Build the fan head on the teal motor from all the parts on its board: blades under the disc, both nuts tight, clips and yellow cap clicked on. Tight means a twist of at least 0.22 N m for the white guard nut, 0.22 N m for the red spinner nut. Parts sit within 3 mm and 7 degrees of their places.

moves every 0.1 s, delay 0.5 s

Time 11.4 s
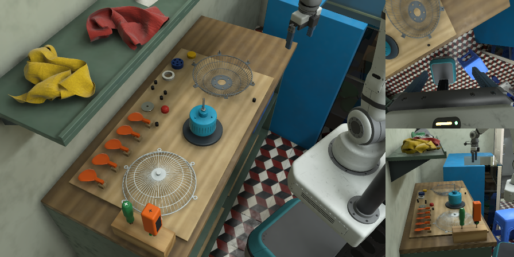C551 R602706525500600500578500563110e628605446

hold
R500502500
R500507500e500508500
R500515500e500516499
R500521500e500521500
R500526500e499522502
R500526500e499522502
R500522500e500521500
R500519500e500521499
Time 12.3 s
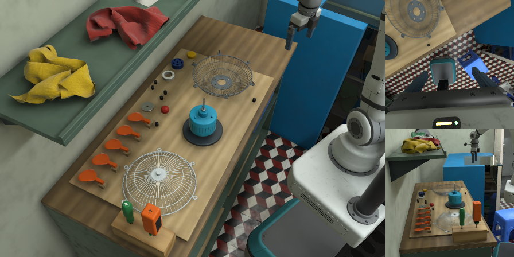C551 R602710525500600500578500563110e628608446

R500520500e500521500
R500521500e500521500
R500521500e500521500
R500521499e500521499
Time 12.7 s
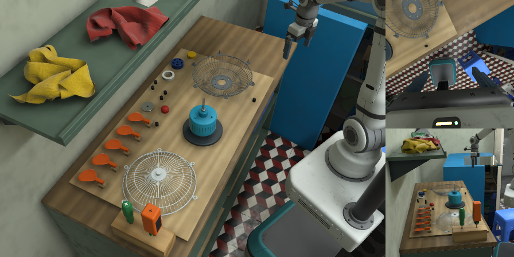C551 R602720525500600500578500563110e627617447

R500520500e500521499
R500516500e501521498
R501510500e501516497
hold
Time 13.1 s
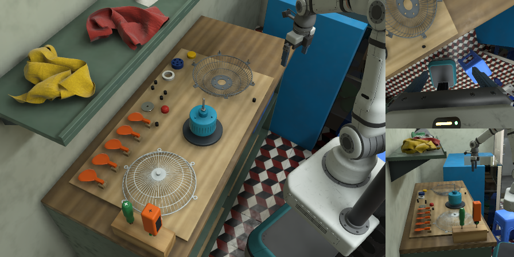C551 R602729525500600500578500563110e627626447

R500500500
hold
hold
hold
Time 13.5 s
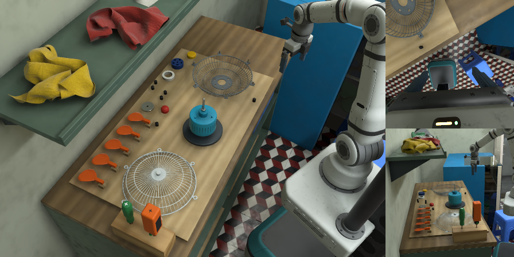C551 R602736525500600500578500563110e628634446

B502500503
B508500514
B517500531
R498501501 B525501551
B533502570
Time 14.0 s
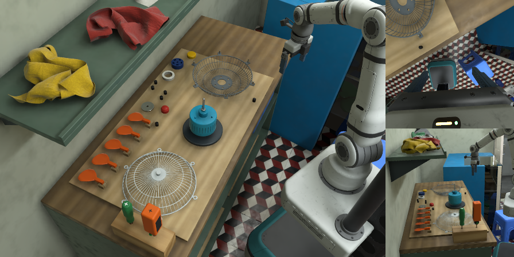C551 R602736525500600500578500563110e628635446

R499500500 B538503585
R498500499 B541504594
B540505597
B538507592
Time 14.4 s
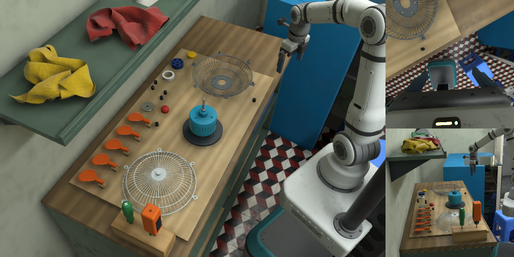C551 R597736527500600501576500565110e624635448

B533509577
B524509558
B515512530
R501500500
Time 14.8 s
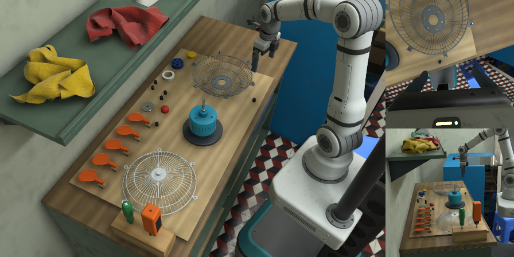C551 R568736529500600500565500576110e609635456

R503500501
R503499501
hold
hold
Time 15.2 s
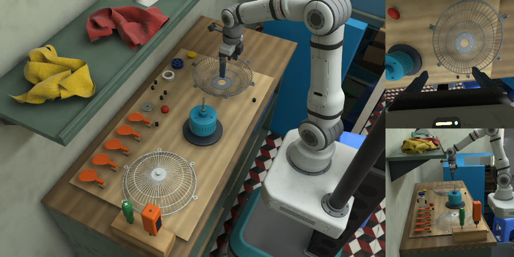C551 R533736521500600500545500589110e589635460

hold
hold
hold
R508503504496509502460 B500500500
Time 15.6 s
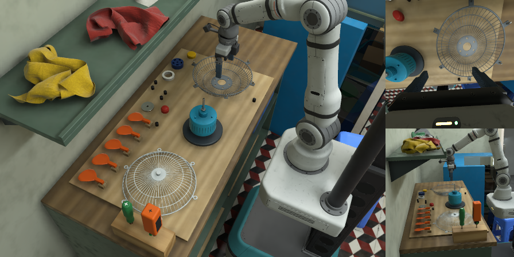C551 R534736522500600500546500589110e590635460

R517508508492519505460
R526514514488528509460
R531518518487533512500
R535521521489534513460
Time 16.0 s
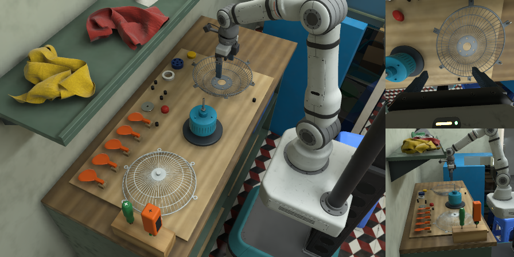C551 R534736522500600500546500589110e590635460

R536522523491531513460
R536522525493527513460
R536523526495525512467
R535522527497523511500
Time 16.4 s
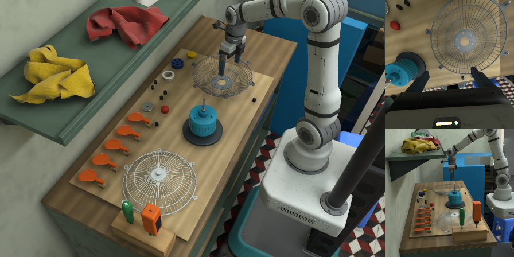C551 R540739525491599491565513575100e592635464

R533521526498520510500
R524517520499514507500
R514513512500509504500
R505507505
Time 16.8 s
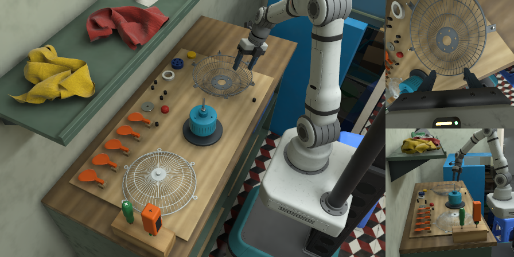C551 R558750537463592487587539531060e599638476

R502503502500502500500
hold
R500500500
hold
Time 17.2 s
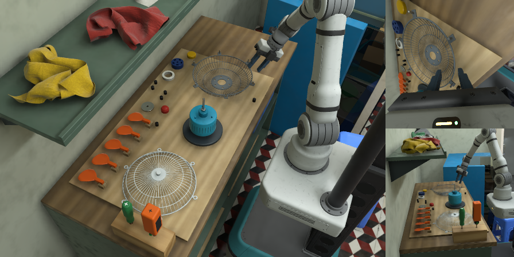C551 R570758547449586495586551507040e605641484

hold
hold
R497506499500500500488
R493513499
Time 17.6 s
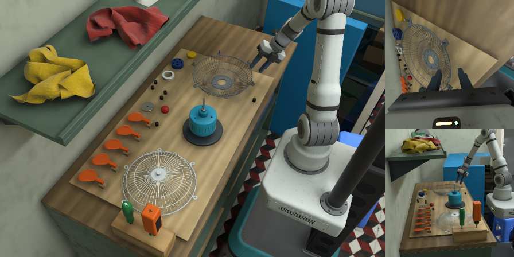C551 R571759547449586497586551504040e605642485

R490517499500501500500
R490517499
R491515499
R492513500
R495507500
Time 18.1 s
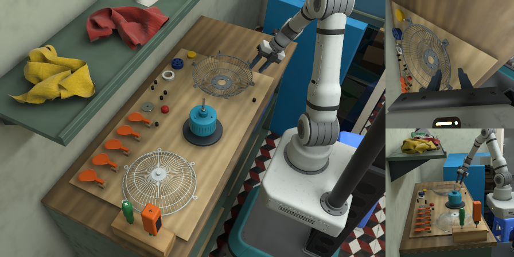C551 R570761547449586497586551504040e604643487

hold
hold
R500500500500500500472
hold
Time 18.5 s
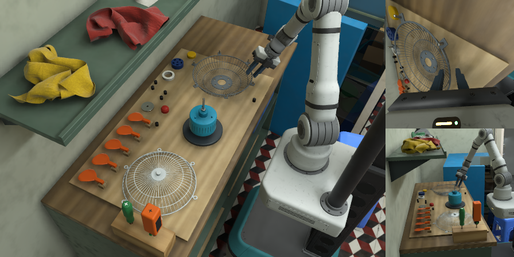C551 R566768547449586497586551504028e602645491

hold
hold
hold
hold
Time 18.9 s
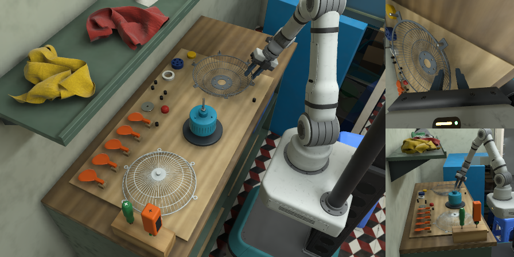C551 R565769547449586497586551504028e602645492

hold
hold
R499489498500498501500
R497477495500496501500
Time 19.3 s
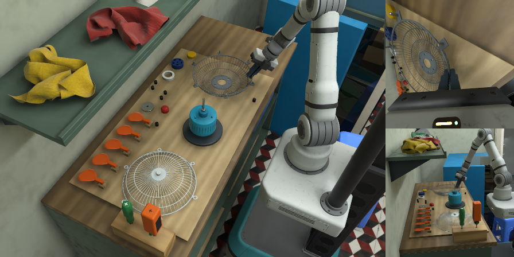C551 R565769547449586497586551504004e602645492

R491465488500490500500
R486457482500484500500
R484453478500480501500
R484453477500480501500
R483454477500480501500
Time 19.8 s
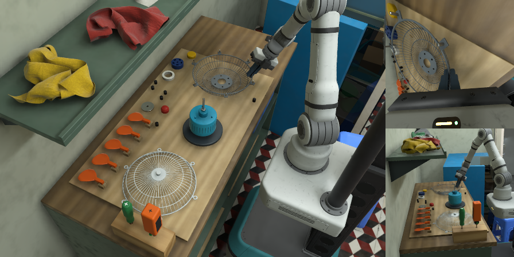C551 R564765546449586496586551506003e602643488

R482455476499480501500
R481456475499479501500
R479458474499479501500
R477461472500478501500
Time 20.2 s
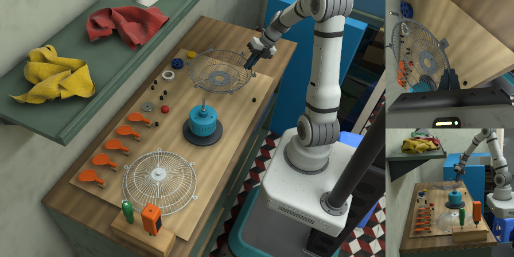C551 R558746537452586483581551529003e601638476

R475464470500478501500
R472470468499479501500
R468476466499480500500
R465486465499482500500
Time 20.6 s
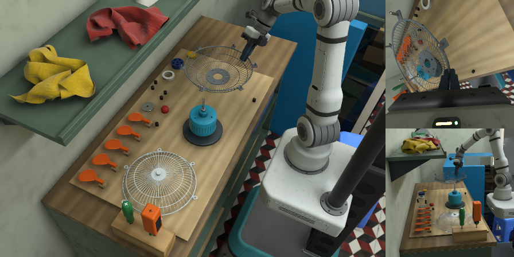C551 R550728527460586469569551552003e599635466

R465497466499485501500
R473515474499489501500
R483530483499494501500
R492540492499497501500
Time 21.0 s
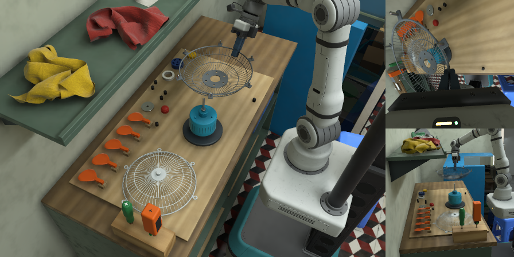C551 R538715513472587458549550572003e597634460

R497540498
R500533500
R500524501
R501513500
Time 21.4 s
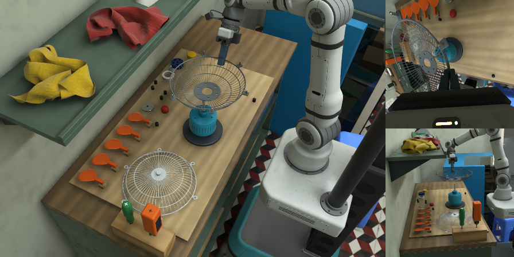C551 R527718502480587454536550579003e593634460

R500505500
R500501500
hold
hold
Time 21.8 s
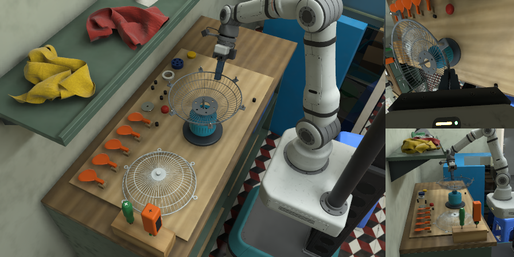C551 R526734501480586454535550579003e588636465

hold
hold
R500505500498503501500
R500512500498505501500
R500514500
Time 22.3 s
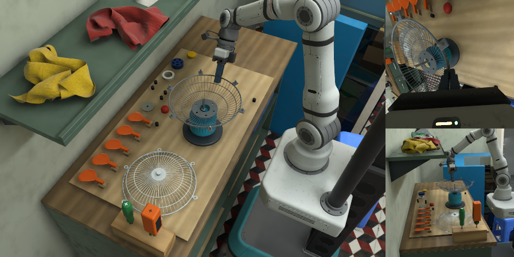C551 R526736501480586454535550579003e587637466

R500513500
R500513499
R500512499
R500506499
R500501500499500501500
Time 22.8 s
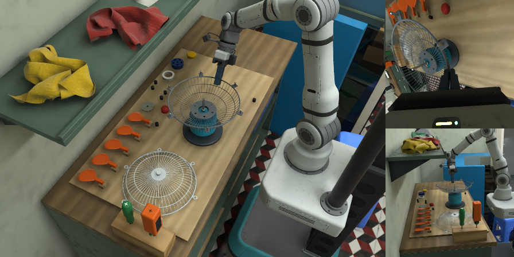C551 R526739501477586454538552577003e587637467

hold
hold
R500500500
hold
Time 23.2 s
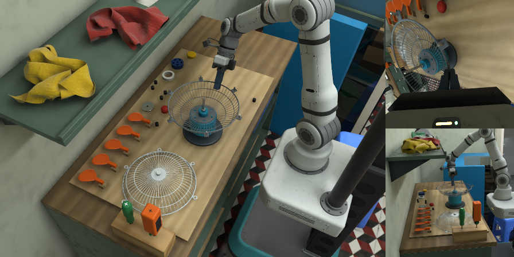C551 R526745501477586454538552577003e585638469

hold
R500500500501500500521
hold
hold
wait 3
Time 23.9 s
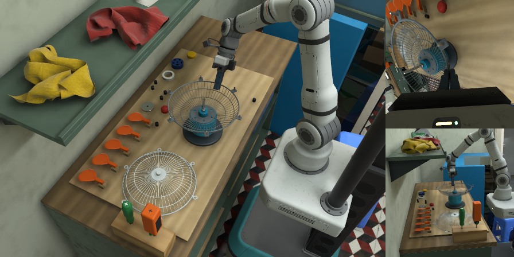C551 R526745501477585453538552577003e585638470

hold
hold
R503491505
R505481511
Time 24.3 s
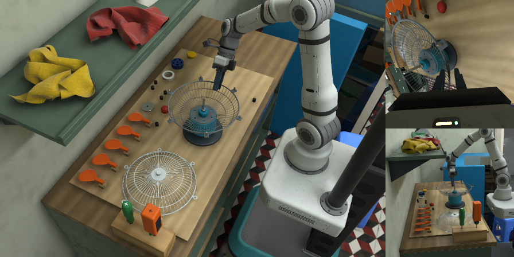C551 R526745501477586454537552577024e585638470

R505470520500500499500
R502467527501499499500
R490477534503497498500
R478491537505495498500
R468505537506495497500
R464513534506495497500
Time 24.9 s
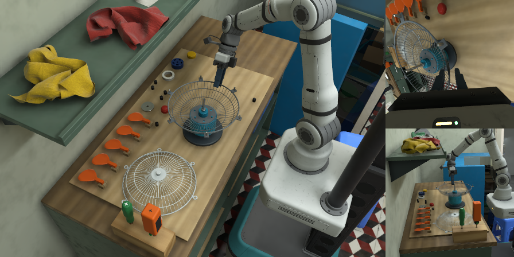C551 R527739504477586454538552577024e587637469

R463518532507494498500
R463522531508494498540
R464526528509493498540
R465529526510492497540
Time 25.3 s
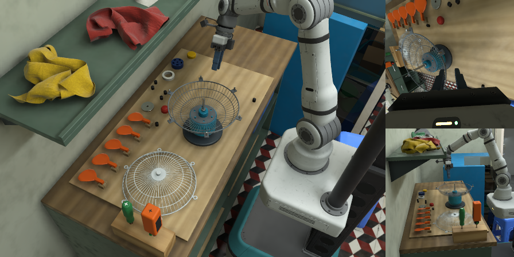C551 R523731517481588457536547580024e584640474

R466532524511491497540
R466533524512490498500
R466533524512490499500
R466533524513490499500
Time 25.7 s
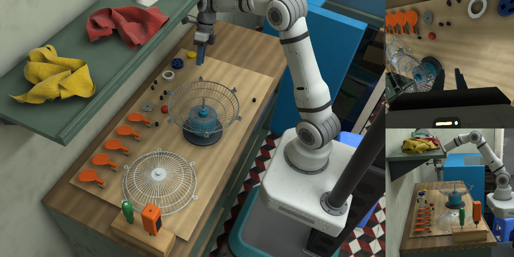C551 R506739532489593465529537588027e567653487

R467533524513490499500
R468531523512491499500
R477525517509493500500
R486518510506496500500
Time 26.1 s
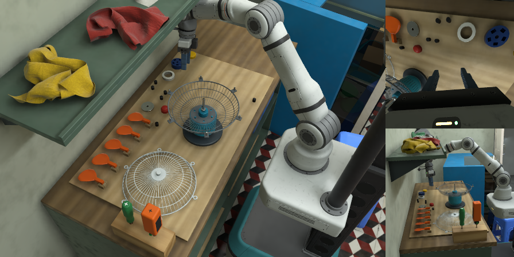C551 R491753543497598479518521596063e554666493

R494509505503498501500
R497504502
hold
hold
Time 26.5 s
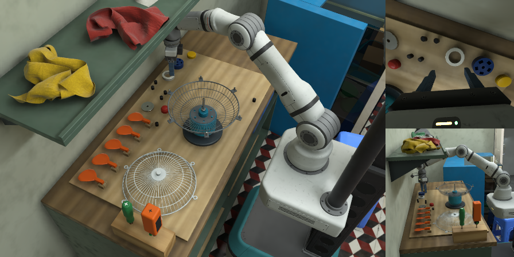C551 R478766552500600496505504600071e543679497

hold
hold
hold
R500507500
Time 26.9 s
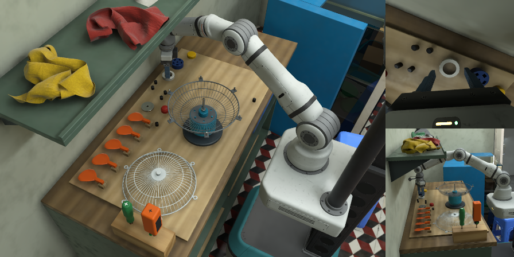C551 R475770554500600499502501600071e542681497

R500513500
R500516500501500499500
R500513500
R499508500500500500500
hold
R500500500
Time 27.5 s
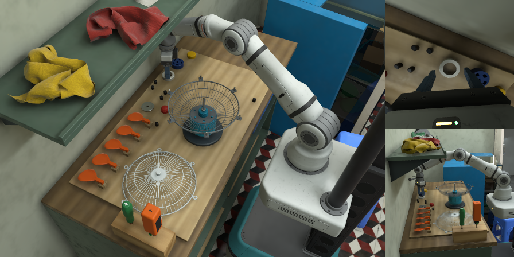C551 R475772554500600499502501600071e542682497

R501499499500500500460
R500499500500500500460
R500500500500500500460
R500500500
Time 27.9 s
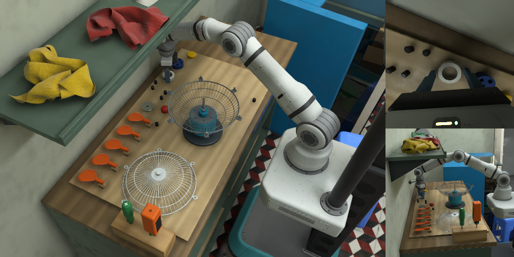C551 R475776554500600500502500600071e541684498

R500500500500500500460
R500499500500500500460
R500500500500500500490
R501500500500500500490
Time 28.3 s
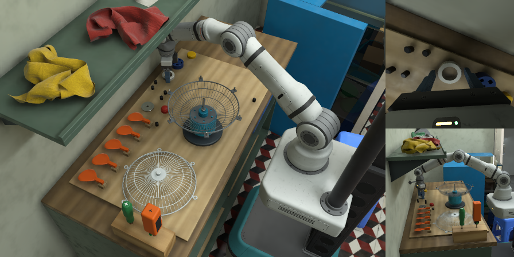C551 R475776554500600500502500600071e541684498

R501500500500500500490
hold
hold
hold
hold
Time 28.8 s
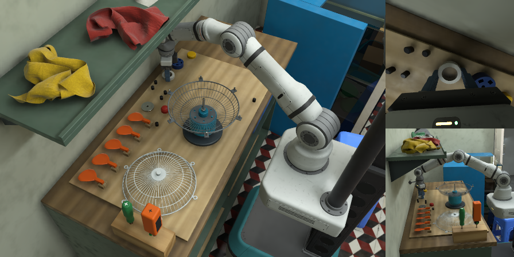C551 R475776554500600500502500600055e541684498

R506492497500495500500
R515484493500490500500
R527475488500483501500
R537473484500476500500
R541471482500472500500
R540471480500472500500
R539470478499472499500
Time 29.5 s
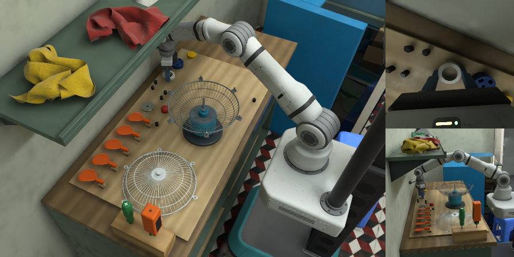C551 R476775554500600500497500600055e543680496

R539469477499472499500
R538469476500471499500
R536468475500471500500
R532467472499472500500
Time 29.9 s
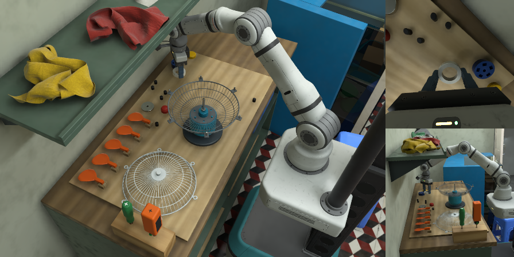C551 R490765548500600500468499595055e552666491

R527467469499473499500
R519467464500475499500
R511468460500476499500
R504471456499475500500
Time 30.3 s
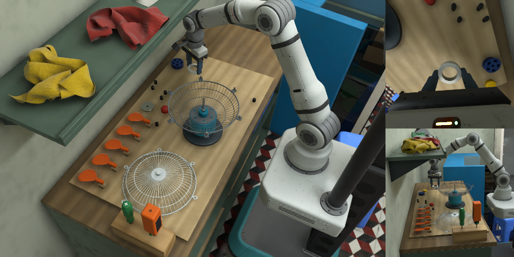C551 R508750537500600501428499569055e569647478

R498475454499471500500
R495480452500467500500
R494483451500463500500
R493487451499460500500
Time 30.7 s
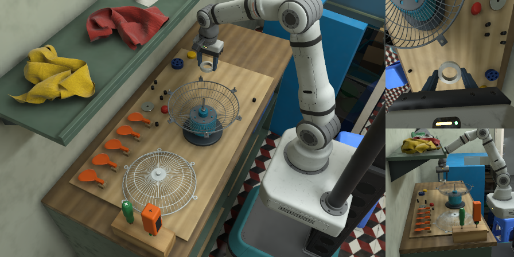C551 R518736523500600501407500537055e582637464

R492490453499459500500
R491495455499459500500
R491500457499460500500
R493514466499468500500
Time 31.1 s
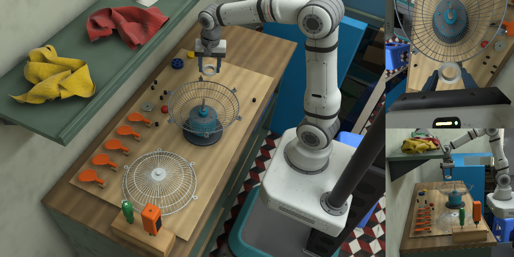C551 R517726503500600501400500493055e590633452

R495527477500478500500
R497538488500488500500
R499540496
R500534500
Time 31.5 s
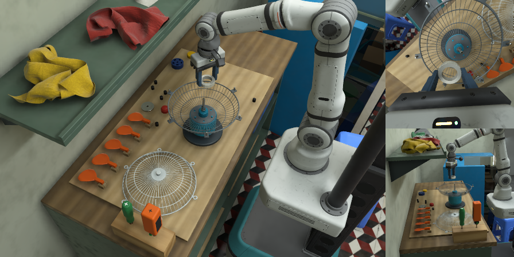C551 R514723483500600501422500437055e594632446

R500524501
R500513500
R500506500
hold
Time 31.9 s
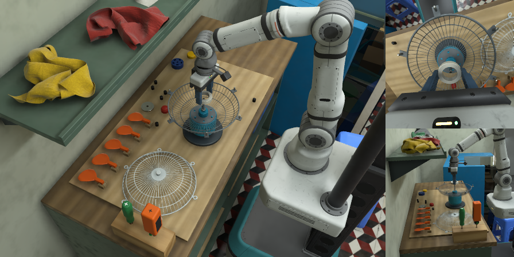C551 R512735474500600501443501418055e589633447

hold
hold
hold
hold
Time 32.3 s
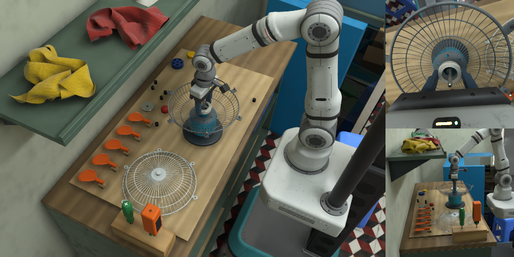C551 R512744474500600501443500418055e586634448

R500504500
R501509499
R500511499
R500509500
R500506500
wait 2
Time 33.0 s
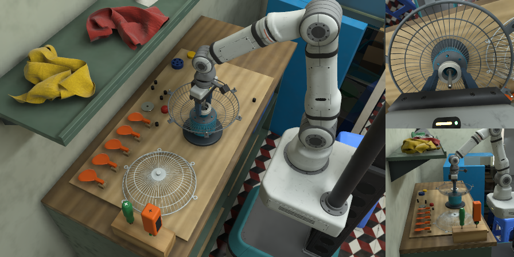C551 R512746474500600501443500418055e584634448

R500502500499525500500
R500501500500550500500
R500501500500560500500
R500501500500561500500
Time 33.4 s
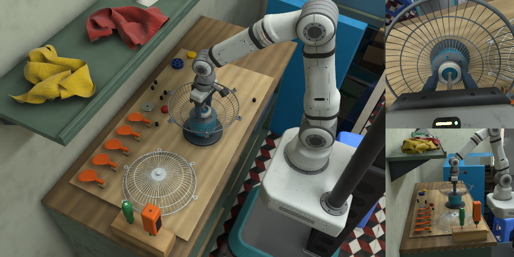C551 R512748474500600501443501418054e583634449

R500501500500561500500
R501501500500561500500
R501501500500561500500
R501501500501561499500
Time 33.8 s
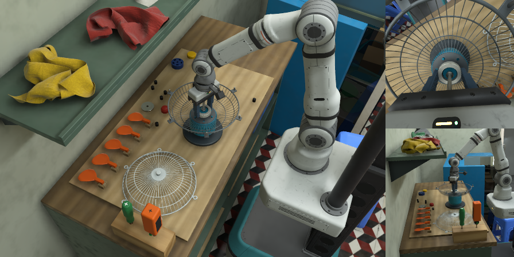C551 R512748474500600500418500442054e583634449

R501501500501560499500
R501501500500560500500
R501501500500561500500
R501501500501561500500
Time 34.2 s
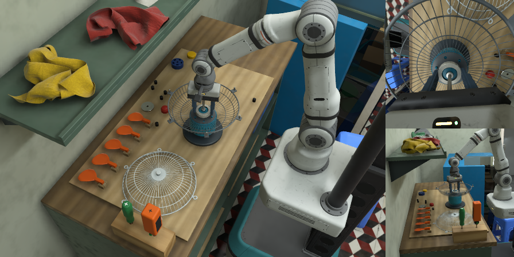C551 R512748474500600500407500538054e583634449

R501501500500561499500
R501501500500561499500
R501501500500560499500
R501501500501560500500
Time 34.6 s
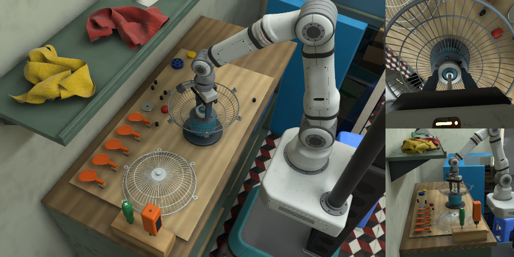C551 R512749474500600500460500592054e583635449

R501501500501561499500
R500501500500561499500
R500501500500561499500
R500501500500560499500
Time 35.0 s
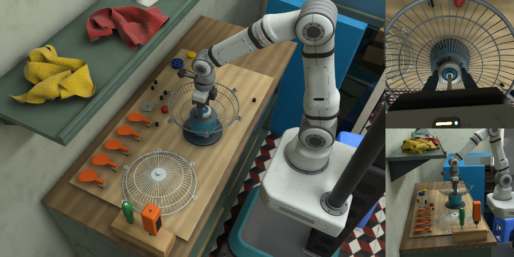C551 R512749474500600499547501588054e583635449

R500501500500560499500
R500501500500561499500
R500501500500561499500
R500500500500561500500
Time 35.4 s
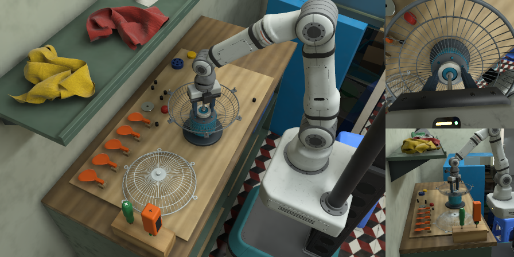C551 R512749474499600499600501508054e583634449

R500500500500561500500
R500500500500556500500
R500500500500535500500
R500500500500514500500
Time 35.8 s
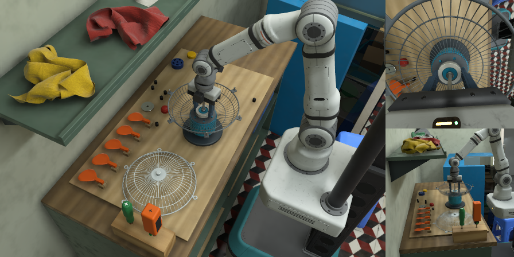C551 R512749474499600500569500428054e583634449

hold
hold
R500500500500500500510
hold
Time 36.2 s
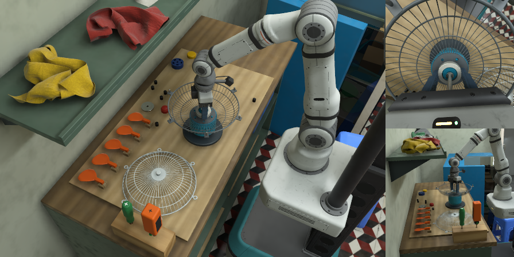C551 R512749474499600500494500400054e583634449

hold
hold
hold
hold
R500500500500496500500
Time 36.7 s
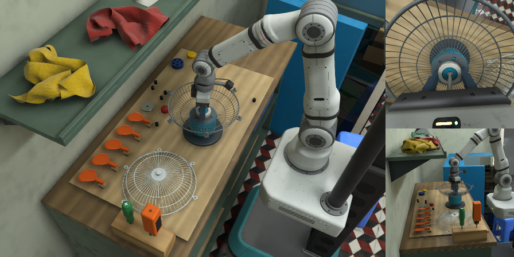C551 R512749474500600500489500401054e583634449

R501500500500475500500
R501500500500452500500
R500499500500441500500
R500499500499439500500
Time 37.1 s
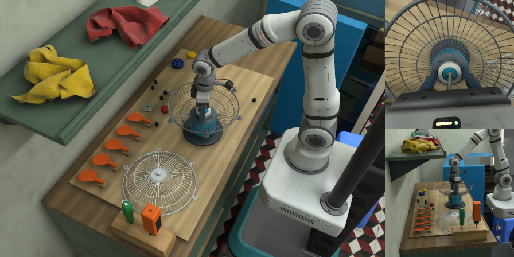C551 R512749474500600500489500401064e583635449

R500500500499439500500
R500500500500439500500
R500500500500439500500
R500499500500439500500
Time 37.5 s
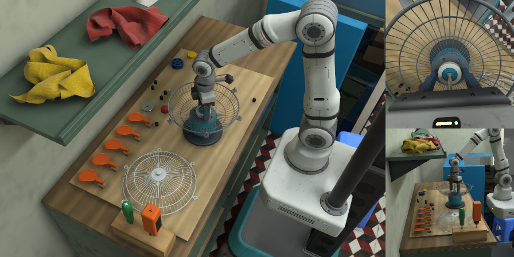C551 R512749474500600500545500411064e583634449

R500500500500439500500
R500500500500439500500
R500500500499439500500
R500499500499439500500
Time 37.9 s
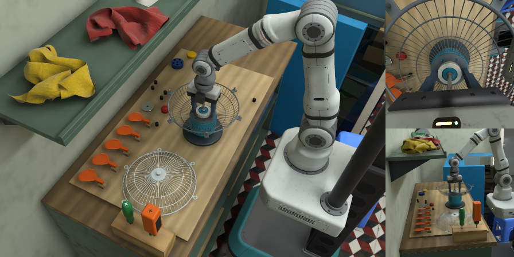C551 R512749474500600500598500479064e583635449

R500499500500439500500
R500499500500439500500
R500500500500439500500
R500500500500440500500
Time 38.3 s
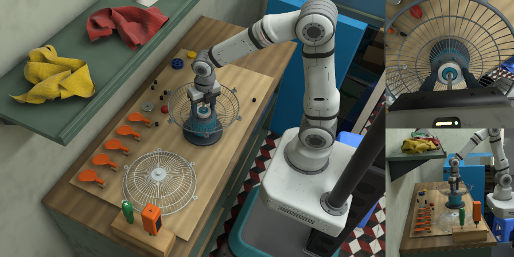C551 R512749474500600500577500563064e583635449

R500500500500439500500
R500499500499439500500
R500499500499439500500
R501500500500439500500
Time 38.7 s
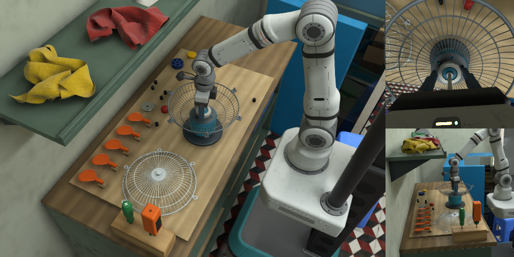C551 R512749474500600500510500600064e583635449

R501500500500439500500
R500500500500439500500
R500499500499439501500
R500499500499439500500
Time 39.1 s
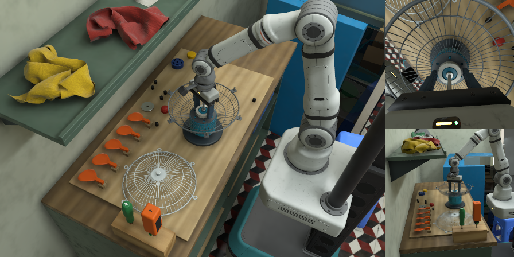C551 R512749474500600500421500562064e583635449

R500499500500439500500
R500500500500443500488
R500500500500464500500
hold
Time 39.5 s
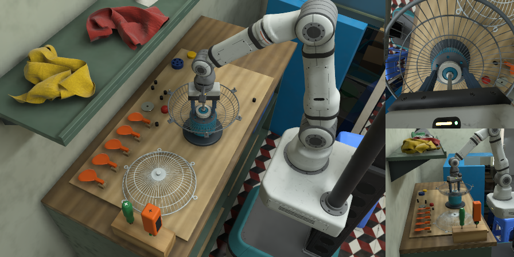C551 R512749474500600500403500477064e583634449

R500500500500498500500
R500500500500504500500
R500500500500525500496
R500500500500548500500
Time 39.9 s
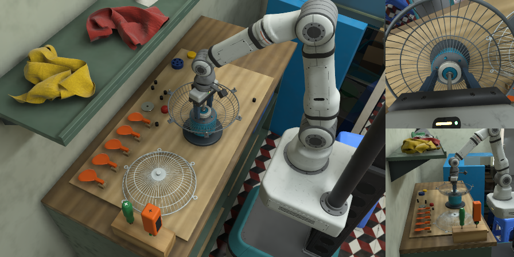C551 R512748474500600500444500417055e583634449

R500500500500559500500
R500500500500561500500
R500500500501561500500
R500500500501561500500
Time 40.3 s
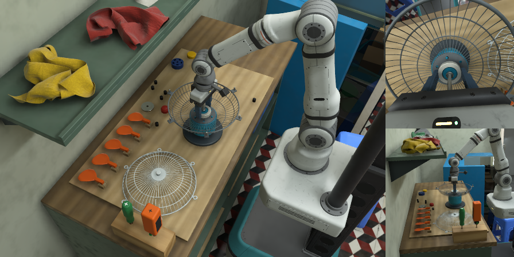C551 R512748474500600500434500425055e583634449

R500500500500561500500
R501500500500561500500
R501500500500561500500
R501500500500561499500
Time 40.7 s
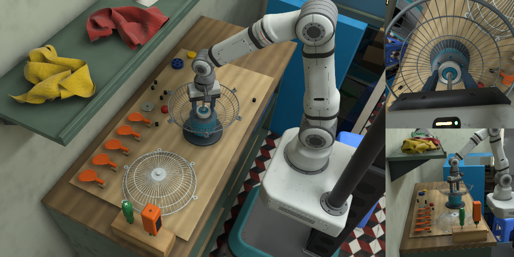C551 R512749474500600500400500491055e583634449

R501500500500561499500
R501500500500561499500
R501500500500561500500
R501500500500561499500
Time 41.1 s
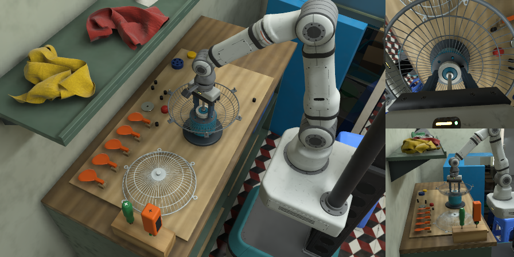C551 R512749474500600500439500579055e583634449

R501500500500561499500
R501500500501561499500
R501500500501561500500
R501500500501561500500
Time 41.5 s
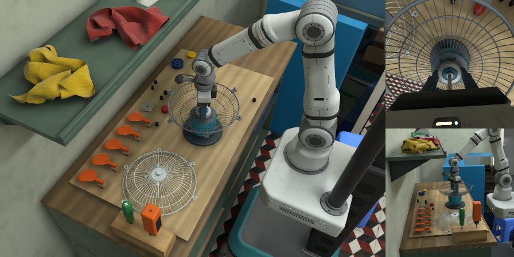C551 R512749474500600500524500597055e583634449

R501500500500562499500
R501500500500562499500
R500500500500561499500
R500500500501561499500
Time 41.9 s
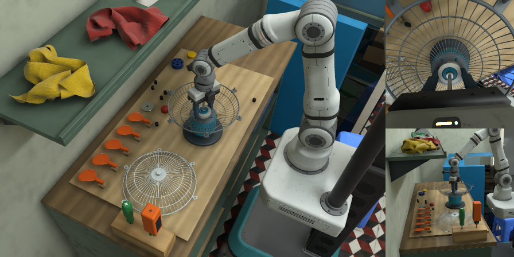C551 R512749474500600500586500552055e583635449

R500500500501561499500
R500500500500561500500
R500500500500561500500
R500500500500557500500
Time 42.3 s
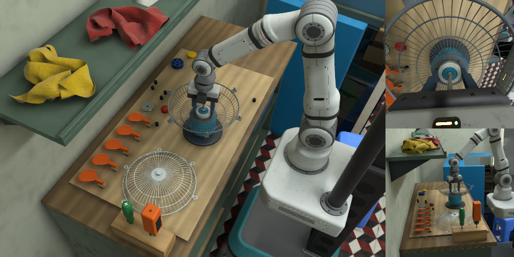C551 R512749474500600499589500455055e583635449

R500500500500536500500
R500500500500514500500
hold
hold
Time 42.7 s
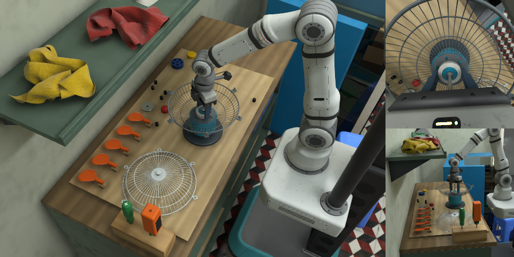C551 R512749474500600500531500405055e583635449

R500500500500500500510
hold
hold
hold
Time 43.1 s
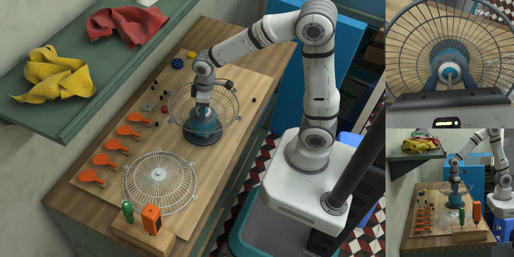C551 R512749474500600500488500401055e583635449

R500500500500496500500
R500500500500475500500
R500500500500452500500
R500499500500441500500
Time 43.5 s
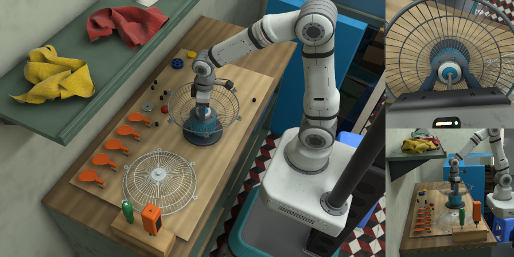C551 R512749474500600500488500401065e583635449

R500499500500439500500
R500499500499439500500
R501500500499439500500
R500500500499439500500
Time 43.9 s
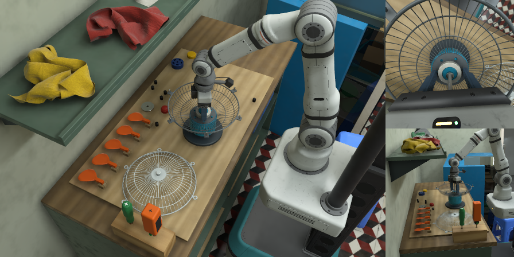C551 R512749474500600500523500403065e582635449

R500500500500439500500
R500500500500439500500
R500499500500439500500
R500499500499439500500
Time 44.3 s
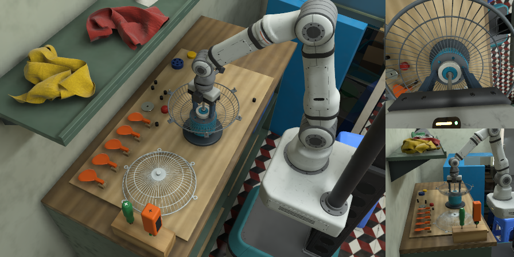C551 R512749474500600500590500457065e583635449

R500499500499439500500
R500500500499439500500
R500500500500439500500
R501500500500439500500
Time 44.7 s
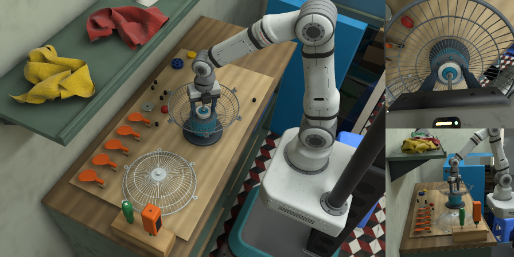C551 R512749474500600500590500544065e583635449

R501499500500439500500
R500499500499439500500
R500500500499439500500
R500500500500439500500
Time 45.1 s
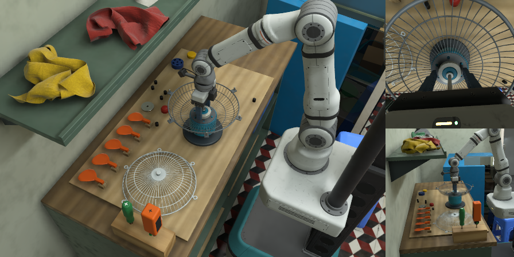C551 R512749474500600500522500598065e582635449

R500499500500439501500
R500499500499439501500
R500500500499439500500
R500500500500439500500
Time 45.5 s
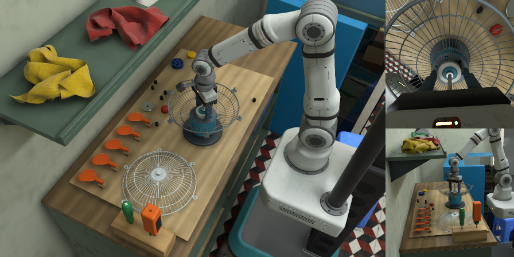C551 R512749474500600500446501584065e583635449

R500500500500439500500
R500499500500439500500
R500500500500443500487
R500500500500464501500
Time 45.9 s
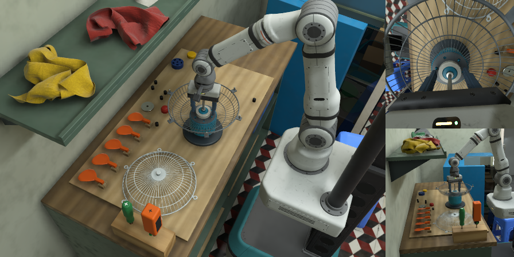C551 R512749474500600499400500500065e583634449

hold
R500499500500498500500
R500499500500504500500
R500499500500525500494
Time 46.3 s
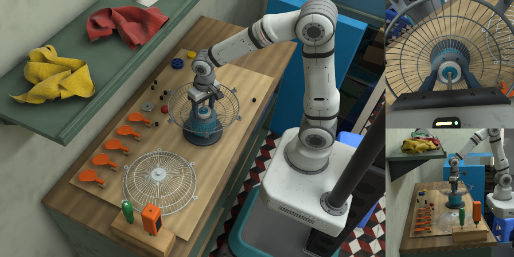C551 R512749474500600500429500430065e583635449

R500500500500548500500
R500500500500559500500
R500500500500561500500
R500500500500561500500
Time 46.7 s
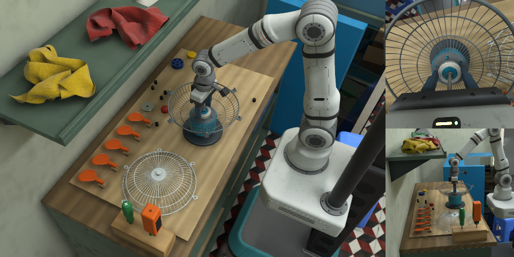C551 R512749474500600500445500416056e583634449

R500500500500561500500
R500500500500561500500
R501500500500561499500
R501500500500561499500
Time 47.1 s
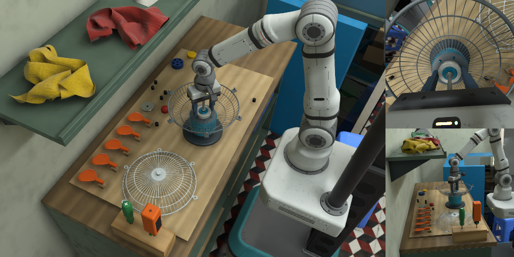C551 R512749474500600500402500480056e583634449

R501500500501561499500
R501500500500561499500
R501500500500561500500
R501500500501561500500
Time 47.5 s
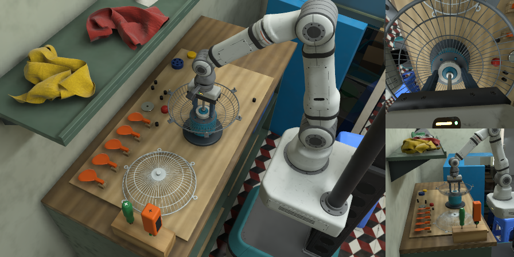C551 R512749474500600500423500564056e583634449

R501500500500561499500
R501500500500561499500
R501500500501561499500
R501499500501561499500
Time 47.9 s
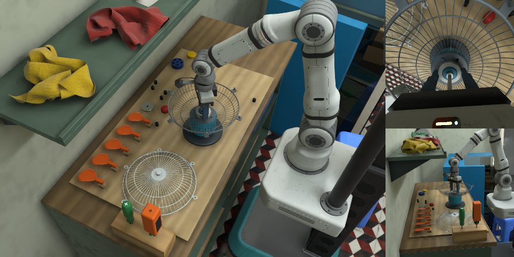C551 R512749474500600500502500600056e583634449

R501499500501561499500
R501500500500561499500
R500500500500561499500
R500500500500561499500
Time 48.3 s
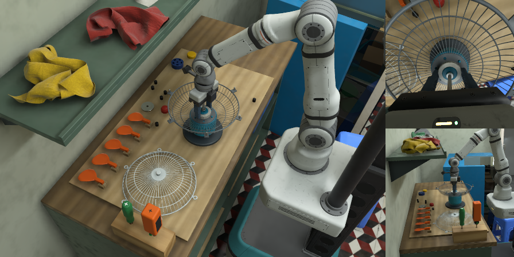C551 R512749474500600499579501561056e583635449

R500500500500561499500
R500500500500562499500
R500499500500562499500
R500499500500561499500
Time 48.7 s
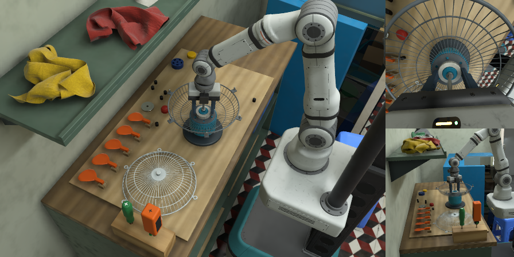C551 R512749474499600500599501487056e583634449

R500499500500557500500
R500499500500536500500
R500499500500514500500
hold
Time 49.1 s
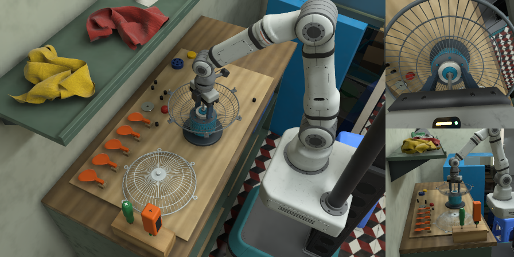C551 R512749474500600500541500409056e583635449

hold
hold
hold
hold
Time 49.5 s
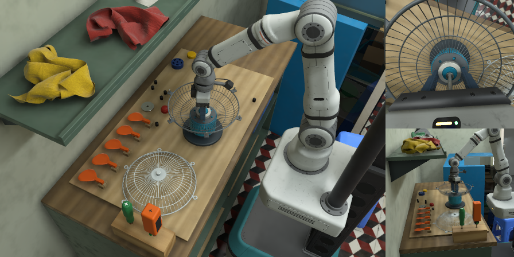C551 R512749474500600500489500401056e582635449

R500498500
hold
hold
R500498500500500500510
R500498500500500500508
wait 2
R501500500500487500500
R501500500500464500500
R500500500499447500500
R500500500499442500500
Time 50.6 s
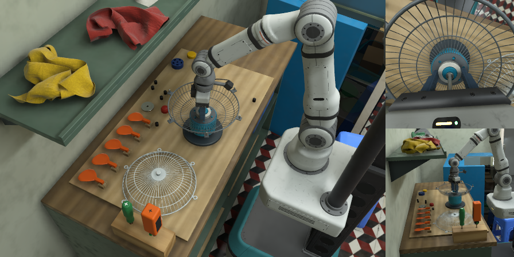C551 R512749474500600500488500401064e583635449

R500500500500441500500
R500499500500441500500
R500500500499441500500
R500500500499441500500
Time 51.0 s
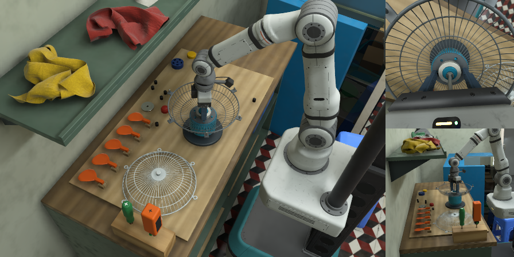C551 R512749474500600500522500402064e583635449

R501500500500441500500
R500499500500441500500
R500499500499441500500
R500500500499441500500
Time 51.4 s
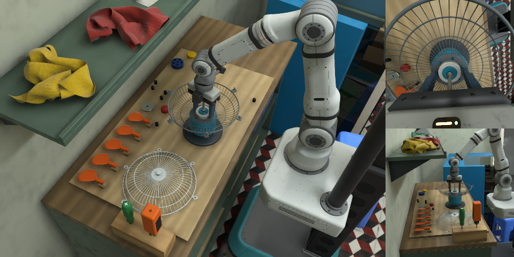C551 R512749474500600500583500444064e583635449

R500500500500441500500
R500500500500441500500
R500499500499454500488
R500499500499477500500
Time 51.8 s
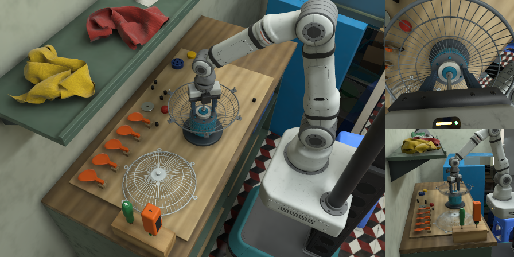C551 R512749474500600500593500537064e583635449

hold
hold
R500500500501511500500
R500500500501530500494
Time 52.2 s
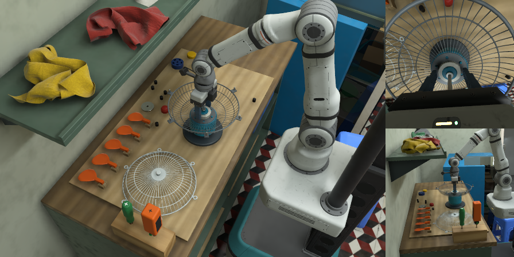C551 R512749474500600500534500594064e583635449

R500500500500544500500
R500500500501549500500
R500500500501549500500
R500500500501549500500
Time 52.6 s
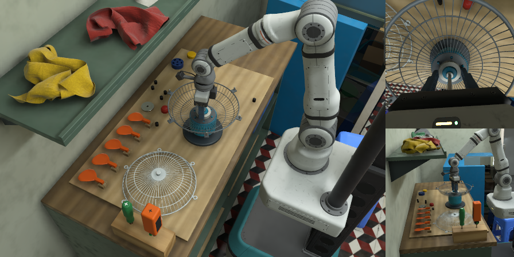C551 R512749474500600499524500597056e583635449

R500500500500549499500
R500500500500549499500
R500500500500549499500
R500500500501549499500
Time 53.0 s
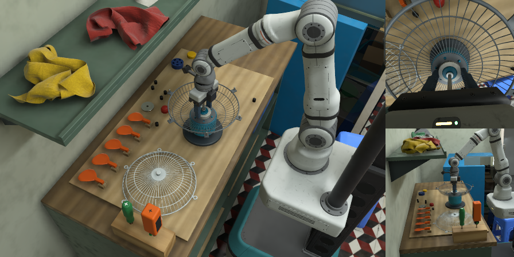C551 R512749474500600500570500571056e583634449

R500500500501539499500
R500500500500520500500
hold
R501500500500501500500
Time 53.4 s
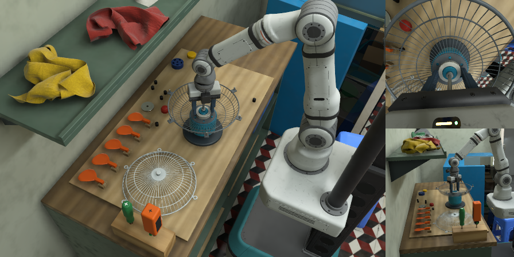C551 R512749474500600499600500507056e583634449

hold
R500500500500500500507
R500500500500504500500
R500500500500513500500
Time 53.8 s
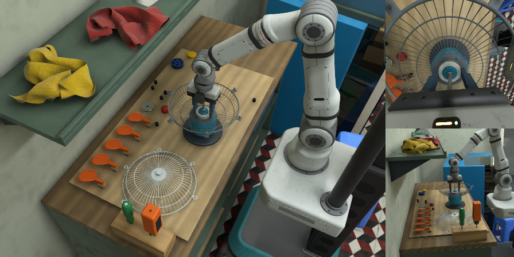C551 R512749474500600500589500455054e583634449

R500500500500514500500
R500500500500508500500
hold
hold
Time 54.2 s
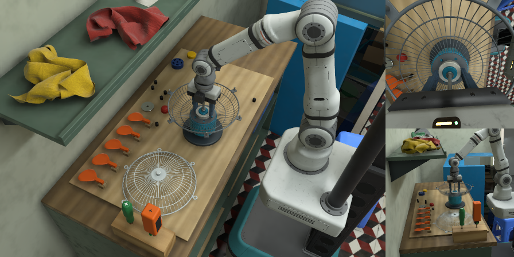C551 R512749474500600500589500454054e583634449

hold
hold
hold
R501500500500514500500
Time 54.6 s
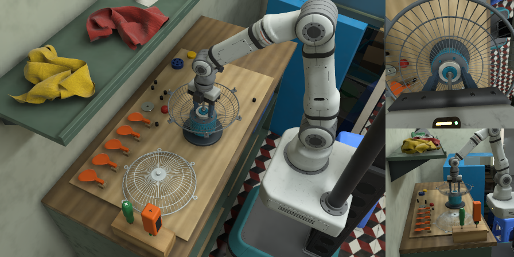C551 R512749474500600500582500443053e583634449

R501500500500525500500
R501500501500520499500
R502500502500510499500
R502500501
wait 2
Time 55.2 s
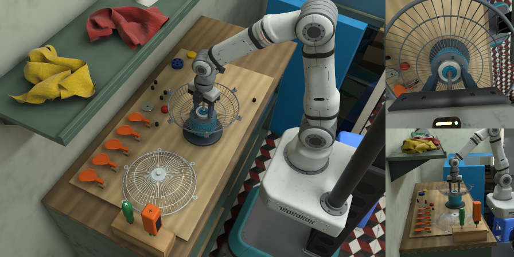C551 R512749474499600499572500430055e583634449

R501499501
R501498501501501500510
hold
hold
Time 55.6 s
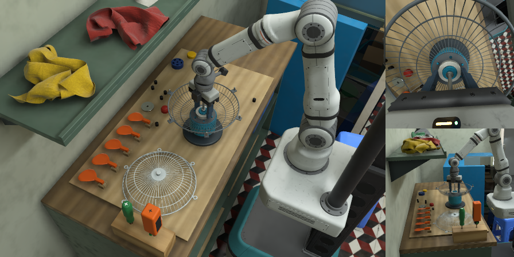C551 R512749474500600499566500425056e583635449

hold
hold
hold
hold
hold
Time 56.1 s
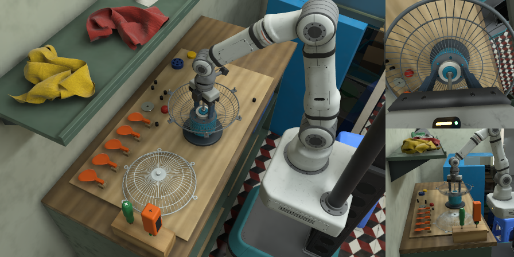C551 R512748474500600500565500424066e583634449

R500501500
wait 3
R500489500
R501478502
R507472515
R512472530
R516477542
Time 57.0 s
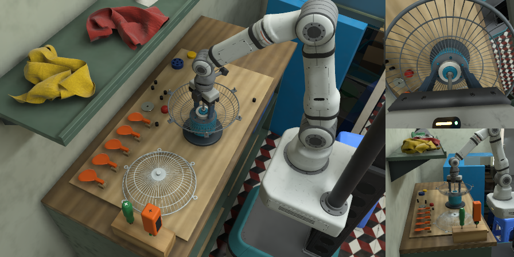C551 R512749474500600500565500424066e583634449

R517483546
R515488549500500499500
R513490550
R510492551
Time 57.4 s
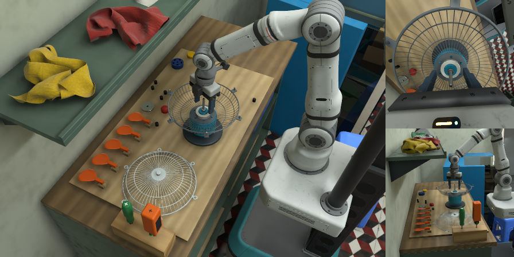C551 R514740479500600500565500424066e589633448

R507494552500500500509
R502499553
R497504552
R489511549
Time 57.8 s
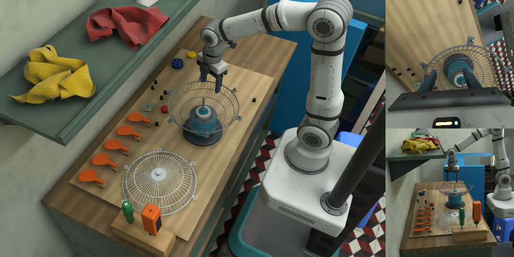C551 R521733499500600500565500424066e590633453

R482516546
R477521542501499500500
R474524539
R472525537
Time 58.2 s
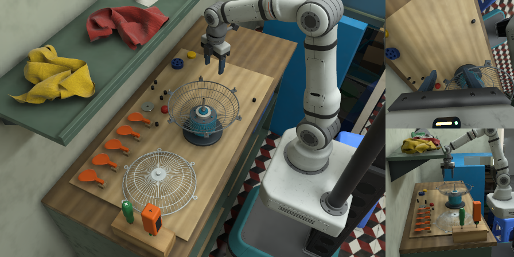C551 R523731521500600499565499424073e584637464

R470526536
R470527535
R469528534
R469528533
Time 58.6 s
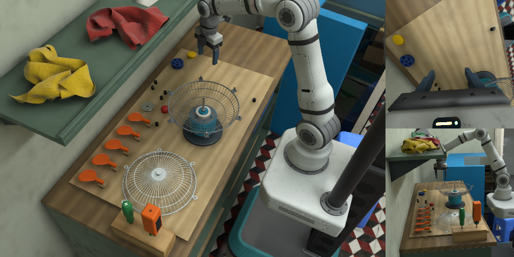C551 R515738540500600499566499425075e572646479

R469528533
R469528532
R471527529
R478523521
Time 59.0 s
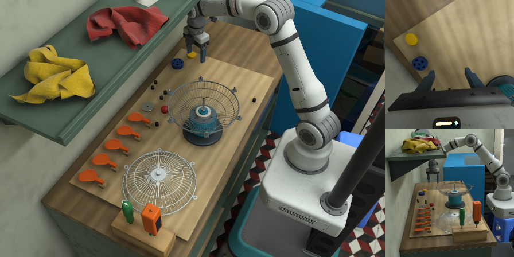C551 R504748553500600499566499425075e563656489

R487517512
R494509505
R497504502
hold
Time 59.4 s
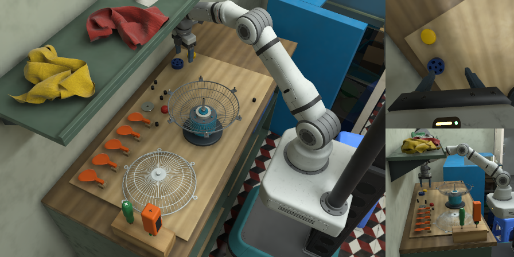C551 R490761569500600499566499425075e549681504

hold
hold
hold
hold
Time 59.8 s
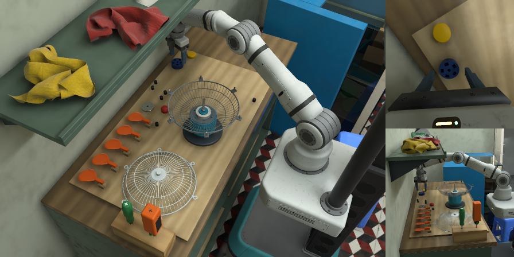C551 R485768574500600500566500425075e546689507

R500508500
R500516500
R500520499
R500517499
R500509499
R500503500
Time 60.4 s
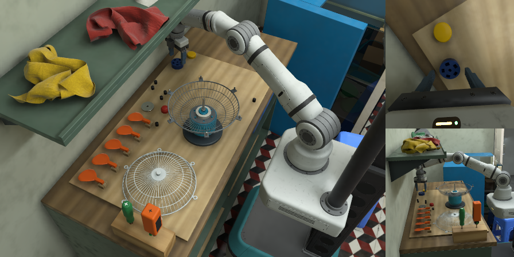C551 R485768574500600500566500425075e546689507

hold
R500500500500500500460
R500499500500500500460
R500499500500500500460
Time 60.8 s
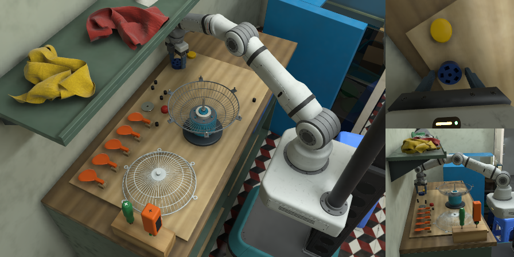C551 R485776574500600500566500425075e546692508

hold
R500500500500500500460
R500500500500500500460
R500500500500500500490
R500500500500500500490
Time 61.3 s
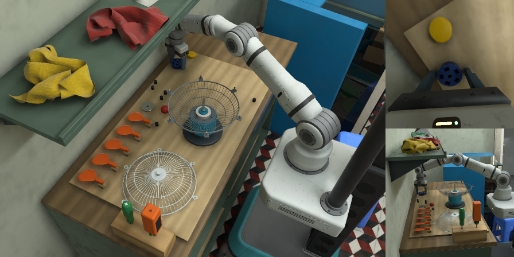C551 R485776574500600500566500425069e546692508

R500500500500500500490
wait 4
R505492494
R510483488500499500500
R518472478
R524468471500498500500
R527466466500497500500
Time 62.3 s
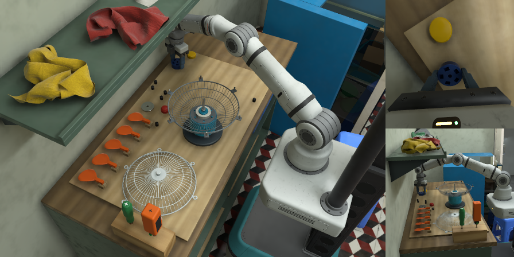C551 R485776574500600500566500425057e546692508

R527466465500497499500
R526467465499497499500
R525467464499497500500
R525468463499497500500
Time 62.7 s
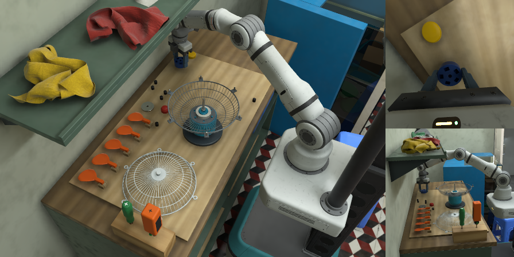C551 R491766566500600500567501426057e551676501

R525468462499497499500
R523469462499496499500
R522470460500496500500
R519473457500496500500
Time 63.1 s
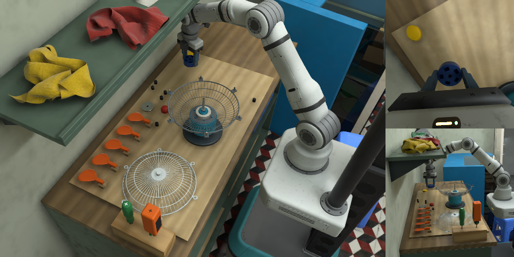C551 R502752551499600500571501429057e562657489

R515476454499497499500
R509479452499497499500
R505482450
R502486448500498500500
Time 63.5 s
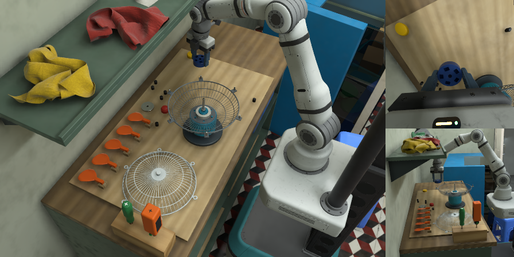C551 R512739534500600500574501433057e574643474

R498489447
R495491447499499500500
R493493447
R491495448
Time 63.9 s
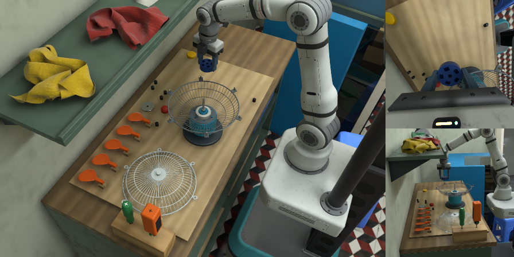C551 R517731517500600500577500436057e581637463

R490497451
R492501463
R495505477
R497505490
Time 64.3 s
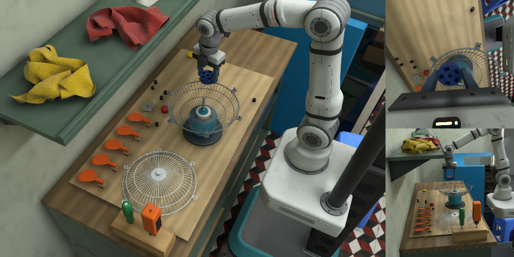C551 R516727494500600500578500437057e590633451

R498502496
hold
hold
R500500500
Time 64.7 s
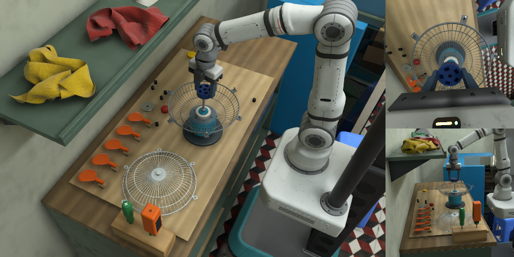C551 R513727475500600500578500437057e593632445

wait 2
R501504501
R501508501
R501509501
R500508500
hold
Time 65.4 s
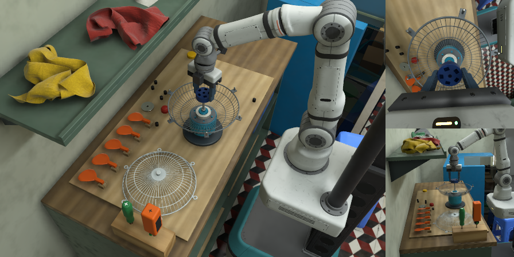C551 R512727474500600499578500437057e593632445

hold
hold
R500507500
R500515500
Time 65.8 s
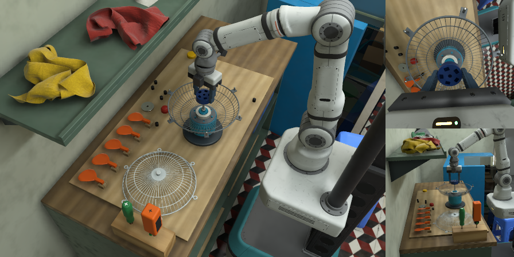C551 R512731474500600500578500437057e592632446

R500521500
R500521500
R500519500
R500516500
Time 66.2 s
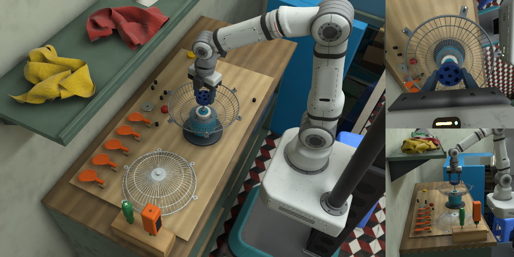C551 R512731474500600500578500437057e592632446

R501509500
hold
hold
R500501500
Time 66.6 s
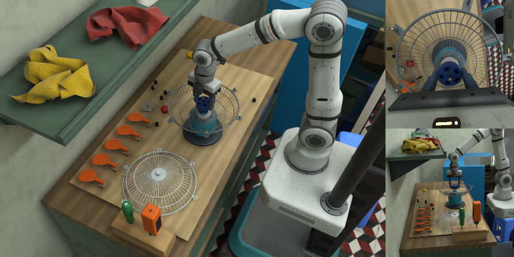C551 R512740474500600499578500437057e588633447

R500501500500499500511
hold
hold
hold
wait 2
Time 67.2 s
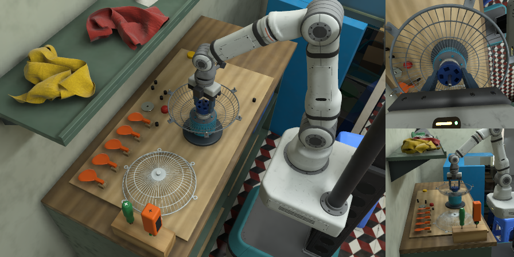C551 R512743474500600500578500437057e586634448

R500489500
R499478498
R492470488500496500500
R483469477500491500488
R475479467500486500500
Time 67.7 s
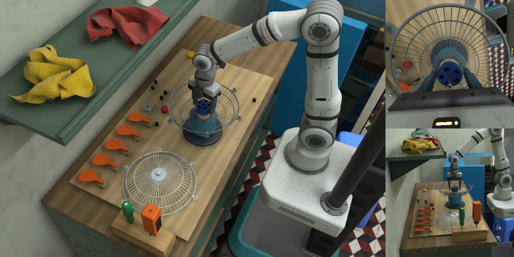C551 R512744474500600500579500438068e586634448

R470489461499483500500
R466497460499481500500
R464500462499480500500
R461504466498477501500
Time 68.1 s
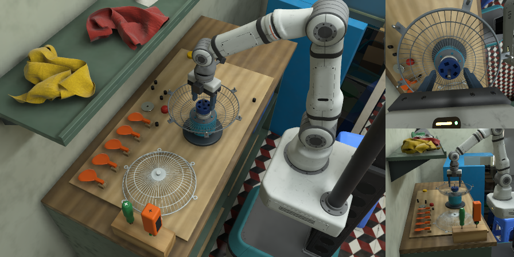C551 R510734471500600500581500441068e589633446

R458508470498475501500
R455514479498472500500
R454519488498471500500
R455524500498471500500
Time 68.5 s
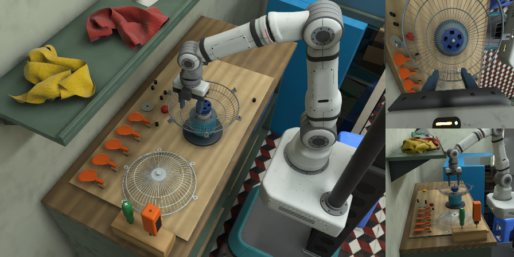C551 R499730457500600499592500460056e584634444

R457527510498471500500
R462528520498471500500
R467528528498471500500
R473527535498472500500
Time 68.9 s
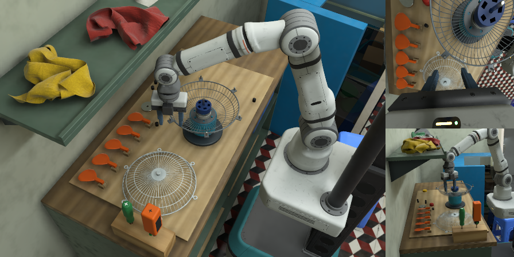C551 R479734444501600497600499502056e562642442

R478525540498473500500
R484523544499475500500
R490521547499476500500
R494519548500478500500
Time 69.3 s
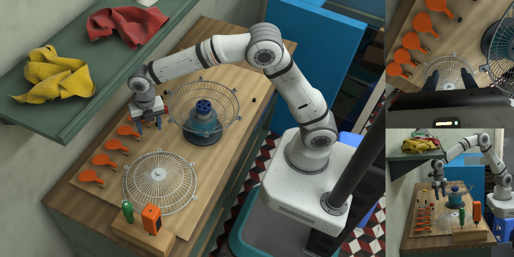C551 R462745449503600495590499543056e544654446

R496517546500481500500
R499514533500486500500
R500511520500492500500
R500506509500496500500
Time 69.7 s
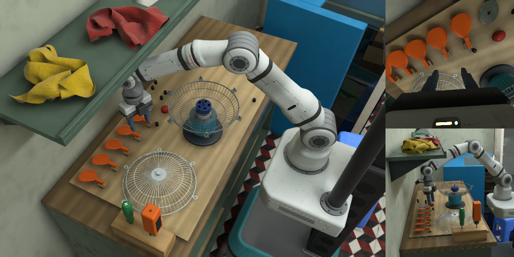C551 R453756466506600495567500574056e534665455

R501503504
hold
hold
hold
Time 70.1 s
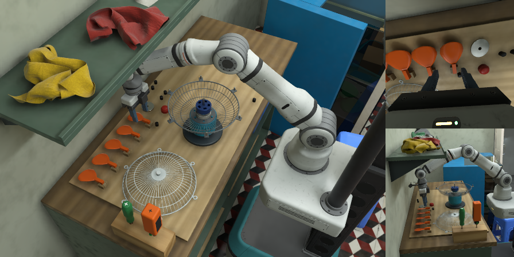C551 R452763483508600496547500588056e531671462

hold
hold
R506505496500500500470
R512512493
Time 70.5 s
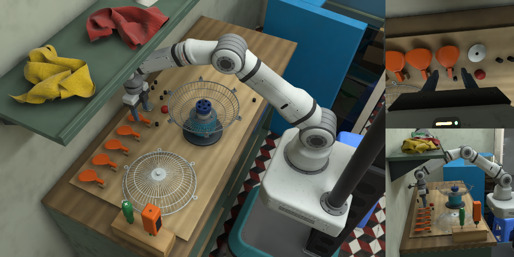C551 R452764485508600496545500589056e531672463

R511516494
R506517497
R502512499
hold
hold
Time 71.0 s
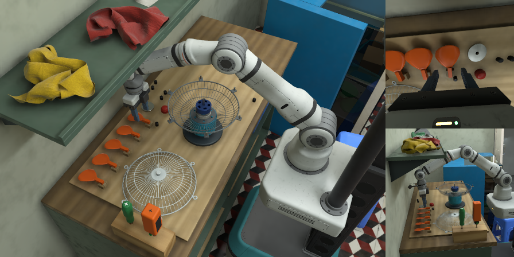C551 R453766484508600496545500589048e531670462

R500499500500501500475
hold
hold
R501500500
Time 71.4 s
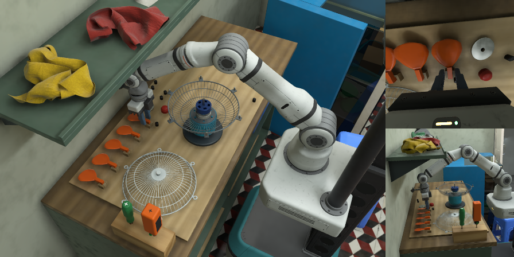C551 R456772482508600496545500589026e531671462

hold
hold
hold
hold
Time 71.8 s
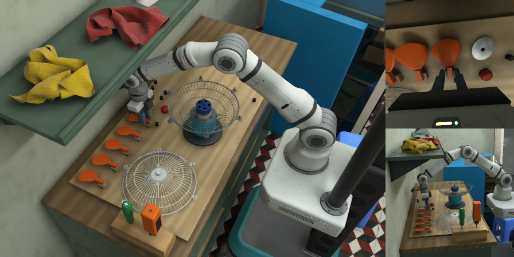C551 R456771482508600496546500589019e531671462

R500489500
R501477498
R504465490
R507460480501502500500
R510463469501503500500
R514469461500504500500
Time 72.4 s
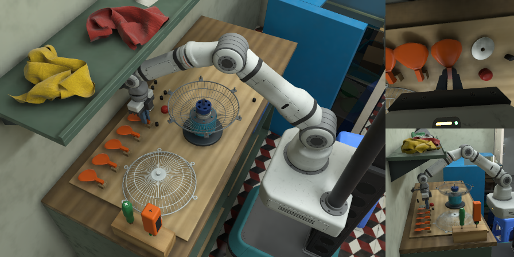C551 R456771482508600496546500589011e532670462

R516474458500505501500
R517475457500505501500
R519476457500504500500
R520476458500504500500
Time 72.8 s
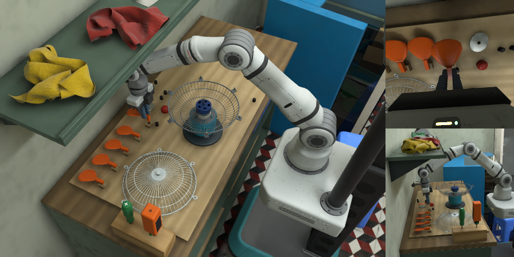C551 R458757477507600497547499588011e538661457

R522475459500505501500
R525474462500505501500
R531476472500504500500
R536478486500504500500
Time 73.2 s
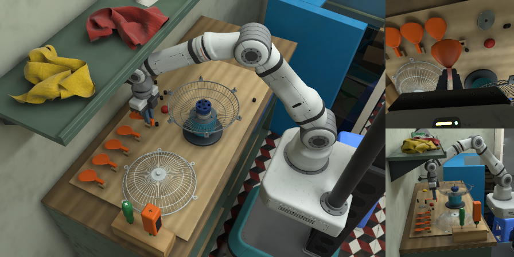C551 R464745459506600497553500585011e548651448

R537483509500503500500
R535489530500503500500
R530494542
R527496545501502500500
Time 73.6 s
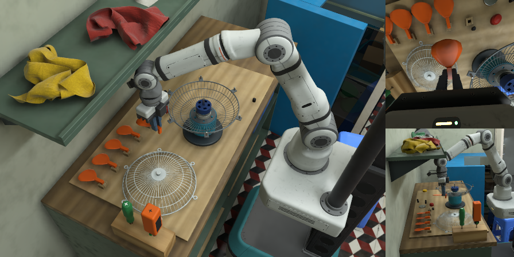C551 R475735442504600497559500581011e561642441

R525498546
R523499548501501500500
R521500548500501500500
R519502544500502500500
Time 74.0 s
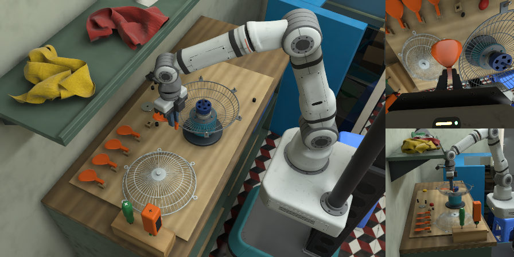C551 R488729446504600497562500578011e573637442

R513507532
R507511518
R502509507
R501504503
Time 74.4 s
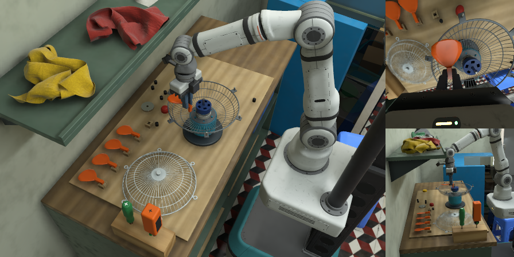C551 R500728468503600497564500577011e582635448

hold
hold
hold
hold
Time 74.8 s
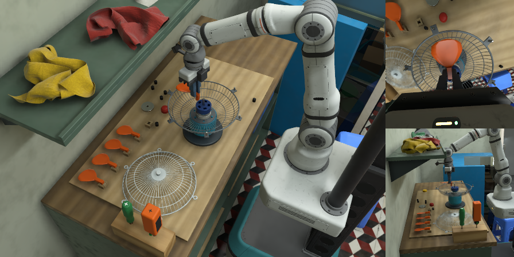C551 R505731480503600497565500576011e582635450

hold
R503501498
R505502496
R504503497
R502505499
R500506500
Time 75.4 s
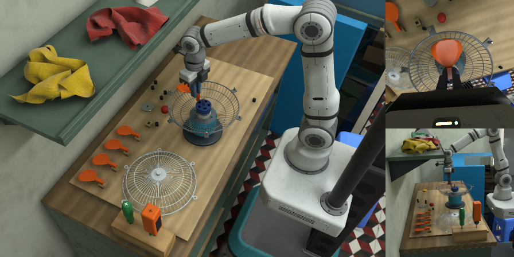C551 R505732480503600497565500576011e582635450

R500505500
hold
hold
R500500500
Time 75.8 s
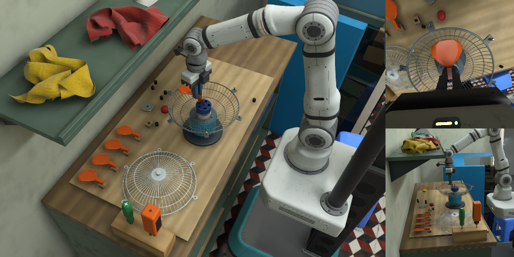C551 R507733479503600497565500576011e583635450

hold
R500501500
R500503500
R500507500
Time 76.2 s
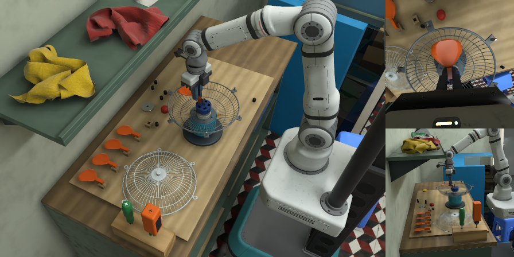C551 R506735479503600497565500576011e582635450

R500508500
R501507500
R501504500
R500502500
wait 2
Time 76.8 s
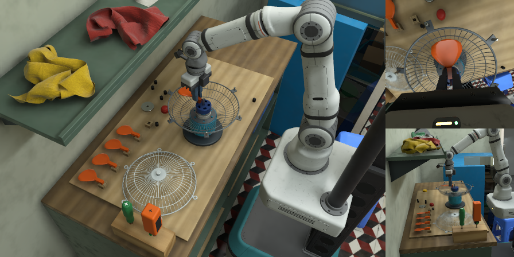C551 R506737479503600497565500576011e581635451

R500501500
R500500500501500500510
hold
hold
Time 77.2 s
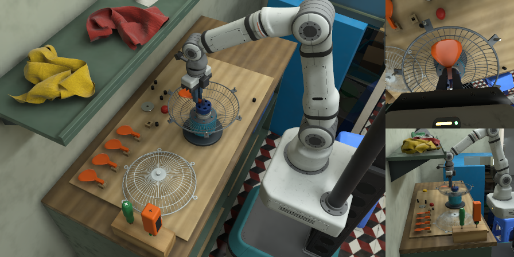C551 R506738479503600497565500576011e581635451

R500499500
hold
hold
hold
R499489498500499500500
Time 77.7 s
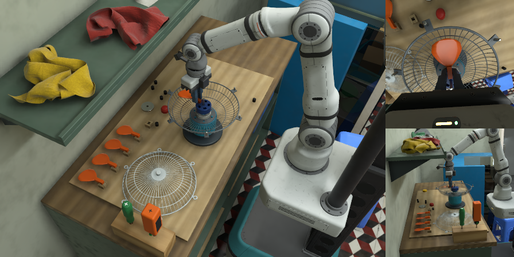C551 R506738479503600498565500576021e581635450

R495479494
R483482482500498500500
R469491470500496500500
R461499463500495500500
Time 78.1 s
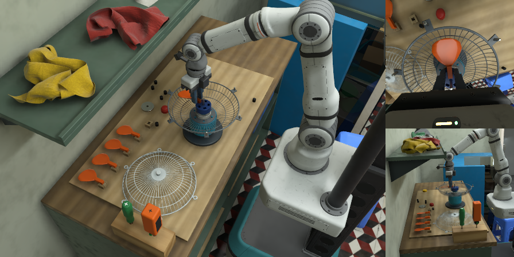C551 R506738479503600498565500576021e581635450

R460502462500495501535
R459504464501495501500
R456508467501494501500
R454515475500494501500
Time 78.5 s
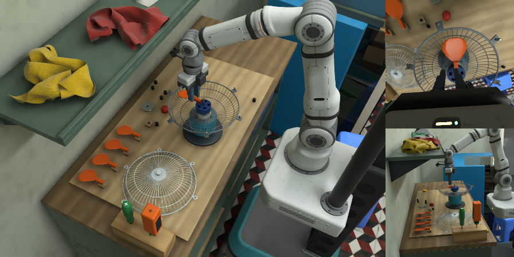C551 R499731472503600498562500578021e579635449

R454521485500494502500
R455527499500495502500
R457530510500495501500
R460533518500496501500
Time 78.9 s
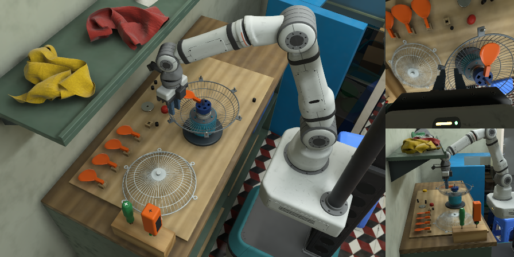C551 R482733456503600500556499583030e566640445

R462534522500497501500
R464534524500497501500
R467533525
R477528518500499501500
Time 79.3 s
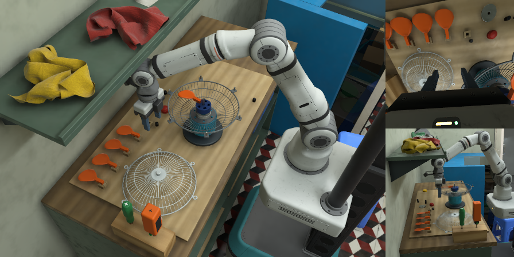C551 R463743454502600500549499587056e548651446

R488521510
R496511505
R498505503
hold
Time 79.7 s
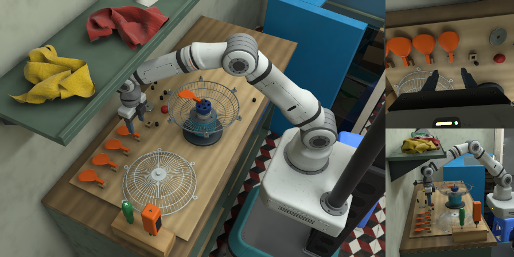C551 R447758464501600500545499589056e533666451

hold
hold
hold
hold
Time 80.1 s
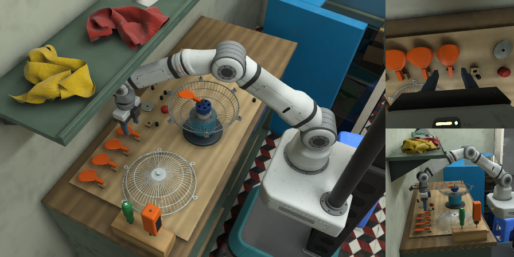C551 R444764466501600500545500589056e529671453

R506507497500499500470
R511514494
R510518495
R505517498
R502511500
hold
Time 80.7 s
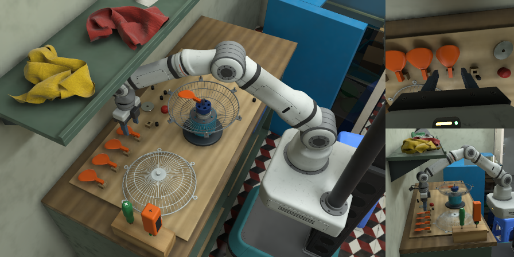C551 R444764466500600500545500589056e529671453

hold
R500500500500500501474
hold
hold
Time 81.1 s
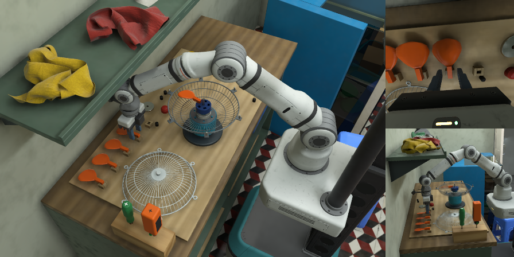C551 R447772465501600500544500590028e529671452

hold
hold
hold
hold
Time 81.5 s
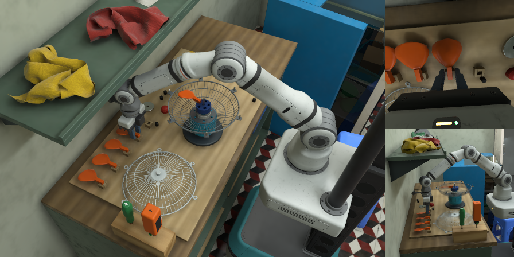C551 R447772465500600500544500590016e529670452

hold
R500489500
R502477499
R509466493500496500500
R517462486500492500500
R524462479500487500500
R530466476500484500500
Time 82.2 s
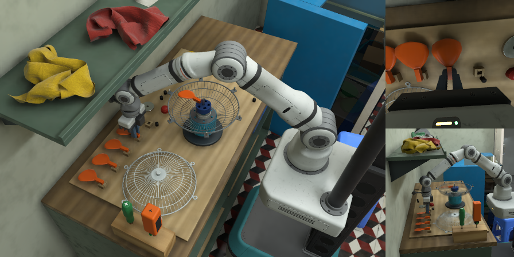C551 R447772465500600500544500590011e530670452

R533469475500483500500
R535470476500483500500
R536469478500482501500
R537469482500481501500
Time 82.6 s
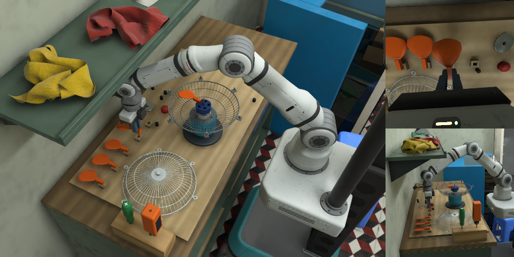C551 R452757461499600500537500593011e539659449

R539469489500481500500
R540471498500481500500
R540476510499481500500
R540481522499481500500
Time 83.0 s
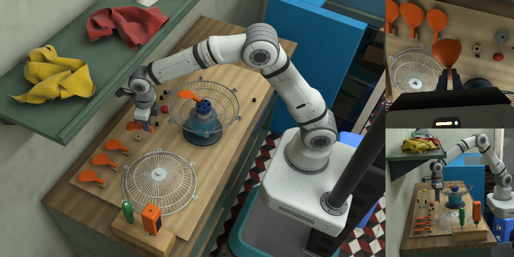C551 R464746452498600500516500599011e550649445

R537487531500481500500
R535492536500482500500
R532499537500484500500
R527506535500486500500
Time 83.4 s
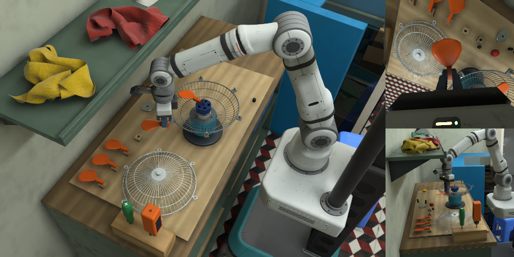C551 R482731447496600500484499599011e573637442

R518512524500490500500
R508515512500495500500
R502512503
R500506501
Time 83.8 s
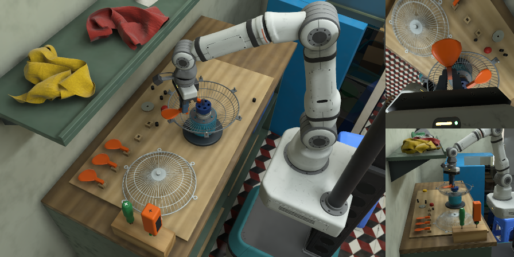C551 R496727459496600498461500592011e584634444

hold
hold
hold
hold
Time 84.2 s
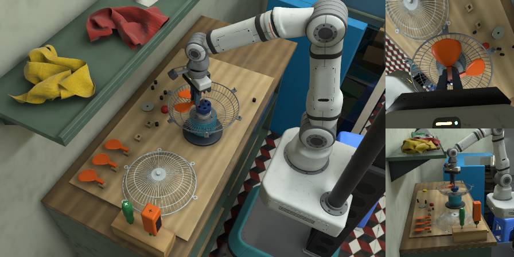C551 R505732469496600497448500585011e587633446

hold
R502501502
R504502503
R504503503
R502504501
R500505500
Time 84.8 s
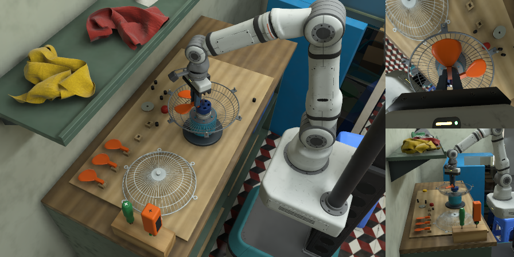C551 R505732470496600497448500585011e587633446

R500505500
hold
hold
hold
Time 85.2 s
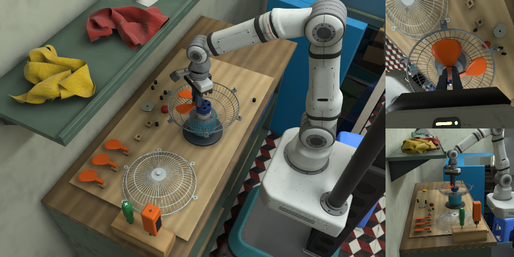C551 R506734471496600497448500585011e587633447

R500503500
R500507500
R500509500
R500508500
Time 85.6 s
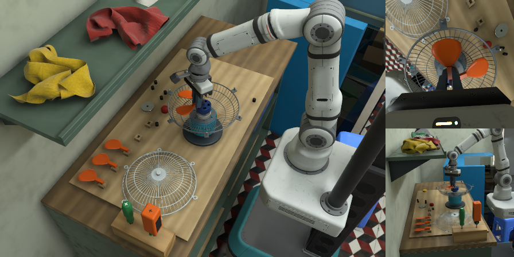C551 R506735471496600497448500585011e587633447

hold
hold
hold
R500501500500499500510
R500500500
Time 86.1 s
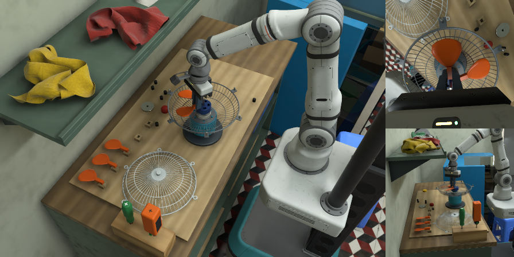C551 R506738471496600497448500585011e585634447

hold
hold
hold
hold
hold
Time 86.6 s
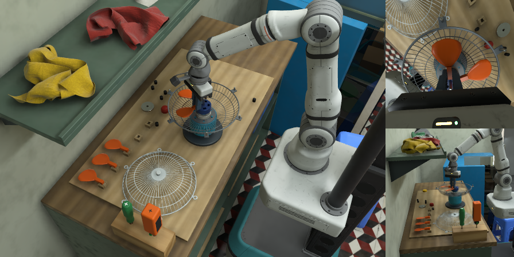C551 R506738471496600498447500585011e585634447

hold
R500490499
R498479498500501500500
R486476490500506500500
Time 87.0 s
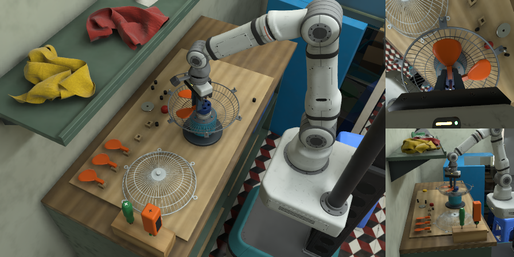C551 R506738471496600497447500585021e585634447

R472481481500511500500
R462491474501514499500
R459501472501516499500
R457507472500517500500
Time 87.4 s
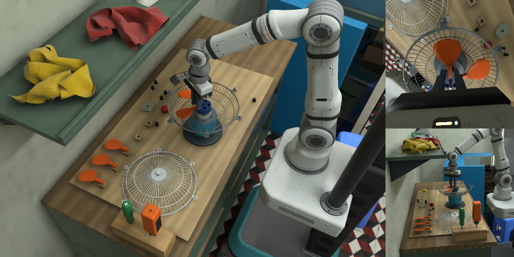C551 R506735470496600497447500585021e586634447

R457509474500519500535
R457511475500521499500
R457514477500522499500
R456519482500522500500
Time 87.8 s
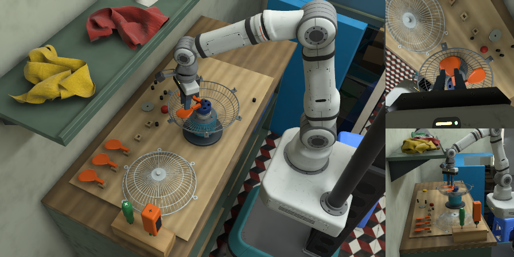C551 R491729460497600499465500594021e578636445

R456522487500521500500
R456525493500520500500
R457528498499518500500
R458529502499516500500
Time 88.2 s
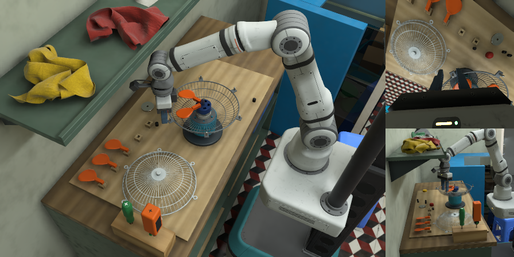C551 R475733451498600500490500599036e566640444

R458529505500514500500
R460531506500513500500
R466531506500511500500
R478527505500507501500
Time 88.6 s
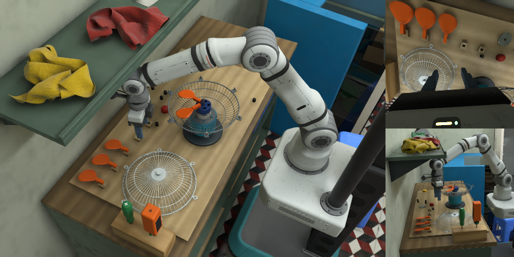C551 R456743446499600501520499598056e547651442

R490520502500503501500
R497511501
R499505500
hold
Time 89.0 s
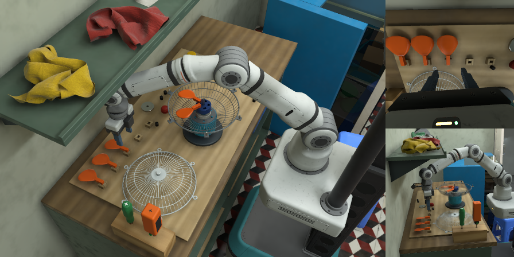C551 R438758448501600500542500591056e527672444

R501500500500500500500
hold
hold
R500499500
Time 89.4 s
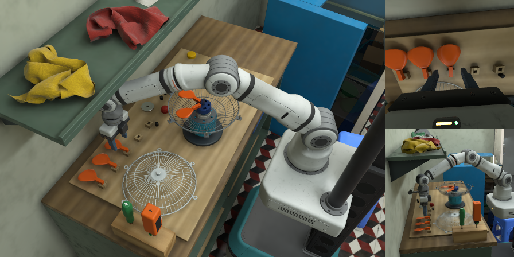C551 R435764449500600500544500590056e524677444

hold
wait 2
R506507498500501500470
R511514496
R509518497
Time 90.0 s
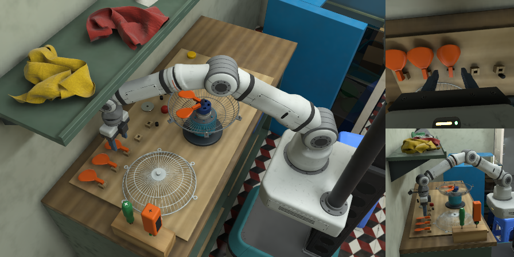C551 R435764449500600500544500590056e524677444

R504518498
R501512500
R501504500
hold
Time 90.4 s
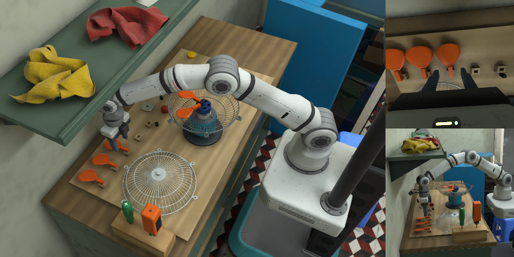C551 R436766448500600500545500589049e524676444

R500499500500500500474
hold
hold
hold
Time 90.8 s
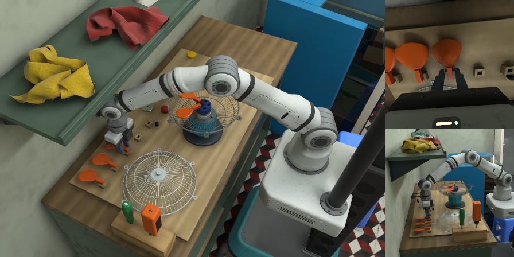C551 R438772447500600500545500589026e524677444

hold
hold
hold
hold
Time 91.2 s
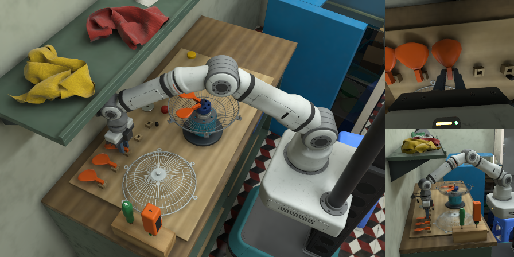C551 R438772447500600500545500589014e524677444

R500489500
R502477499500501500500
R513466494500504501500
R525463488500506500500
R533461485500508500500
R536463486500511500500
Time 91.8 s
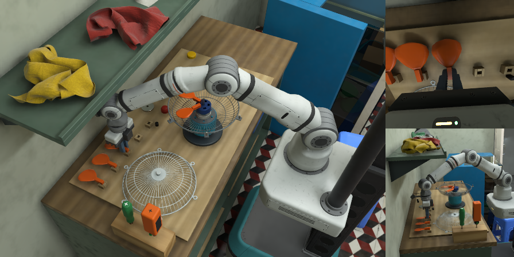C551 R438770447500600500545500589011e524676444

R538465488500513500500
R540466490500514500500
R541467494500515500500
R542468499501518499500
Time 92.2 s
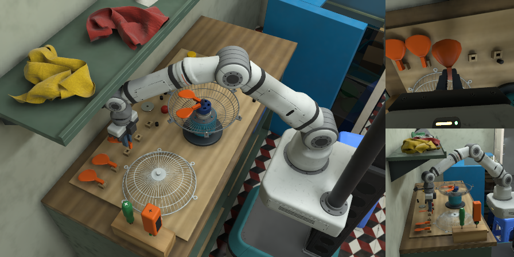C551 R445757444500600500551500586011e531667442

R544470505501520499500
R545473510501522500500
R545477516500525500500
R544480521500527500500
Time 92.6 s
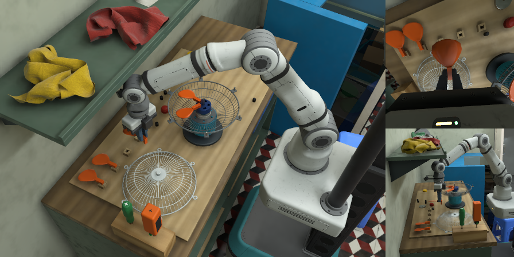C551 R461743439498600500566501575011e547652440

R542481526501527500500
R540481531501526500500
R536481535501525499500
R533482538501525499500
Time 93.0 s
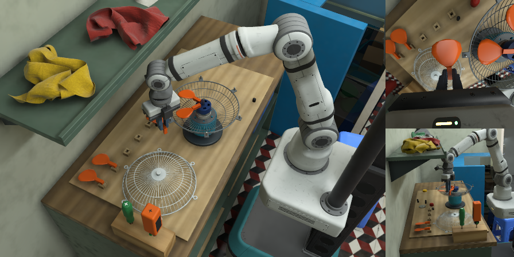C551 R482729443498600502588501547011e571638441

R529484541501524499500
R526487543501522499500
R522497543501521500500
R520510539501519500500
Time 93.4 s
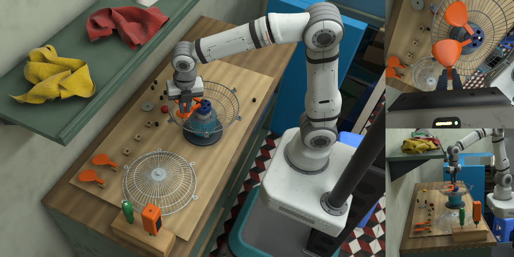C551 R499721456499600502600501510011e587633443

R515525529501514499500
R508534518501508499500
R503532508
R502523503501501500500
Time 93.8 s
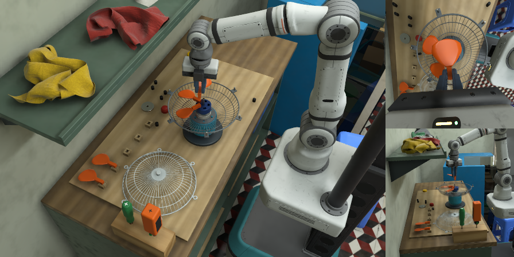C551 R511717473500600503597500476011e596632444

R501513501
R499506500
R499502500
hold
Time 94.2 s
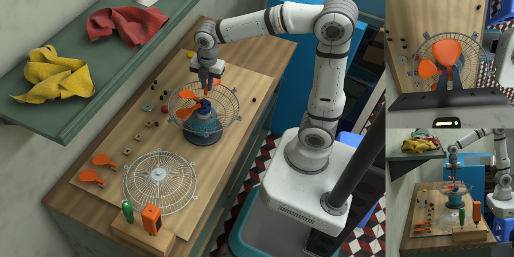C551 R515729482502600504593500462011e593632447

hold
hold
hold
R500500498500501500500
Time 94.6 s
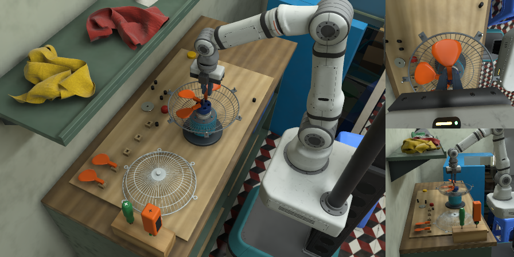C551 R515732482502600504593500462011e591633447

R500501496500502500500
R500503496
R500504498
R500505500
R500504500
R500503500
hold
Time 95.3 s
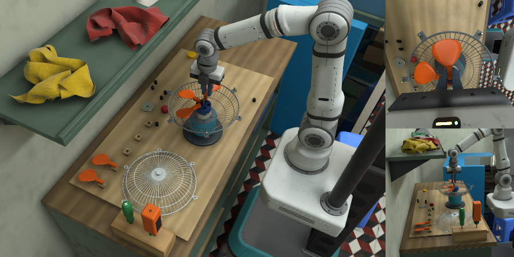C551 R515733482502600504592500461011e591633447

hold
hold
R500503500
R500507500
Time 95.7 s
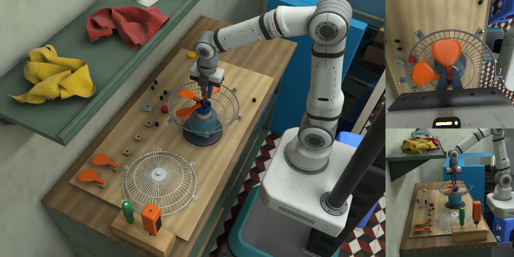C551 R515735481502600504592500460011e590633447

R500508500
R501507500
R501505500
hold
hold
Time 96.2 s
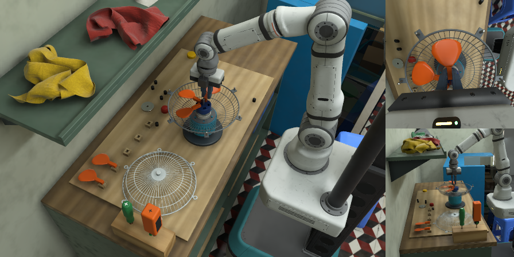C551 R515735481502600504592500461011e590633447

R500501500500500500500
R500500500500500500510
hold
hold
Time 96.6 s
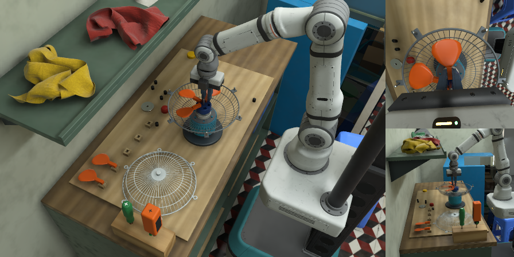C551 R515738481502600504592500460011e589633448

hold
hold
hold
hold
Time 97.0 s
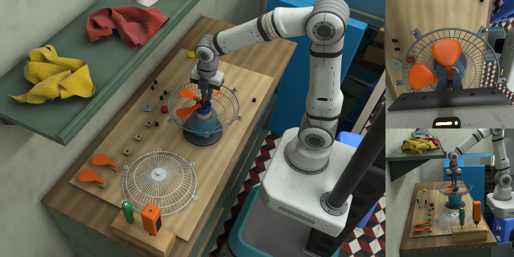C551 R515738481502600504592500460011e589633448

hold
hold
hold
R500488500
R499476498
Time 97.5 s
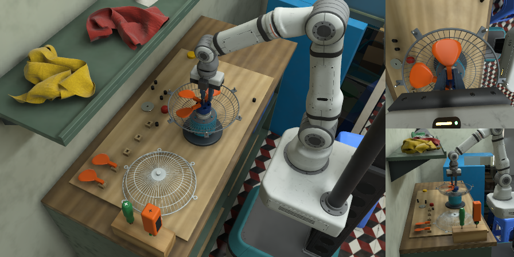C551 R515738481502600504592500460021e589633448

R496465491500497500500
R491461482500493500500
R485469470500487500500
R479481460499483500500
R475493456499481500500
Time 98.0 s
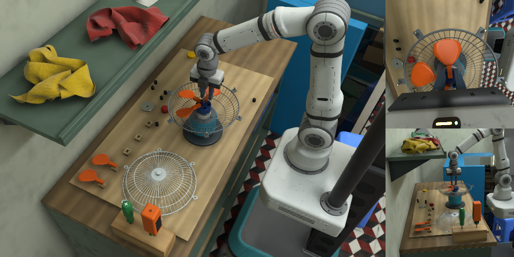C551 R515733481502600504592500460021e591633447

R472500456499480500500
R469506458499478500500
R465511461499477500535
R462515466499476500500
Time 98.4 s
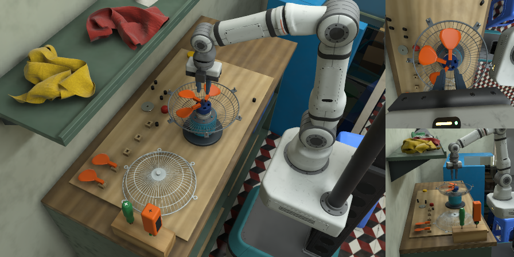C551 R509720469501600504597500477021e594632444

R460518470498475500500
R458521474498475500500
R457524478499475500500
R457526482499476500500
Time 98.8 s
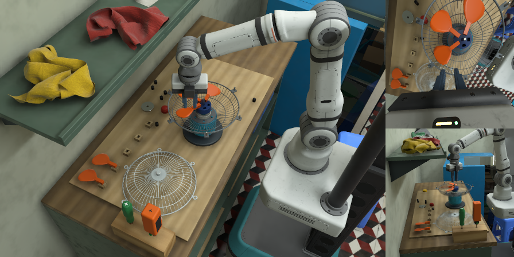C551 R498721453500600504600500504021e588633442

R457527486499476500500
R456528488499477500500
R456528489499478500500
R456528491499480501500
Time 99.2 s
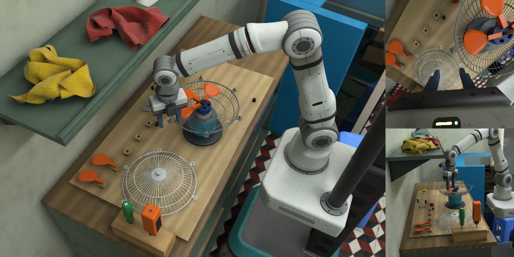C551 R479731440500600502590499544056e566640439

R455527492499481501500
R455526494499483500500
R454526495500486500500
R454526498500490500500
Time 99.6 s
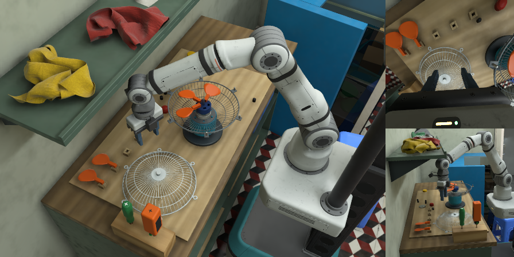C551 R460743434500600501570499572056e547651437

R457524500500494501500
R468520501
R481514501
R491507501
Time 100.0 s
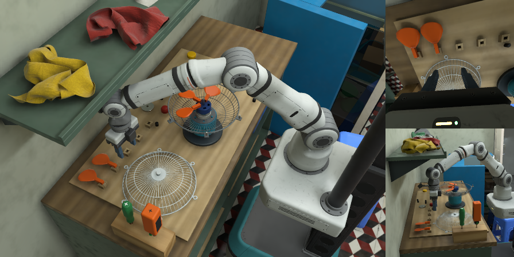C551 R441754431500600500550500587056e530668436

R496503501500500500500
hold
hold
hold
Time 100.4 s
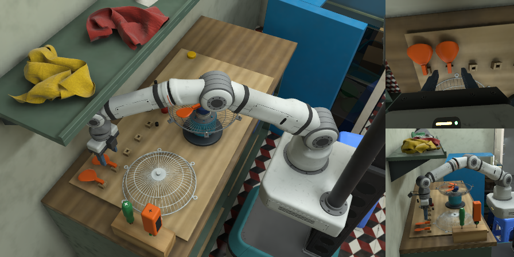C551 R427763431500600500545500589056e518686435

hold
hold
R506507498500500500470
R512515497
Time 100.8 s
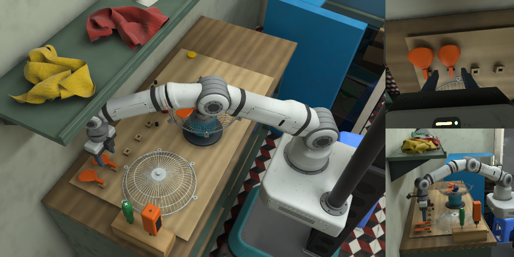C551 R426764431500600500545500589056e517688435

R511519497
R505518499
R501512500
hold
hold
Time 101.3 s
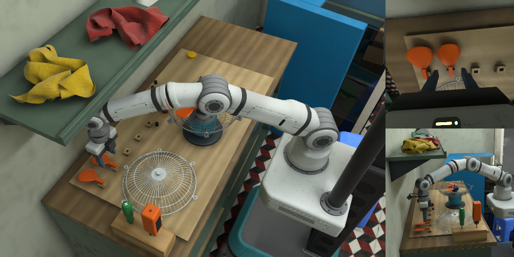C551 R428767430500600500545500589055e519686435

R500499500500500500474
hold
hold
hold
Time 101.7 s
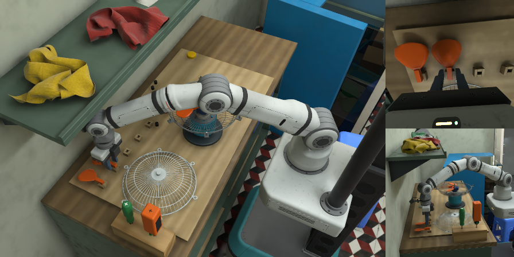C551 R429772430500600500545500589026e518686435

hold
hold
hold
hold
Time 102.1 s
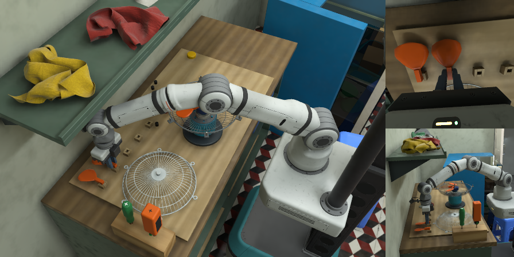C551 R429772430500600500545500589011e518686435

R501488500
R503474499500502500500
R512461499500511501500
R523456499500522501500
R534457500500532500500
R541461500500538500500
R545465500501542500500
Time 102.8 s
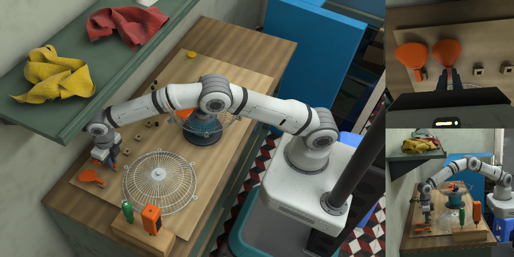C551 R429769430500600500545500589011e520684435

R547467500501543500500
R547470502501544499500
R548472504501544499500
R549474506501544499500
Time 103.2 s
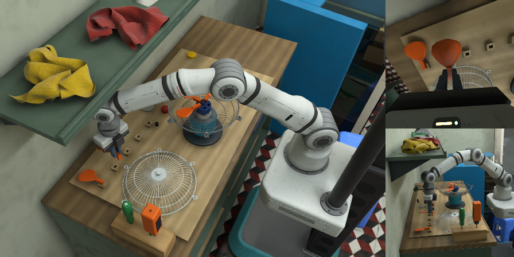C551 R440751430499600500574501567011e533665435

R551477507501544500500
R551482511501544499500
R551487515500543499500
R549492522500541499500
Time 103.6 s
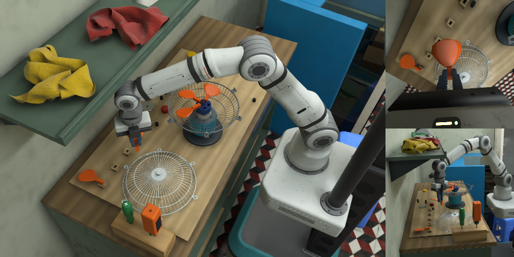C551 R460738430499600502599500510011e551648436

R548496529501539499500
R544499535501537499500
R540501539501534499500
R537503542501531499500
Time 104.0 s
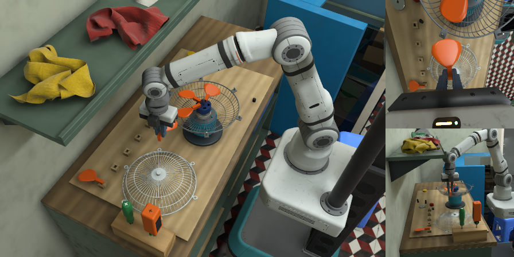C551 R479730433501600502590501456011e566640437

R535504543500528499500
R533505545500526499500
R529505544501524499500
R521507533501518499500
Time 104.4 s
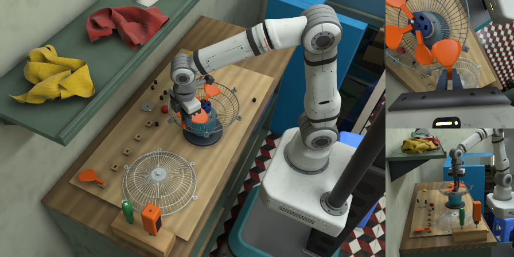C551 R499728445502600501550500414011e584634441

R513508521501511499500
R506506511
R502503505500502500500
hold
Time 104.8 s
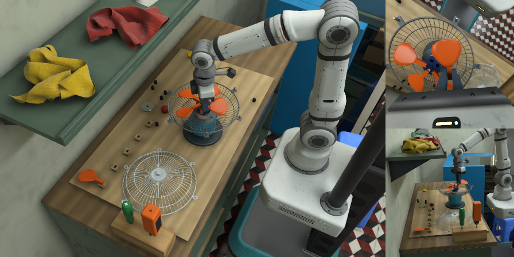C551 R516730465504600499505499400011e596632443

hold
hold
hold
hold
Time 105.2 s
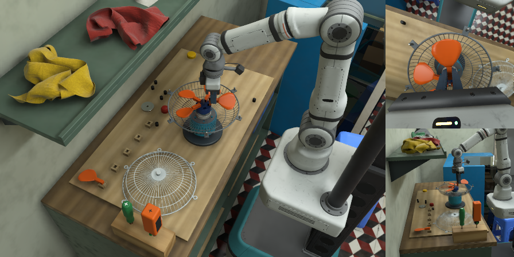C551 R521732473504600500491500400011e597632444

R497500501
R495501501
R496503501
R498504500
R500505500
R500505500
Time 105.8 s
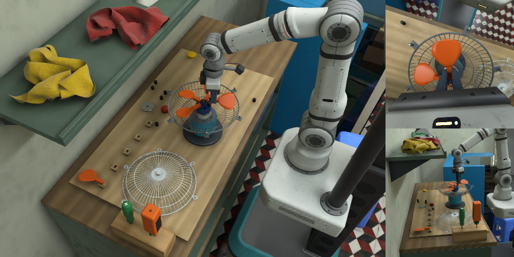C551 R521732473504600499490500400011e596632444

R500503500
hold
hold
R500503500
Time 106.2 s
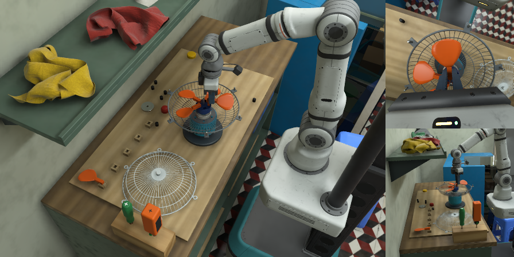C551 R520734474504600499490500400011e594632445

R500507500
R500509500
R500508500
hold
hold
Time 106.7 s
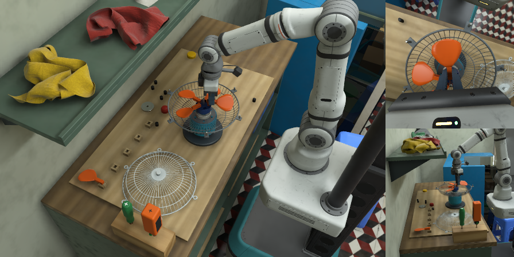C551 R520735474504600499490500400011e594632445

R500501500
R500500500500500500510
hold
hold
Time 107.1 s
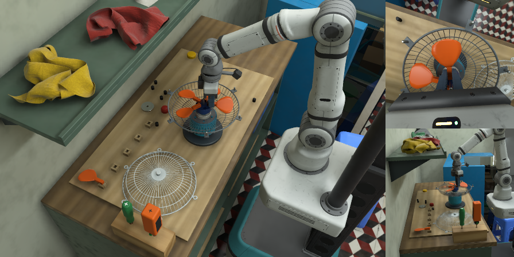C551 R520738474504600499490500400011e592632446

hold
hold
hold
R500489499
R499479495500498500500
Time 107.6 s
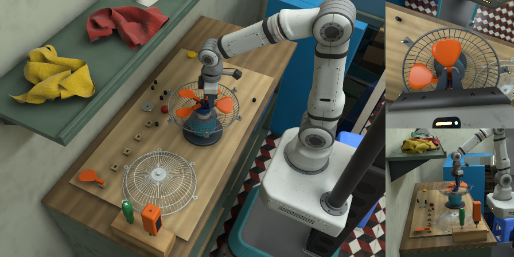C551 R520738474504600499490500400018e593632446

R497478478500491500500
R493485461500483499500
R485492453500475499500
R478498454500469499535
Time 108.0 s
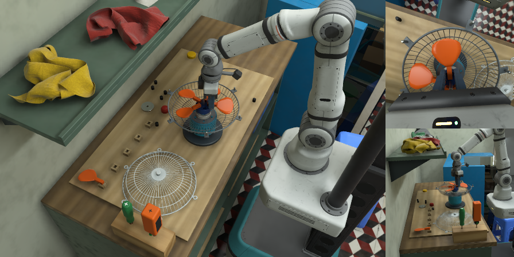C551 R519737474504600499490500400021e593632445

R469504459500464500500
R462508464500461500500
R457510470499459499500
R454512475499459499500
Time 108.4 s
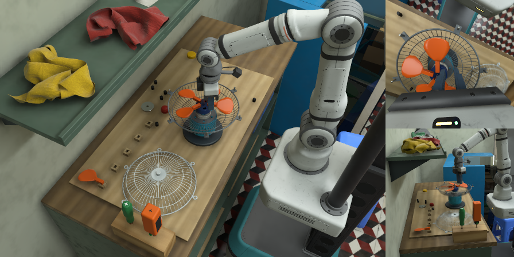C551 R516730460505600501513500401021e596632442

R452514479500460500500
R451515481500461500500
R450516482500462500500
R450517483500464500500
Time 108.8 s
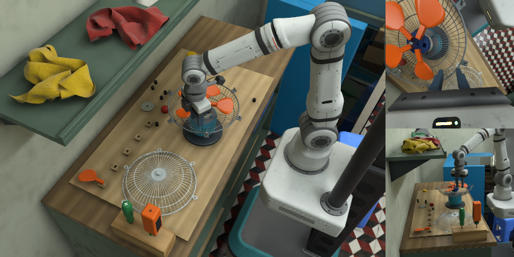C551 R501732444505600504564500423040e583634440

R451517483500466501500
R451518484500467501500
R450518485500467501500
R450519485500467500500
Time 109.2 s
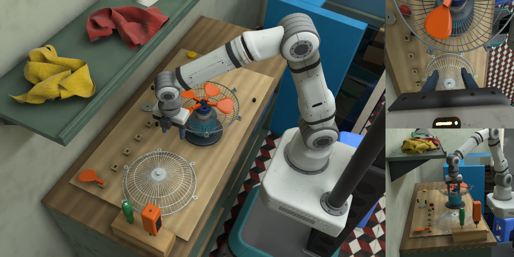C551 R481738435503600507595499470056e564641437

R451519485500468500500
R451519485500469501500
R450519486500469501500
R450519486500470501500
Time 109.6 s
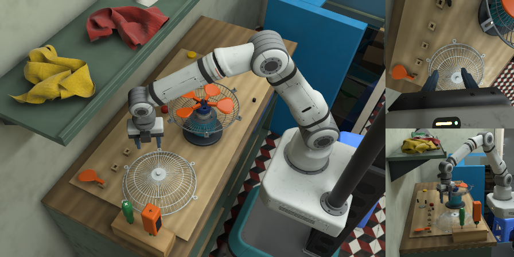C551 R463745429499600507599500513056e551649434

R451519486500471501500
R454518487500472501500
R466516491500479501500
R480514495500488501500
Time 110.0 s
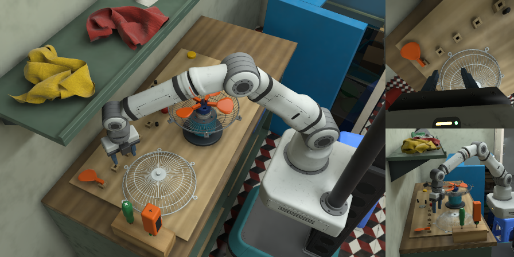C551 R439753422496600507579499562056e530669430

R491507497500494501500
R496503498
hold
hold
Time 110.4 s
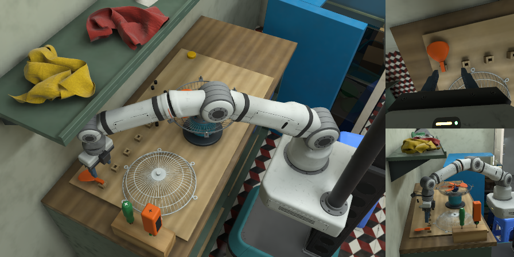C551 R421761416493600505549499587056e517692427

R500499501
hold
hold
hold
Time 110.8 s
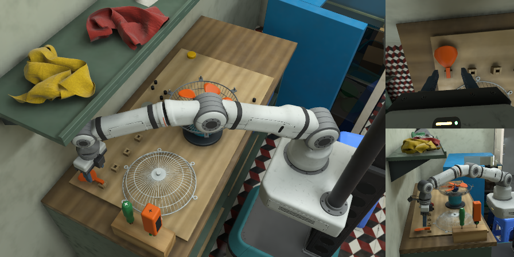C551 R418764415492600504545500590056e515697426

R505507495500500500470
R508515490
R507519491
R503518496
R501512500
R500504500
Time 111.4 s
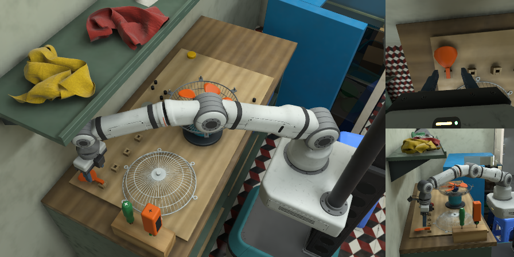C551 R418764416492600504545500589056e515696426

hold
R500499500499500500474
hold
hold
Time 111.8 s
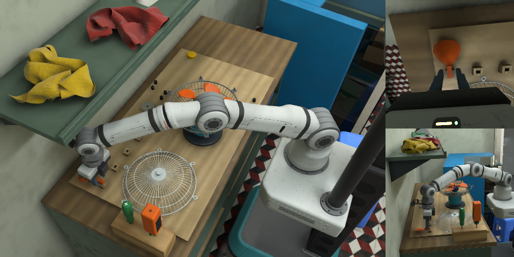C551 R421771413492600504545500589026e516695425

hold
hold
hold
hold
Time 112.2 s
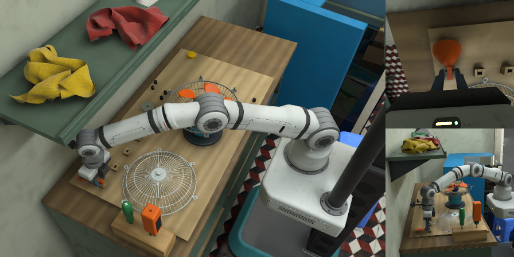C551 R421772413492600504545500589026e515695425

hold
R500488500
R503476500500499500500
R517467502500494500500
R532465504500487500500
R543467505500482501500
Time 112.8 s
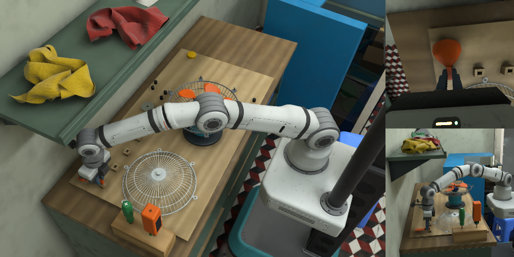C551 R421772413492600503545500589011e515695425

R548472506500479500500
R550476507501478500500
R550476509500477500500
R550476510500476499500
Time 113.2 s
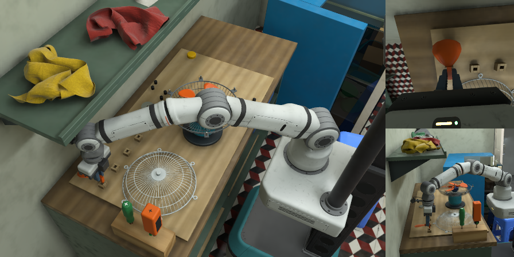C551 R425762413492600503539500592011e522681426

R549477511500475499500
R548478513500474500500
R548477516500472500500
R547478520500470500500
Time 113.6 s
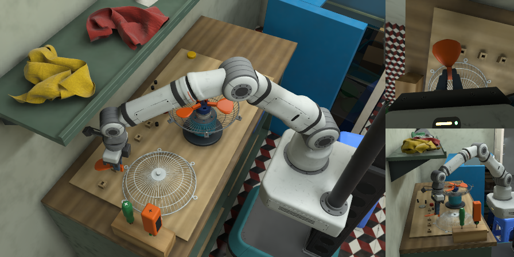C551 R445750416490599501509500600011e540658430

R545480523500468500500
R543482528500465499500
R542485532500463499500
R539489536499462500500
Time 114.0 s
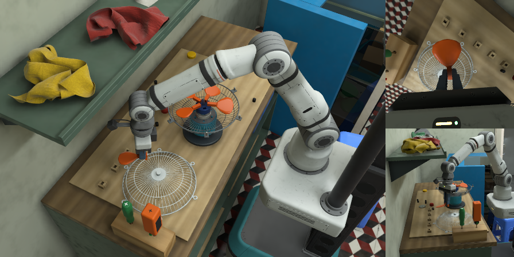C551 R463741420489599497477500597011e554647433

R538492539499462500500
R537495541500463500500
R536498542500463500500
R535501543500465499500
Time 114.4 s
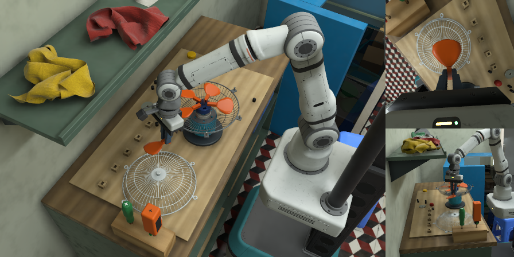C551 R485732432492599492430500571011e577636440

R531504542500468499500
R523506532500476500500
R514507521500485500500
R506506511501492499500
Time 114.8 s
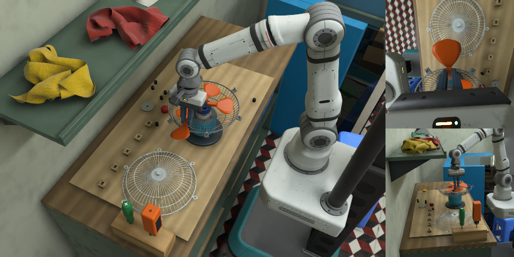C551 R501729448496599488403499524011e589633443

R502504504
R501501501500499500500
hold
hold
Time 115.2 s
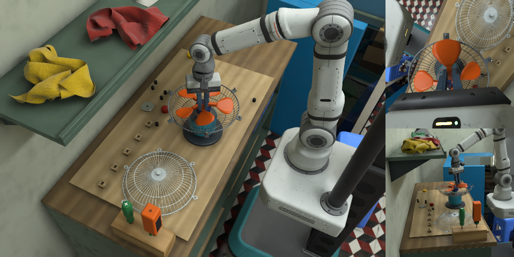C551 R512730463501599487401499486011e592632445

hold
hold
R499500503500499500500
R499501505500498500500
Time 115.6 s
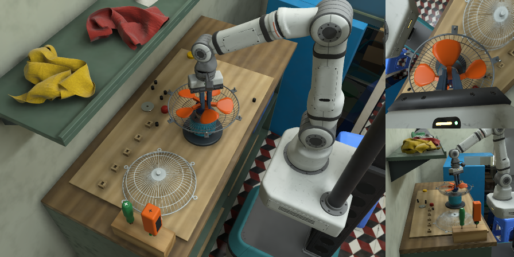C551 R514732466503599488402500479011e591632446

R499503504500498500500
R500505502
R500505500
R500504500
R500503500
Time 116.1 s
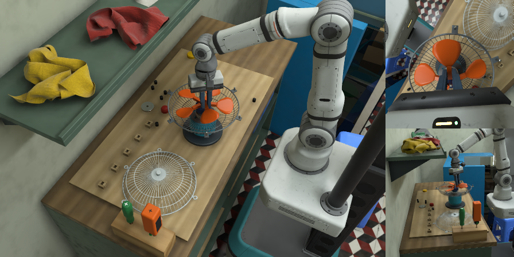C551 R514732466503599487402500478011e591632446

hold
hold
R500500500
hold
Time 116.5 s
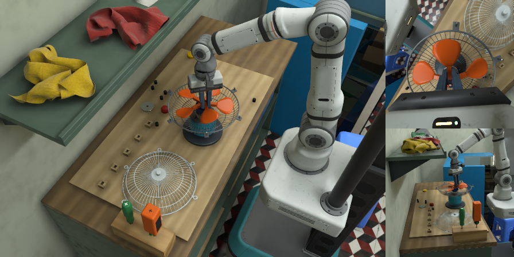C551 R514734467503599487403500477011e590633447

R499504500500502500500
R499507500500505500500
R498508500500506500500
R498507500500505500500
R499505500
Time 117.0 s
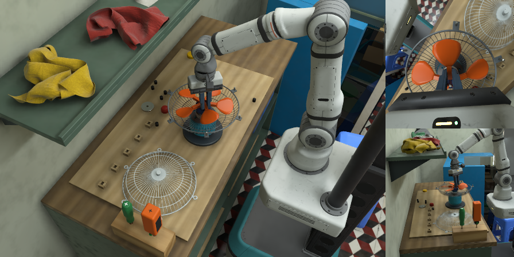C551 R514735467503599487403500477011e589633447

hold
hold
R500501500
R500500500500500500510
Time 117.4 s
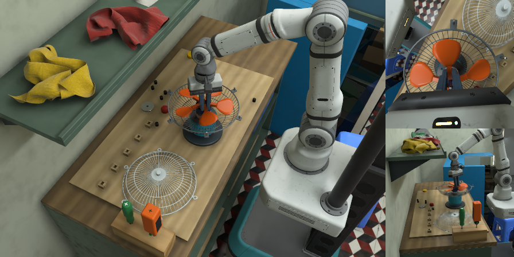C551 R513737467502599487402500482011e588633447

hold
hold
hold
hold
hold
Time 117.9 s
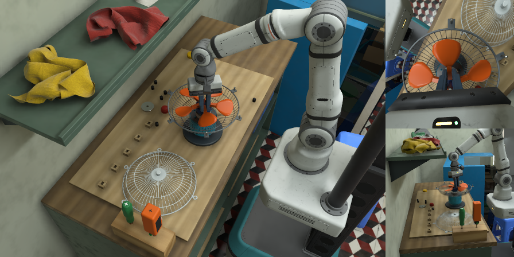C551 R513738467502599487401500485011e588633447

R500488500
R502476501
R514468504500502500500
R526467508501503500500
R538476514502504500500
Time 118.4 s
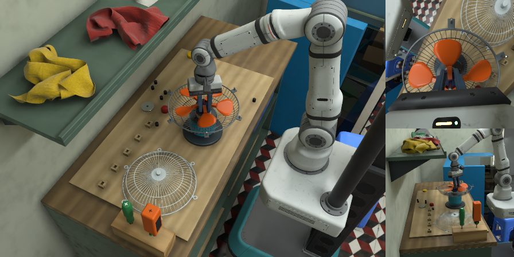C551 R513738467502599487401500484021e588633447

R544488519502505500500
R539499530502506500500
R528504540502507500540
R512509548503507499540
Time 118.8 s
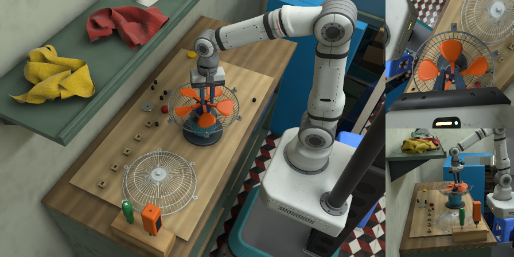C551 R517728468502599487401500486021e593632445

R499511552503506499540
R489513552502505499540
R483514551502504500500
R477515548502504500500
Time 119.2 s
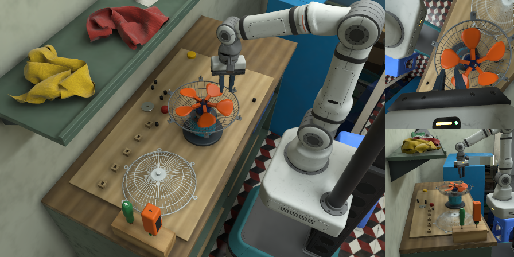C551 R534724481500600490400499495021e608631440

R472516544502504500500
R466519538502504500500
R461521531503504500500
R456523521502504500500
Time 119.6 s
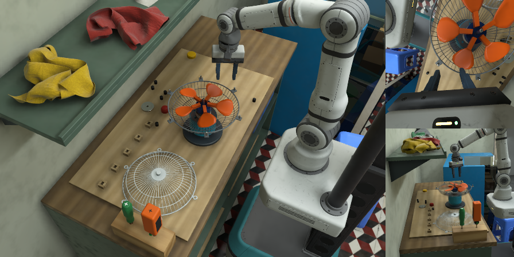C551 R531728502500600493400500503057e596632450

R453525512502503500500
R452526504502503500500
R451525498
R452525494501502501500
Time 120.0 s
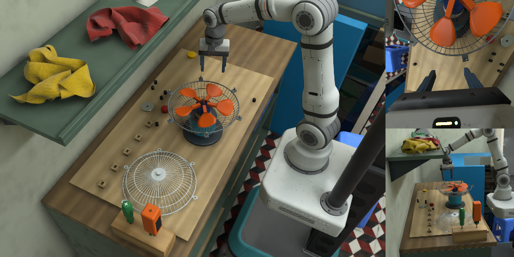C551 R520735517500600495400500509070e585636461

R453525491501502501500
R454524487501502500500
R454524485501502500500
R454524483501502500500
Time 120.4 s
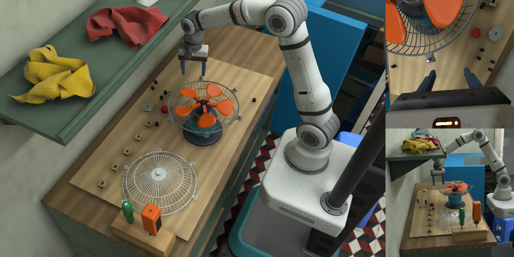C551 R498746521500600498401501513070e565647472

R455523482
R457522480501501501500
R460521481501502501500
R471518486
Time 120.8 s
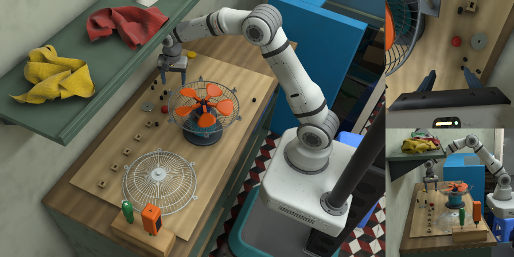C551 R478757516501600499401501516070e550657474

R483515492
R493509496
R497504498
hold
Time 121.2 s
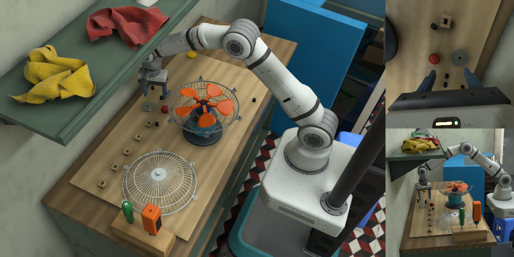C551 R462765509500600500402500518070e539666473

hold
hold
hold
hold
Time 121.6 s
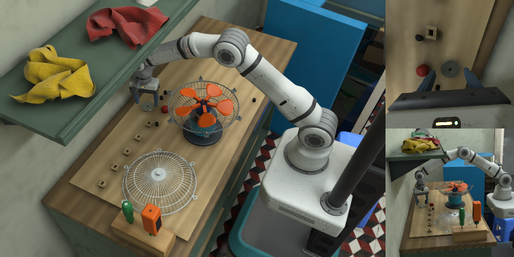C551 R455771506500600500402500519070e533673472

R500505500
R500511501
R500513501
R500511501
R500506501
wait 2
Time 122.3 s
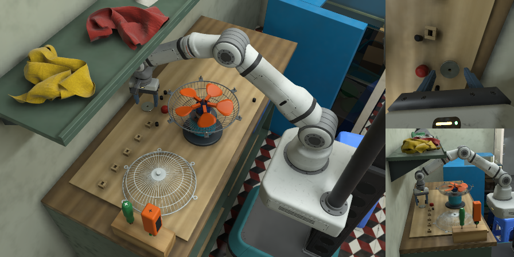C551 R455772506500600500402500519070e532674473

R500499499500500500460
R500500499500500500460
R500500500500500500460
hold
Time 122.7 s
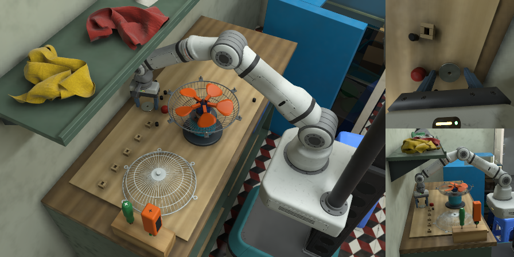C551 R455776506500600500402500519070e531676473

hold
hold
R501499500500500500460
R501499500500500500460
R500499500500500500490
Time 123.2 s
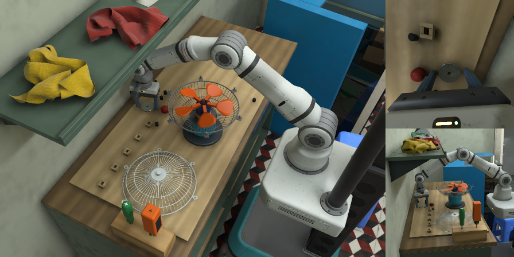C551 R455777506500600500402500519070e531676473

R500500500500500500490
R500500499500500500490
hold
hold
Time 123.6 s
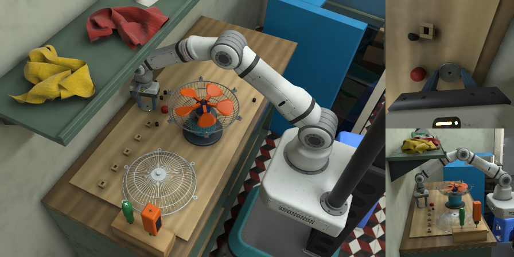C551 R455776506500600500402500519053e531676473

hold
hold
hold
R505491503
R512483508
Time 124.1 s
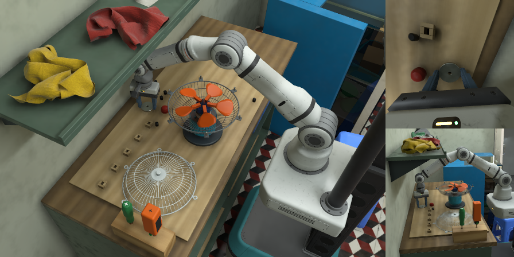C551 R455776506500600500402500519053e531676473

R525478515
R536479520
R542479524
R544479523
R544479521
R544478520
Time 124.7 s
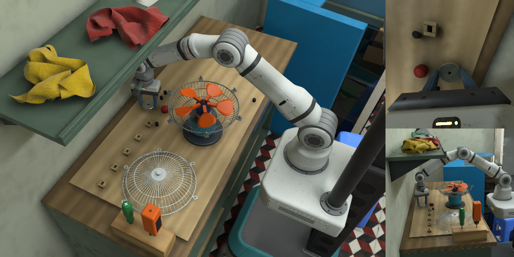C551 R458772508500600500402500519053e536671474

R544477518
R544475515
R544473511
R544472508
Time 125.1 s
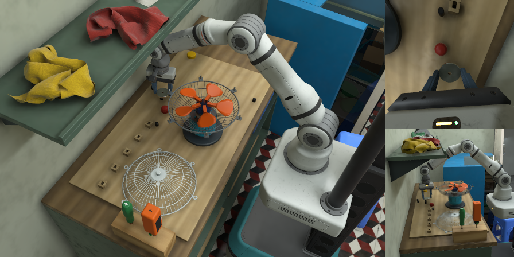C551 R473764517500600500402500519053e545662476

R543470502
R541468496
R537468485
R531469475
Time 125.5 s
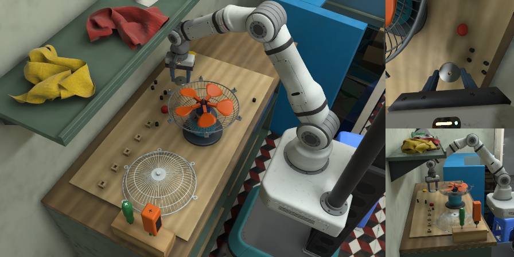C551 R495753525500600500402500519053e562649475

R521473464
R512478455
R502484451
R496489449
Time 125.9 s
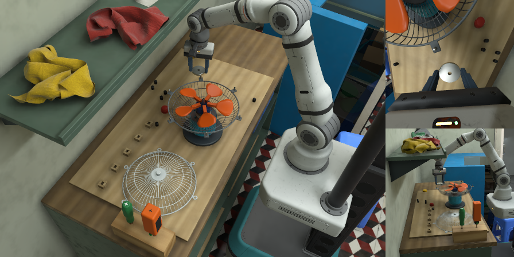C551 R513740525500600500402500519053e577640468

R491493448
R488495449
R485497450
R484499453
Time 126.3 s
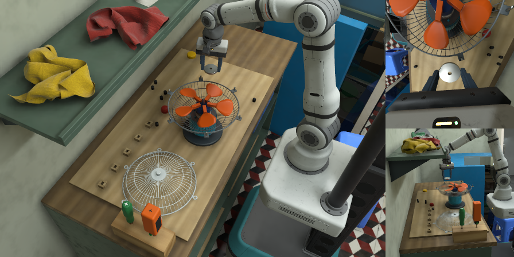C551 R520731512500600501402500519053e587635457

R487503465
R492506479
R496506491
R498503496
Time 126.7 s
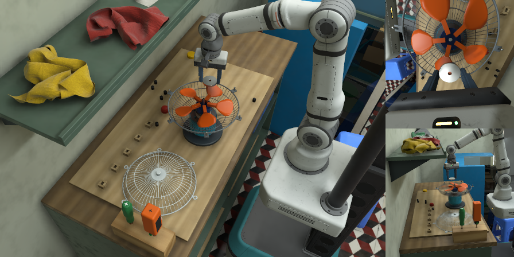C551 R517727487500600501402500519053e593632447

hold
hold
hold
hold
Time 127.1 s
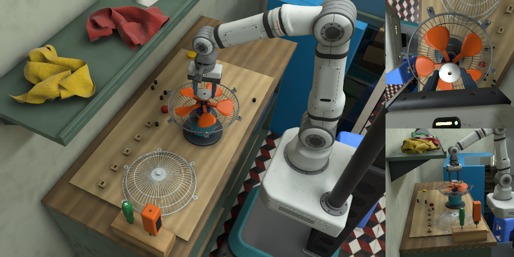C551 R512728475500600500402500519053e592632445

hold
R500503500
R500507500
R500509500
R500507500
R499506499
hold
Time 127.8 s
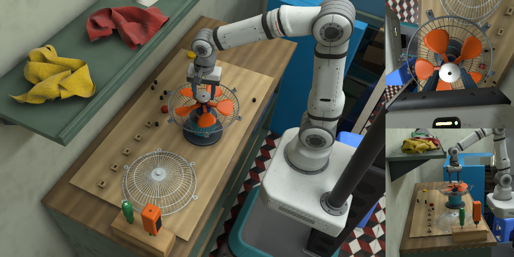C551 R512729474500600500402500519053e592632446

hold
R500507499
R500512500
R500510500
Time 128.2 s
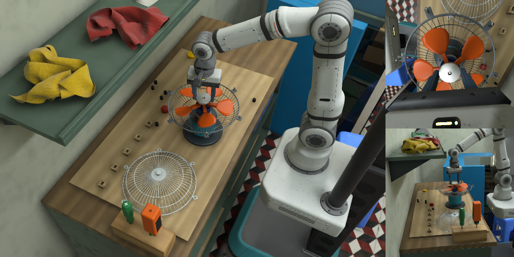C551 R512732474500600500402500519053e591633446

hold
hold
R500501500
R500500500500500500511
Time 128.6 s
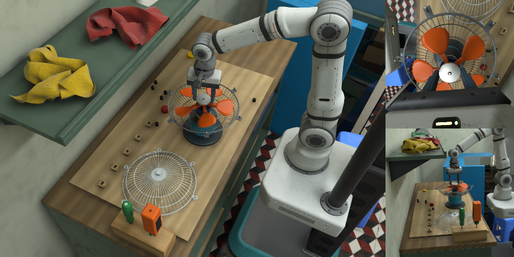C551 R512733474500600500402500519053e590633446

hold
hold
hold
hold
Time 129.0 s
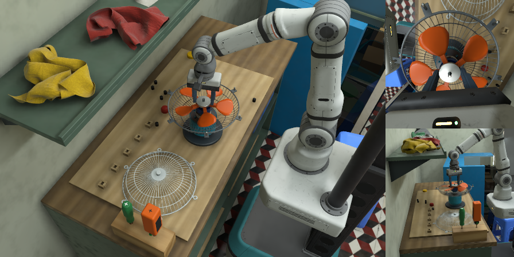C551 R512735474500600500402500519053e590633447

hold
R500492505500499500500
R501486512499497500486
R501487528499494500500
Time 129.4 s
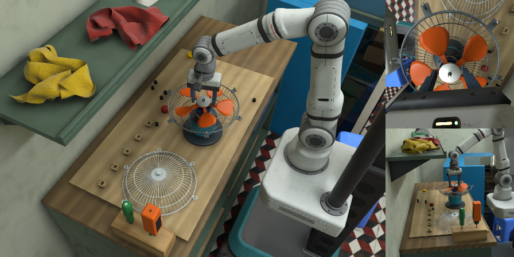C551 R512736474500600500402500519064e590633447

R501492543498492500500
R500497551498490500500
R499500552498489500500
R496503550498488500500
R492508549498487500500
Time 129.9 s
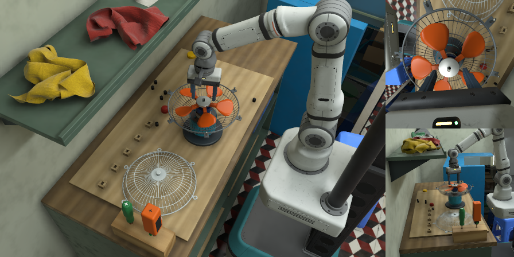C551 R512732478500600499401500516063e590633447

R486516545497486500500
R480523538497486500500
R472530525498487500500
R467534512499489500500
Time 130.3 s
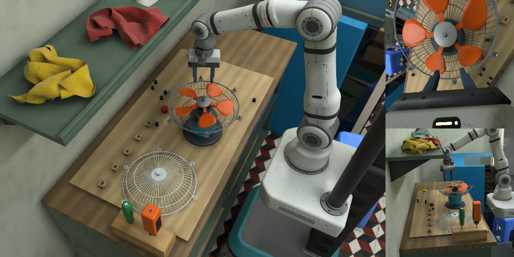C551 R512731499500600496400500501050e585634454

R463534499499491500500
R462532490499494500500
R462530481500496500500
R463528476500497500500
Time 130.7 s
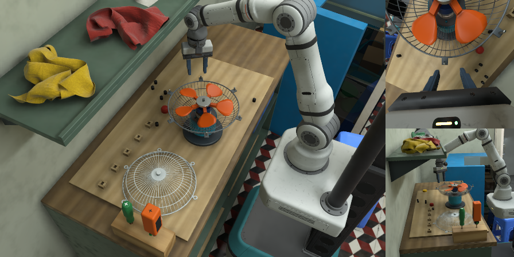C551 R504740518502600491402500479050e569644470

R464525473
R468523474
R478520480
R488516488
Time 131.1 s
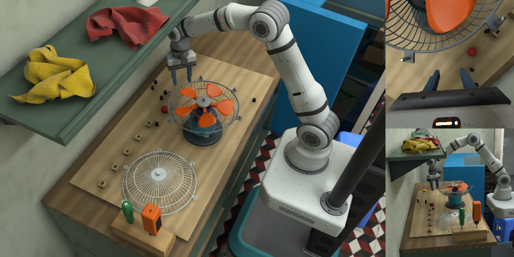C551 R488754514504599490405500469050e555653475

R495509495
R499504498
R500501499
hold
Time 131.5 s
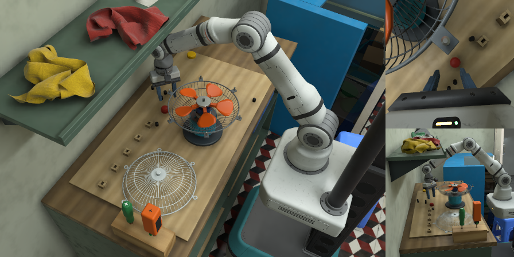C551 R475764504504599490405501468050e545661473

hold
hold
hold
hold
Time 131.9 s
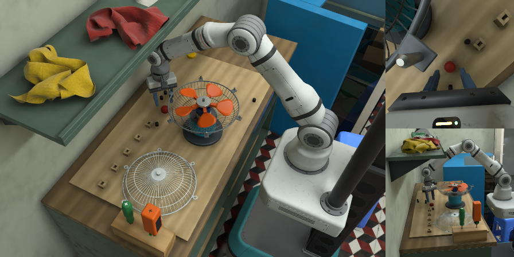C551 R473767503504599490405500468050e543662472

R501508500
R501517499
R500521499
R500518498
R500511499
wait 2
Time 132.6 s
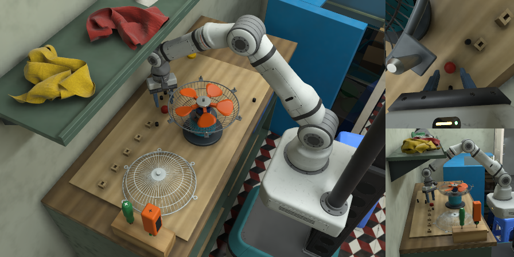C551 R473769502504599490405500468050e543662473

R501499500500500501460
R500500500500500500460
R500500500500500500460
R500500500500500500460
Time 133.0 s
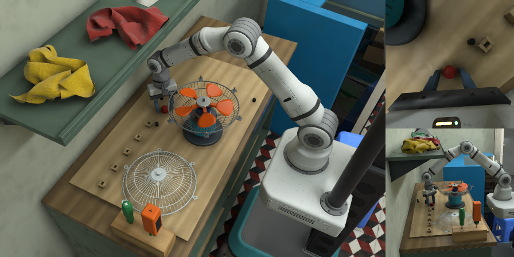C551 R473776502504599490405500468050e540665474

R501499500500500500463
hold
hold
hold
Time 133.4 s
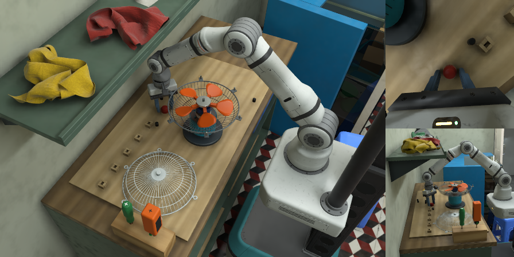C551 R473776502503599490405500468037e540665474

R505492504500499500500
R512483510500498500500
R523475518500497500500
R531472524500496500500
R535470526500495500500
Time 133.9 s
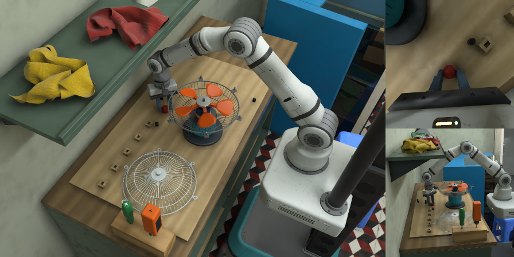C551 R473776502503599490405500468032e541665474

R537469525500494500500
R537469523500494499500
R538467521500494499500
R538466517500493500500
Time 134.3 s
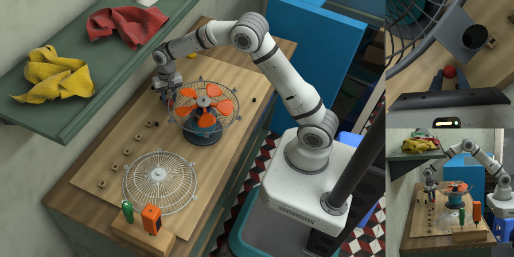C551 R482767509503599490407500464032e548659475

R539465511500492500500
R538465501500491499500
R536466490500490499500
R529469474500489500500
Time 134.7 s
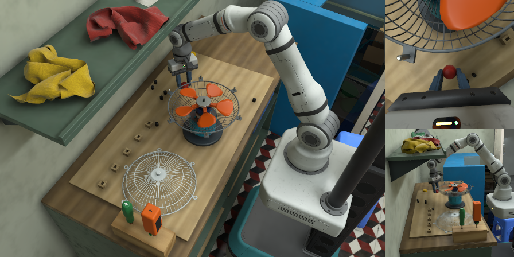C551 R496755518504599490410500457032e558652476

R522474461500488500500
R512480453500488499500
R503485450499488499500
R495489449499488500500
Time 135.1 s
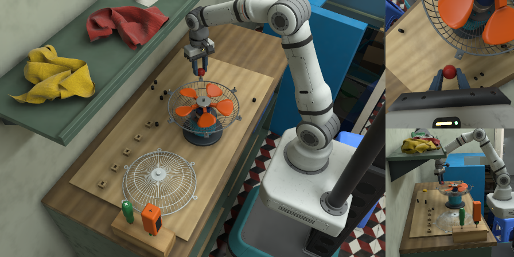C551 R514738520506599491417500444032e574641469

R489492449499489500500
R485495449499490500500
R483498453499491500500
R487501465500493500500
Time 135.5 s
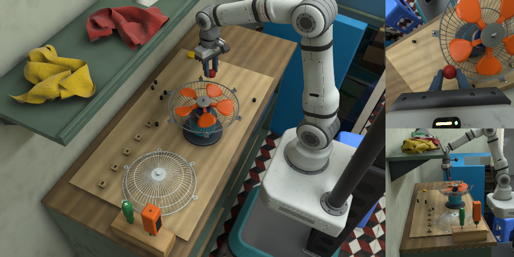C551 R520729502507599493428500430032e585635456

R491504479500496500500
R495504490499498500500
R497503496
hold
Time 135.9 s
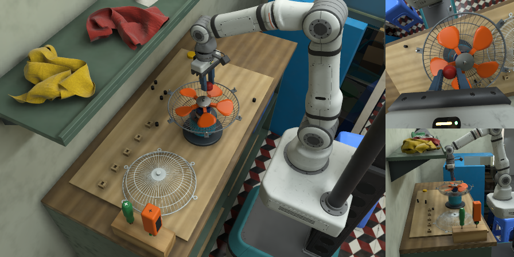C551 R514727481508599494440500420032e588633449

hold
hold
hold
hold
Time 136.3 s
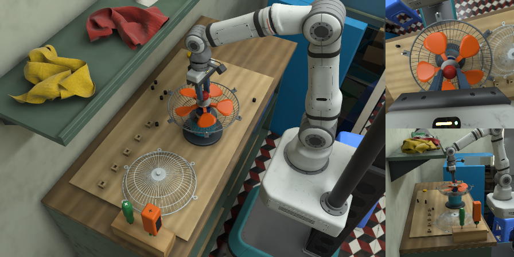C551 R512728474509599494443500418032e587633448

R501504500
R501508500
R501509500
R501508500
R501505500
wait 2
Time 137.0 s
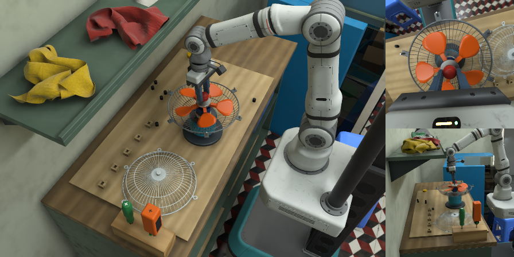C551 R512730474509599494443500418032e587633448

R501502500500516500500
R501501500500533500500
R501500500500541500500
R501500500500542500500
R501500500500542500500
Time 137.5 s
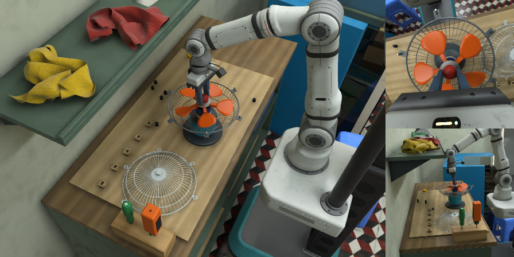C551 R512732475509599494443500418032e586634448

R501500500500541500500
R501501499500541500500
R500501499500541500500
R500501499500541500500
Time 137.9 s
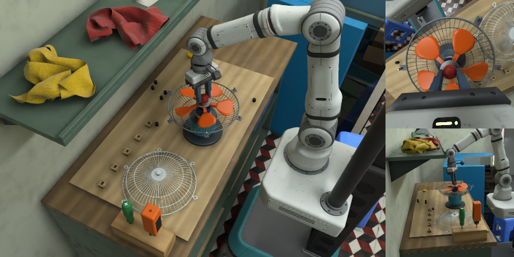C551 R512732475505599491417500445032e587633448

R500501499500541500500
R500501499500541499500
R500501499500541499500
R500501499500541500500
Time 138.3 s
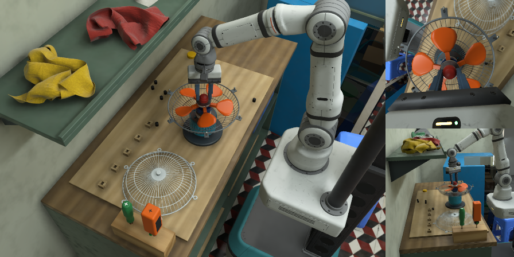C551 R512732475498599489401499510032e591633447

R500501499500541500500
R500501499500541500500
R500501499500541500500
R500501499500541500500
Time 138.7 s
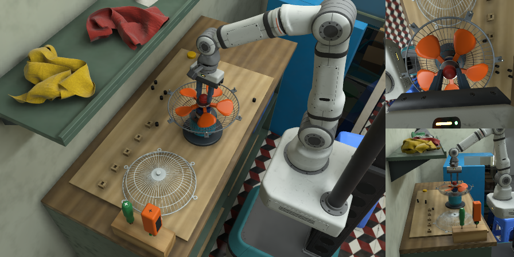C551 R512732475493599492424500565032e594632446

R500501499500541499500
R500501500500541499500
R499501500500541500500
R499501500501541500500
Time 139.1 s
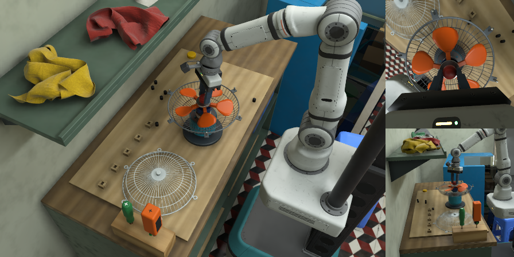C551 R513732474489599497475500597032e596632445

R499501500501541500500
R499501500500541500500
R499501500500541500500
R499501500500541500500
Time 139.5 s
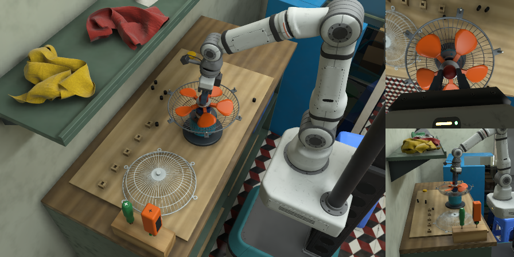C551 R513732474490599503534500594032e597632444

R499501500500541500500
R500501501500541499500
R500501501500541499500
R500501501501541499500
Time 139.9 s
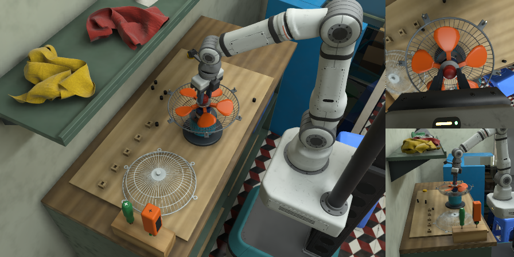C551 R512732474493599508577500564032e596632444

R500501501501541499500
R500501501500541500500
R500501501500541500500
R500501501500542499500
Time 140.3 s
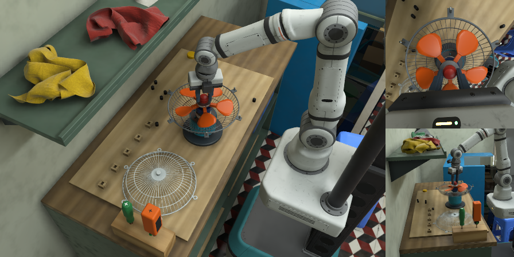C551 R512732474499599510600501501032e592632444

R500501501500542499500
R500501501500541500500
R500501501500541500500
R500501501500541499500
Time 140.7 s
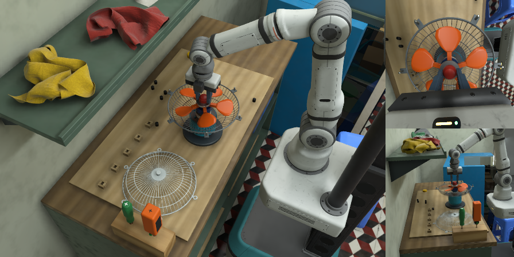C551 R512732474505599509583501444032e589633445

R500501501500538499500
R500501500500524500500
R500501500500509500500
hold
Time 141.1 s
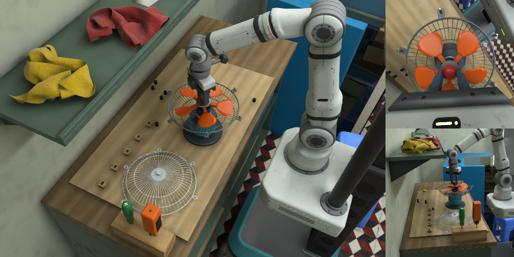C551 R512732474509600504536500407032e586633447

hold
R500501500500500500511
hold
hold
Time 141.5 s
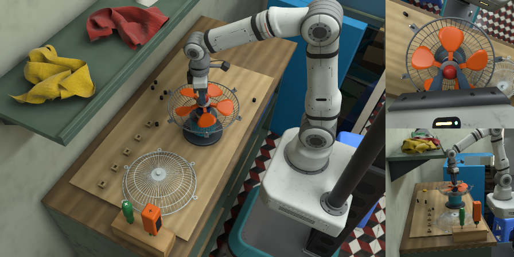C551 R512732474510599499492500400032e586634448

R500500500
hold
hold
R500500500500486501500
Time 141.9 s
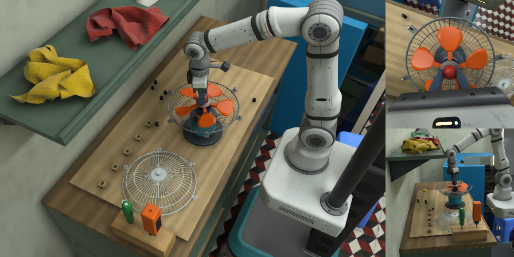C551 R512732474510599499491500400037e586634448

R500500500499462503500
R501500500499445504500
R501500500498440504500
R500499500497440503500
R500500500496439503500
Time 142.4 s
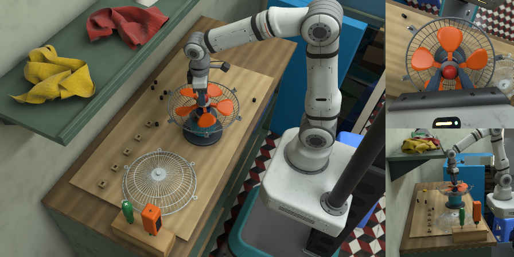C551 R512732474510600500499500400043e586634447

R500500500497439502500
R501500500498439501500
R500500500498439500500
R500500500499439500500
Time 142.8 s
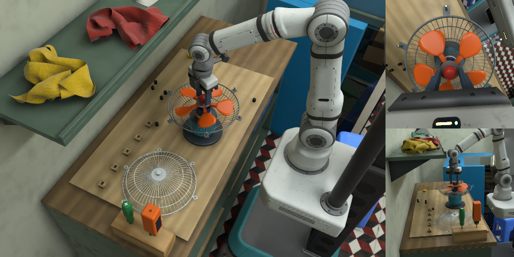C551 R512732474503600503574500432043e590633446

R500500500500439500500
R500499500500439500500
R500500500500439500500
R500500500500439500500
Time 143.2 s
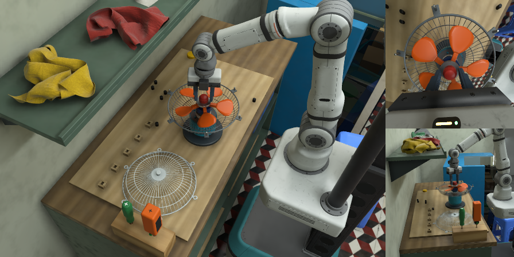C551 R512732474500600500599500515043e591632446

R501500500500439500500
R500500500500439499500
R500500500500439499500
R500500500500439500500
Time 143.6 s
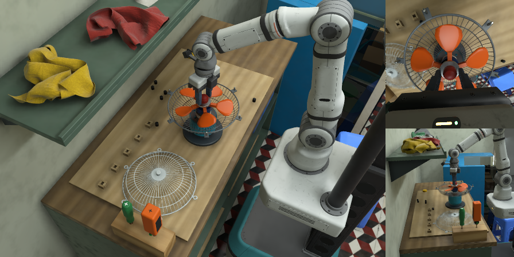C551 R512732474499600500550500587043e591632446

R501499500499439500500
R501499500499439500500
R500500500500439500500
R500500500500439500500
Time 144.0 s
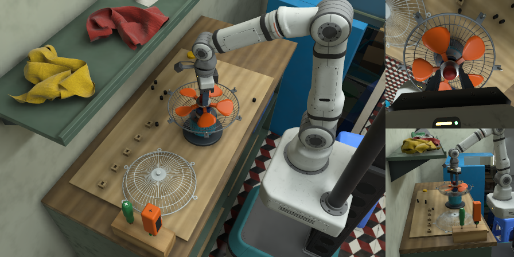C551 R512732474500600500474500597043e591632446

R500500500500439500500
R500500500500439500500
R500500500500439500500
R500500500499439500500
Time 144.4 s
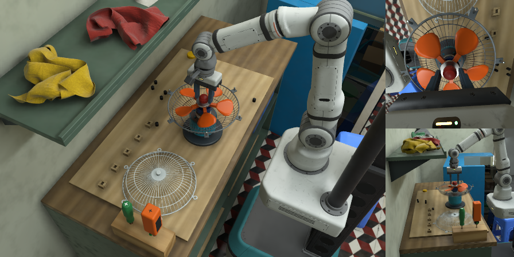C551 R512732474500600500404500530043e591632446

R500500500499453500460
R500500500500476500460
R500499500500493500460
R500500500500500500466
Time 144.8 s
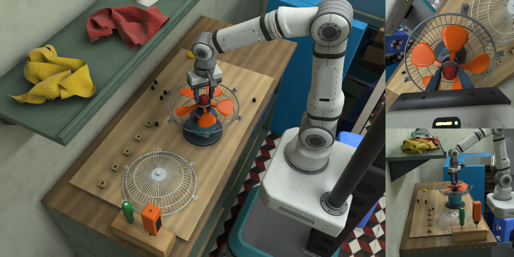C551 R512732474500600501417500444043e591632446

hold
hold
R500500500500513500500
R500500500500537500500
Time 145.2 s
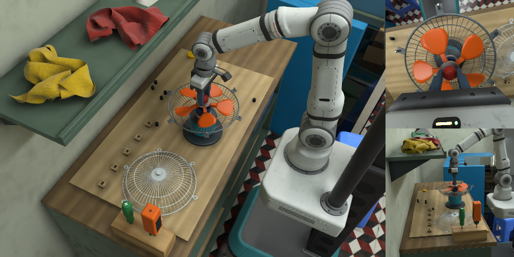C551 R512732474500600500449500414033e591632446

R500500500500555500500
R500500500501560500500
R500500500501561500500
R500500500501561500500
R500500500500561500500
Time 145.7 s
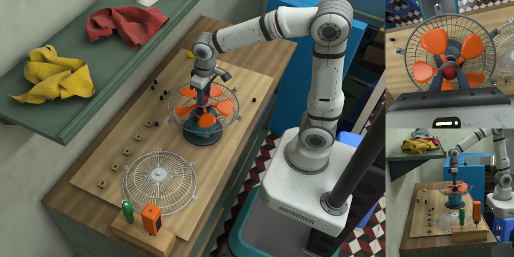C551 R512732474500600500443500418033e591632446

R500500500500561500500
R500500500501562500500
R500500500501561500500
R500500500500561500500
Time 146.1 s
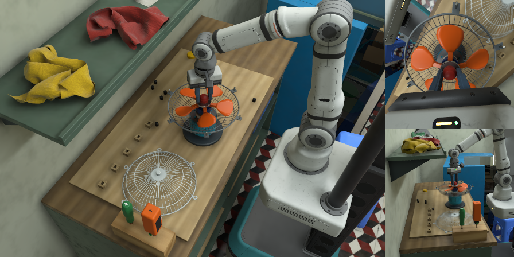C551 R512732474500600500400500499033e591632446

R500500500500561500500
R500500500501561500500
R501500500501561500500
R501500500501562500500
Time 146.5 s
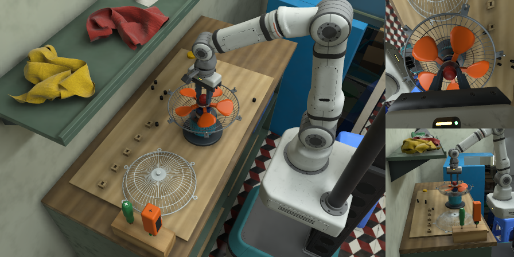C551 R512732474500600500429500570033e591632446

R501500500501562500500
R500500500500561499500
R500500500500561499500
R500500500501561499500
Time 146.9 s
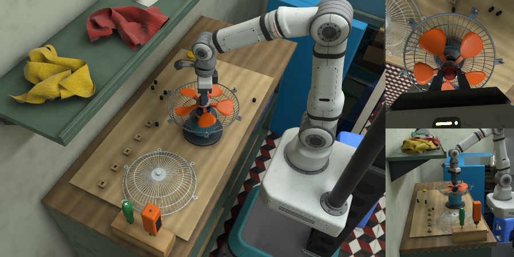C551 R512732474500600500510500600033e591632446

R500500500501561499500
R500500500500561500500
R500500500500561500500
R500500500500561500500
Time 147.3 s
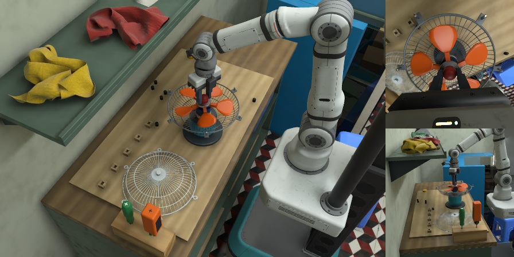C551 R512732474500600500590501544033e591632446

R500500500500561500500
R500500500500561500500
R500500500500561500500
R500500500500548500500
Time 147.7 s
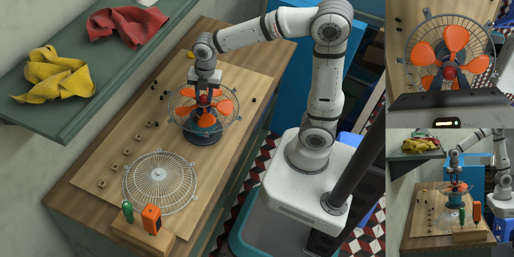C551 R512732474499600500591501458033e591632446

R500500500500524500500
R500500500500507500500
hold
hold
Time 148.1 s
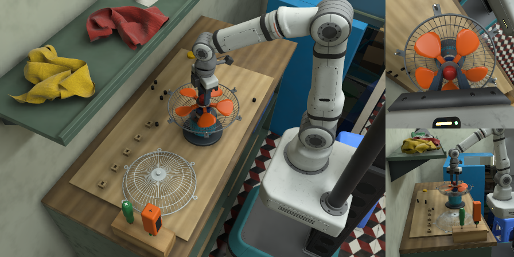C551 R512732474499600500524500403033e591632446

R500500500500500500510
hold
hold
hold
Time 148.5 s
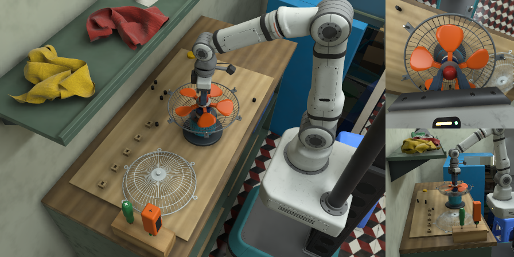C551 R512732474499600500491500400033e591632446

hold
hold
R500500500500487500500
R500500500500463500500
R500499500500445500500
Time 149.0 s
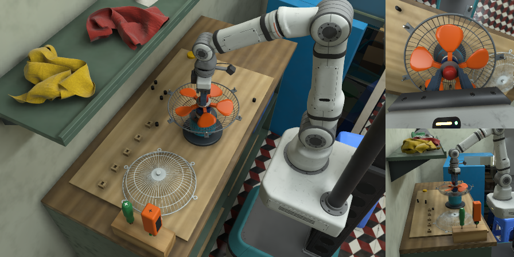C551 R512732474499600500491500400043e591632446

R500499500500440500500
R500500500500440500500
R500500500500439500500
R501500500500439499500
R501500500500439500500
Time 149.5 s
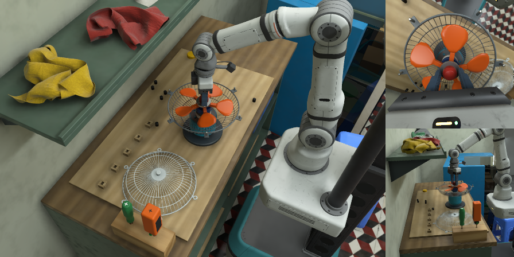C551 R512733474499600500526500403043e591632446

R500500500499439500500
R500500500500439500500
R500500500500440500500
R500500500500440500500
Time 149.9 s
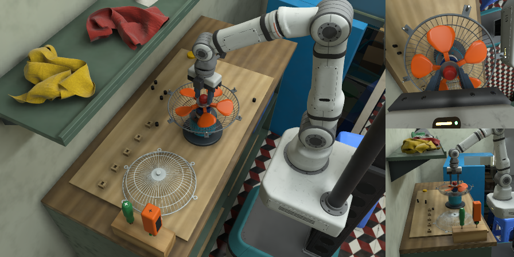C551 R512732474500600500591501459043e591632446

R500499500500439500500
R500500500500439500500
R500500500500439499500
R500500500500439499500
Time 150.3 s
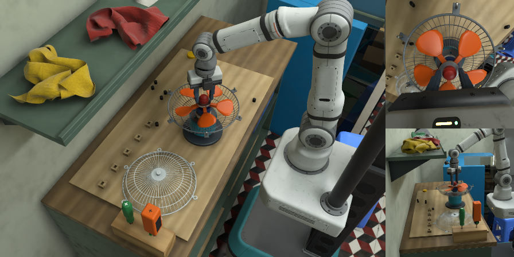C551 R512733474499600500589500546043e591632446

R500500500500439500500
R500499500499440500500
R500499500500440500500
R500500500500439500500
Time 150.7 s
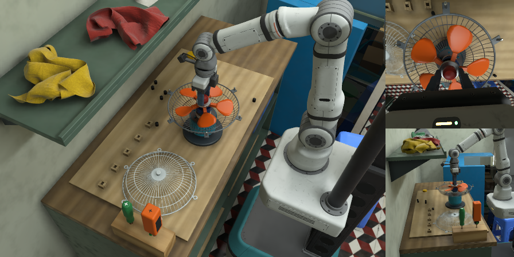C551 R512732474499600500520500598043e591632446

R500500500500439500500
R500500500499439500500
R500500500499439500500
R500500500500439500500
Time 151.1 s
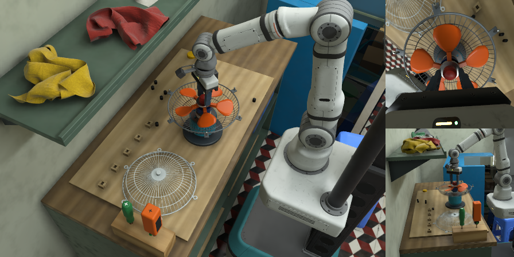C551 R512732474500600500446500584043e591632446

R500500500500440501500
R500500500500440500500
R501499500500453500460
R500500500500476500460
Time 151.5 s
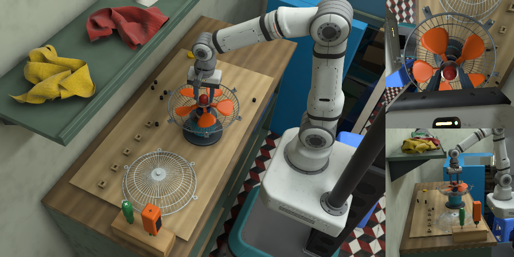C551 R512732474500600500400500499043e591633446

R500500500500493500460
R500500500500499500461
hold
hold
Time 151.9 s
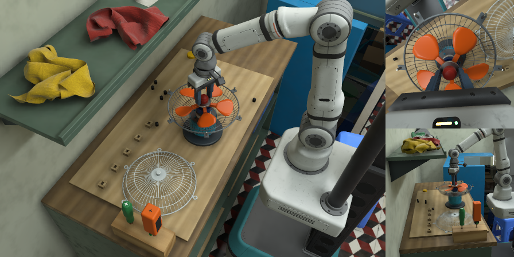C551 R512732474500600500436500423043e591632446

R500500500500514500500
R500500500500538500500
R500500500500555500500
R500500500500560500500
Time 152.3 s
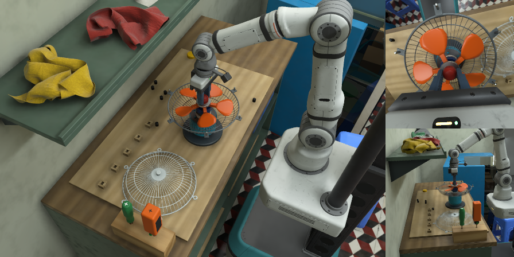C551 R512732474500600500446500416032e591632446

R500500500500561500500
R500500500500561500500
R500500500501561500500
R500500500501561500500
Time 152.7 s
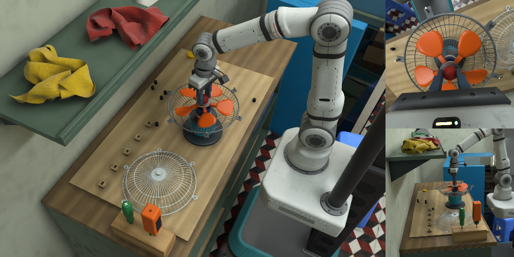C551 R512732474500600500420500440032e591632446

R500500500500561500500
R500500500500561500500
R501500500500561500500
R501500500501562500500
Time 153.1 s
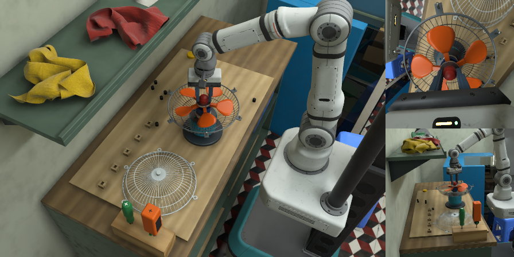C551 R512733474500600500403500524032e591632446

R501500500501562500500
R501500500501561500500
R501500500501561500500
R501500500501561500500
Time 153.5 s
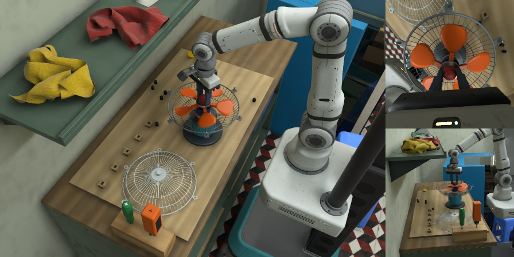C551 R512733474500600500458500591032e591632446

R501500500501561499500
R501500500500561499500
R501500500500561499500
R500500500500561499500
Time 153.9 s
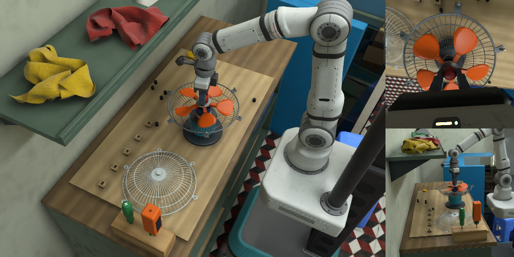C551 R512733474500600500545501589032e591632446

R500500500500561499500
R500500500500561499500
R500500500500561499500
R500500500500562499500
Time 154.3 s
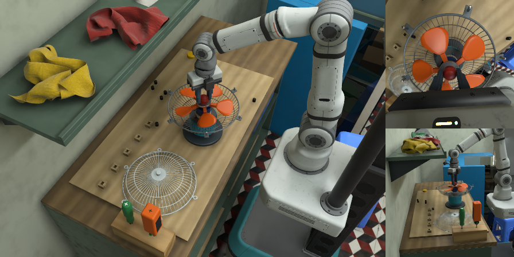C551 R512733474499600500595501531032e591632446

R500500500500562499500
R500500500500561499500
R500500500500547500500
R500500500500524500500
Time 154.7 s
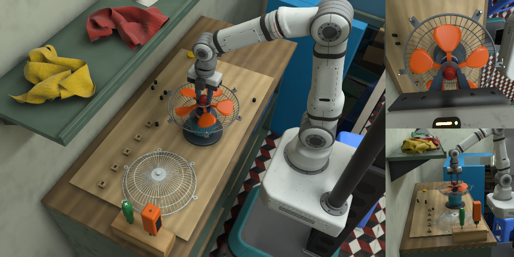C551 R512733474499600500577501436032e591632446

hold
hold
hold
R500500500500500500511
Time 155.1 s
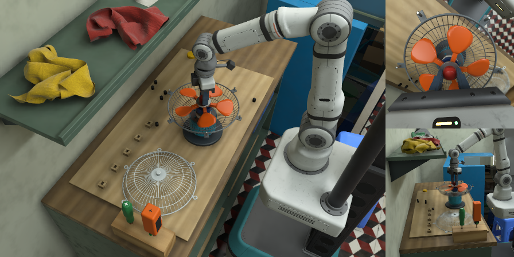C551 R512733474500600500500500400032e591632446

hold
hold
hold
R500499500500487500500
R500499500500463500500
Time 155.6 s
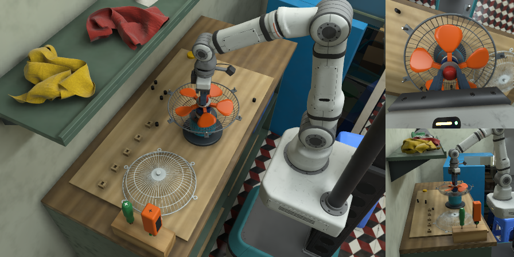C551 R512733474500600500488500401032e591632446

R500500500500445500500
R500500500499439500500
R500500500499439500500
R500500500500439500500
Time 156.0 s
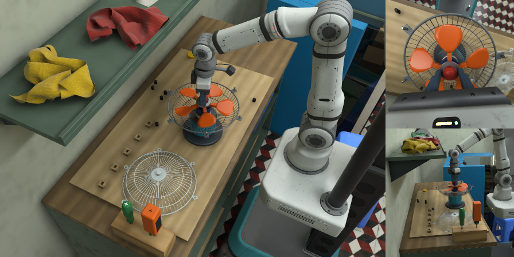C551 R512733474500600500488500401043e591632446

R500500500500439500500
R500500500500439500500
R500500500500439500500
R501500500500439500500
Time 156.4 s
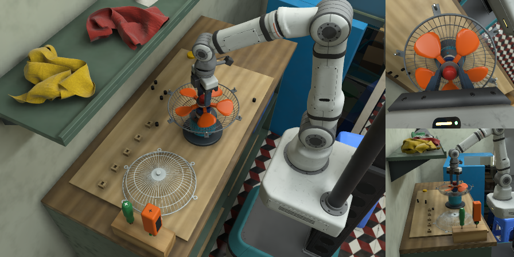C551 R512733474500600500563500422043e591632446

R501499500500439500500
R500500500499439500500
R500500500500439499500
R500500500500439499500
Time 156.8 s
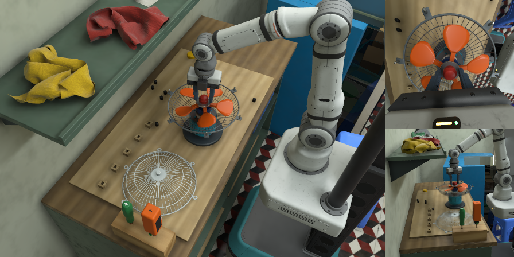C551 R512733474500600500599500489043e591632446

R500499500500439500500
R500500500500439500500
R500500500500439500500
R500500500499439500500
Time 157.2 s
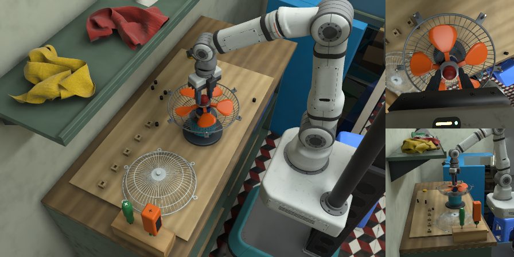C551 R512733474500600500562501578043e591632446

R500500500499439500500
R500500500500438500500
R500500500500438500500
R500500500500439500500
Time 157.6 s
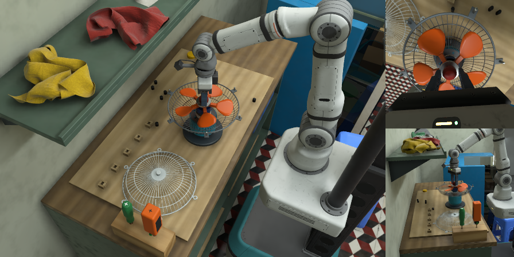C551 R512733474500600500477500597043e591632446

R500500500500439500500
R500499500500439500500
R500499500500439500500
R500500500499439500500
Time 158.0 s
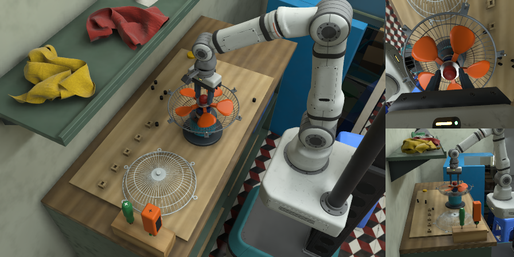C551 R512733474500600500410500543043e591633446

R500500500499452500460
R500500500500476500460
R500500500500494501460
R500500500500500500460
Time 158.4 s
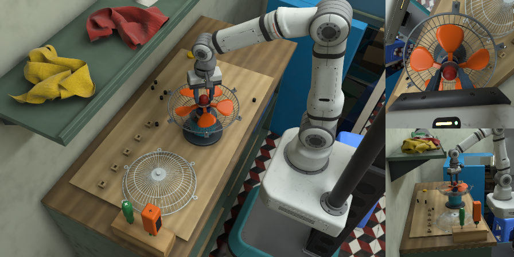C551 R512733474500600500410500456043e591632446

hold
R500500500500500500500
R500500500500513500500
R500500500500537500500
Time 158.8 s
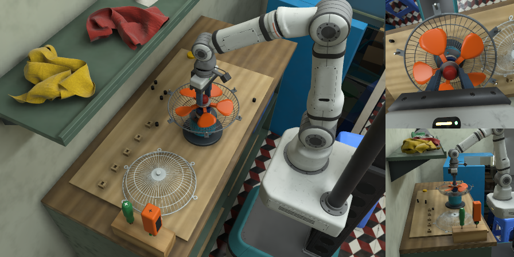C551 R512733474500600500446500416037e591632446

R500500500500555500500
R500500500500561500500
R500500500501561500500
R500500500501561500500
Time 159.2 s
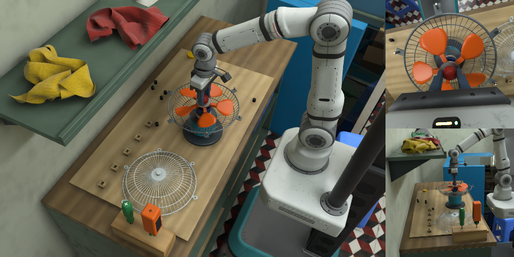C551 R512733474500600500445500417033e591633446

R500500500500561500500
R500500500500561500500
R500500500500561500500
R500500500500561500500
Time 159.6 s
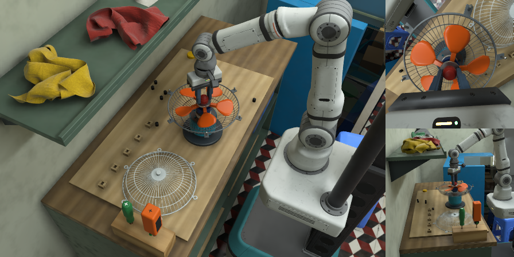C551 R512733474500600500402500480033e591633446

R500500500500561500500
R500500500500562500500
R500500500501562500500
R500500500501561500500
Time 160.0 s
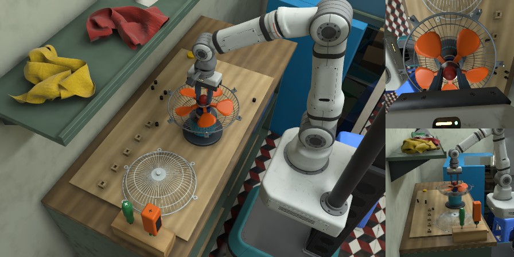C551 R512733474500600500416500555033e591633446

R500500500500561500500
R500500500500561500500
R500500500500561499500
R500500500500561499500
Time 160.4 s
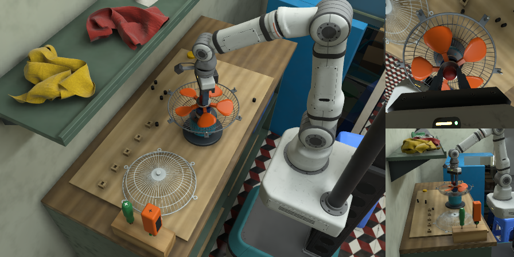C551 R512733474500600500491500600033e591632446

R500500500501561499500
R500500500501561499500
R500500500500561500500
R500500500500561500500
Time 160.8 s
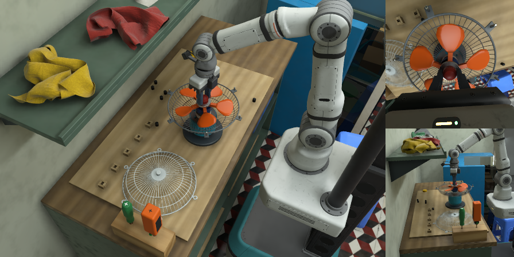C551 R512733474499600500579501561033e591633446

R500500500500561500500
R500500500500562500500
R500500500500562500500
R500500500500561500500
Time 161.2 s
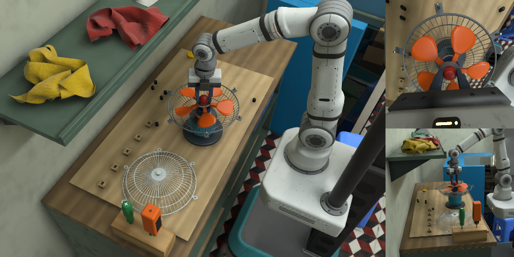C551 R512733474500600500597500476033e591632446

R500500500500548500500
R500500500500524499500
hold
hold
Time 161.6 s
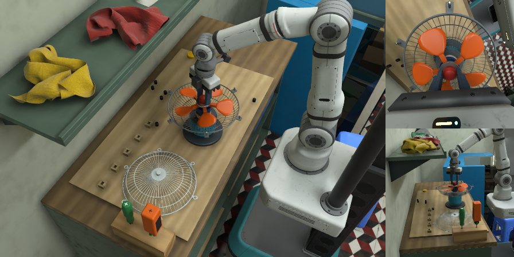C551 R512733474499600500542500409033e591632446

R500500500500500500510
hold
hold
hold
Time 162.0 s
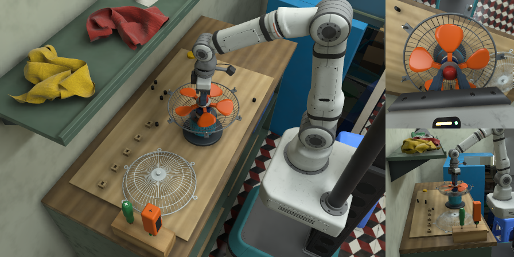C551 R512733474500600500489500401033e591633446

R500500500500496500500
R500499500500476500500
R500499500500453500500
R501500500500442500500
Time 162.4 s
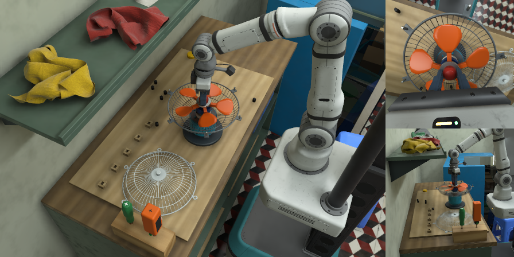C551 R512733474500600500489500401040e591633446

R501500500500440500500
R500500500499440500500
R500500500499440500500
R500500500500440500500
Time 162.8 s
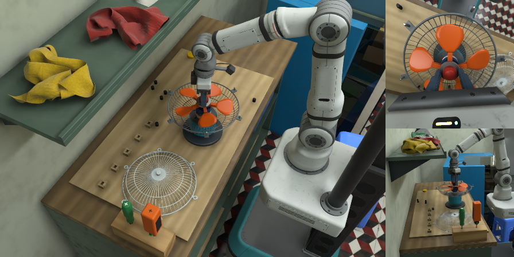C551 R512733474500600500512500401043e591633446

R500500500500440500500
R500500500500440500500
R500500500499440500500
R500499500499440500500
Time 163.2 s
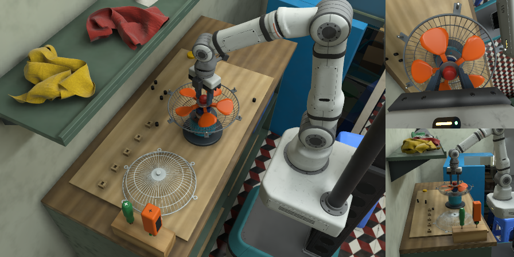C551 R512733474500600500578500437043e591633446

R500499500500440500500
R500500500500440500500
R500500500500439500500
R500500500500439500500
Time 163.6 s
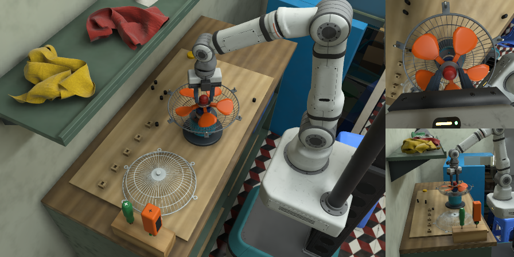C551 R512733474500600500595500531043e591632446

R500500500500440500500
R500500500500440500500
R500500500500444500460
R500500500500464500460
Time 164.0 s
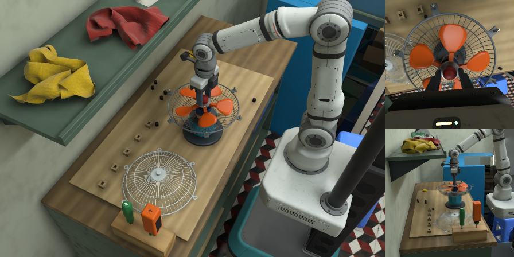C551 R512733474500600500537500593043e591633446

R501500500500487500460
R500500500500498500500
R500499500500500500466
hold
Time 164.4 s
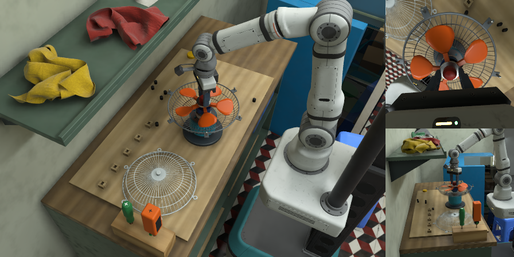C551 R512733474500600500461500592043e591633446

R500499500500504500500
R500499500500522500500
R500500500500542500500
R500500500500552500500
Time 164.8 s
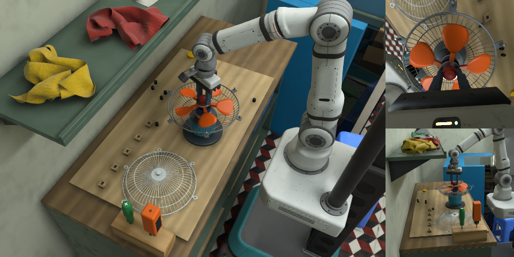C551 R512733474500600500434500575033e591633446

R500500500500553500500
R500500500500553500500
R500500500500554500500
R500500500500554500500
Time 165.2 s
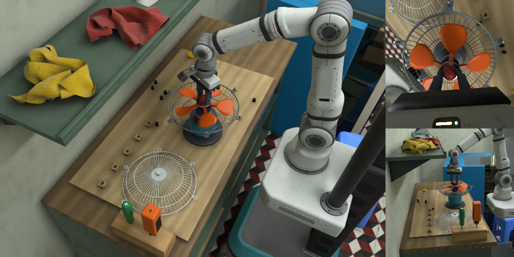C551 R512733474500600500452500587033e591633446

R500500500500554500500
R500500500500554500500
R500500500500554499500
R500500500500554499500
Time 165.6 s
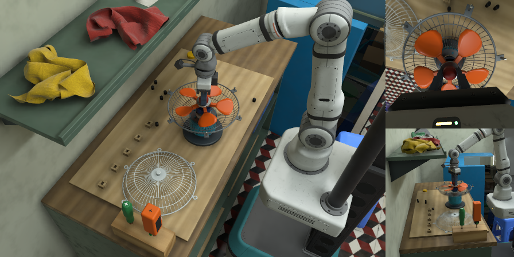C551 R512733474500600500527500596033e591633446

R500500500501554500500
R500500500501554500500
R500500500500551500500
R500500500500533500500
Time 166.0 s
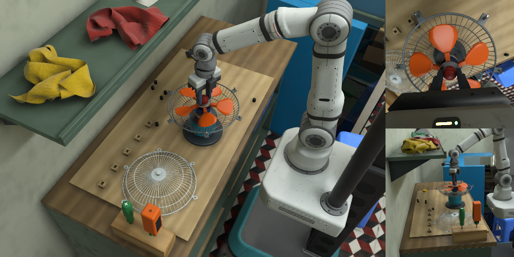C551 R512733474499600500582501557033e591632446

R500500500500514500500
hold
hold
R500500500500501500513
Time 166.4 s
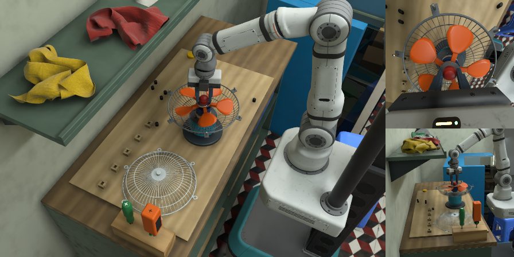C551 R512733474500600500598500483033e591633446

hold
hold
R500500500500501500500
hold
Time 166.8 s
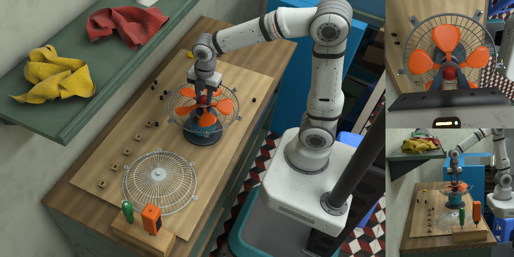C551 R512733474500600500590500456032e591633446

hold
R501489500
R499480498500501500487
R490482485500503500500
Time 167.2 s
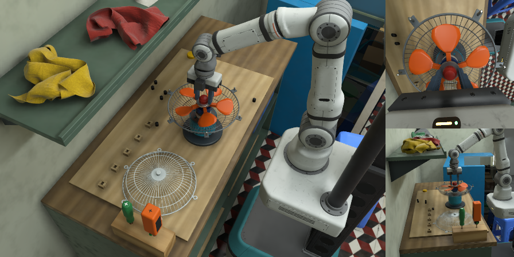C551 R512733474500600500589500455045e591633446

R480492471500506500500
R474502462500508500500
R473509460500509500500
R473513459500510500500
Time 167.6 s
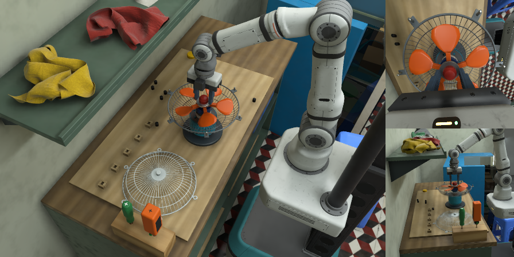C551 R512730474500600500589500455045e592632445

R472515459500511500500
R473517460500512500500
R473519461499512501500
R474521462499511501500
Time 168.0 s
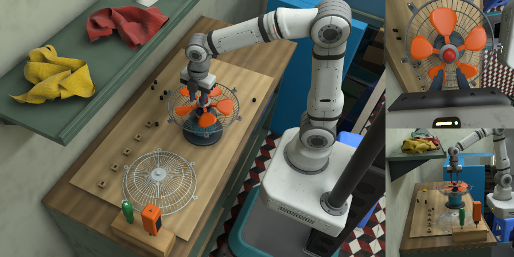C551 R504728462500600500585500447032e587633444

R476523463500510500500
R477525463500509500500
R477526463500509501500
R478526464499508501500
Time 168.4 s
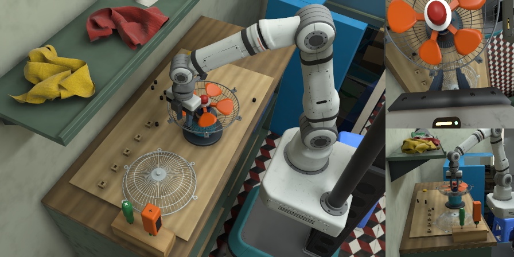C551 R492735444501600501574500433032e575637441

R480525466499507501500
R485521475500505500500
R491515485500503500500
R496508494
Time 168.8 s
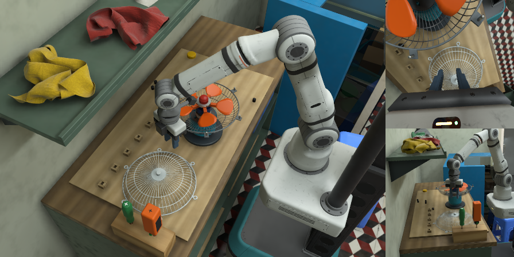C551 R482745428501600501564500423032e562642435

R499503498
R500501499
hold
hold
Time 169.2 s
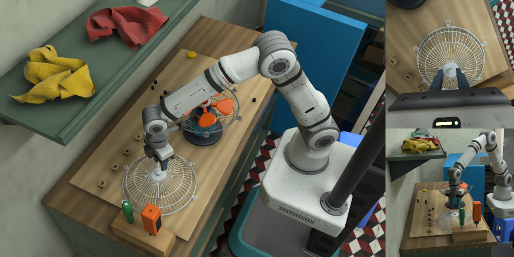C551 R475755416501600501557500418032e552648430

hold
hold
R499506500
R498513500
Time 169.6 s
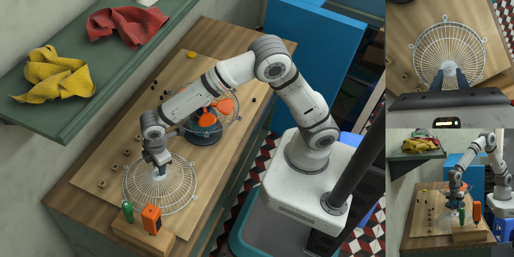C551 R474757415500600500556500417032e552649429

R498516501
R499513501500501500500
R499507500
R500503500
hold
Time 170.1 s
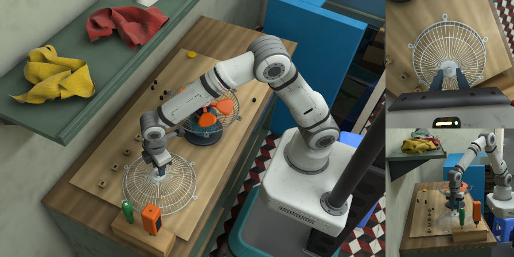C551 R473759415500600500556500417032e550650429

R500500500500500500468
hold
hold
hold
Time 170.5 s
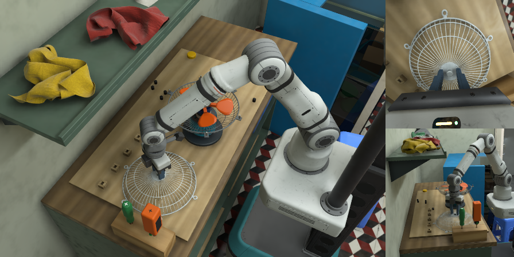C551 R473763415500600500555500417032e548651429

hold
hold
hold
hold
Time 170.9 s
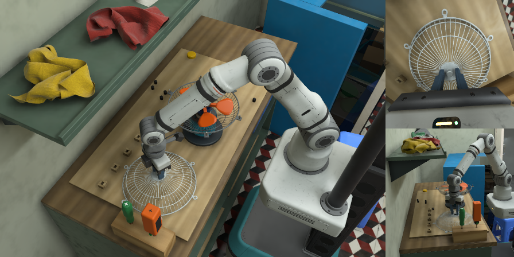C551 R473763415500600500555500417017e548651429

R501488500
R501476500
R500462500
R500452500
R501447500
R502447500
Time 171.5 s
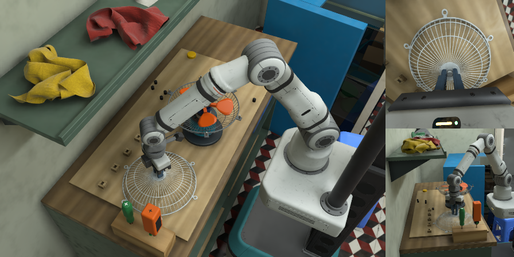C551 R473763415500600500555500417015e549651429

R503448500
R505448501
R512452504
R521458509
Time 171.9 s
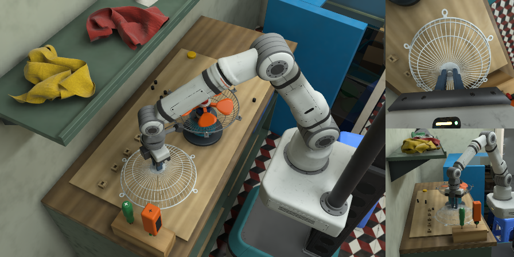C551 R473749415500600500555500417015e554647430

R530466517
R535473525
R535481532
R532487537
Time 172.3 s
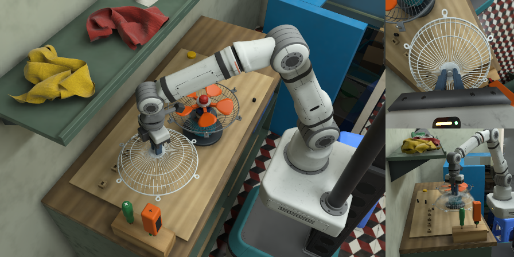C551 R475724415500600500555500417015e565641432

R528495542
R526501546
R523506547
R521508547
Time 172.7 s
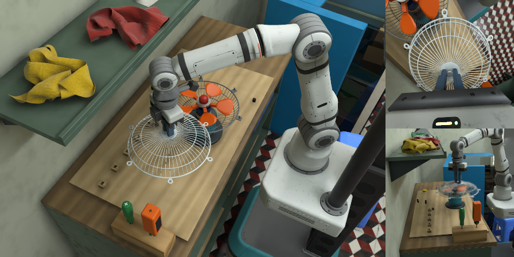C551 R488710423500600500555500417015e581635437

R519511547
R519512547
R518513547500501500500
R516513544
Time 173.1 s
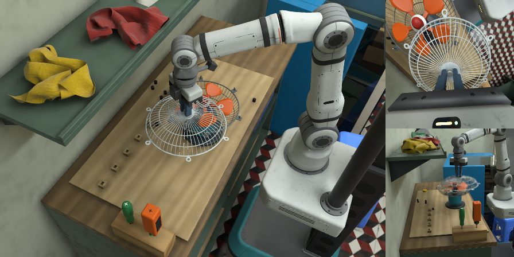C551 R500709442500600500555500417015e592632441

R511512532
R507511519
R503507509
R501503504
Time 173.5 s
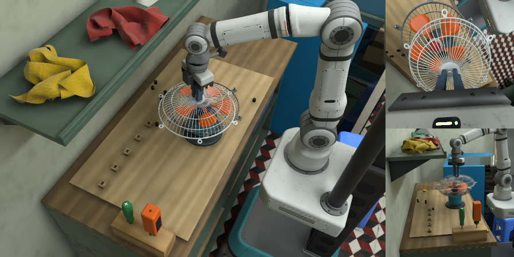C551 R508714462500600500555500417015e596632443

hold
hold
R500499500
hold
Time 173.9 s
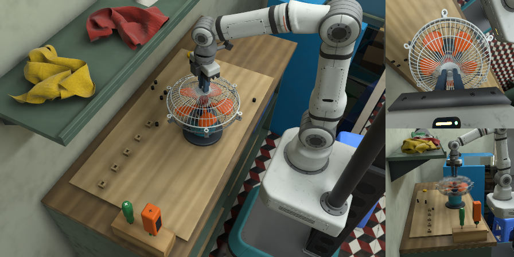C551 R512718473500600500555500416015e596632444

hold
R500504499
R500508498501500499500
R500510499
R500509500500500500500
R500509500
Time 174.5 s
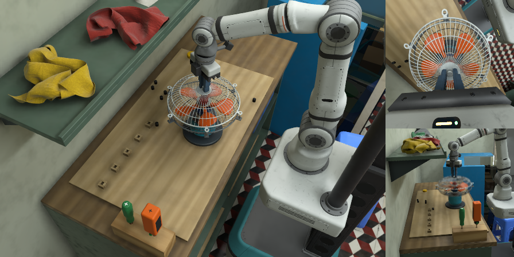C551 R512719475500600500555500416015e596632444

R500508500
R500505500
hold
hold
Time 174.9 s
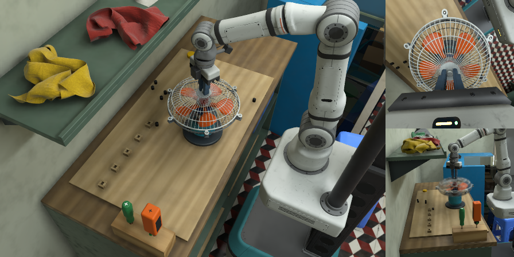C551 R512723474501600501555500416015e595632445

hold
hold
hold
hold
R501501500500500500511
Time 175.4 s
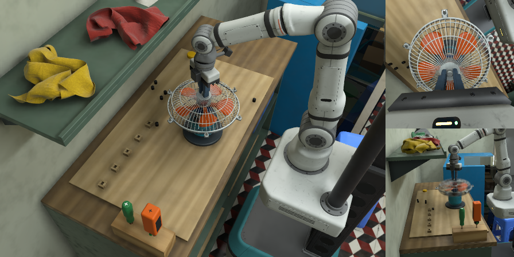C551 R512725474500600500555500416015e594632445

hold
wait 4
R500489501
R500480505
R503482521499500502500
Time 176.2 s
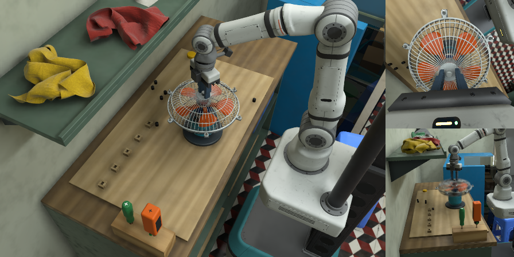C551 R512725474500600500555500416026e594632445

R506492537498500503500
R507502547498501503500
R506510549498501503500
R504515549498501504500
R503517549498501504504
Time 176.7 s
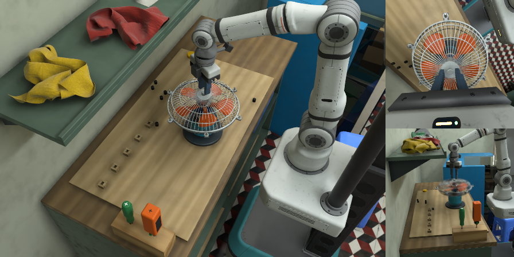C551 R513720476500600500555500416026e595632445

R499518548497501505500
R495520547497501505500
R488523545497501506500
R482525540497501506500
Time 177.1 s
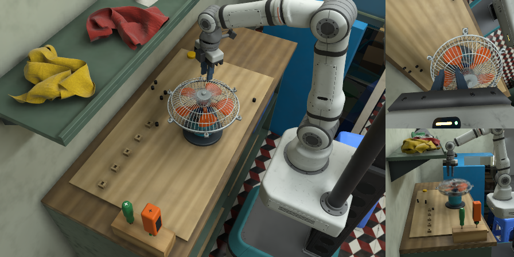C551 R515722495495600497554500416026e593632449

R474527534497501507500
R468529529497501507500
R463529524497501506500
R460528521497502506500
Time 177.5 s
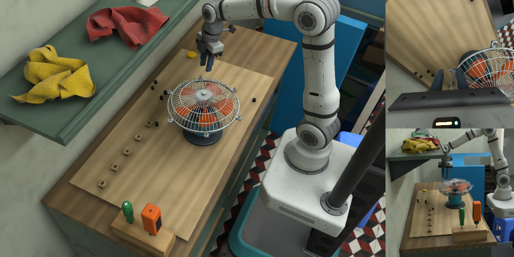C551 R513731518487599491553500415030e583637464

R458527519497502506500
R458527518497501506500
R457527516497501506500
R456526515498501505500
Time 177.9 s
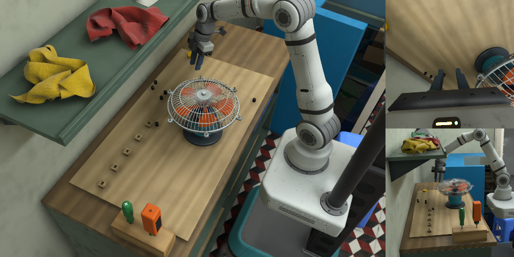C551 R502742530479597487551500414030e575643475

R456525513498501505500
R458524511498501505500
R468520508498501504500
R480515503
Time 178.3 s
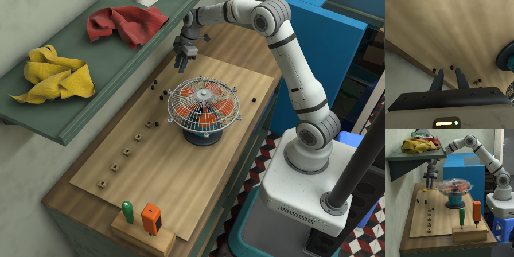C551 R483755539470594482550500413030e559659490

R490508500
R495503499
hold
hold
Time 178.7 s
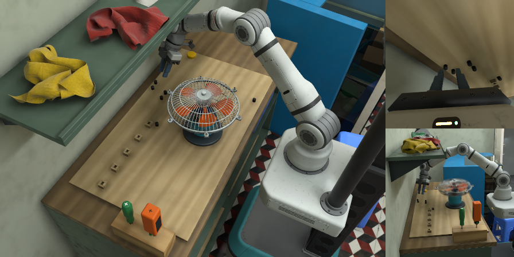C551 R466766545464591479549499413030e549674497

hold
hold
hold
R497506498
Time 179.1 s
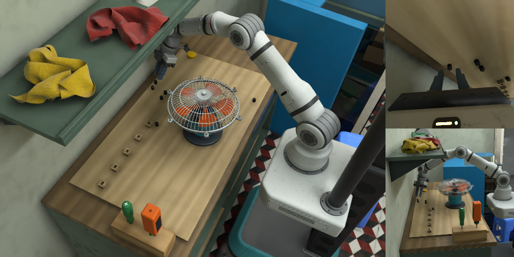C551 R464768545463591479548500412030e547677498

R494513497
R493516496
R494514497500500501500
R497508498
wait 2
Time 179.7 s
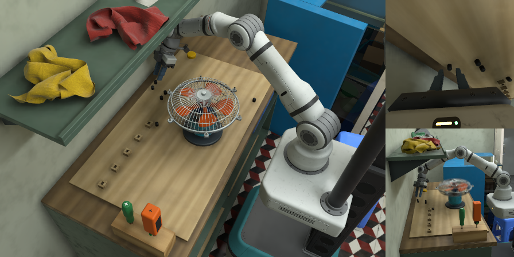C551 R462771544463591480548500412030e546678498

R500499500500500500470
R500500500
hold
hold
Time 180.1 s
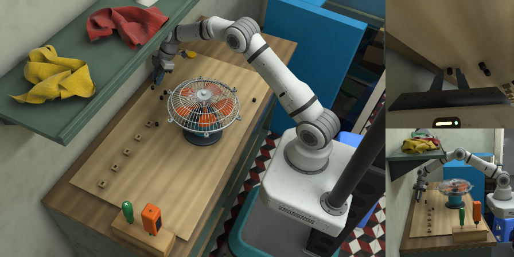C551 R461775543463590479548500413030e544680498

hold
hold
hold
hold
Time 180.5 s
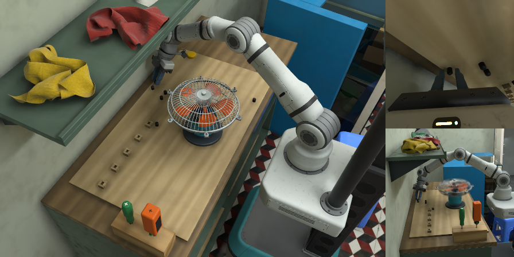C551 R461775543463590479548500413017e544680498

R503491494500503500500
R506482487500507500500
R510473477500513500500
R514469469500517500500
R516466465500519500500
R517466464500519499500
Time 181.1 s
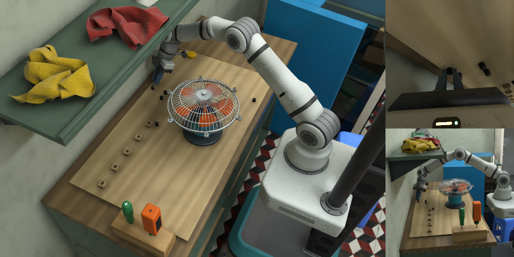C551 R461774543463590480548500412013e545679498

R516467464500518499500
R515467464500516500500
R515467463500515500500
R515467462500513500500
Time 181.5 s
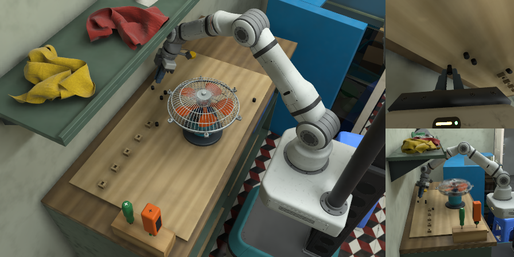C551 R464765534459590486533500405013e550666489

R515468461500511499500
R516469461499510499500
R516471462499509500500
R516473464500508500500
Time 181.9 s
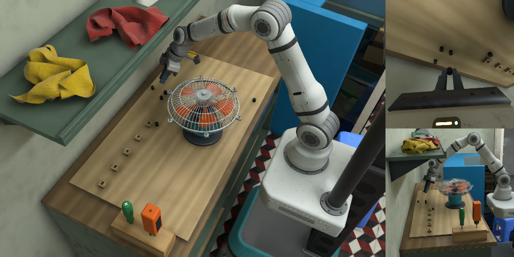C551 R472749517457590499504501400013e564646470

R512482473500505500500
R508492483499503500500
R503499492
R501500496500501499500
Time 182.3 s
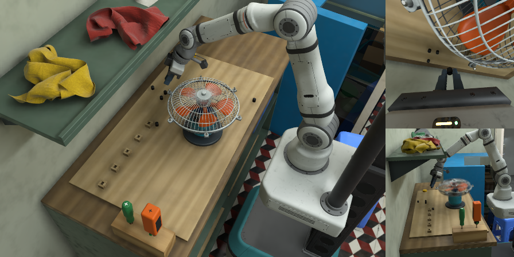C551 R479735500458590506487500401013e577637456

hold
R500500500
hold
hold
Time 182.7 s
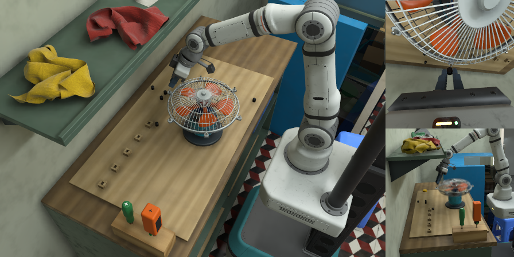C551 R483729490458590508480500402013e584634451

hold
R495504501
R490508502
R490509502
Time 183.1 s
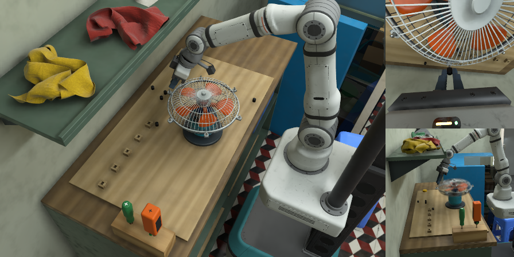C551 R483729490458591509480500402013e584634450

R495508501
R499507500500500501500
R500507500
R500505500
R500502500
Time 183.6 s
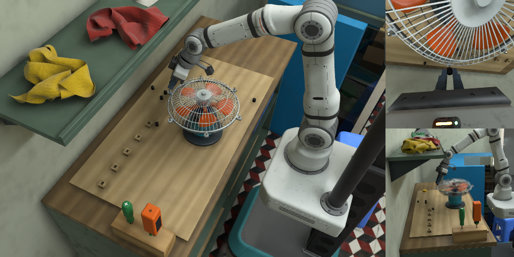C551 R481731490459591509480500402013e581635452

hold
hold
R499505500
R499510500
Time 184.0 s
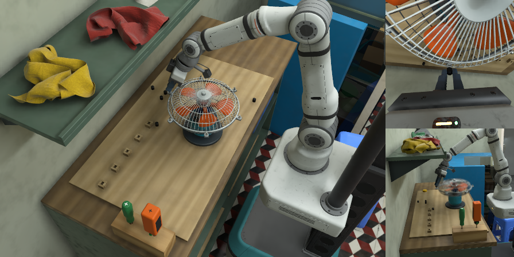C551 R480734490458590509480500402013e579636452

R498513500
R498515500
R498516500
hold
R498512500
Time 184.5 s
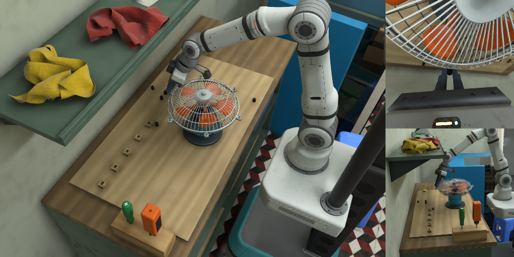C551 R480735490458590509480500402013e579636453

hold
hold
R500504500
R501498499
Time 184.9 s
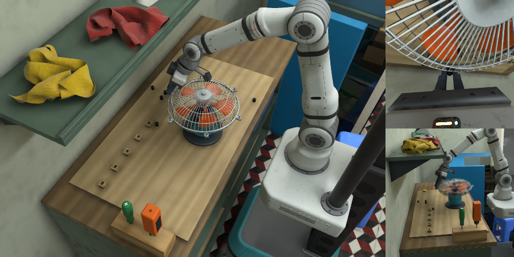C551 R480736490456590509480500402014e578636453

R501497499
hold
hold
R501498499
R501499499500500500510
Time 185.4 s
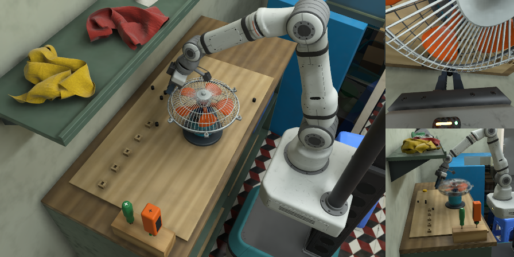C551 R480736490458590509480500402013e579636453

hold
hold
hold
hold
hold
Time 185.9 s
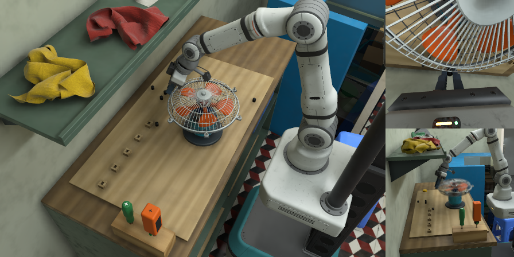C551 R480736490458590509480500402017e578636453

R500490501
R501481502500498500500
R502480509500492498500
R503490517499485497500
R501510526499476495500
R499526532500469494507
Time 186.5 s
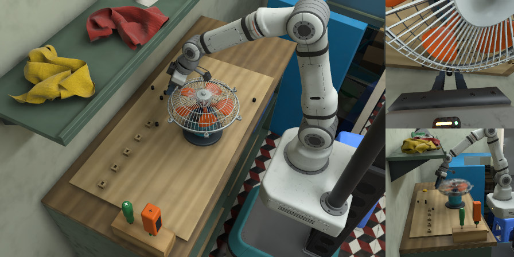C551 R480736490458590509480500402023e579636453

R496532536501464493500
R495530538502461493500
R495527537504460494500
R494526536505460494500
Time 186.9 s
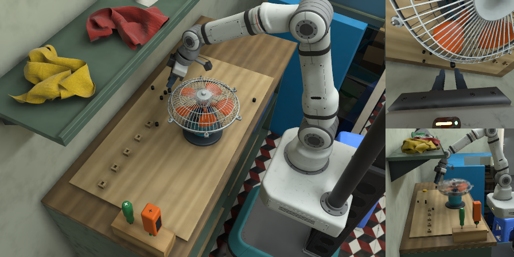C551 R481730495460592502495500400023e577637457

R491524532505460495500
R488523529506460495500
R485522524507460496500
R482521521507460497500
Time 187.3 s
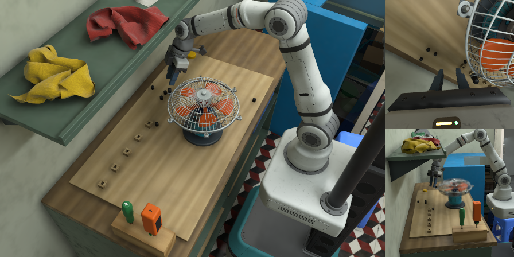C551 R479743511473595486547500412030e562648473

R480520518508461499500
R478519516508461500500
R476518512508460501500
R475518510508462502500
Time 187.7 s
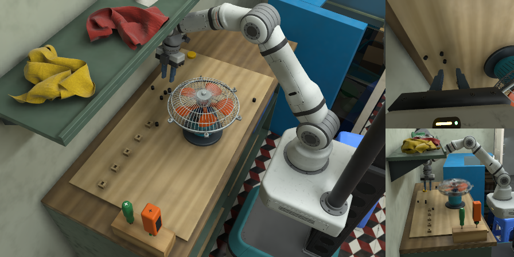C551 R476752523489598482585500447030e552659482

R480516507506471502500
R486513504504481502500
R492508501502490501500
R497504500501495500500
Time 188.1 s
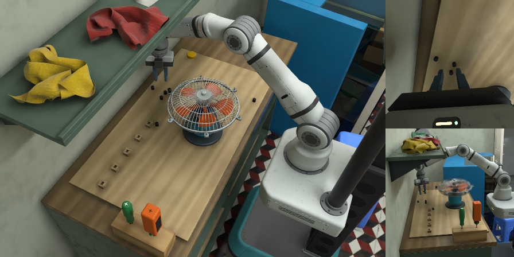C551 R466762531500600492600500510030e538676487

hold
hold
R500499500
hold
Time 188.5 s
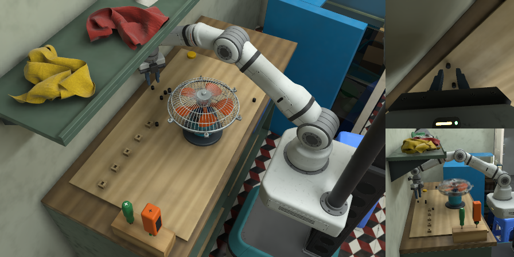C551 R459768534500600499589500545030e534682487

hold
R501507500
R501514500
R501517500
R501515500
R500509500
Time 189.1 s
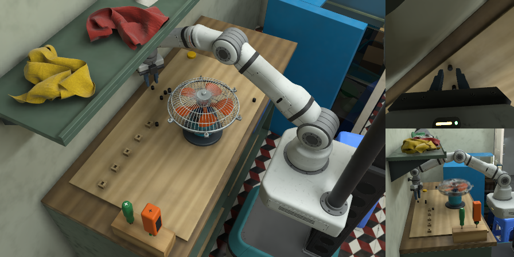C551 R458769534500600500587500549030e534683487

hold
R500499500
R501499500500500501470
hold
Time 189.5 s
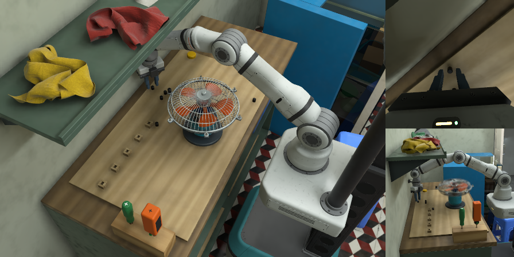C551 R458774534500600500587500549030e533685487

hold
hold
hold
hold
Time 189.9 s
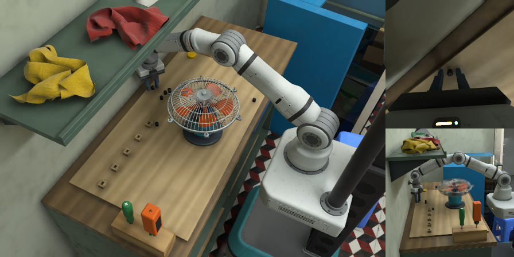C551 R458776534500600500587500549030e532685487

hold
hold
R500493491500501500500
R500486481500502500500
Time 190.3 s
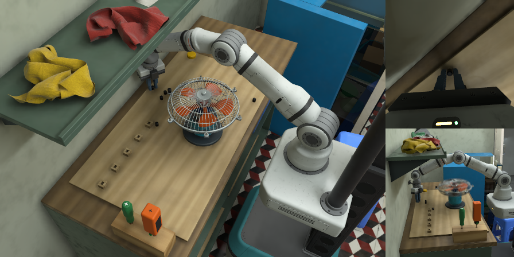C551 R458776534499600500587501549014e533685487

R500481466500503500500
R500480455500504499500
R500479449500505499500
R501478448500505500500
R502479449499505500500
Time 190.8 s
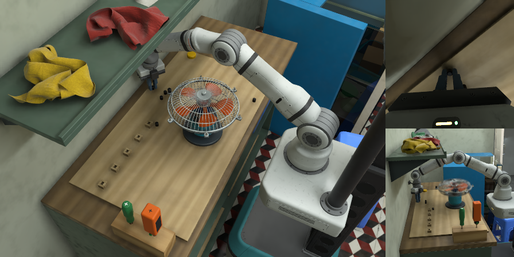C551 R458774532499600500588501548013e534681485

R503479449499505500500
R503479449499505500500
R504478449500506500500
R506478450500506500500
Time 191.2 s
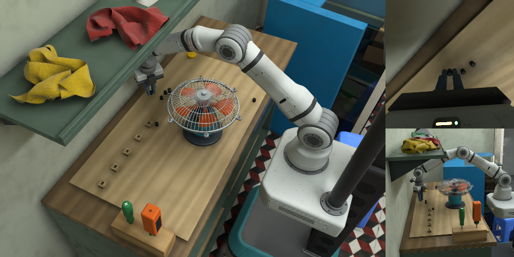C551 R458766513500600501591500542013e536669473

R507478450500506500500
R509477450499506500500
R511477451499506500500
R516477453500506500500
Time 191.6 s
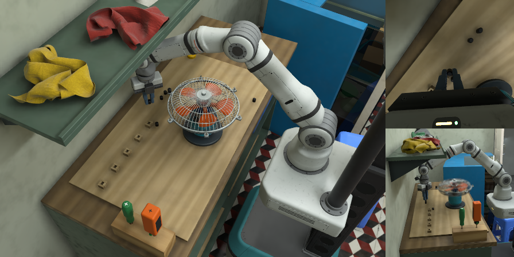C551 R459758494499600500593501536013e540662465

R522478456500506500500
R530479460500506500500
R537480465499506499500
R543482471499505499500
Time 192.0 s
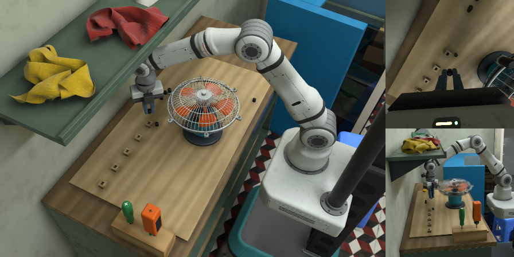C551 R462748472499600500596501527013e547653454

R547484477500505500500
R551486482500505500500
R552488485500504499500
R552489489500503499500
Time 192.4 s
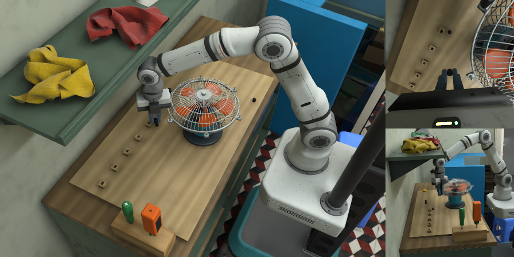C551 R473738451499600501598501518013e562642443

R550491492500503499500
R539496495
R524501497500502500500
R510503499
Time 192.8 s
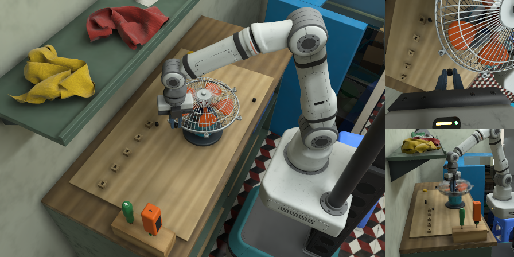C551 R494732442498600501599502510013e582634440

R504501500
R501500500
hold
R500500500
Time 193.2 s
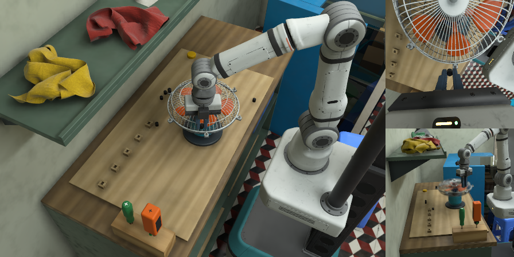C551 R512729439499600501600501507013e598631440

hold
hold
R500507500
R500513499500500499500
R500514499
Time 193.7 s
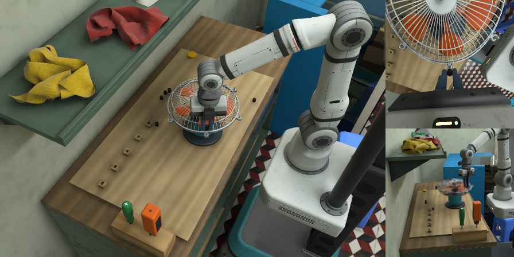C551 R514730438499600501600501506013e599631440

R500510499
R500505500
R500502500
hold
hold
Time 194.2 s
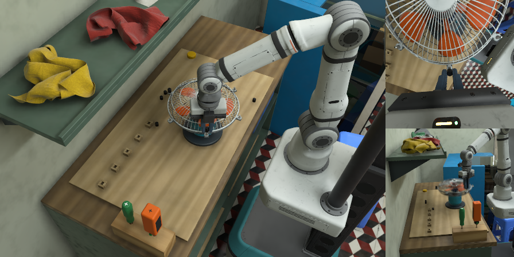C551 R514733438500600501600500506013e598631440

R500505500
R500510500
R500513500
R500515500
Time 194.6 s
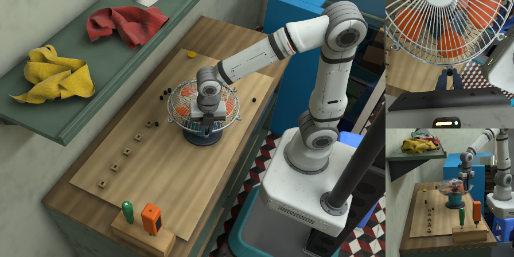C551 R514735438500600501600500506013e596632440

R500516500
hold
hold
hold
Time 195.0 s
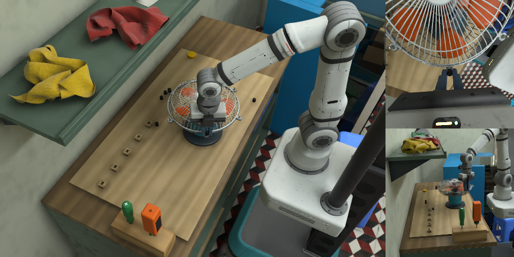C551 R514737438499600501600501506013e595632440

R500504500
R500498500
R500497500
hold
hold
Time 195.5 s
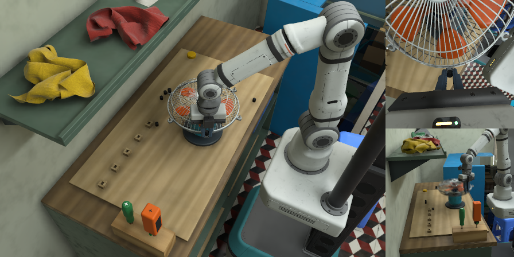C551 R514738438499600501600501506013e594632440

hold
R500501500
R500502500500500500510
hold
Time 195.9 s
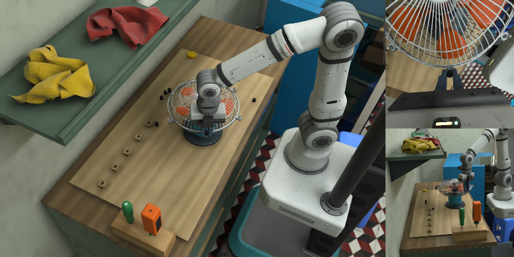C551 R514738438500600501600500506013e595632440

hold
hold
R500499500
R500494500
R500489500
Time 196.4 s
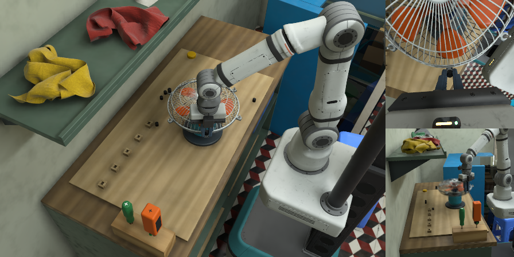C551 R514738438500600501600500506013e595632440

R500487500
R500488501
R500493501
R500497500
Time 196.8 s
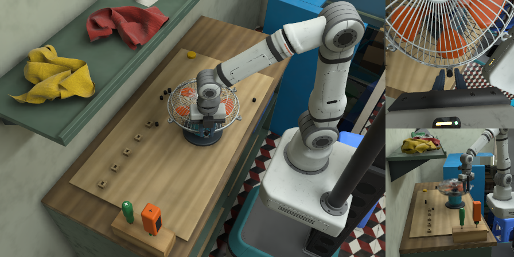C551 R514738438500600501600500506023e594632440

hold
hold
R500500500500500500477
hold
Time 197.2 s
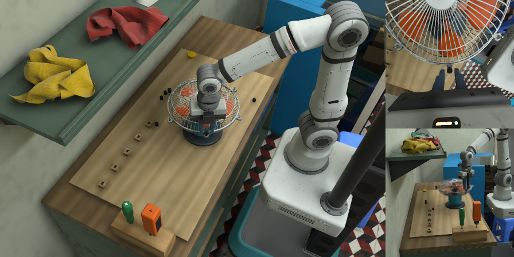C551 R514732438500600501600500506023e597631440

hold
hold
hold
hold
hold
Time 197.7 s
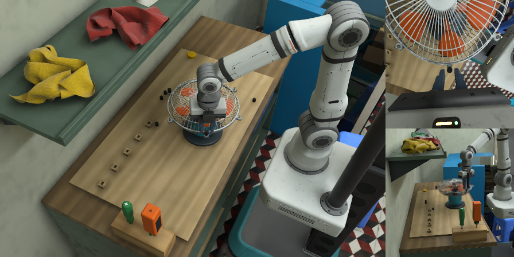C551 R514732438500600501600500506023e597631440

R500502501499500500500
R500504502
R500505502
R500505500
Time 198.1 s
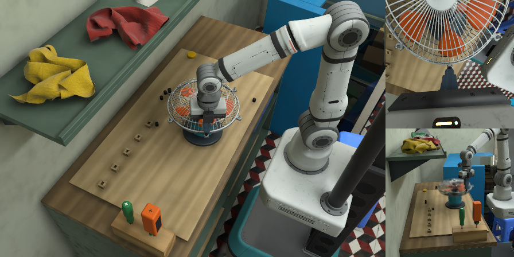C551 R514732438500600501600500506000e597631440

hold
hold
R500506500
R500510500
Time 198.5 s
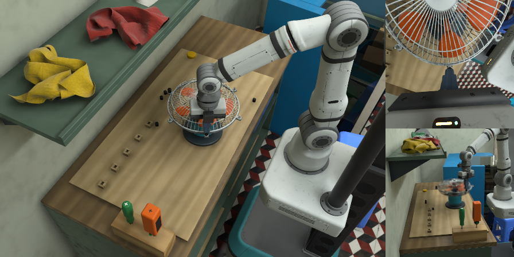C551 R514734439500600500600500506000e597631440

R500513500
R500515500
R500515500
R500514500
R500509500
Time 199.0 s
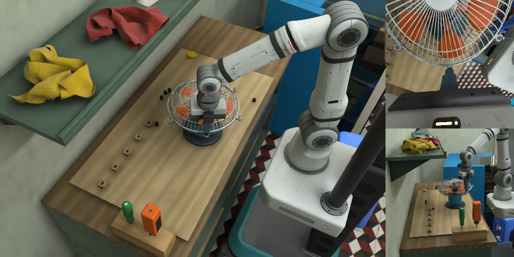C551 R514734439499600500600501506000e596631440

R500504500
R500503500
hold
hold
R495497500500499500500
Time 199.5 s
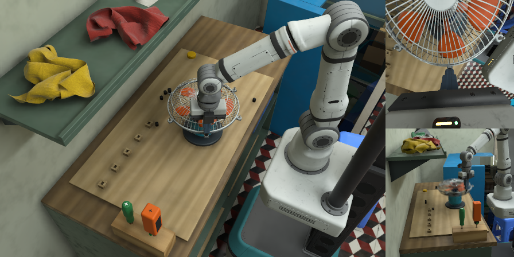C551 R514734439499600500600501506000e596631440

R487492500499497499500
R471494500498495500500
R458501501498492500500
R450507503498491500500
R449509505497490499530
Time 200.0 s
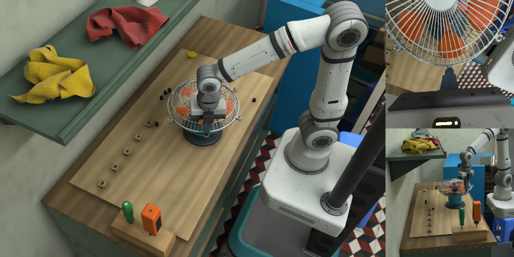C551 R514734439500600500600500506000e596632440

R451511507497489499500
R453515510497489500500
R457521515496489500500
R461524519496487500500
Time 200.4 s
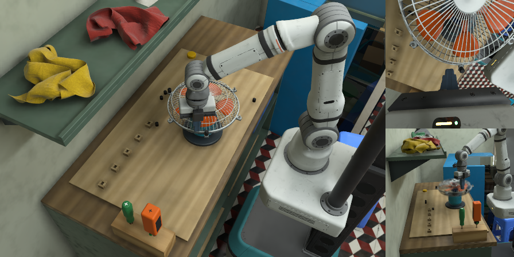C551 R500733439500600498599500515000e581634440

R467527525495482498500
R474528530494476497500
R480529535492469496500
R486528537492464494500
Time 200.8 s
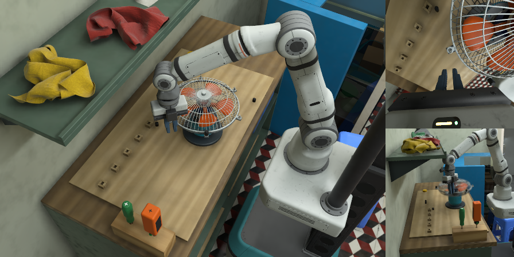C551 R480738443503600493595499530022e561643443

R491526538493462492500
R494524538494462491500
R497522539495462490500
R499520537496463490500
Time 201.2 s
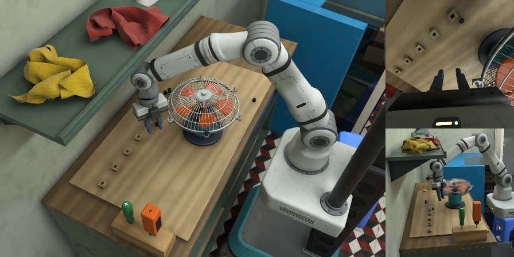C551 R466750454510599487582500557030e543656451

R500517528498472492500
R502513518500482495500
R502507509500490498500
R501503504500496499500
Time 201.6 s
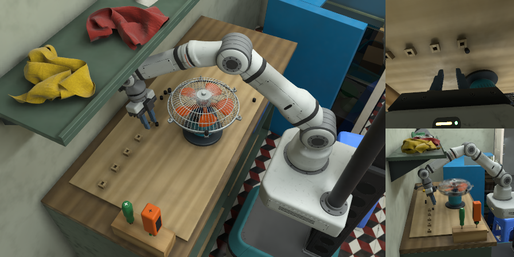C551 R463760468527595486546500589030e532669457

hold
hold
hold
hold
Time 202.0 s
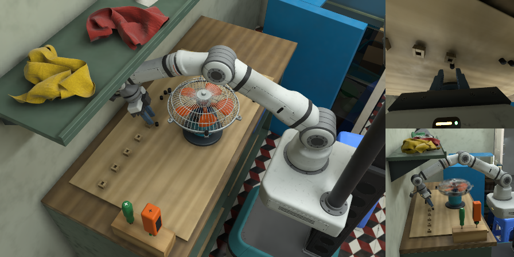C551 R463768481542591498504500600030e523682461

hold
R504507499
R508514499
R509517500
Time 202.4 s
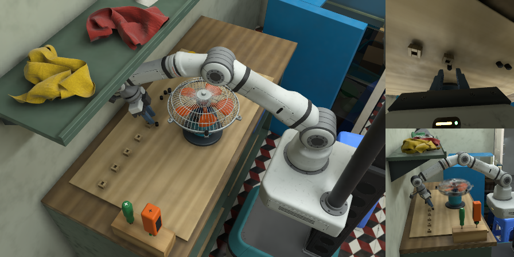C551 R463768482542591499502500600030e523682461

R508514500
R505509500
hold
hold
R500500499500499500470
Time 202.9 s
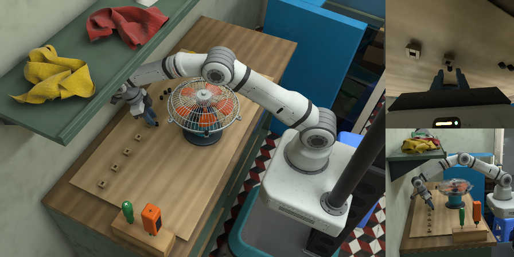C551 R465772481542591499502500600030e523682461

hold
hold
hold
hold
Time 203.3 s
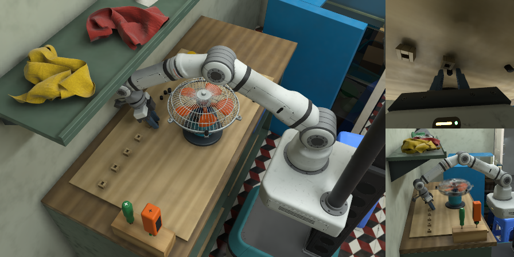C551 R467775481542591499502500600030e523682462

hold
hold
hold
R496491497500508500500
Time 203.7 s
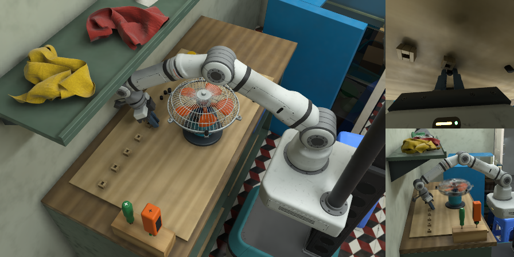C551 R467775481542591499501500600014e523682461

R491483494500518500500
R486480489500528500500
R482480486500536500500
R481479484500539500500
R482479484500540500500
R485479484500541500500
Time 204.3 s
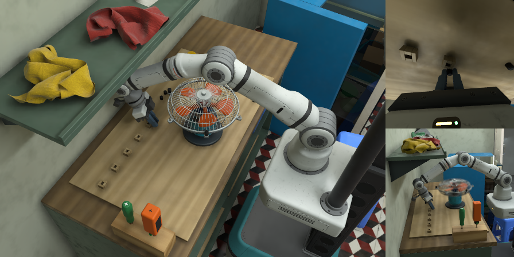C551 R465772480542591494514500599013e523682462

R487478484500541501500
R492477484500540501500
R498477484500540500500
R508476484500540500500
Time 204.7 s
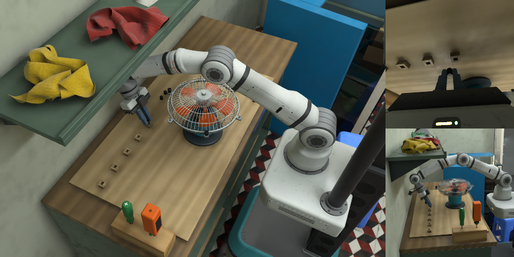C551 R458764474535591476558500582013e523683464

R518474485500540500500
R528472487500540500500
R533472488500540500500
R537472489500539500500
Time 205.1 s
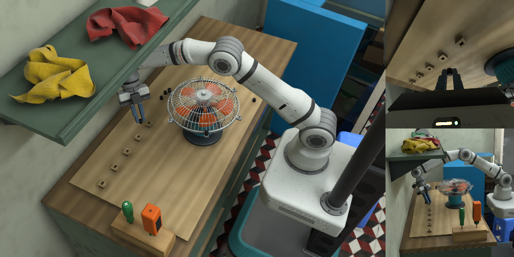C551 R453754467512591460596500528013e531671464

R539472489500537500500
R540473490500535499500
R538476492500532499500
R528485494500524499500
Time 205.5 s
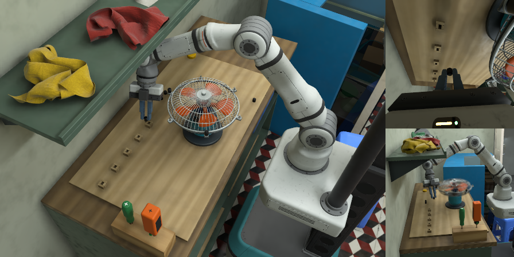C551 R462744462489591459597501476013e546655460

R517494497500514499500
R507500499500507499500
R504500499500503500500
hold
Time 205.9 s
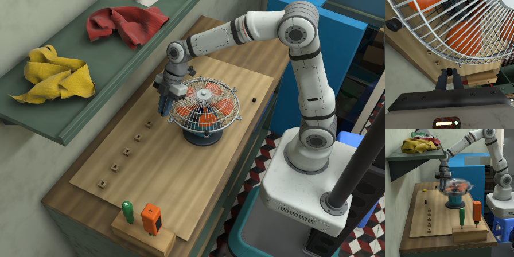C551 R478732457469590470571501429013e572638451

R500500500
hold
hold
hold
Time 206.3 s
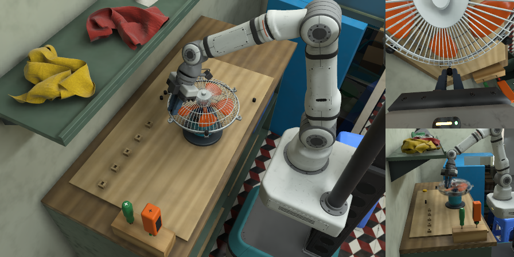C551 R485729456465591477555500417013e585634447

R496504498
R491508496
R492509496
R496508498
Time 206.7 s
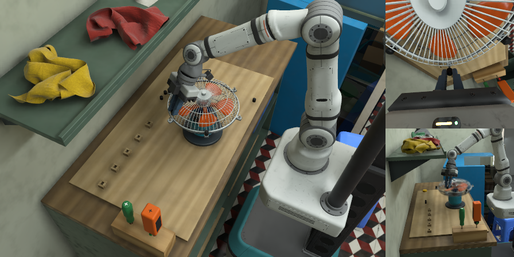C551 R485729456464590477555500417013e586634446

R499508499
R499507500
R500506500
hold
hold
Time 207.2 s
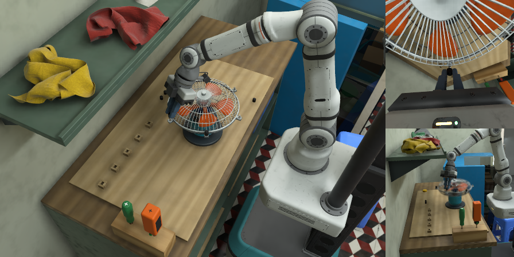C551 R482732455464591477555500417013e582635447

hold
R500503500
R500506500500500500510
hold
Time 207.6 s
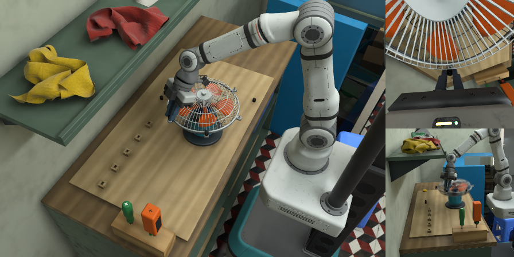C551 R482735455464590477555500417013e581635447

hold
hold
hold
R501495500
R500490500
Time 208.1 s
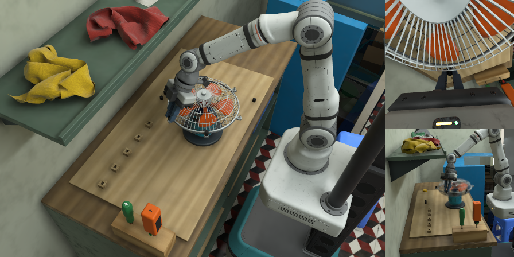C551 R482736455464590477555501417013e580635447

R500488500
R500490500
R500494500
R500498500500500500477
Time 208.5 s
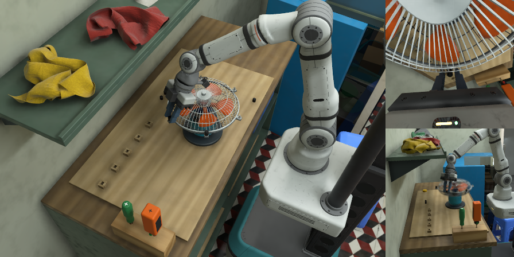C551 R482736455464590477555500417023e580635447

hold
R500500500
hold
hold
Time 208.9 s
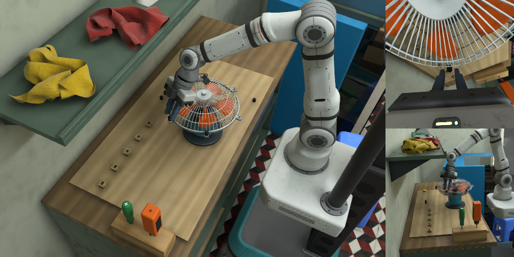C551 R482732455464590477555500417023e582635447

hold
R500500500501500498500
R500501500506500490500
R500502500511500482500
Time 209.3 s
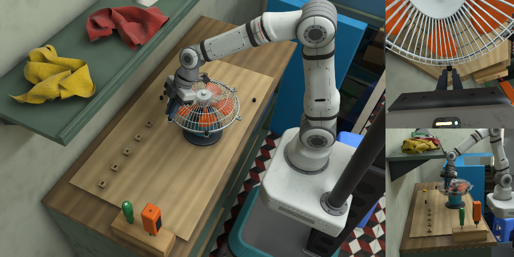C551 R482732455464591477555500417002e582634447

R500502501515500477500
R501502502516500477500
R500504501511500485500
R500506500505500493500
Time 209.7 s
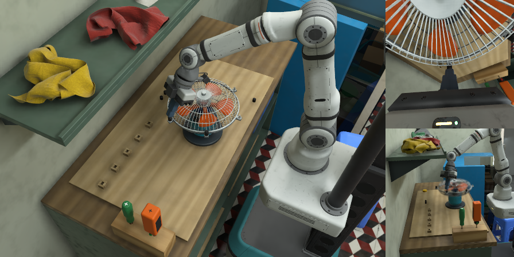C551 R482732455465591477555500417000e582635447

hold
hold
R501506500
R501510500
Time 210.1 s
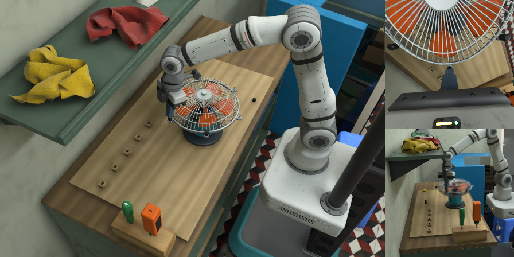C551 R482733455497600498555500417000e569639445

R501512500
R501514500
R501514500
hold
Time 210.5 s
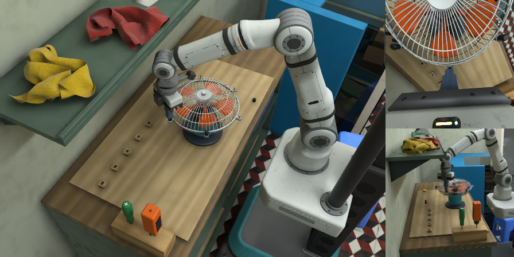C551 R482734455500600500555500417000e568639445

R501509500
R501504500
R501503500
hold
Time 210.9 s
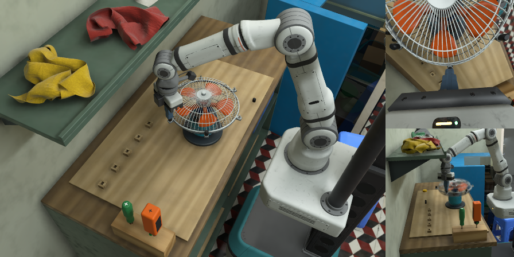C551 R482734455499600501555501417000e568639445

hold
R497500504499497500500
R492499509499493501500
R482507519498485503500
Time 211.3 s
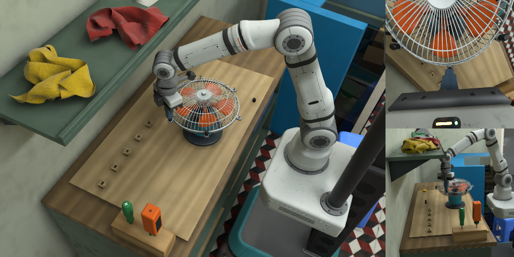C551 R482734455500600500555500417000e568639445

R474518527496477503500
R470526533496473503500
R471527535496472504530
R474525536495472504500
R476525538495472503500
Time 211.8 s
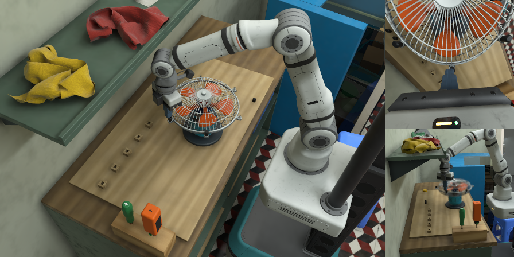C551 R480734457499600500561500421000e565641447

R479525540496473502500
R483524541496475501500
R491522544496477501500
R498522546496480501500
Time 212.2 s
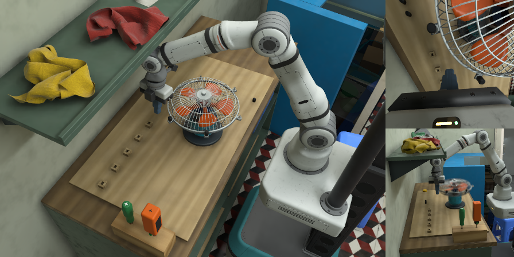C551 R468744471496600492587500451000e551650456

R506519546497484501500
R512517546498487500500
R517515545499490500500
R519514542499493500500
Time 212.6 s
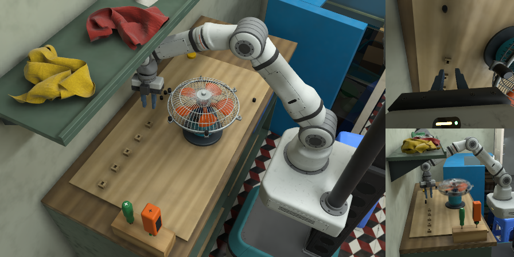C551 R459755489499599484599499487030e540663468

R516512530499496500500
R510511517500498500500
R505507508
R502503503
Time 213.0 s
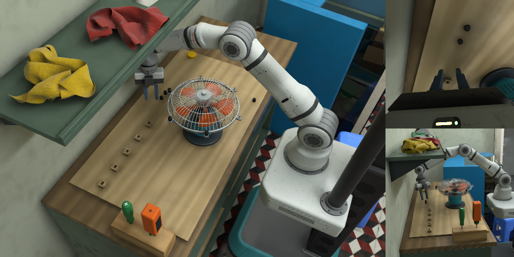C551 R462762506502598480600500508030e537670477

hold
hold
hold
hold
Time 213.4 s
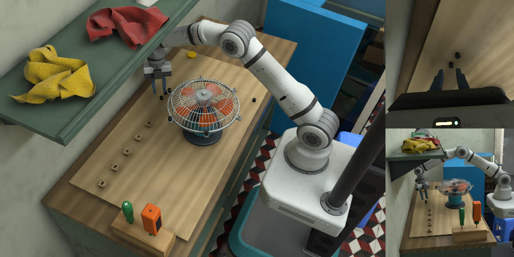C551 R468768520503598479599500515030e539675485

hold
R501506498
R502513496
R501516495
R501514496
R501509498
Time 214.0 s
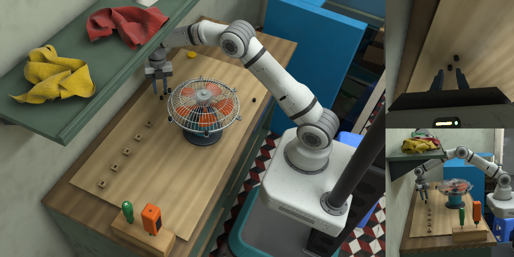C551 R468768520503598480599500515030e539675485

hold
hold
R500499500500500500470
hold
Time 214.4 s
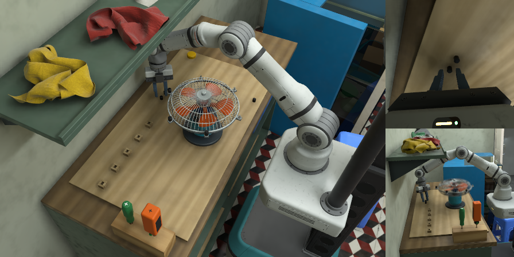C551 R469773519503598480599500515030e538676485

hold
hold
hold
hold
hold
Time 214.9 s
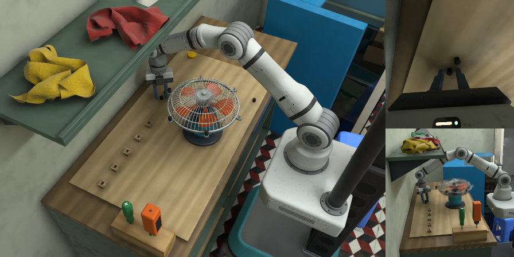C551 R469775518503598480599500515030e537676485

hold
R502494501500491500500
R505487503500481500500
R508483506500471500500
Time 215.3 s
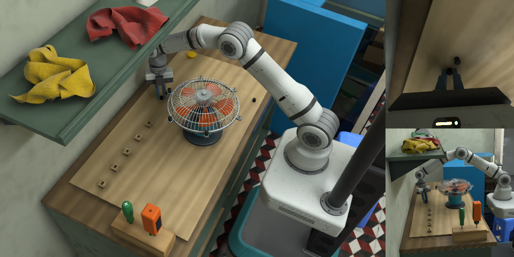C551 R469775518503598480599500515013e537676485

R510484508500463500500
R512485508499460500500
R514486507499459500500
R515486508500459500500
R516487507501459500500
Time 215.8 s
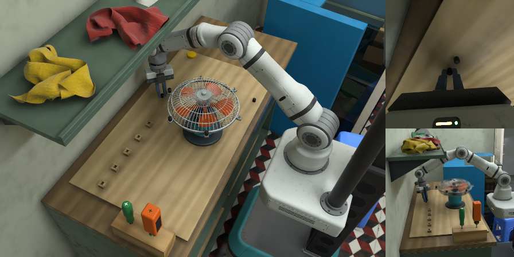C551 R470772519507598481594500533013e538676485

R517488507500459500500
R518487506500459500500
R518488506500459500500
R518488506500458500500
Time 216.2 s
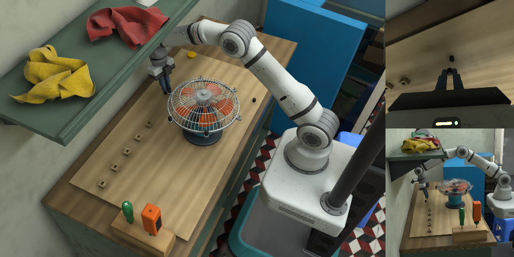C551 R476765523517598488554501584013e539672484

R519487505500458500500
R520486503500459500500
R521483499500459500500
R521480495500459500500
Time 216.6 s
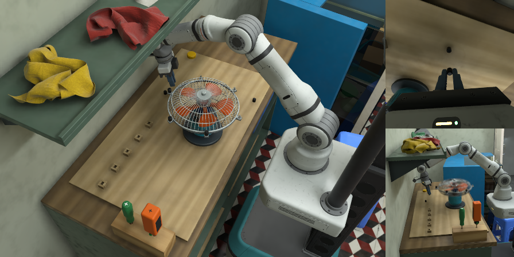C551 R484760526520598501496500600013e544665480

R522474490500459500500
R524470485500460500500
R524465480500463500500
R523463475500467499500
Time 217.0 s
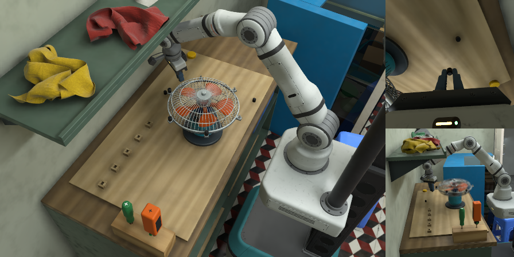C551 R492754527516598512439500579013e553655475

R521463472499472499500
R518466472499477500500
R513480479500484500500
R508496486500491500500
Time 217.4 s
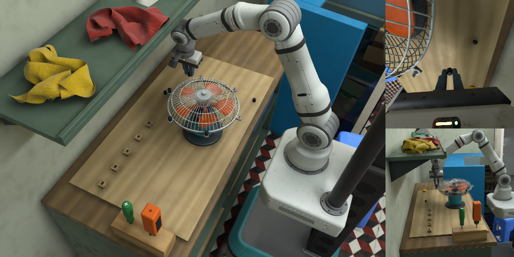C551 R502741521506598520405499533013e569642465

R503503494499496499500
R502502498
R501500499500499500500
hold
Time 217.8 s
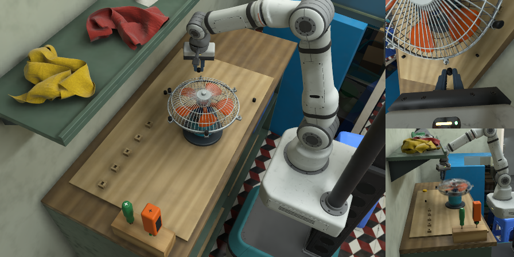C551 R510728510499598521400499499013e584635454

hold
hold
hold
R499505503
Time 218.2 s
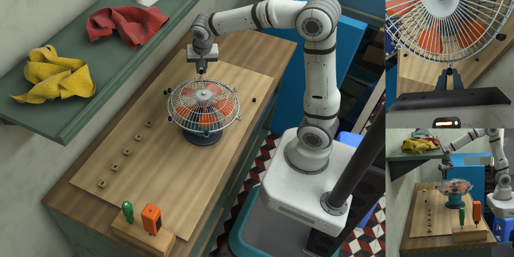C551 R511729508499598520400500494013e585634453

R498510505
R498511505
R500508502
R501507500
R500507500
hold
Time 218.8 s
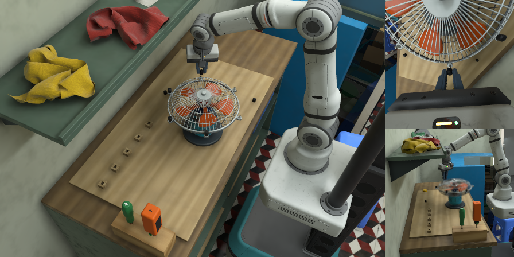C551 R510730509499598521400500494013e585635454

hold
hold
R499503500
R499506500500501500510
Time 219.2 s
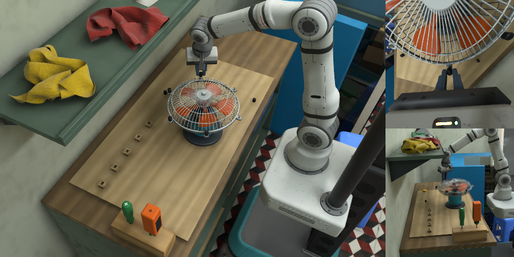C551 R510734510499598521400500494013e582635455

hold
R499502500
hold
hold
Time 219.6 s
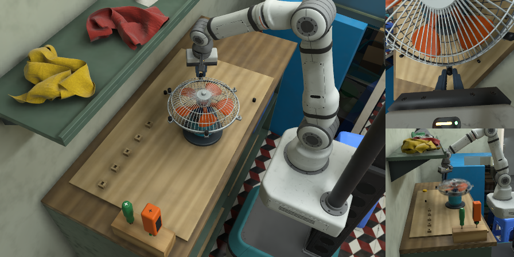C551 R510735510499598521400500494013e582635455

hold
hold
R501495500
R500491501
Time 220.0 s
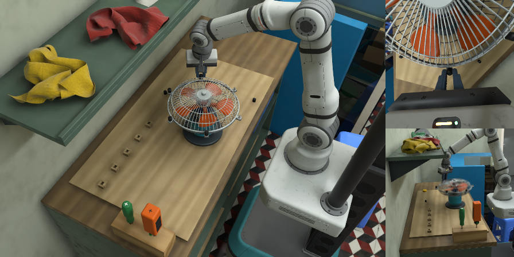C551 R510736510499598521400500495016e582636456

R500490500
R500492500
R500495500
hold
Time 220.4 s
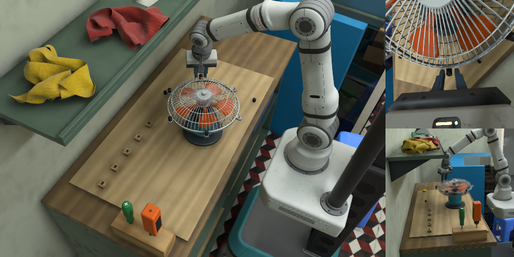C551 R510736510499598520400500495023e581636456

hold
R500500500500499500477
hold
R500500500500500500500
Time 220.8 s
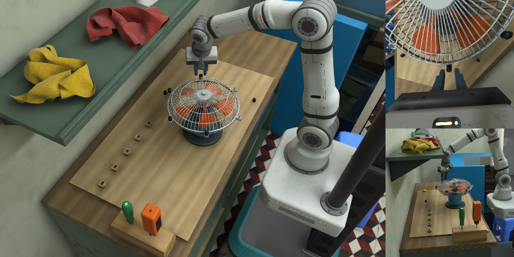C551 R510732510499598521400500495023e583635455

hold
hold
hold
R501500500499500500500
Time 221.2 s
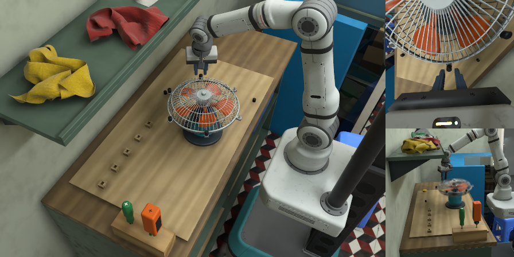C551 R510732510499598520400500494021e583635455

R501500499493500500500
R500501499487500499500
R499502499486500499500
R499502499488500500500
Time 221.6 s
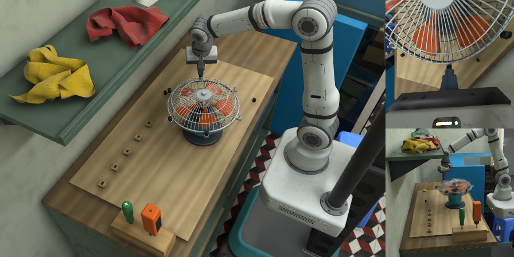C551 R510732510499598521400500495000e583635455

R501503499493500500500
R501504500
R500504500
hold
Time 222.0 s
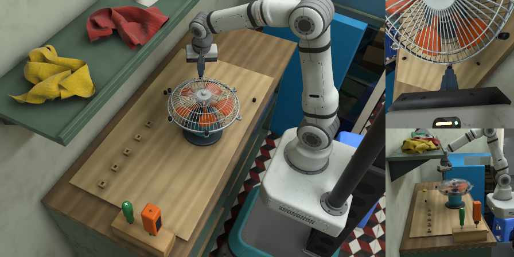C551 R510733510500600508400500495000e582636457

hold
R500507500
R500510500
R500513500
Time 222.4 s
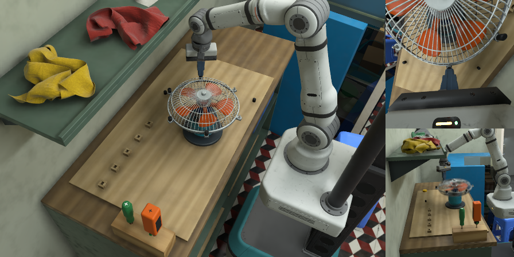C551 R510734510500600500400500494000e579637460

R500515500
R499515500
R499514500
R499509500
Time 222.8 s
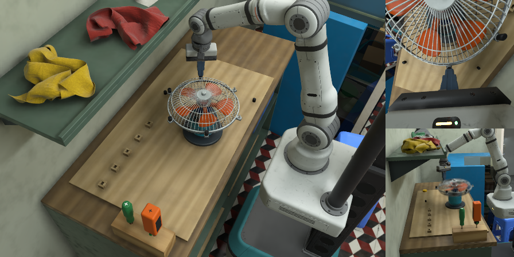C551 R510734510499600500400499494000e579637460

R499504500
R499503500
hold
hold
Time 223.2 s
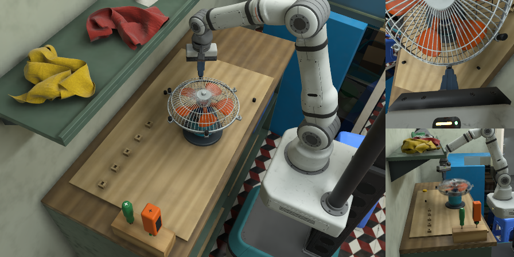C551 R510734510499600500400499494000e579637461

R496499503500503500500
R492497507500507500500
R482506515500515500500
R474518521500523500530
R469528525500527500500
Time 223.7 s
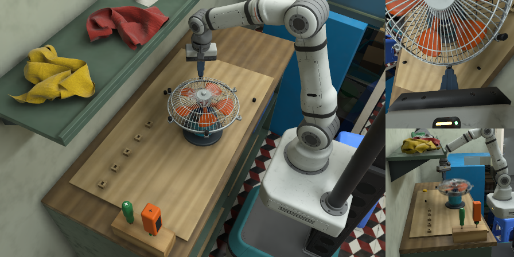C551 R510734510500600500400500494000e579637461

R468530523501528500500
R467530518501527500500
R464530513501526501500
R462530511501525501500
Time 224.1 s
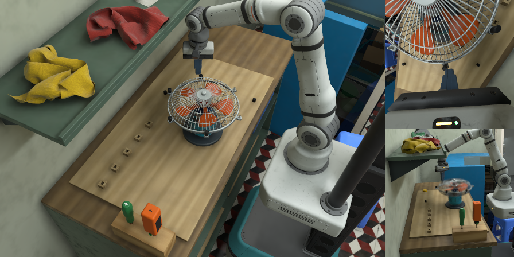C551 R505735514500600500401500510000e572641466

R462529509500523500500
R466531507500520500500
R472532505500516501500
R484527503501510501500
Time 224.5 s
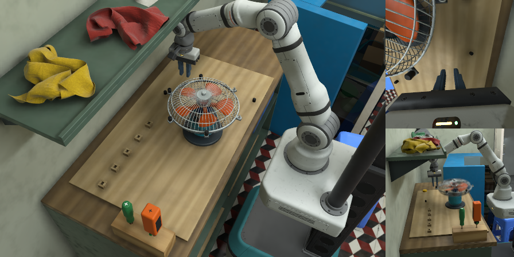C551 R491748523501600500413501548028e558652475

R493520501
R499511500
R500504500
R500501500500500500500
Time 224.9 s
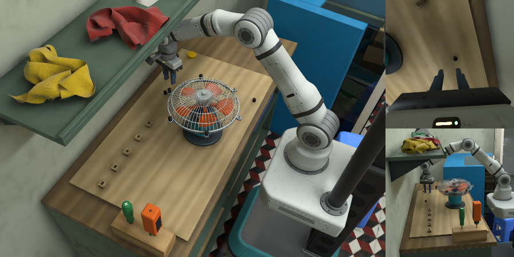C551 R475761527501600500433501574030e545665481

hold
hold
hold
hold
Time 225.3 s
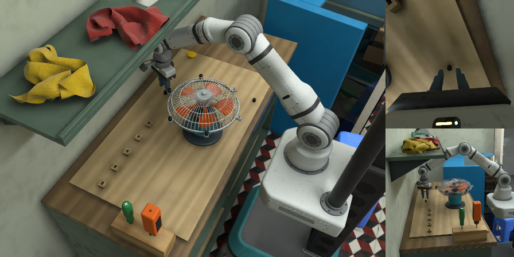C551 R472769527500600500437500578030e543668482

R501507500
R501513500
R501517500
R501515500
R501509500
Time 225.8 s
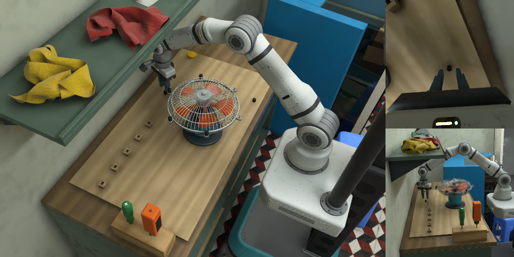C551 R472769527500600500437500578030e542668482

hold
hold
R500499500500500500470
hold
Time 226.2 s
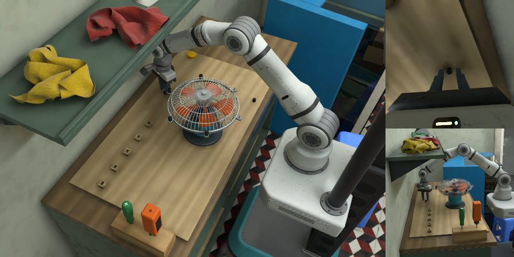C551 R473775527500600500437500578030e541670483

hold
hold
hold
hold
hold
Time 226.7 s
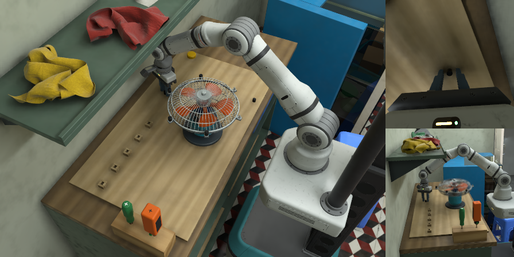C551 R473776527500600500437500578030e541671483

hold
R507492500500501500500
R515483500500503500500
R527473500500505501500
R537470499500506500500
R542468498500507500500
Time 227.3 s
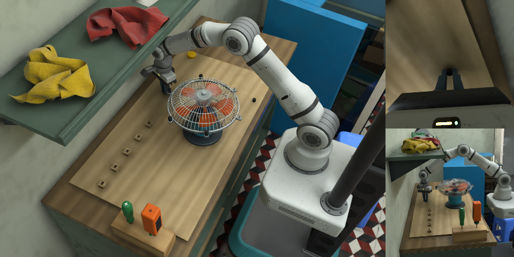C551 R473776527500600500437500578013e541671483

R542467497499508499500
R542467495499509499500
R541468493500509499500
R541468490500510499500
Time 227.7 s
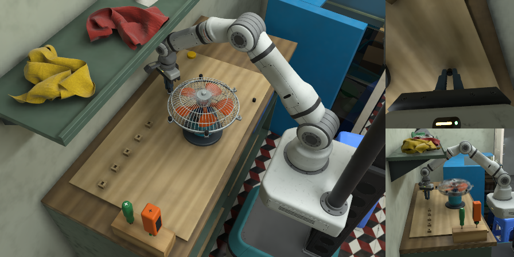C551 R481768527499600500441499581013e550660481

R541468488500511499500
R540469485500512500500
R539470480500513500500
R537471476499514499500
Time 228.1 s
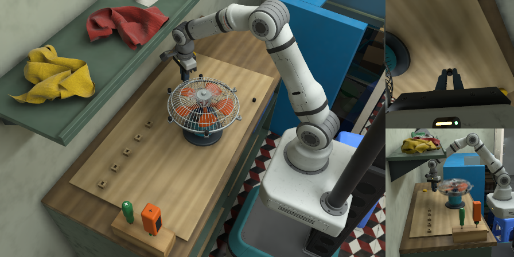C551 R496756526499600500450500587013e561651477

R535473472499515499500
R532476466500516499500
R528478461500517500500
R525482458500518500500
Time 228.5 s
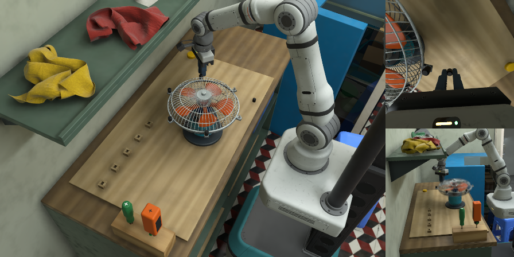C551 R514742521499600500464499593013e577640467

R523485456499518499500
R520489453499518499500
R517493451499518500500
R514498449500517500500
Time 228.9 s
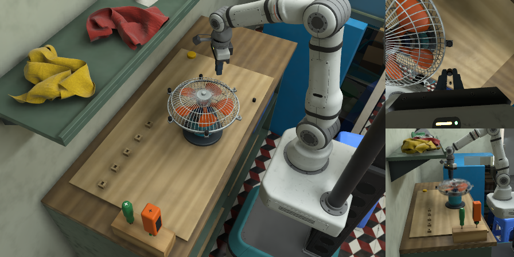C551 R529731509500600500486500599013e593633453

R511502449500516500500
R507507449499515500500
R504510453499513500500
R501512465499509500500
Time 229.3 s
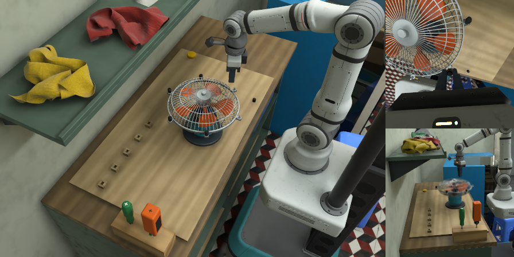C551 R540724488500600500516500599013e613631437

R499511478499506500500
R498507489
R499503496
hold
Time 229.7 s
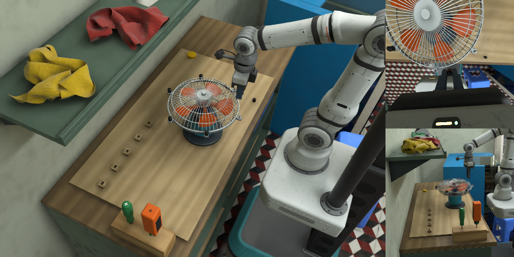C551 R544725469500600501536499593013e623632433

R500500500
hold
hold
hold
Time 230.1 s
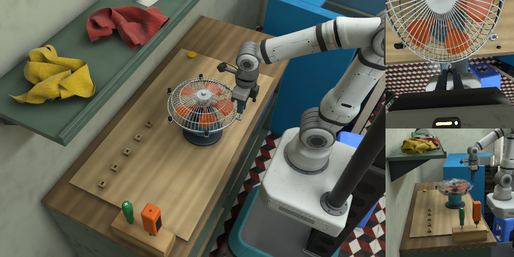C551 R544729458500600500545500589013e626633435

R499507500
R499513500
R499513500
R500510500
R500505500
hold
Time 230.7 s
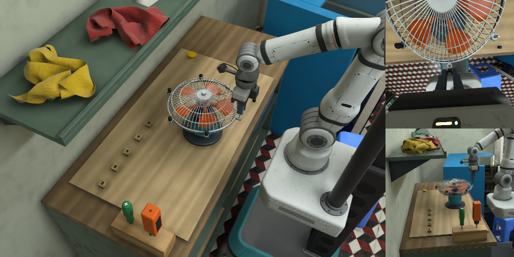C551 R544731458500600500545500589013e626632435

R500500500
hold
R500501500
R500503500
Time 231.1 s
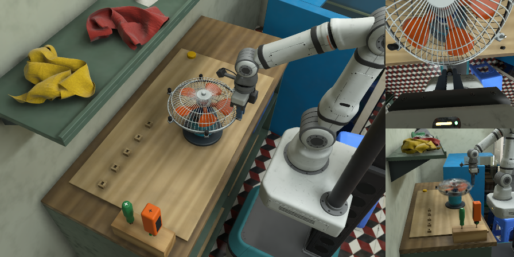C551 R544735458500600500545500589013e623632436

R500506500500500500510
hold
hold
hold
hold
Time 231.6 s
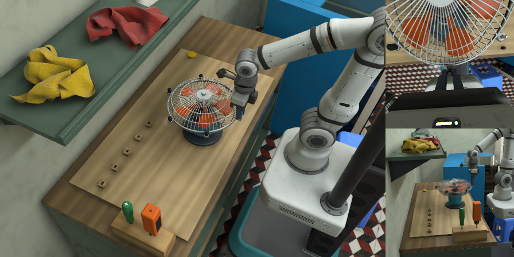C551 R544735458500600500545500589013e623632436

R499496500
R500491500
R500489500
R500490500
hold
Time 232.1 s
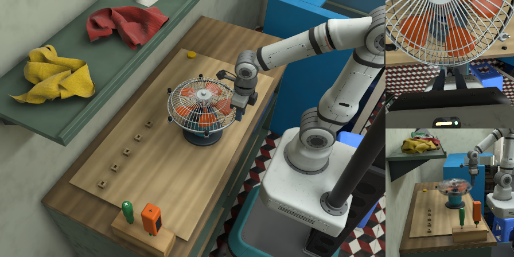C551 R544737458500600500545500589023e622632436

R500498500
hold
R500500500500500499477
hold
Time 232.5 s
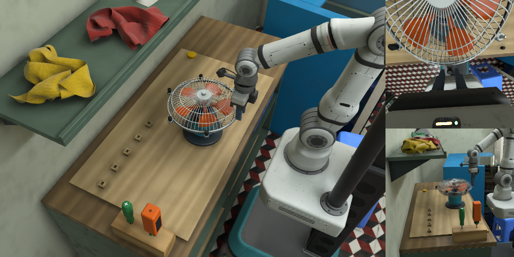C551 R544733458500600500545500589023e624632435

R500500500
hold
hold
hold
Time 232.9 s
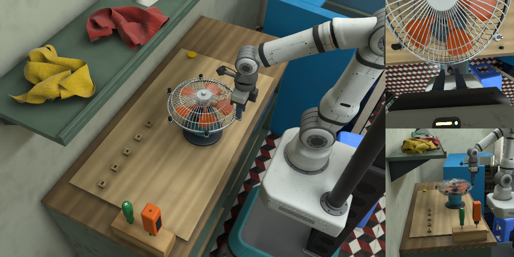C551 R544732458500600500545500589022e624632435

R499501500
R498503501
R498504501
R499504501
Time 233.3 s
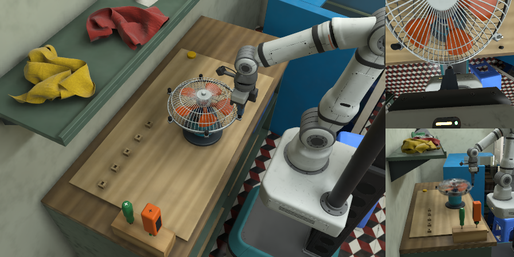C551 R544732458501600500545500589000e624632435

R500503500500500501500
R501503500
hold
hold
R500506500
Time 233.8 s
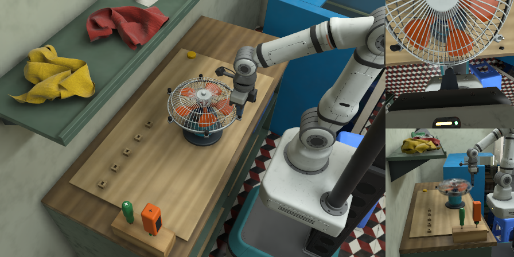C551 R543734458501600500545500589000e623632436

R500509500
R500512500
R500514500
hold
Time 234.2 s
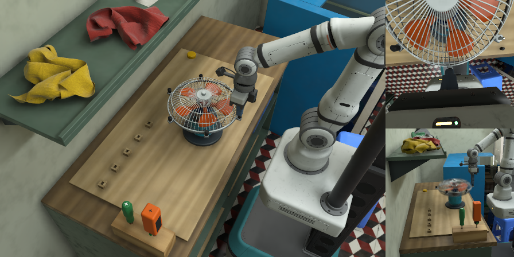C551 R543734458499600500545500589000e623632436

hold
R500509500
R500504500
R500503500
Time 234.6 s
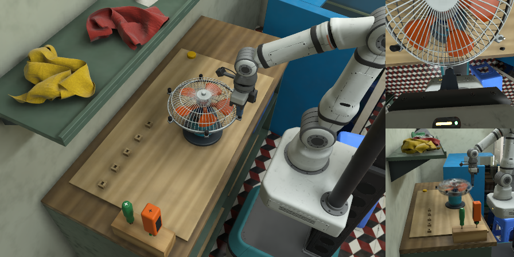C551 R543734458499600500545500589000e623632436

hold
hold
R502499505
R506496511
R514502524500499500500
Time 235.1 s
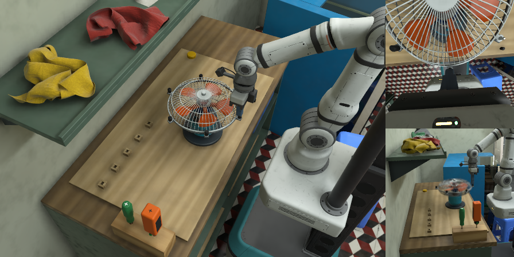C551 R543734458500600500545500589000e623632436

R521512535
R523519542500498500500
R523521543500498500530
R522522543501498500500
R521524543501498499500
R518526543501497499500
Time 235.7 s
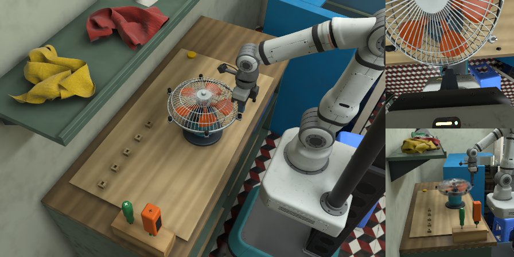C551 R547734465500600500544500590000e623632433

R516528543
R515530542501498500500
R513531541501498500500
R513532540501498500500
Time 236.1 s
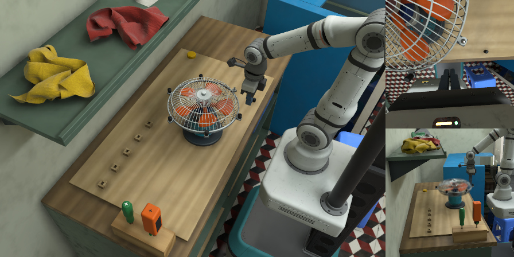C551 R556742481499600499542501591008e616631433

R512531537501498500500
R509525527
R505518516
R502510508
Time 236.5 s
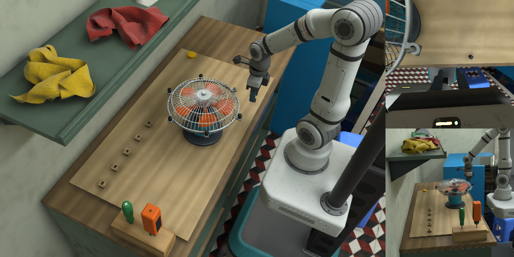C551 R564755501500600499539501592030e601632450

R501505504
hold
hold
R500500500
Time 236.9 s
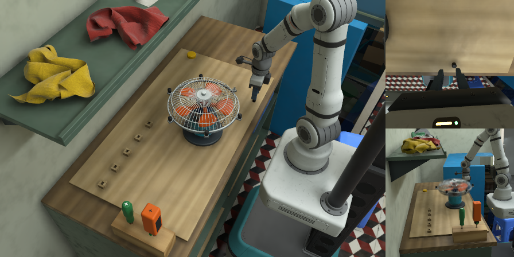C551 R568767514500600500537501593030e595635465

hold
hold
R500507500
R500514500499499500500
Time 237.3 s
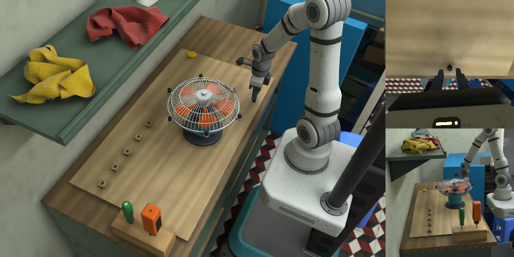C551 R568769516500600500537500593030e594635467

R500517500
R500514500
R500508500
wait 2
R500500500501500500470
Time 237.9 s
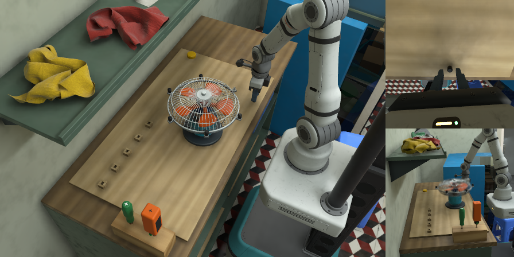C551 R568773516500600499536501593030e592637471

hold
hold
hold
hold
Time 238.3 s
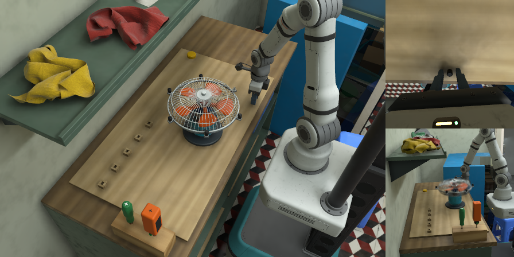C551 R568776516500600499536501593030e591638473

hold
hold
hold
R499491498500497500500
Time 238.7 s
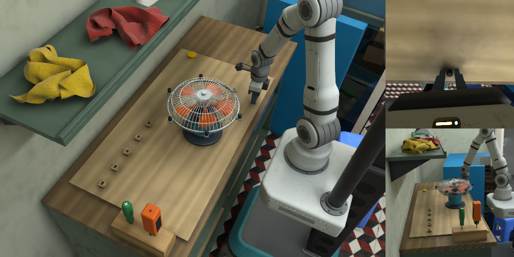C551 R568776516500600500536500593015e591638473

R496480494500493500500
R492469489500488500500
R488462485499482500500
R485458483499479500500
R482458482500477500500
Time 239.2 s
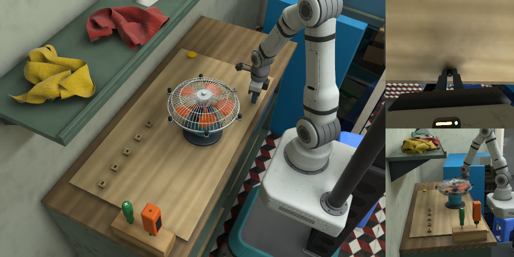C551 R568775516500600500534500594013e592637471

R480459482500476500500
R478460482499476500500
R476461482499476500500
R475463482499476501500
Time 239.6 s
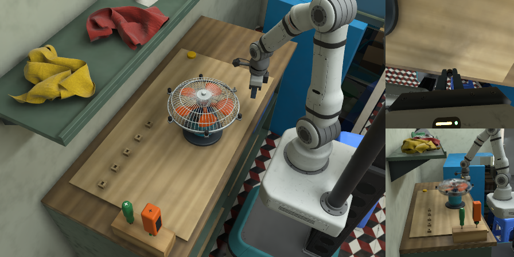C551 R564760510500600500511500599013e598633456

R473466482500477501500
R473471482500480500500
R479482486499485500500
R487493491499491500500
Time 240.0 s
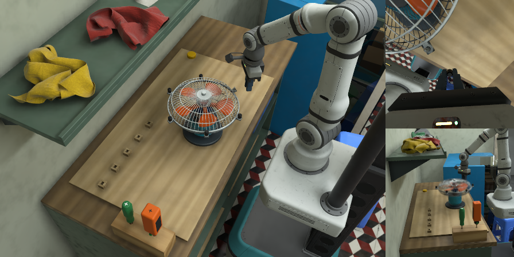C551 R554742502500600500476500597013e605631444

R494498496500496501500
R497499498500498501500
R499500500
hold
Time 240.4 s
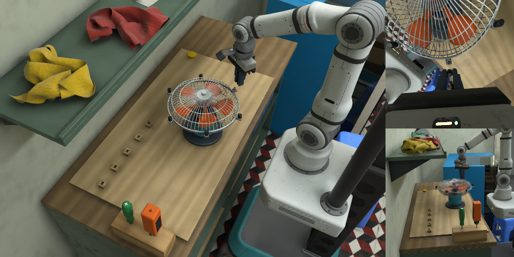C551 R544730495500600500449500586013e608631440

hold
hold
hold
R501507501
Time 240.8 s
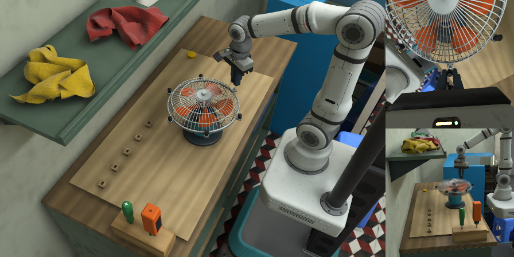C551 R542730493499600500445500583013e608631440

R501513501
R500514501
R500510501
R501506500
hold
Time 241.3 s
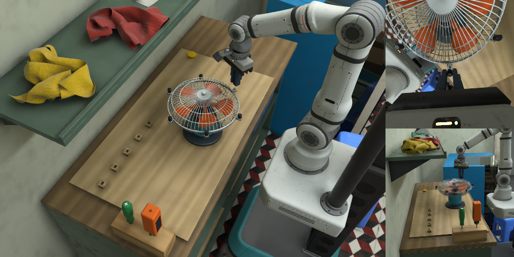C551 R542730494499600500445500583013e607631440

R500504501500500499500
hold
hold
R501503500
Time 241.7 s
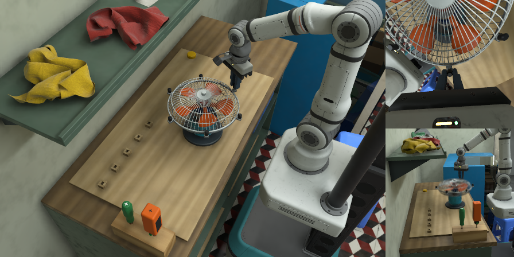C551 R542735494499600500445500584013e605631442

R501505500500500500510
R501504500
hold
hold
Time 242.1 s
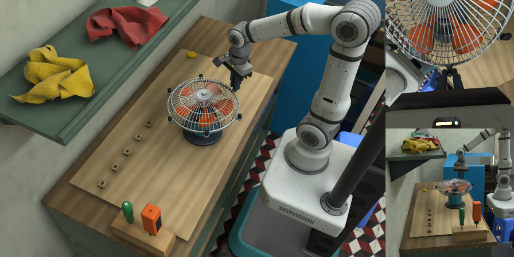C551 R542736494500600499445500584013e605631443

hold
R499495500
R500490500
R500489500
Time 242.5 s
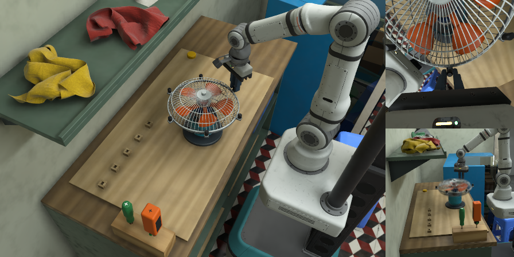C551 R542737494500600499445500584023e604631443

R500490500
R500494500
hold
hold
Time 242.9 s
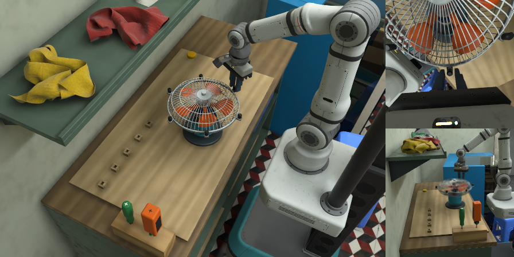C551 R542736494500600499445500584023e605631443

R500500500500500500477
hold
hold
hold
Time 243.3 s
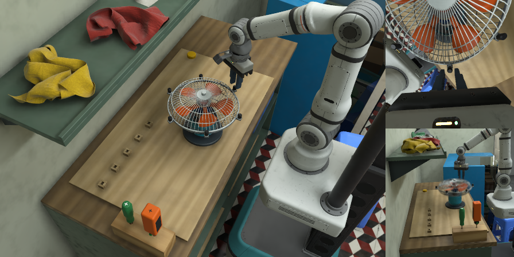C551 R542733494500600499445500584023e606631441

hold
hold
R499501500
R498503499
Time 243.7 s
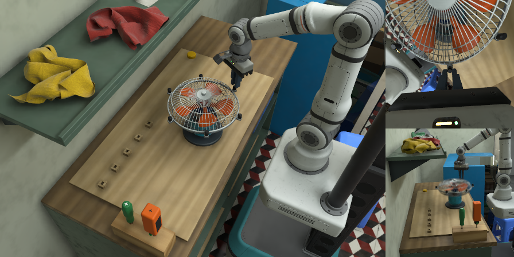C551 R542733494500600499445500584006e606631441

R498504499
R499504500
R500504500
hold
hold
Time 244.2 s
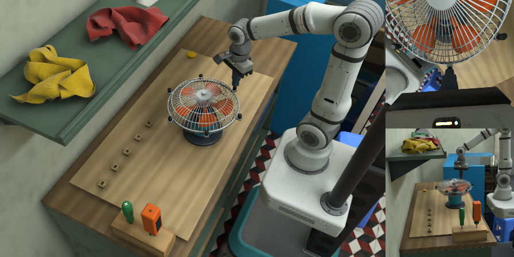C551 R542733494500600499445500584000e606631442

R501507500
R501510500
R501512500500500499500
R501514500
R501515500
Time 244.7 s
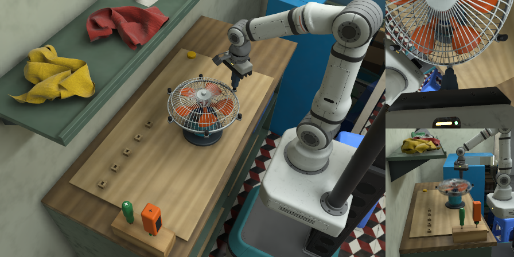C551 R542734494500600500445500584000e605631442

R501514500
R501509500
R501505500
R501504500
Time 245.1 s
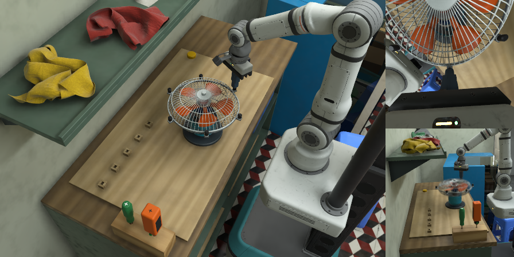C551 R542734494499600500445499583000e605631442

hold
hold
R499499506
R495496514
R488500529500501500500
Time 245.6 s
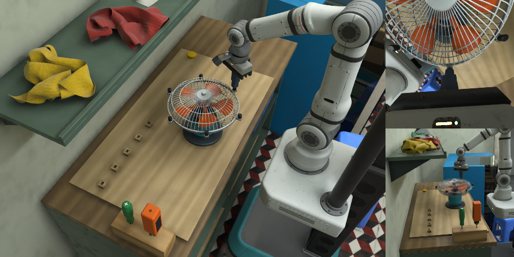C551 R542734494500600500445500583000e605631442

R482507541
R479512549500501500500
R479514550500501500500
R480514549501502500500
R480515549501502500540
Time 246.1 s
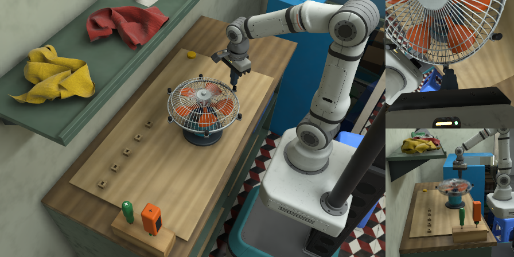C551 R539733500500600500445500584000e601631446

R479515548501501501540
R479516548501501501540
R480517548501501500540
R480519548500501500540
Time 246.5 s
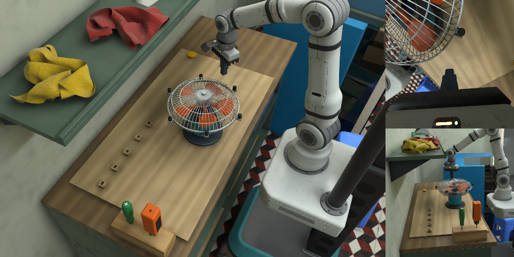C551 R532738518501600499447501585000e590634458

R480520547500501500535
R480520547
R480520546501501501500
R480521547501502501500
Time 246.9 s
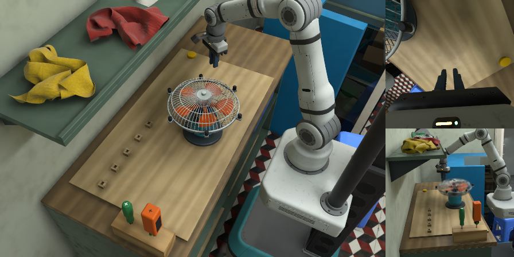C551 R522746541500600500448501586025e576644478

R480521547
R480521547
R480520546501501500500
R481519544
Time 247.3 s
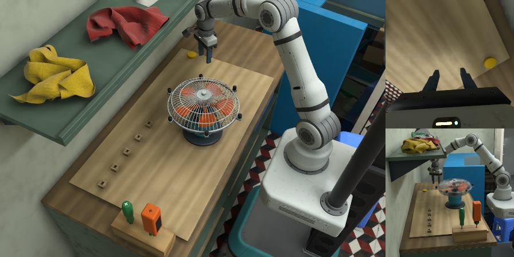C551 R513754561500600499450501586060e566658494

R486517533
R491513520
R496506509
R498503504
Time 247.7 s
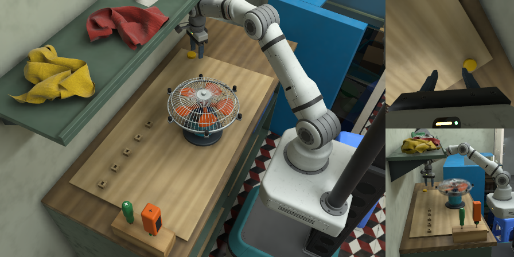C551 R505763581500600499451501587060e558678509

hold
hold
hold
hold
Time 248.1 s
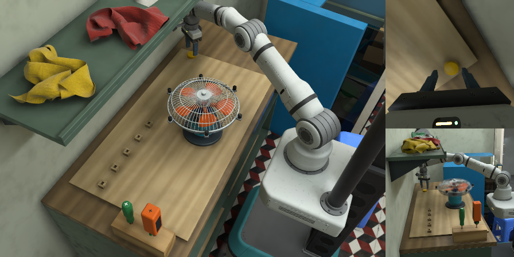C551 R501769591501600500452500587060e554694516

hold
R500506500
R500513500
R500517500
R500515499
R500509499
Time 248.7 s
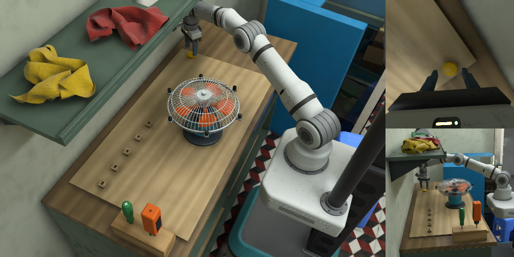C551 R501769591500600500452500587060e554695516

hold
hold
R500499500500500500460
R500500500500500500460
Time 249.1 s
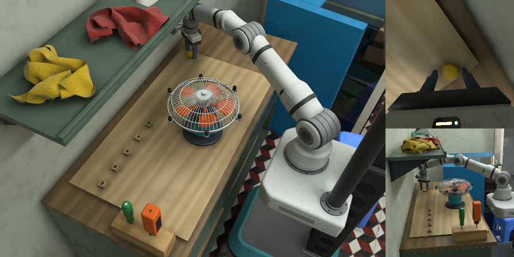C551 R501775591500600500452500587060e553697517

R500500500500500500460
R500500500500500500460
R500499500500500500460
R500500500500500500490
R500500500500500500490
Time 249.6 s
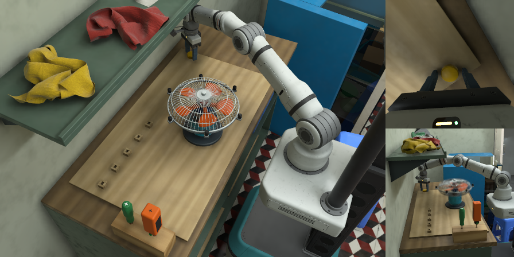C551 R501776591500600500452500587056e553697517

R501500500500500500490
hold
hold
hold
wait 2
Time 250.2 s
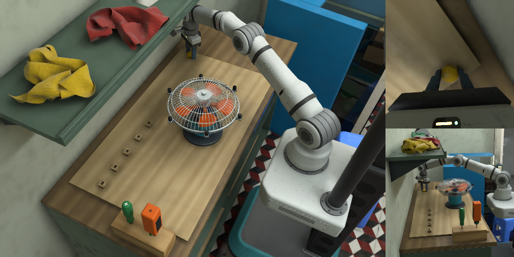C551 R501776591500600500452500587043e553697517

R502492492
R505485483
R510477470
R514475460
R515473455
R515473455
R515474455
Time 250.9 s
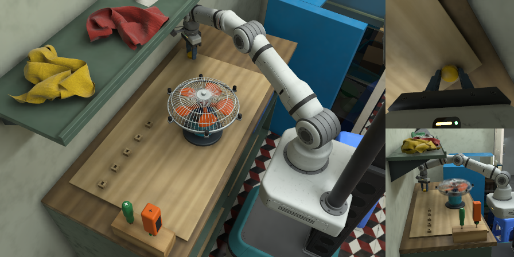C551 R502773588500600500452500587043e554691515

R515473455
R515472455
R514472455
R513472455
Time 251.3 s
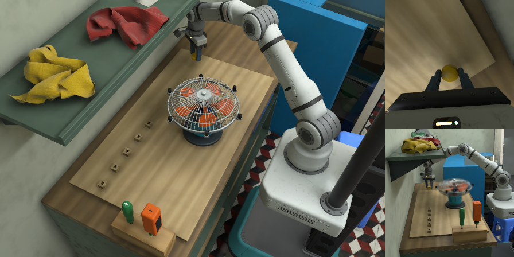C551 R507764572500600501452499587043e559673505

R512471456
R511470457
R510469457
R507469456
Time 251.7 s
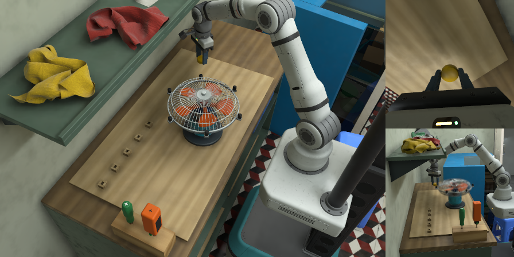C551 R514751551500600501452499587043e568652487

R504470455
R499473454
R496477452
R494481450
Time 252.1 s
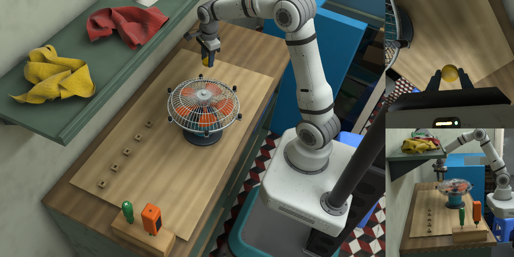C551 R518740535500600501452499588043e575643475

R493483449
R491485449
R489487449
R488488450
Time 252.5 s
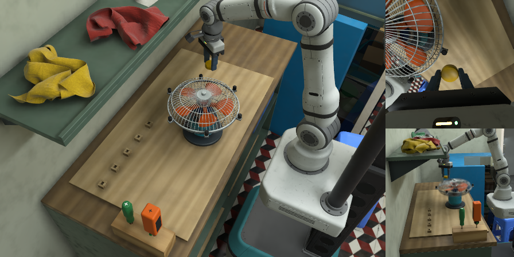C551 R519728515500600501452500587043e585636460

R489490452
R492497464
R494503478
R496504490
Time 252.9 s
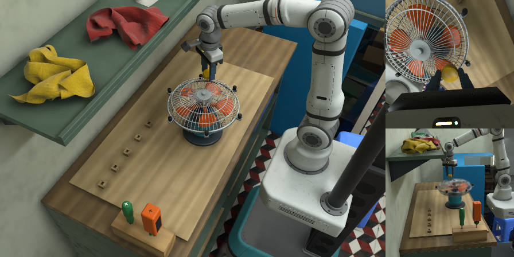C551 R515721491500600501452500587043e593632448

R498502496
hold
hold
hold
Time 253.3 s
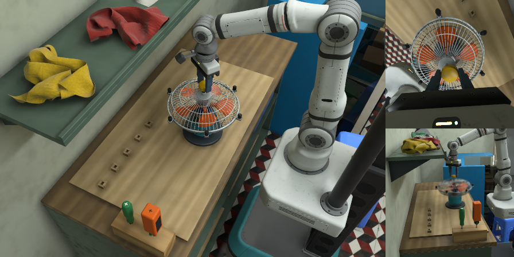C551 R512719475500600500452500587043e595632445

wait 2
R501504500
R501507501
R501508501
R500507500
R500504500
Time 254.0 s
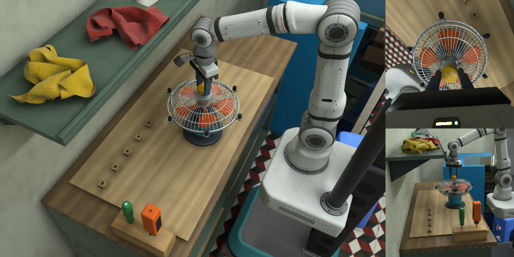C551 R511719474500600500452500587043e595632445

hold
R500500500
hold
R500501500
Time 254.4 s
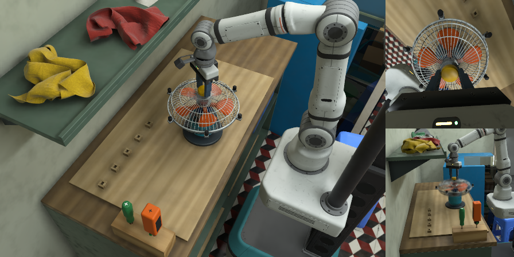C551 R512723474500600500452500587043e594632445

R500505500
R501510500
R500512500
R501514500
R501515500500500499500
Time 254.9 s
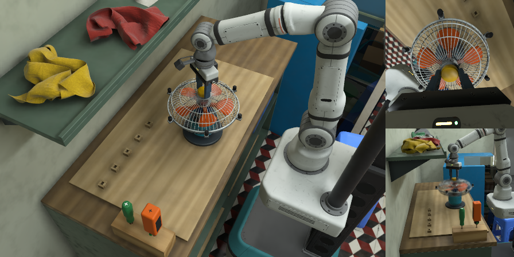C551 R512723474500600500452500587043e594632445

hold
hold
R500504500
R500498500
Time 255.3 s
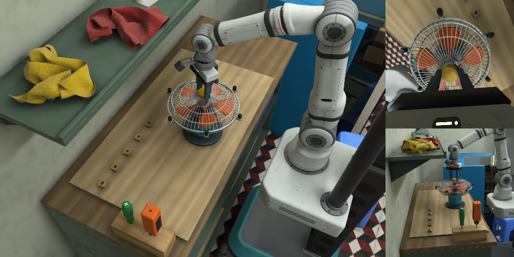C551 R512725474499600500452500588044e593632445

R500497500
hold
hold
R500500500
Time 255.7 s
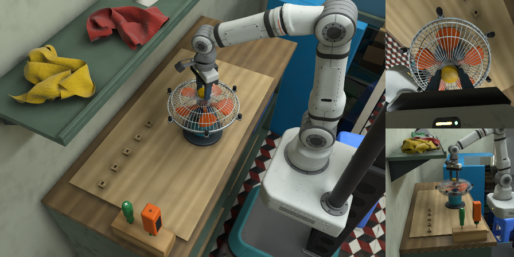C551 R512725474500600500452500588043e593632445

R501501500500500500510
R500502500
hold
R500500500
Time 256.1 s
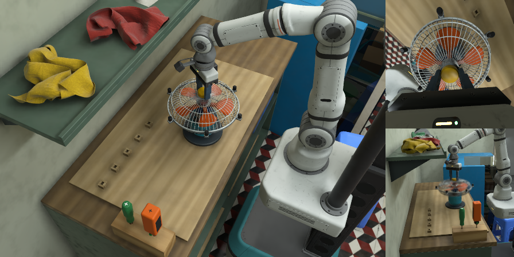C551 R512725474501600500452500587043e593632445

R501498500
R500494500
R500489500
R500487500
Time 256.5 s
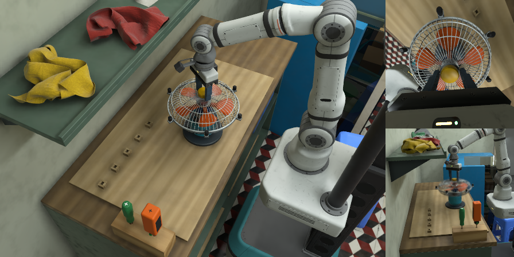C551 R512725474501600500452500587053e593632445

R500488500
R500493500
hold
hold
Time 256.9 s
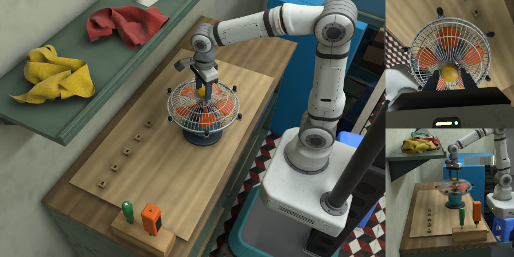C551 R512724474501600500452500587053e593632445

R500500500500500500460
R500500500500500500460
R500500500500500500460
R500500500500500500460
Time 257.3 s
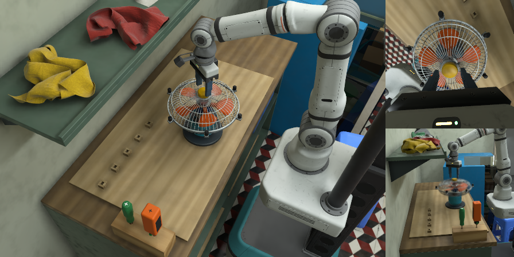C551 R512720474501600500452500587053e595632445

R500500500500500500466
hold
hold
hold
hold
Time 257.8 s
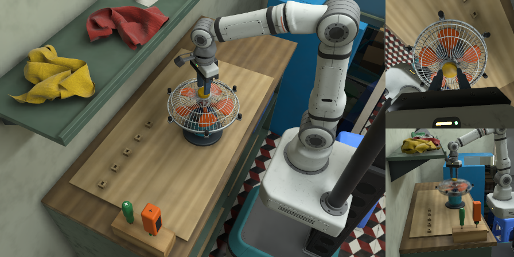C551 R512720474501600500452500587029e595632445

R500502501
R501504501
R501505500
R500504500
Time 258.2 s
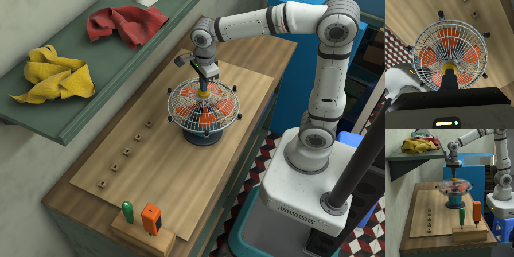C551 R512720474501600500452500587000e595632445

R500503500
R500503500500500500500
hold
hold
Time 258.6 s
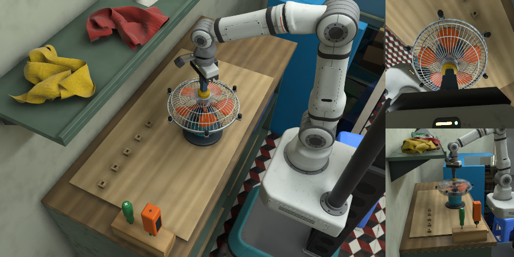C551 R512721474501600500452500588000e595632445

R500506500
R500510500
R500513500
R500514500
R500515500
R500514500
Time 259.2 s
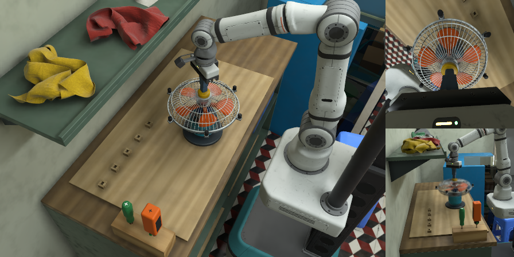C551 R512721474500600500452500588000e595632445

R500509500
R501504500
R501503500
hold
hold
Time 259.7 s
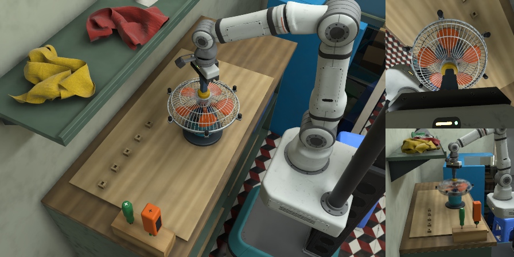C551 R512721474499600500452499588000e595632445

R501494500
R503486499
R512479495
R524477490500500500540
R533477487500500500540
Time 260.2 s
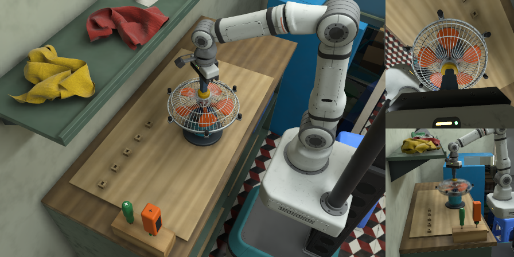C551 R512721474500600500452500588000e595632445

R537479486500500500540
R538481487500500500540
R536483488500500500540
R528488490500500500540
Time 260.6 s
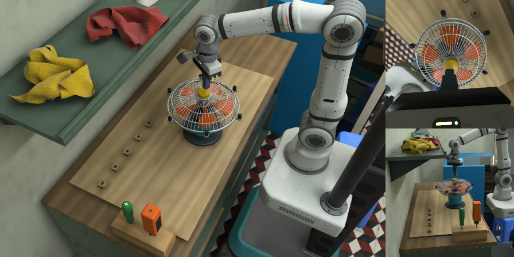C551 R515715473500600500452500588000e598631443

R518492493500500499540
R509496497500500499540
R503499499499500499533
hold
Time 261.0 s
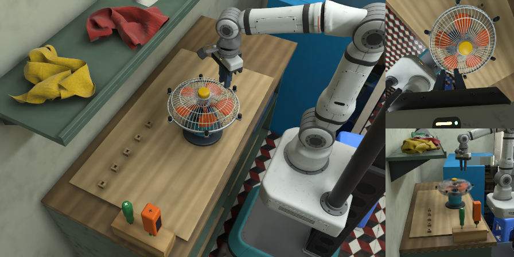C551 R531706467500600500452500588025e615631437

R499500501500500500500
hold
R500500500
hold
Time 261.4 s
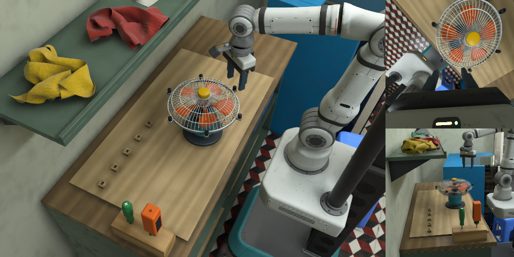C551 R538703465500600500452500588061e625632434

hold
hold
hold
hold
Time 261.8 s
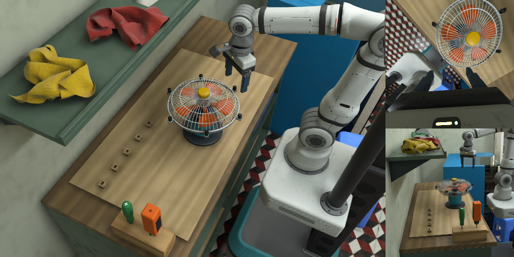C551 R538703465500600500452500588080e625632434

hold
hold
hold
hold
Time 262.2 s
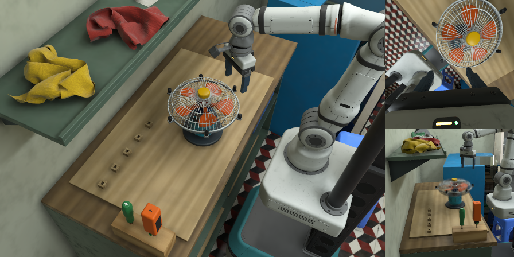C551 R538703465500600500452500588080e625632434

hold
hold
hold
hold
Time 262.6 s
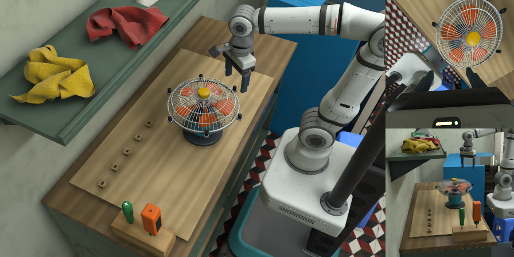C551 R538703465500600500452500588080e625632434

done
